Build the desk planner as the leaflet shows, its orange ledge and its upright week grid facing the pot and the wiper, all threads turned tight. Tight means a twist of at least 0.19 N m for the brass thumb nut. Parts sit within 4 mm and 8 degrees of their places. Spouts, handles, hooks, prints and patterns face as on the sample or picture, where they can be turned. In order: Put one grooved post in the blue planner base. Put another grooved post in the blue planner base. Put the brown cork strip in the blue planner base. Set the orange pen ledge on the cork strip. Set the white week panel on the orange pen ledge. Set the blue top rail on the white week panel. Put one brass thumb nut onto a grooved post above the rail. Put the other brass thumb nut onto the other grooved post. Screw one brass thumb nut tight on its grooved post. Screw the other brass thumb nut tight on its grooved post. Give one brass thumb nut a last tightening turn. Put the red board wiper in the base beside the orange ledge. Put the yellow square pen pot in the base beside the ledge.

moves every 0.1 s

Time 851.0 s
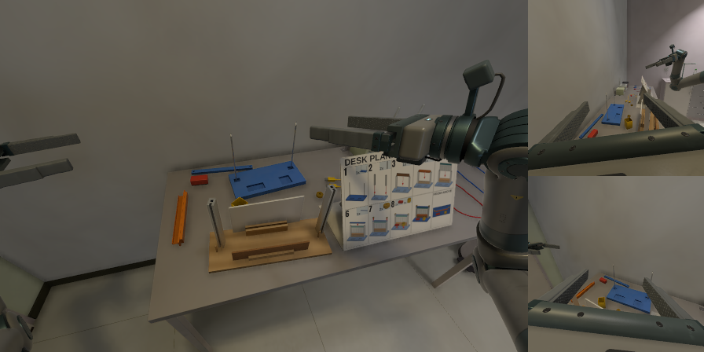C542 R534554351434529569575518564128e623606297 L395566348587507549550488414128e368626270 E504542

R501499499 L501499499
R501498499 L501498499
R501494499e500496500 L501494499e500495501
R501489499e500491499 L501489499e500490501
R501483498e499485499 L501482499e500483501
R501477498e499479499 L501477498e500478501
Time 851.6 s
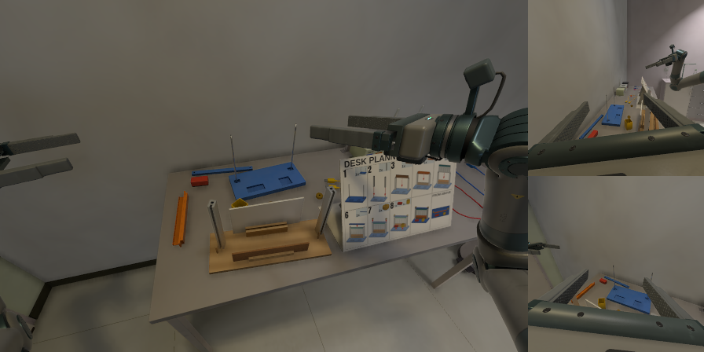C542 R534554351434529569575518564128e623605297 L395566348587507549550488414128e368626270 E504542

R501472498e499474501 L501471498e499473501
R501466499e500468504 L501466498e498469502
R501466499e500468503 L501465499e498469502
R501468499e500470502 L501468499e499470502
R501471499e500472500 L501470499e500471501
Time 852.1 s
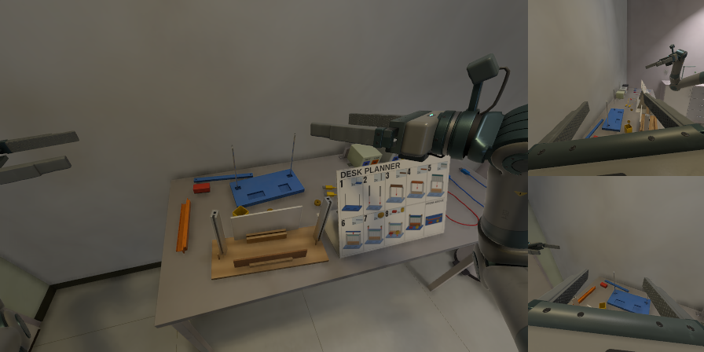C542 R535552351434529569575518564128e623604298 L395564348587507549550488414128e368625270 E504542

R501471499e499473500 L500471499e500472501
R501471498e499473500 L500470499e500471501
R500472498e499474499 L501471499e501472501
R500471498e500473499 L501470499e500471501
R501470499e500472500 L501470498e500471501
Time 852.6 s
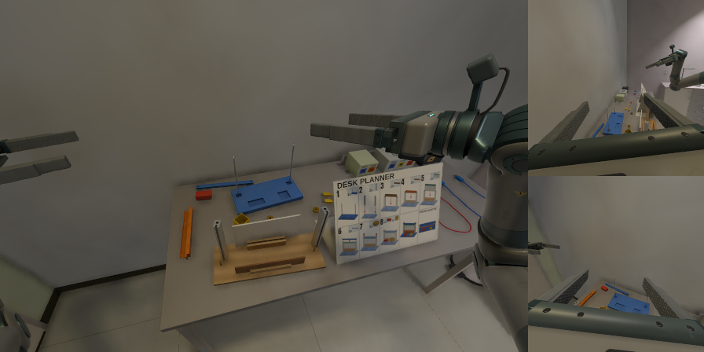C542 R534552351434529569575518564128e623604298 L395564348587507549550488414128e368625270 E504542

R501471499e500473500 L501471498e500472501
R501472499e500474499 L501472498e500473501
R501472498e499474500 L501471499e500472501
R501472498e499474499 L501472499e501472501
R501471498e499474499 L501471499e501472501
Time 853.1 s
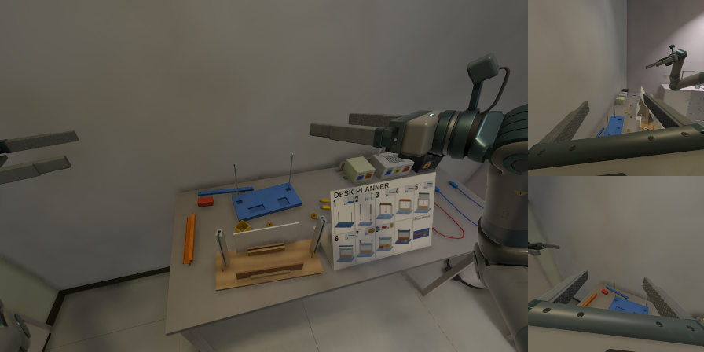C542 R534552351434529569575518563128e623604298 L395564348587507549550488414128e368625270 E504542

R501471499e500473499 L501471498e501472501
R501471499e500473499 L501471498e500472501
R501471499e500472500 L501470499e500471501
R501471499e500472500 L501470499e500471501
R501471498e499473500 L501470499e500471501
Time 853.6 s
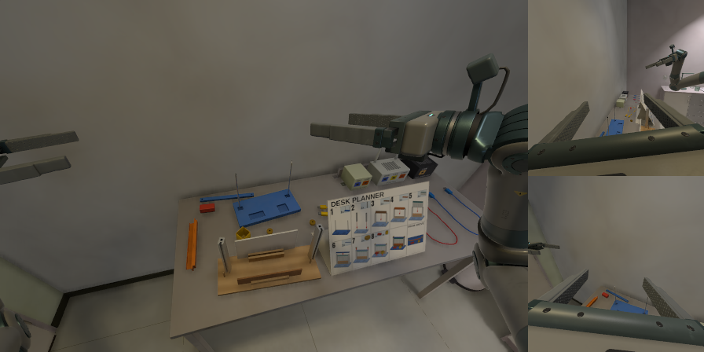C542 R534552351434529569575518564128e623604298 L395564348587507549550488414128e368625270 E504542

R501471498e499474499 L501471498e500472501
R501471498e499473500 L501471498e500472501
R501472499e500474499 L501472498e501473500
R501475499e500477496 L501475499e502474500
R501481499e500482495 L501480499e503478499
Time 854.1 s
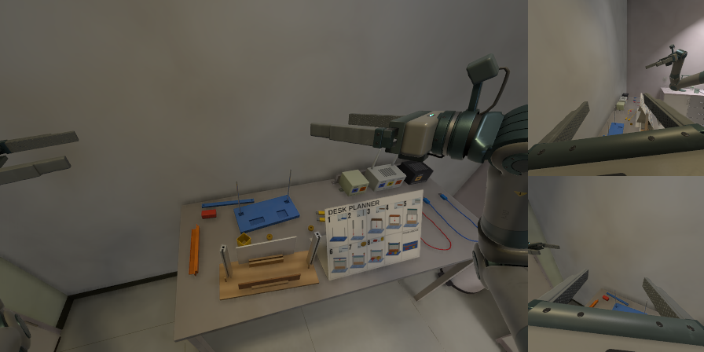C542 R534552351434529569575518564128e623604298 L395565348587507549550488414128e368625270 E504542

R501487498e499489495 L501487499e502486499
R501493498 Le502493500
hold
hold
hold
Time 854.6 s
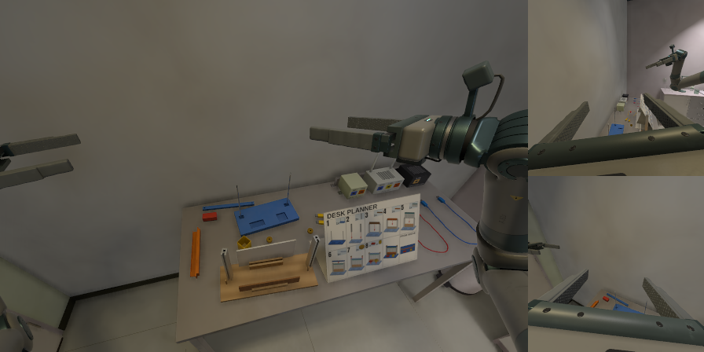C542 R534554351434529569575518564128e623606297 L395566348587507549550488414128e369626270 E504542

hold
hold
B501499497
B505497487
B512494472
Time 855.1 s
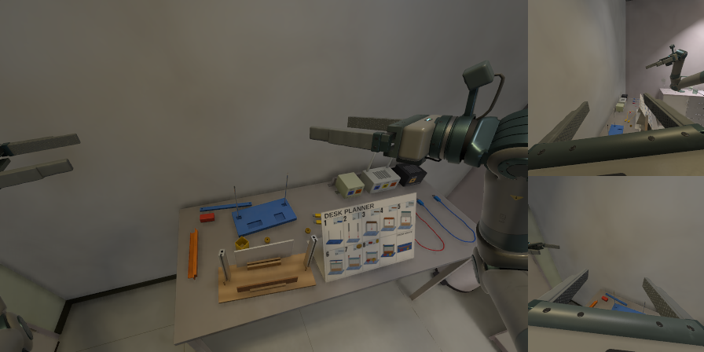C542 R535554351434529569575518564128e623606299 L395566348587507550550488414128e369626269 E504542

B520490456
B525486442
B528483433
B530482430
B529482431
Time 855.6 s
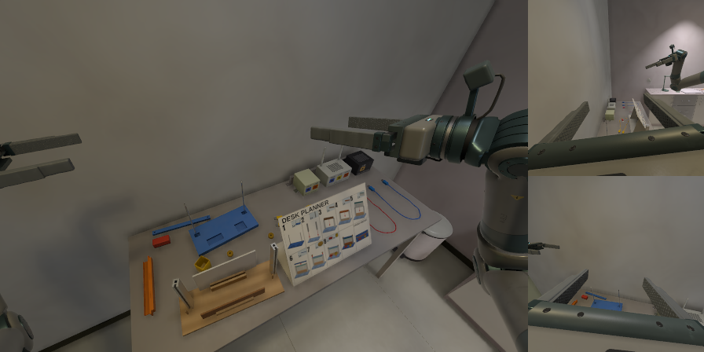C542 R535554351434529569575519563128e620606297 L396566348587507549550488414128e366626264 E504542

B526484436
B522487446
B517491460
B509495477
hold
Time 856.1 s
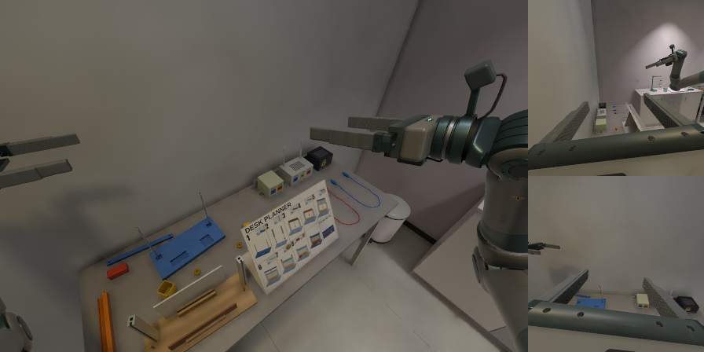C542 R534554351434529569575519564128e622605296 L395566347587507549550488414128e367626268 E504542

hold
hold
hold
hold
hold
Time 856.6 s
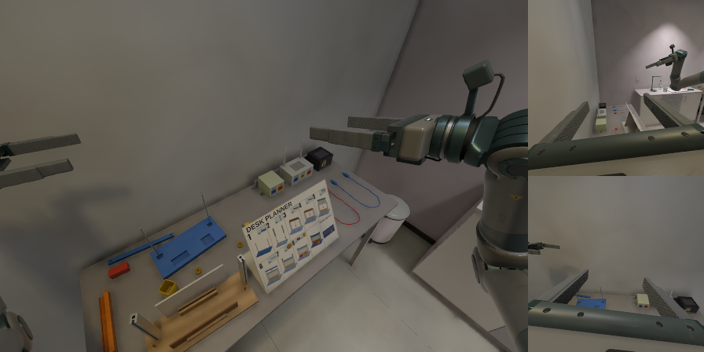C542 R534554351434529569575518563128e623606297 L395566348587507549550488414128e369626270 E504542

hold
hold
hold
hold
hold
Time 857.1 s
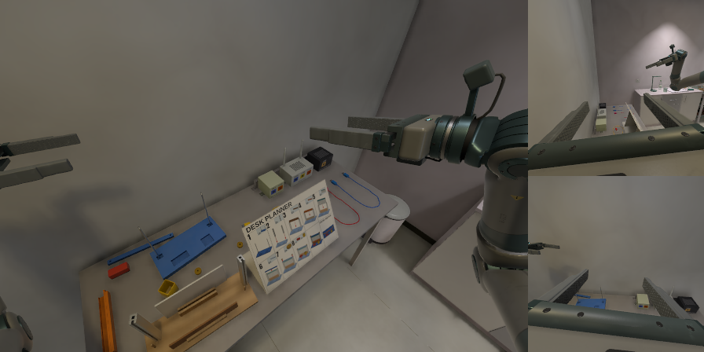C542 R534554351434529569575518564128e623606297 L395566348587507549550488414128e369626270 E504542

hold
hold
E501500
E516505
E544513
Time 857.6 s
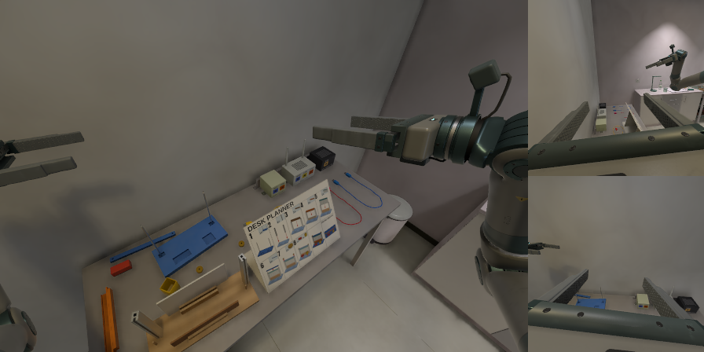C542 R538554350436529571577518561128e625606294 L399566351588507547547488413128e370626274 E506543

E579523
E608531
E622536
E616534
E593527
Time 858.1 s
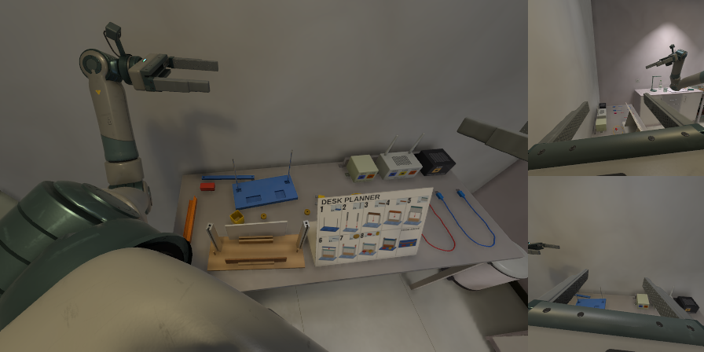C552 R594551315483529594598518512128e639603221 L476563388600507494495488401128e411623337 E537552

E557517
hold
hold
hold
hold
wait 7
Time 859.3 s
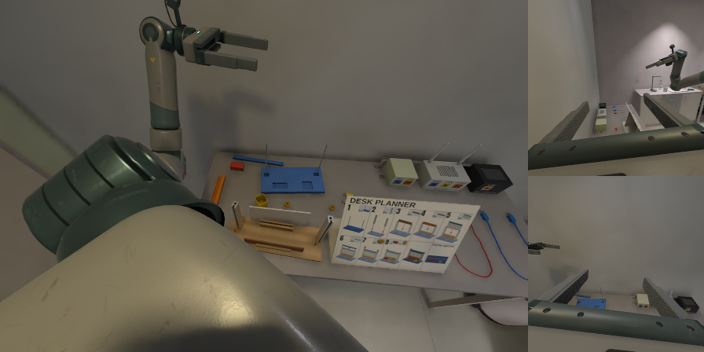C554 R605550301496529596598518498128e636602202 L498562390598507480481488403128e427622349 E545555

R496504500499499500460
R490510503498497499460
R480522508497493499460
R470533513495489498460
R460543516495486498466
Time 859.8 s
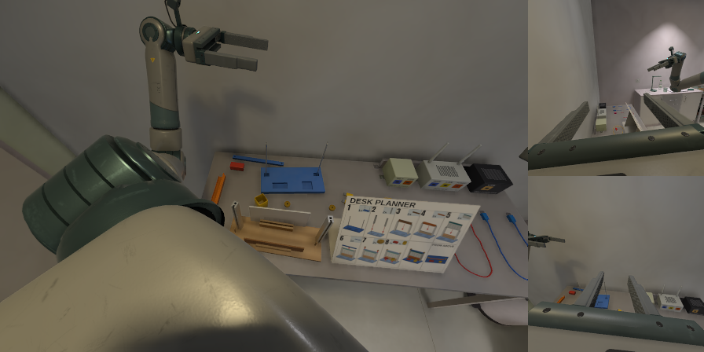C554 R598558304489533594598517505052e634605203 L498562390598507480481488403128e427622349 E545555

R454549517495484497500
R451553515496484497500
R450555512497484497500
R449556510497484497500
R449556509497484497500
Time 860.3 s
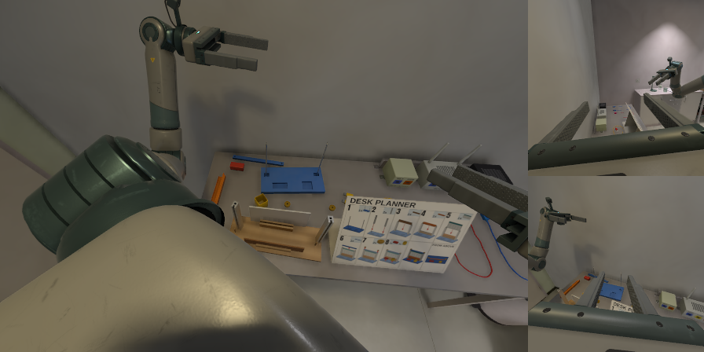C554 R579579311471539587596514526052e624618205 L498562390598507480481488403128e427622349 E545555

R449555509497484497500
R450556509496484496500
R450556509495484495500
R451557509494484494500
R450557509494484494500
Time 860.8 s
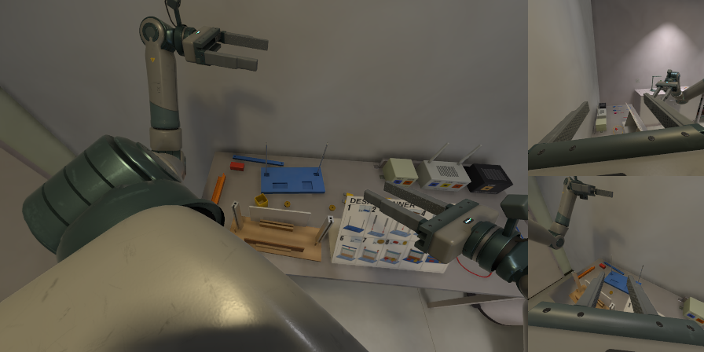C554 R559602315455546576588510546052e613629206 L498562390598507480481488403128e427622349 E545555

R451556509494484494500
R450555509494484494500
R450555508495483493500
R448554508495483493500
R448553508496483493500
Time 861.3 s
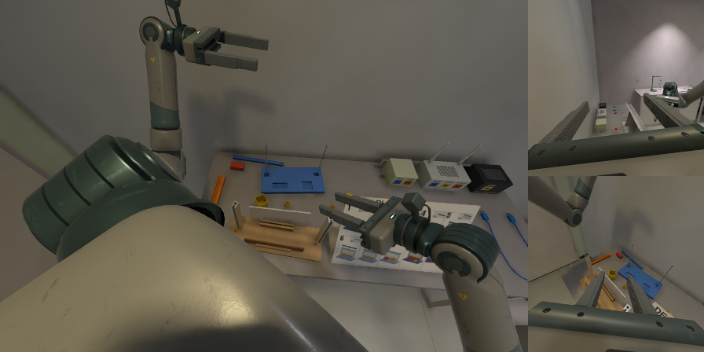C554 R539625320444556561576507564052e605634213 L498562390598507480481488403128e427622349 E545555

R447552508496484493500
R447551508497484493500
R448551508497484493500
R448551509498484493500
R448551509498484493500
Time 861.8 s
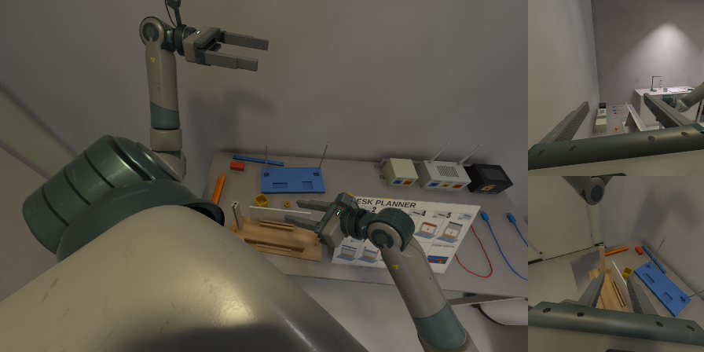C554 R518646324438564545561503580052e595637223 L498562390598507480481488403128e427622349 E545555

R448551509498484493500
R449549509499485494500
R451545509499487494500
R456538510500490495500
R462529510500493496500
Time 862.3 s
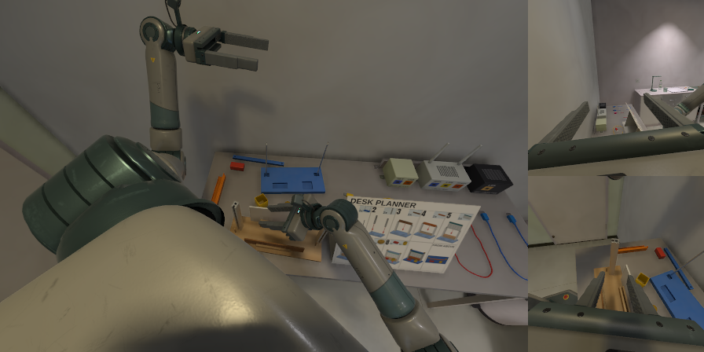C554 R498665328436570532545500589052e584639234 L498562390598507480481488403128e427622348 E545555

R472520508
R481511505
R490505503
hold
hold
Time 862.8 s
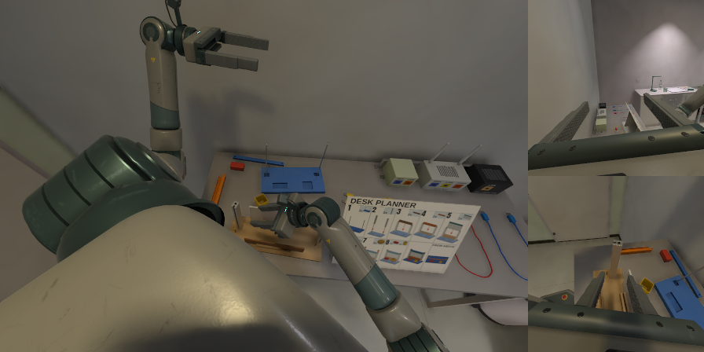C554 R492669331436571530543500590052e578639239 L499562390598507480481488403128e427622349 E545555

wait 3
R500498498
R500498497
R500498497
hold
hold
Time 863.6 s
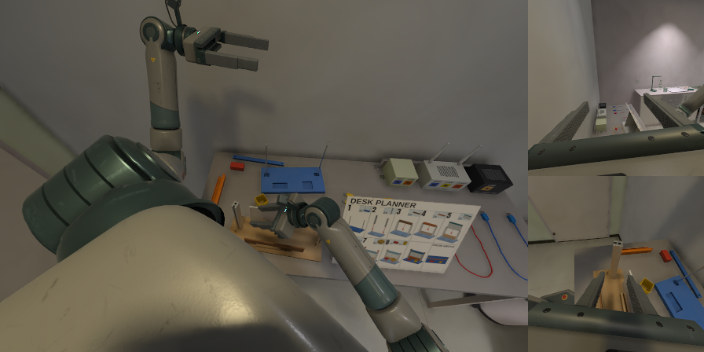C554 R492669330436571530543500590052e578639238 L498562390598507480481488403128e427622349 E545555

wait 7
Re507495505
Re514490509
R500499499e519486512
R498500500e514488511
R494501501
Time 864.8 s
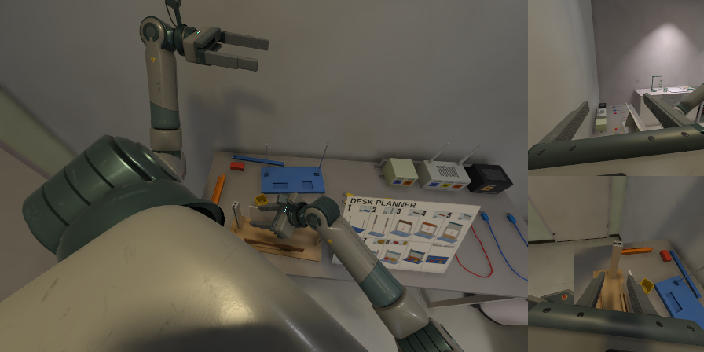C554 R492669330436571531543500590052e583636241 L498562390598507480481488403128e427622349 E545555

R486504503
R477507507
R469510510
R464512512
R465512512500499500500
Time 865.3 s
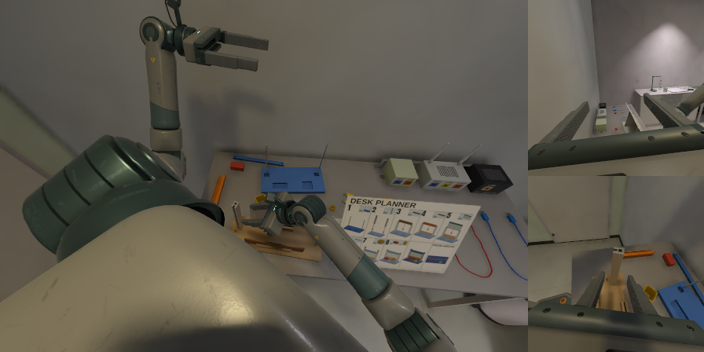C554 R483672334436571530543500590052e576636246 L498562390598507480481488403128e427622349 E545555

R467512511
R473510509
R478508507
R485505505
R490503503
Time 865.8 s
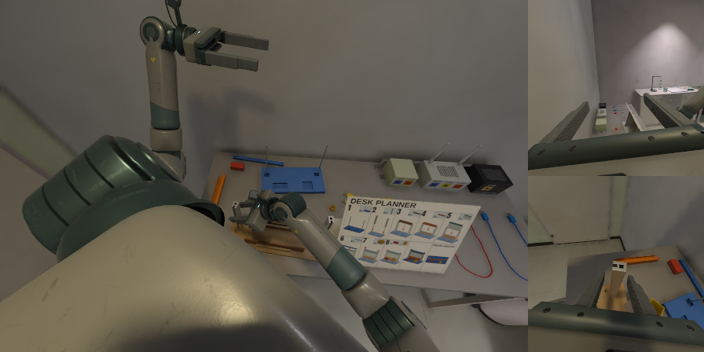C554 R472676338436571529542500591052e567636250 L499562389598507480481488403128e427622348 E545555

hold
R498500500
hold
R500499499500500500460
R500499499500500500460
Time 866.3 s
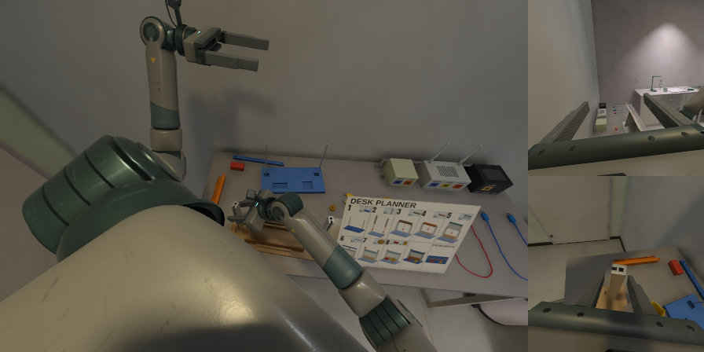C554 R471677339436571529542500591040e566636251 L499562389598507480481488403128e427622348 E545555

R500499499500500500460
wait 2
R500498498
R500496498
R500489498
R500481499
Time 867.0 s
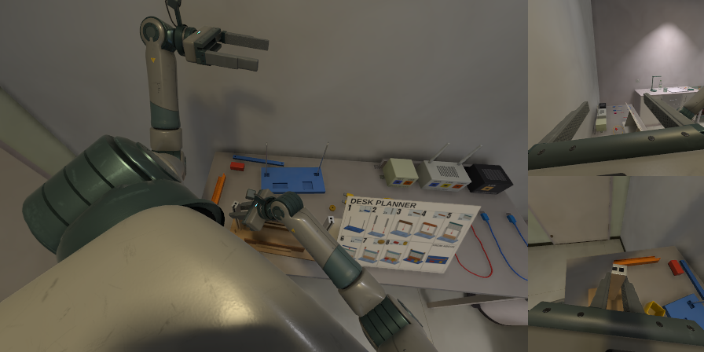C554 R471676338436571529542500591024e566636251 L499562389598507480481488403128e427622348 E545555

R500473499
R500469499
R500471498
R500477499
R500486499
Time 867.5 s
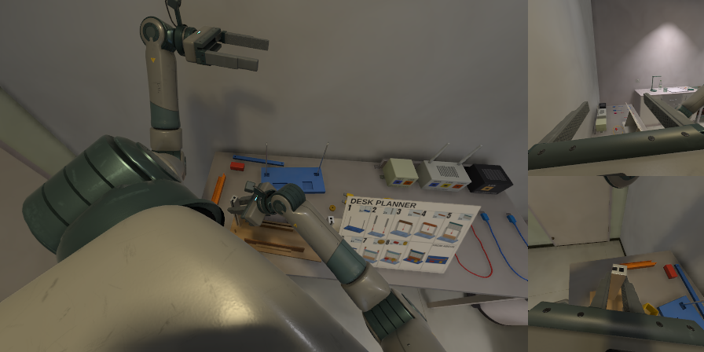C554 R471666338436571529542500591024e567634254 L499562389598507480481488403128e427622348 E545555

R500492499
hold
hold
hold
R500495502501501502500
R499490507502503504500
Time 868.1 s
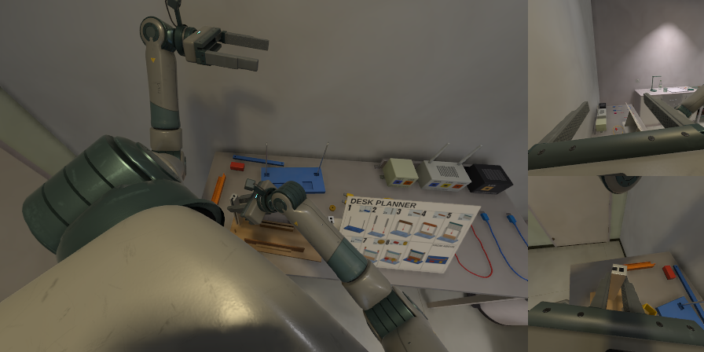C554 R471664339436570530542500591024e568633254 L499562389598507480481488403128e427622348 E545555

R499480516504505507500
R501471524505508510500
R507464533506511510500
R516461537506514509500e495500501
R530463539504516505500e499497505
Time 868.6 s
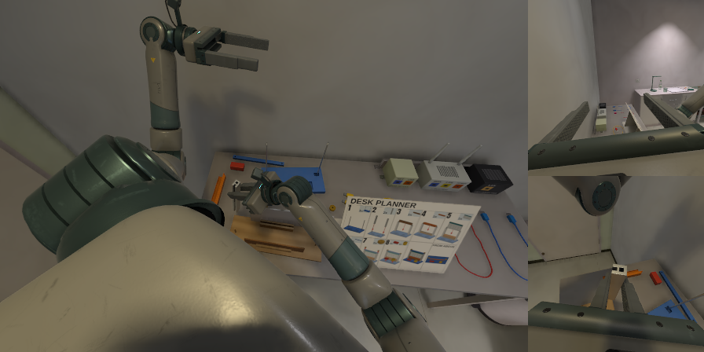C554 R472654349432561541552500586024e567633254 L499562389598507480481488403128e427622348 E545555

R542466539501518501500
R551469538499519498500
R556470537498519497500
R558471536497519496500
R559472536496519496500
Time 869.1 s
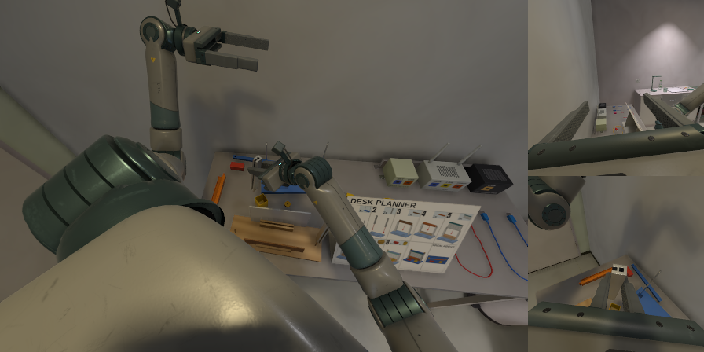C554 R492642365445562556571500570024e570629258 L499562389598507480481488403128e427622348 E545555

R559472536495520496500e516473524
R559472536495520496500e521467527
R560471535496520496500e528460528
R560471535496519497500e529457527
R561471534497519498500e530455525
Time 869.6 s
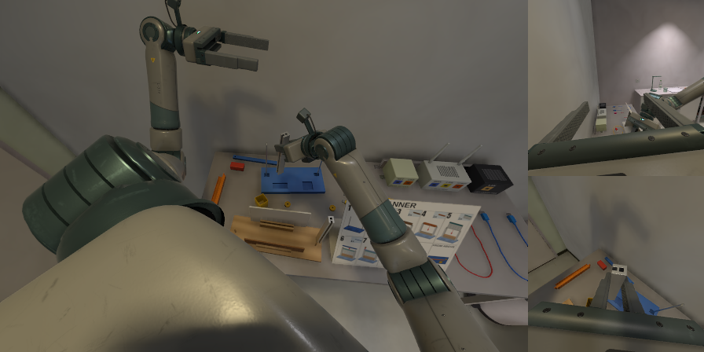C554 R515631379464568564587500548024e579617268 L499562389598507480481488403128e427622348 E545555

R561471534498519498500e527455523
R560471533499519499500e521461519
R560471533500519499500e519461518
R560473533501519500500e518462516
R561475533501519500500e514463516
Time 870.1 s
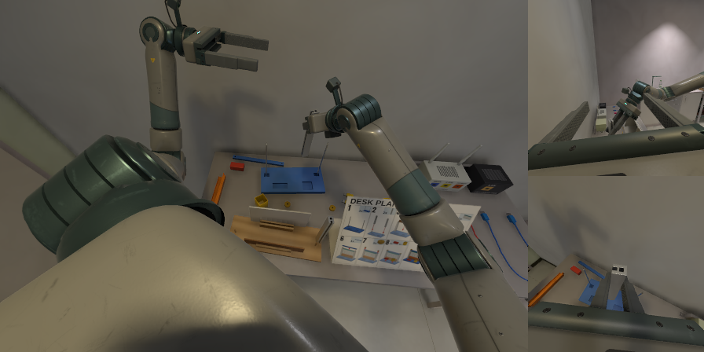C554 R539620394483570569597500524024e589600275 L498562389598507480481488403128e427623348 E545555

R559481531501518500500e513462515
R554487529500517500500e507466514
R543495522500514499500e502474512
R530502515500510499500e500481509
R517506508500506499500e501487505
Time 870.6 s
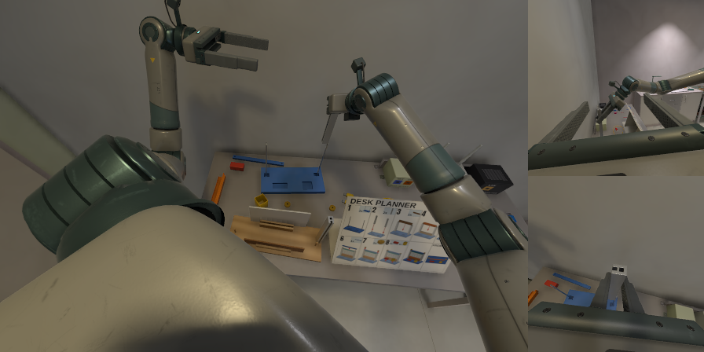C554 R559617405498571571600500503024e592588280 L498562389598507480481488403128e427623348 E545555

R508506502e502491503
R503504499e502494502
R501501498
hold
hold
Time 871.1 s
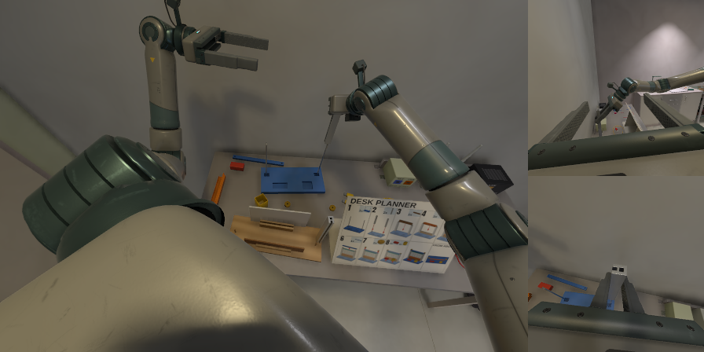C554 R561619406500571571600500500024e593586280 L498562389598507480481488403128e427622348 E545555

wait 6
R500498498
R500497498
R501497499
R502497500
R502498500501499501500
hold
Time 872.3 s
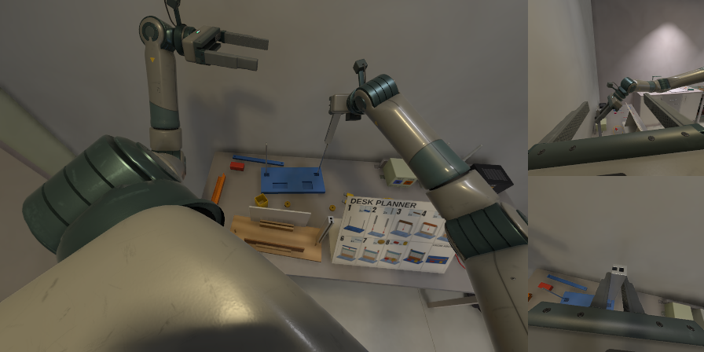C554 R562618407500571571600500500024e594585281 L498562389598507480481488403128e427622348 E545555

hold
R501500498500500500500
R501502498
R500503498
R500505498
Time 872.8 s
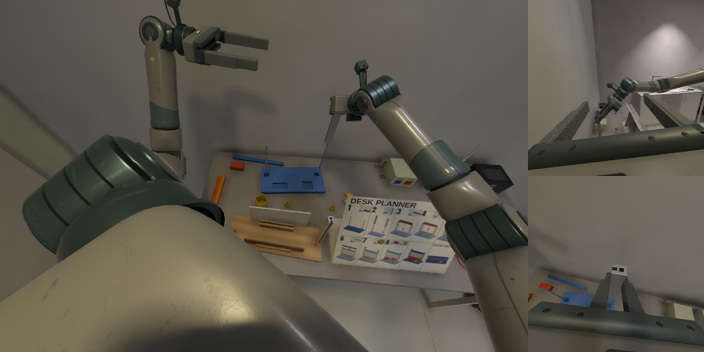C554 R562619407499571571600500501024e594586280 L498562389598507480481488403128e427622348 E545555

R500507498
R500508498
R500508498
R500505498
R500503498
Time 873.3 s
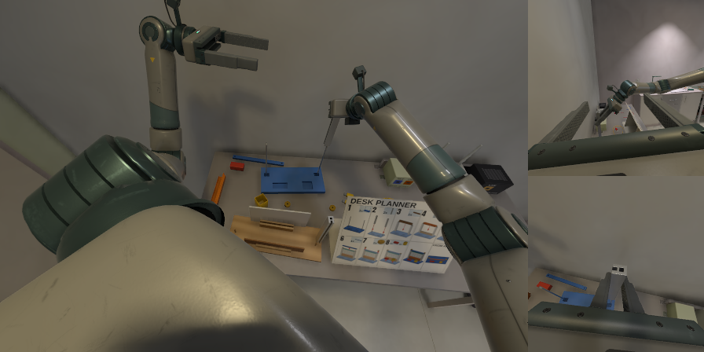C554 R562623407499571571600500501024e593588280 L498562389598507480481488403128e427622348 E545555

hold
hold
hold
R500503498
R500509498
R499521498
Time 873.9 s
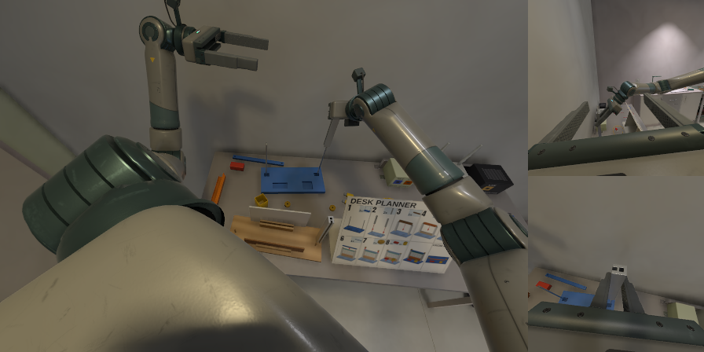C554 R562624407499571571600500501024e593588280 L498562389598507480481488403128e427622348 E545555

R499532498
R499544498
R500551498
R500555497
R500556497
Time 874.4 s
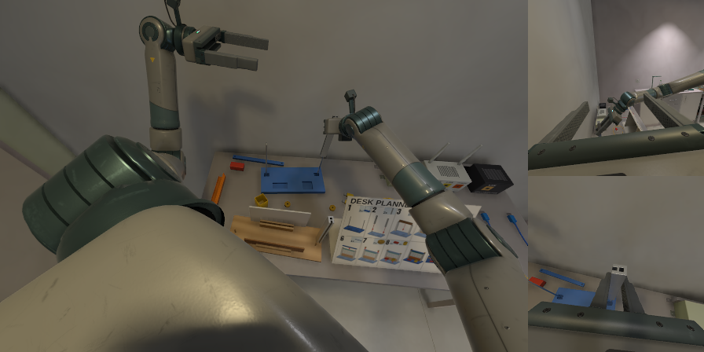C554 R562641407499571571600500501024e589596278 L498562389598507480481488403128e427622348 E545555

R500556497
R500555498
R500554498
R500551497
R499543497
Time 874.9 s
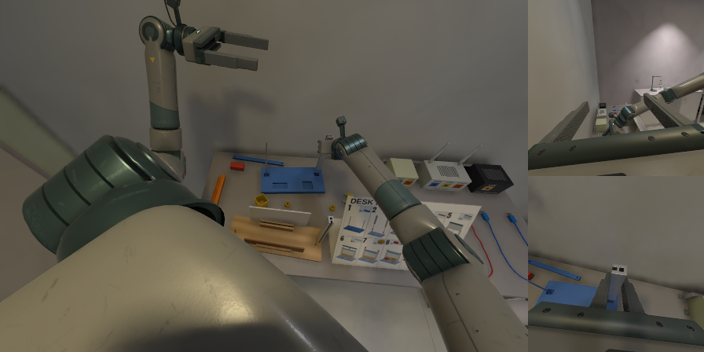C554 R562664407499571571600500501024e582605276 L498562389598507480481488403128e427622348 E545555

R500535497
R500525497500499500500
R500517498
R500509498
R500505498
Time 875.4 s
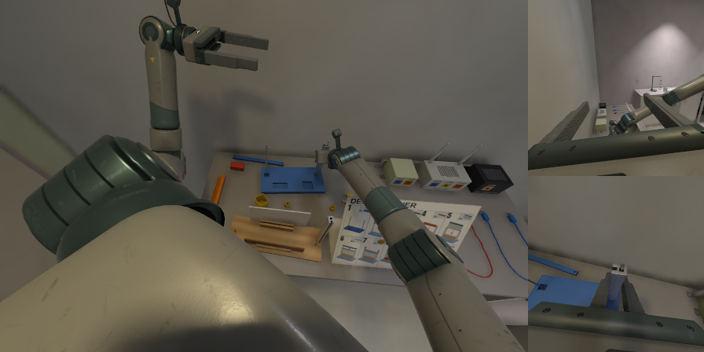C554 R562675407498571571600500502024e576607277 L498562389598507480481488403128e427622348 E545555

hold
hold
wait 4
R499497497
hold
hold
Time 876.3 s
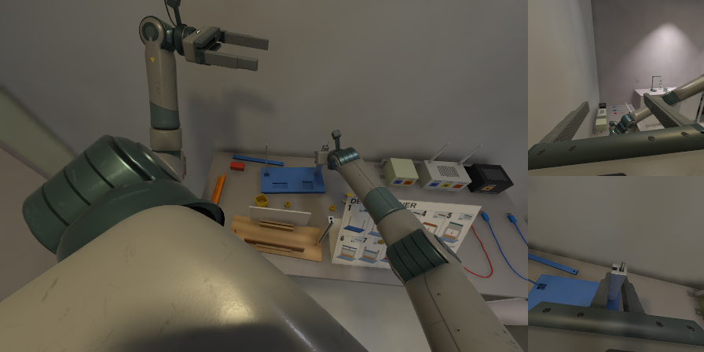C554 R562676407498570571600500502024e576607277 L498562389598507480481488403128e427622348 E545555

hold
hold
R500498498500500500528 L500504494500500500460
L499511490500501501460
L499524482501502501460
L499536475501503502460
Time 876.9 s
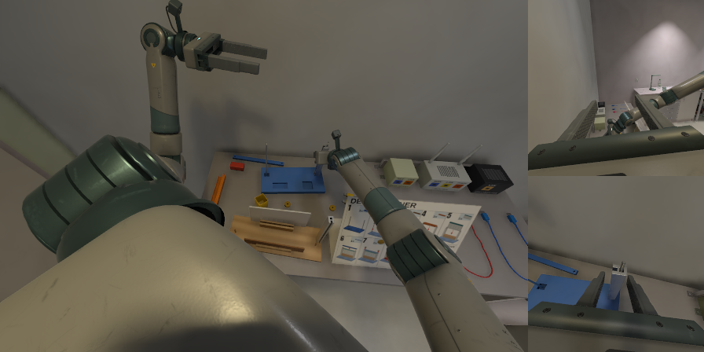C554 R562676407499571571600500502052e576607277 L498567386597508479480488403073e427624346 E545555

L499548468501504502464
R500498497 L498555463501504503500e491528455
R500497494 L498559460501505503500e483525449
R500495488 L497560458502505504500e483523448
R500491479 L496560456503505506500e475516449
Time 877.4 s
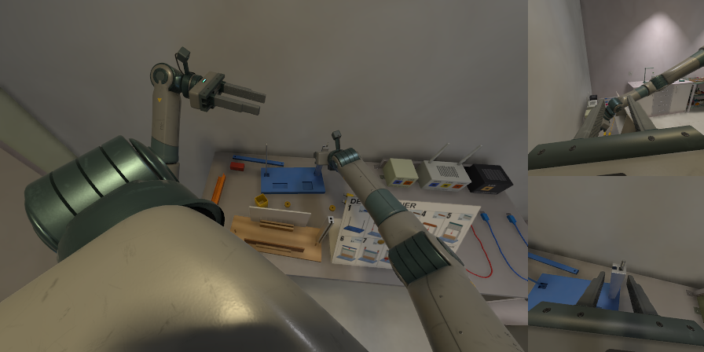C554 R562676405499571571600500502052e577608276 L498590372596512474475489404052e423636328 E545555

R501487470 L495558453504505508500e469510452
R503482463 L494556450505506511500e467505455
R508479461 L494554447506507514500e469501459
R517477469 L498551447507507517500e463492466
R528477480 L504548448508507518500e466489474
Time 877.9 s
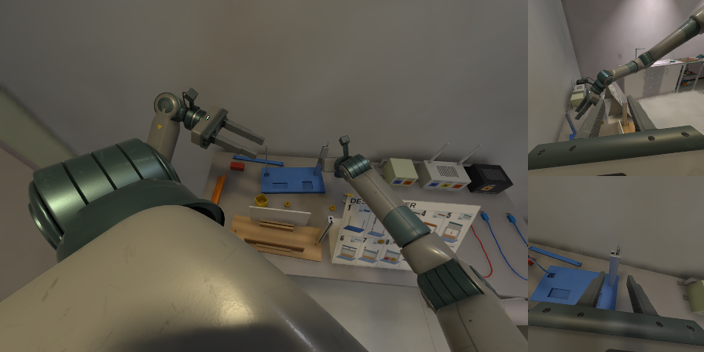C554 R565669393499570571600500502052e591614265 L496612353590530468469492405052e411639309 E545555

R540477496 L517544453508508519500e478491489
R549477507 L529540457509509519500e495496504
R552478513 L541536462509509520500e510499521
R549480514 L548533465510509520500e521501532
R538484511 L551532467511508520500e531503538
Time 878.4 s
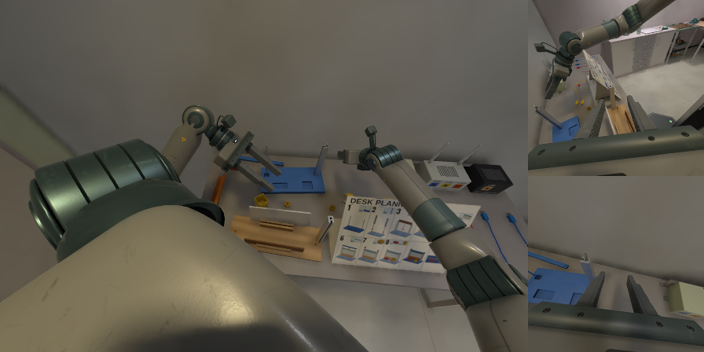C554 R584661396498571571600500502052e600606264 L509628337574557463460493409052e408637310 E545555

R526488507 L551533468511507519500e540506537
R514493503 L547537472510503517500
L541543477509498515500
R502497499 L534552483508491512500
L528560488506486509500e520522461
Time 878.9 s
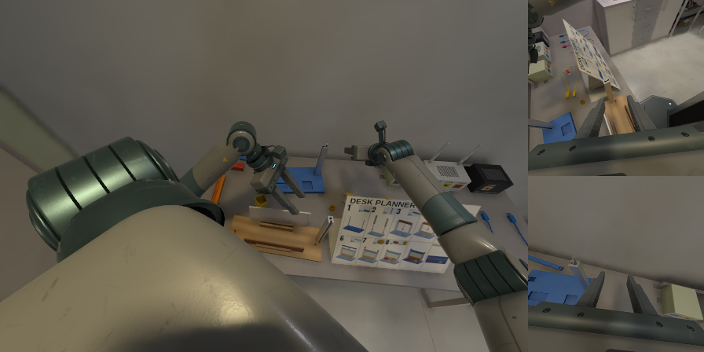C554 R589659397498571571600500502052e602602265 L526646327559575472461496408052e422641317 E545555

L523565490505482507500e514523447
L521567492504480507500e513522440
L520568492504480507500e515519441
L520565493504481507500e518516444
L520557494503484506500e521513452
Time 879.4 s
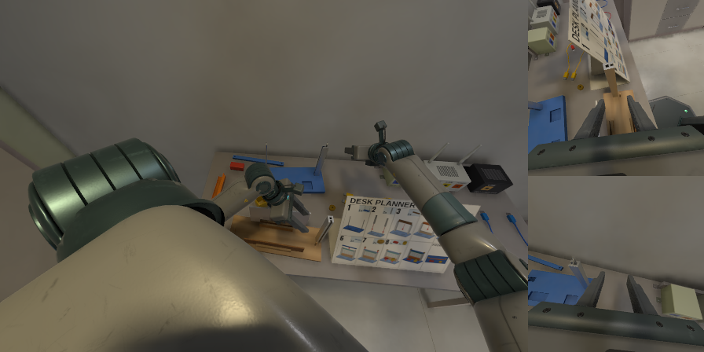C554 R589658398499571571600500502052e602602266 L535673325557582491486498401052e427649295 E545555

L520546495503487505500e522511463
L518531496502491503500
L514519497
hold
L504503499
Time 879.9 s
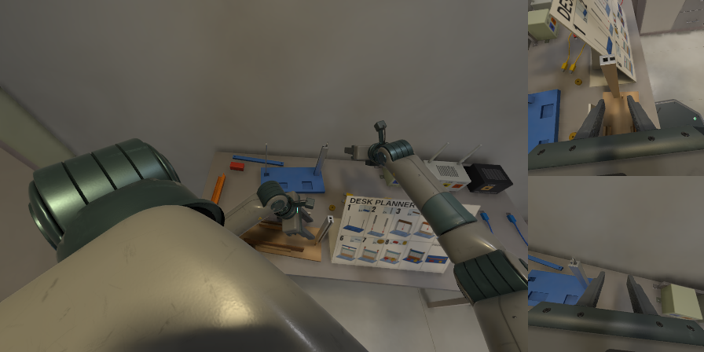C554 R589658398498571571600500502052e602602266 L541683324554584498496500400052e434652285 E545555

hold
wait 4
L500498498
R500500499
L500498497
hold
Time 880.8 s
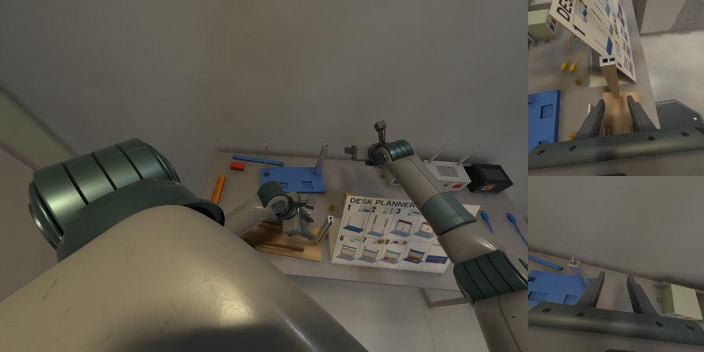C554 R589659398499571571600500502052e602602266 L541683324554584498496500400052e434652285 E545555

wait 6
R500498498
hold
L503500499
L507502499
L514506499
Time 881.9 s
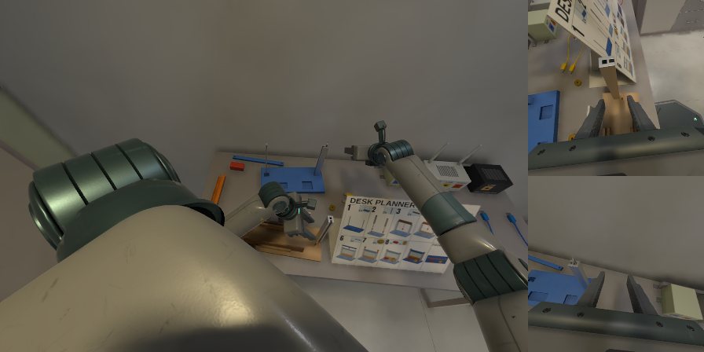C554 R589659398499571571600500502052e602602266 L543684324554584498496500400052e435652285 E545555

L521509499
L526511499
L528512498
L526510498
L521508498
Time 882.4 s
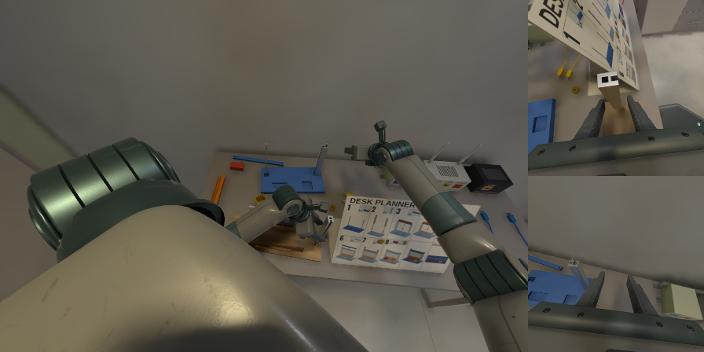C554 R589659398499571571600500502052e601602266 L552689323554584498496500400052e443654285 E545555

L514505498
L509503499
L505501499
hold
hold
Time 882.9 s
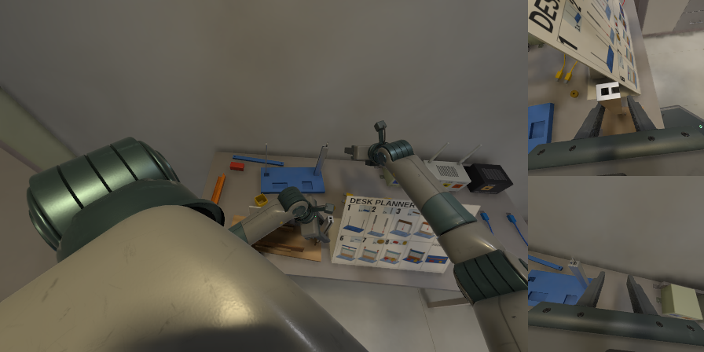C554 R589659398499571571600500502052e601602266 L556690323554584498496500400052e446654286 E545555

hold
L499499499500500500460
L499499499500500500460
L499499499500500500460
L500500499500500500490
L500499499500500500490
L500497499500500501490
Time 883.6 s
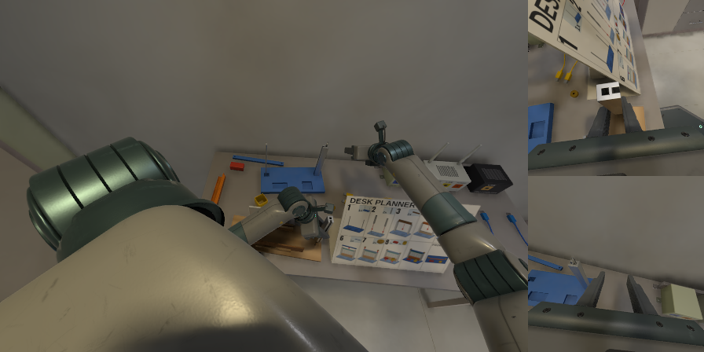C554 R589659398499571571600500502052e602602266 L556690323554584498496500400023e446654286 E545555

L500493499
L500485499e507501501
L500477499
L500470499
L500470499
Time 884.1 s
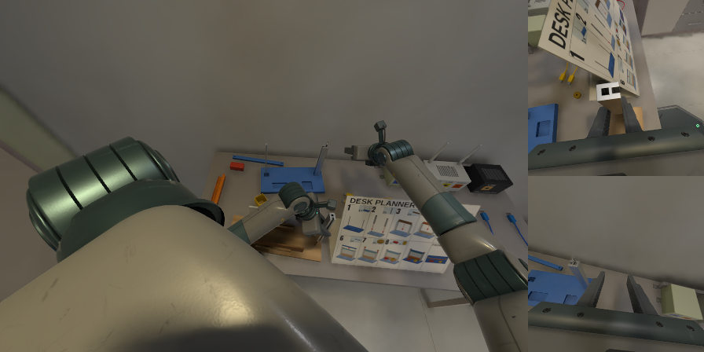C554 R589659398499571571600500502052e601602266 L556683323554584498496500400023e448654286 E545555

L500474499
L500482499
hold
hold
hold
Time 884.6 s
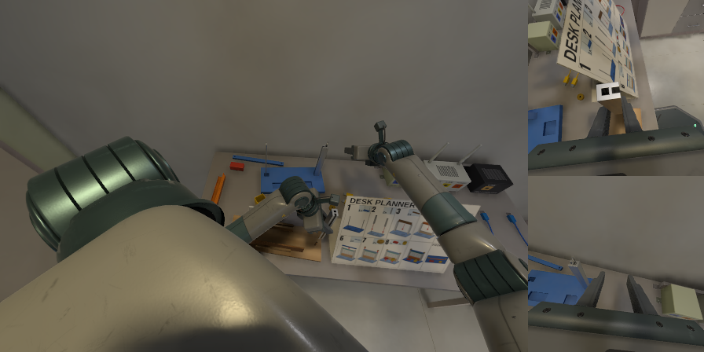C554 R589659398499571571600500502052e601602266 L556677323554584498496499400023e450654289 E545555

hold
L499496505500497499500
L499492513500495498500
L498485528500489496500
L497478542501484494500e508500504
L496472554501480493500e512500505
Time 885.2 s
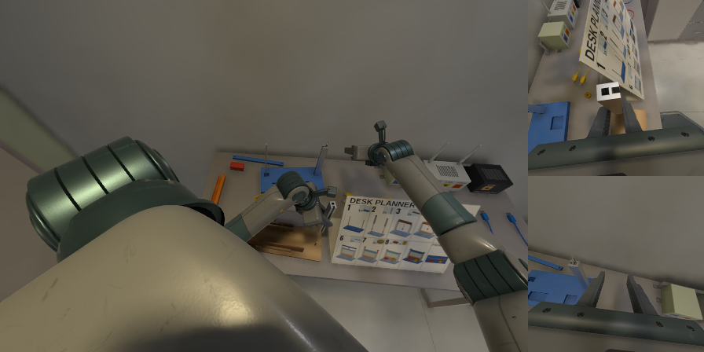C554 R589659398499571571600500502052e601602266 L555674331556582503506499400023e451654290 E545555

L495468561502477493500e516500506
L493467563502476493500e519500509
L490466563502475494500e521499511
L484467558502475497500e519499515
L477467553501475500500e501494536
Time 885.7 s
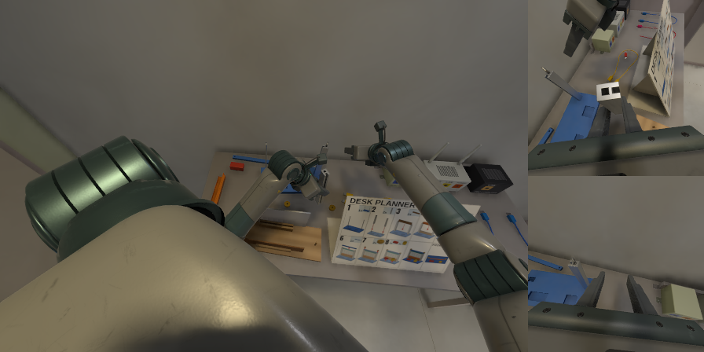C554 R589659398499571571600500502052e601602266 L552661356559577523537499407023e457654293 E545555

L471468548500474502500e480486561
L467468545499474503500e467478578
L465469543498474504500e469474579
L464469542497475503500e480473570
L464469540497475503500e490473560
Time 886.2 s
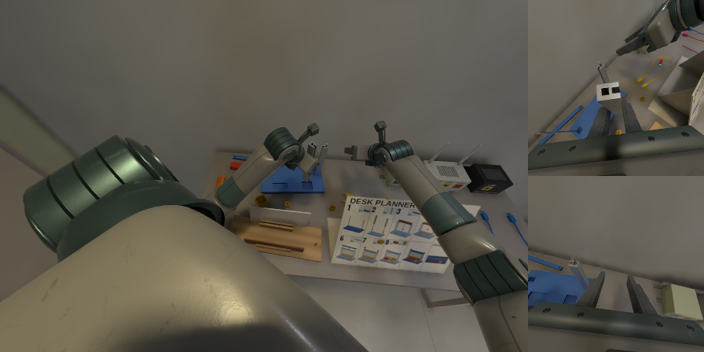C554 R589659398499571571600500502052e602602265 L540649374545580541567500426023e448647318 E545555

L464469538496475503500e497475551
L463468534497474503500e499475545
L462469530497474502500e498476541
L461470525498474502500e495476538
L460470521499474501500e486468543
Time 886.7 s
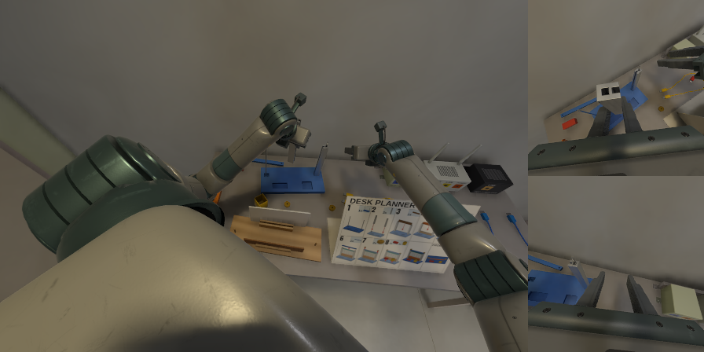C554 R589659398499571571600500502052e602602265 L525638388526583549589499454023e446637336 E545555

L460472521500474501500e469452554
L459475524500474501500e457438560
L457482529499475500500e458440550
L458489532499476500500e465452535
L465498529499481500500e473466521
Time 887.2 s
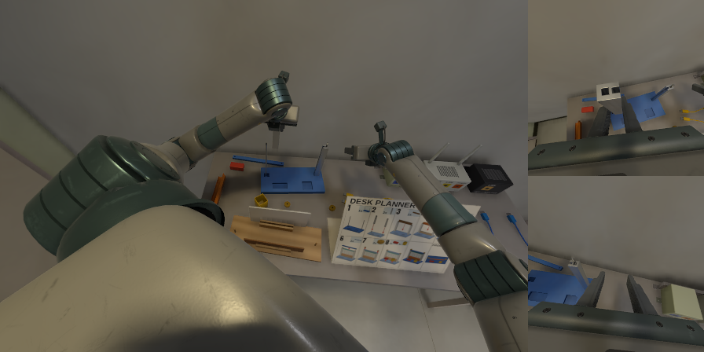C554 R589659397499571571600500502052e602602265 L509629399507584554599500488023e432617356 E545555

L475504522500486500500e478474513
L485507513500492500500e483482508
L493507506e488487505
L497505501e494493503
Le498496502
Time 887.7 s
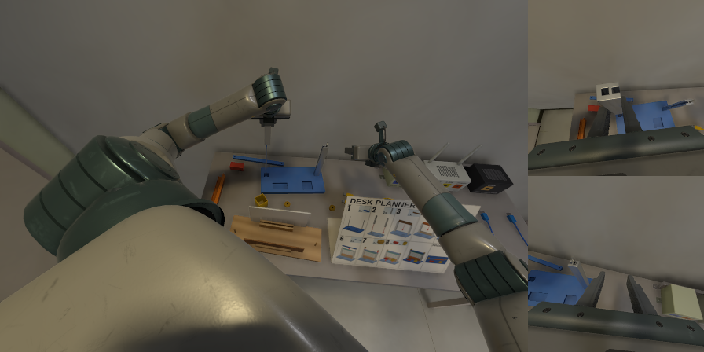C554 R589659397499571571600500502052e602602265 L502632406500584555600500501023e425610359 E545555

L500500498
hold
hold
hold
hold
L500498497
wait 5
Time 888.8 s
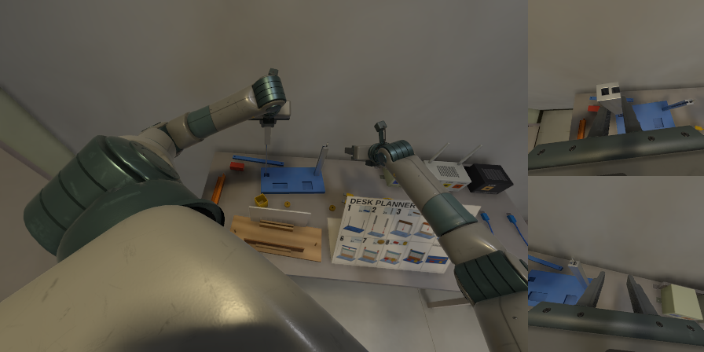C554 R589659397499571571600500502052e602602265 L502632405500583555600500500023e424609359 E545555

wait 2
L500498497e501496503
L500496497e500492505
L500495498e499489507
L499495498499499500500e498488508
Le498488508
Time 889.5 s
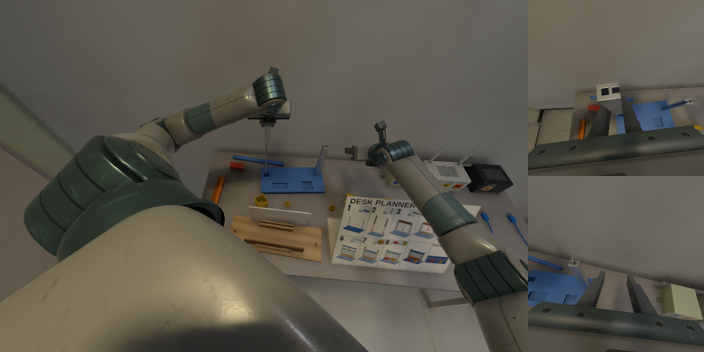C554 R589659397499571571600500502052e602602265 L502632405499584554600500501023e424606361 E545555

L499498500e497488507
L500501500e496489506
L500504499e496490504
L500505498e496491504
L500506498499500500500e496492503
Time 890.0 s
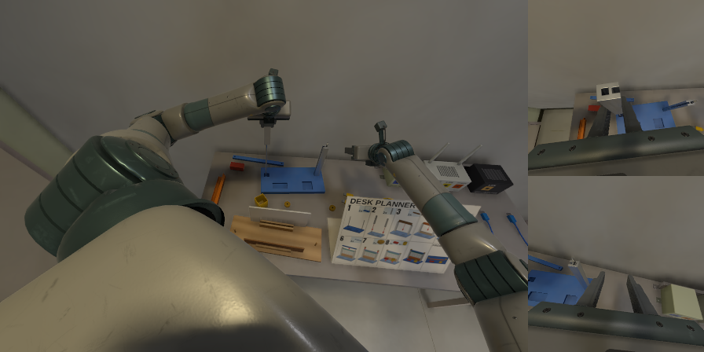C554 R589659397499571571600500502052e602602265 L502633406499584555600500501023e422602363 E545555

L500508498e496492503
L500508497e496492503
L500506497e496492504
L500504497e497492504
Le499495503
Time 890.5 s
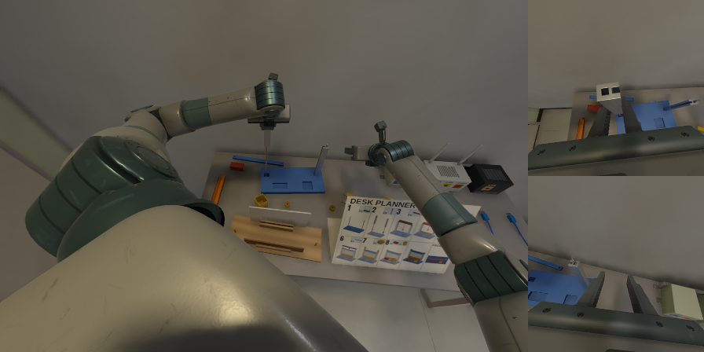C554 R589659397499571571600500502052e602602265 L502636406499584555600500501023e420598364 E545555

hold
hold
hold
L500503497e500498501
L500509497e498496502
L500521497e496496501
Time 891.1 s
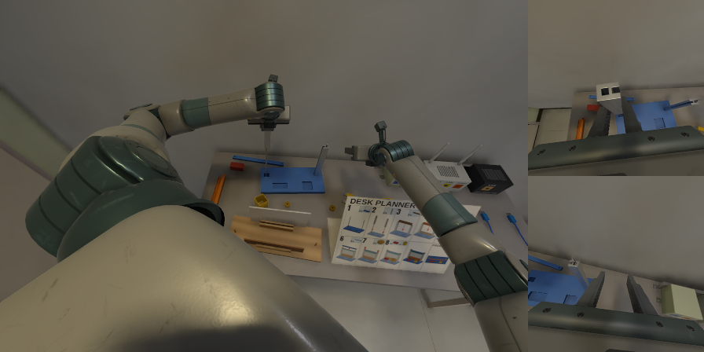C554 R589659397499571571600500502052e602602265 L502638406499584555600500501023e419597365 E545555

L500532497e497502498
L500543497
L500550497
L499555497
L500557497
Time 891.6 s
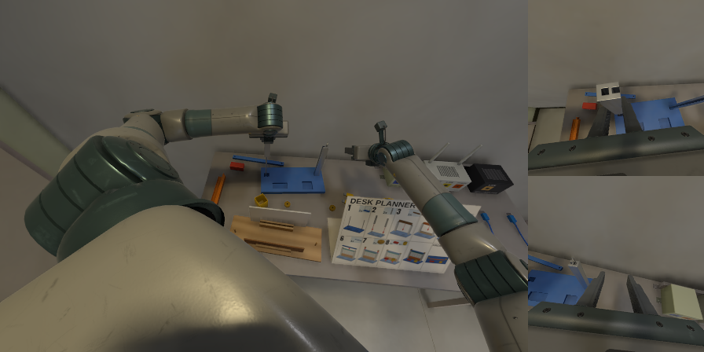C554 R589659397499571571600500502052e602602265 L502654406499584554600500502023e418600362 E545555

L500557497500501500500
L500557497
L500555497
L500552497
L500544496e507516490
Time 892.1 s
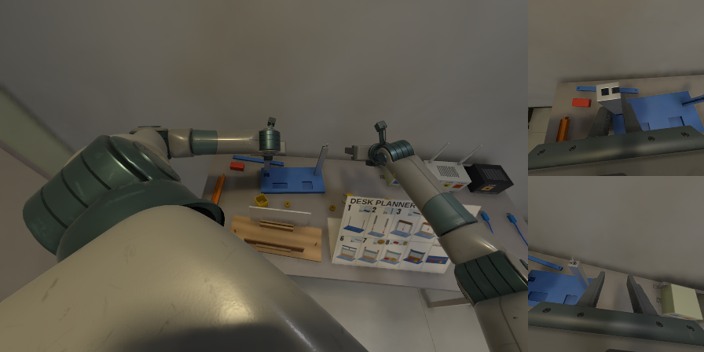C554 R589659397499571571600500502052e602602265 L502677406499584554600500501023e419609356 E545555

L500535497e507508497
L500525497e506501502
L500517497e506498505
L500510497e505497505
L500505497e504498504
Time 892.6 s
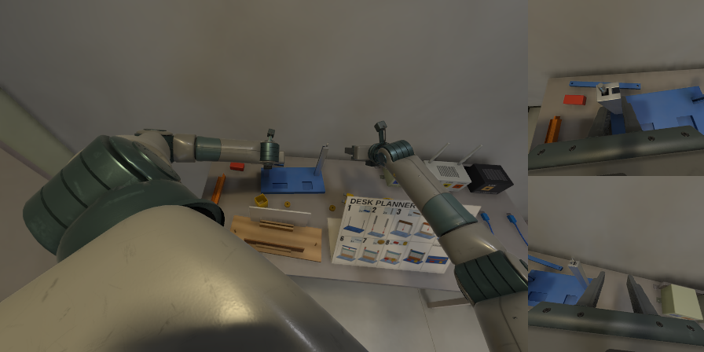C554 R589659397499571571600500502052e602602265 L502688406499584554600500501023e421611356 E545555

hold
hold
hold
hold
L500498497
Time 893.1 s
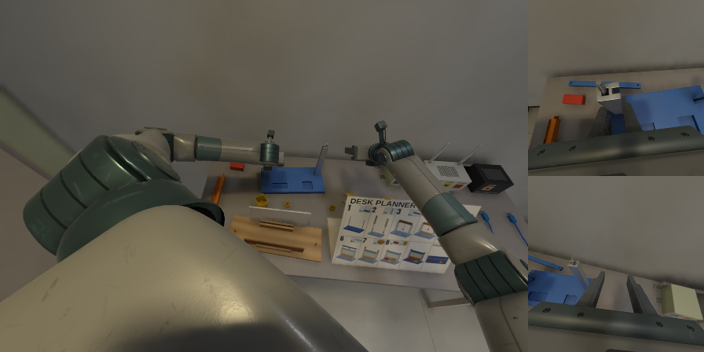C554 R589659397499571571600500502052e602602265 L502689406499584554600500501023e421610357 E545555

hold
hold
L500499497
L500501497501500500528
Le503500501
hold
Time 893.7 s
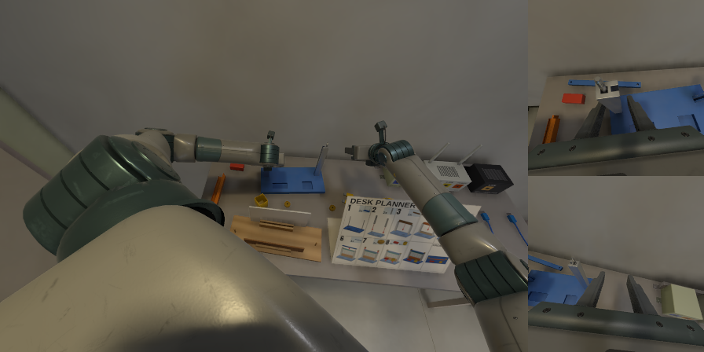C554 R589659397499571571600500502052e602602265 L502690405499584554600500501051e421610357 E545555

hold
hold
L500497495
L500494488e501496503
L500488476e500492506
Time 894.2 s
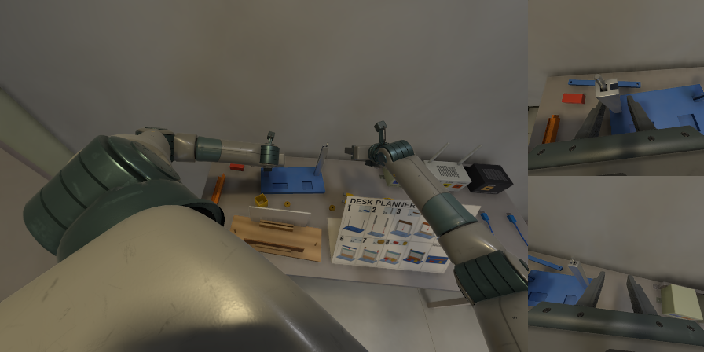C554 R589659397499571571600500502052e602602265 L502690404499584555600500501051e421610357 E545555

L501483466e500488509
L504478457499502500500e500488509
L507475454499504500500e502489509
L514473453498509500500e504492508
L521472456498514501500e506494507
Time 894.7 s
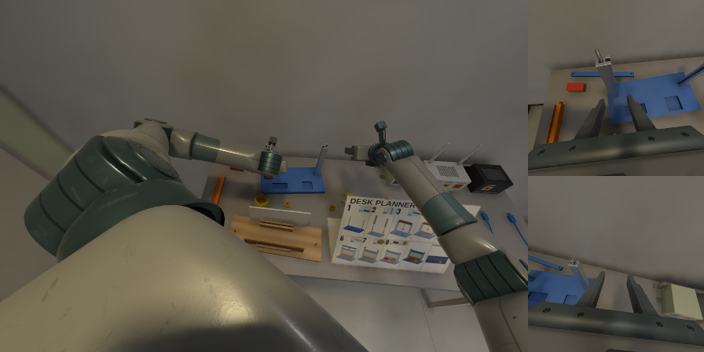C554 R589659397499571571600500502052e602602265 L504682389502584554600500497051e420605360 E545555

L528473458497519501500e508496507
L531475459496522501477
L531480458495524501500
L530484456494524502500
L527487454494524502500
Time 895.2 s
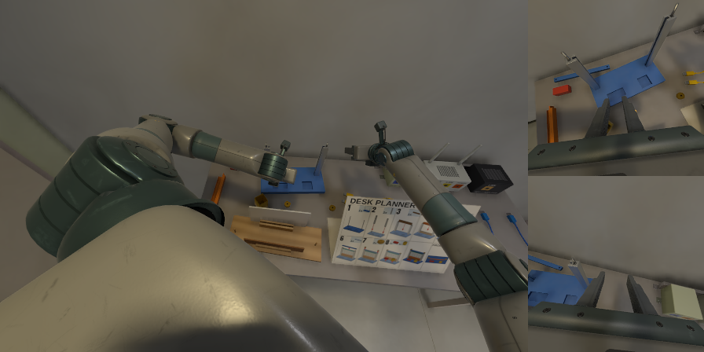C554 R589659397499571571600500502052e602602265 L515672373515587547595501468028e424604363 E545555

L525490452493524503500
L524491451494524503500
L523492451494524503500e519502506
L523493451494525504500
L522492451494525504500
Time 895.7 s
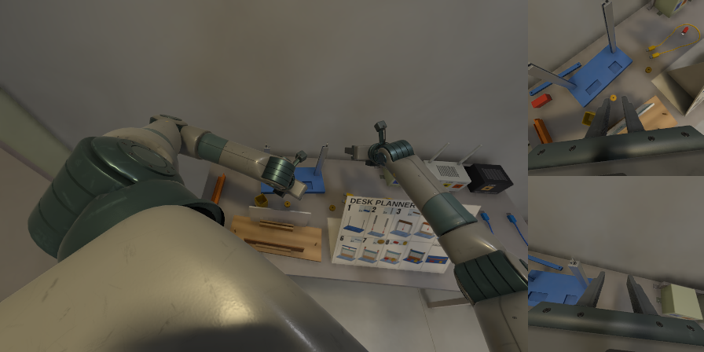C554 R589659397499571571600500502052e602602265 L525669354525591533579501439028e430606364 E545555

L521493451494525505500
L519495451495524505500
L515499451495524506500
L511504451496524506500
L505509454496524506500
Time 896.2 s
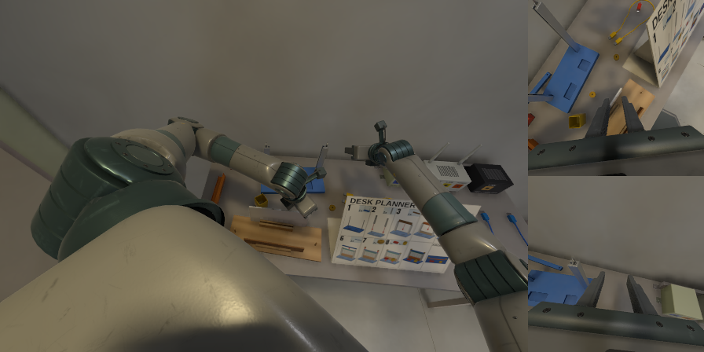C554 R589659397499571571600500502052e602602265 L532668335526595517554501416028e441609365 E545555

L500513457497524505500
L491519463497524505500e504501499
L482524470498525503500e491496500
L473529478499525502500
L467533483500525501500
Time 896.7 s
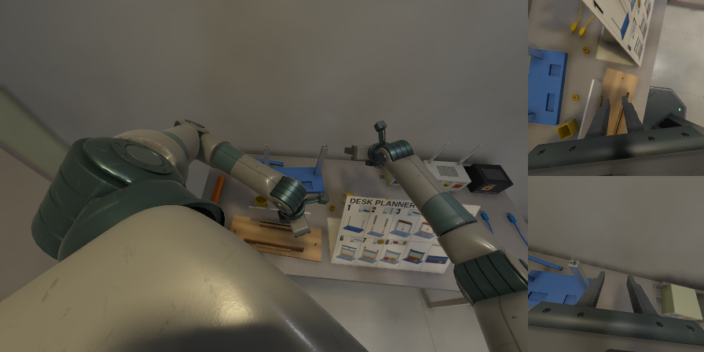C554 R589659398499571571600500502052e601602265 L528676321524597506522500403028e442610364 E545555

L463535485500525500500
L463536487500524500500
L467534488499522500500
L473531490499519500500
L482525493500513500500
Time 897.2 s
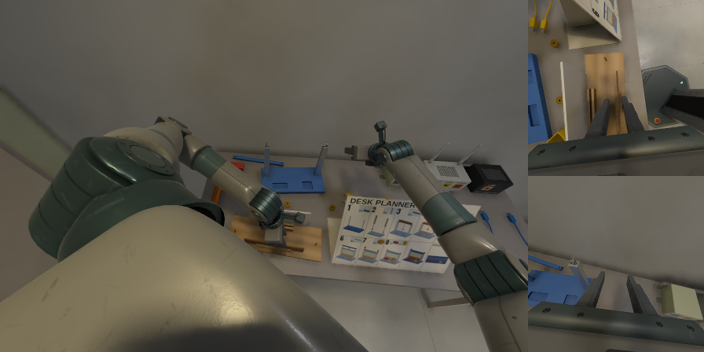C554 R589659398499571571600500502052e602602265 L515690316525597497490500400028e429607363 E545555

L490518496500508500500
hold
L498504498
hold
hold
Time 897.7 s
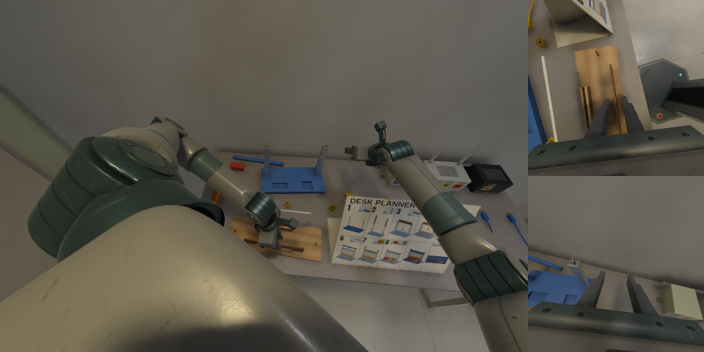C554 R589659398499571571600500502052e602602265 L512695315524597496483500401028e427607362 E545555

hold
hold
L501502499
L502505499
L504512499
L505516499
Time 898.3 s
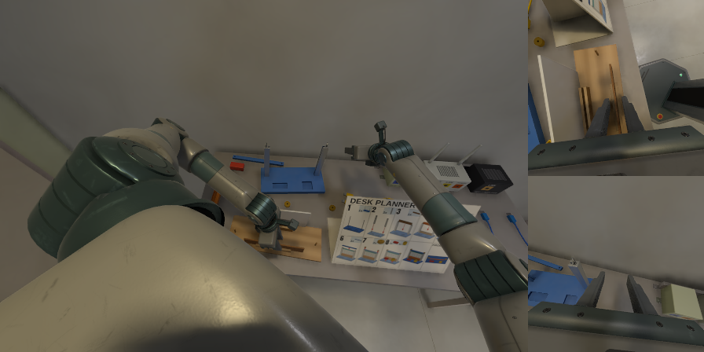C554 R589659398499571571600500502052e602602265 L513698315524597496483500401028e428608362 E545555

L505519499e510507498
L505518499e510507498
L504514499
L502508498
hold
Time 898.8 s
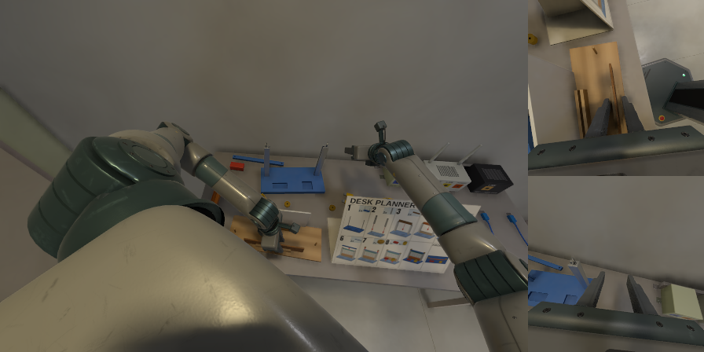C554 R589659398499571571600500502052e602602265 L515704315524597496483500401028e430611361 E545555

L500501499
L500500499
L500500499501500501472
L500499499
hold
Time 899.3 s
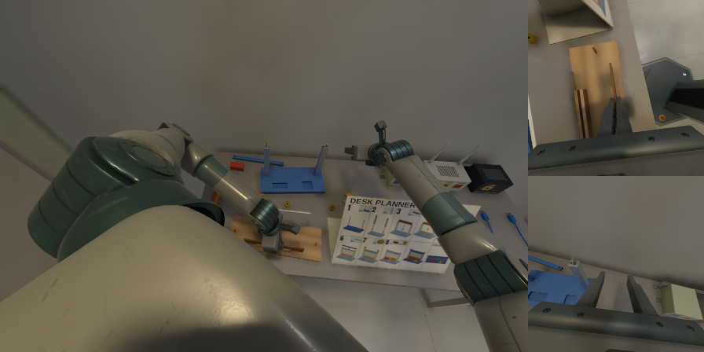C554 R589659398499571571600500502052e602602265 L515704316524597496483500401004e431611360 E545555

L500499499500500500500
L500498498
L500496499
L500489499
L500481499
L500476499
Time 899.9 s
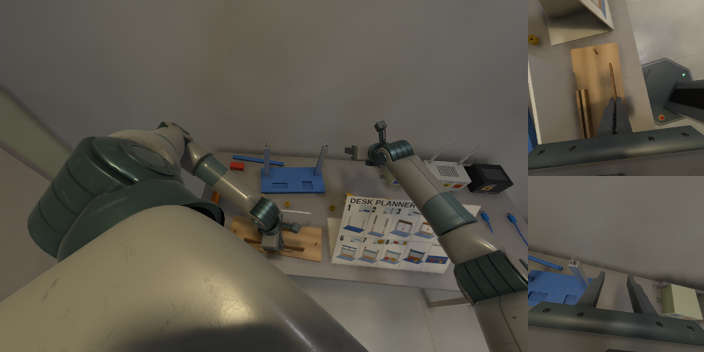C554 R589659398499571571600500502052e602602265 L515702316524597496483500401003e430610361 E545555

L499477499
L500483498
L500490498
hold
hold
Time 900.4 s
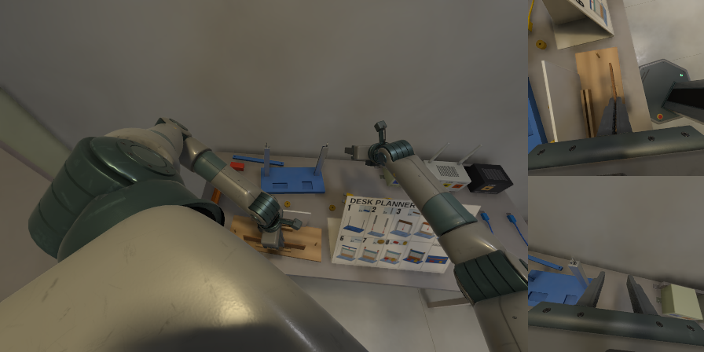C554 R589659398499571571600500502052e602602265 L515696315524597496483500401003e430608362 E545555

hold
hold
hold
L500499499
hold
L500499500
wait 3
L502493501
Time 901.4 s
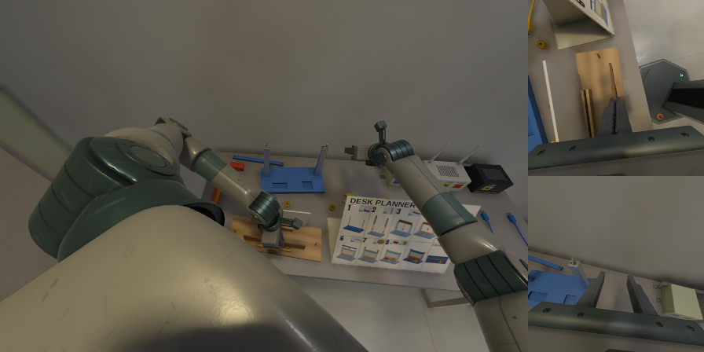C554 R589659398499571571600500502052e602602265 L515695316524597496483500401003e430608362 E545555

L505485504500499500500
L511471511500497500500
L516458517500496500500e511481516
L520447522500495501500e514475520
L522440526500495501500e517471522
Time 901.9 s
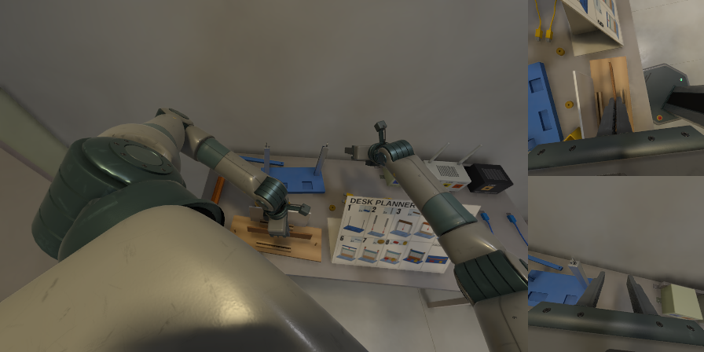C554 R589659398499571571600500502052e602602265 L520682322524597497488500401003e432603367 E545555

L523439530500495501500
L522441535500495500500
L521448543500496500500
L519456552
L517463560500498499500
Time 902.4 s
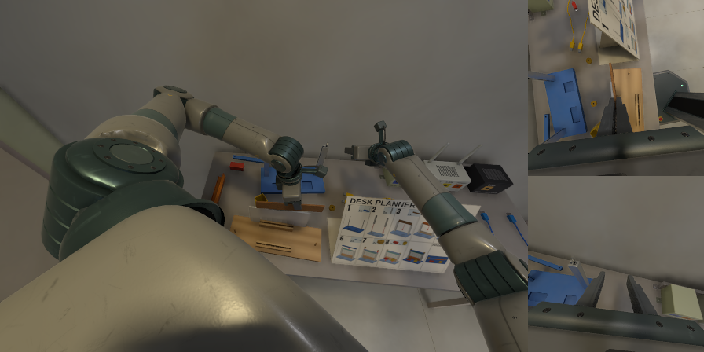C554 R589659397499571571600500502052e602602265 L528661339523597498493500400003e436590374 E545555

L516468564500498499500
L514472567501497499500e494469510
L513475569501496499500e497474508
L512478571501496499500
L511481572501496500500
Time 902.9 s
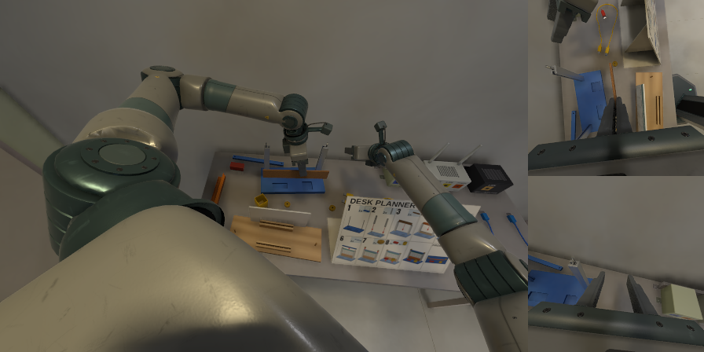C554 R589659397499571571600500502052e602602265 L534651366525597499497499400003e433579378 E545555

L509484572501496500500
L509487572501496500500
L509491570
L509496565
L507502553501500500500
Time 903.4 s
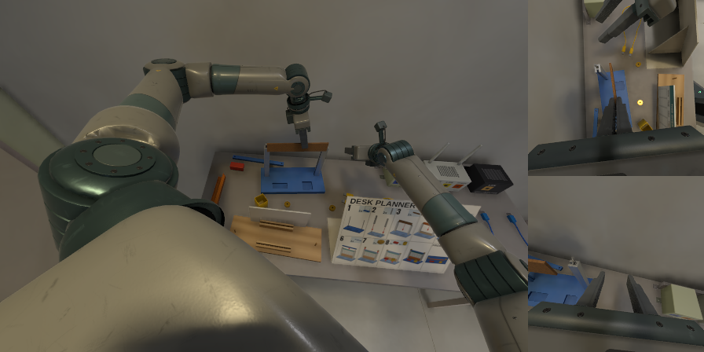C554 R589659397499571571600500502052e602602265 L538647395524597500501499400003e437575380 E545555

L506507539
L503510522
L502509510
L500506502
hold
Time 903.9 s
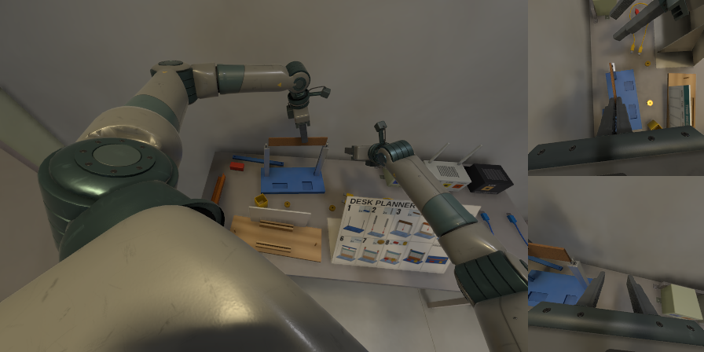C554 R589659397499571571600500502052e602602265 L539651403524597500501500400003e440577380 E545555

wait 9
L500499498
hold
L500500498
L500501498
L500502498
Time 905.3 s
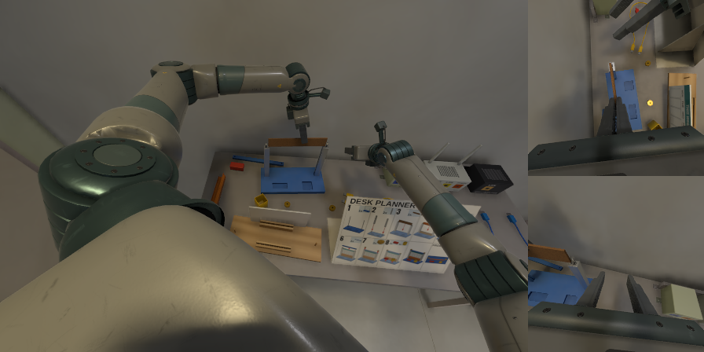C554 R589659397499571571600500502052e602602265 L539652403524597500501500400003e440577380 E545555

L500503498
L500503499
L500504499
L500504499
L500504498
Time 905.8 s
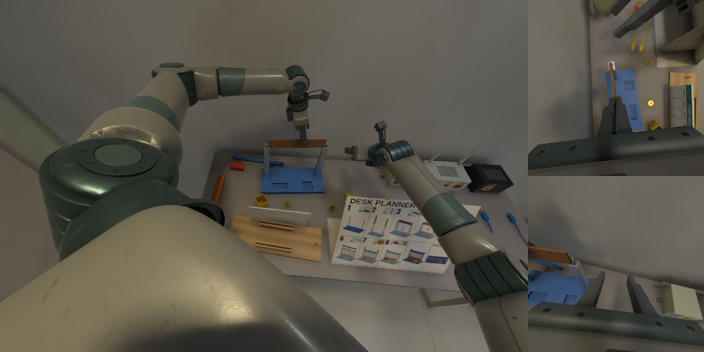C554 R589659397499571571600500502052e602602265 L539654403524597500501500400003e441578380 E545555

hold
hold
hold
hold
L500504498
L499511498
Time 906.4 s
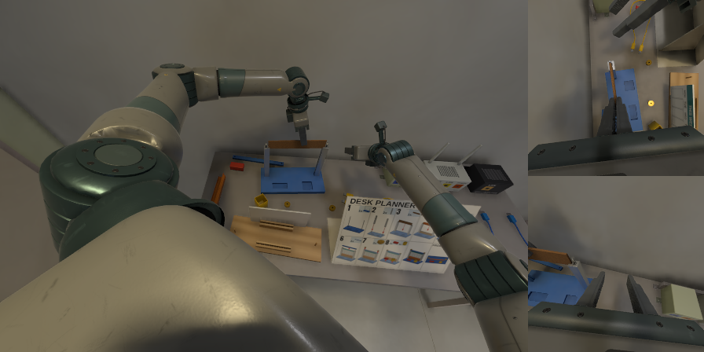C554 R589659397499571571600500502052e602602265 L539655403524597500501500400003e441578379 E545555

L499524498
L499536499
L500547499
L500554498500500500500
L500558498e515524493
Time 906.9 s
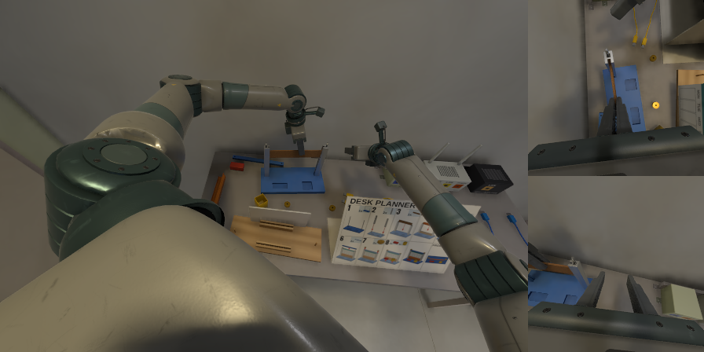C554 R589659397499571571600500502052e602602265 L539672403524597500501499400003e443585378 E545555

L499560498
L499559498
L499556498
L499549498
L500540498
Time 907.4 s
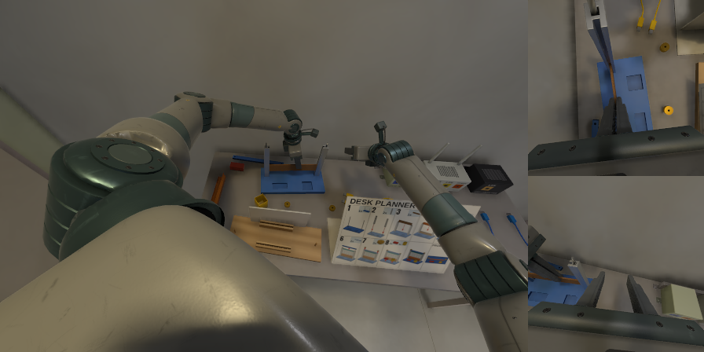C554 R589659397499571571600500502052e602602265 L538695403524597500501500400003e448595374 E545555

L500529498
L500520498
L500512498
L500507498
hold
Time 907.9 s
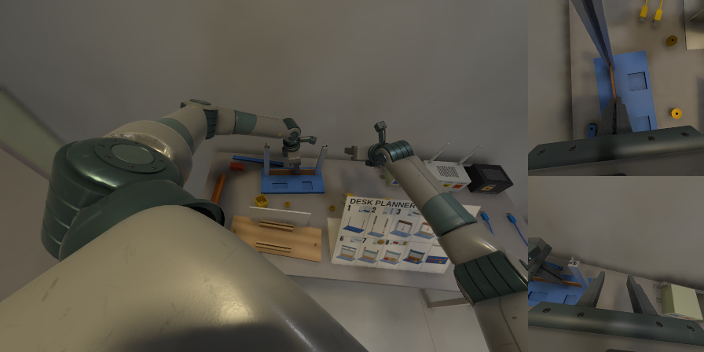C554 R589659397499571571600500502052e602602265 L539702403524597500501500400003e451599372 E545555

hold
hold
R503495495 L500500499499500500524
R508489490
R517480482 L500500499
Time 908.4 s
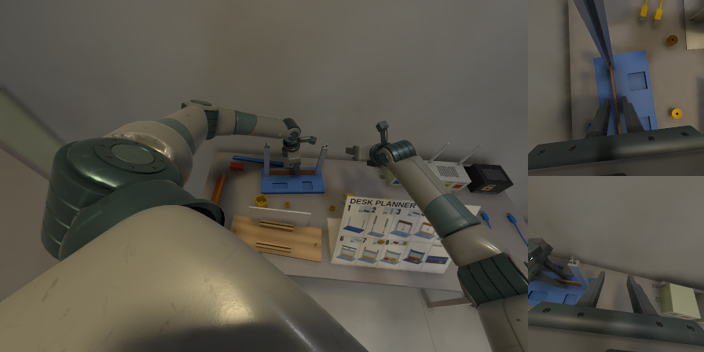C554 R590657396499571571600500502052e603602264 L539703403524597499501499400027e452600372 E545555

R523473475
R522473475
R517478480500500500500 L500497498
R510486488 L499493499
L499487499
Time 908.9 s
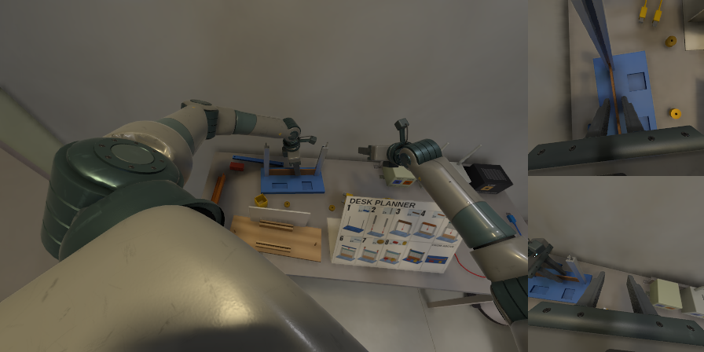C554 R597649389499570571600500502052e612600257 L538702403524597499501499400027e451599372 E545555

R501497497 L498476499
L498465497500502500500
L493458492500505501500
L486456486500509501500
L477460478500515501500
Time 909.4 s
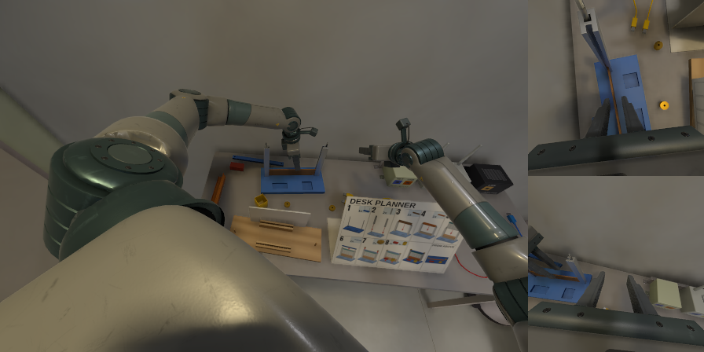C554 R597649388499571571600500502052e613600256 L536688400524597498495500400027e445593375 E545555

L470465472500519501500
L464470468500522501500
L462473467500524501500
L459477467500525501500
L457480469499525501500
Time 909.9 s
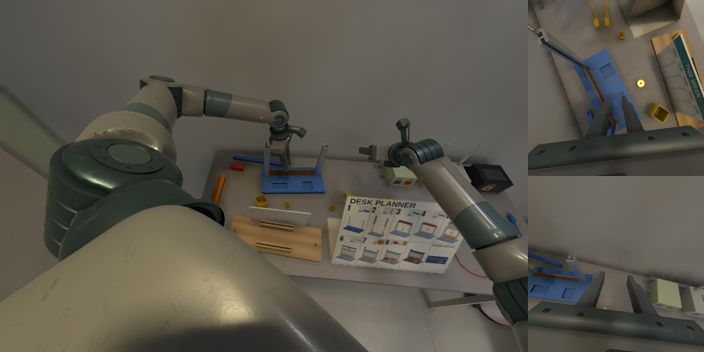C554 R597649388499571571600500502052e613600256 L522677389521597492465500406027e430584375 E545555

L455485472499525500500
L453490475499525500500
L451496479499525500500
L450501483499525500500
L448507487500525500500
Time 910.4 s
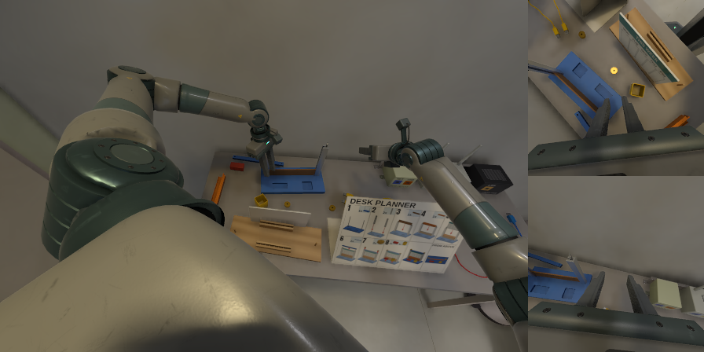C554 R598649388499571571600500502052e613600256 L503674380517597485435500424027e416576372 E545555

L447511489500525501500
L447514491501525501500
L447515492501525501500
L447517493501525501500
L448520492500525501500
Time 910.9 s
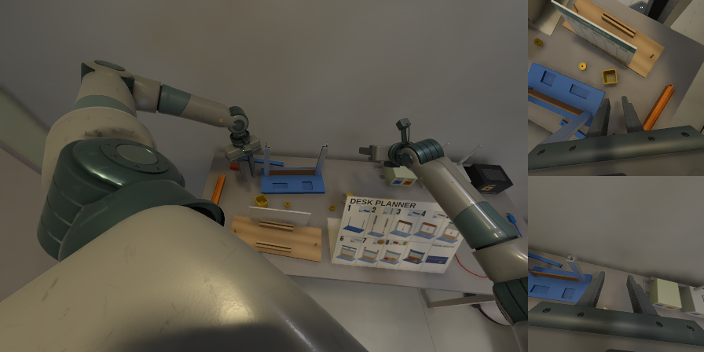C554 R598649389499571571600500502052e613600256 L481681378510598481413500451027e405571368 E545555

L450523491500525500500
L451525491499525500500
L452527490499525500500
L452528490499525500500
L452529490499525500500
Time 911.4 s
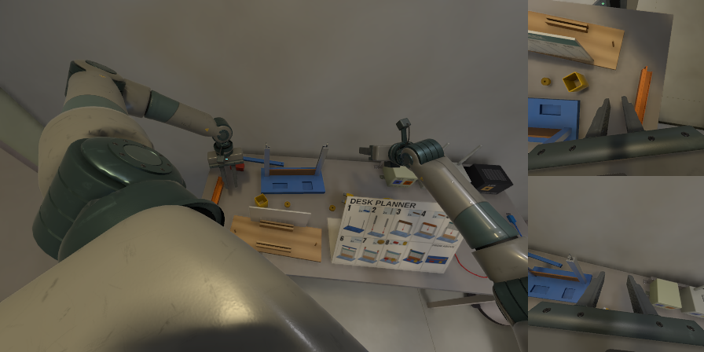C554 R598649389499571571600500502052e613600256 L462692374503597478401500484027e400570365 E545555

L453529491499525500500
L458528491499522500500
L464525492500519500500e502506500
L475520493500513501500
L484514495500508501500
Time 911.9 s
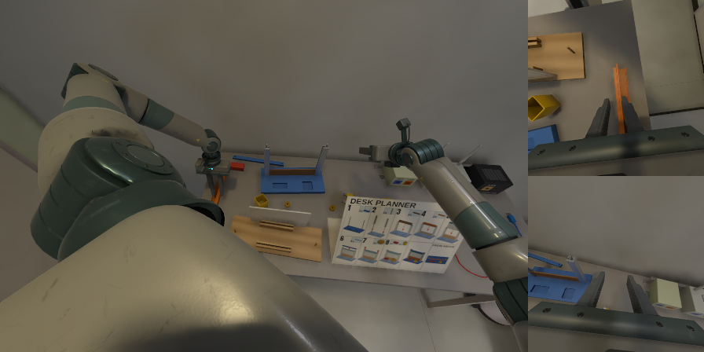C554 R598649389499571571600500502052e613600256 L447702372497597476401500511027e399571364 E545555

hold
L497503498500502500500
hold
hold
hold
L500503497
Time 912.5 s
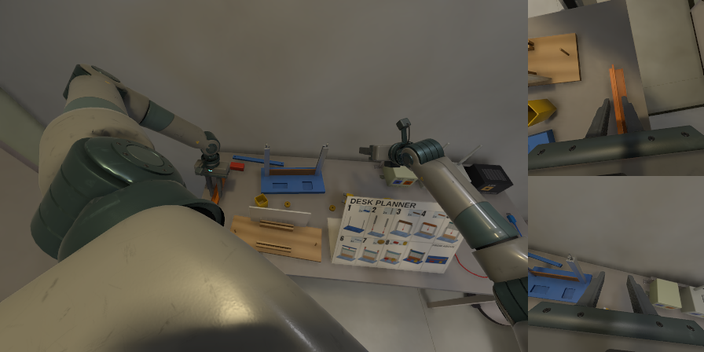C554 R598649389499571571600500502052e613600256 L446704371496597476401500513027e400572364 E545555

L500508496
L499514495
L499518494501501500500
L499516495
L499512496
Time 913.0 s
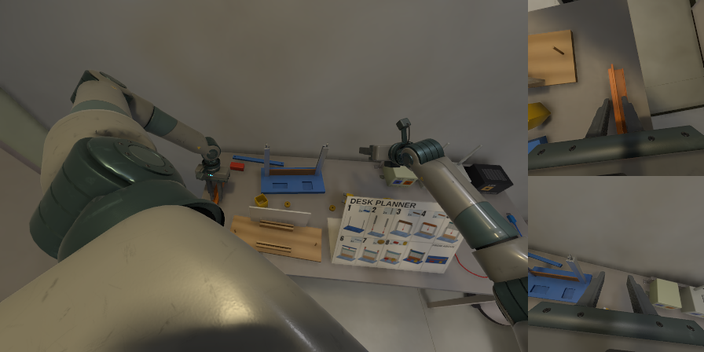C554 R598649389499571571600500502052e613600256 L445710370496597477401499514027e401576364 E545555

hold
hold
hold
hold
L500499498500500500472
hold
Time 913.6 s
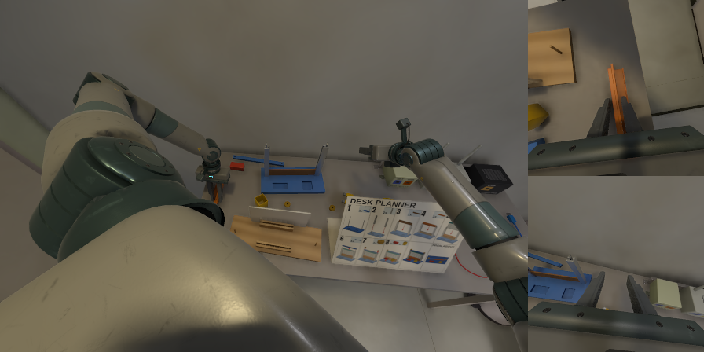C554 R598649389499571571600500502052e613600256 L446711369496597477401499514012e402577364 E545555

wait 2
L500498499
L500495499
L500489499
L500481499
L500476499
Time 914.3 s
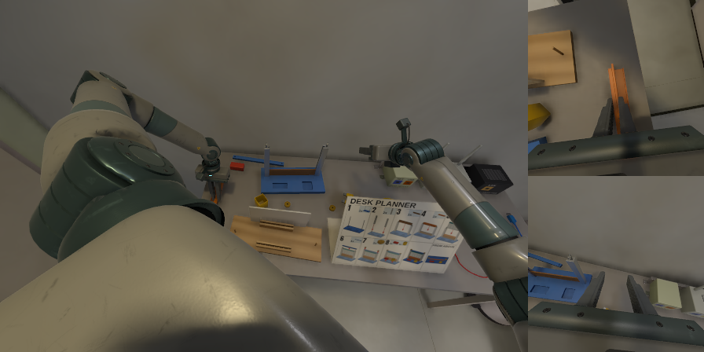C554 R598649388499571571600500502052e613600256 L446709369496597477401499514012e401575364 E545555

L500476499
L500481498
hold
hold
hold
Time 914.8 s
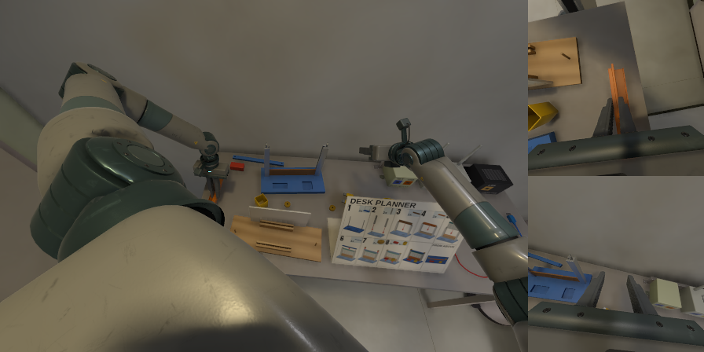C554 R598649389499571571600500502052e613600256 L446702369496597477401499514012e398571364 E545555

L500498499
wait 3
L504495500500498500500
L510490500500495500500
L522481502500490500500
L533472503500485500500
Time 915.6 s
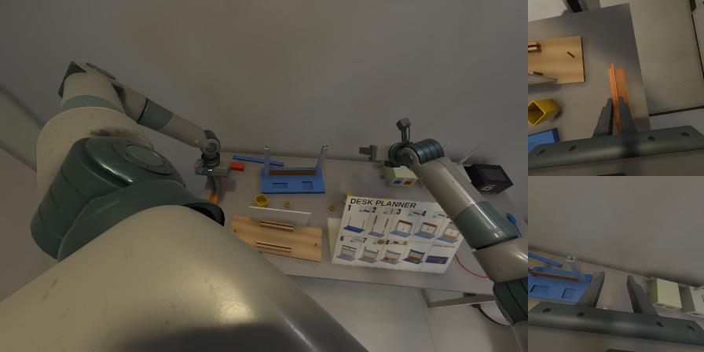C554 R598649388499571571600500502052e613600256 L448700370497597476400499510012e398570364 E545555

L543463505499480500500
L548458505499477500500
L552455506499476499500
L552455506500475499500
L552455507500475499500
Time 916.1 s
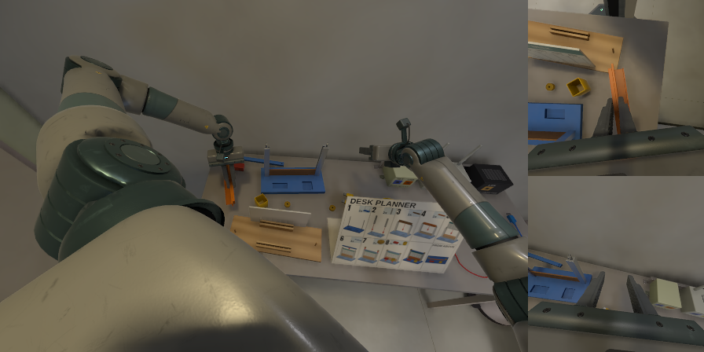C554 R598649388499571571600500502052e613600256 L467685372505597476402499479012e400567365 E545555

L551455508500475500500
L550455508500475500500
L549456509500475500500
L549456510501475500500
L548456510501475500500
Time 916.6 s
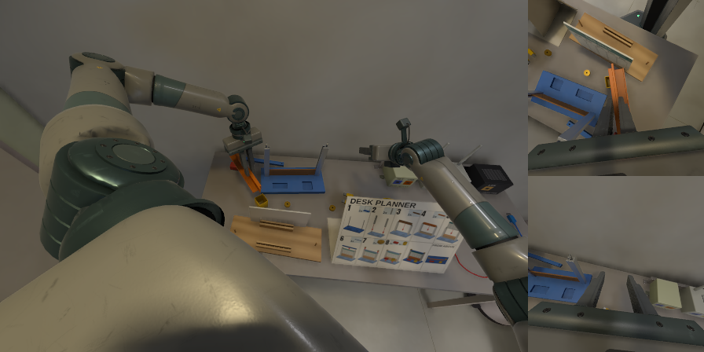C554 R598649388499571571600500502052e613600256 L487667376513597479415500447012e404567368 E545555

L548456510501475500500
L548456510501475500500e523500513
L548457511501475500500
L549459512501475500500
L551464514500475500500
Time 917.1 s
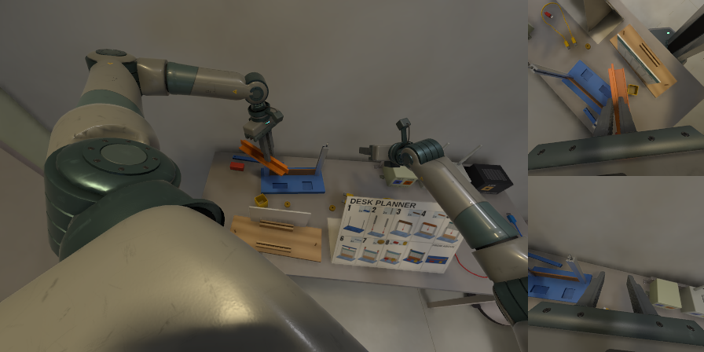C554 R598649388499571571600500502052e613600256 L506650381518597486439500421012e412567373 E545555

L553469518500475500500
L556476522500474499500
L557482526500474499500
L555491529500475499500
L550499531500475499500e546510511
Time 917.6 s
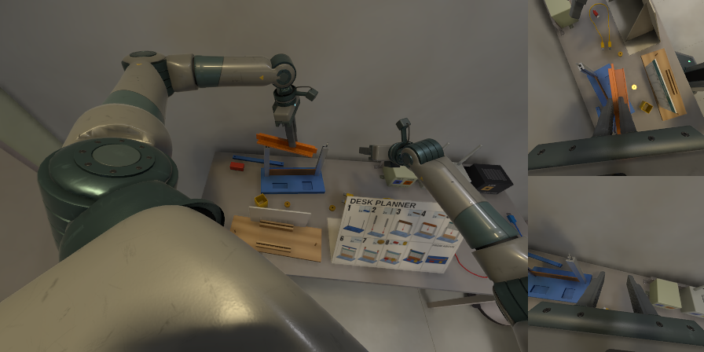C554 R597649388499571571600500502052e613600256 L528641391523597492470499405012e429571379 E545555

L537512531501476499500
L525523531501478499500
L512531525501482500500
L505532519501487500500
L501525510
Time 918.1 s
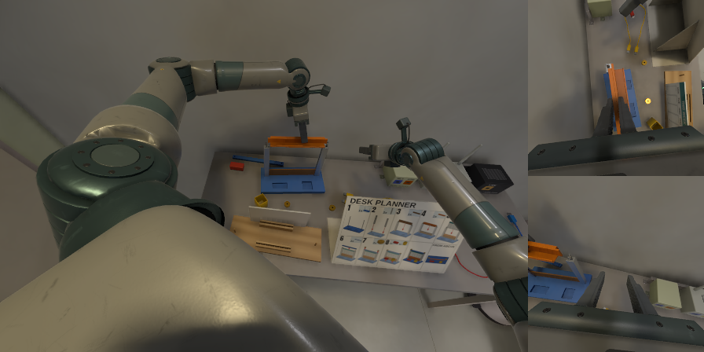C554 R597648388499571571600500502052e613600256 L538650402524597499498499400012e440575380 E545555

L500516504
L499508500
L499503499
hold
hold
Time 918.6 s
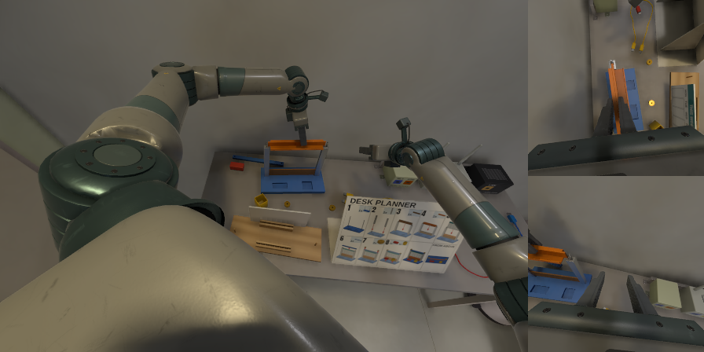C554 R597648388499571571600500502052e613600256 L538654404524597500501500400012e441577380 E545555

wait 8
L500499499
L501500499501499501500
L501501498
L501502498
L500502498501500500500
L500503498
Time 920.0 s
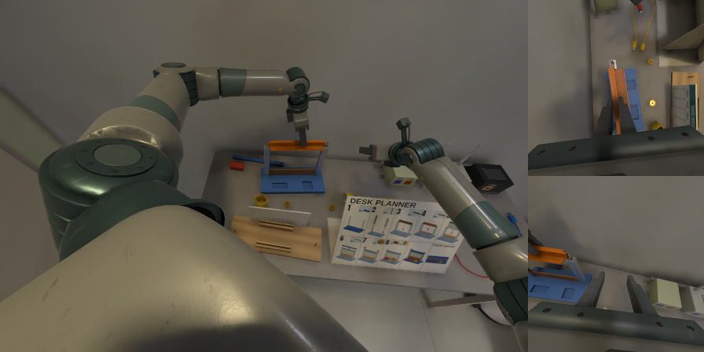C554 R597648388499571571600500502052e613600256 L539655404523597501501501400012e441578380 E545555

L500504498
L500504498
L500504498
hold
hold
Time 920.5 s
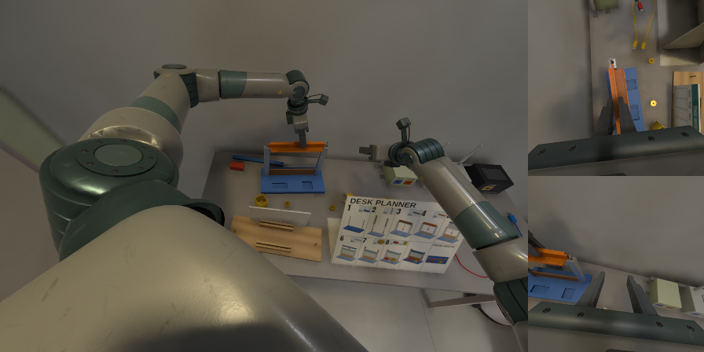C554 R597648388499571571600500502052e613600256 L539657404524597501501501400012e441579379 E545555

hold
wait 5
L500503498
L500510498
L500523498
L500535498
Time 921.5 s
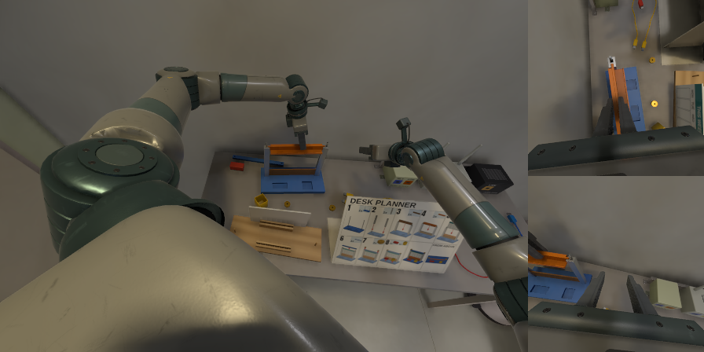C554 R597648388499571571600500502052e613600256 L539662404524597501501501400012e442580379 E545555

L499546498
L499552498
L499555498
L500554498
L499548498
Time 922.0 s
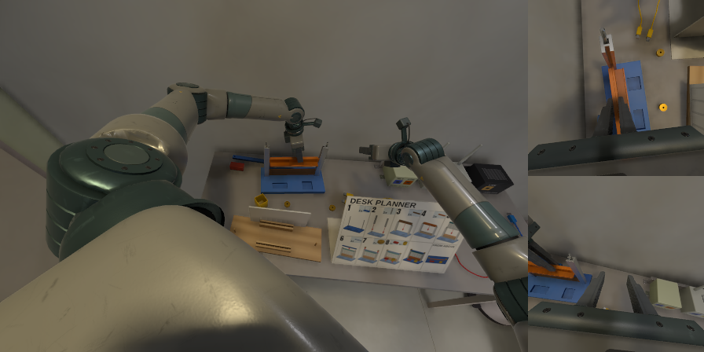C554 R597648388499571571600500502052e613600256 L539683404524597501501501400012e445589376 E545555

L500539498
L499529498
L500519498
L499511498
L500506498
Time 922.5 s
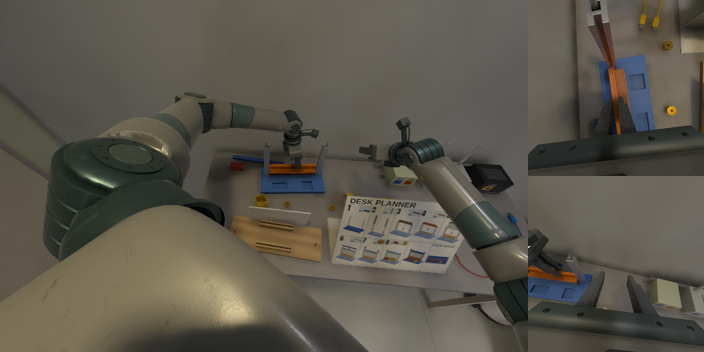C554 R597648388499571571600500502052e613600256 L538694404524597501501501400012e448595374 E545555

hold
hold
R500499498
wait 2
L500500498500500500515
hold
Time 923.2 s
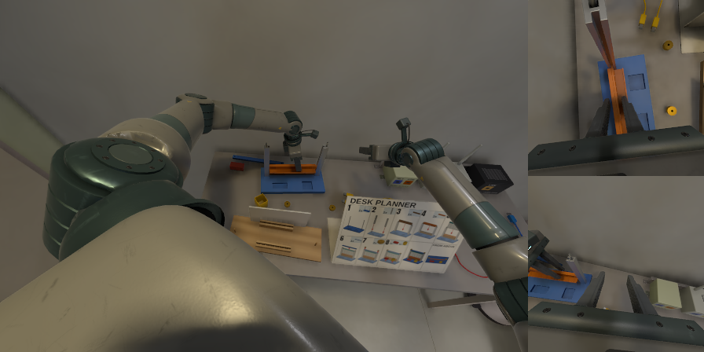C554 R597649388499571571600500502052e613600256 L539694404524597501501501400027e449596374 E545555

L500499499
hold
L500495499
L500490499
L500481499
L500469498500501500500
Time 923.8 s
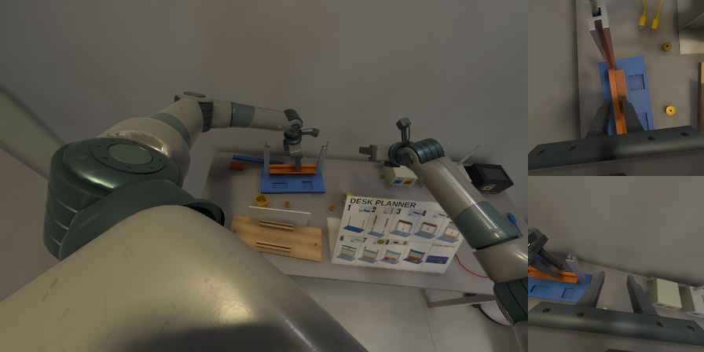C554 R597649388499571571600500502052e613600256 L539691404524597501501501400027e448595374 E545555

L499463497500503500500
L497462493500507500500
L496470490500512500500
L495479486500518501500
L494488483500521501500
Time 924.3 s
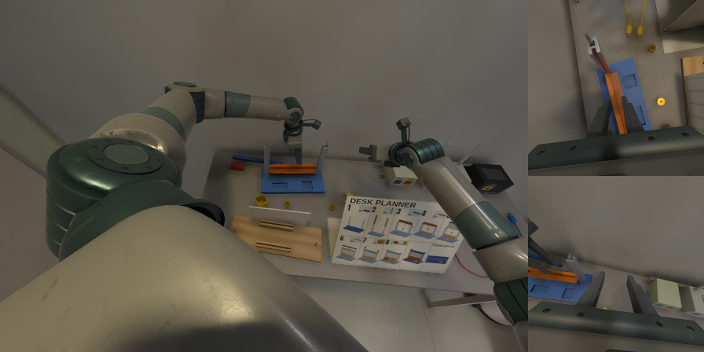C554 R597648388499571571600500502052e613600256 L537679401523597498487501401027e444589376 E545555

L494493480500524501500
L493496480500525501500e500494502
L493496480500525501500
L492496481500525501500
L492497480500525501500
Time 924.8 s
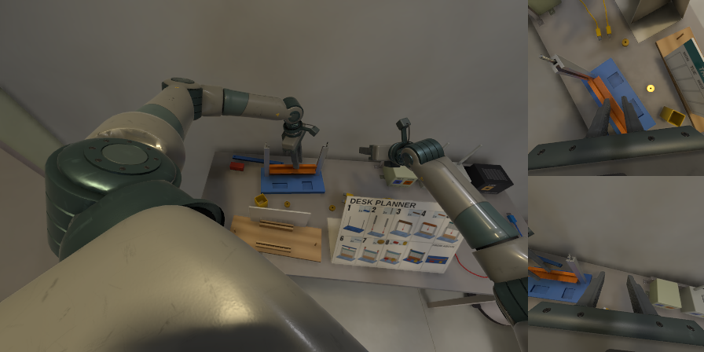C554 R597649388499571571600500502052e613600256 L535678394520598491454501411027e443586377 E545555

L492497480500526501500
L493497480500526500500
L492496481500525501500
L492496481500525501500
L492496480500525501505
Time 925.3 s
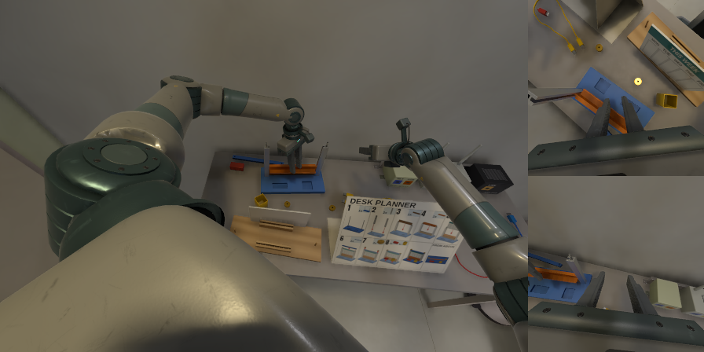C554 R597649388499571571600500502052e613600256 L532677386515598485426501433028e442585377 E545555

L492497480500525501500
L492497481501525500500
L492497481501525500500
L492497481501525500500
L492497482500525501500
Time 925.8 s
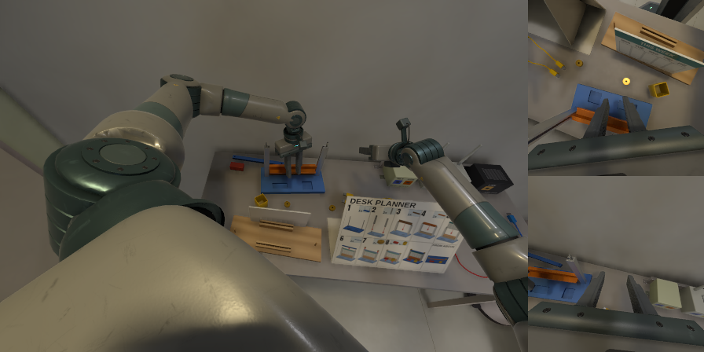C554 R597649388499571571600500502052e613600256 L528677379509598482407501462032e442584378 E545555

L492496482500525501500
L492496482501525501500
L492496481501526500500
L492496481501526500500
L492497482501525500500
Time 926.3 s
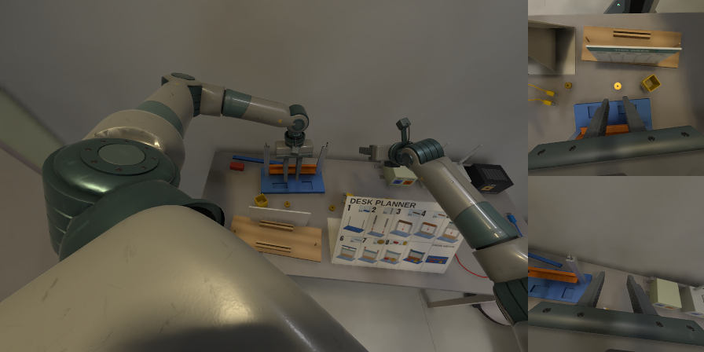C554 R597649388499571571600500502052e613600256 L525676372501598481400501497032e443584378 E545555

L492497482501525500500
L492497482500525500500
L492497482500525500500
L492496482501525501500
L492496482501525500500e507496502
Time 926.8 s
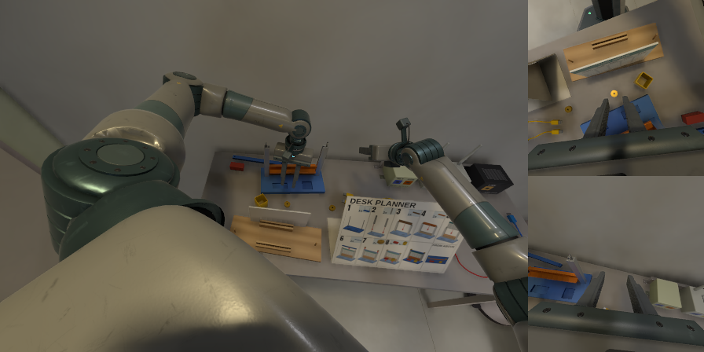C554 R597649388499571571600500502052e613600256 L522675366495598483405501531032e444583378 E545555

L492496482501525500500
L492497483501525500500
L492497483501526500500
L492497483500526500500
L492496483500525500500
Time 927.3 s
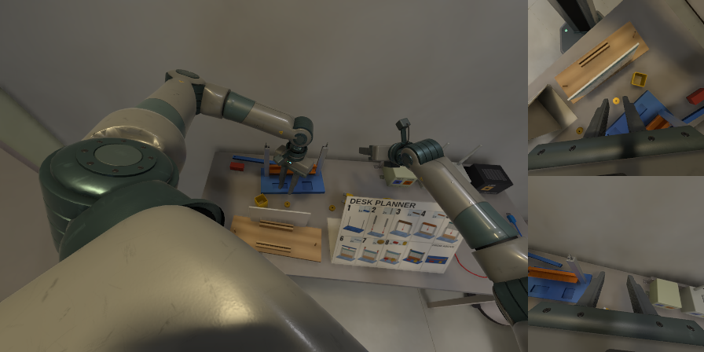C554 R597649388499571571600500502052e613600256 L519674360490599486422501563032e445582379 E545555

L492496483500525500500
L493497483501525500500
L493497482501525499500
L493497483501525499500
L492497483500525500500
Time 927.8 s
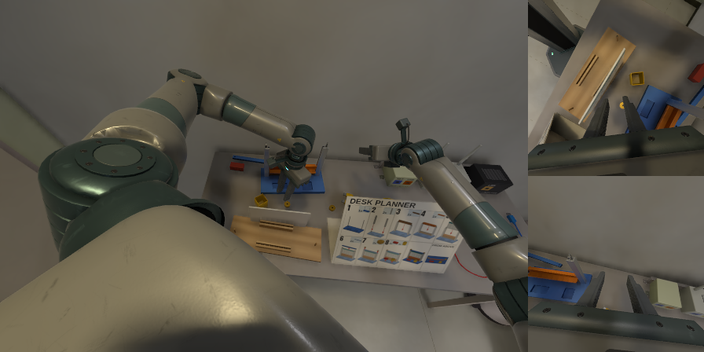C554 R597649388499571571600500502052e613600256 L516673353487599492448500586032e446582379 E545555

L493496483500525500500
L493496483500525500500
L493497483501525499500
L493497483500525499500
L494497483500525499500
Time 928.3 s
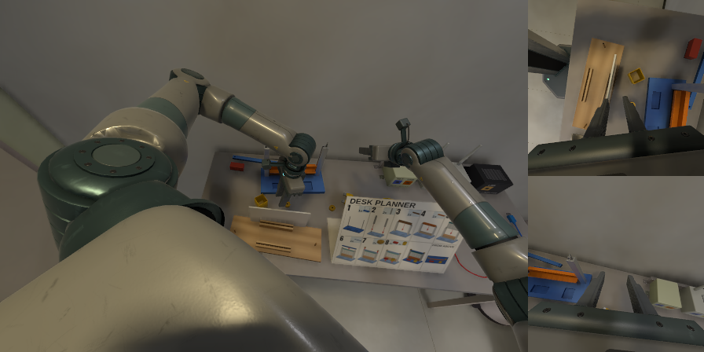C554 R597649388499571571600500502052e613600256 L513672347486599497481500598032e447582379 E545555

L494497483500525500500
L494499484500523499500
L494502486500520500500
L495505489500515500500
L496507492500510500500
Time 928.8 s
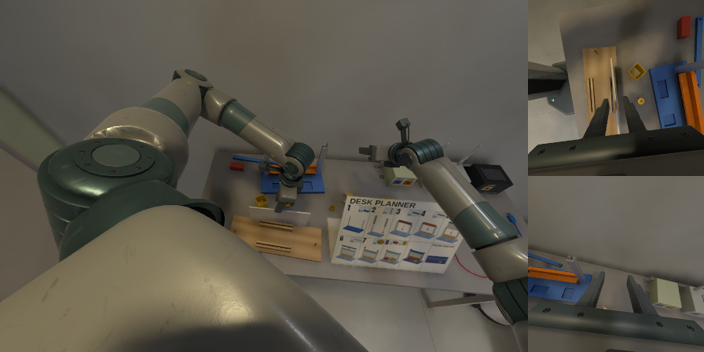C554 R597649389499571571600500502052e613600256 L511673342486599501509500600032e449583379 E545555

L498506495
hold
hold
L500500499
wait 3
L499502499
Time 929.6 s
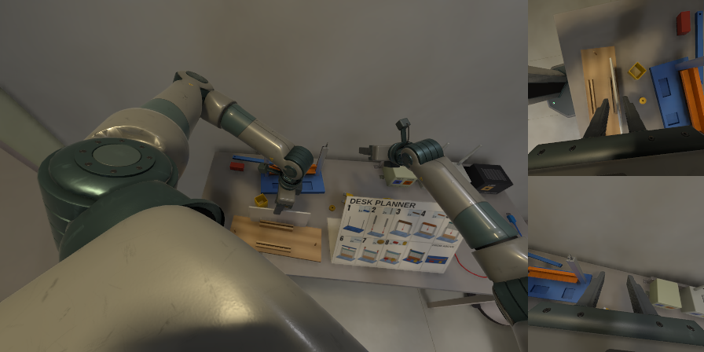C554 R597649389499571571600500502052e613600256 L511675341486599501512500599032e449584379 E545555

L498507499
L497514499
L497520500
L497522500501500499500
L497521500
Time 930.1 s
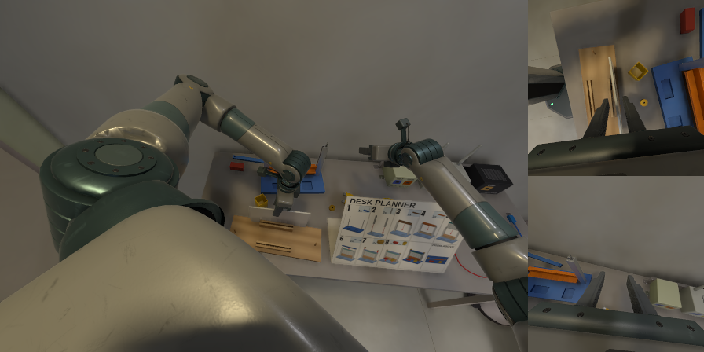C554 R597649389499571571600500502052e613600256 L510680342486599501512500599032e448586378 E545555

L498516499
L498510499
L499505499
hold
hold
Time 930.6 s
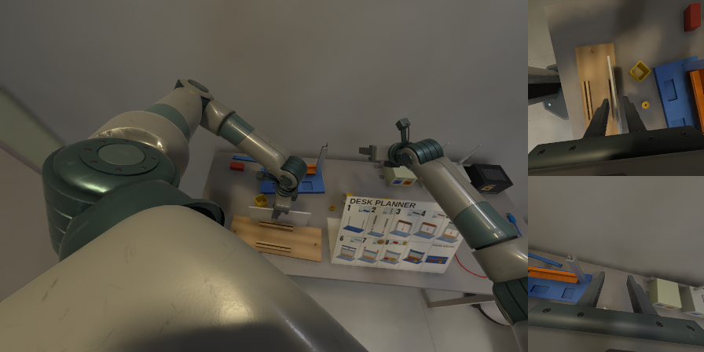C554 R597649389499571571600500502052e613600256 L509685342487599502512500599032e448588377 E545555

hold
L500499498500500500468
hold
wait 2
L500498499
L500496499
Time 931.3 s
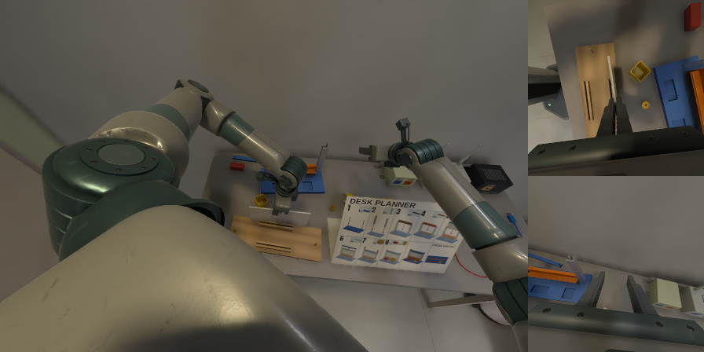C554 R597649389499571571600500502052e613600256 L509685342487599502512500599004e448588377 E545555

L500491499
L500484499
L500476499
L500470499e501484506
L500470499
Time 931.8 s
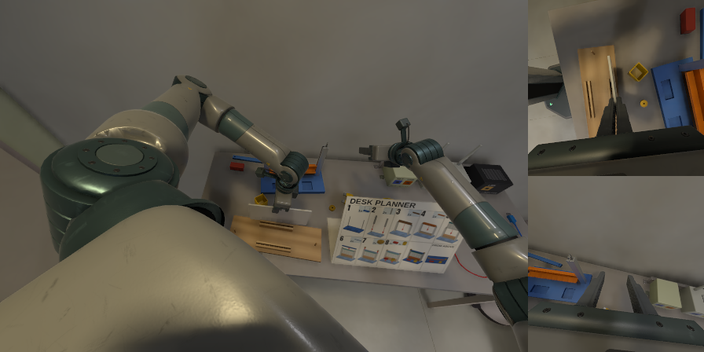C554 R597649388499571571600500502052e613600256 L509679342487599502512500599004e447585378 E545555

L500475498
L500483498
hold
L500495499
hold
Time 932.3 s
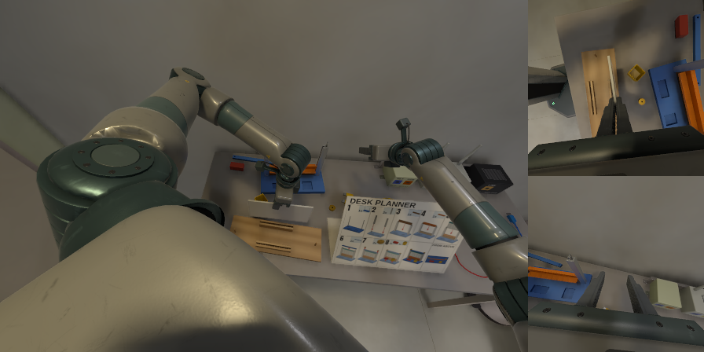C554 R597649388499571571600500502052e613600256 L509673342487599502512500599004e447582380 E545555

hold
hold
L501498500500498500500
L502496501500495500500
L503494505500490500500
L505491508500485501500
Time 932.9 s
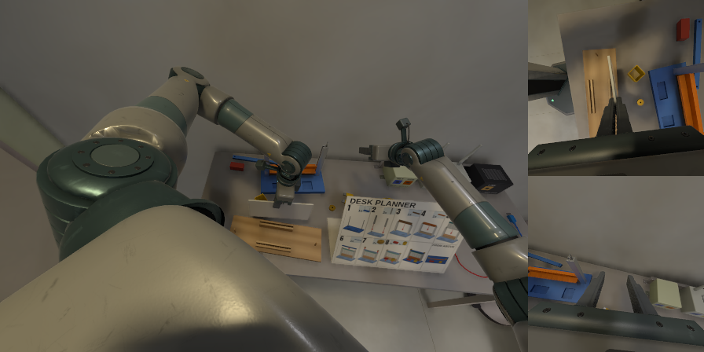C554 R597649388499571571600500502052e613600256 L510672343486599501506500600004e447581380 E545555

L506489511500481501500
L507488513500478501500
L507487514501476501500
L507487514501475501500
L508487514500475501500
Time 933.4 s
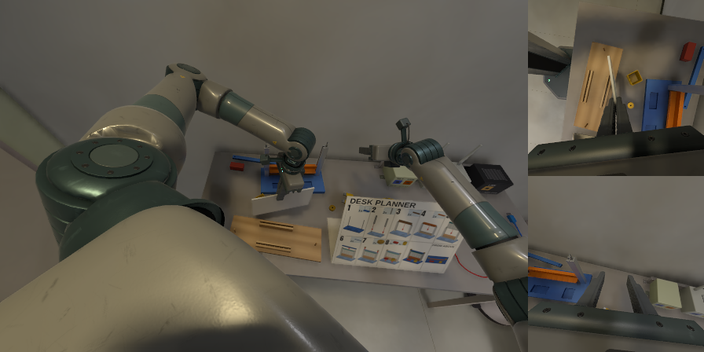C554 R597649388499571571600500502052e613600256 L512667349485599497474499597004e446579380 E545555

L508487514500475500500
L509487514500475500500
L508486514500475500500
L508486514500475501500
L508486514500475501500
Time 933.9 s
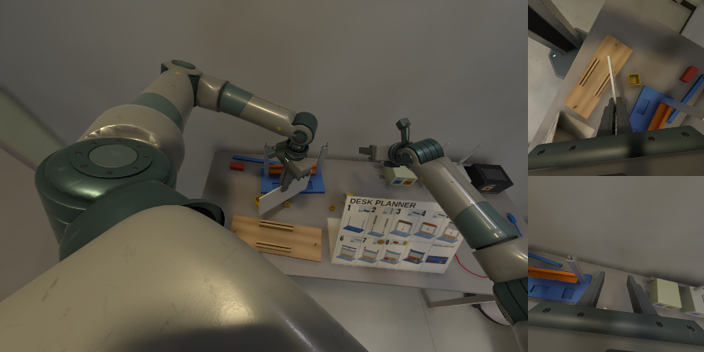C554 R597649388499571571600500502052e613600256 L516663355487599491443500582004e444577381 E545555

L509486514500475500500
L509486514500475500500
L510485514501475500500
L510484513501475500500
L510484513501475500500
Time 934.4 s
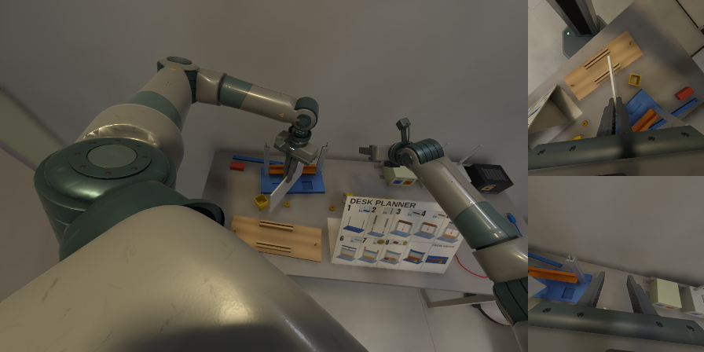C554 R597649388499571571600500502052e613600256 L519657361490599487418499557004e443575381 E545555

L510484513500475499500e500492502
L510483513500475499500
L510483513501475499500
L510483513501475500500
L510483513501475500500
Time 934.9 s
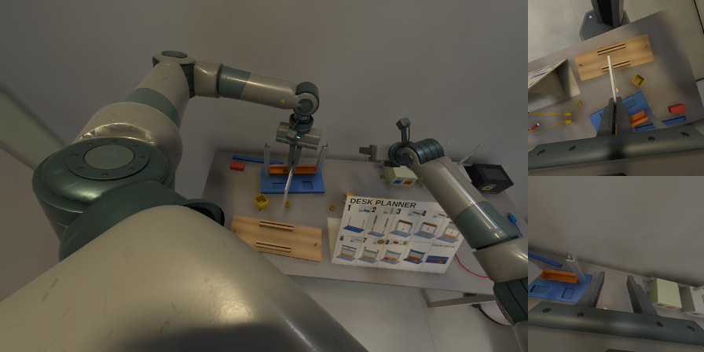C554 R597649388499571571600500502052e613600256 L524651367496599485403500526004e442572382 E545555

L510483514501475500500
L510483514501475500500
L510483514501475500500
L510483514500475500500
L510483513500475500500
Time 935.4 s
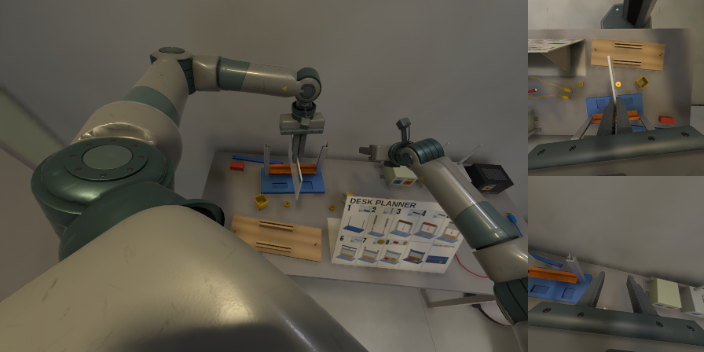C554 R597649388499571571600500502052e613600256 L528645373501599485400499491004e442570382 E545555

L510483513501475500500
L511483514501475500500
L510483514501475500500
L510483514501475500500
L509483513501475500500
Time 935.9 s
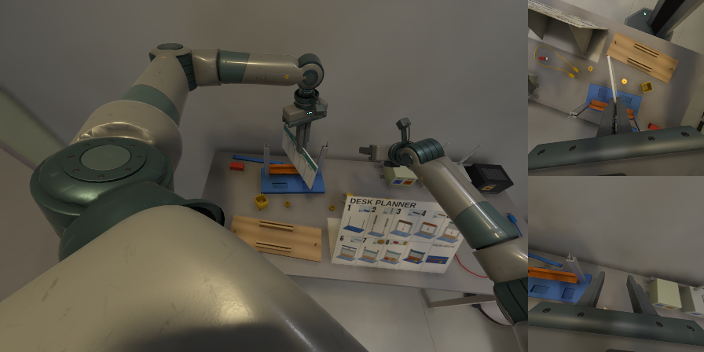C554 R597649388499571571600500502052e613600256 L532638379506599487410500457004e443568382 E545555

L508484513501475500500
L507484513500475500500
L507483513500475500500e504492502
L507482514500475500500
L507482514500475500500
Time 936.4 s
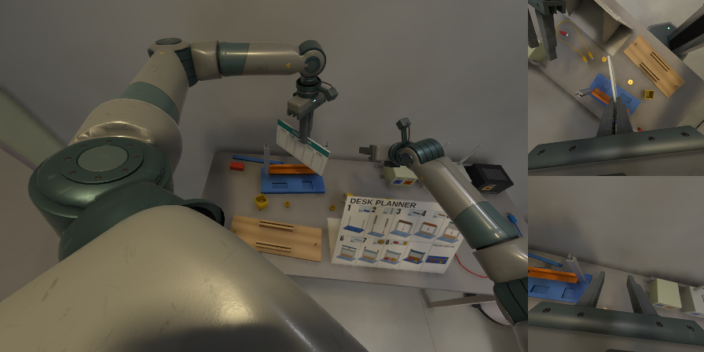C554 R597649388499571571600500502052e613600256 L535632385510599490430499428004e443565383 E545555

L507483513500475500500
L506484514501475500500
L505486515501475500500
L502490517501475500500
L500493518500475500500
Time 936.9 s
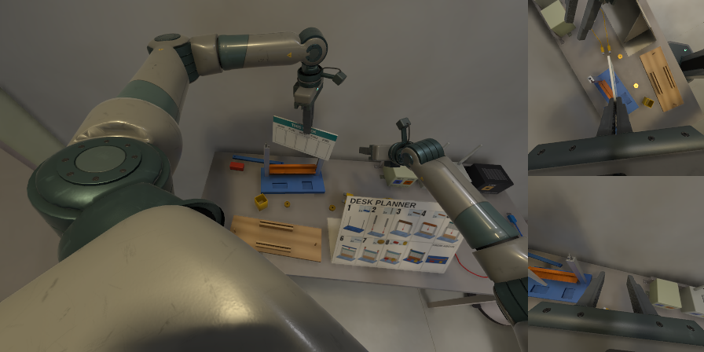C554 R597649388499571571600500502052e613600256 L537628392513599494459499409004e444563383 E545555

L498496520500475500500
L498497521500475500500
L497499520501476500500
L497501518501478500500
L497505514501482500500
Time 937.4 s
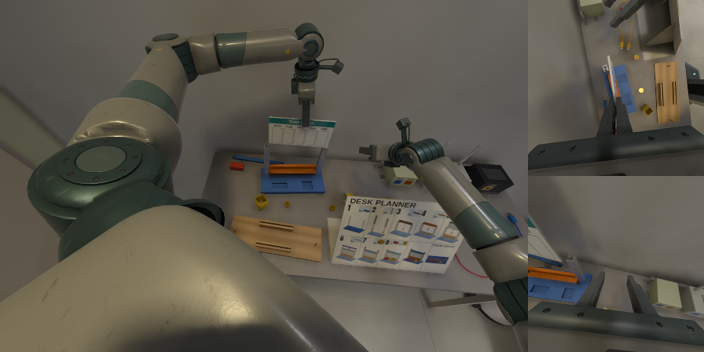C554 R597649388499571571600500502052e613600256 L536628400514599498491500400004e443563383 E545555

L498509510501487500500
L499510505
L500508501500497500500
L500504500
hold
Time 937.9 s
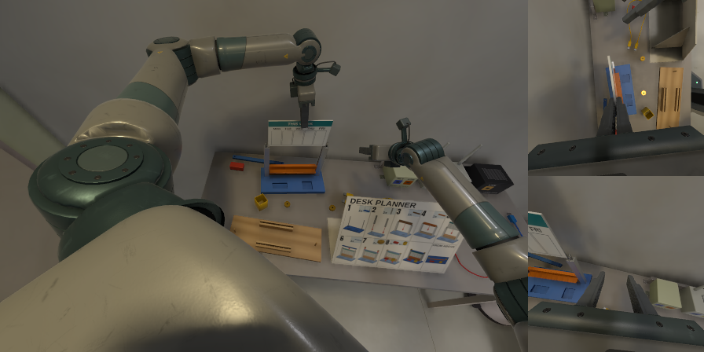C554 R597649388499571571600500502052e613600256 L535631402514599500500500400004e443565383 E545555

hold
L500499498
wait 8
L500498498500499500500
L500499499
hold
L500500499
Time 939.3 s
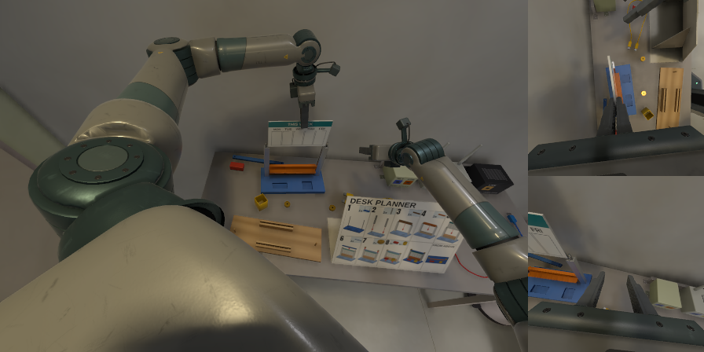C554 R597649388499571571600500502052e613600256 L535632403514599499501499400004e443565383 E545555

L500501499501500501500
L500502498
L500503498
L500504498
L500504498
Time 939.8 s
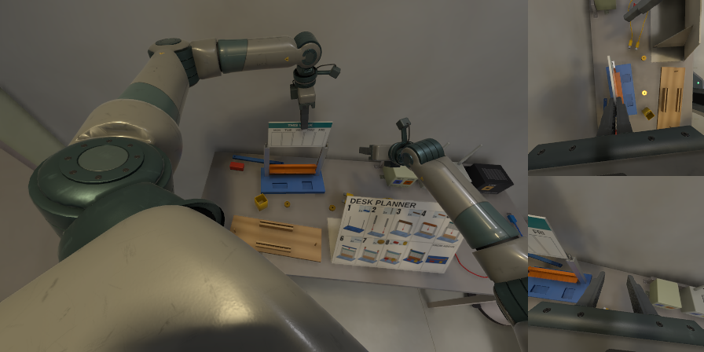C554 R597649388499571571600500502052e613600256 L535633403513599500501500400004e443566383 E545555

L500504498
hold
hold
hold
hold
L499503498
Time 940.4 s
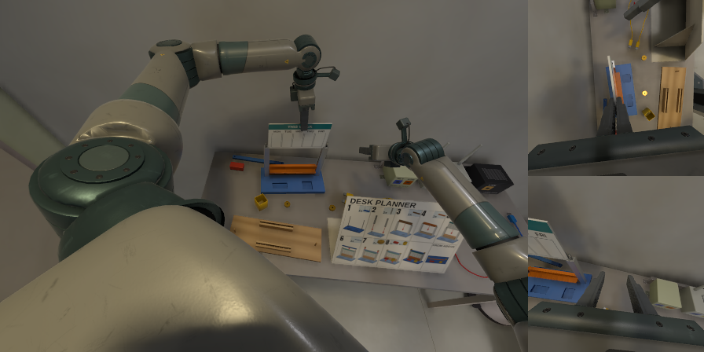C554 R597649388499571571600500502052e613600256 L536635403513599500501500400004e443566383 E545555

L499508498
L499519499
L500528499
L500540499
L500546498e507518497
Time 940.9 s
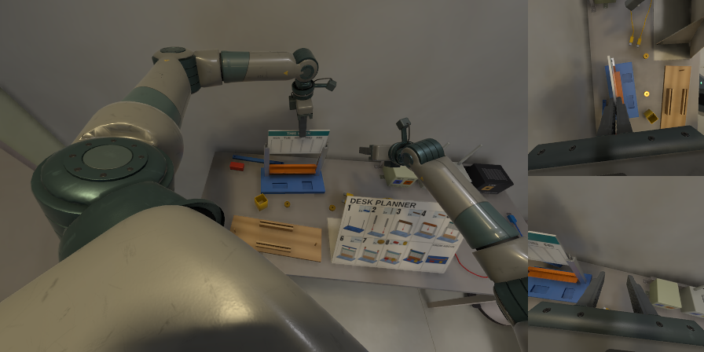C554 R597649388499571571600500502052e613600256 L535645403513599500501500400004e444570382 E545555

L500548498e506519496
L500545498e507518496
L499538498e507517496
L499530499e507514497
L499521499
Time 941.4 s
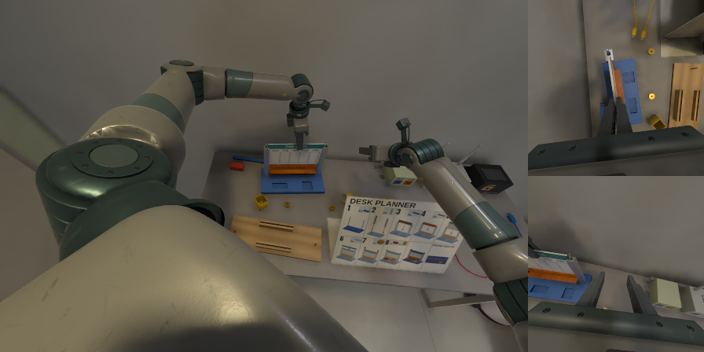C554 R597649388499571571600500502052e613600256 L535662403513599500501500400004e445577381 E545555

L500514498
L500509498
hold
hold
L500500498500500500500
hold
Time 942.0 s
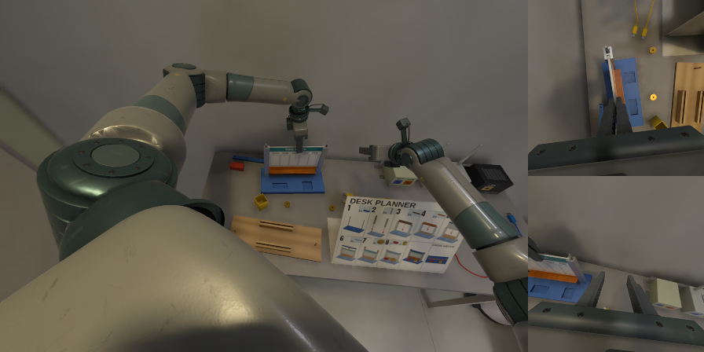C554 R597649388499571571600500502052e613600256 L535665403514599500501500400004e446579380 E545555

hold
L500500499500500500528
hold
hold
L500499498
L499496498
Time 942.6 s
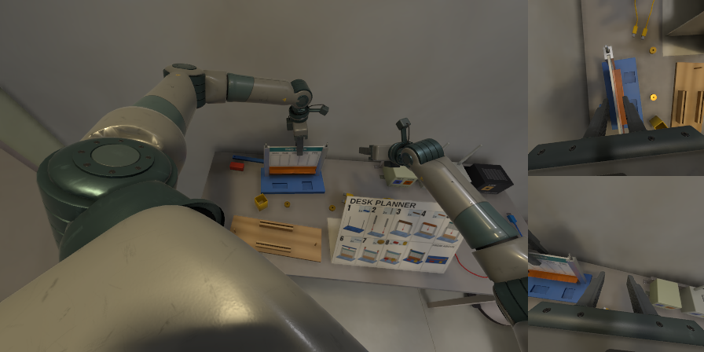C554 R597649388499571571600500502052e613600256 L535666403514599500501500400032e446579380 E545555

L498491498
L496481498
L493470498500500499500
L485462498500500497500
L474459498500501494500
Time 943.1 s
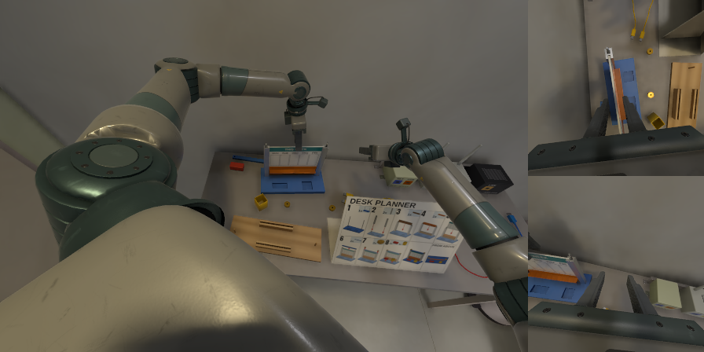C554 R597649388499571571600500502052e613600256 L532657403515599500501500400032e442575381 E545555

L460461498500501492500
L448466500500502490500
L440472503499502490528
L436478508499502490500
L436485512499501491500
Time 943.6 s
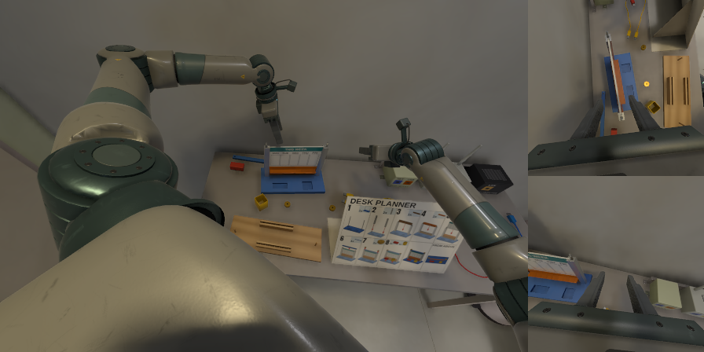C554 R597649388499571571600500502052e613600256 L511645405528596499499500400060e417566375 E545555

L437494514500501492500
L441507515500501492500
L446522516500501492500
L455537517500501491500
L466548517500501491500
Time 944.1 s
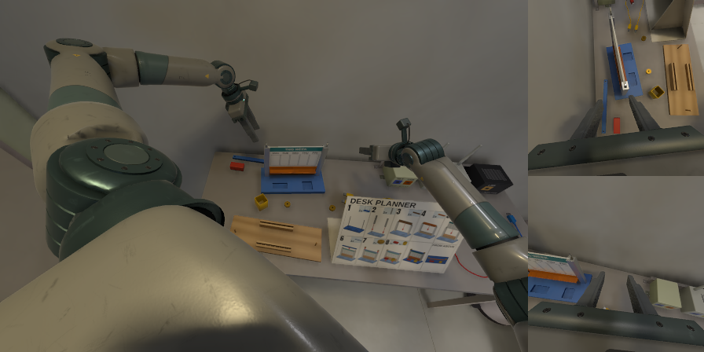C554 R598649388499571571600500502052e614600256 L490652411539592498497499400060e399559366 E545555

L477557517500501490500
L487563516500501490500
L493567516500500490500e521535507
L497568516501500490500
L498568517501500490500
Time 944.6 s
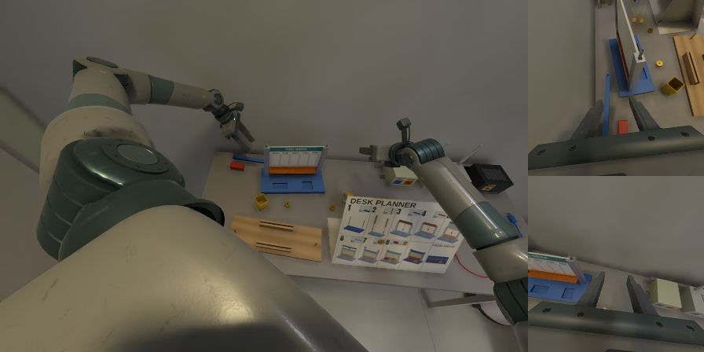C554 R598649388499571571600500502052e613600256 L485678418552585497496499400060e403569367 E545555

L498568516501500490500
L499565515501500491500
L500559512501500492500
L502547509501500493500
L504533504
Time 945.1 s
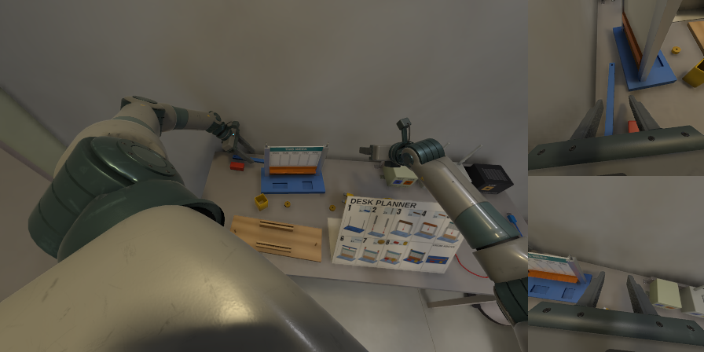C554 R598649388499571571600500502052e614600256 L485702424562578496495499400060e416593366 E545555

L504519501
L502509499500500499500
L501502499
hold
hold
hold
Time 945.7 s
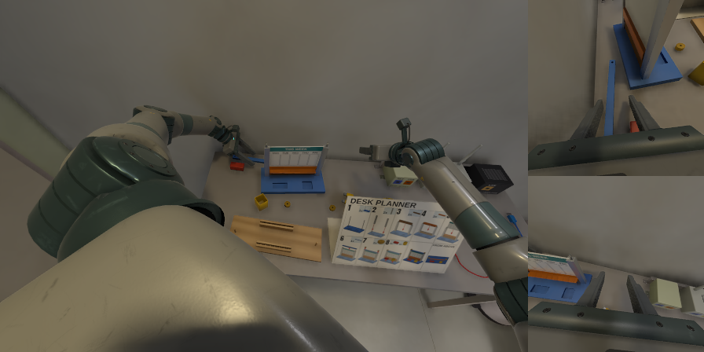C554 R598649388499571571600500502052e613600256 L486706425563577496495499400060e421599365 E545555

hold
hold
L500498499
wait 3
L503501499
L507504499
L511510499501500501500
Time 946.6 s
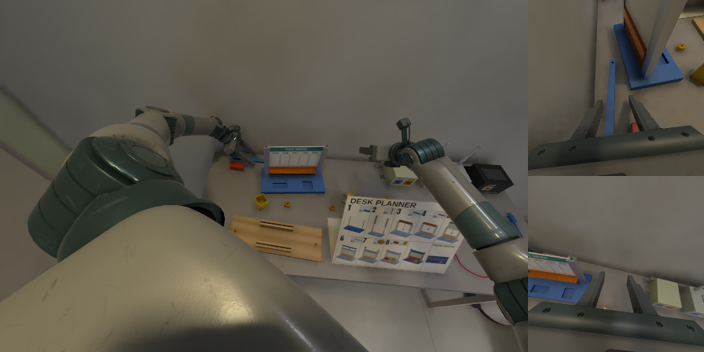C554 R598649388499571571600500502052e614600256 L487707425563577496495499400060e423600365 E545555

L513513499
L512512498
L509509498
hold
hold
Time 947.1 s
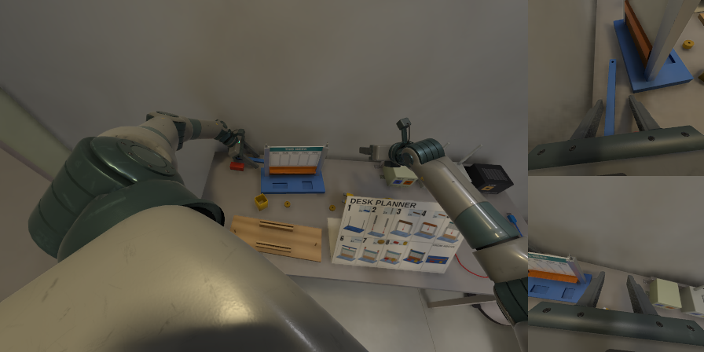C554 R598649388499571571600500502052e613600256 L491711425562578497495500400060e428603364 E545555

hold
L500498498501500500460
L500498498500500500460
L500498498500500500460
L500498498500500500479
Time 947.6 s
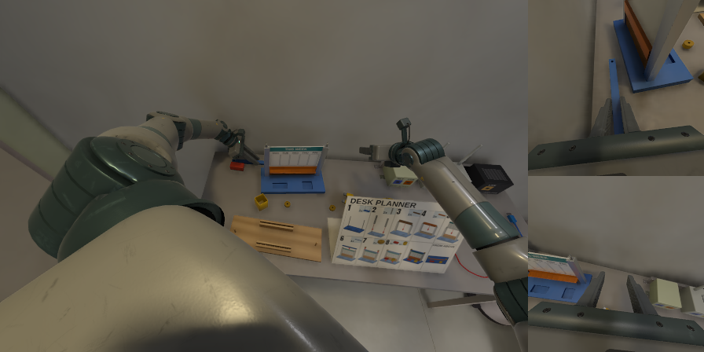C554 R598649388499571571600500502052e613600256 L491711425562578497495500400019e428604365 E545555

hold
L500496499
L500493499
L500484499
L500476498
L500474498
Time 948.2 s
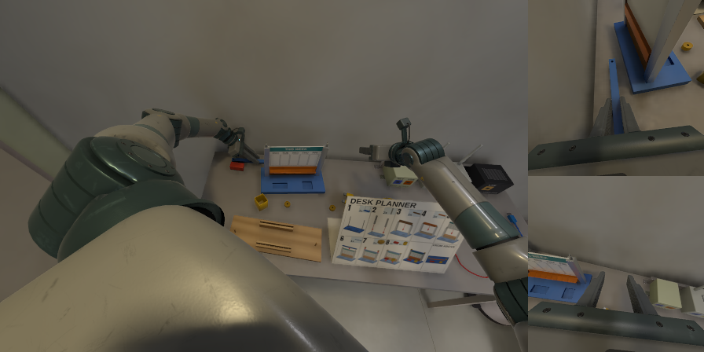C554 R598649388499571571600500502052e613600256 L491708425562578497495500400019e425601365 E545555

L500476498
L500484498
hold
hold
hold
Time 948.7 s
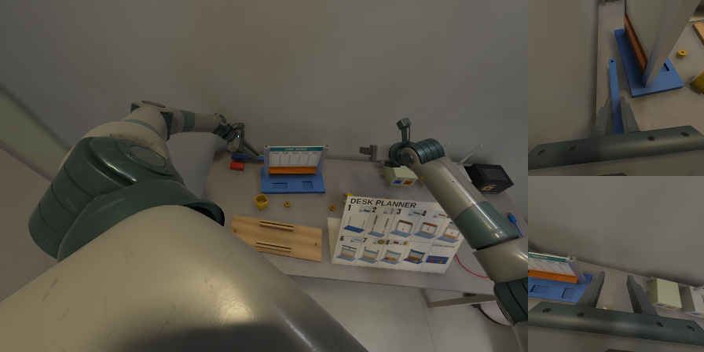C554 R598649388499571571600500502052e613600256 L491703425562578497495500400019e421596366 E545555

hold
L502490498500499500500
L505482497500497500500
L510466496500493500500
L515452494500490500500
L518438492500488499500
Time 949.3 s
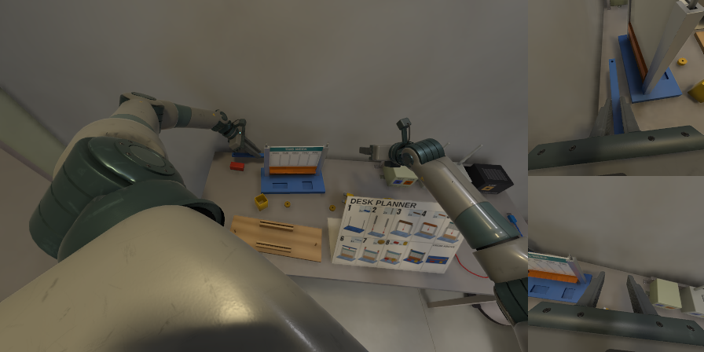C554 R598649388499571571600500502052e613600256 L493695424562579501501500400019e415589367 E545555

L521430491500487499500
L522427490500487499500
L524426490499487500500
L526428488499491501500
L528429486499497502500e495466504
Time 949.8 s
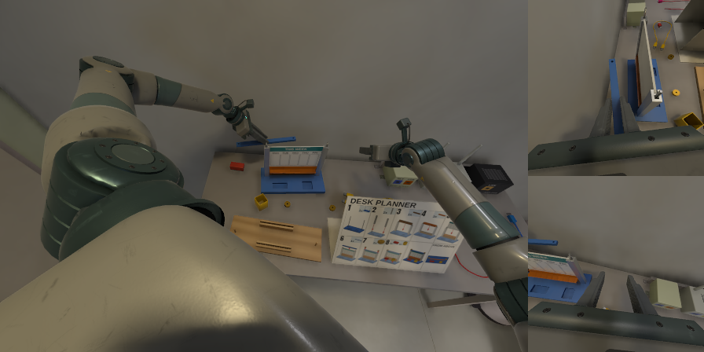C554 R598649388499571571600500502052e614600256 L502667421560579512518500402019e405568369 E545555

L531433484499504504500
L535437480499510505500
L539446474499513505500
L543458468500513504500
L546476462500509500500
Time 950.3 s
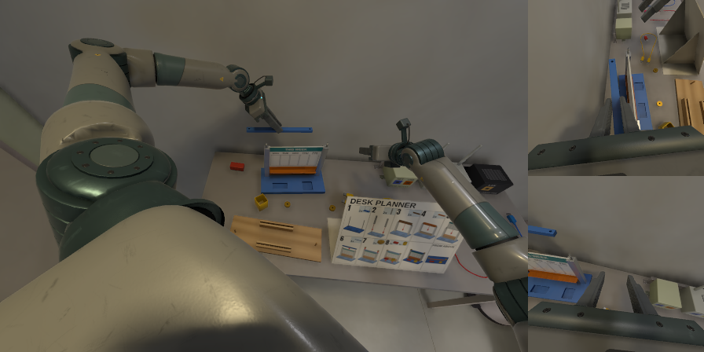C554 R598649388499571571600500502052e613600256 L516645413556583504507500400019e407561371 E545555

L547493459500505495500
L539507463500502492500
L529515470500501492500
L517515481
L508512489500500497500
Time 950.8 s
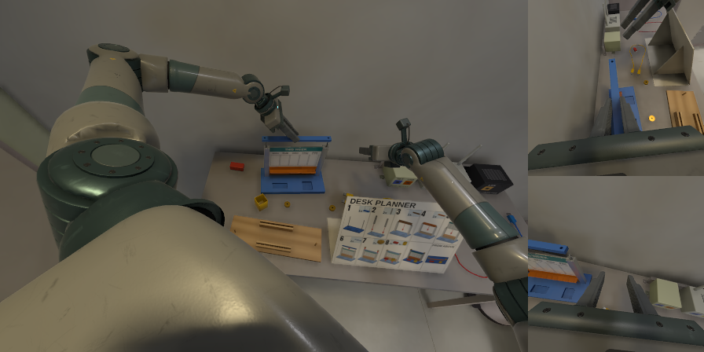C554 R598649388499571571600500502052e613600256 L531646401562578502503500400019e412565373 E545555

L504506495
hold
hold
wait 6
L500499499
L500499500
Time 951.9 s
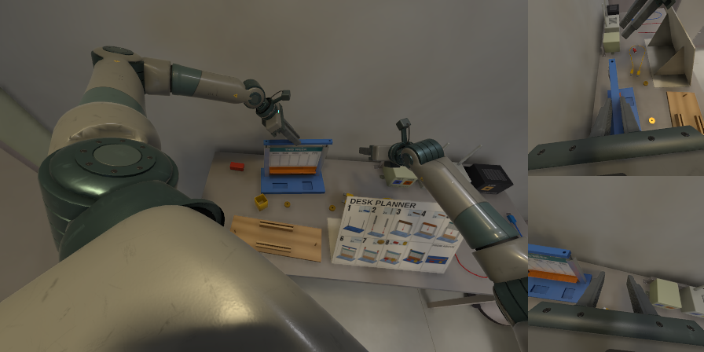C554 R598649388499571571600500502052e613600256 L532649400563578502503500400019e413566374 E545555

L500500503
L500501505e506500503
L500502505
L500502505
hold
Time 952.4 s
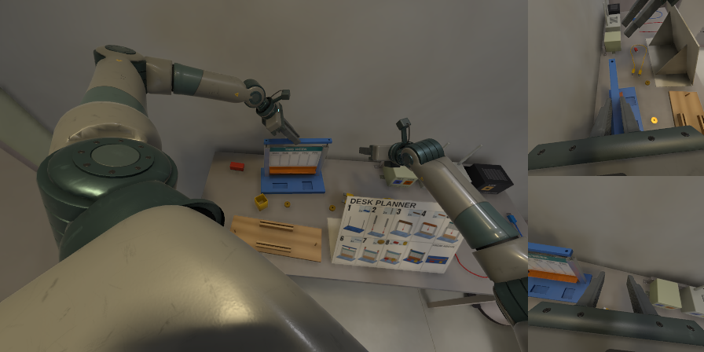C554 R598649388499571571600500502052e613600256 L532650402563578502503500400019e414566374 E545555

L500501501
hold
L500501498
L500502498
L500504498
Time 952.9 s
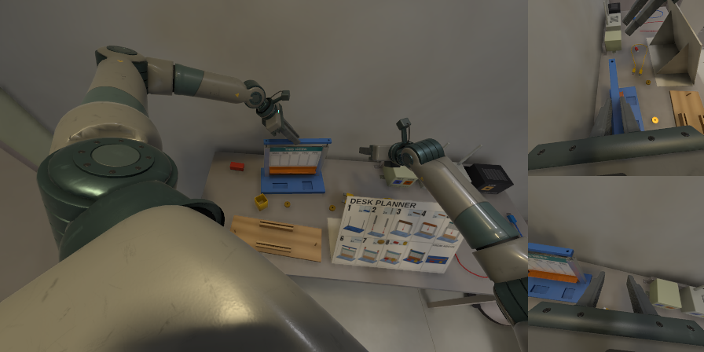C554 R598649388499571571600500502052e613600256 L532651403563578502503500400019e415566374 E545555

L500506498
L500507498
L500507498
L499506498
L499504498
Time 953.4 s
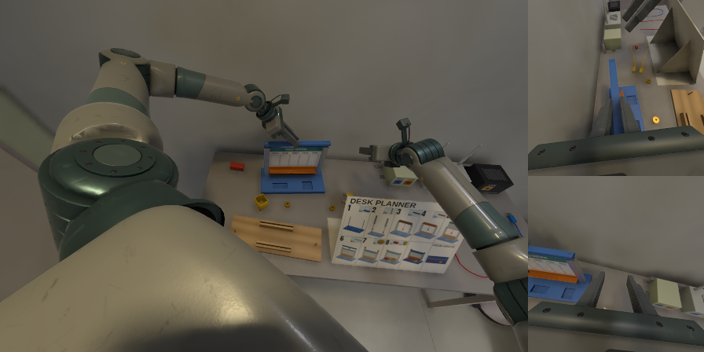C554 R598649388499571571600500502052e613600256 L532654403563578502503500400019e416567374 E545555

L499502498
hold
L500499499
hold
hold
L500498498
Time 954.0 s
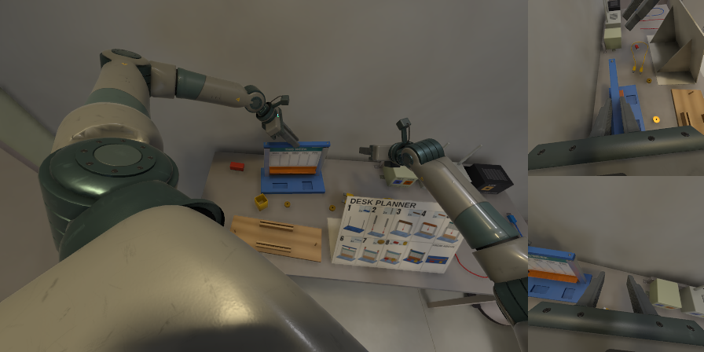C554 R598649388499571571600500502052e613600256 L532655403563578502503500400019e416568374 E545555

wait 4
L500498497
hold
hold
hold
L500500498
L500502498
L500503498
L500503498
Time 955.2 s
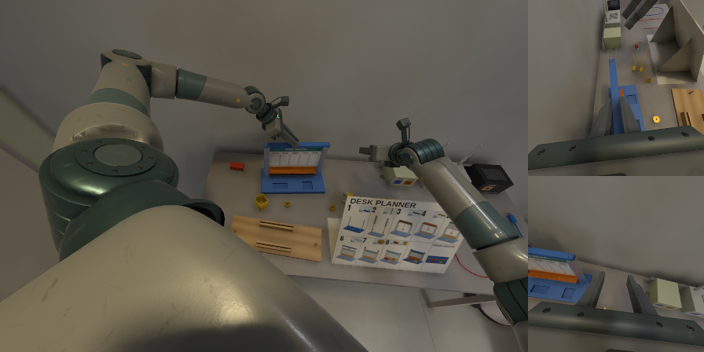C554 R598649388499571571600500502052e613600256 L532656403563578502503500400019e416568374 E545555

L500502498
L500501498500500500500
hold
hold
hold
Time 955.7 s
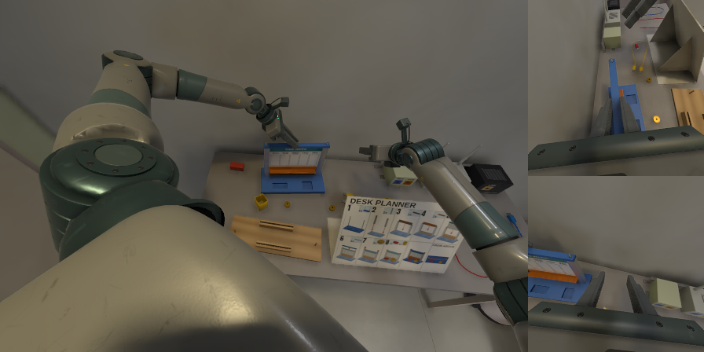C554 R598649388499571571600500502052e613600256 L532657403563578502503500400019e416569375 E545555

R504496503 L500500498500500500527
R510493509
R521486519
R531481528 L500499498
R538477535
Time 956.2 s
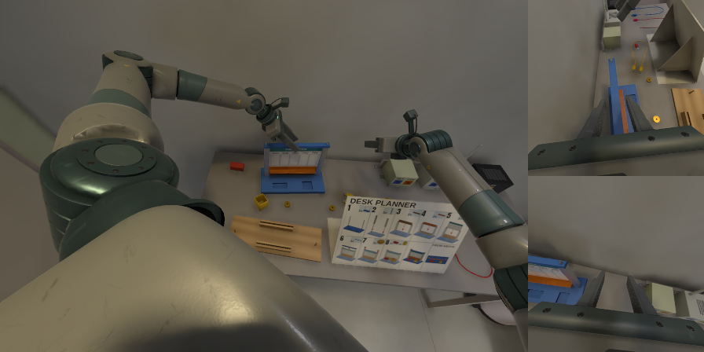C554 R604645395498571571600500502052e612596261 L532657403563578501503500400046e416569375 E545555

R539476537 L499498498
R532479530 L496494498
R523484521 L493489497
R513490510 L491482492500500502500
L491476483500500504500
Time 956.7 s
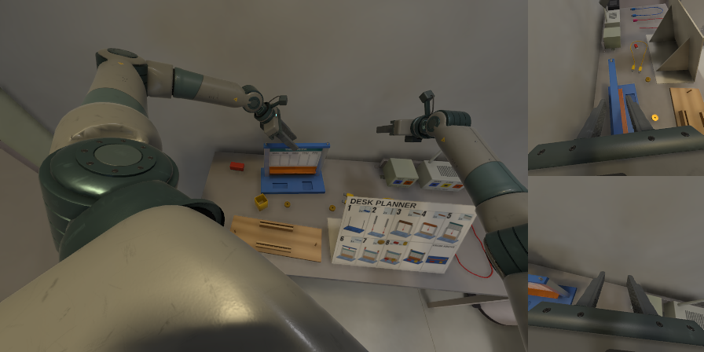C554 R615639405498571571600500502052e606585272 L530654401562578502503500400046e414567373 E545555

L500476470500500507500
L511481459500501509500
L525494451500501511500
L535506450500501512500e545513516
L540522455500500513500e560520518
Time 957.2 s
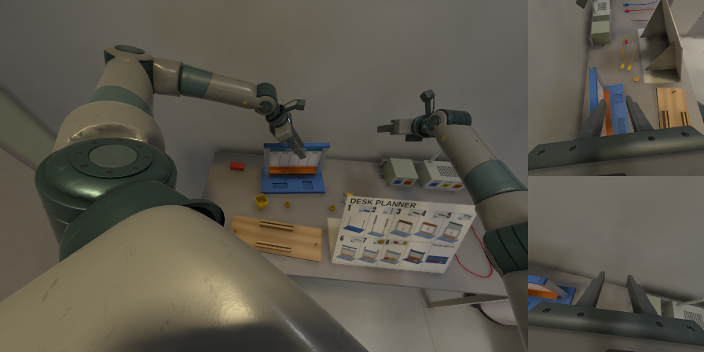C554 R616639406499571571600500502052e605584273 L537650386551586501502500400046e419566376 E545555

L542534462499498514500e570525517
L540546468499495516500e577531513
R499498498 L538553473499492518500e582533508
L536557477499490518500
L536559478499490518500
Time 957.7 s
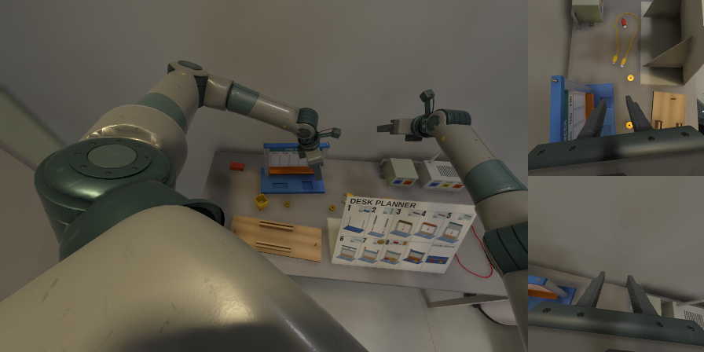C554 R615639406499571571600500502052e605584273 L552670374530595502511499401046e448578381 E545555

L536559477499491518500
L536558475498493517500
L536556472498495515500
L536555471498497514500
L533551472499499511500
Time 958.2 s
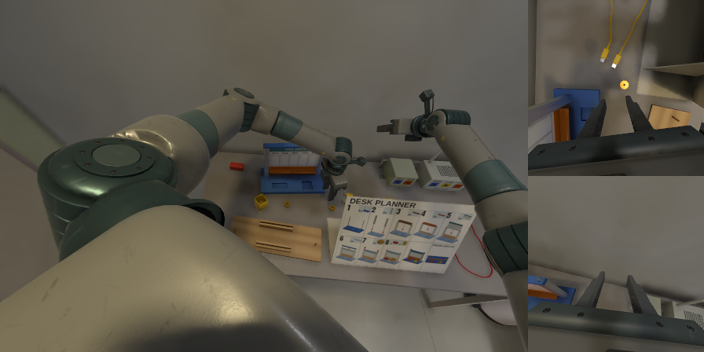C554 R615639406499571571600500502052e605584273 L566694365508600500519499402046e480592374 E545555

L528545475499499510500
L520535481
L513523488500500504500
L506512494
L502505497
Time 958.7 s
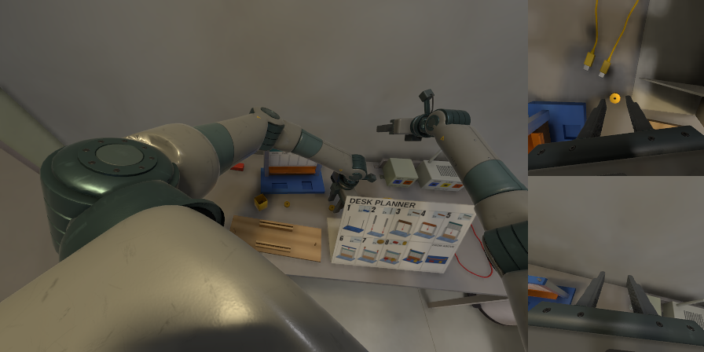C554 R615639406499571571600500502052e604584273 L573706359500600499519500402046e496600364 E545555

hold
hold
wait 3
L500499500
R499498497
hold
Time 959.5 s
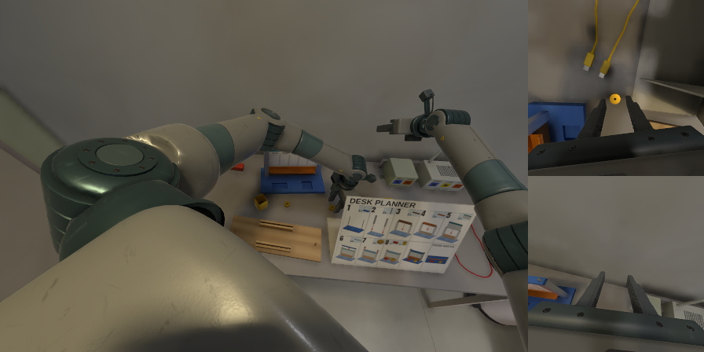C554 R615639406499571571600500502052e605584273 L573706359500600500519500402046e497601364 E545555

hold
hold
L500502500
L500507500
L500513500
L500517500
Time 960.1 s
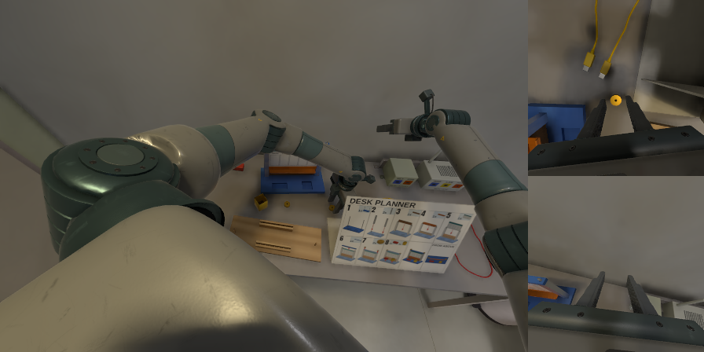C554 R615639406499571571600500502052e605584273 L573709360500600500519500402046e497602363 E545555

L500515500
L499511499
hold
L499502499
hold
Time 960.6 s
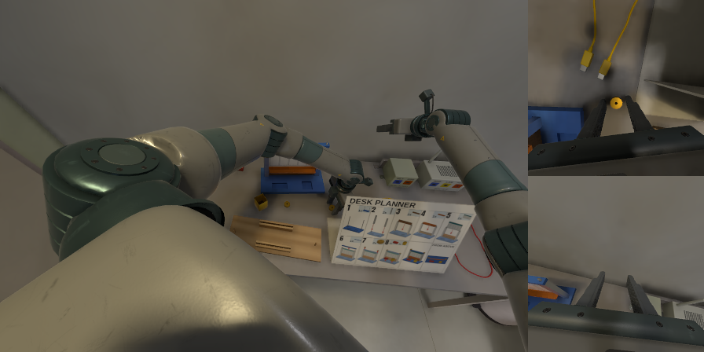C554 R615639406499571571600500502052e605584273 L573713360500600500519500402046e498604361 E545555

L500499499500500500460
L500499499500500500460
L500499499500500500469
hold
L500498499
L500496499
L500493499
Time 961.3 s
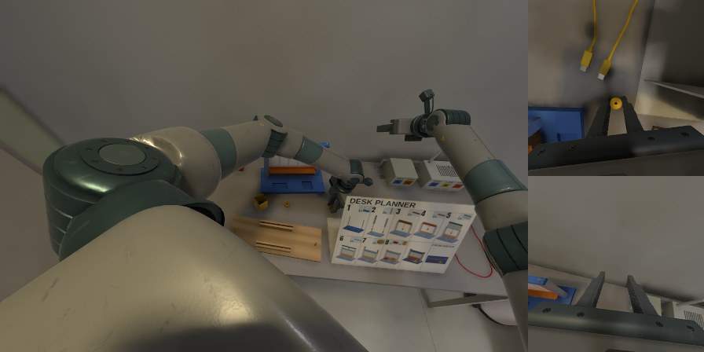C554 R615639406499571571600500502052e605584273 L573713360500600499519499402026e498604361 E545555

L499485499
L499478499
L499475499
L500478498
L500485498
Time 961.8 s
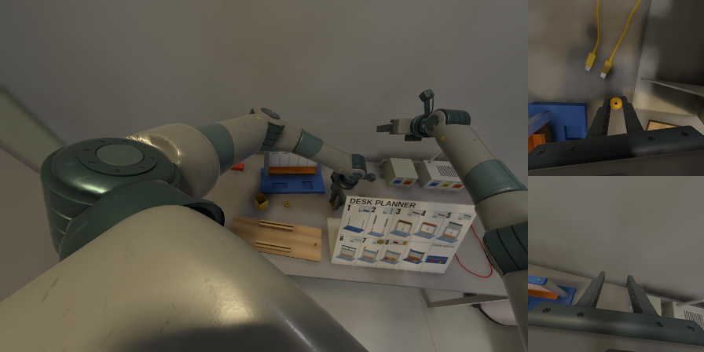C554 R615639406499571571600500502052e605584273 L573705360500600500519500402026e497601364 E545555

hold
hold
L499498499
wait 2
R496496494 L495496500e500497502
R491494489 L489491501e493493507
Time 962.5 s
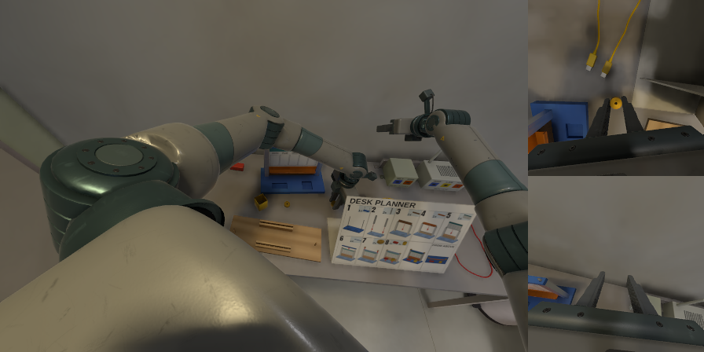C554 R615639406499571571600500502052e605584273 L573704360500600499519499402026e496600365 E545555

R483491481 L478483504
R474487473 L467475507
R465483464 L455467510
R460480459 L448463512
R459480458 L448462512
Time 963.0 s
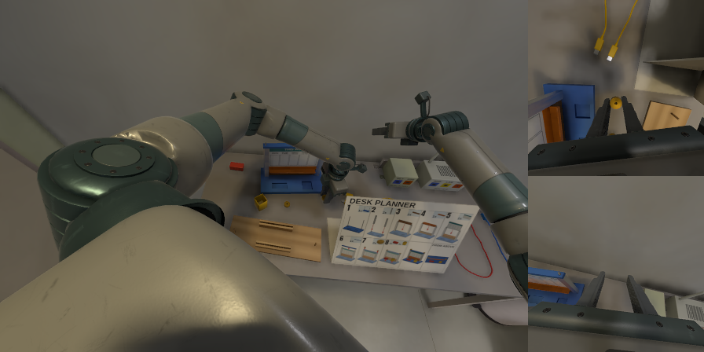C554 R605634396499570571600500501052e614588263 L560695363500600500519500402026e482593373 E545555

R463482462 L452465511
R472486470 L463472508
R481491479 L474481505
R490495488 L485489502
R495497494
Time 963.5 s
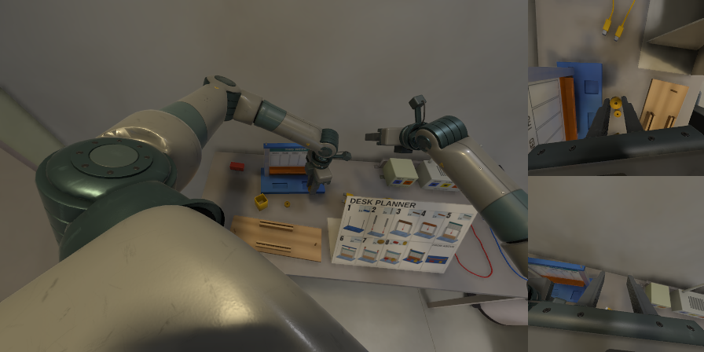C554 R594629385499570571600500501052e619591256 L546685367500600499519500402026e467586378 E545555

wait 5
R499499499
hold
hold
hold
hold
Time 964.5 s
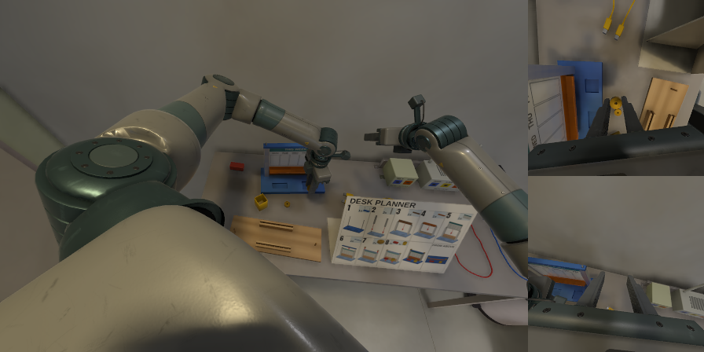C554 R593629385499571571600500502052e619591256 L545684367500600499519499402026e467586379 E545555

B501498506
B502494517
B504490531
B506486543
B507482553
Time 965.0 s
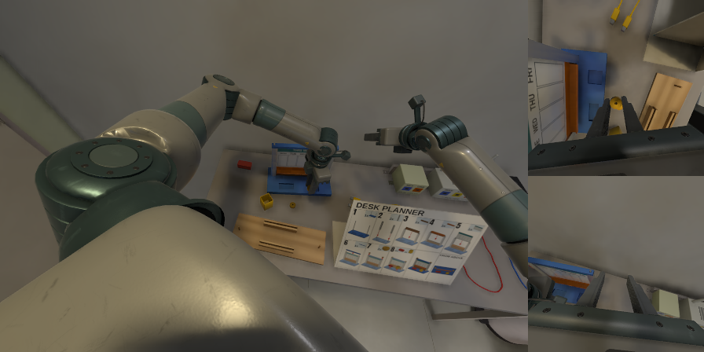C554 R594629385499571571600500502052e619591256 L545684367500600499519500402026e467586379 E545555

B508479562
B510477570
B511475576
B511474579
B511474580
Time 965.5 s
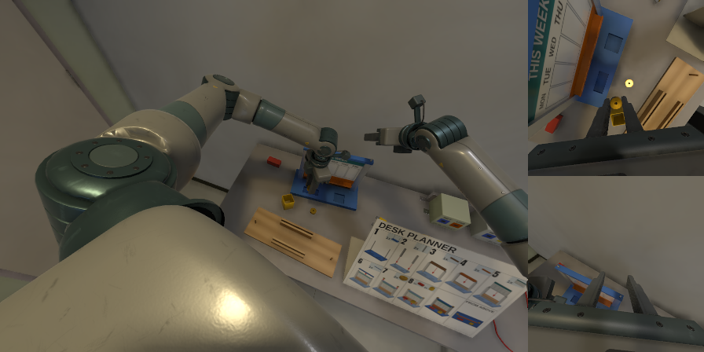C554 R593629385499571571600500502052e619591256 L545684367500600499519499402026e467586379 E545555

B512475579
B511475576
B510477570
B509479563
B508483554
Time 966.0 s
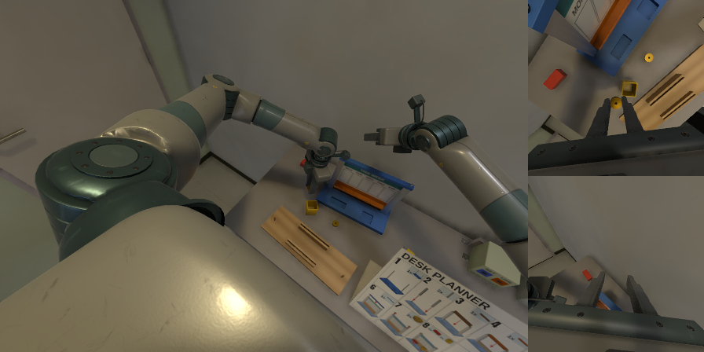C554 R593629385499571571600500502052e619591256 L545684367500600499519499402026e467586379 E545555

B506486544
B504490532
B502493519
hold
hold
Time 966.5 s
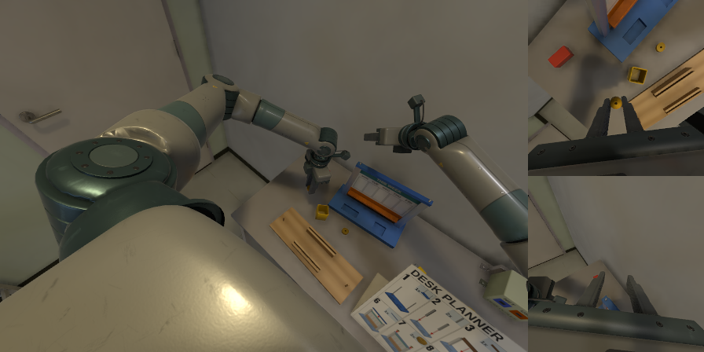C554 R593629385499571571600500502052e619591256 L545684367500600499519499402026e467586378 E545555

hold
hold
hold
E488499
E462496
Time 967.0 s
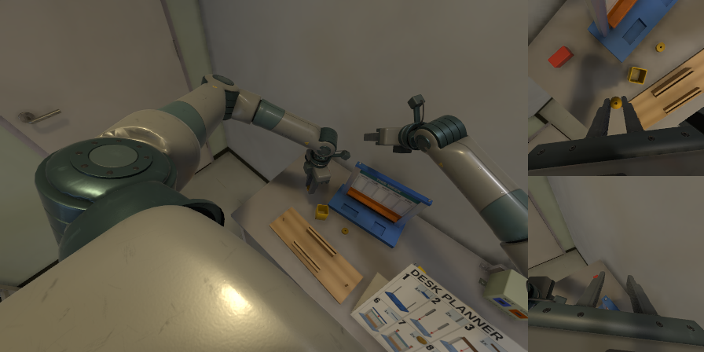C554 R592629386498571571600500502052e619591257 L544684367500600499520499402026e466586378 E545555

E427493
E398490
E384489
E390489
E415492
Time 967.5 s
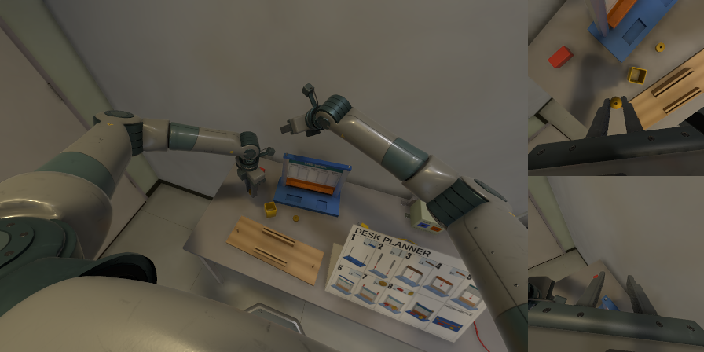C552 R512629411466571562588500548052e595592309 L478685373500600499563499422026e403586346 E517552

E449495
hold
hold
hold
hold
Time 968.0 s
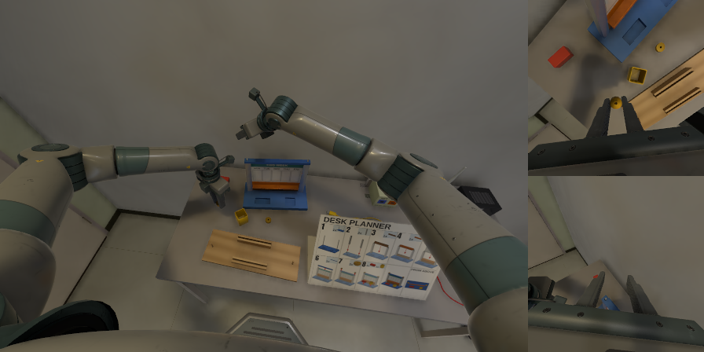C551 R480630410455571555578500563052e580592324 L453685367500600499575499434026e384587327 E507551

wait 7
R502501496500498500494 L496494499
R503505492499496499500 L489489500
R506512484497491497500 L477480502
R508518477495487496500 L469473503
R510522469494483494500 L470473503
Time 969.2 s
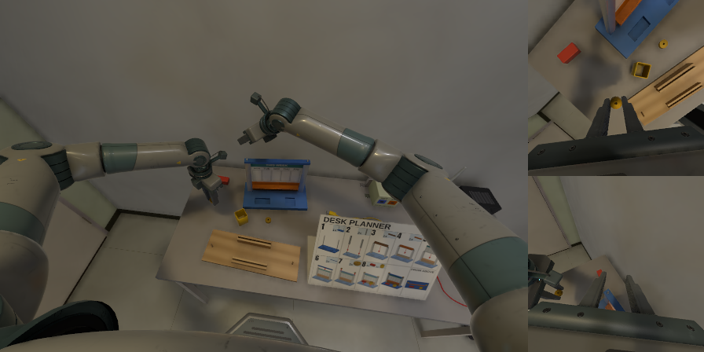C551 R482634406453574548571500570046e582592324 L446679368500600500575500434026e380583325 E507551

R511524465494480493500 L475478501
R511524461494478492500 L485487500
R512524461494478492500
R511525461494478492500 L499497499
R511525463494478491500
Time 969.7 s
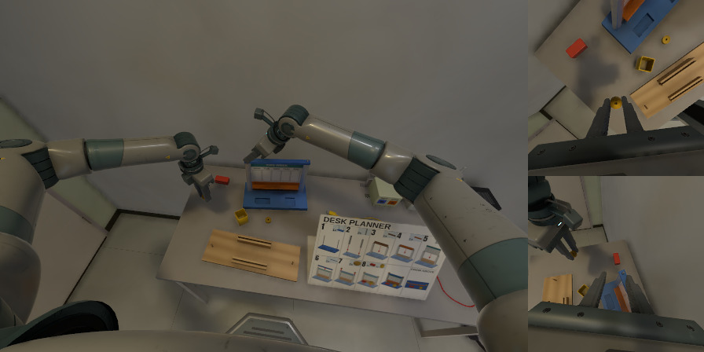C551 R486644391450582528548500588046e588591322 L441675368500600499575499434026e374580323 E507551

R510528465495478490500
R510529469495478489500
R510533472496478489500
R510535475497478489500
R511538477498478489500
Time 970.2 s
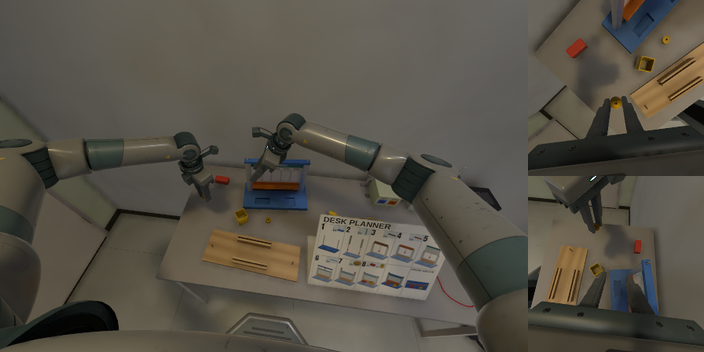C551 R490657380457590508519500598046e587591323 L441675368500600499575499434026e375580323 E507551

R512539479498478489500
R513540480499478488500
R514540481500478488500
R514541482501478489500
R514541482501478489500
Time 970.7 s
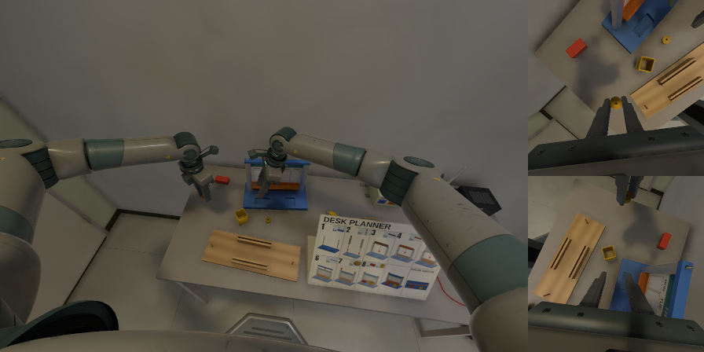C551 R494674373471596497488500599046e581593323 L441675368500600499575499434026e375580323 E507551

R514541483502478489500
R513541484503478489500
R514541484504478489500
R514541485504479489500
R514540485505479490500
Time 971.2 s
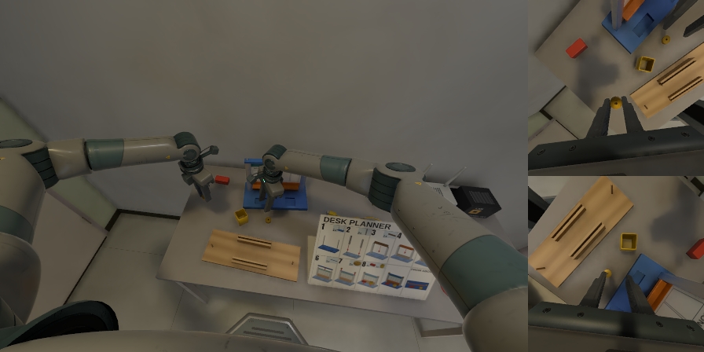C551 R499691367488599495459500591046e575597323 L441675368500600499575499434026e375580323 E507551

R514540486505479490500
R512538487505481491500
R509534489505483493500
R507526492504488495500
R505518494
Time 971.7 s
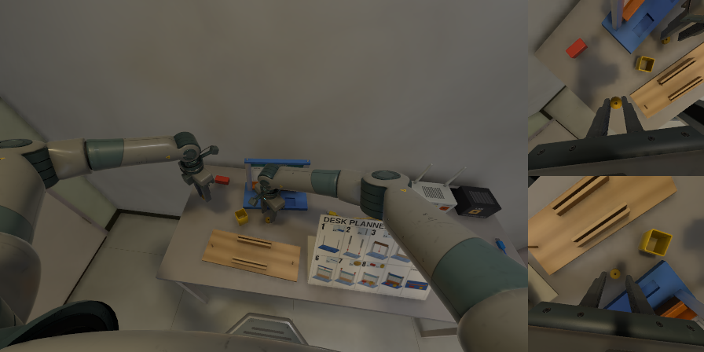C551 R503705363499600499439500579046e570602321 L441675368500600499575499434026e375580323 E507551

R503509497
hold
hold
hold
R501503499500499500500
R501508499
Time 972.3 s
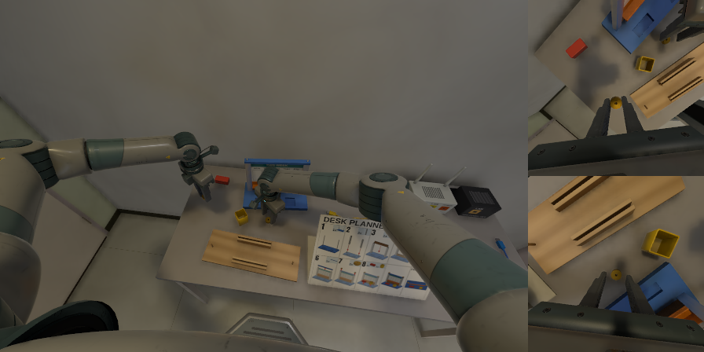C551 R504708362500600500437500578046e569603320 L441675368500600499575499434026e375580323 E507551

R501514498
R500518498
R500516498501500500500
R501512499
hold
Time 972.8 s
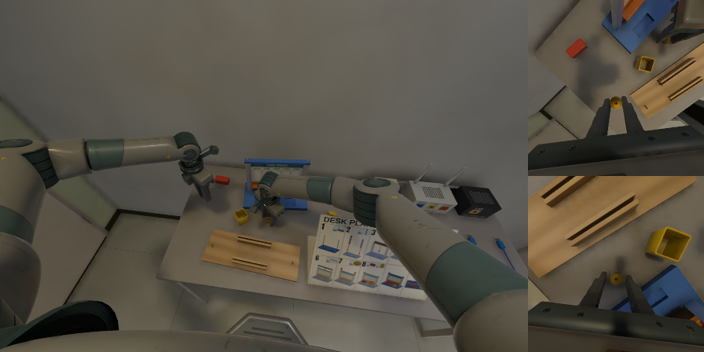C551 R504714362500600500437500578046e566607319 L441675368500600499575499434026e375580323 E507551

hold
hold
R500499499500500500460
R500499499500500500460
R500499499500500500460
hold
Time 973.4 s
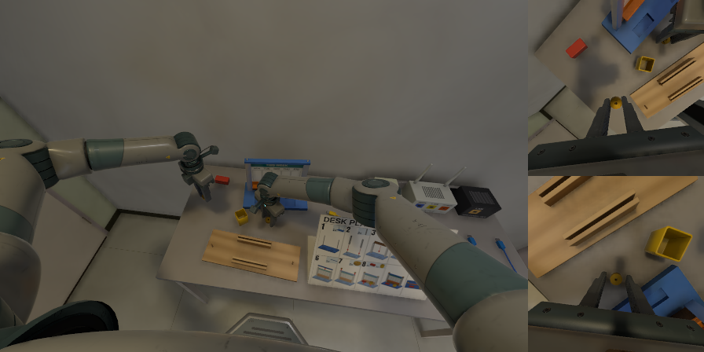C551 R504714362500600500437500578040e566607318 L441675368500600499575499434026e375580323 E507551

hold
R501499498500500500473
hold
R501497499
R501493499
R501485499
R501477499
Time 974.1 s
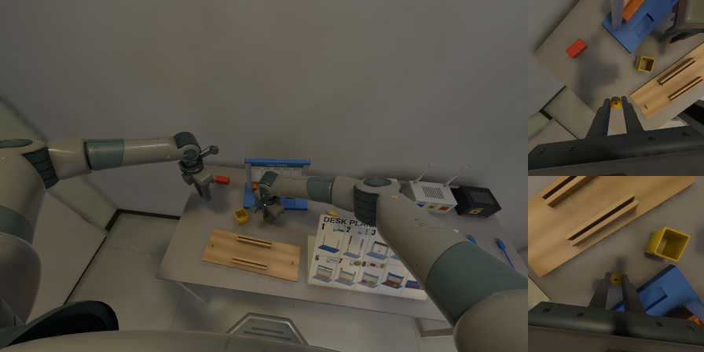C551 R504712362500600500437500577027e567606319 L441675368500600499575499434026e375580323 E507551

R501475499
R501478499
R501486498
hold
hold
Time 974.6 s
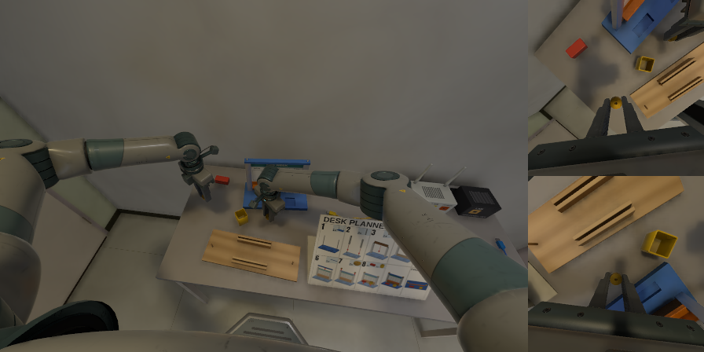C551 R504706362500600500437500578027e570603321 L441675368500600499575499434026e375580323 E507551

R501498499
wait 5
R501499500
hold
hold
hold
hold
R503494500500498500500 L505496502500498500500
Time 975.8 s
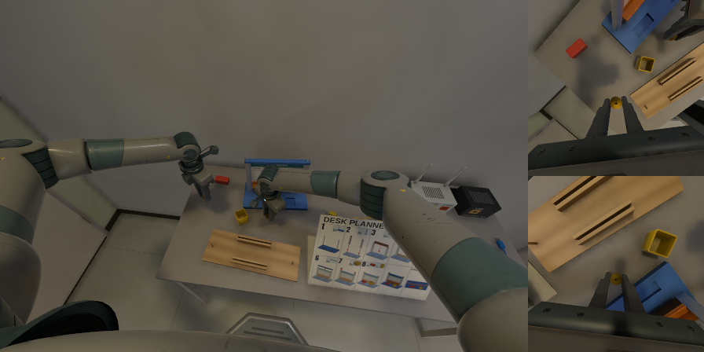C551 R504706363500600500437500578027e570602321 L441675368500600499575499434026e375580323 E507551

R507487503500496500500 L510492507500496500500
R516475508500492500500 L520485515500491500500
R524464512500488500500 L530478523500486500500
R531453517500483500500 L539472531501481501500
R534445519500481500500 L546468536501479501500
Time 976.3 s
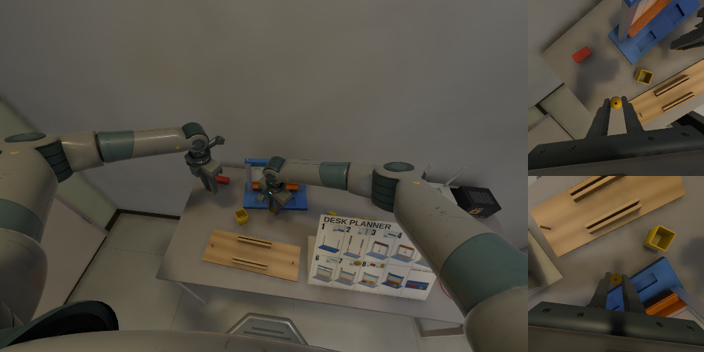C551 R510696366500600500428500569027e577596323 L449670375501600499584499445026e382579328 E507551

R536441521500479500500 L548466539501477501500
R536439521500479499500 L549465539501477500500
R534439522500478499500 L549464539501476500500
R532438523500478500500 L549465538501477500500e556486528
R531438524500478500500 L547468536501478500500
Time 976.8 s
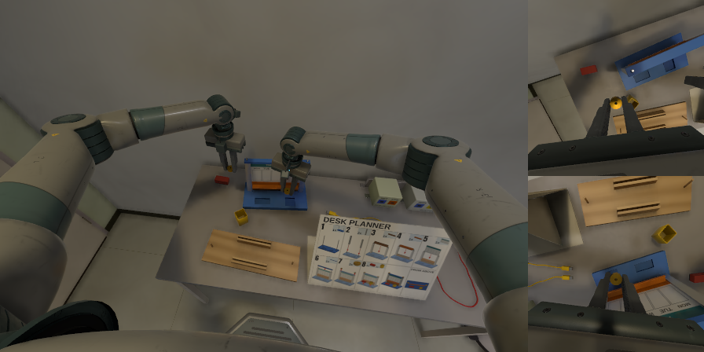C551 R523672375500600501411500545027e589579326 L468657391500600500597500474026e401575340 E507551

R532439526499478500500 L543473533501480500500
R532444530499478500500 L534483526501484500500
R533452535498479500500 L524492519501488500500
R532465540499481500500 L513501510
R530477542500483500500 L506504504
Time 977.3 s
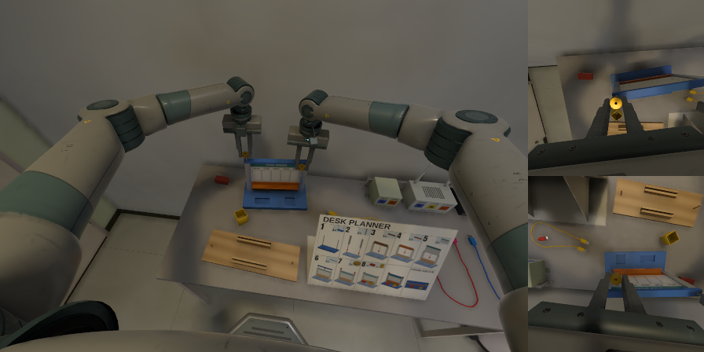C551 R536652388500600499401500517027e594566328 L481650401500600500600500496026e416572346 E507551

R524490537501486500500
R517500528502490500500 L500502499
R510506516
R505507507
R502505501
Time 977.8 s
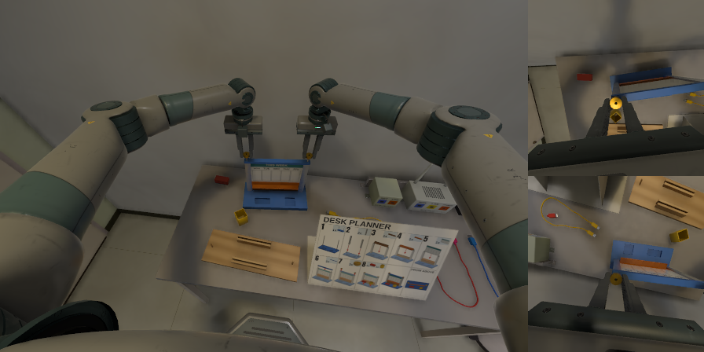C551 R543651399499600500400499504027e590566329 L481652402500600500600500496026e417573345 E507551

hold
hold
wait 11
R499499498
L500499498
R499500498500499499500 L500500498
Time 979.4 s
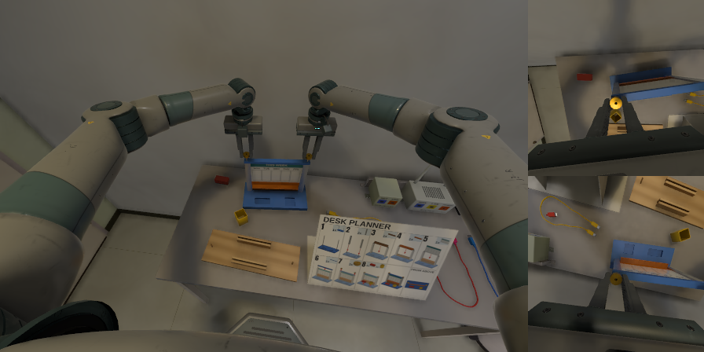C551 R543652399499600500400499504027e590566329 L481652402500600500600500496026e417573346 E507551

R500501499 L500501498
R500502499 L499502498
R500503499 L499503498
R500504498 L500504498
R501505498 L500505498
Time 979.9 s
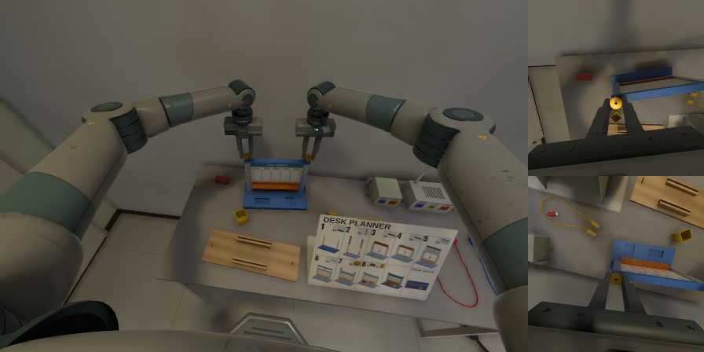C551 R543653399500600500400500503027e589567329 L481653401500600500600500496026e417573345 E507551

R501505498 L500505498
R501507499 L500506499
R501508499 L500505499
R501509499 L500504499
hold
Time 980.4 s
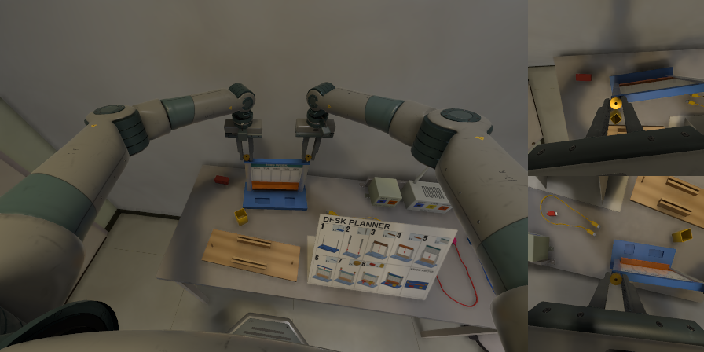C550 R543653400500600500400500503027e588567330 L481655402500600501600500497026e418575346 E507551

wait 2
R501507499
R501505499
R501501498
R501496498
R501494498 L500501498
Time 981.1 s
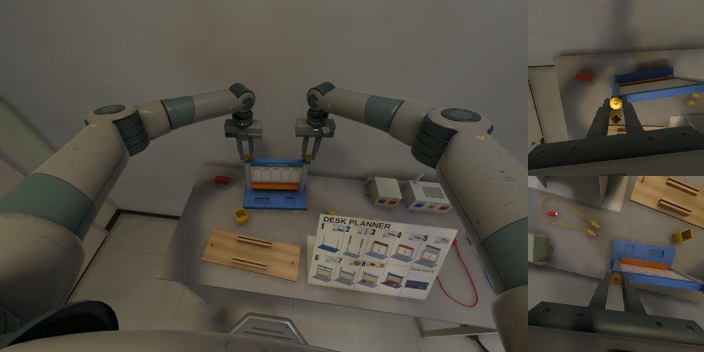C551 R543653400500600500400500503027e589567330 L481655402500600501600500496026e418575346 E507551

R501492499
hold
R500495499
hold
hold
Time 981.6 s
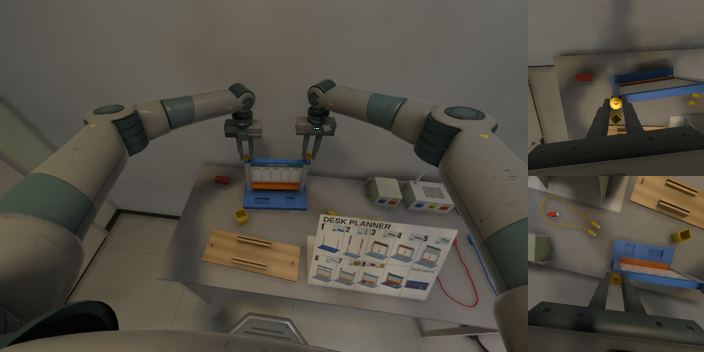C551 R543651400500600500400500503027e589566330 L481655402500600501600500496026e417575345 E507551

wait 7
R500500498
R500501498
R500502499500500501500
R500503499
R500504499
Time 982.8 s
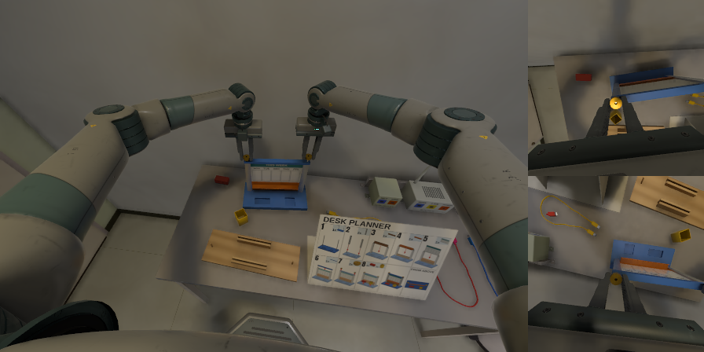C551 R543652400500600500400500503027e589567330 L481655402500600501600500496026e417575345 E507551

R500504499
R500505499
R500506499
R500506498
R500505498
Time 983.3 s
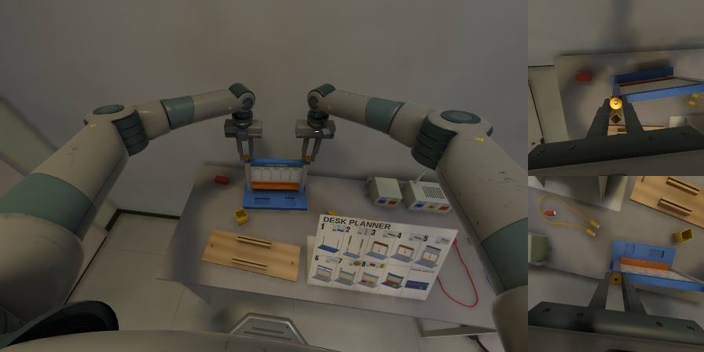C551 R543655400500600500400500503027e589568329 L481655402500600501600500496026e417575345 E507551

R500503499
hold
hold
hold
R499501498500523500500 L500501498499516500500
R499501498500546500500 L500501498499533500500
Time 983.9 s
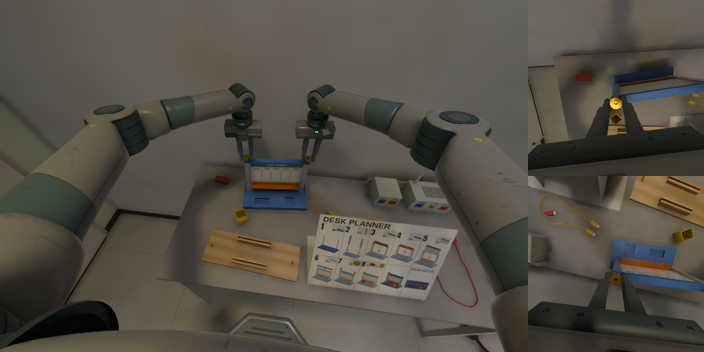C551 R543655400500600500400500507027e588569330 L481655402500600501600500494026e417575345 E507551

R499501498500565500500 L500501498500546500500
R499501499500572500500 L500501498500552500500
R499501499500574501500 L501501498500553500500
R499501499500575501500 L501501498500554500500
R499501499500575500500 L501501498500554500500
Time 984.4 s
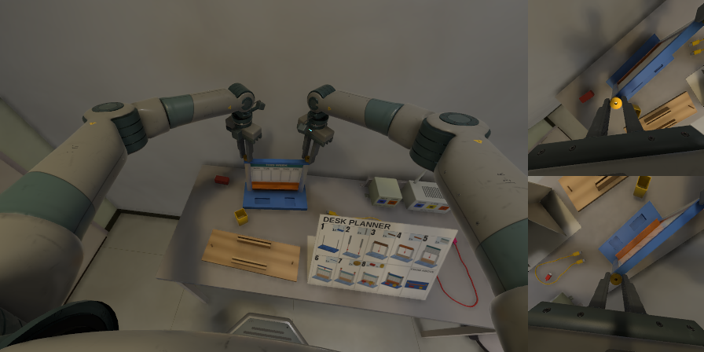C551 R543655400500600500447500585027e589569329 L481655402501600500574500433026e417573346 E507551

R499501499500575500500 L501501498500554500500
R499501499501575500500 L501501498500554500500
R499501499501575500500 L501501498500554500500
R499501499501575500500 L501501498500554500500
R499501499501575500500 L501501498500554500500
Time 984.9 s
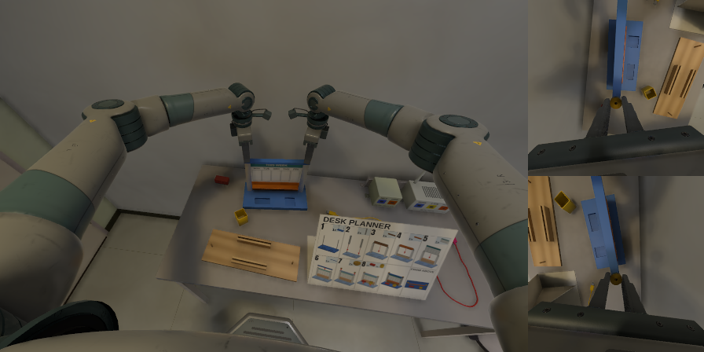C551 R543655400500600500545500589027e589570329 L481655402501600500510500401026e417572346 E507551

R499501499501575500500 L501501498500554500500
R499501499501575500500 L501501498500554500500
R499501499500575500500 L501501497500554500500
R499501499500575500500 L501501497500554500500
R499501499500575500500 L501501497500554500500
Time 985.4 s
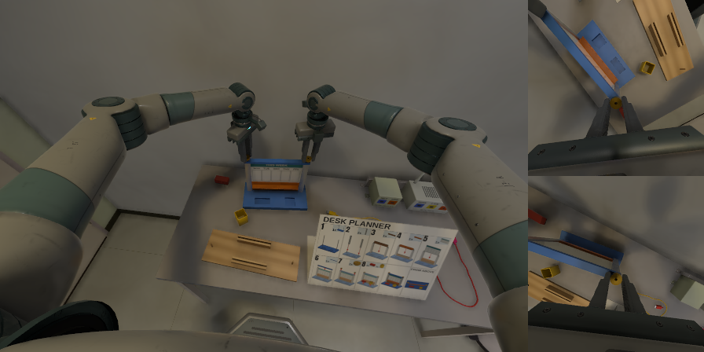C551 R543655400500600500600500508027e589572329 L481655402500600500441500420026e418571346 E507551

R499501499500575500500 L501501497500554500500
R499501499500575500500 L501501497500554500500
R500501499500575499500 L501501497500554500500
R500501499500575499500 L501501497500554500500
R500501499500575500500 L500501497500554500500
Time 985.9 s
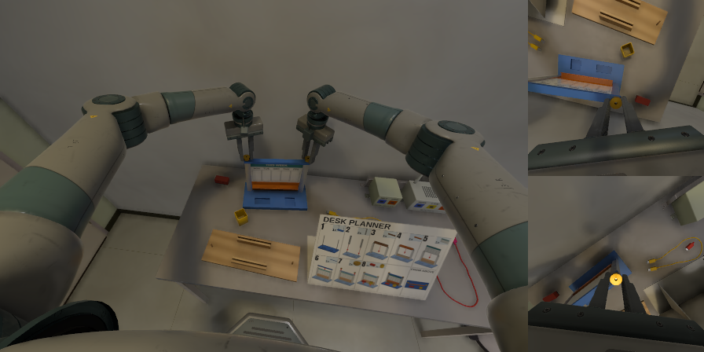C551 R543655400500600500558500419027e588573328 L481655402500600500402500480026e418570347 E507551

R500501499500575500500 L500501497500554500500
R500501499500575500500 L500501497500554500500
R500501499500575500500 L500501497500554500500
R500501499500571500500 L500501497500552500500
R500501499500552500500 L500501497500538500500
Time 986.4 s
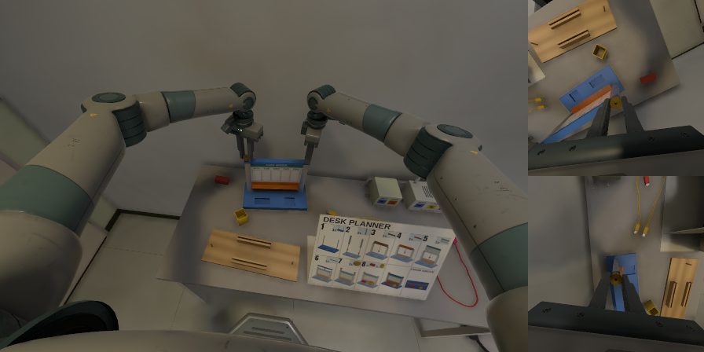C551 R543656400500600500461500408027e588575328 L481655402499600500414500551026e419569347 E507551

R500501499500530500500
L500501497500509499500
hold
hold
hold
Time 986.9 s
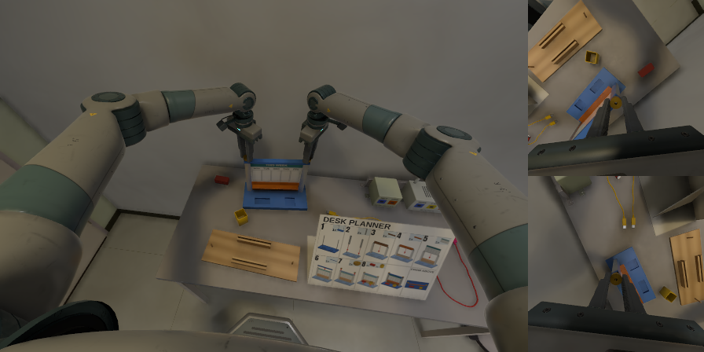C551 R543656400500600500439500421027e588576328 L481655402500600500425500567026e418568347 E507551

R500501498500501500510 L500501497500500500510
hold
R500500499
R500499499500500500500
R500498498500487500500 L500498498500488500500
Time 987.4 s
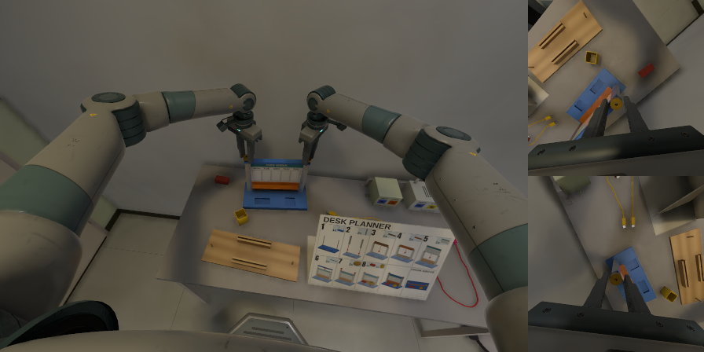C551 R543656399500600500438500421037e588576327 L481656401499600500425500567036e418568347 E507551

R500499498500465500500 L500499498500466500500
R500499498500444500500 L500499498500445500500
R501499499500432500500 L500499499500432500500
R500498499500428500500 L500499499500427500500
R500498499500426500500 L500499499500425500500
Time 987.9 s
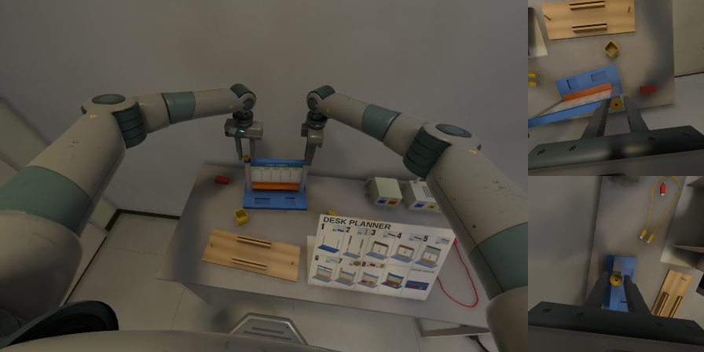C551 R543656400500600499502499400037e588575328 L481656401500600500400500505036e418570346 E507551

R500499498500425500500 L500499498500425500500
R500499498500425500500 L500499498500425500500
R500499498500425500500 L500499498500425500500
R501499499500425500500 L500499499500425500500e502502499
R501498499500425500500 L500499499500425500500
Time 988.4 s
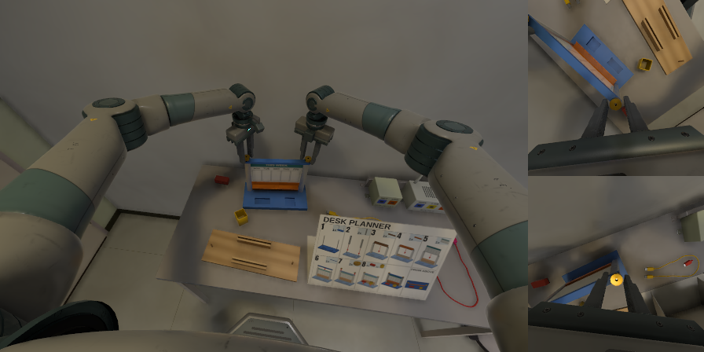C551 R542656399501600500587499451037e588573328 L481656401500600499445500416036e418571346 E507551

R501498499500425500500 L500499499500425500500
R500499498500425500500 L500499498500425501500
R500499498500425501500 L500499498500425501500
R500499498500425501500 L501498498500425500500
R500499499500425500500 L501498499501425500500
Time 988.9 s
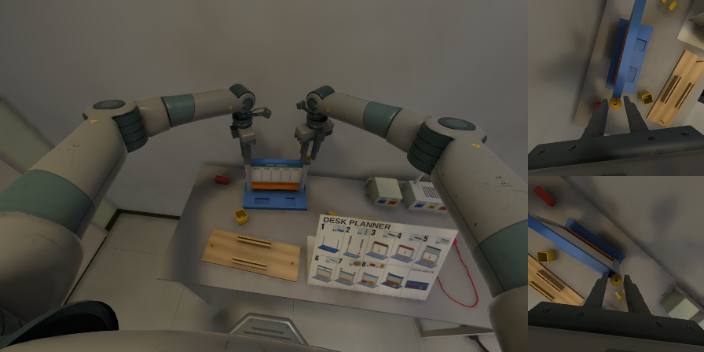C551 R543656399500600500587500550037e589571329 L481656401500600499544499410036e418572346 E507551

R500499499500425500500 L500499499501425500500
R500499498500425500500 L500499498500425501500
R500498498500425500500 L500499498500425500500
R500498498500425500500 L500499498500425500500
R500498499500425500500 L500499499500425500500
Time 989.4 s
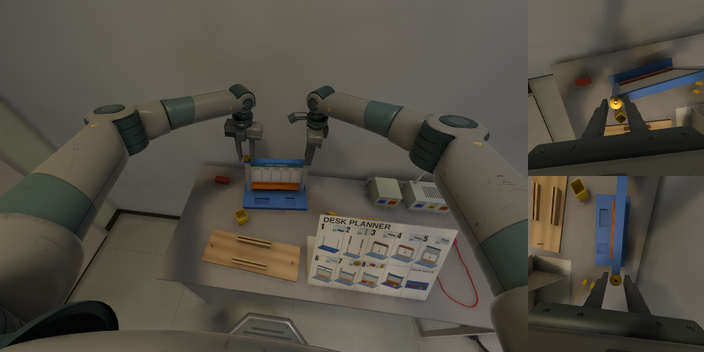C551 R543656399500600501501499600037e589570329 L481656401500600500600500492036e417575345 E507551

R500499499500425500500 L500499499500425500500
R500499499500425500500 L500499498500425500500
R500499498500425500500 L500499498500425501500
R500499498500425500500 L500499498500425501500
R500499498500425500500 L500499499500425500500
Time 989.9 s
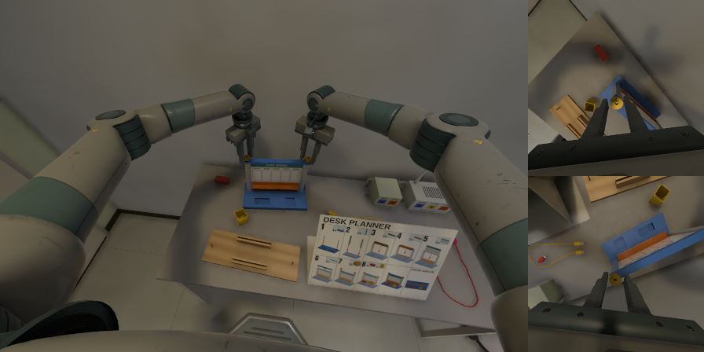C551 R542656400500600500414499552037e589569329 L481656401500600500557500582036e418578344 E507551

R501499498500425500500 L500499499500425500500
R501499498500425500500 L500499498500425500500
R501499498500438500500 L500499498500437500500
R501499498500460500500 L500499498500459500500
L500499498
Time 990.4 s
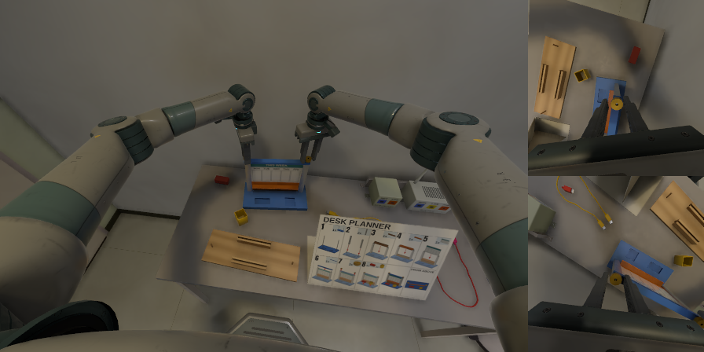C551 R543656399499600500407499463037e589569329 L481656401500600500469500595036e418581343 E507551

R500498499500493500500
R500498499500498500464 L500498499500498500464
hold
hold
R500499498
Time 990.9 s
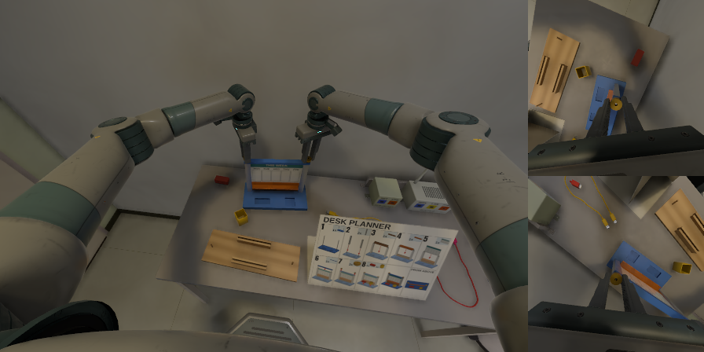C551 R543656399499600499409499458027e588569329 L481656401500600500463500593026e418581343 E507551

R500499498500513500500 L501499498500513500500
R500499498500535500500 L501499498500535500500
R500499498500556500500 L501499498500556500500
R500499498500568500500 L501499498500569500500
R500499498500573500500 L501499497500574500500
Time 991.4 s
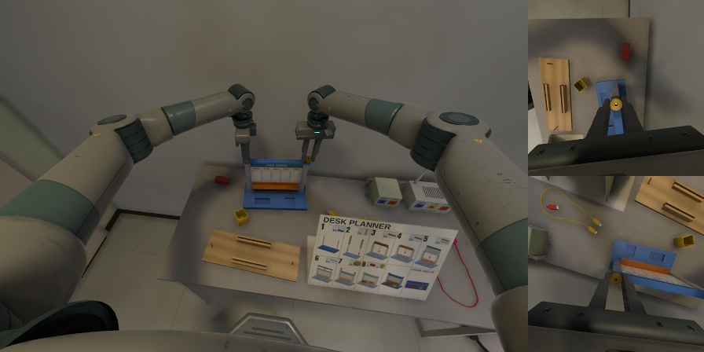C551 R543656399499600500400499505027e589569329 L481656401500600500510500600026e418580344 E507551

R499499498500574500500 L501499497500576500500
R499499498500575500500 L501499497500576500500
R499499498500575500500 L501499497500576500500
R499499498500575500500 L501499496500576500500
R499499499500575500500 L501499496500577500500
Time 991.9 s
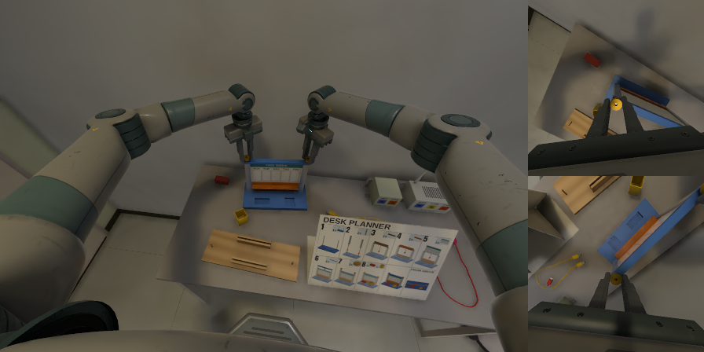C551 R543656399499600500453499588027e589570328 L481656401500600500590500543026e417577344 E507551

R499499499500575500500 L501499496500577500500
R499499499500575500500 L501499496500577500500
R499499499500575500500 L500499496500576500500
R499499499500576500500 L500499496500576500500
R499499499500576500500 L500499496500576500500
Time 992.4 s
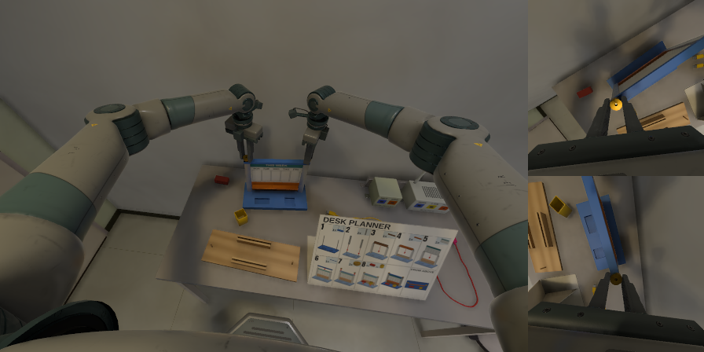C551 R543656399500600501552499585027e589571328 L481656402500600500582500443026e417574345 E507551

R499499500500576500500 L499499496500576500500
R499499500500575500500 L499499496500577500500
R499499500500575500500 L499499496500576500500
R499499500500575500500 L499499497500576500500
R500499500500575500500 L499499497500576500500
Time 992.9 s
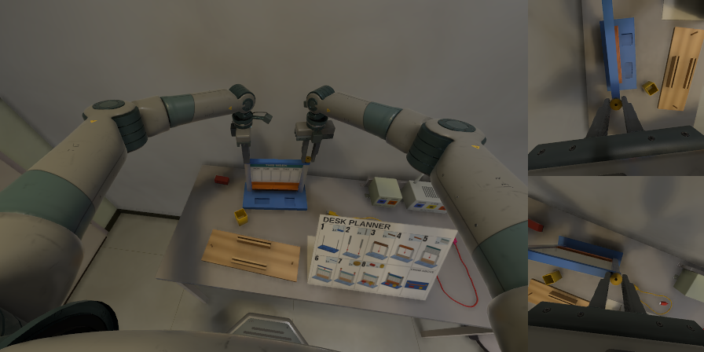C551 R543656399501600500600499498027e588572328 L481656401500600500493500400026e417572346 E507551

R500499500500575500500 L499499497500577500500
R500499500500576500500 L499499497500577500500
R500499500500576500500 L499499498500576500500
R500499500500576500500 L499499498500576500500
R500499499500575500500 L499499498500576500500
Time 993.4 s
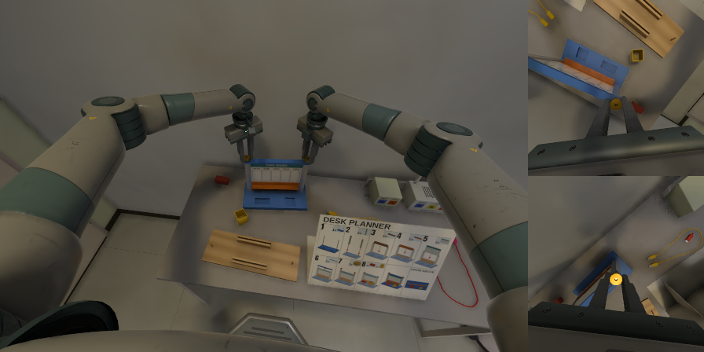C551 R543656399500600499549499413027e588574328 L481656401500600500410500457026e418570346 E507551

R500499499500575500500 L499499498500576500500
R500499499500575500500 L499499498500575500500
R500499499500576500500 L500499499500575500500
R500499499500563500500 L500499499500563500500
R500499499500541500500 L500499499500541500500
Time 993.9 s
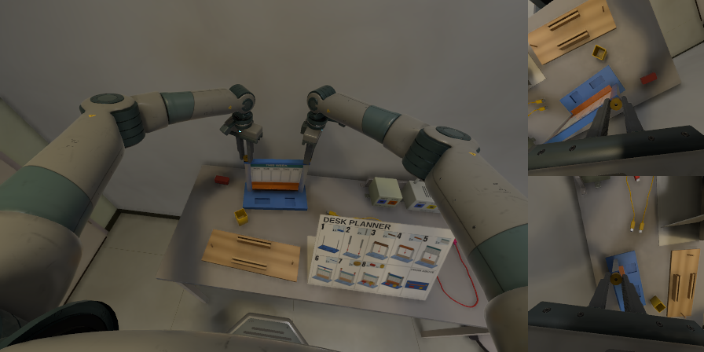C551 R543656399500600500451499413027e588576327 L481656401500600500416500554026e418569347 E507551

hold
hold
hold
hold
R500499498500500500510 L501499498500500500510
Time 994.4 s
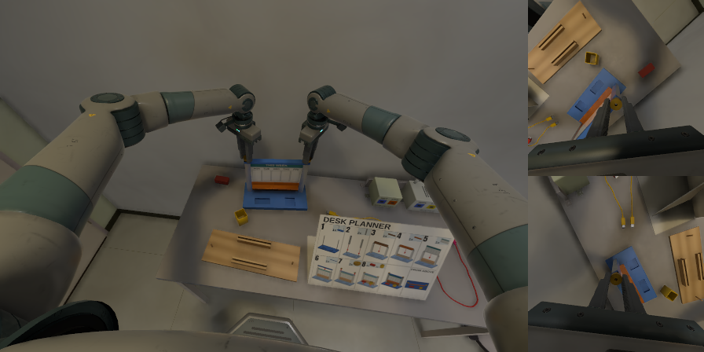C551 R543656400499600500437499422027e588577328 L481656401500600500426500568026e418569347 E507551

hold
hold
hold
R501499498500496500500 L499499499500496500500
R501499498500477500500 L499498499500477500500
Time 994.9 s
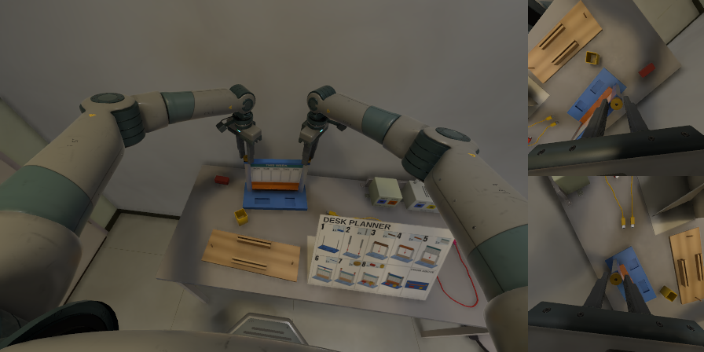C551 R543656399499600499439499421037e588577327 L481656401500600500425500566036e418569347 E507551

R501498499500455500500 L500498499500455500500
R500498499500437500500 L500498499500437500500
R500498499500429500500 L501499499500429500500
R500499498501426500500 L501499499500426500500
R500498498501425500500 L501499498500425500500
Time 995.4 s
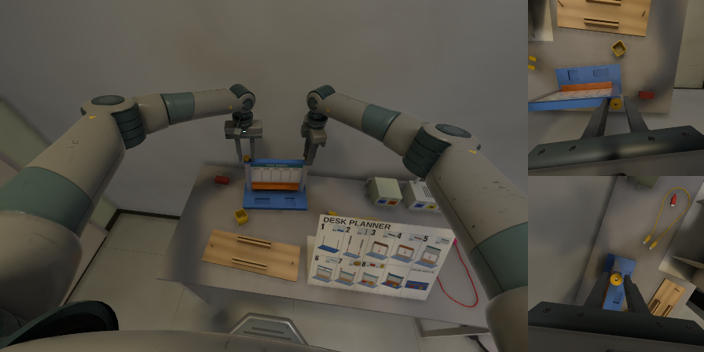C551 R543656399500600499521499402037e588575328 L481656401500600500401500486036e418570346 E507551

R501499498500425500500 L500498498500425500500e505502501
R501499499500425500500 L500498498500425500500
R501499499500425500500 L500498499500425500500
R500499499500425500500 L500499499500424500500
R500498498500425500500 L500499499500424500500
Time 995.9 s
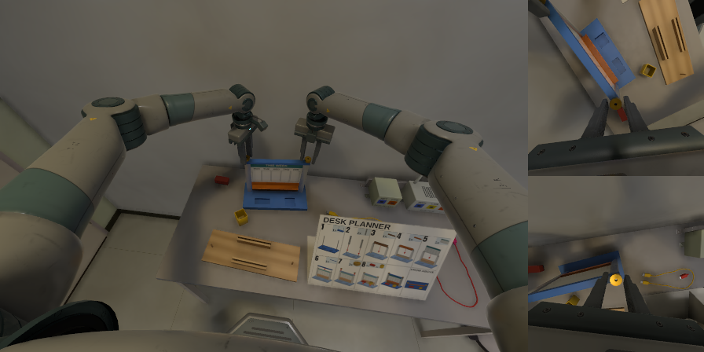C551 R543656399501600500595499468037e588573328 L481656401500600500462500407036e418571346 E507551

R500498498500425500500 L500499499500425500500
R500498498500424500500 L500499498500425500500
R501498498500424500500 L501498499500425500500
R500498499500425501500 L501498499500425500500
R500499499500425501500 L501498499500425500500
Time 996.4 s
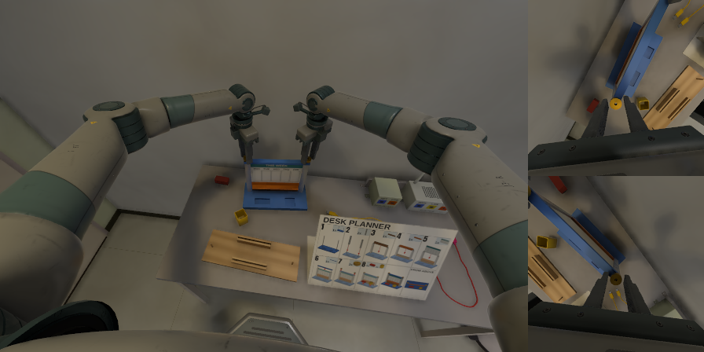C551 R543656399500600500575500566037e589572329 L481656401500600500561500421036e418573346 E507551

R500499499500425500500 L500499498500425500500
R501499498500425500500 L500499498500425500500
R501498498500425500500 L500499499500425501500
R500498498500425500500 L500498499500425501500
R500498498500425500500 L501498499500424500500
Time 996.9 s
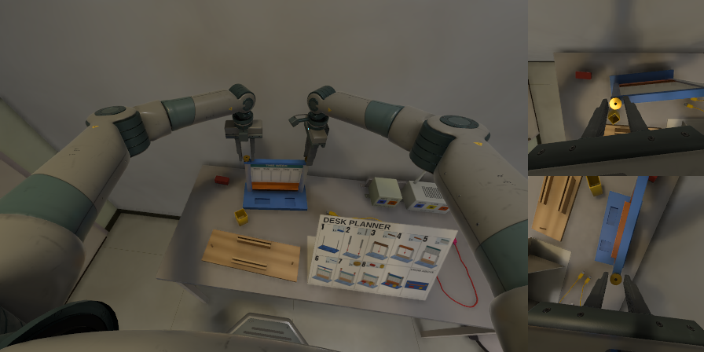C551 R543656399500600500482499598037e589570329 L481656401500600500599500512036e418575345 E507551

R500499498500425500500 L500499498500424500500
R500499498500425500500 L500499499500424500500
R500499499500425500500 L500499499500425500500
R500498499500424500500 L501498499500425500500
R500498498500424500500 L500498499500425501500e506505500
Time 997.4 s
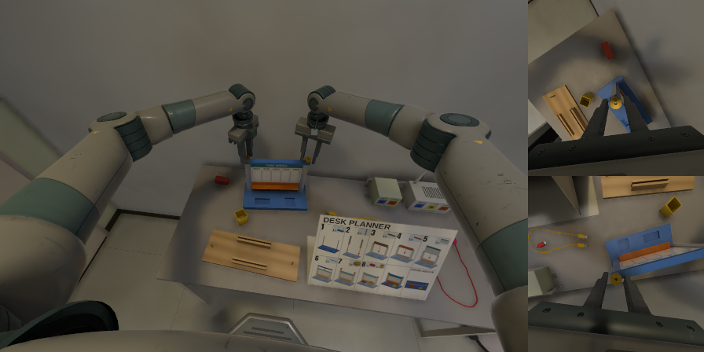C551 R543656399499600500406499534037e589569329 L481656401500600500539500592036e418579344 E507551

R501498498500425500500 L500499498500425501500
R501499498500429500500 L500498499500429501500
R501499498500448500500 L500499498500448500500
R500499498500470500500 L500499499500470500500
hold
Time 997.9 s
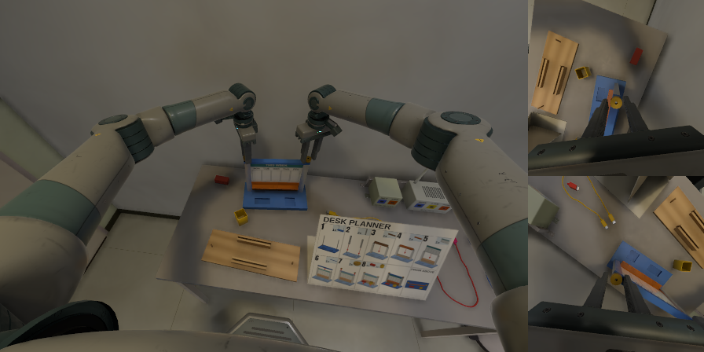C551 R543655399499600500409499460037e589569329 L481655401500600500465500594036e418580344 E507551

R500499499500496500464 L500499499500496500464
hold
hold
hold
R501499499500504500500 L500499498500504500500
R501499499500524500500 L500499498500524500500
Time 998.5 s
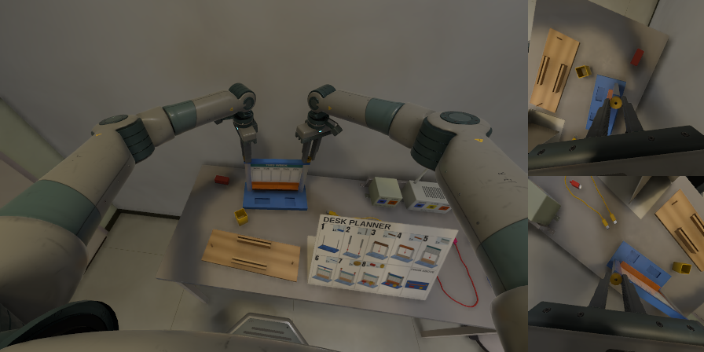C551 R543655399499600500409499458026e589569329 L481655402500600500464500593026e419580344 E507551

R501499499500546500500 L500499498500546500500
R501499499500564500500 L500499498500564500500
R501499499500572500500 L500499498500571500500
R501499499500575500500 L500499499500574500500
R501499499500576500500 L500499499500575500500
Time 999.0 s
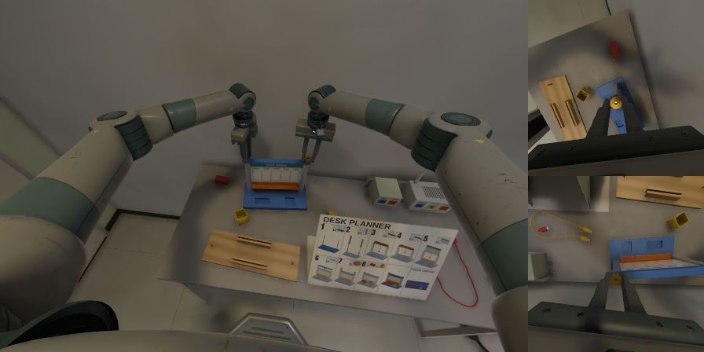C551 R543655399499600500406499534026e589569329 L481655401500600500541500591026e418578345 E507551

R501499499500576500500 L500499499500575500500
R501499499500576500500 L500499499500575500500
R501499499500575500500 L501499499500575500500
R501499499500575500500 L501499499500575500500
R501499499500575500500 L501499500500576500500
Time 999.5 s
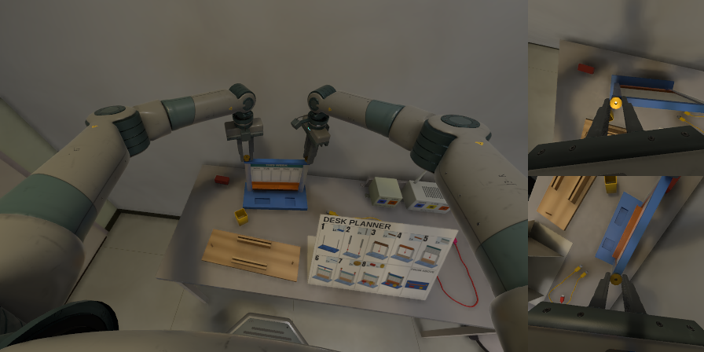C551 R543655400500600501482499598026e589570329 L481655401500600500599500512026e418575345 E507551

R501499499500576500500 L501499500500576500500
R501499498500576500500 L501499500500576500500
R501499498500575500500 L502499500500575500500
R501499498500575500500 L502499499500575500500
R501499498500575500500e493502502 L502499499500575500500
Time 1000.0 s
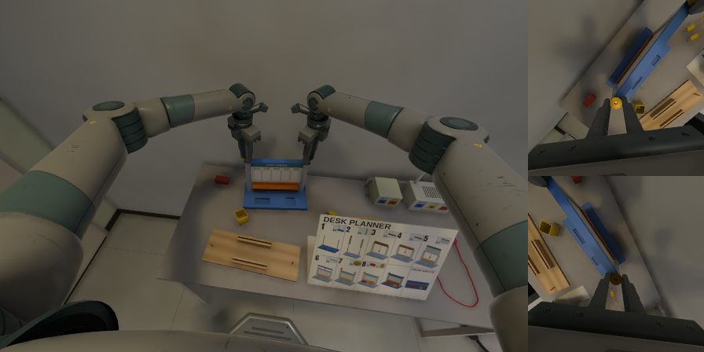C551 R543655400500600501576499565026e589571329 L481655401500600500560500420026e418573346 E507551

R501499498500575500500 L502499499500575500500
R501499498500575500500 L502499499500576500500
R501499498500576500500 L503499499500576500500
R501499498500576500500 L503499498500576500500
R501499498500576500500 L503499498500575500500
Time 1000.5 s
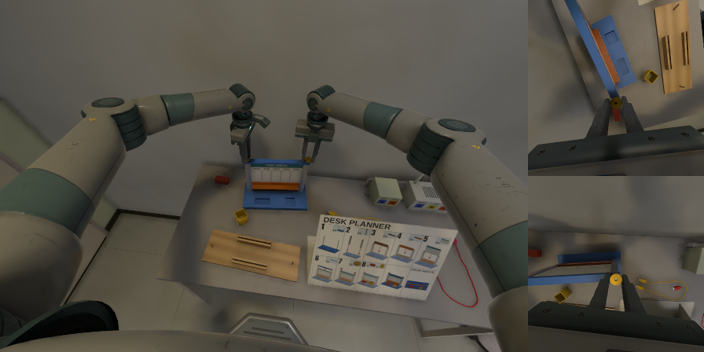C551 R543656399501600500594499467026e589572328 L481656402500600500461500408026e418571346 E507551

R501499498500575500500 L503499498500575500500
R501499498500575500500 L502499498500575500500
R501499498500575500500 L502499498500576500500
R501499498500575500500 L502499498500576500500
R501499498500575500500 L502499497500576500500
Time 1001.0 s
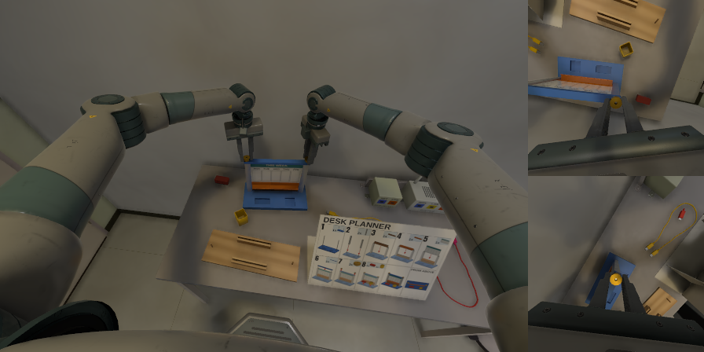C551 R543656399500600499519499402026e588574328 L481656402500600500401500487026e418569346 E507551

R501499498500575500500 L502499497500575500500
R501499498500572500500 L502499497500571500500
R501499498500553500500 L501499497500552500500
L501499497500530500500
hold
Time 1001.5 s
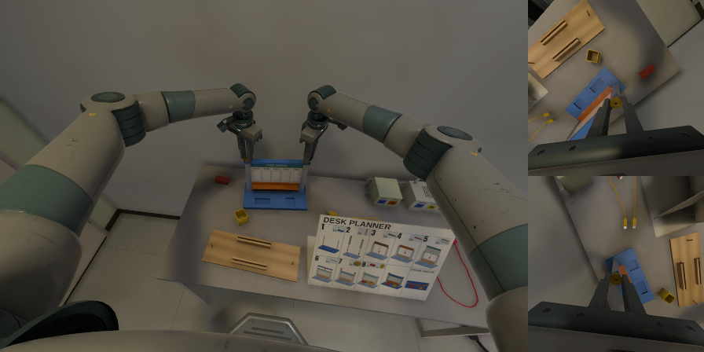C551 R543656399500600499439499421026e589576327 L481656401500600500424500565026e418568347 E507551

hold
hold
hold
R501499498500500500510 L501499498500500500510
hold
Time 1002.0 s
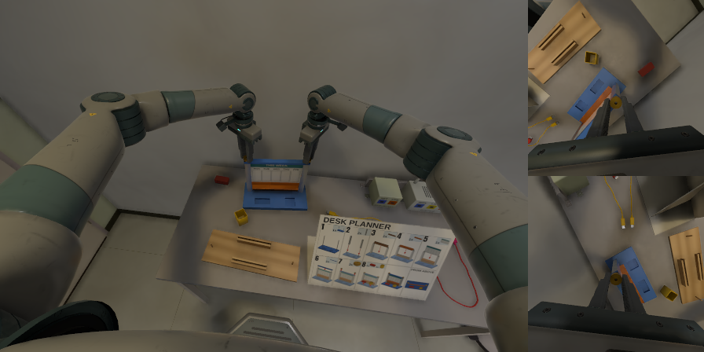C551 R543656399500600499437499422029e589576327 L481656401500600500427500568028e418568347 E507551

hold
hold
R499499499500489500500 L500499499500488500500
R499499499500468500500 L499499499500467500500
R500499499500448500500 L499499498500448500500
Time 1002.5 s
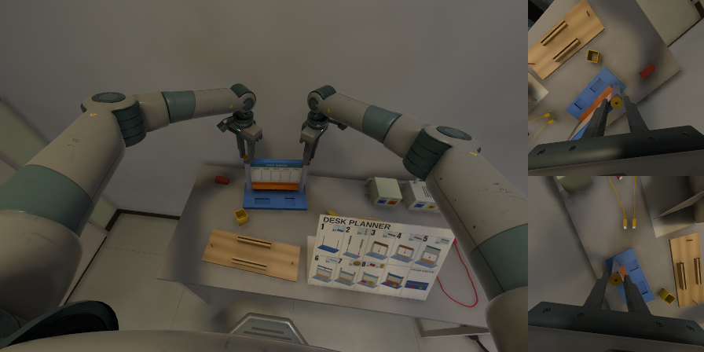C551 R543656399500600499446499416036e588576328 L481656401500600500420500560036e418569347 E507551

R500498499500436500500 L500498498500436500500
R500498499500432500500 L500498498500432500500
R500498498501430500500 L501498499500430500500
R500499498500430500500 L500499499500430500500
R500499498500430500500 L500499499500430500500
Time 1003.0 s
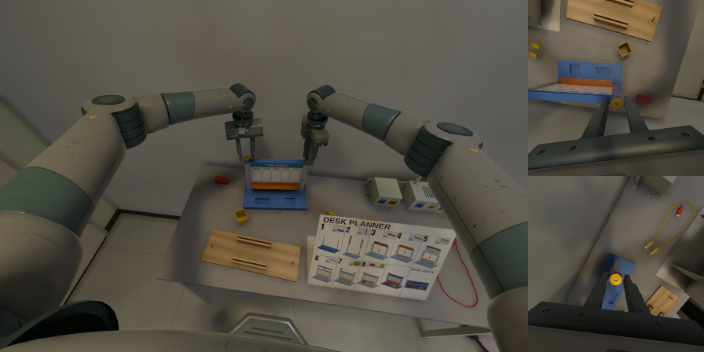C551 R543656399501600500534499406036e588574328 L481656401500600500404500472036e418570346 E507551

R500499499500430500500 L500499498500430500500
R500499499500430500500 L500499498500430500500
R500499499500430501500 L500499498500429500500e505502501
R501498498500430501500 L501499498500429500500
R501499498500430500500 L501499499500430500500
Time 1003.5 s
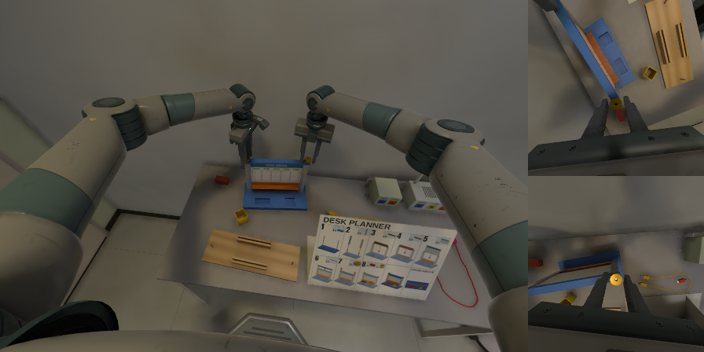C551 R543656399500600500597500474036e588573328 L481656401500600500469500405036e418571346 E507551

R501499498500430500500 L501499499500430500500
R500499498500430500500 L500499499500430500500
R500499499500429500500 L500499499500430500500
R500499499500429500500 L500498499500430500500
R500499499500430500500 L500498499500430500500
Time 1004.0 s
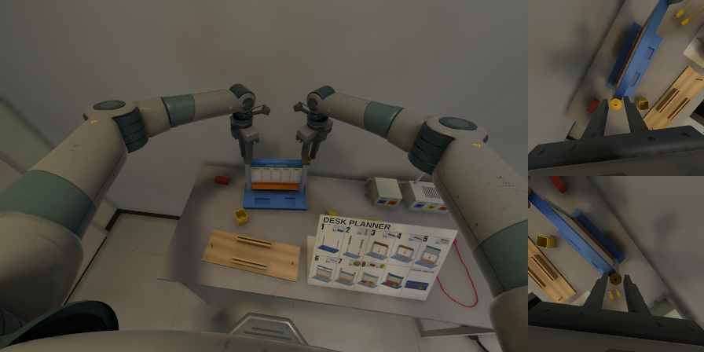C551 R543656399501600500575499566036e589571329 L482656401500600500561500420036e418573346 E507551

R500498498500430500500 L500499498500430501500
R500498498500430500500 L500499498500430501500
R500498498500430500500 L500499498500429500500
R500499498500430500500 L500499499500429500500
R500499498500430500500 L500499499500430500500
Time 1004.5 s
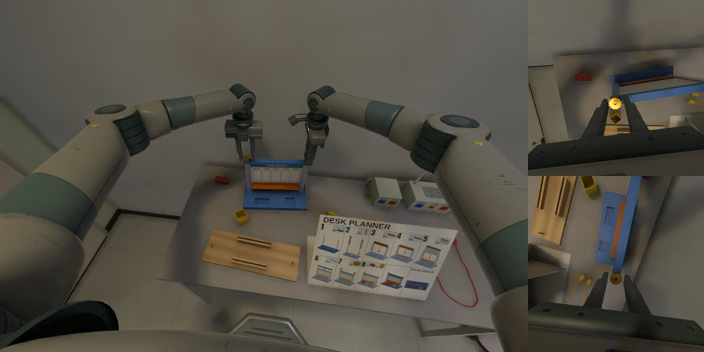C551 R543656399500600501489499599036e589570329 L481656401500600500600500506036e418575345 E507551

R500499499499430500500 L500499499500430500500
R500499499499430500500 L500499498500430501500
R500499499500429500500 L500499498500430501500
R500499498500429500500 L500499498500430501500
R500499498500430500500 L500499499500430500500
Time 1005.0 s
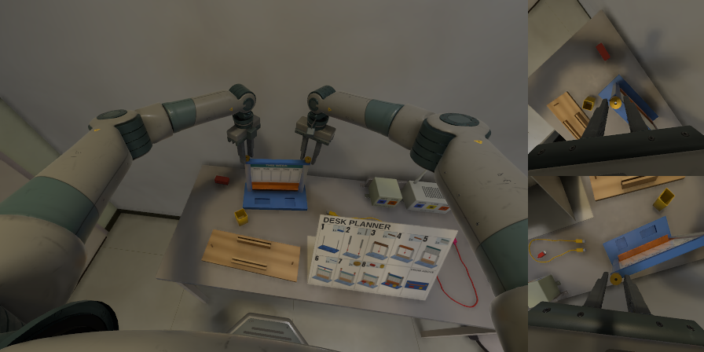C551 R543656399500600500411500546036e589569329 L481656401500600500552500585036e418578344 E507551

R500499498500430500500 L500498499500430500500
R500499498500430500500 L500499499500429500500
R501499498500441500500 L500499498500441500500
R501499498500462500500 L500499498500462501500
hold
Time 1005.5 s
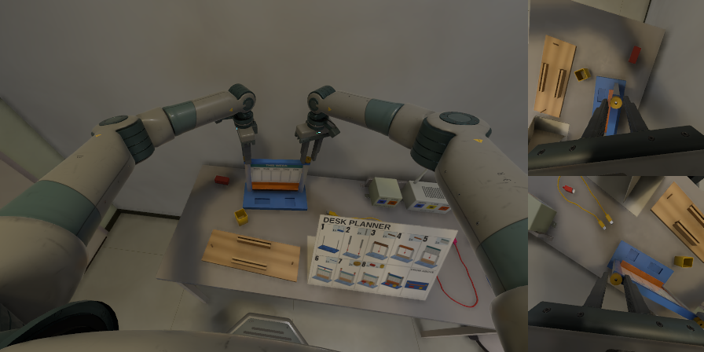C551 R543656399500600500407499463036e589569329 L481656401500600500469500595036e418581344 E507551

L500499498500494500500
R500498499500498500464 L500499499500498500464
hold
R500498499500500500500
hold
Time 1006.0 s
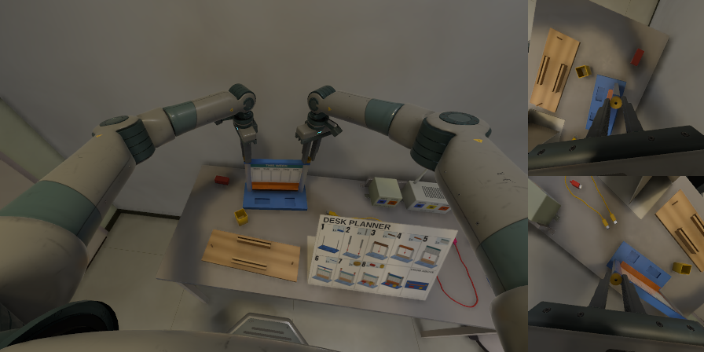C551 R543656399499600499410499457026e589569329 L481656402500600500463500593026e419581344 E507551

R501498499500513500500 L500499498500513500500
R501498499500535500500 L500499498500535500500
R501498499500556500500 L500499498500556500500
R501498499500569500500 L500499498500568500500
R501498499500574500500 L500499498500573500500
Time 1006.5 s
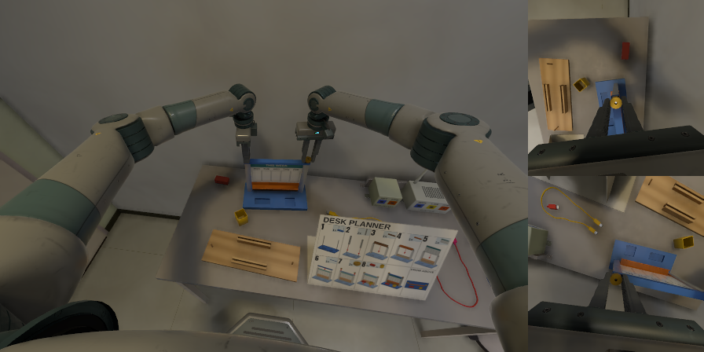C551 R543656399499600500400499504026e589569329 L481656401500600500511500599026e418579344 E507551

R501498499500575500500 L500499499500575500500
R501498499500576500500 L500499499500575500500
R501498499500576500500 L500499499500575500500
R501498499500576500500 L500499499500575500500
R501498499500576500500 L501499499500575499500
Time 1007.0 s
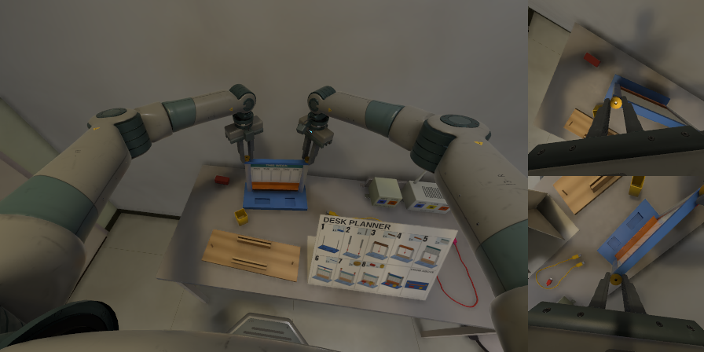C551 R543656399499600500453499588026e589570329 L481656401500600500591500542026e418576345 E507551

R501498499500576500500 L501499500500575499500
R501498499500575500500 L501499500500575499500
R501498499500575500500 L501499500500576499500
R501498498500575500500 L502499500500576499500
R501498498500576500500 L502499499500576499500
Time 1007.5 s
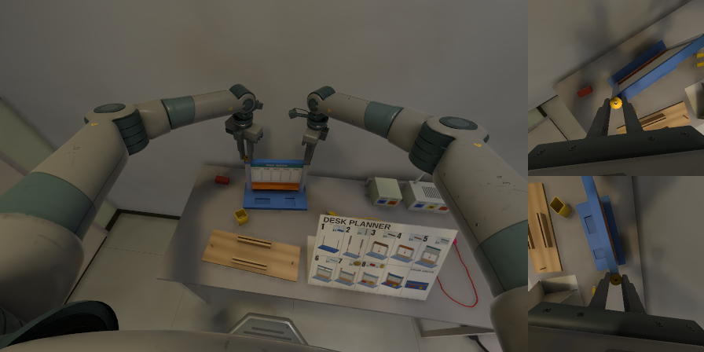C551 R543656400500600501552499585026e589571329 L481656401500600500582500443026e418574346 E507551

R501498498500576500500 L502499499500575500500
R501498498500575500500 L502499499499575500500
R501498498500575500500 L502499499499575500500
R501498498500575500500 L503499499499576500500
R501498498500575500500 L503499499499576500500
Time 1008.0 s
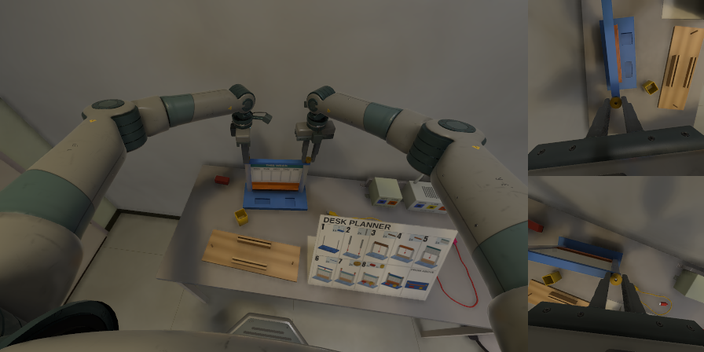C551 R543656399501600500600499498026e589573328 L481656401500600500492500400026e418572346 E507551

R501498498500575500500 L503499498499576500500
R501498498500575500500e494502501 L503499498499575500500
R501498498500576500500 L502499498499575500500
R501498498500576500500 L502499498500575500500
R500498498500576500500 L502499498500576500500
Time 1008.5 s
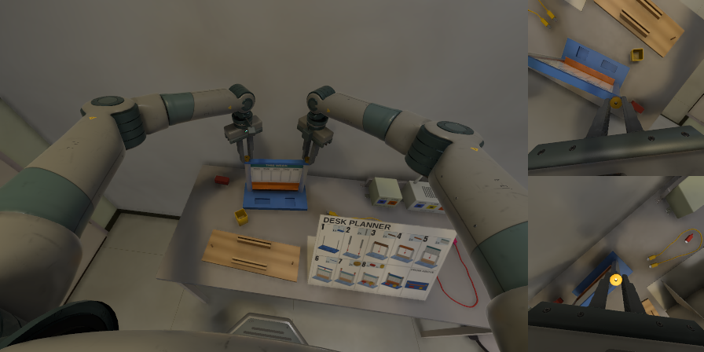C551 R543656399501600500549499413026e588574328 L481656402500600500410500456026e418570346 E507551

R500499498500575500500 L502499497500576500500
R500498498500575500500 L502499497500576500500
R500498498500575500500 L502499497500575500500
R500498498500563500500 L502499497500563500500
R501498498500541500500 L501499497500541500500
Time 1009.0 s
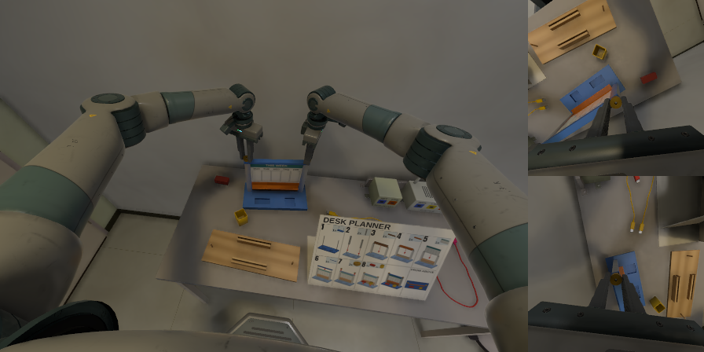C551 R543656399500600499452499412026e588576327 L481656401500600500416500554026e418569346 E507551

hold
hold
hold
hold
R500498499500502500511 L501499498500500500511
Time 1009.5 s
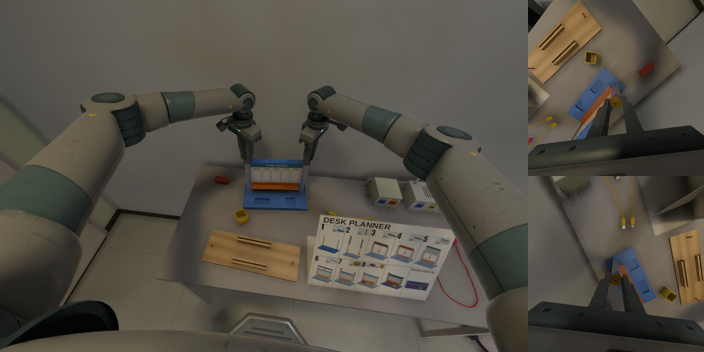C551 R543656399500600499438499422026e588576327 L481656401500600500427500568026e418569346 E507551

hold
hold
hold
R500500498500496500500 L500499499500496501500
R500500498500478500500 L499499499500478501500
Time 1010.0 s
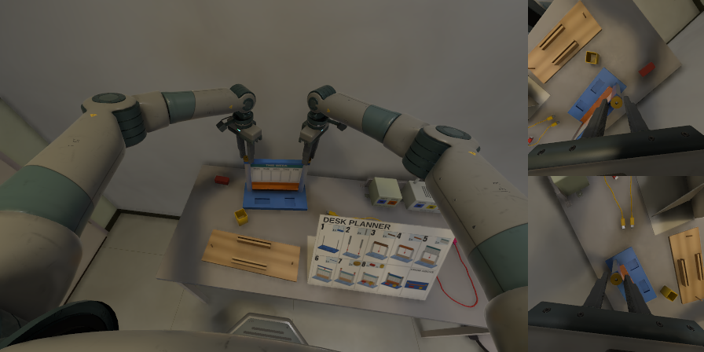C551 R543656399500600499437499422037e588576328 L482656401500600500426500568037e418569347 E507551

R500499498500457500500 L500499498500457500500
R501498498501441500500 L500498498500441500500
R500498498501434500500 L500498498500433500500
R500499498500431500500 L500498499500431500500
R501499499500430500500 L500499499500430500500
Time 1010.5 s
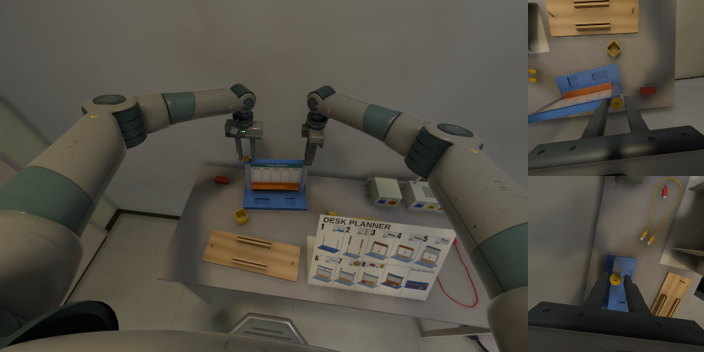C551 R543656399500600500505500400037e588574328 L481656401500600500400500501037e418570347 E507551

R500499499500430500500 L500499499500430500500e503502500
R501499499500430500500 L500499499500429500500
R500499498500430500500 L500499498500429500500
R500499498500430500500 L500499498500430500500
R500498499500430500500 L500499498500430501500
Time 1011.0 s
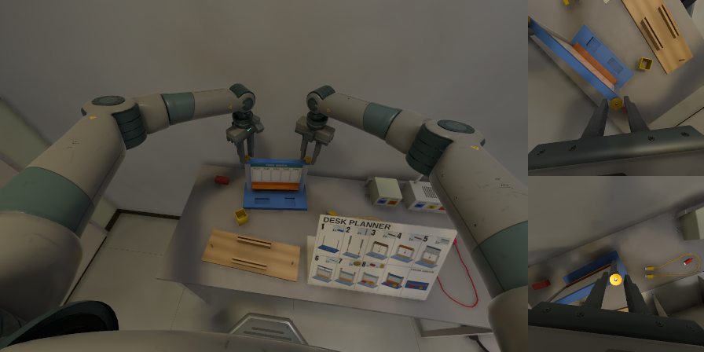C551 R543656399501600500585499448037e588573328 L481656401500600500443500418037e418570346 E507551

R501499499500430500500 L500499499500430501500
R501499499500430500500 L501499499500430500500
R500499498500430500500 L500499499500430500500
R500499498500430500500 L500499498500430500500
R500499498500430500500 L500498498500430500500
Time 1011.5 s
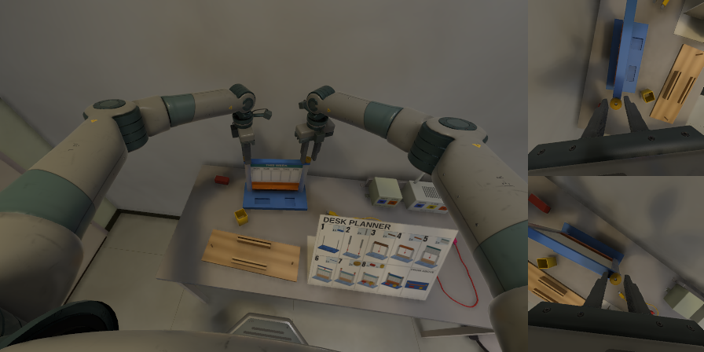C551 R543656399501600500591499541037e589571328 L481656401500600500536499407037e418572346 E507551

R500499498500430500500 L500498499500429500500
R500498499500430500500 L500499499500429500500
R500498499500430500500 L500499499500430501500
R500498499499430500500 L500499498500430501500
R500499498499430500500 L501499498500430501500
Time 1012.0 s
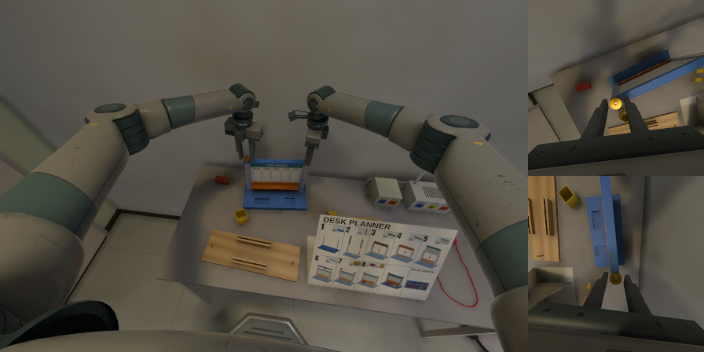C551 R543656399500600501518499598037e589570329 L481656401500600500597500477037e418574345 E507551

R500499498500430500500 L501499499501430500500
R500499498500430500500 L500499499501430500500
R500499498500430500500 L500499498500430500500
R500499498500430500500 L500499498500430500500
R500499499500430500500 L500499498500429500500
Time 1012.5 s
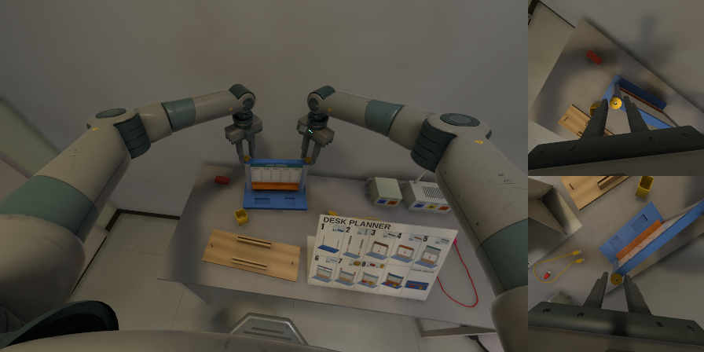C551 R543656399500600500429500570037e589569329 L481656401500600500574500567037e418577345 E507551

R500499499500430500500 L500499499500429500500
R500499498500430500500 L500498499500430500500
R500499498500430500500 L500499499500430500500e506505500
R501499498500434500500 L500499498500433500500
R501499498500451500500 L500499498500451501500
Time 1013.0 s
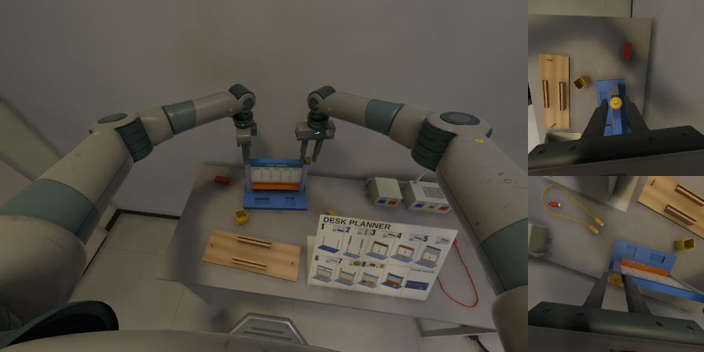C551 R543656399499600500402499482037e589569329 L481656401500600500486500599037e418580344 E507551

hold
L500498499500489500500
R500498499500497500463 L500498499500497500463
hold
hold
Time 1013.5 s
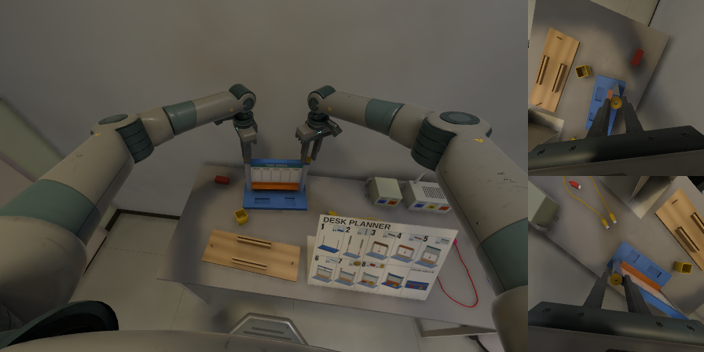C551 R543656399499600500409499459037e589569329 L481656401500600500463500593026e418580344 E507551

hold
hold
R501499498
R501499498500504500500 L500499498500504500500
R501499498500523500500 L500499498500523500500
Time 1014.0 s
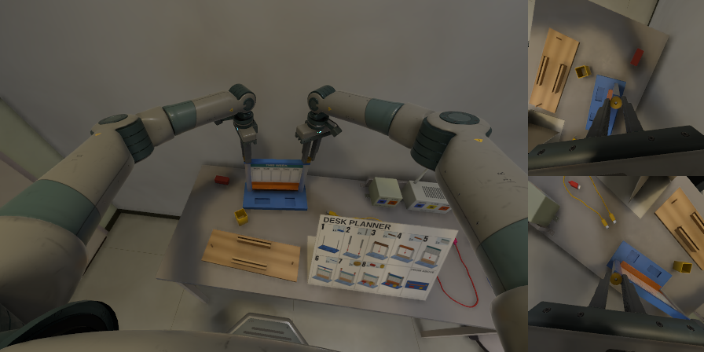C551 R543656399499600500408499460026e589569329 L481656401500600500465500594026e418580344 E507551

R501499498500546500500 L500499498500545500500
R501499498500565500500 L500499498500563500500
R501499498500573500500 L500499498500571500500
R501499498500576500500 L500499499500574500500
R501499498500578500500 L500499499500575500500
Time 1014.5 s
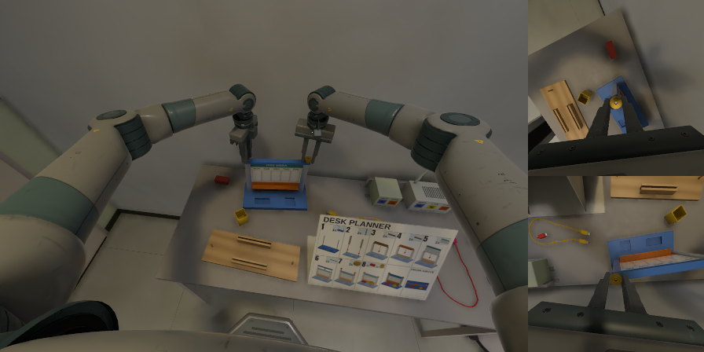C551 R543656399500600500409500542028e589569329 L481656401500600500549500587026e418578345 E507551

R501499499500579500500 L500499499500575500500
R501499499500579500500 L500499499500576500500
R501499499500578501500 L500499499500576500500
R501499499500578501500 L501499499500576500500
R502499499500577500500 L501499500500577500500
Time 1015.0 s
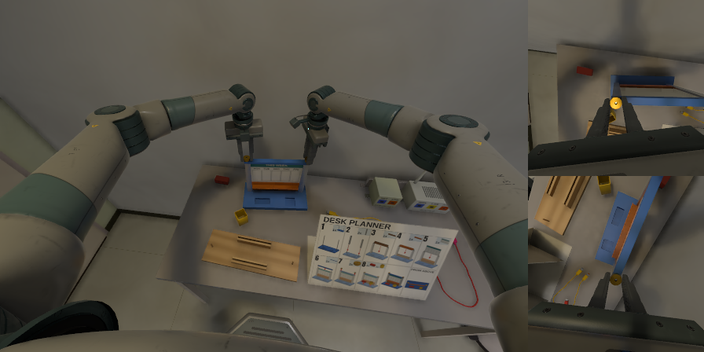C551 R543656399500600500491500600028e589570329 L481656401500600500600500504026e418575345 E507551

R502499499500579500500 L501499499500577500500
R501499498500578500500 L502499499501578500500
R500499499500578500500 L502499499501579499500
R500499499501578500500 L502499498500579499500
R500499499500578499500 L501499498500578500500
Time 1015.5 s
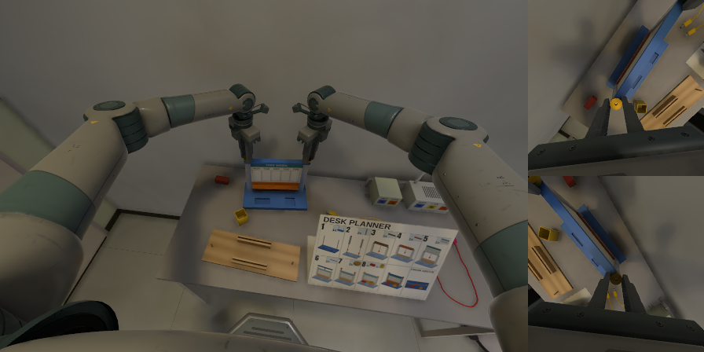C551 R543656399500600500581500558028e589571329 L481656402500600500554500416028e418573346 E507551

R501499499500579499500 L501499498500579500500
R501500499500578499500 L501499498500578500500
R501500499501578499500 L501499498500578500500
R501500499501578499500 L500499498500578500500
R501500498501577499500 L499499499500577500500
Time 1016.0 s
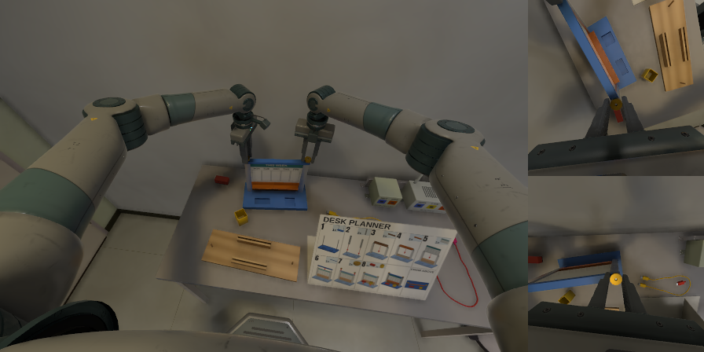C551 R543656399500600500591500459028e588573329 L482656401500600500455500411027e418571346 E507551

R501500499500578499500 L499499499500578500500
R501499499500578499500 L500499500500578500500
R501499499500578500500e495502501 L500499500500578500500
R501499498500579500500 L501499499500579500500
R500499498500578500500 L501499499500577500500
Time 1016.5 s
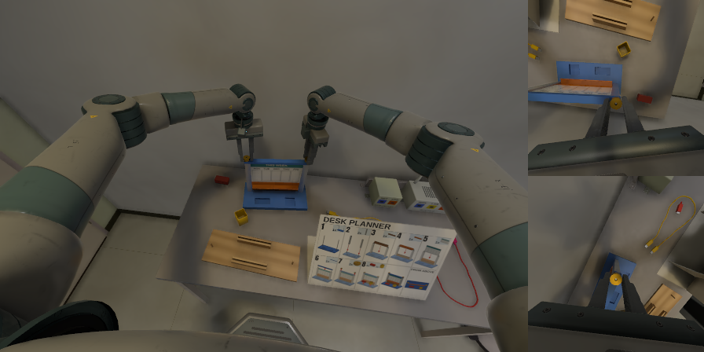C551 R543656399500600500511500401028e589574328 L481656401500600500400500494028e418570347 E507551

R501499498499579500500 L501499499500579500500
R500499498499574500500 L501499499500574500500
R500499498499555500500 L501499499501555500500
hold
R500499499500514500500 L501499498500514500500
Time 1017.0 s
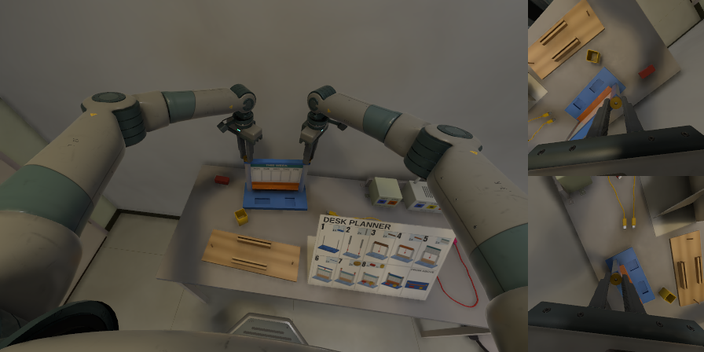C551 R543656399500600499439499421026e589575328 L481656402500600500423500564026e419568347 E507551

hold
hold
hold
hold
R501499498500503500520 L501499498500503500520
hold
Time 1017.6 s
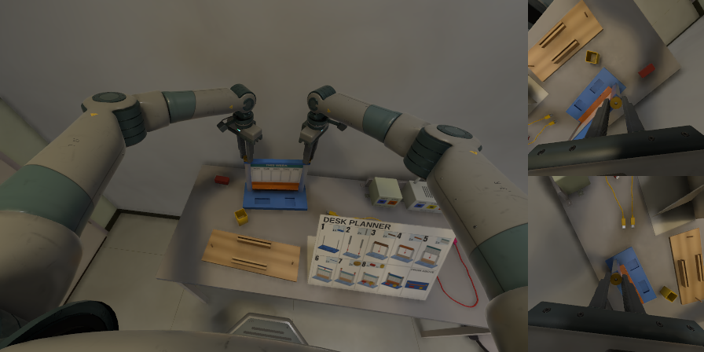C551 R543656399500600500438499422031e588575328 L482656401500600500425500566044e419568347 E507551

hold
hold
R500499499
hold
hold
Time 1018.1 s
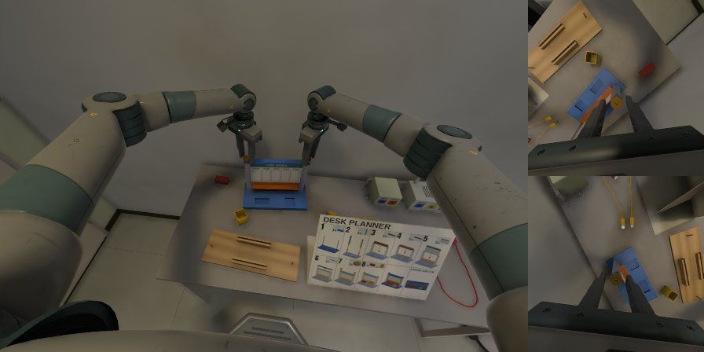C551 R543656399500600499436499423046e588575328 L481656401499600500426500567046e419568347 E507551

hold
R500494498 L500496498
R500486498 L500491498
R500478498 L499483499500499500500
R500473499 L498476499500496500500
R500477498 L495473499499491500500
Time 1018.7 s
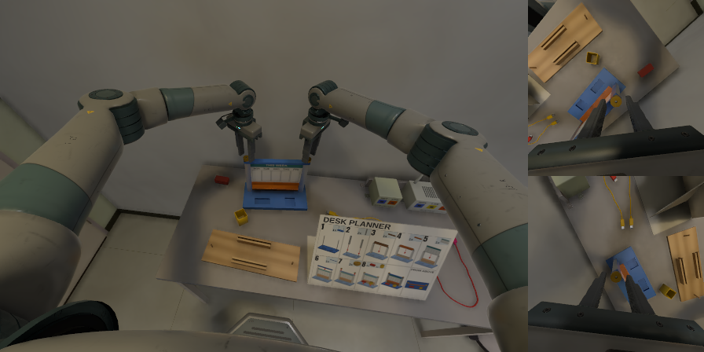C551 R543651399500600499436499423046e590573328 L481652401499600500425500566046e418566347 E507551

R500484499 L492474498498486501500
L488479498497481502500
L486485499496478502500
L484489500496476502540
R500499498 L484492500496475502540
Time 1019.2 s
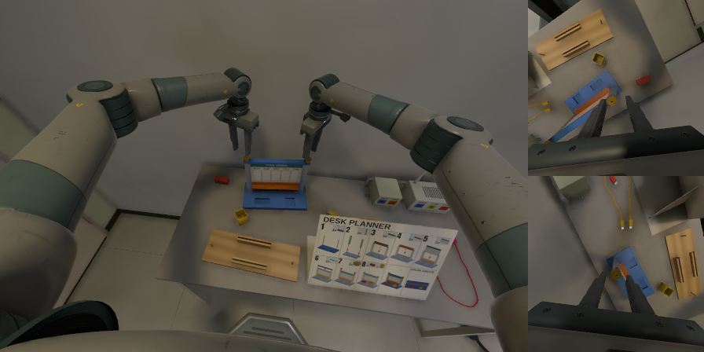C551 R543647399500600499436499423046e590571328 L477645402498600496411500546046e416562347 E507551

L483494500496475502540
L483497501497475501519
L482499501497475501500
L482501502497475501500
L482501502496475500500
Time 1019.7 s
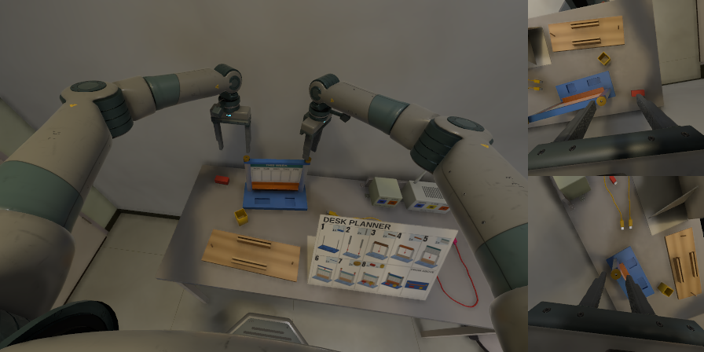C551 R543647399500600499436499423046e590571328 L470644403499600490401500513095e413562347 E507551

L483501503496475500500
L484502503497475500500
L485504502497475500500
L487507501497475499500
L490510500497475499500
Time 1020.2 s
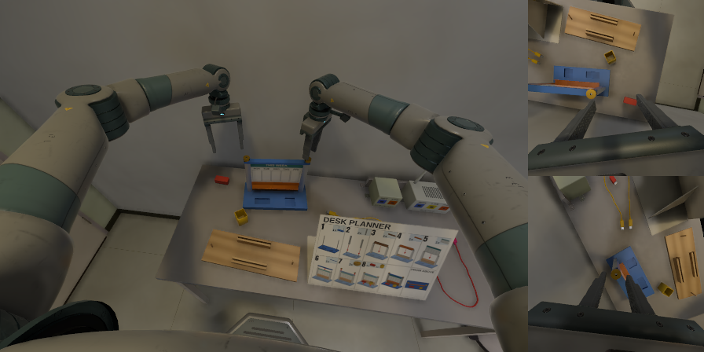C551 R543647399500600499436499423046e590571328 L463645404504599486403500478095e410564345 E507551

L492513500497475499500
L494515499496475499500
L495516499496475498500
L496517499497475498500e500511498
L496517499497475497500
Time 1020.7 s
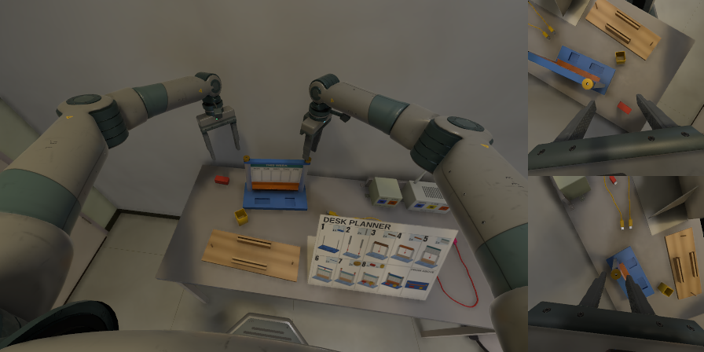C551 R543647399500600499436499423046e590571328 L460652404511598483416500445095e408569344 E507551

L496517499498475497500
L496517500498475497500
L496517500498475497500
L496516501498475497500
L496517500498475497500
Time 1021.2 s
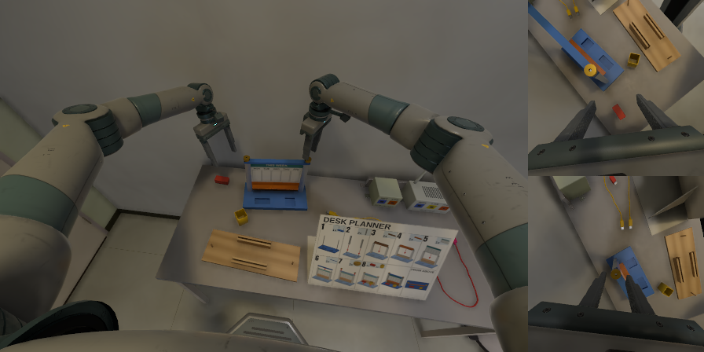C551 R543647399500600499436499423046e590571328 L459659405521597485440501420095e404573342 E507551

L496517500498475497500
L496517500498475496500
L495517501499475496500
L496516501499475496500
L495516501500475496500
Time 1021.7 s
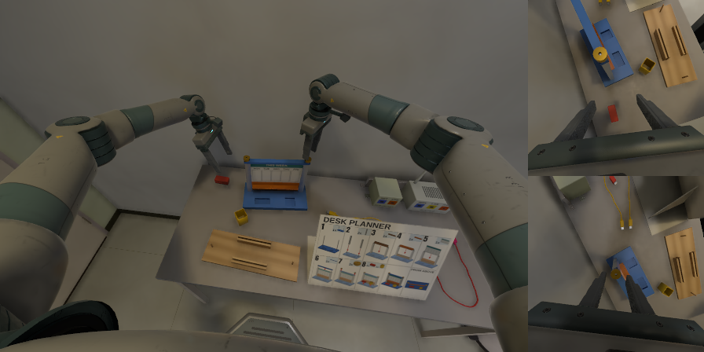C551 R543647399500600499436499423046e590571328 L457666406530595492471501404095e399578338 E507551

L495516501500475496500
L496516502500475496500
L495517502500475496500
L496516502500475496500
L495517502501475496500
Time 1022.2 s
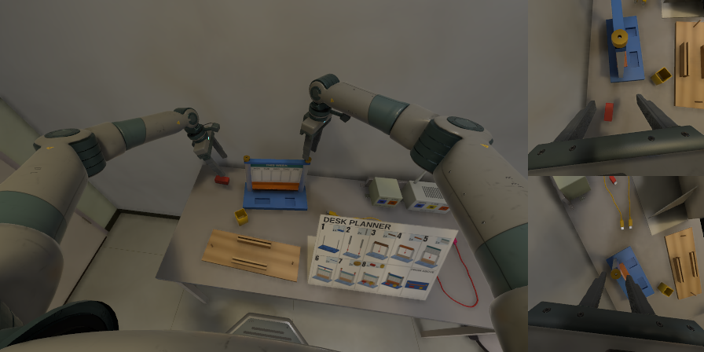C551 R543647399500600499436499423046e590571328 L455674407536593503506501400095e392583334 E507551

L495516502501475496500
L496516501501475496500
L495516501502475496500
L495516502502475496500
L495516502502475496500
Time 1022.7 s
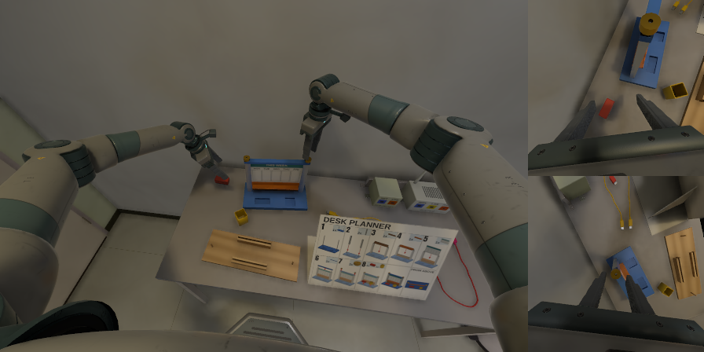C551 R543647399500600499436499423046e590571328 L453681408537591517540501408095e387586329 E507551

L495516502502475497500e495506493
L495516502503475497500e497506495
L495516501503475497500e498507495
L494516501503475497500e499509495
L494515502503475497500
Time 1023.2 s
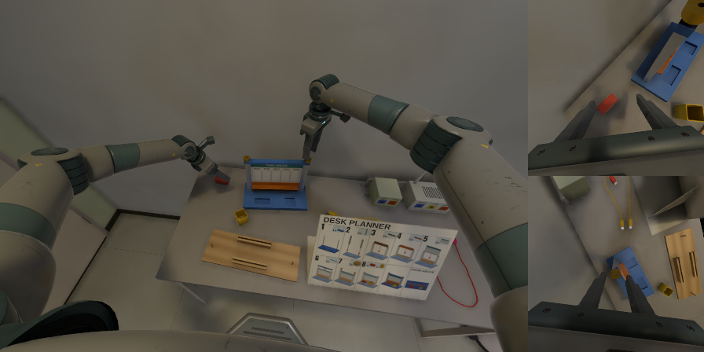C551 R543648399500600499436499423046e590571328 L450688410532589533569501428095e384589326 E507551

L493516502504475497500
L493516502504475497500
L493516501504475498500
L493516501504475498500
L494516502504476499500
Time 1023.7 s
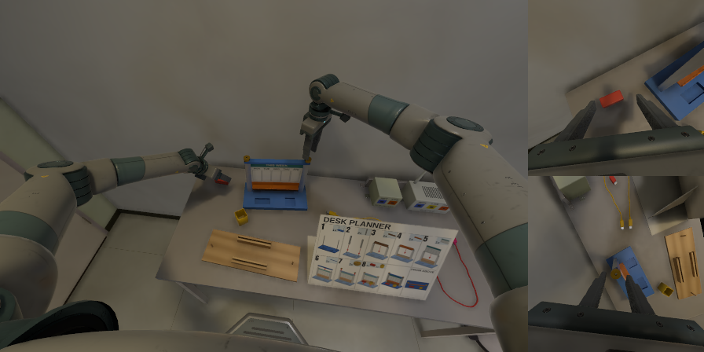C551 R543647399500600499436499423046e590571328 L447695411522586546589501455095e384596322 E507551

L495516503504479499500
L497515504503484499500
L498512504502490500500
L499508503501494500500
L500504502
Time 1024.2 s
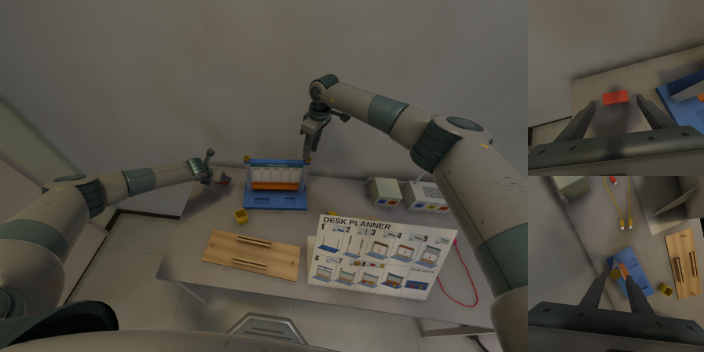C551 R543647400500600499436499423046e590571328 L445701413512584553597501475095e388604320 E507551

L500501500
hold
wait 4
R502499499
hold
hold
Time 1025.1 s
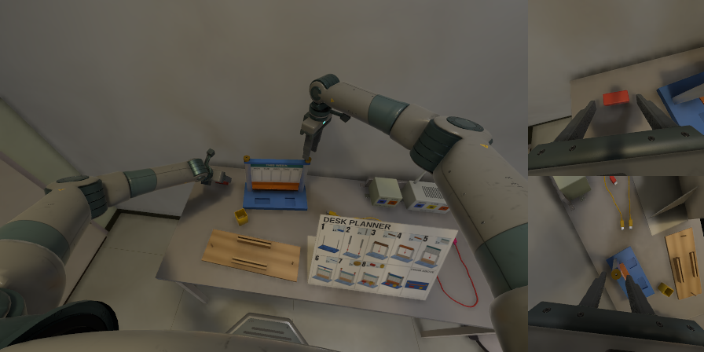C551 R543647400500600499436499423046e590571328 L445702413512584553597501476095e389605320 E507551

R501499498
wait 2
L501501501
L501505503
L502511507500499499500
L503515510500498499500
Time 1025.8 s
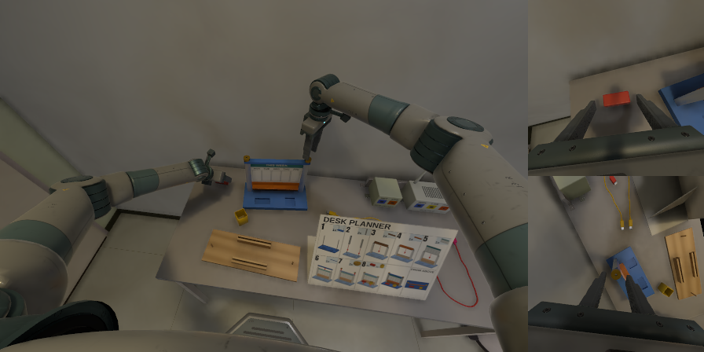C551 R543648400500600499436499423046e590571328 L445704415512584553597501477095e390605320 E507551

L504517511
L503516511
L503512507501499499500
L502507504
hold
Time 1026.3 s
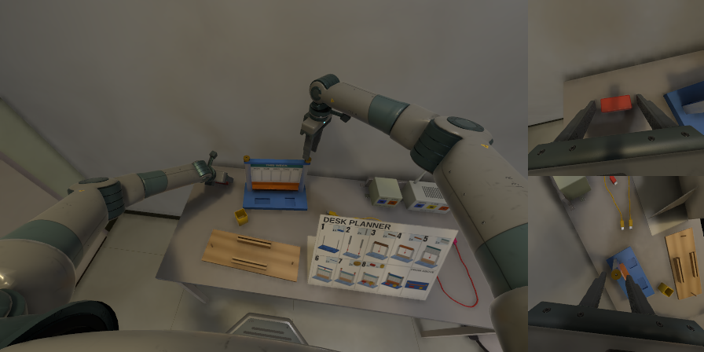C551 R543648399500600499436499423046e590571328 L446710419512584553598500478095e397609321 E507551

L500500500
hold
hold
hold
L501498498500500500470
hold
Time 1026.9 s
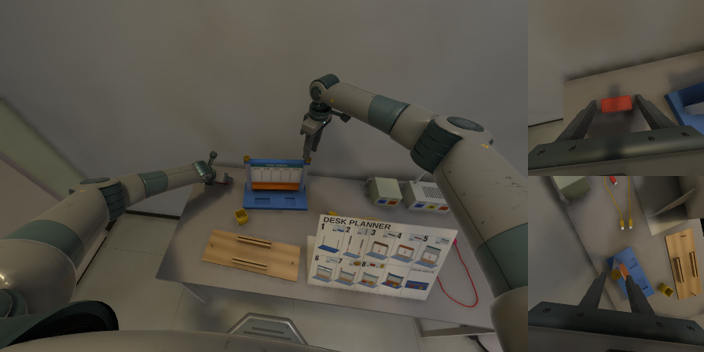C551 R543648399500600499436499423046e590571328 L446710419512584553598500478077e397609322 E507551

hold
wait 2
L500496499500500501496
L500493499
L501485499e497491505
L501478499e493487505
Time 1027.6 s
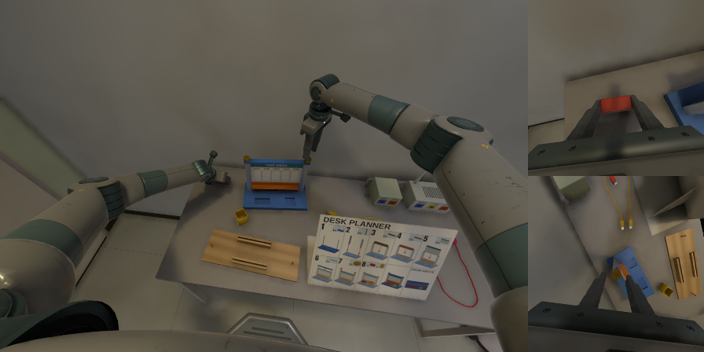C551 R543648399500600499436499423046e590571328 L446709419511584553598500478068e397608322 E507551

L501475499
L501478498
L500485498
hold
L501496499
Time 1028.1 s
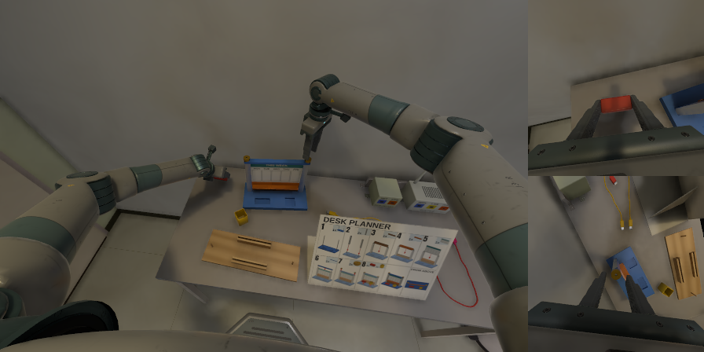C551 R543648400500600499436499423046e590571328 L446701419511584553598500478068e393604323 E507551

hold
hold
hold
L503497493
L507495487
L514491474
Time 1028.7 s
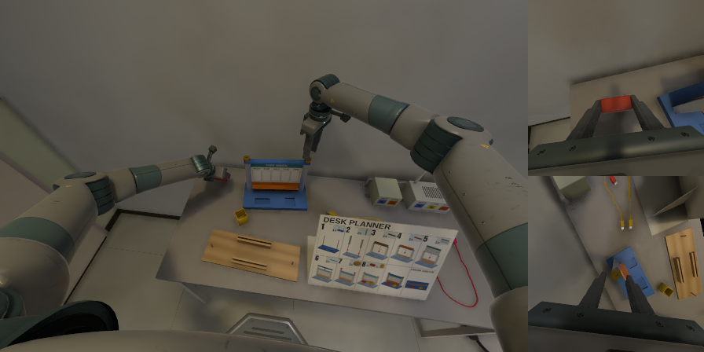C551 R543648399500600499436499423046e590571328 L447701417512584553598500478068e392604322 E507551

L520488463500499499500
L526485452
L532485445500497499500e490509486
L537487444500495500500e499513489
L542491445500492500500e510518493
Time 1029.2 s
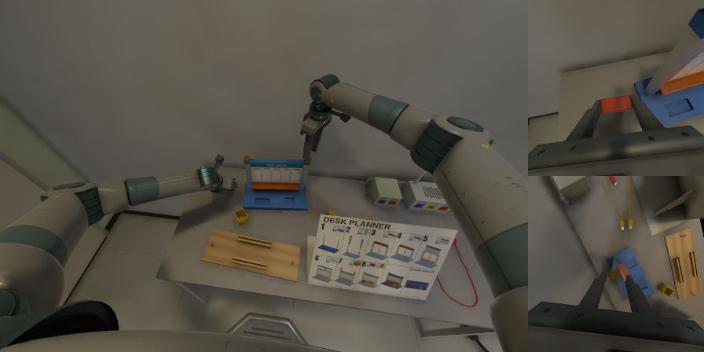C551 R543648400500600499436499423046e591571329 L459696398510584554598500482068e387607316 E507551

L548496453499490500500
L553500462499488500500
L559504475500487500500
L563507484500488500500e564522514
L564508493e565513519
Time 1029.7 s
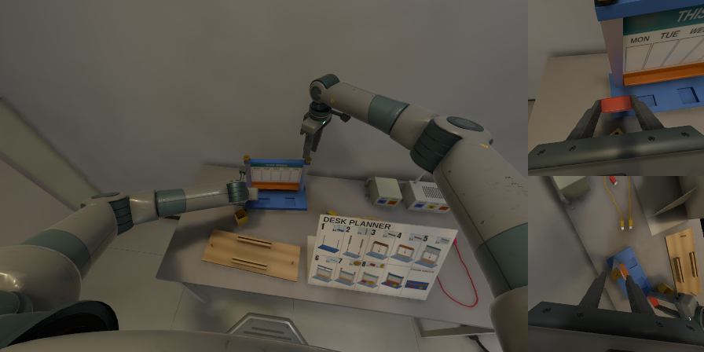C551 R543647400500600499436499423046e590571329 L481697386502584554600499498068e401618317 E507551

L560509499e560505520
L548511503500501500500e548503515
L534512504501503500500e535502509
L519511502e521502505
L509509501
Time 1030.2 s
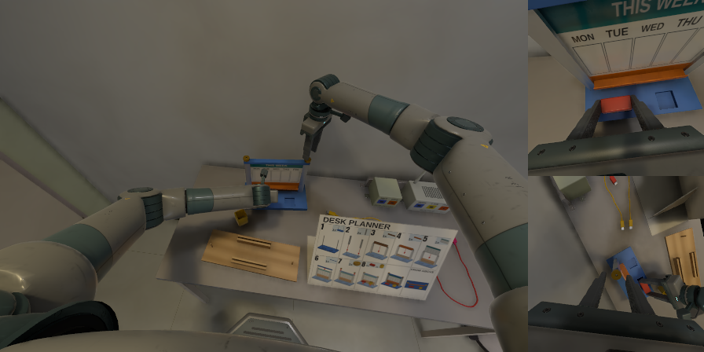C551 R543648399500600499436499423046e590571328 L496702386502584555600500498068e419619322 E507551

L503505500500501500500
hold
L500500499
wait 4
L499499499
hold
hold
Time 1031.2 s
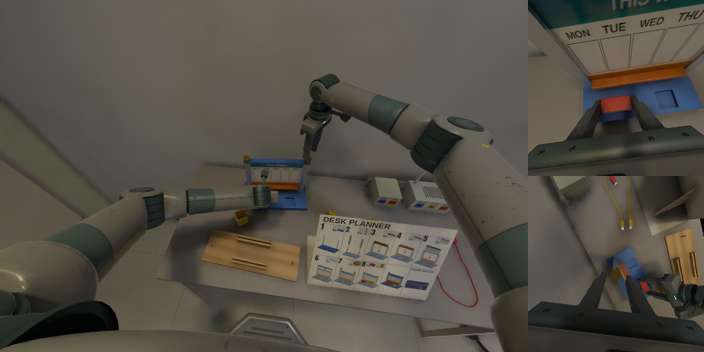C551 R543647400500600499436499423046e590571328 L497703387502584554600500497068e420619322 E507551

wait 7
L499500499498500499500
L499501499496500498500
L499502499494500497500
L500502499493500497500
L500502499493500497500
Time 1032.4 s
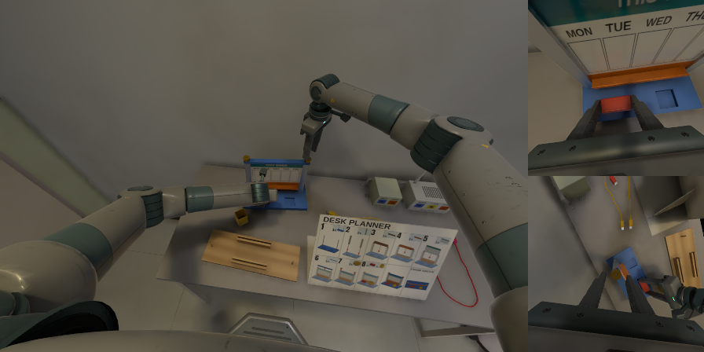C551 R543647400500600499436499423046e590571328 L497704387504587550600497497068e419619323 E507551

L500502499494500497500
L500502498495500498500
L500502499
L500502499
L499502500
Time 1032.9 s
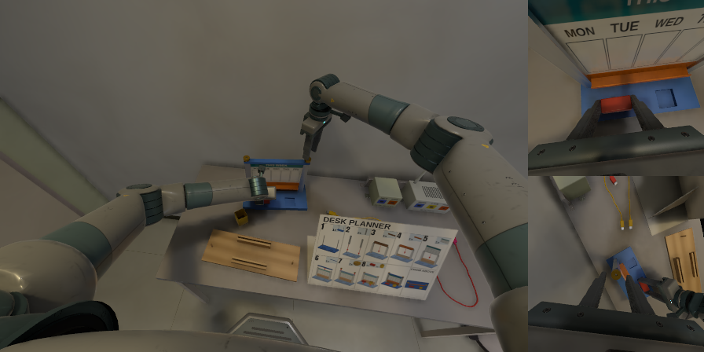C551 R543647400500600499436499423046e590571329 L497705387506590544600495497068e419618324 E507551

hold
L498502500
L498502501501500500500
L497503501503500500500
L497503501505500501500
L499503499506500502500
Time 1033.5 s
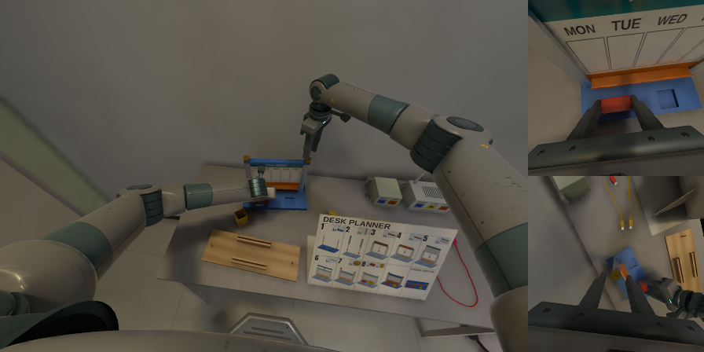C551 R543648400500600499436499423046e590571328 L496706387506589546600495497068e418618323 E507551

L499501498508500504500
L499502498507500504500e507502499
L500502497507500503500e507499502
hold
L500501498
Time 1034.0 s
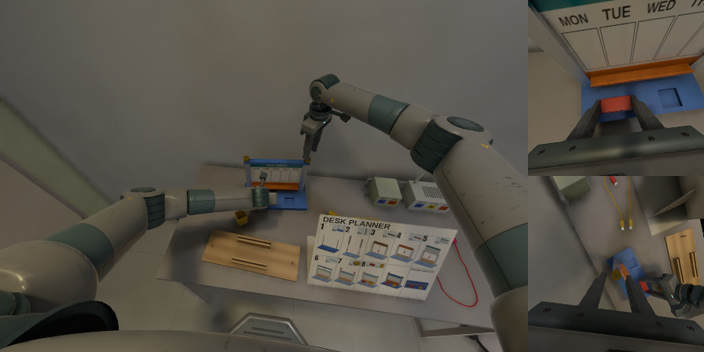C551 R543648400500600499436499423046e590571328 L496707387503584554600499497068e420619322 E507551

L500500498501500501500
hold
hold
hold
R506496498 L500499499500500500527
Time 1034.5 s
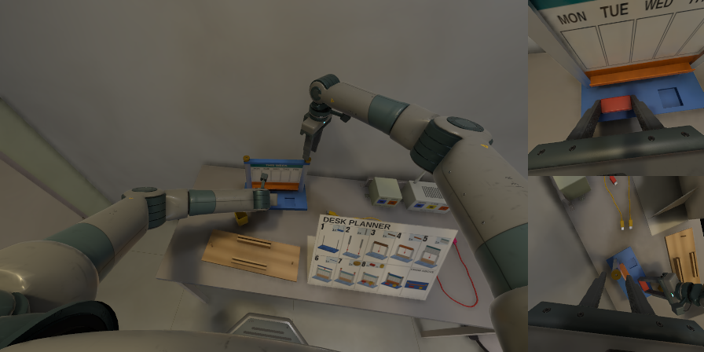C551 R543648400500600499436499423046e590571328 L496707387502584555600500497068e420619322 E507551

R514493497
R529487495 L500499499
R543482493
R553478492
R555477491
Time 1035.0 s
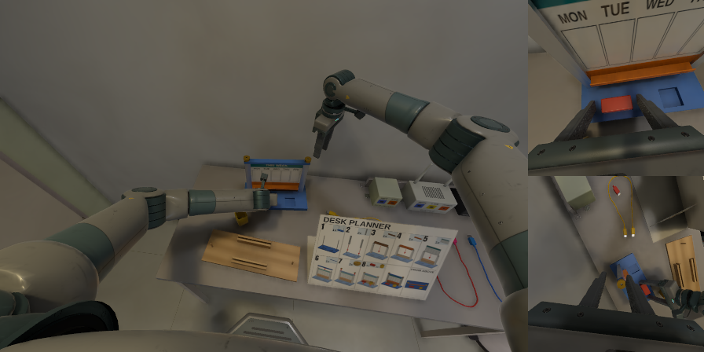C551 R555643398500600500436500423046e600569325 L496707386502584555600500497095e421619322 E507551

R546480493 L500495497
R533485494 L500490494e498495504
R518491496 L499481488500499500500
L497472482500498500500
L494465475500494500500
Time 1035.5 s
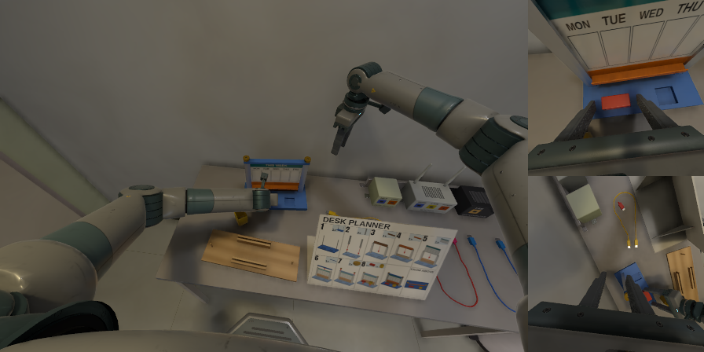C551 R568638396499600500436499423046e609566321 L496703384502584555600500497095e418618323 E507551

L491461471500490500474
L487464467500485500500e493497500
L481470464500481501500e496499500
L476481461500478501500e498501499
L472491459500477501500e498504496
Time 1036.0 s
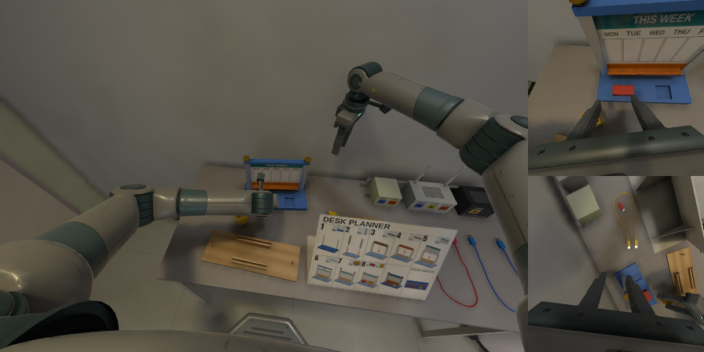C551 R568638396500600499436499423046e609566322 L491690371491584554599499517069e414617323 E507551

L470501459500477501500e498507493
L469508462500478501500e497505495
L472513471499482501500e498500499
L476515481499486500500e498495504
L483514491499491500500e500492507
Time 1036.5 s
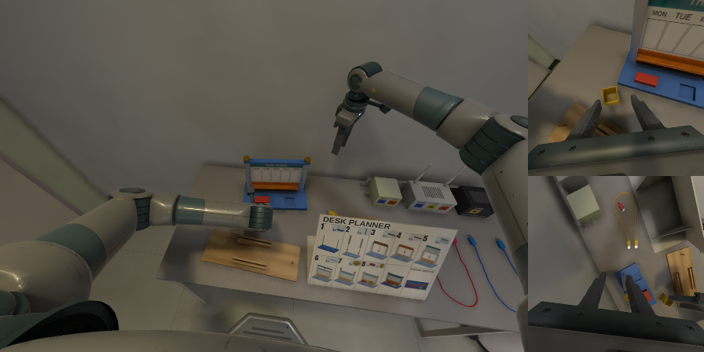C551 R568637397500600499436499423046e609565322 L480692358476584549590500543069e413618321 E507551

L489511497500495500500e501492507
L495507500
hold
hold
hold
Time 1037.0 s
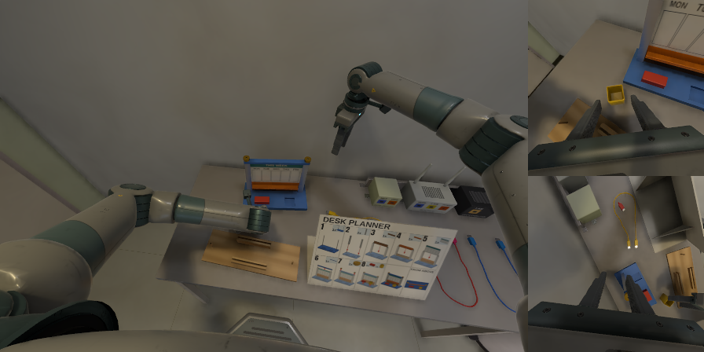C551 R568638397500600499436499423046e609566322 L477696357474584548588500547069e413616323 E507551

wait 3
R499499499
hold
hold
L499502501e502497504
L498506504e503494506
L495513508e505491509
L493520511e506489511
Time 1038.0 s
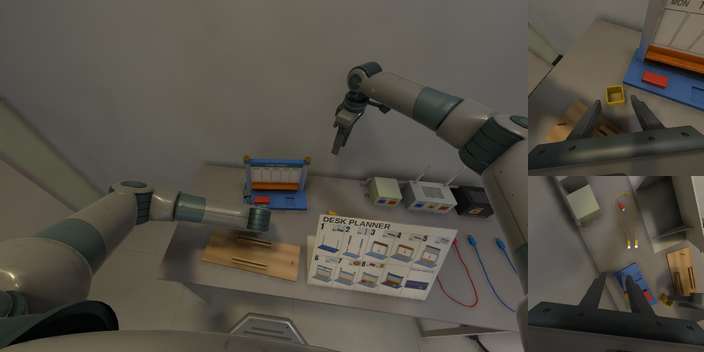C551 R568638397500600499436499423046e609566322 L477698359474584548588500547069e413615324 E507551

L491524514500499500500e507489511
L491525514e507493508
L492522513
L494517510
L496512506
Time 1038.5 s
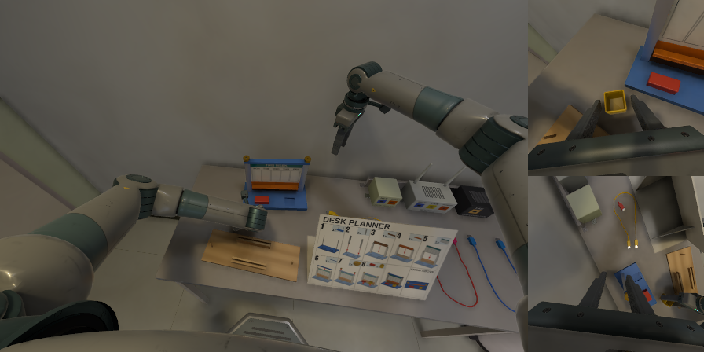C551 R568638397500600499436499423046e609565322 L474707364474584548588500548069e415613327 E507551

L497507503
L498504501
hold
hold
hold
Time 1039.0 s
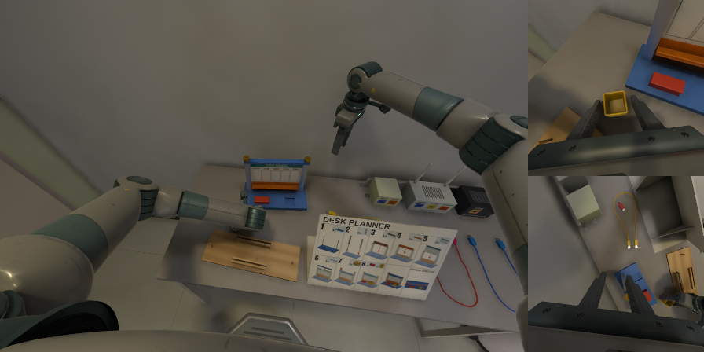C551 R568638397500600499436499423046e609565322 L473709365474584548588500548069e415613326 E507551

L500499499500500500471
hold
hold
hold
L500497499
L500495499
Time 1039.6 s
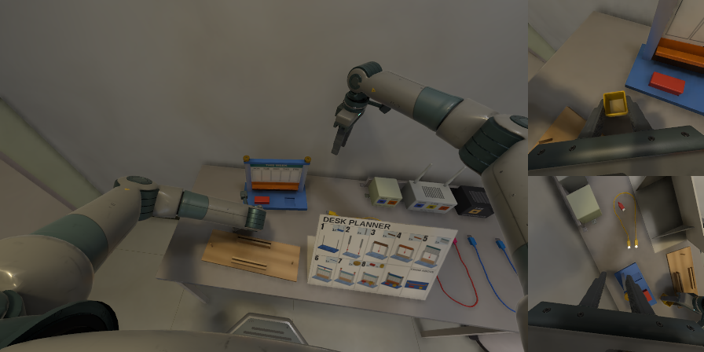C551 R568638397500600499436499423046e609565322 L473709365474584548588500548044e415613326 E507551

L500489499
L499481500
L499477500
L500477499
L500482499
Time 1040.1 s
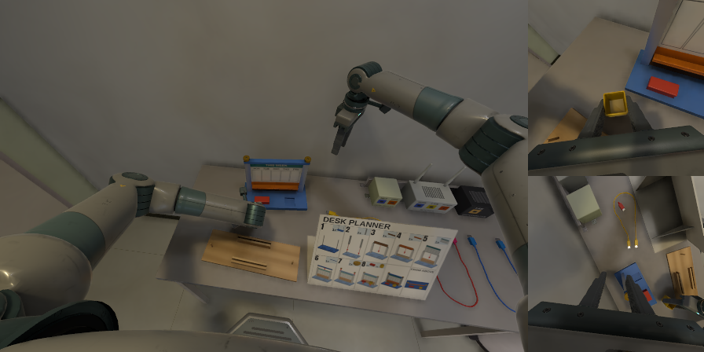C551 R568638397500600499436499423046e609565322 L473703365474584548588500548044e413611327 E507551

hold
hold
hold
hold
L505496500500502500500
L512493501500504500500
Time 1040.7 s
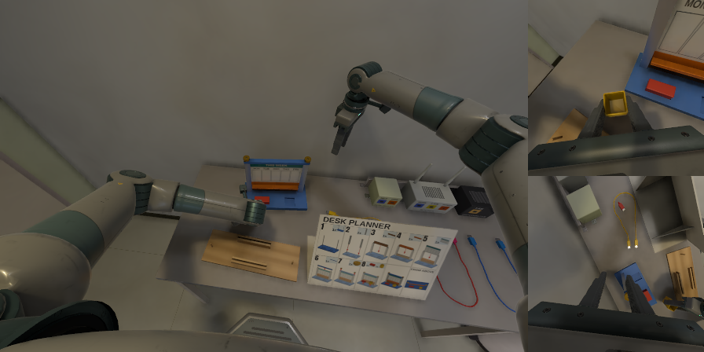C551 R568638397500600499436499423046e609565322 L473700365474584548588500548044e413610328 E507551

L527488504499507499500
L540484507499511499500e525490513
L554481512499514499500e534488516
L562481516500516500500e541487517
L567486519501517500500e547490514
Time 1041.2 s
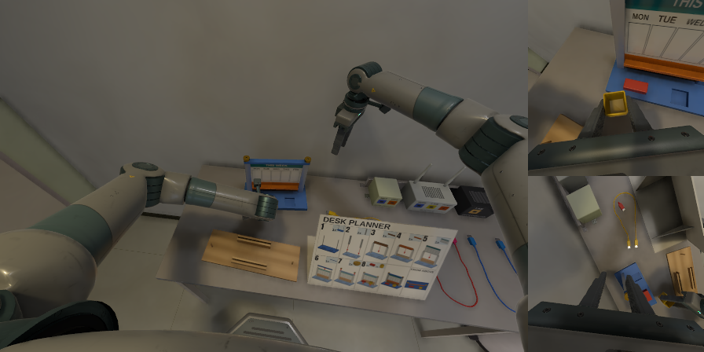C551 R568638397500600499436499423046e609566322 L489695369482585550594500534044e422606333 E507551

L568492523501518500500
L568499526501518500500
L566504528501519499500
L562510529501518499500
L555515527501517499500
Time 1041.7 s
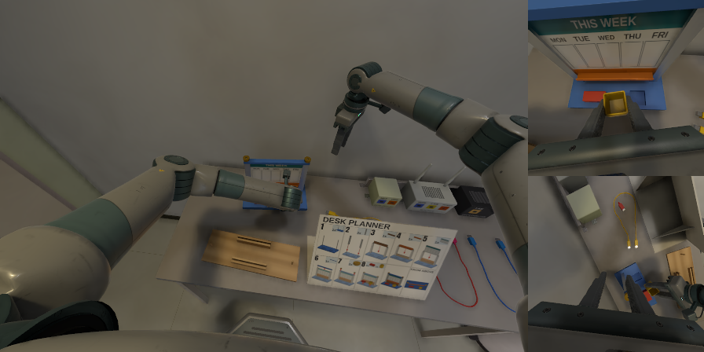C551 R568638396500600499436499423046e609566321 L516695380494584554599500510044e442604336 E507551

L543518522501514499500
L530518515500510499500
L517515508
L507511503e512503497
hold
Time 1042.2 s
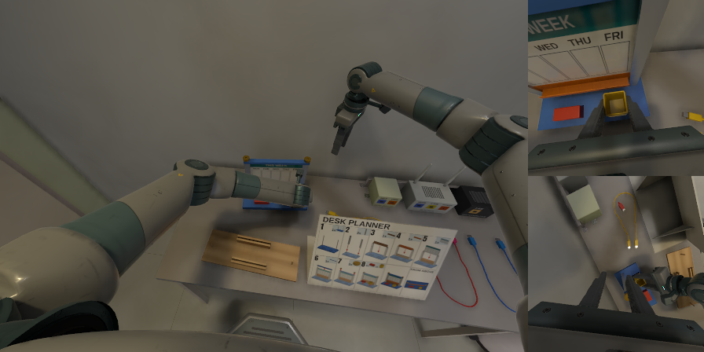C551 R568638396500600499436499423046e608566321 L528701386502584554600500497044e453606333 E507551

L499502500
hold
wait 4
L498499499
hold
L498499498
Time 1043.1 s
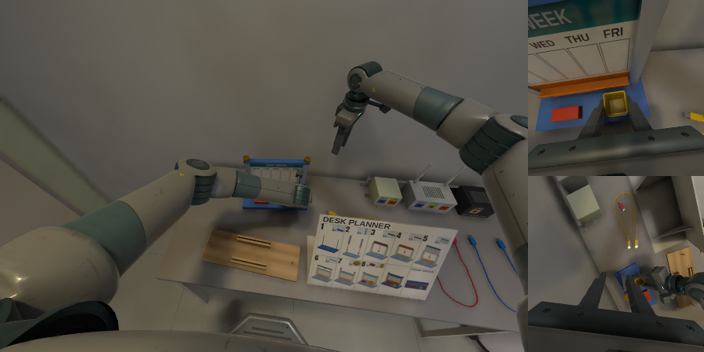C551 R568637396500600499436499423046e609565321 L528702386502584554600500497044e453606334 E507551

hold
hold
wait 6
L499499499500500501500
L499499500499501502500
L499499500498501503500
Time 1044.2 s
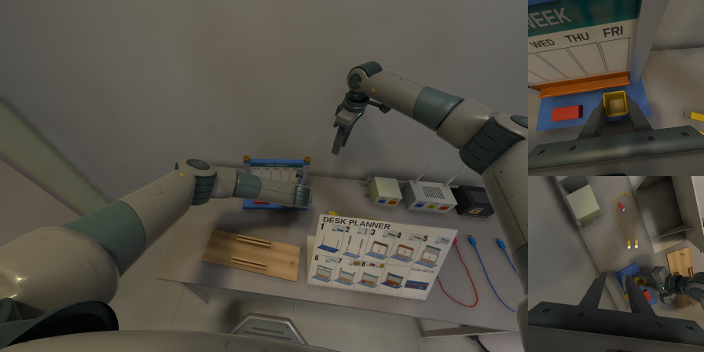C551 R568637396500600499436499423046e609565321 L528702386501584554600501497044e453606333 E507551

L500499500496500505500
L500500499495500506500
L501500499495500506500
L500500499496500505500
L499501499497500503500
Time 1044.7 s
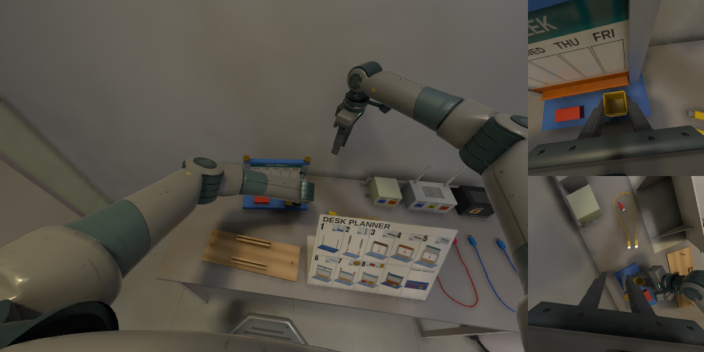C551 R568637396500600499436499423046e608565321 L528703387495587549600508496044e458604333 E507551

L500501499
hold
L500501500
L500500500
L500500500501500499500
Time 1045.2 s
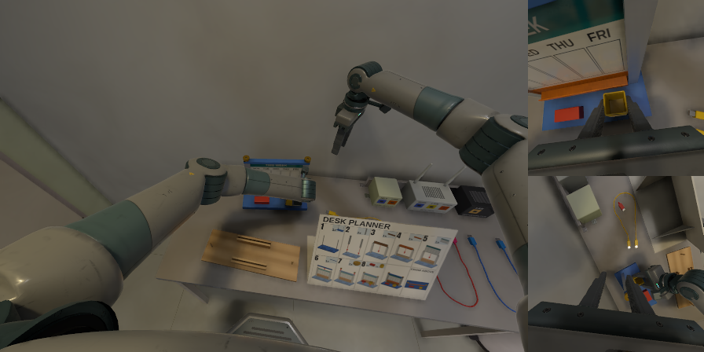C551 R568637396500600499436499423046e609565321 L529703387494588547600509496044e460604333 E507551

L501500500
L500500500503500497500
L499501500504500495500
L498502499506500494500
L498503498506500494500
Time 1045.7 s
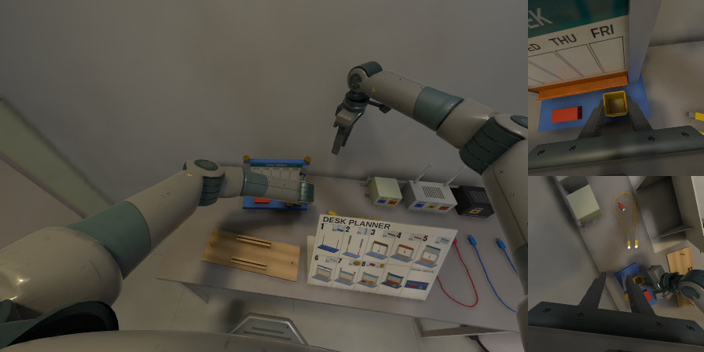C551 R568637397500600499436499423046e609565322 L529704387498586551600505496044e458606333 E507551

L498503498505500495500
L498504498
L498503498
L498503498
hold
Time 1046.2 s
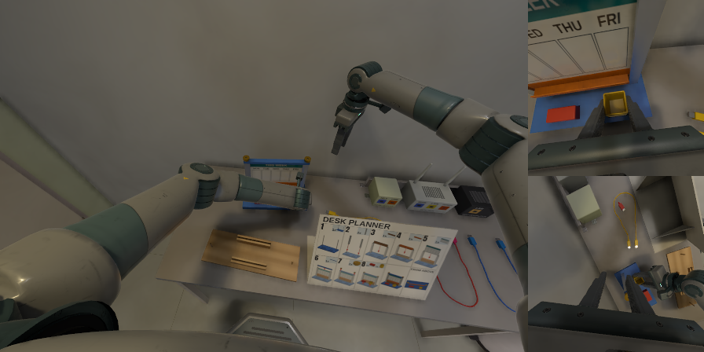C551 R568638396500600499436499423046e608565321 L528706387501584555600501497044e455608332 E507551

hold
hold
hold
hold
L499499499500500500525
hold
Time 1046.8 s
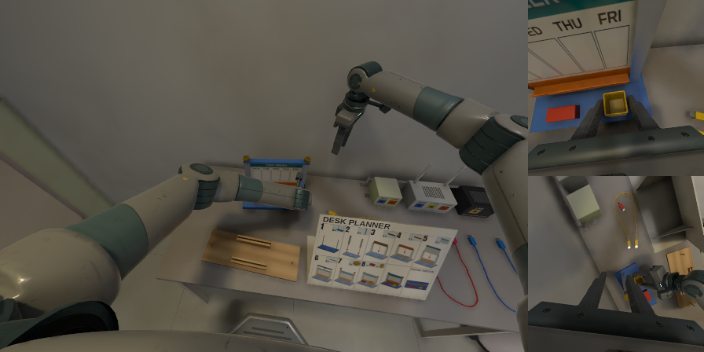C551 R568637396500600499436499423046e609565321 L528706386501584554600501497069e455608332 E507551

L499499499
hold
L499497499
L499493499
L499485499
L499475499
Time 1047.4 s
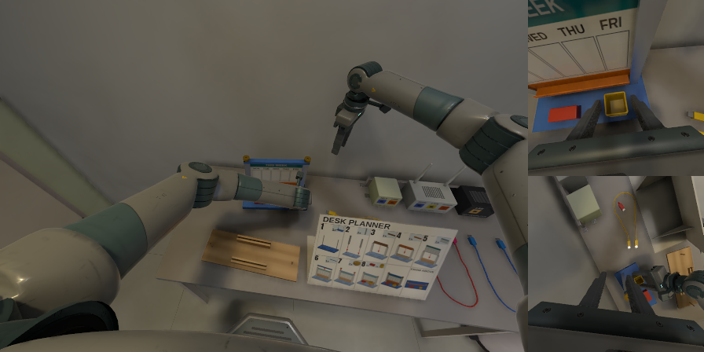C551 R568637396500600499436499423046e609565321 L528704386501584555600501497069e454607332 E507551

L496465497e488481513
L491457495e481476516
L483453491e473474517
L475452486e465475516
L468456483e460477514
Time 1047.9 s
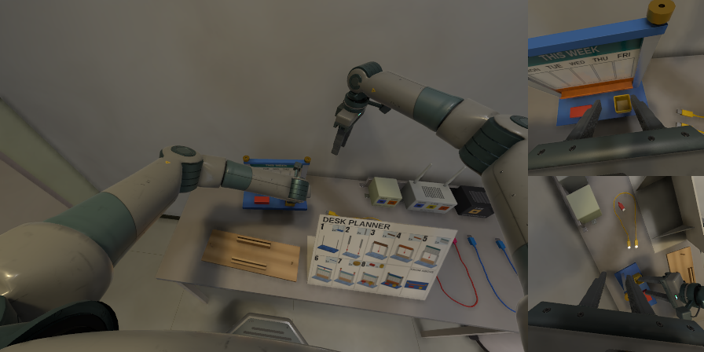C551 R568638396500600499436499423046e608565321 L523687383502584555600500496069e445599338 E507551

L466460483500500500500e460479511
L470468484
L477477488
L486485492
L492492496
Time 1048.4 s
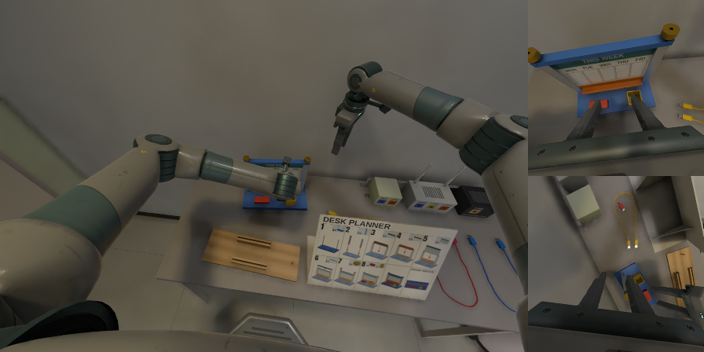C551 R568637396500600499436499423046e609565322 L514677379502584555600500496069e433592342 E507551

hold
hold
hold
hold
hold
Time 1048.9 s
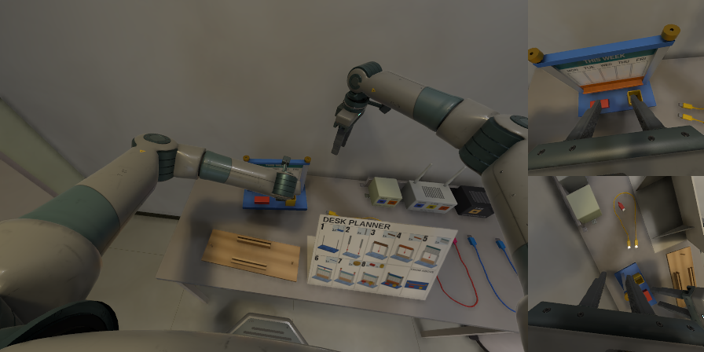C551 R568638396500600499436499423046e609565321 L513676378502584555600500496069e432592342 E507551

hold
hold
hold
hold
hold
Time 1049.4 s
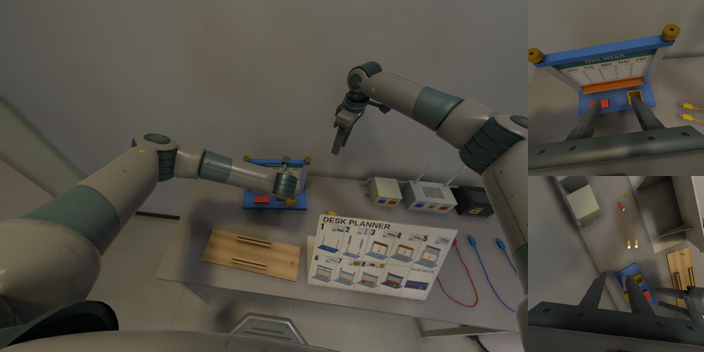C551 R568638396500600499436499423046e609565321 L513676378502584555600500496069e432592342 E507551

done
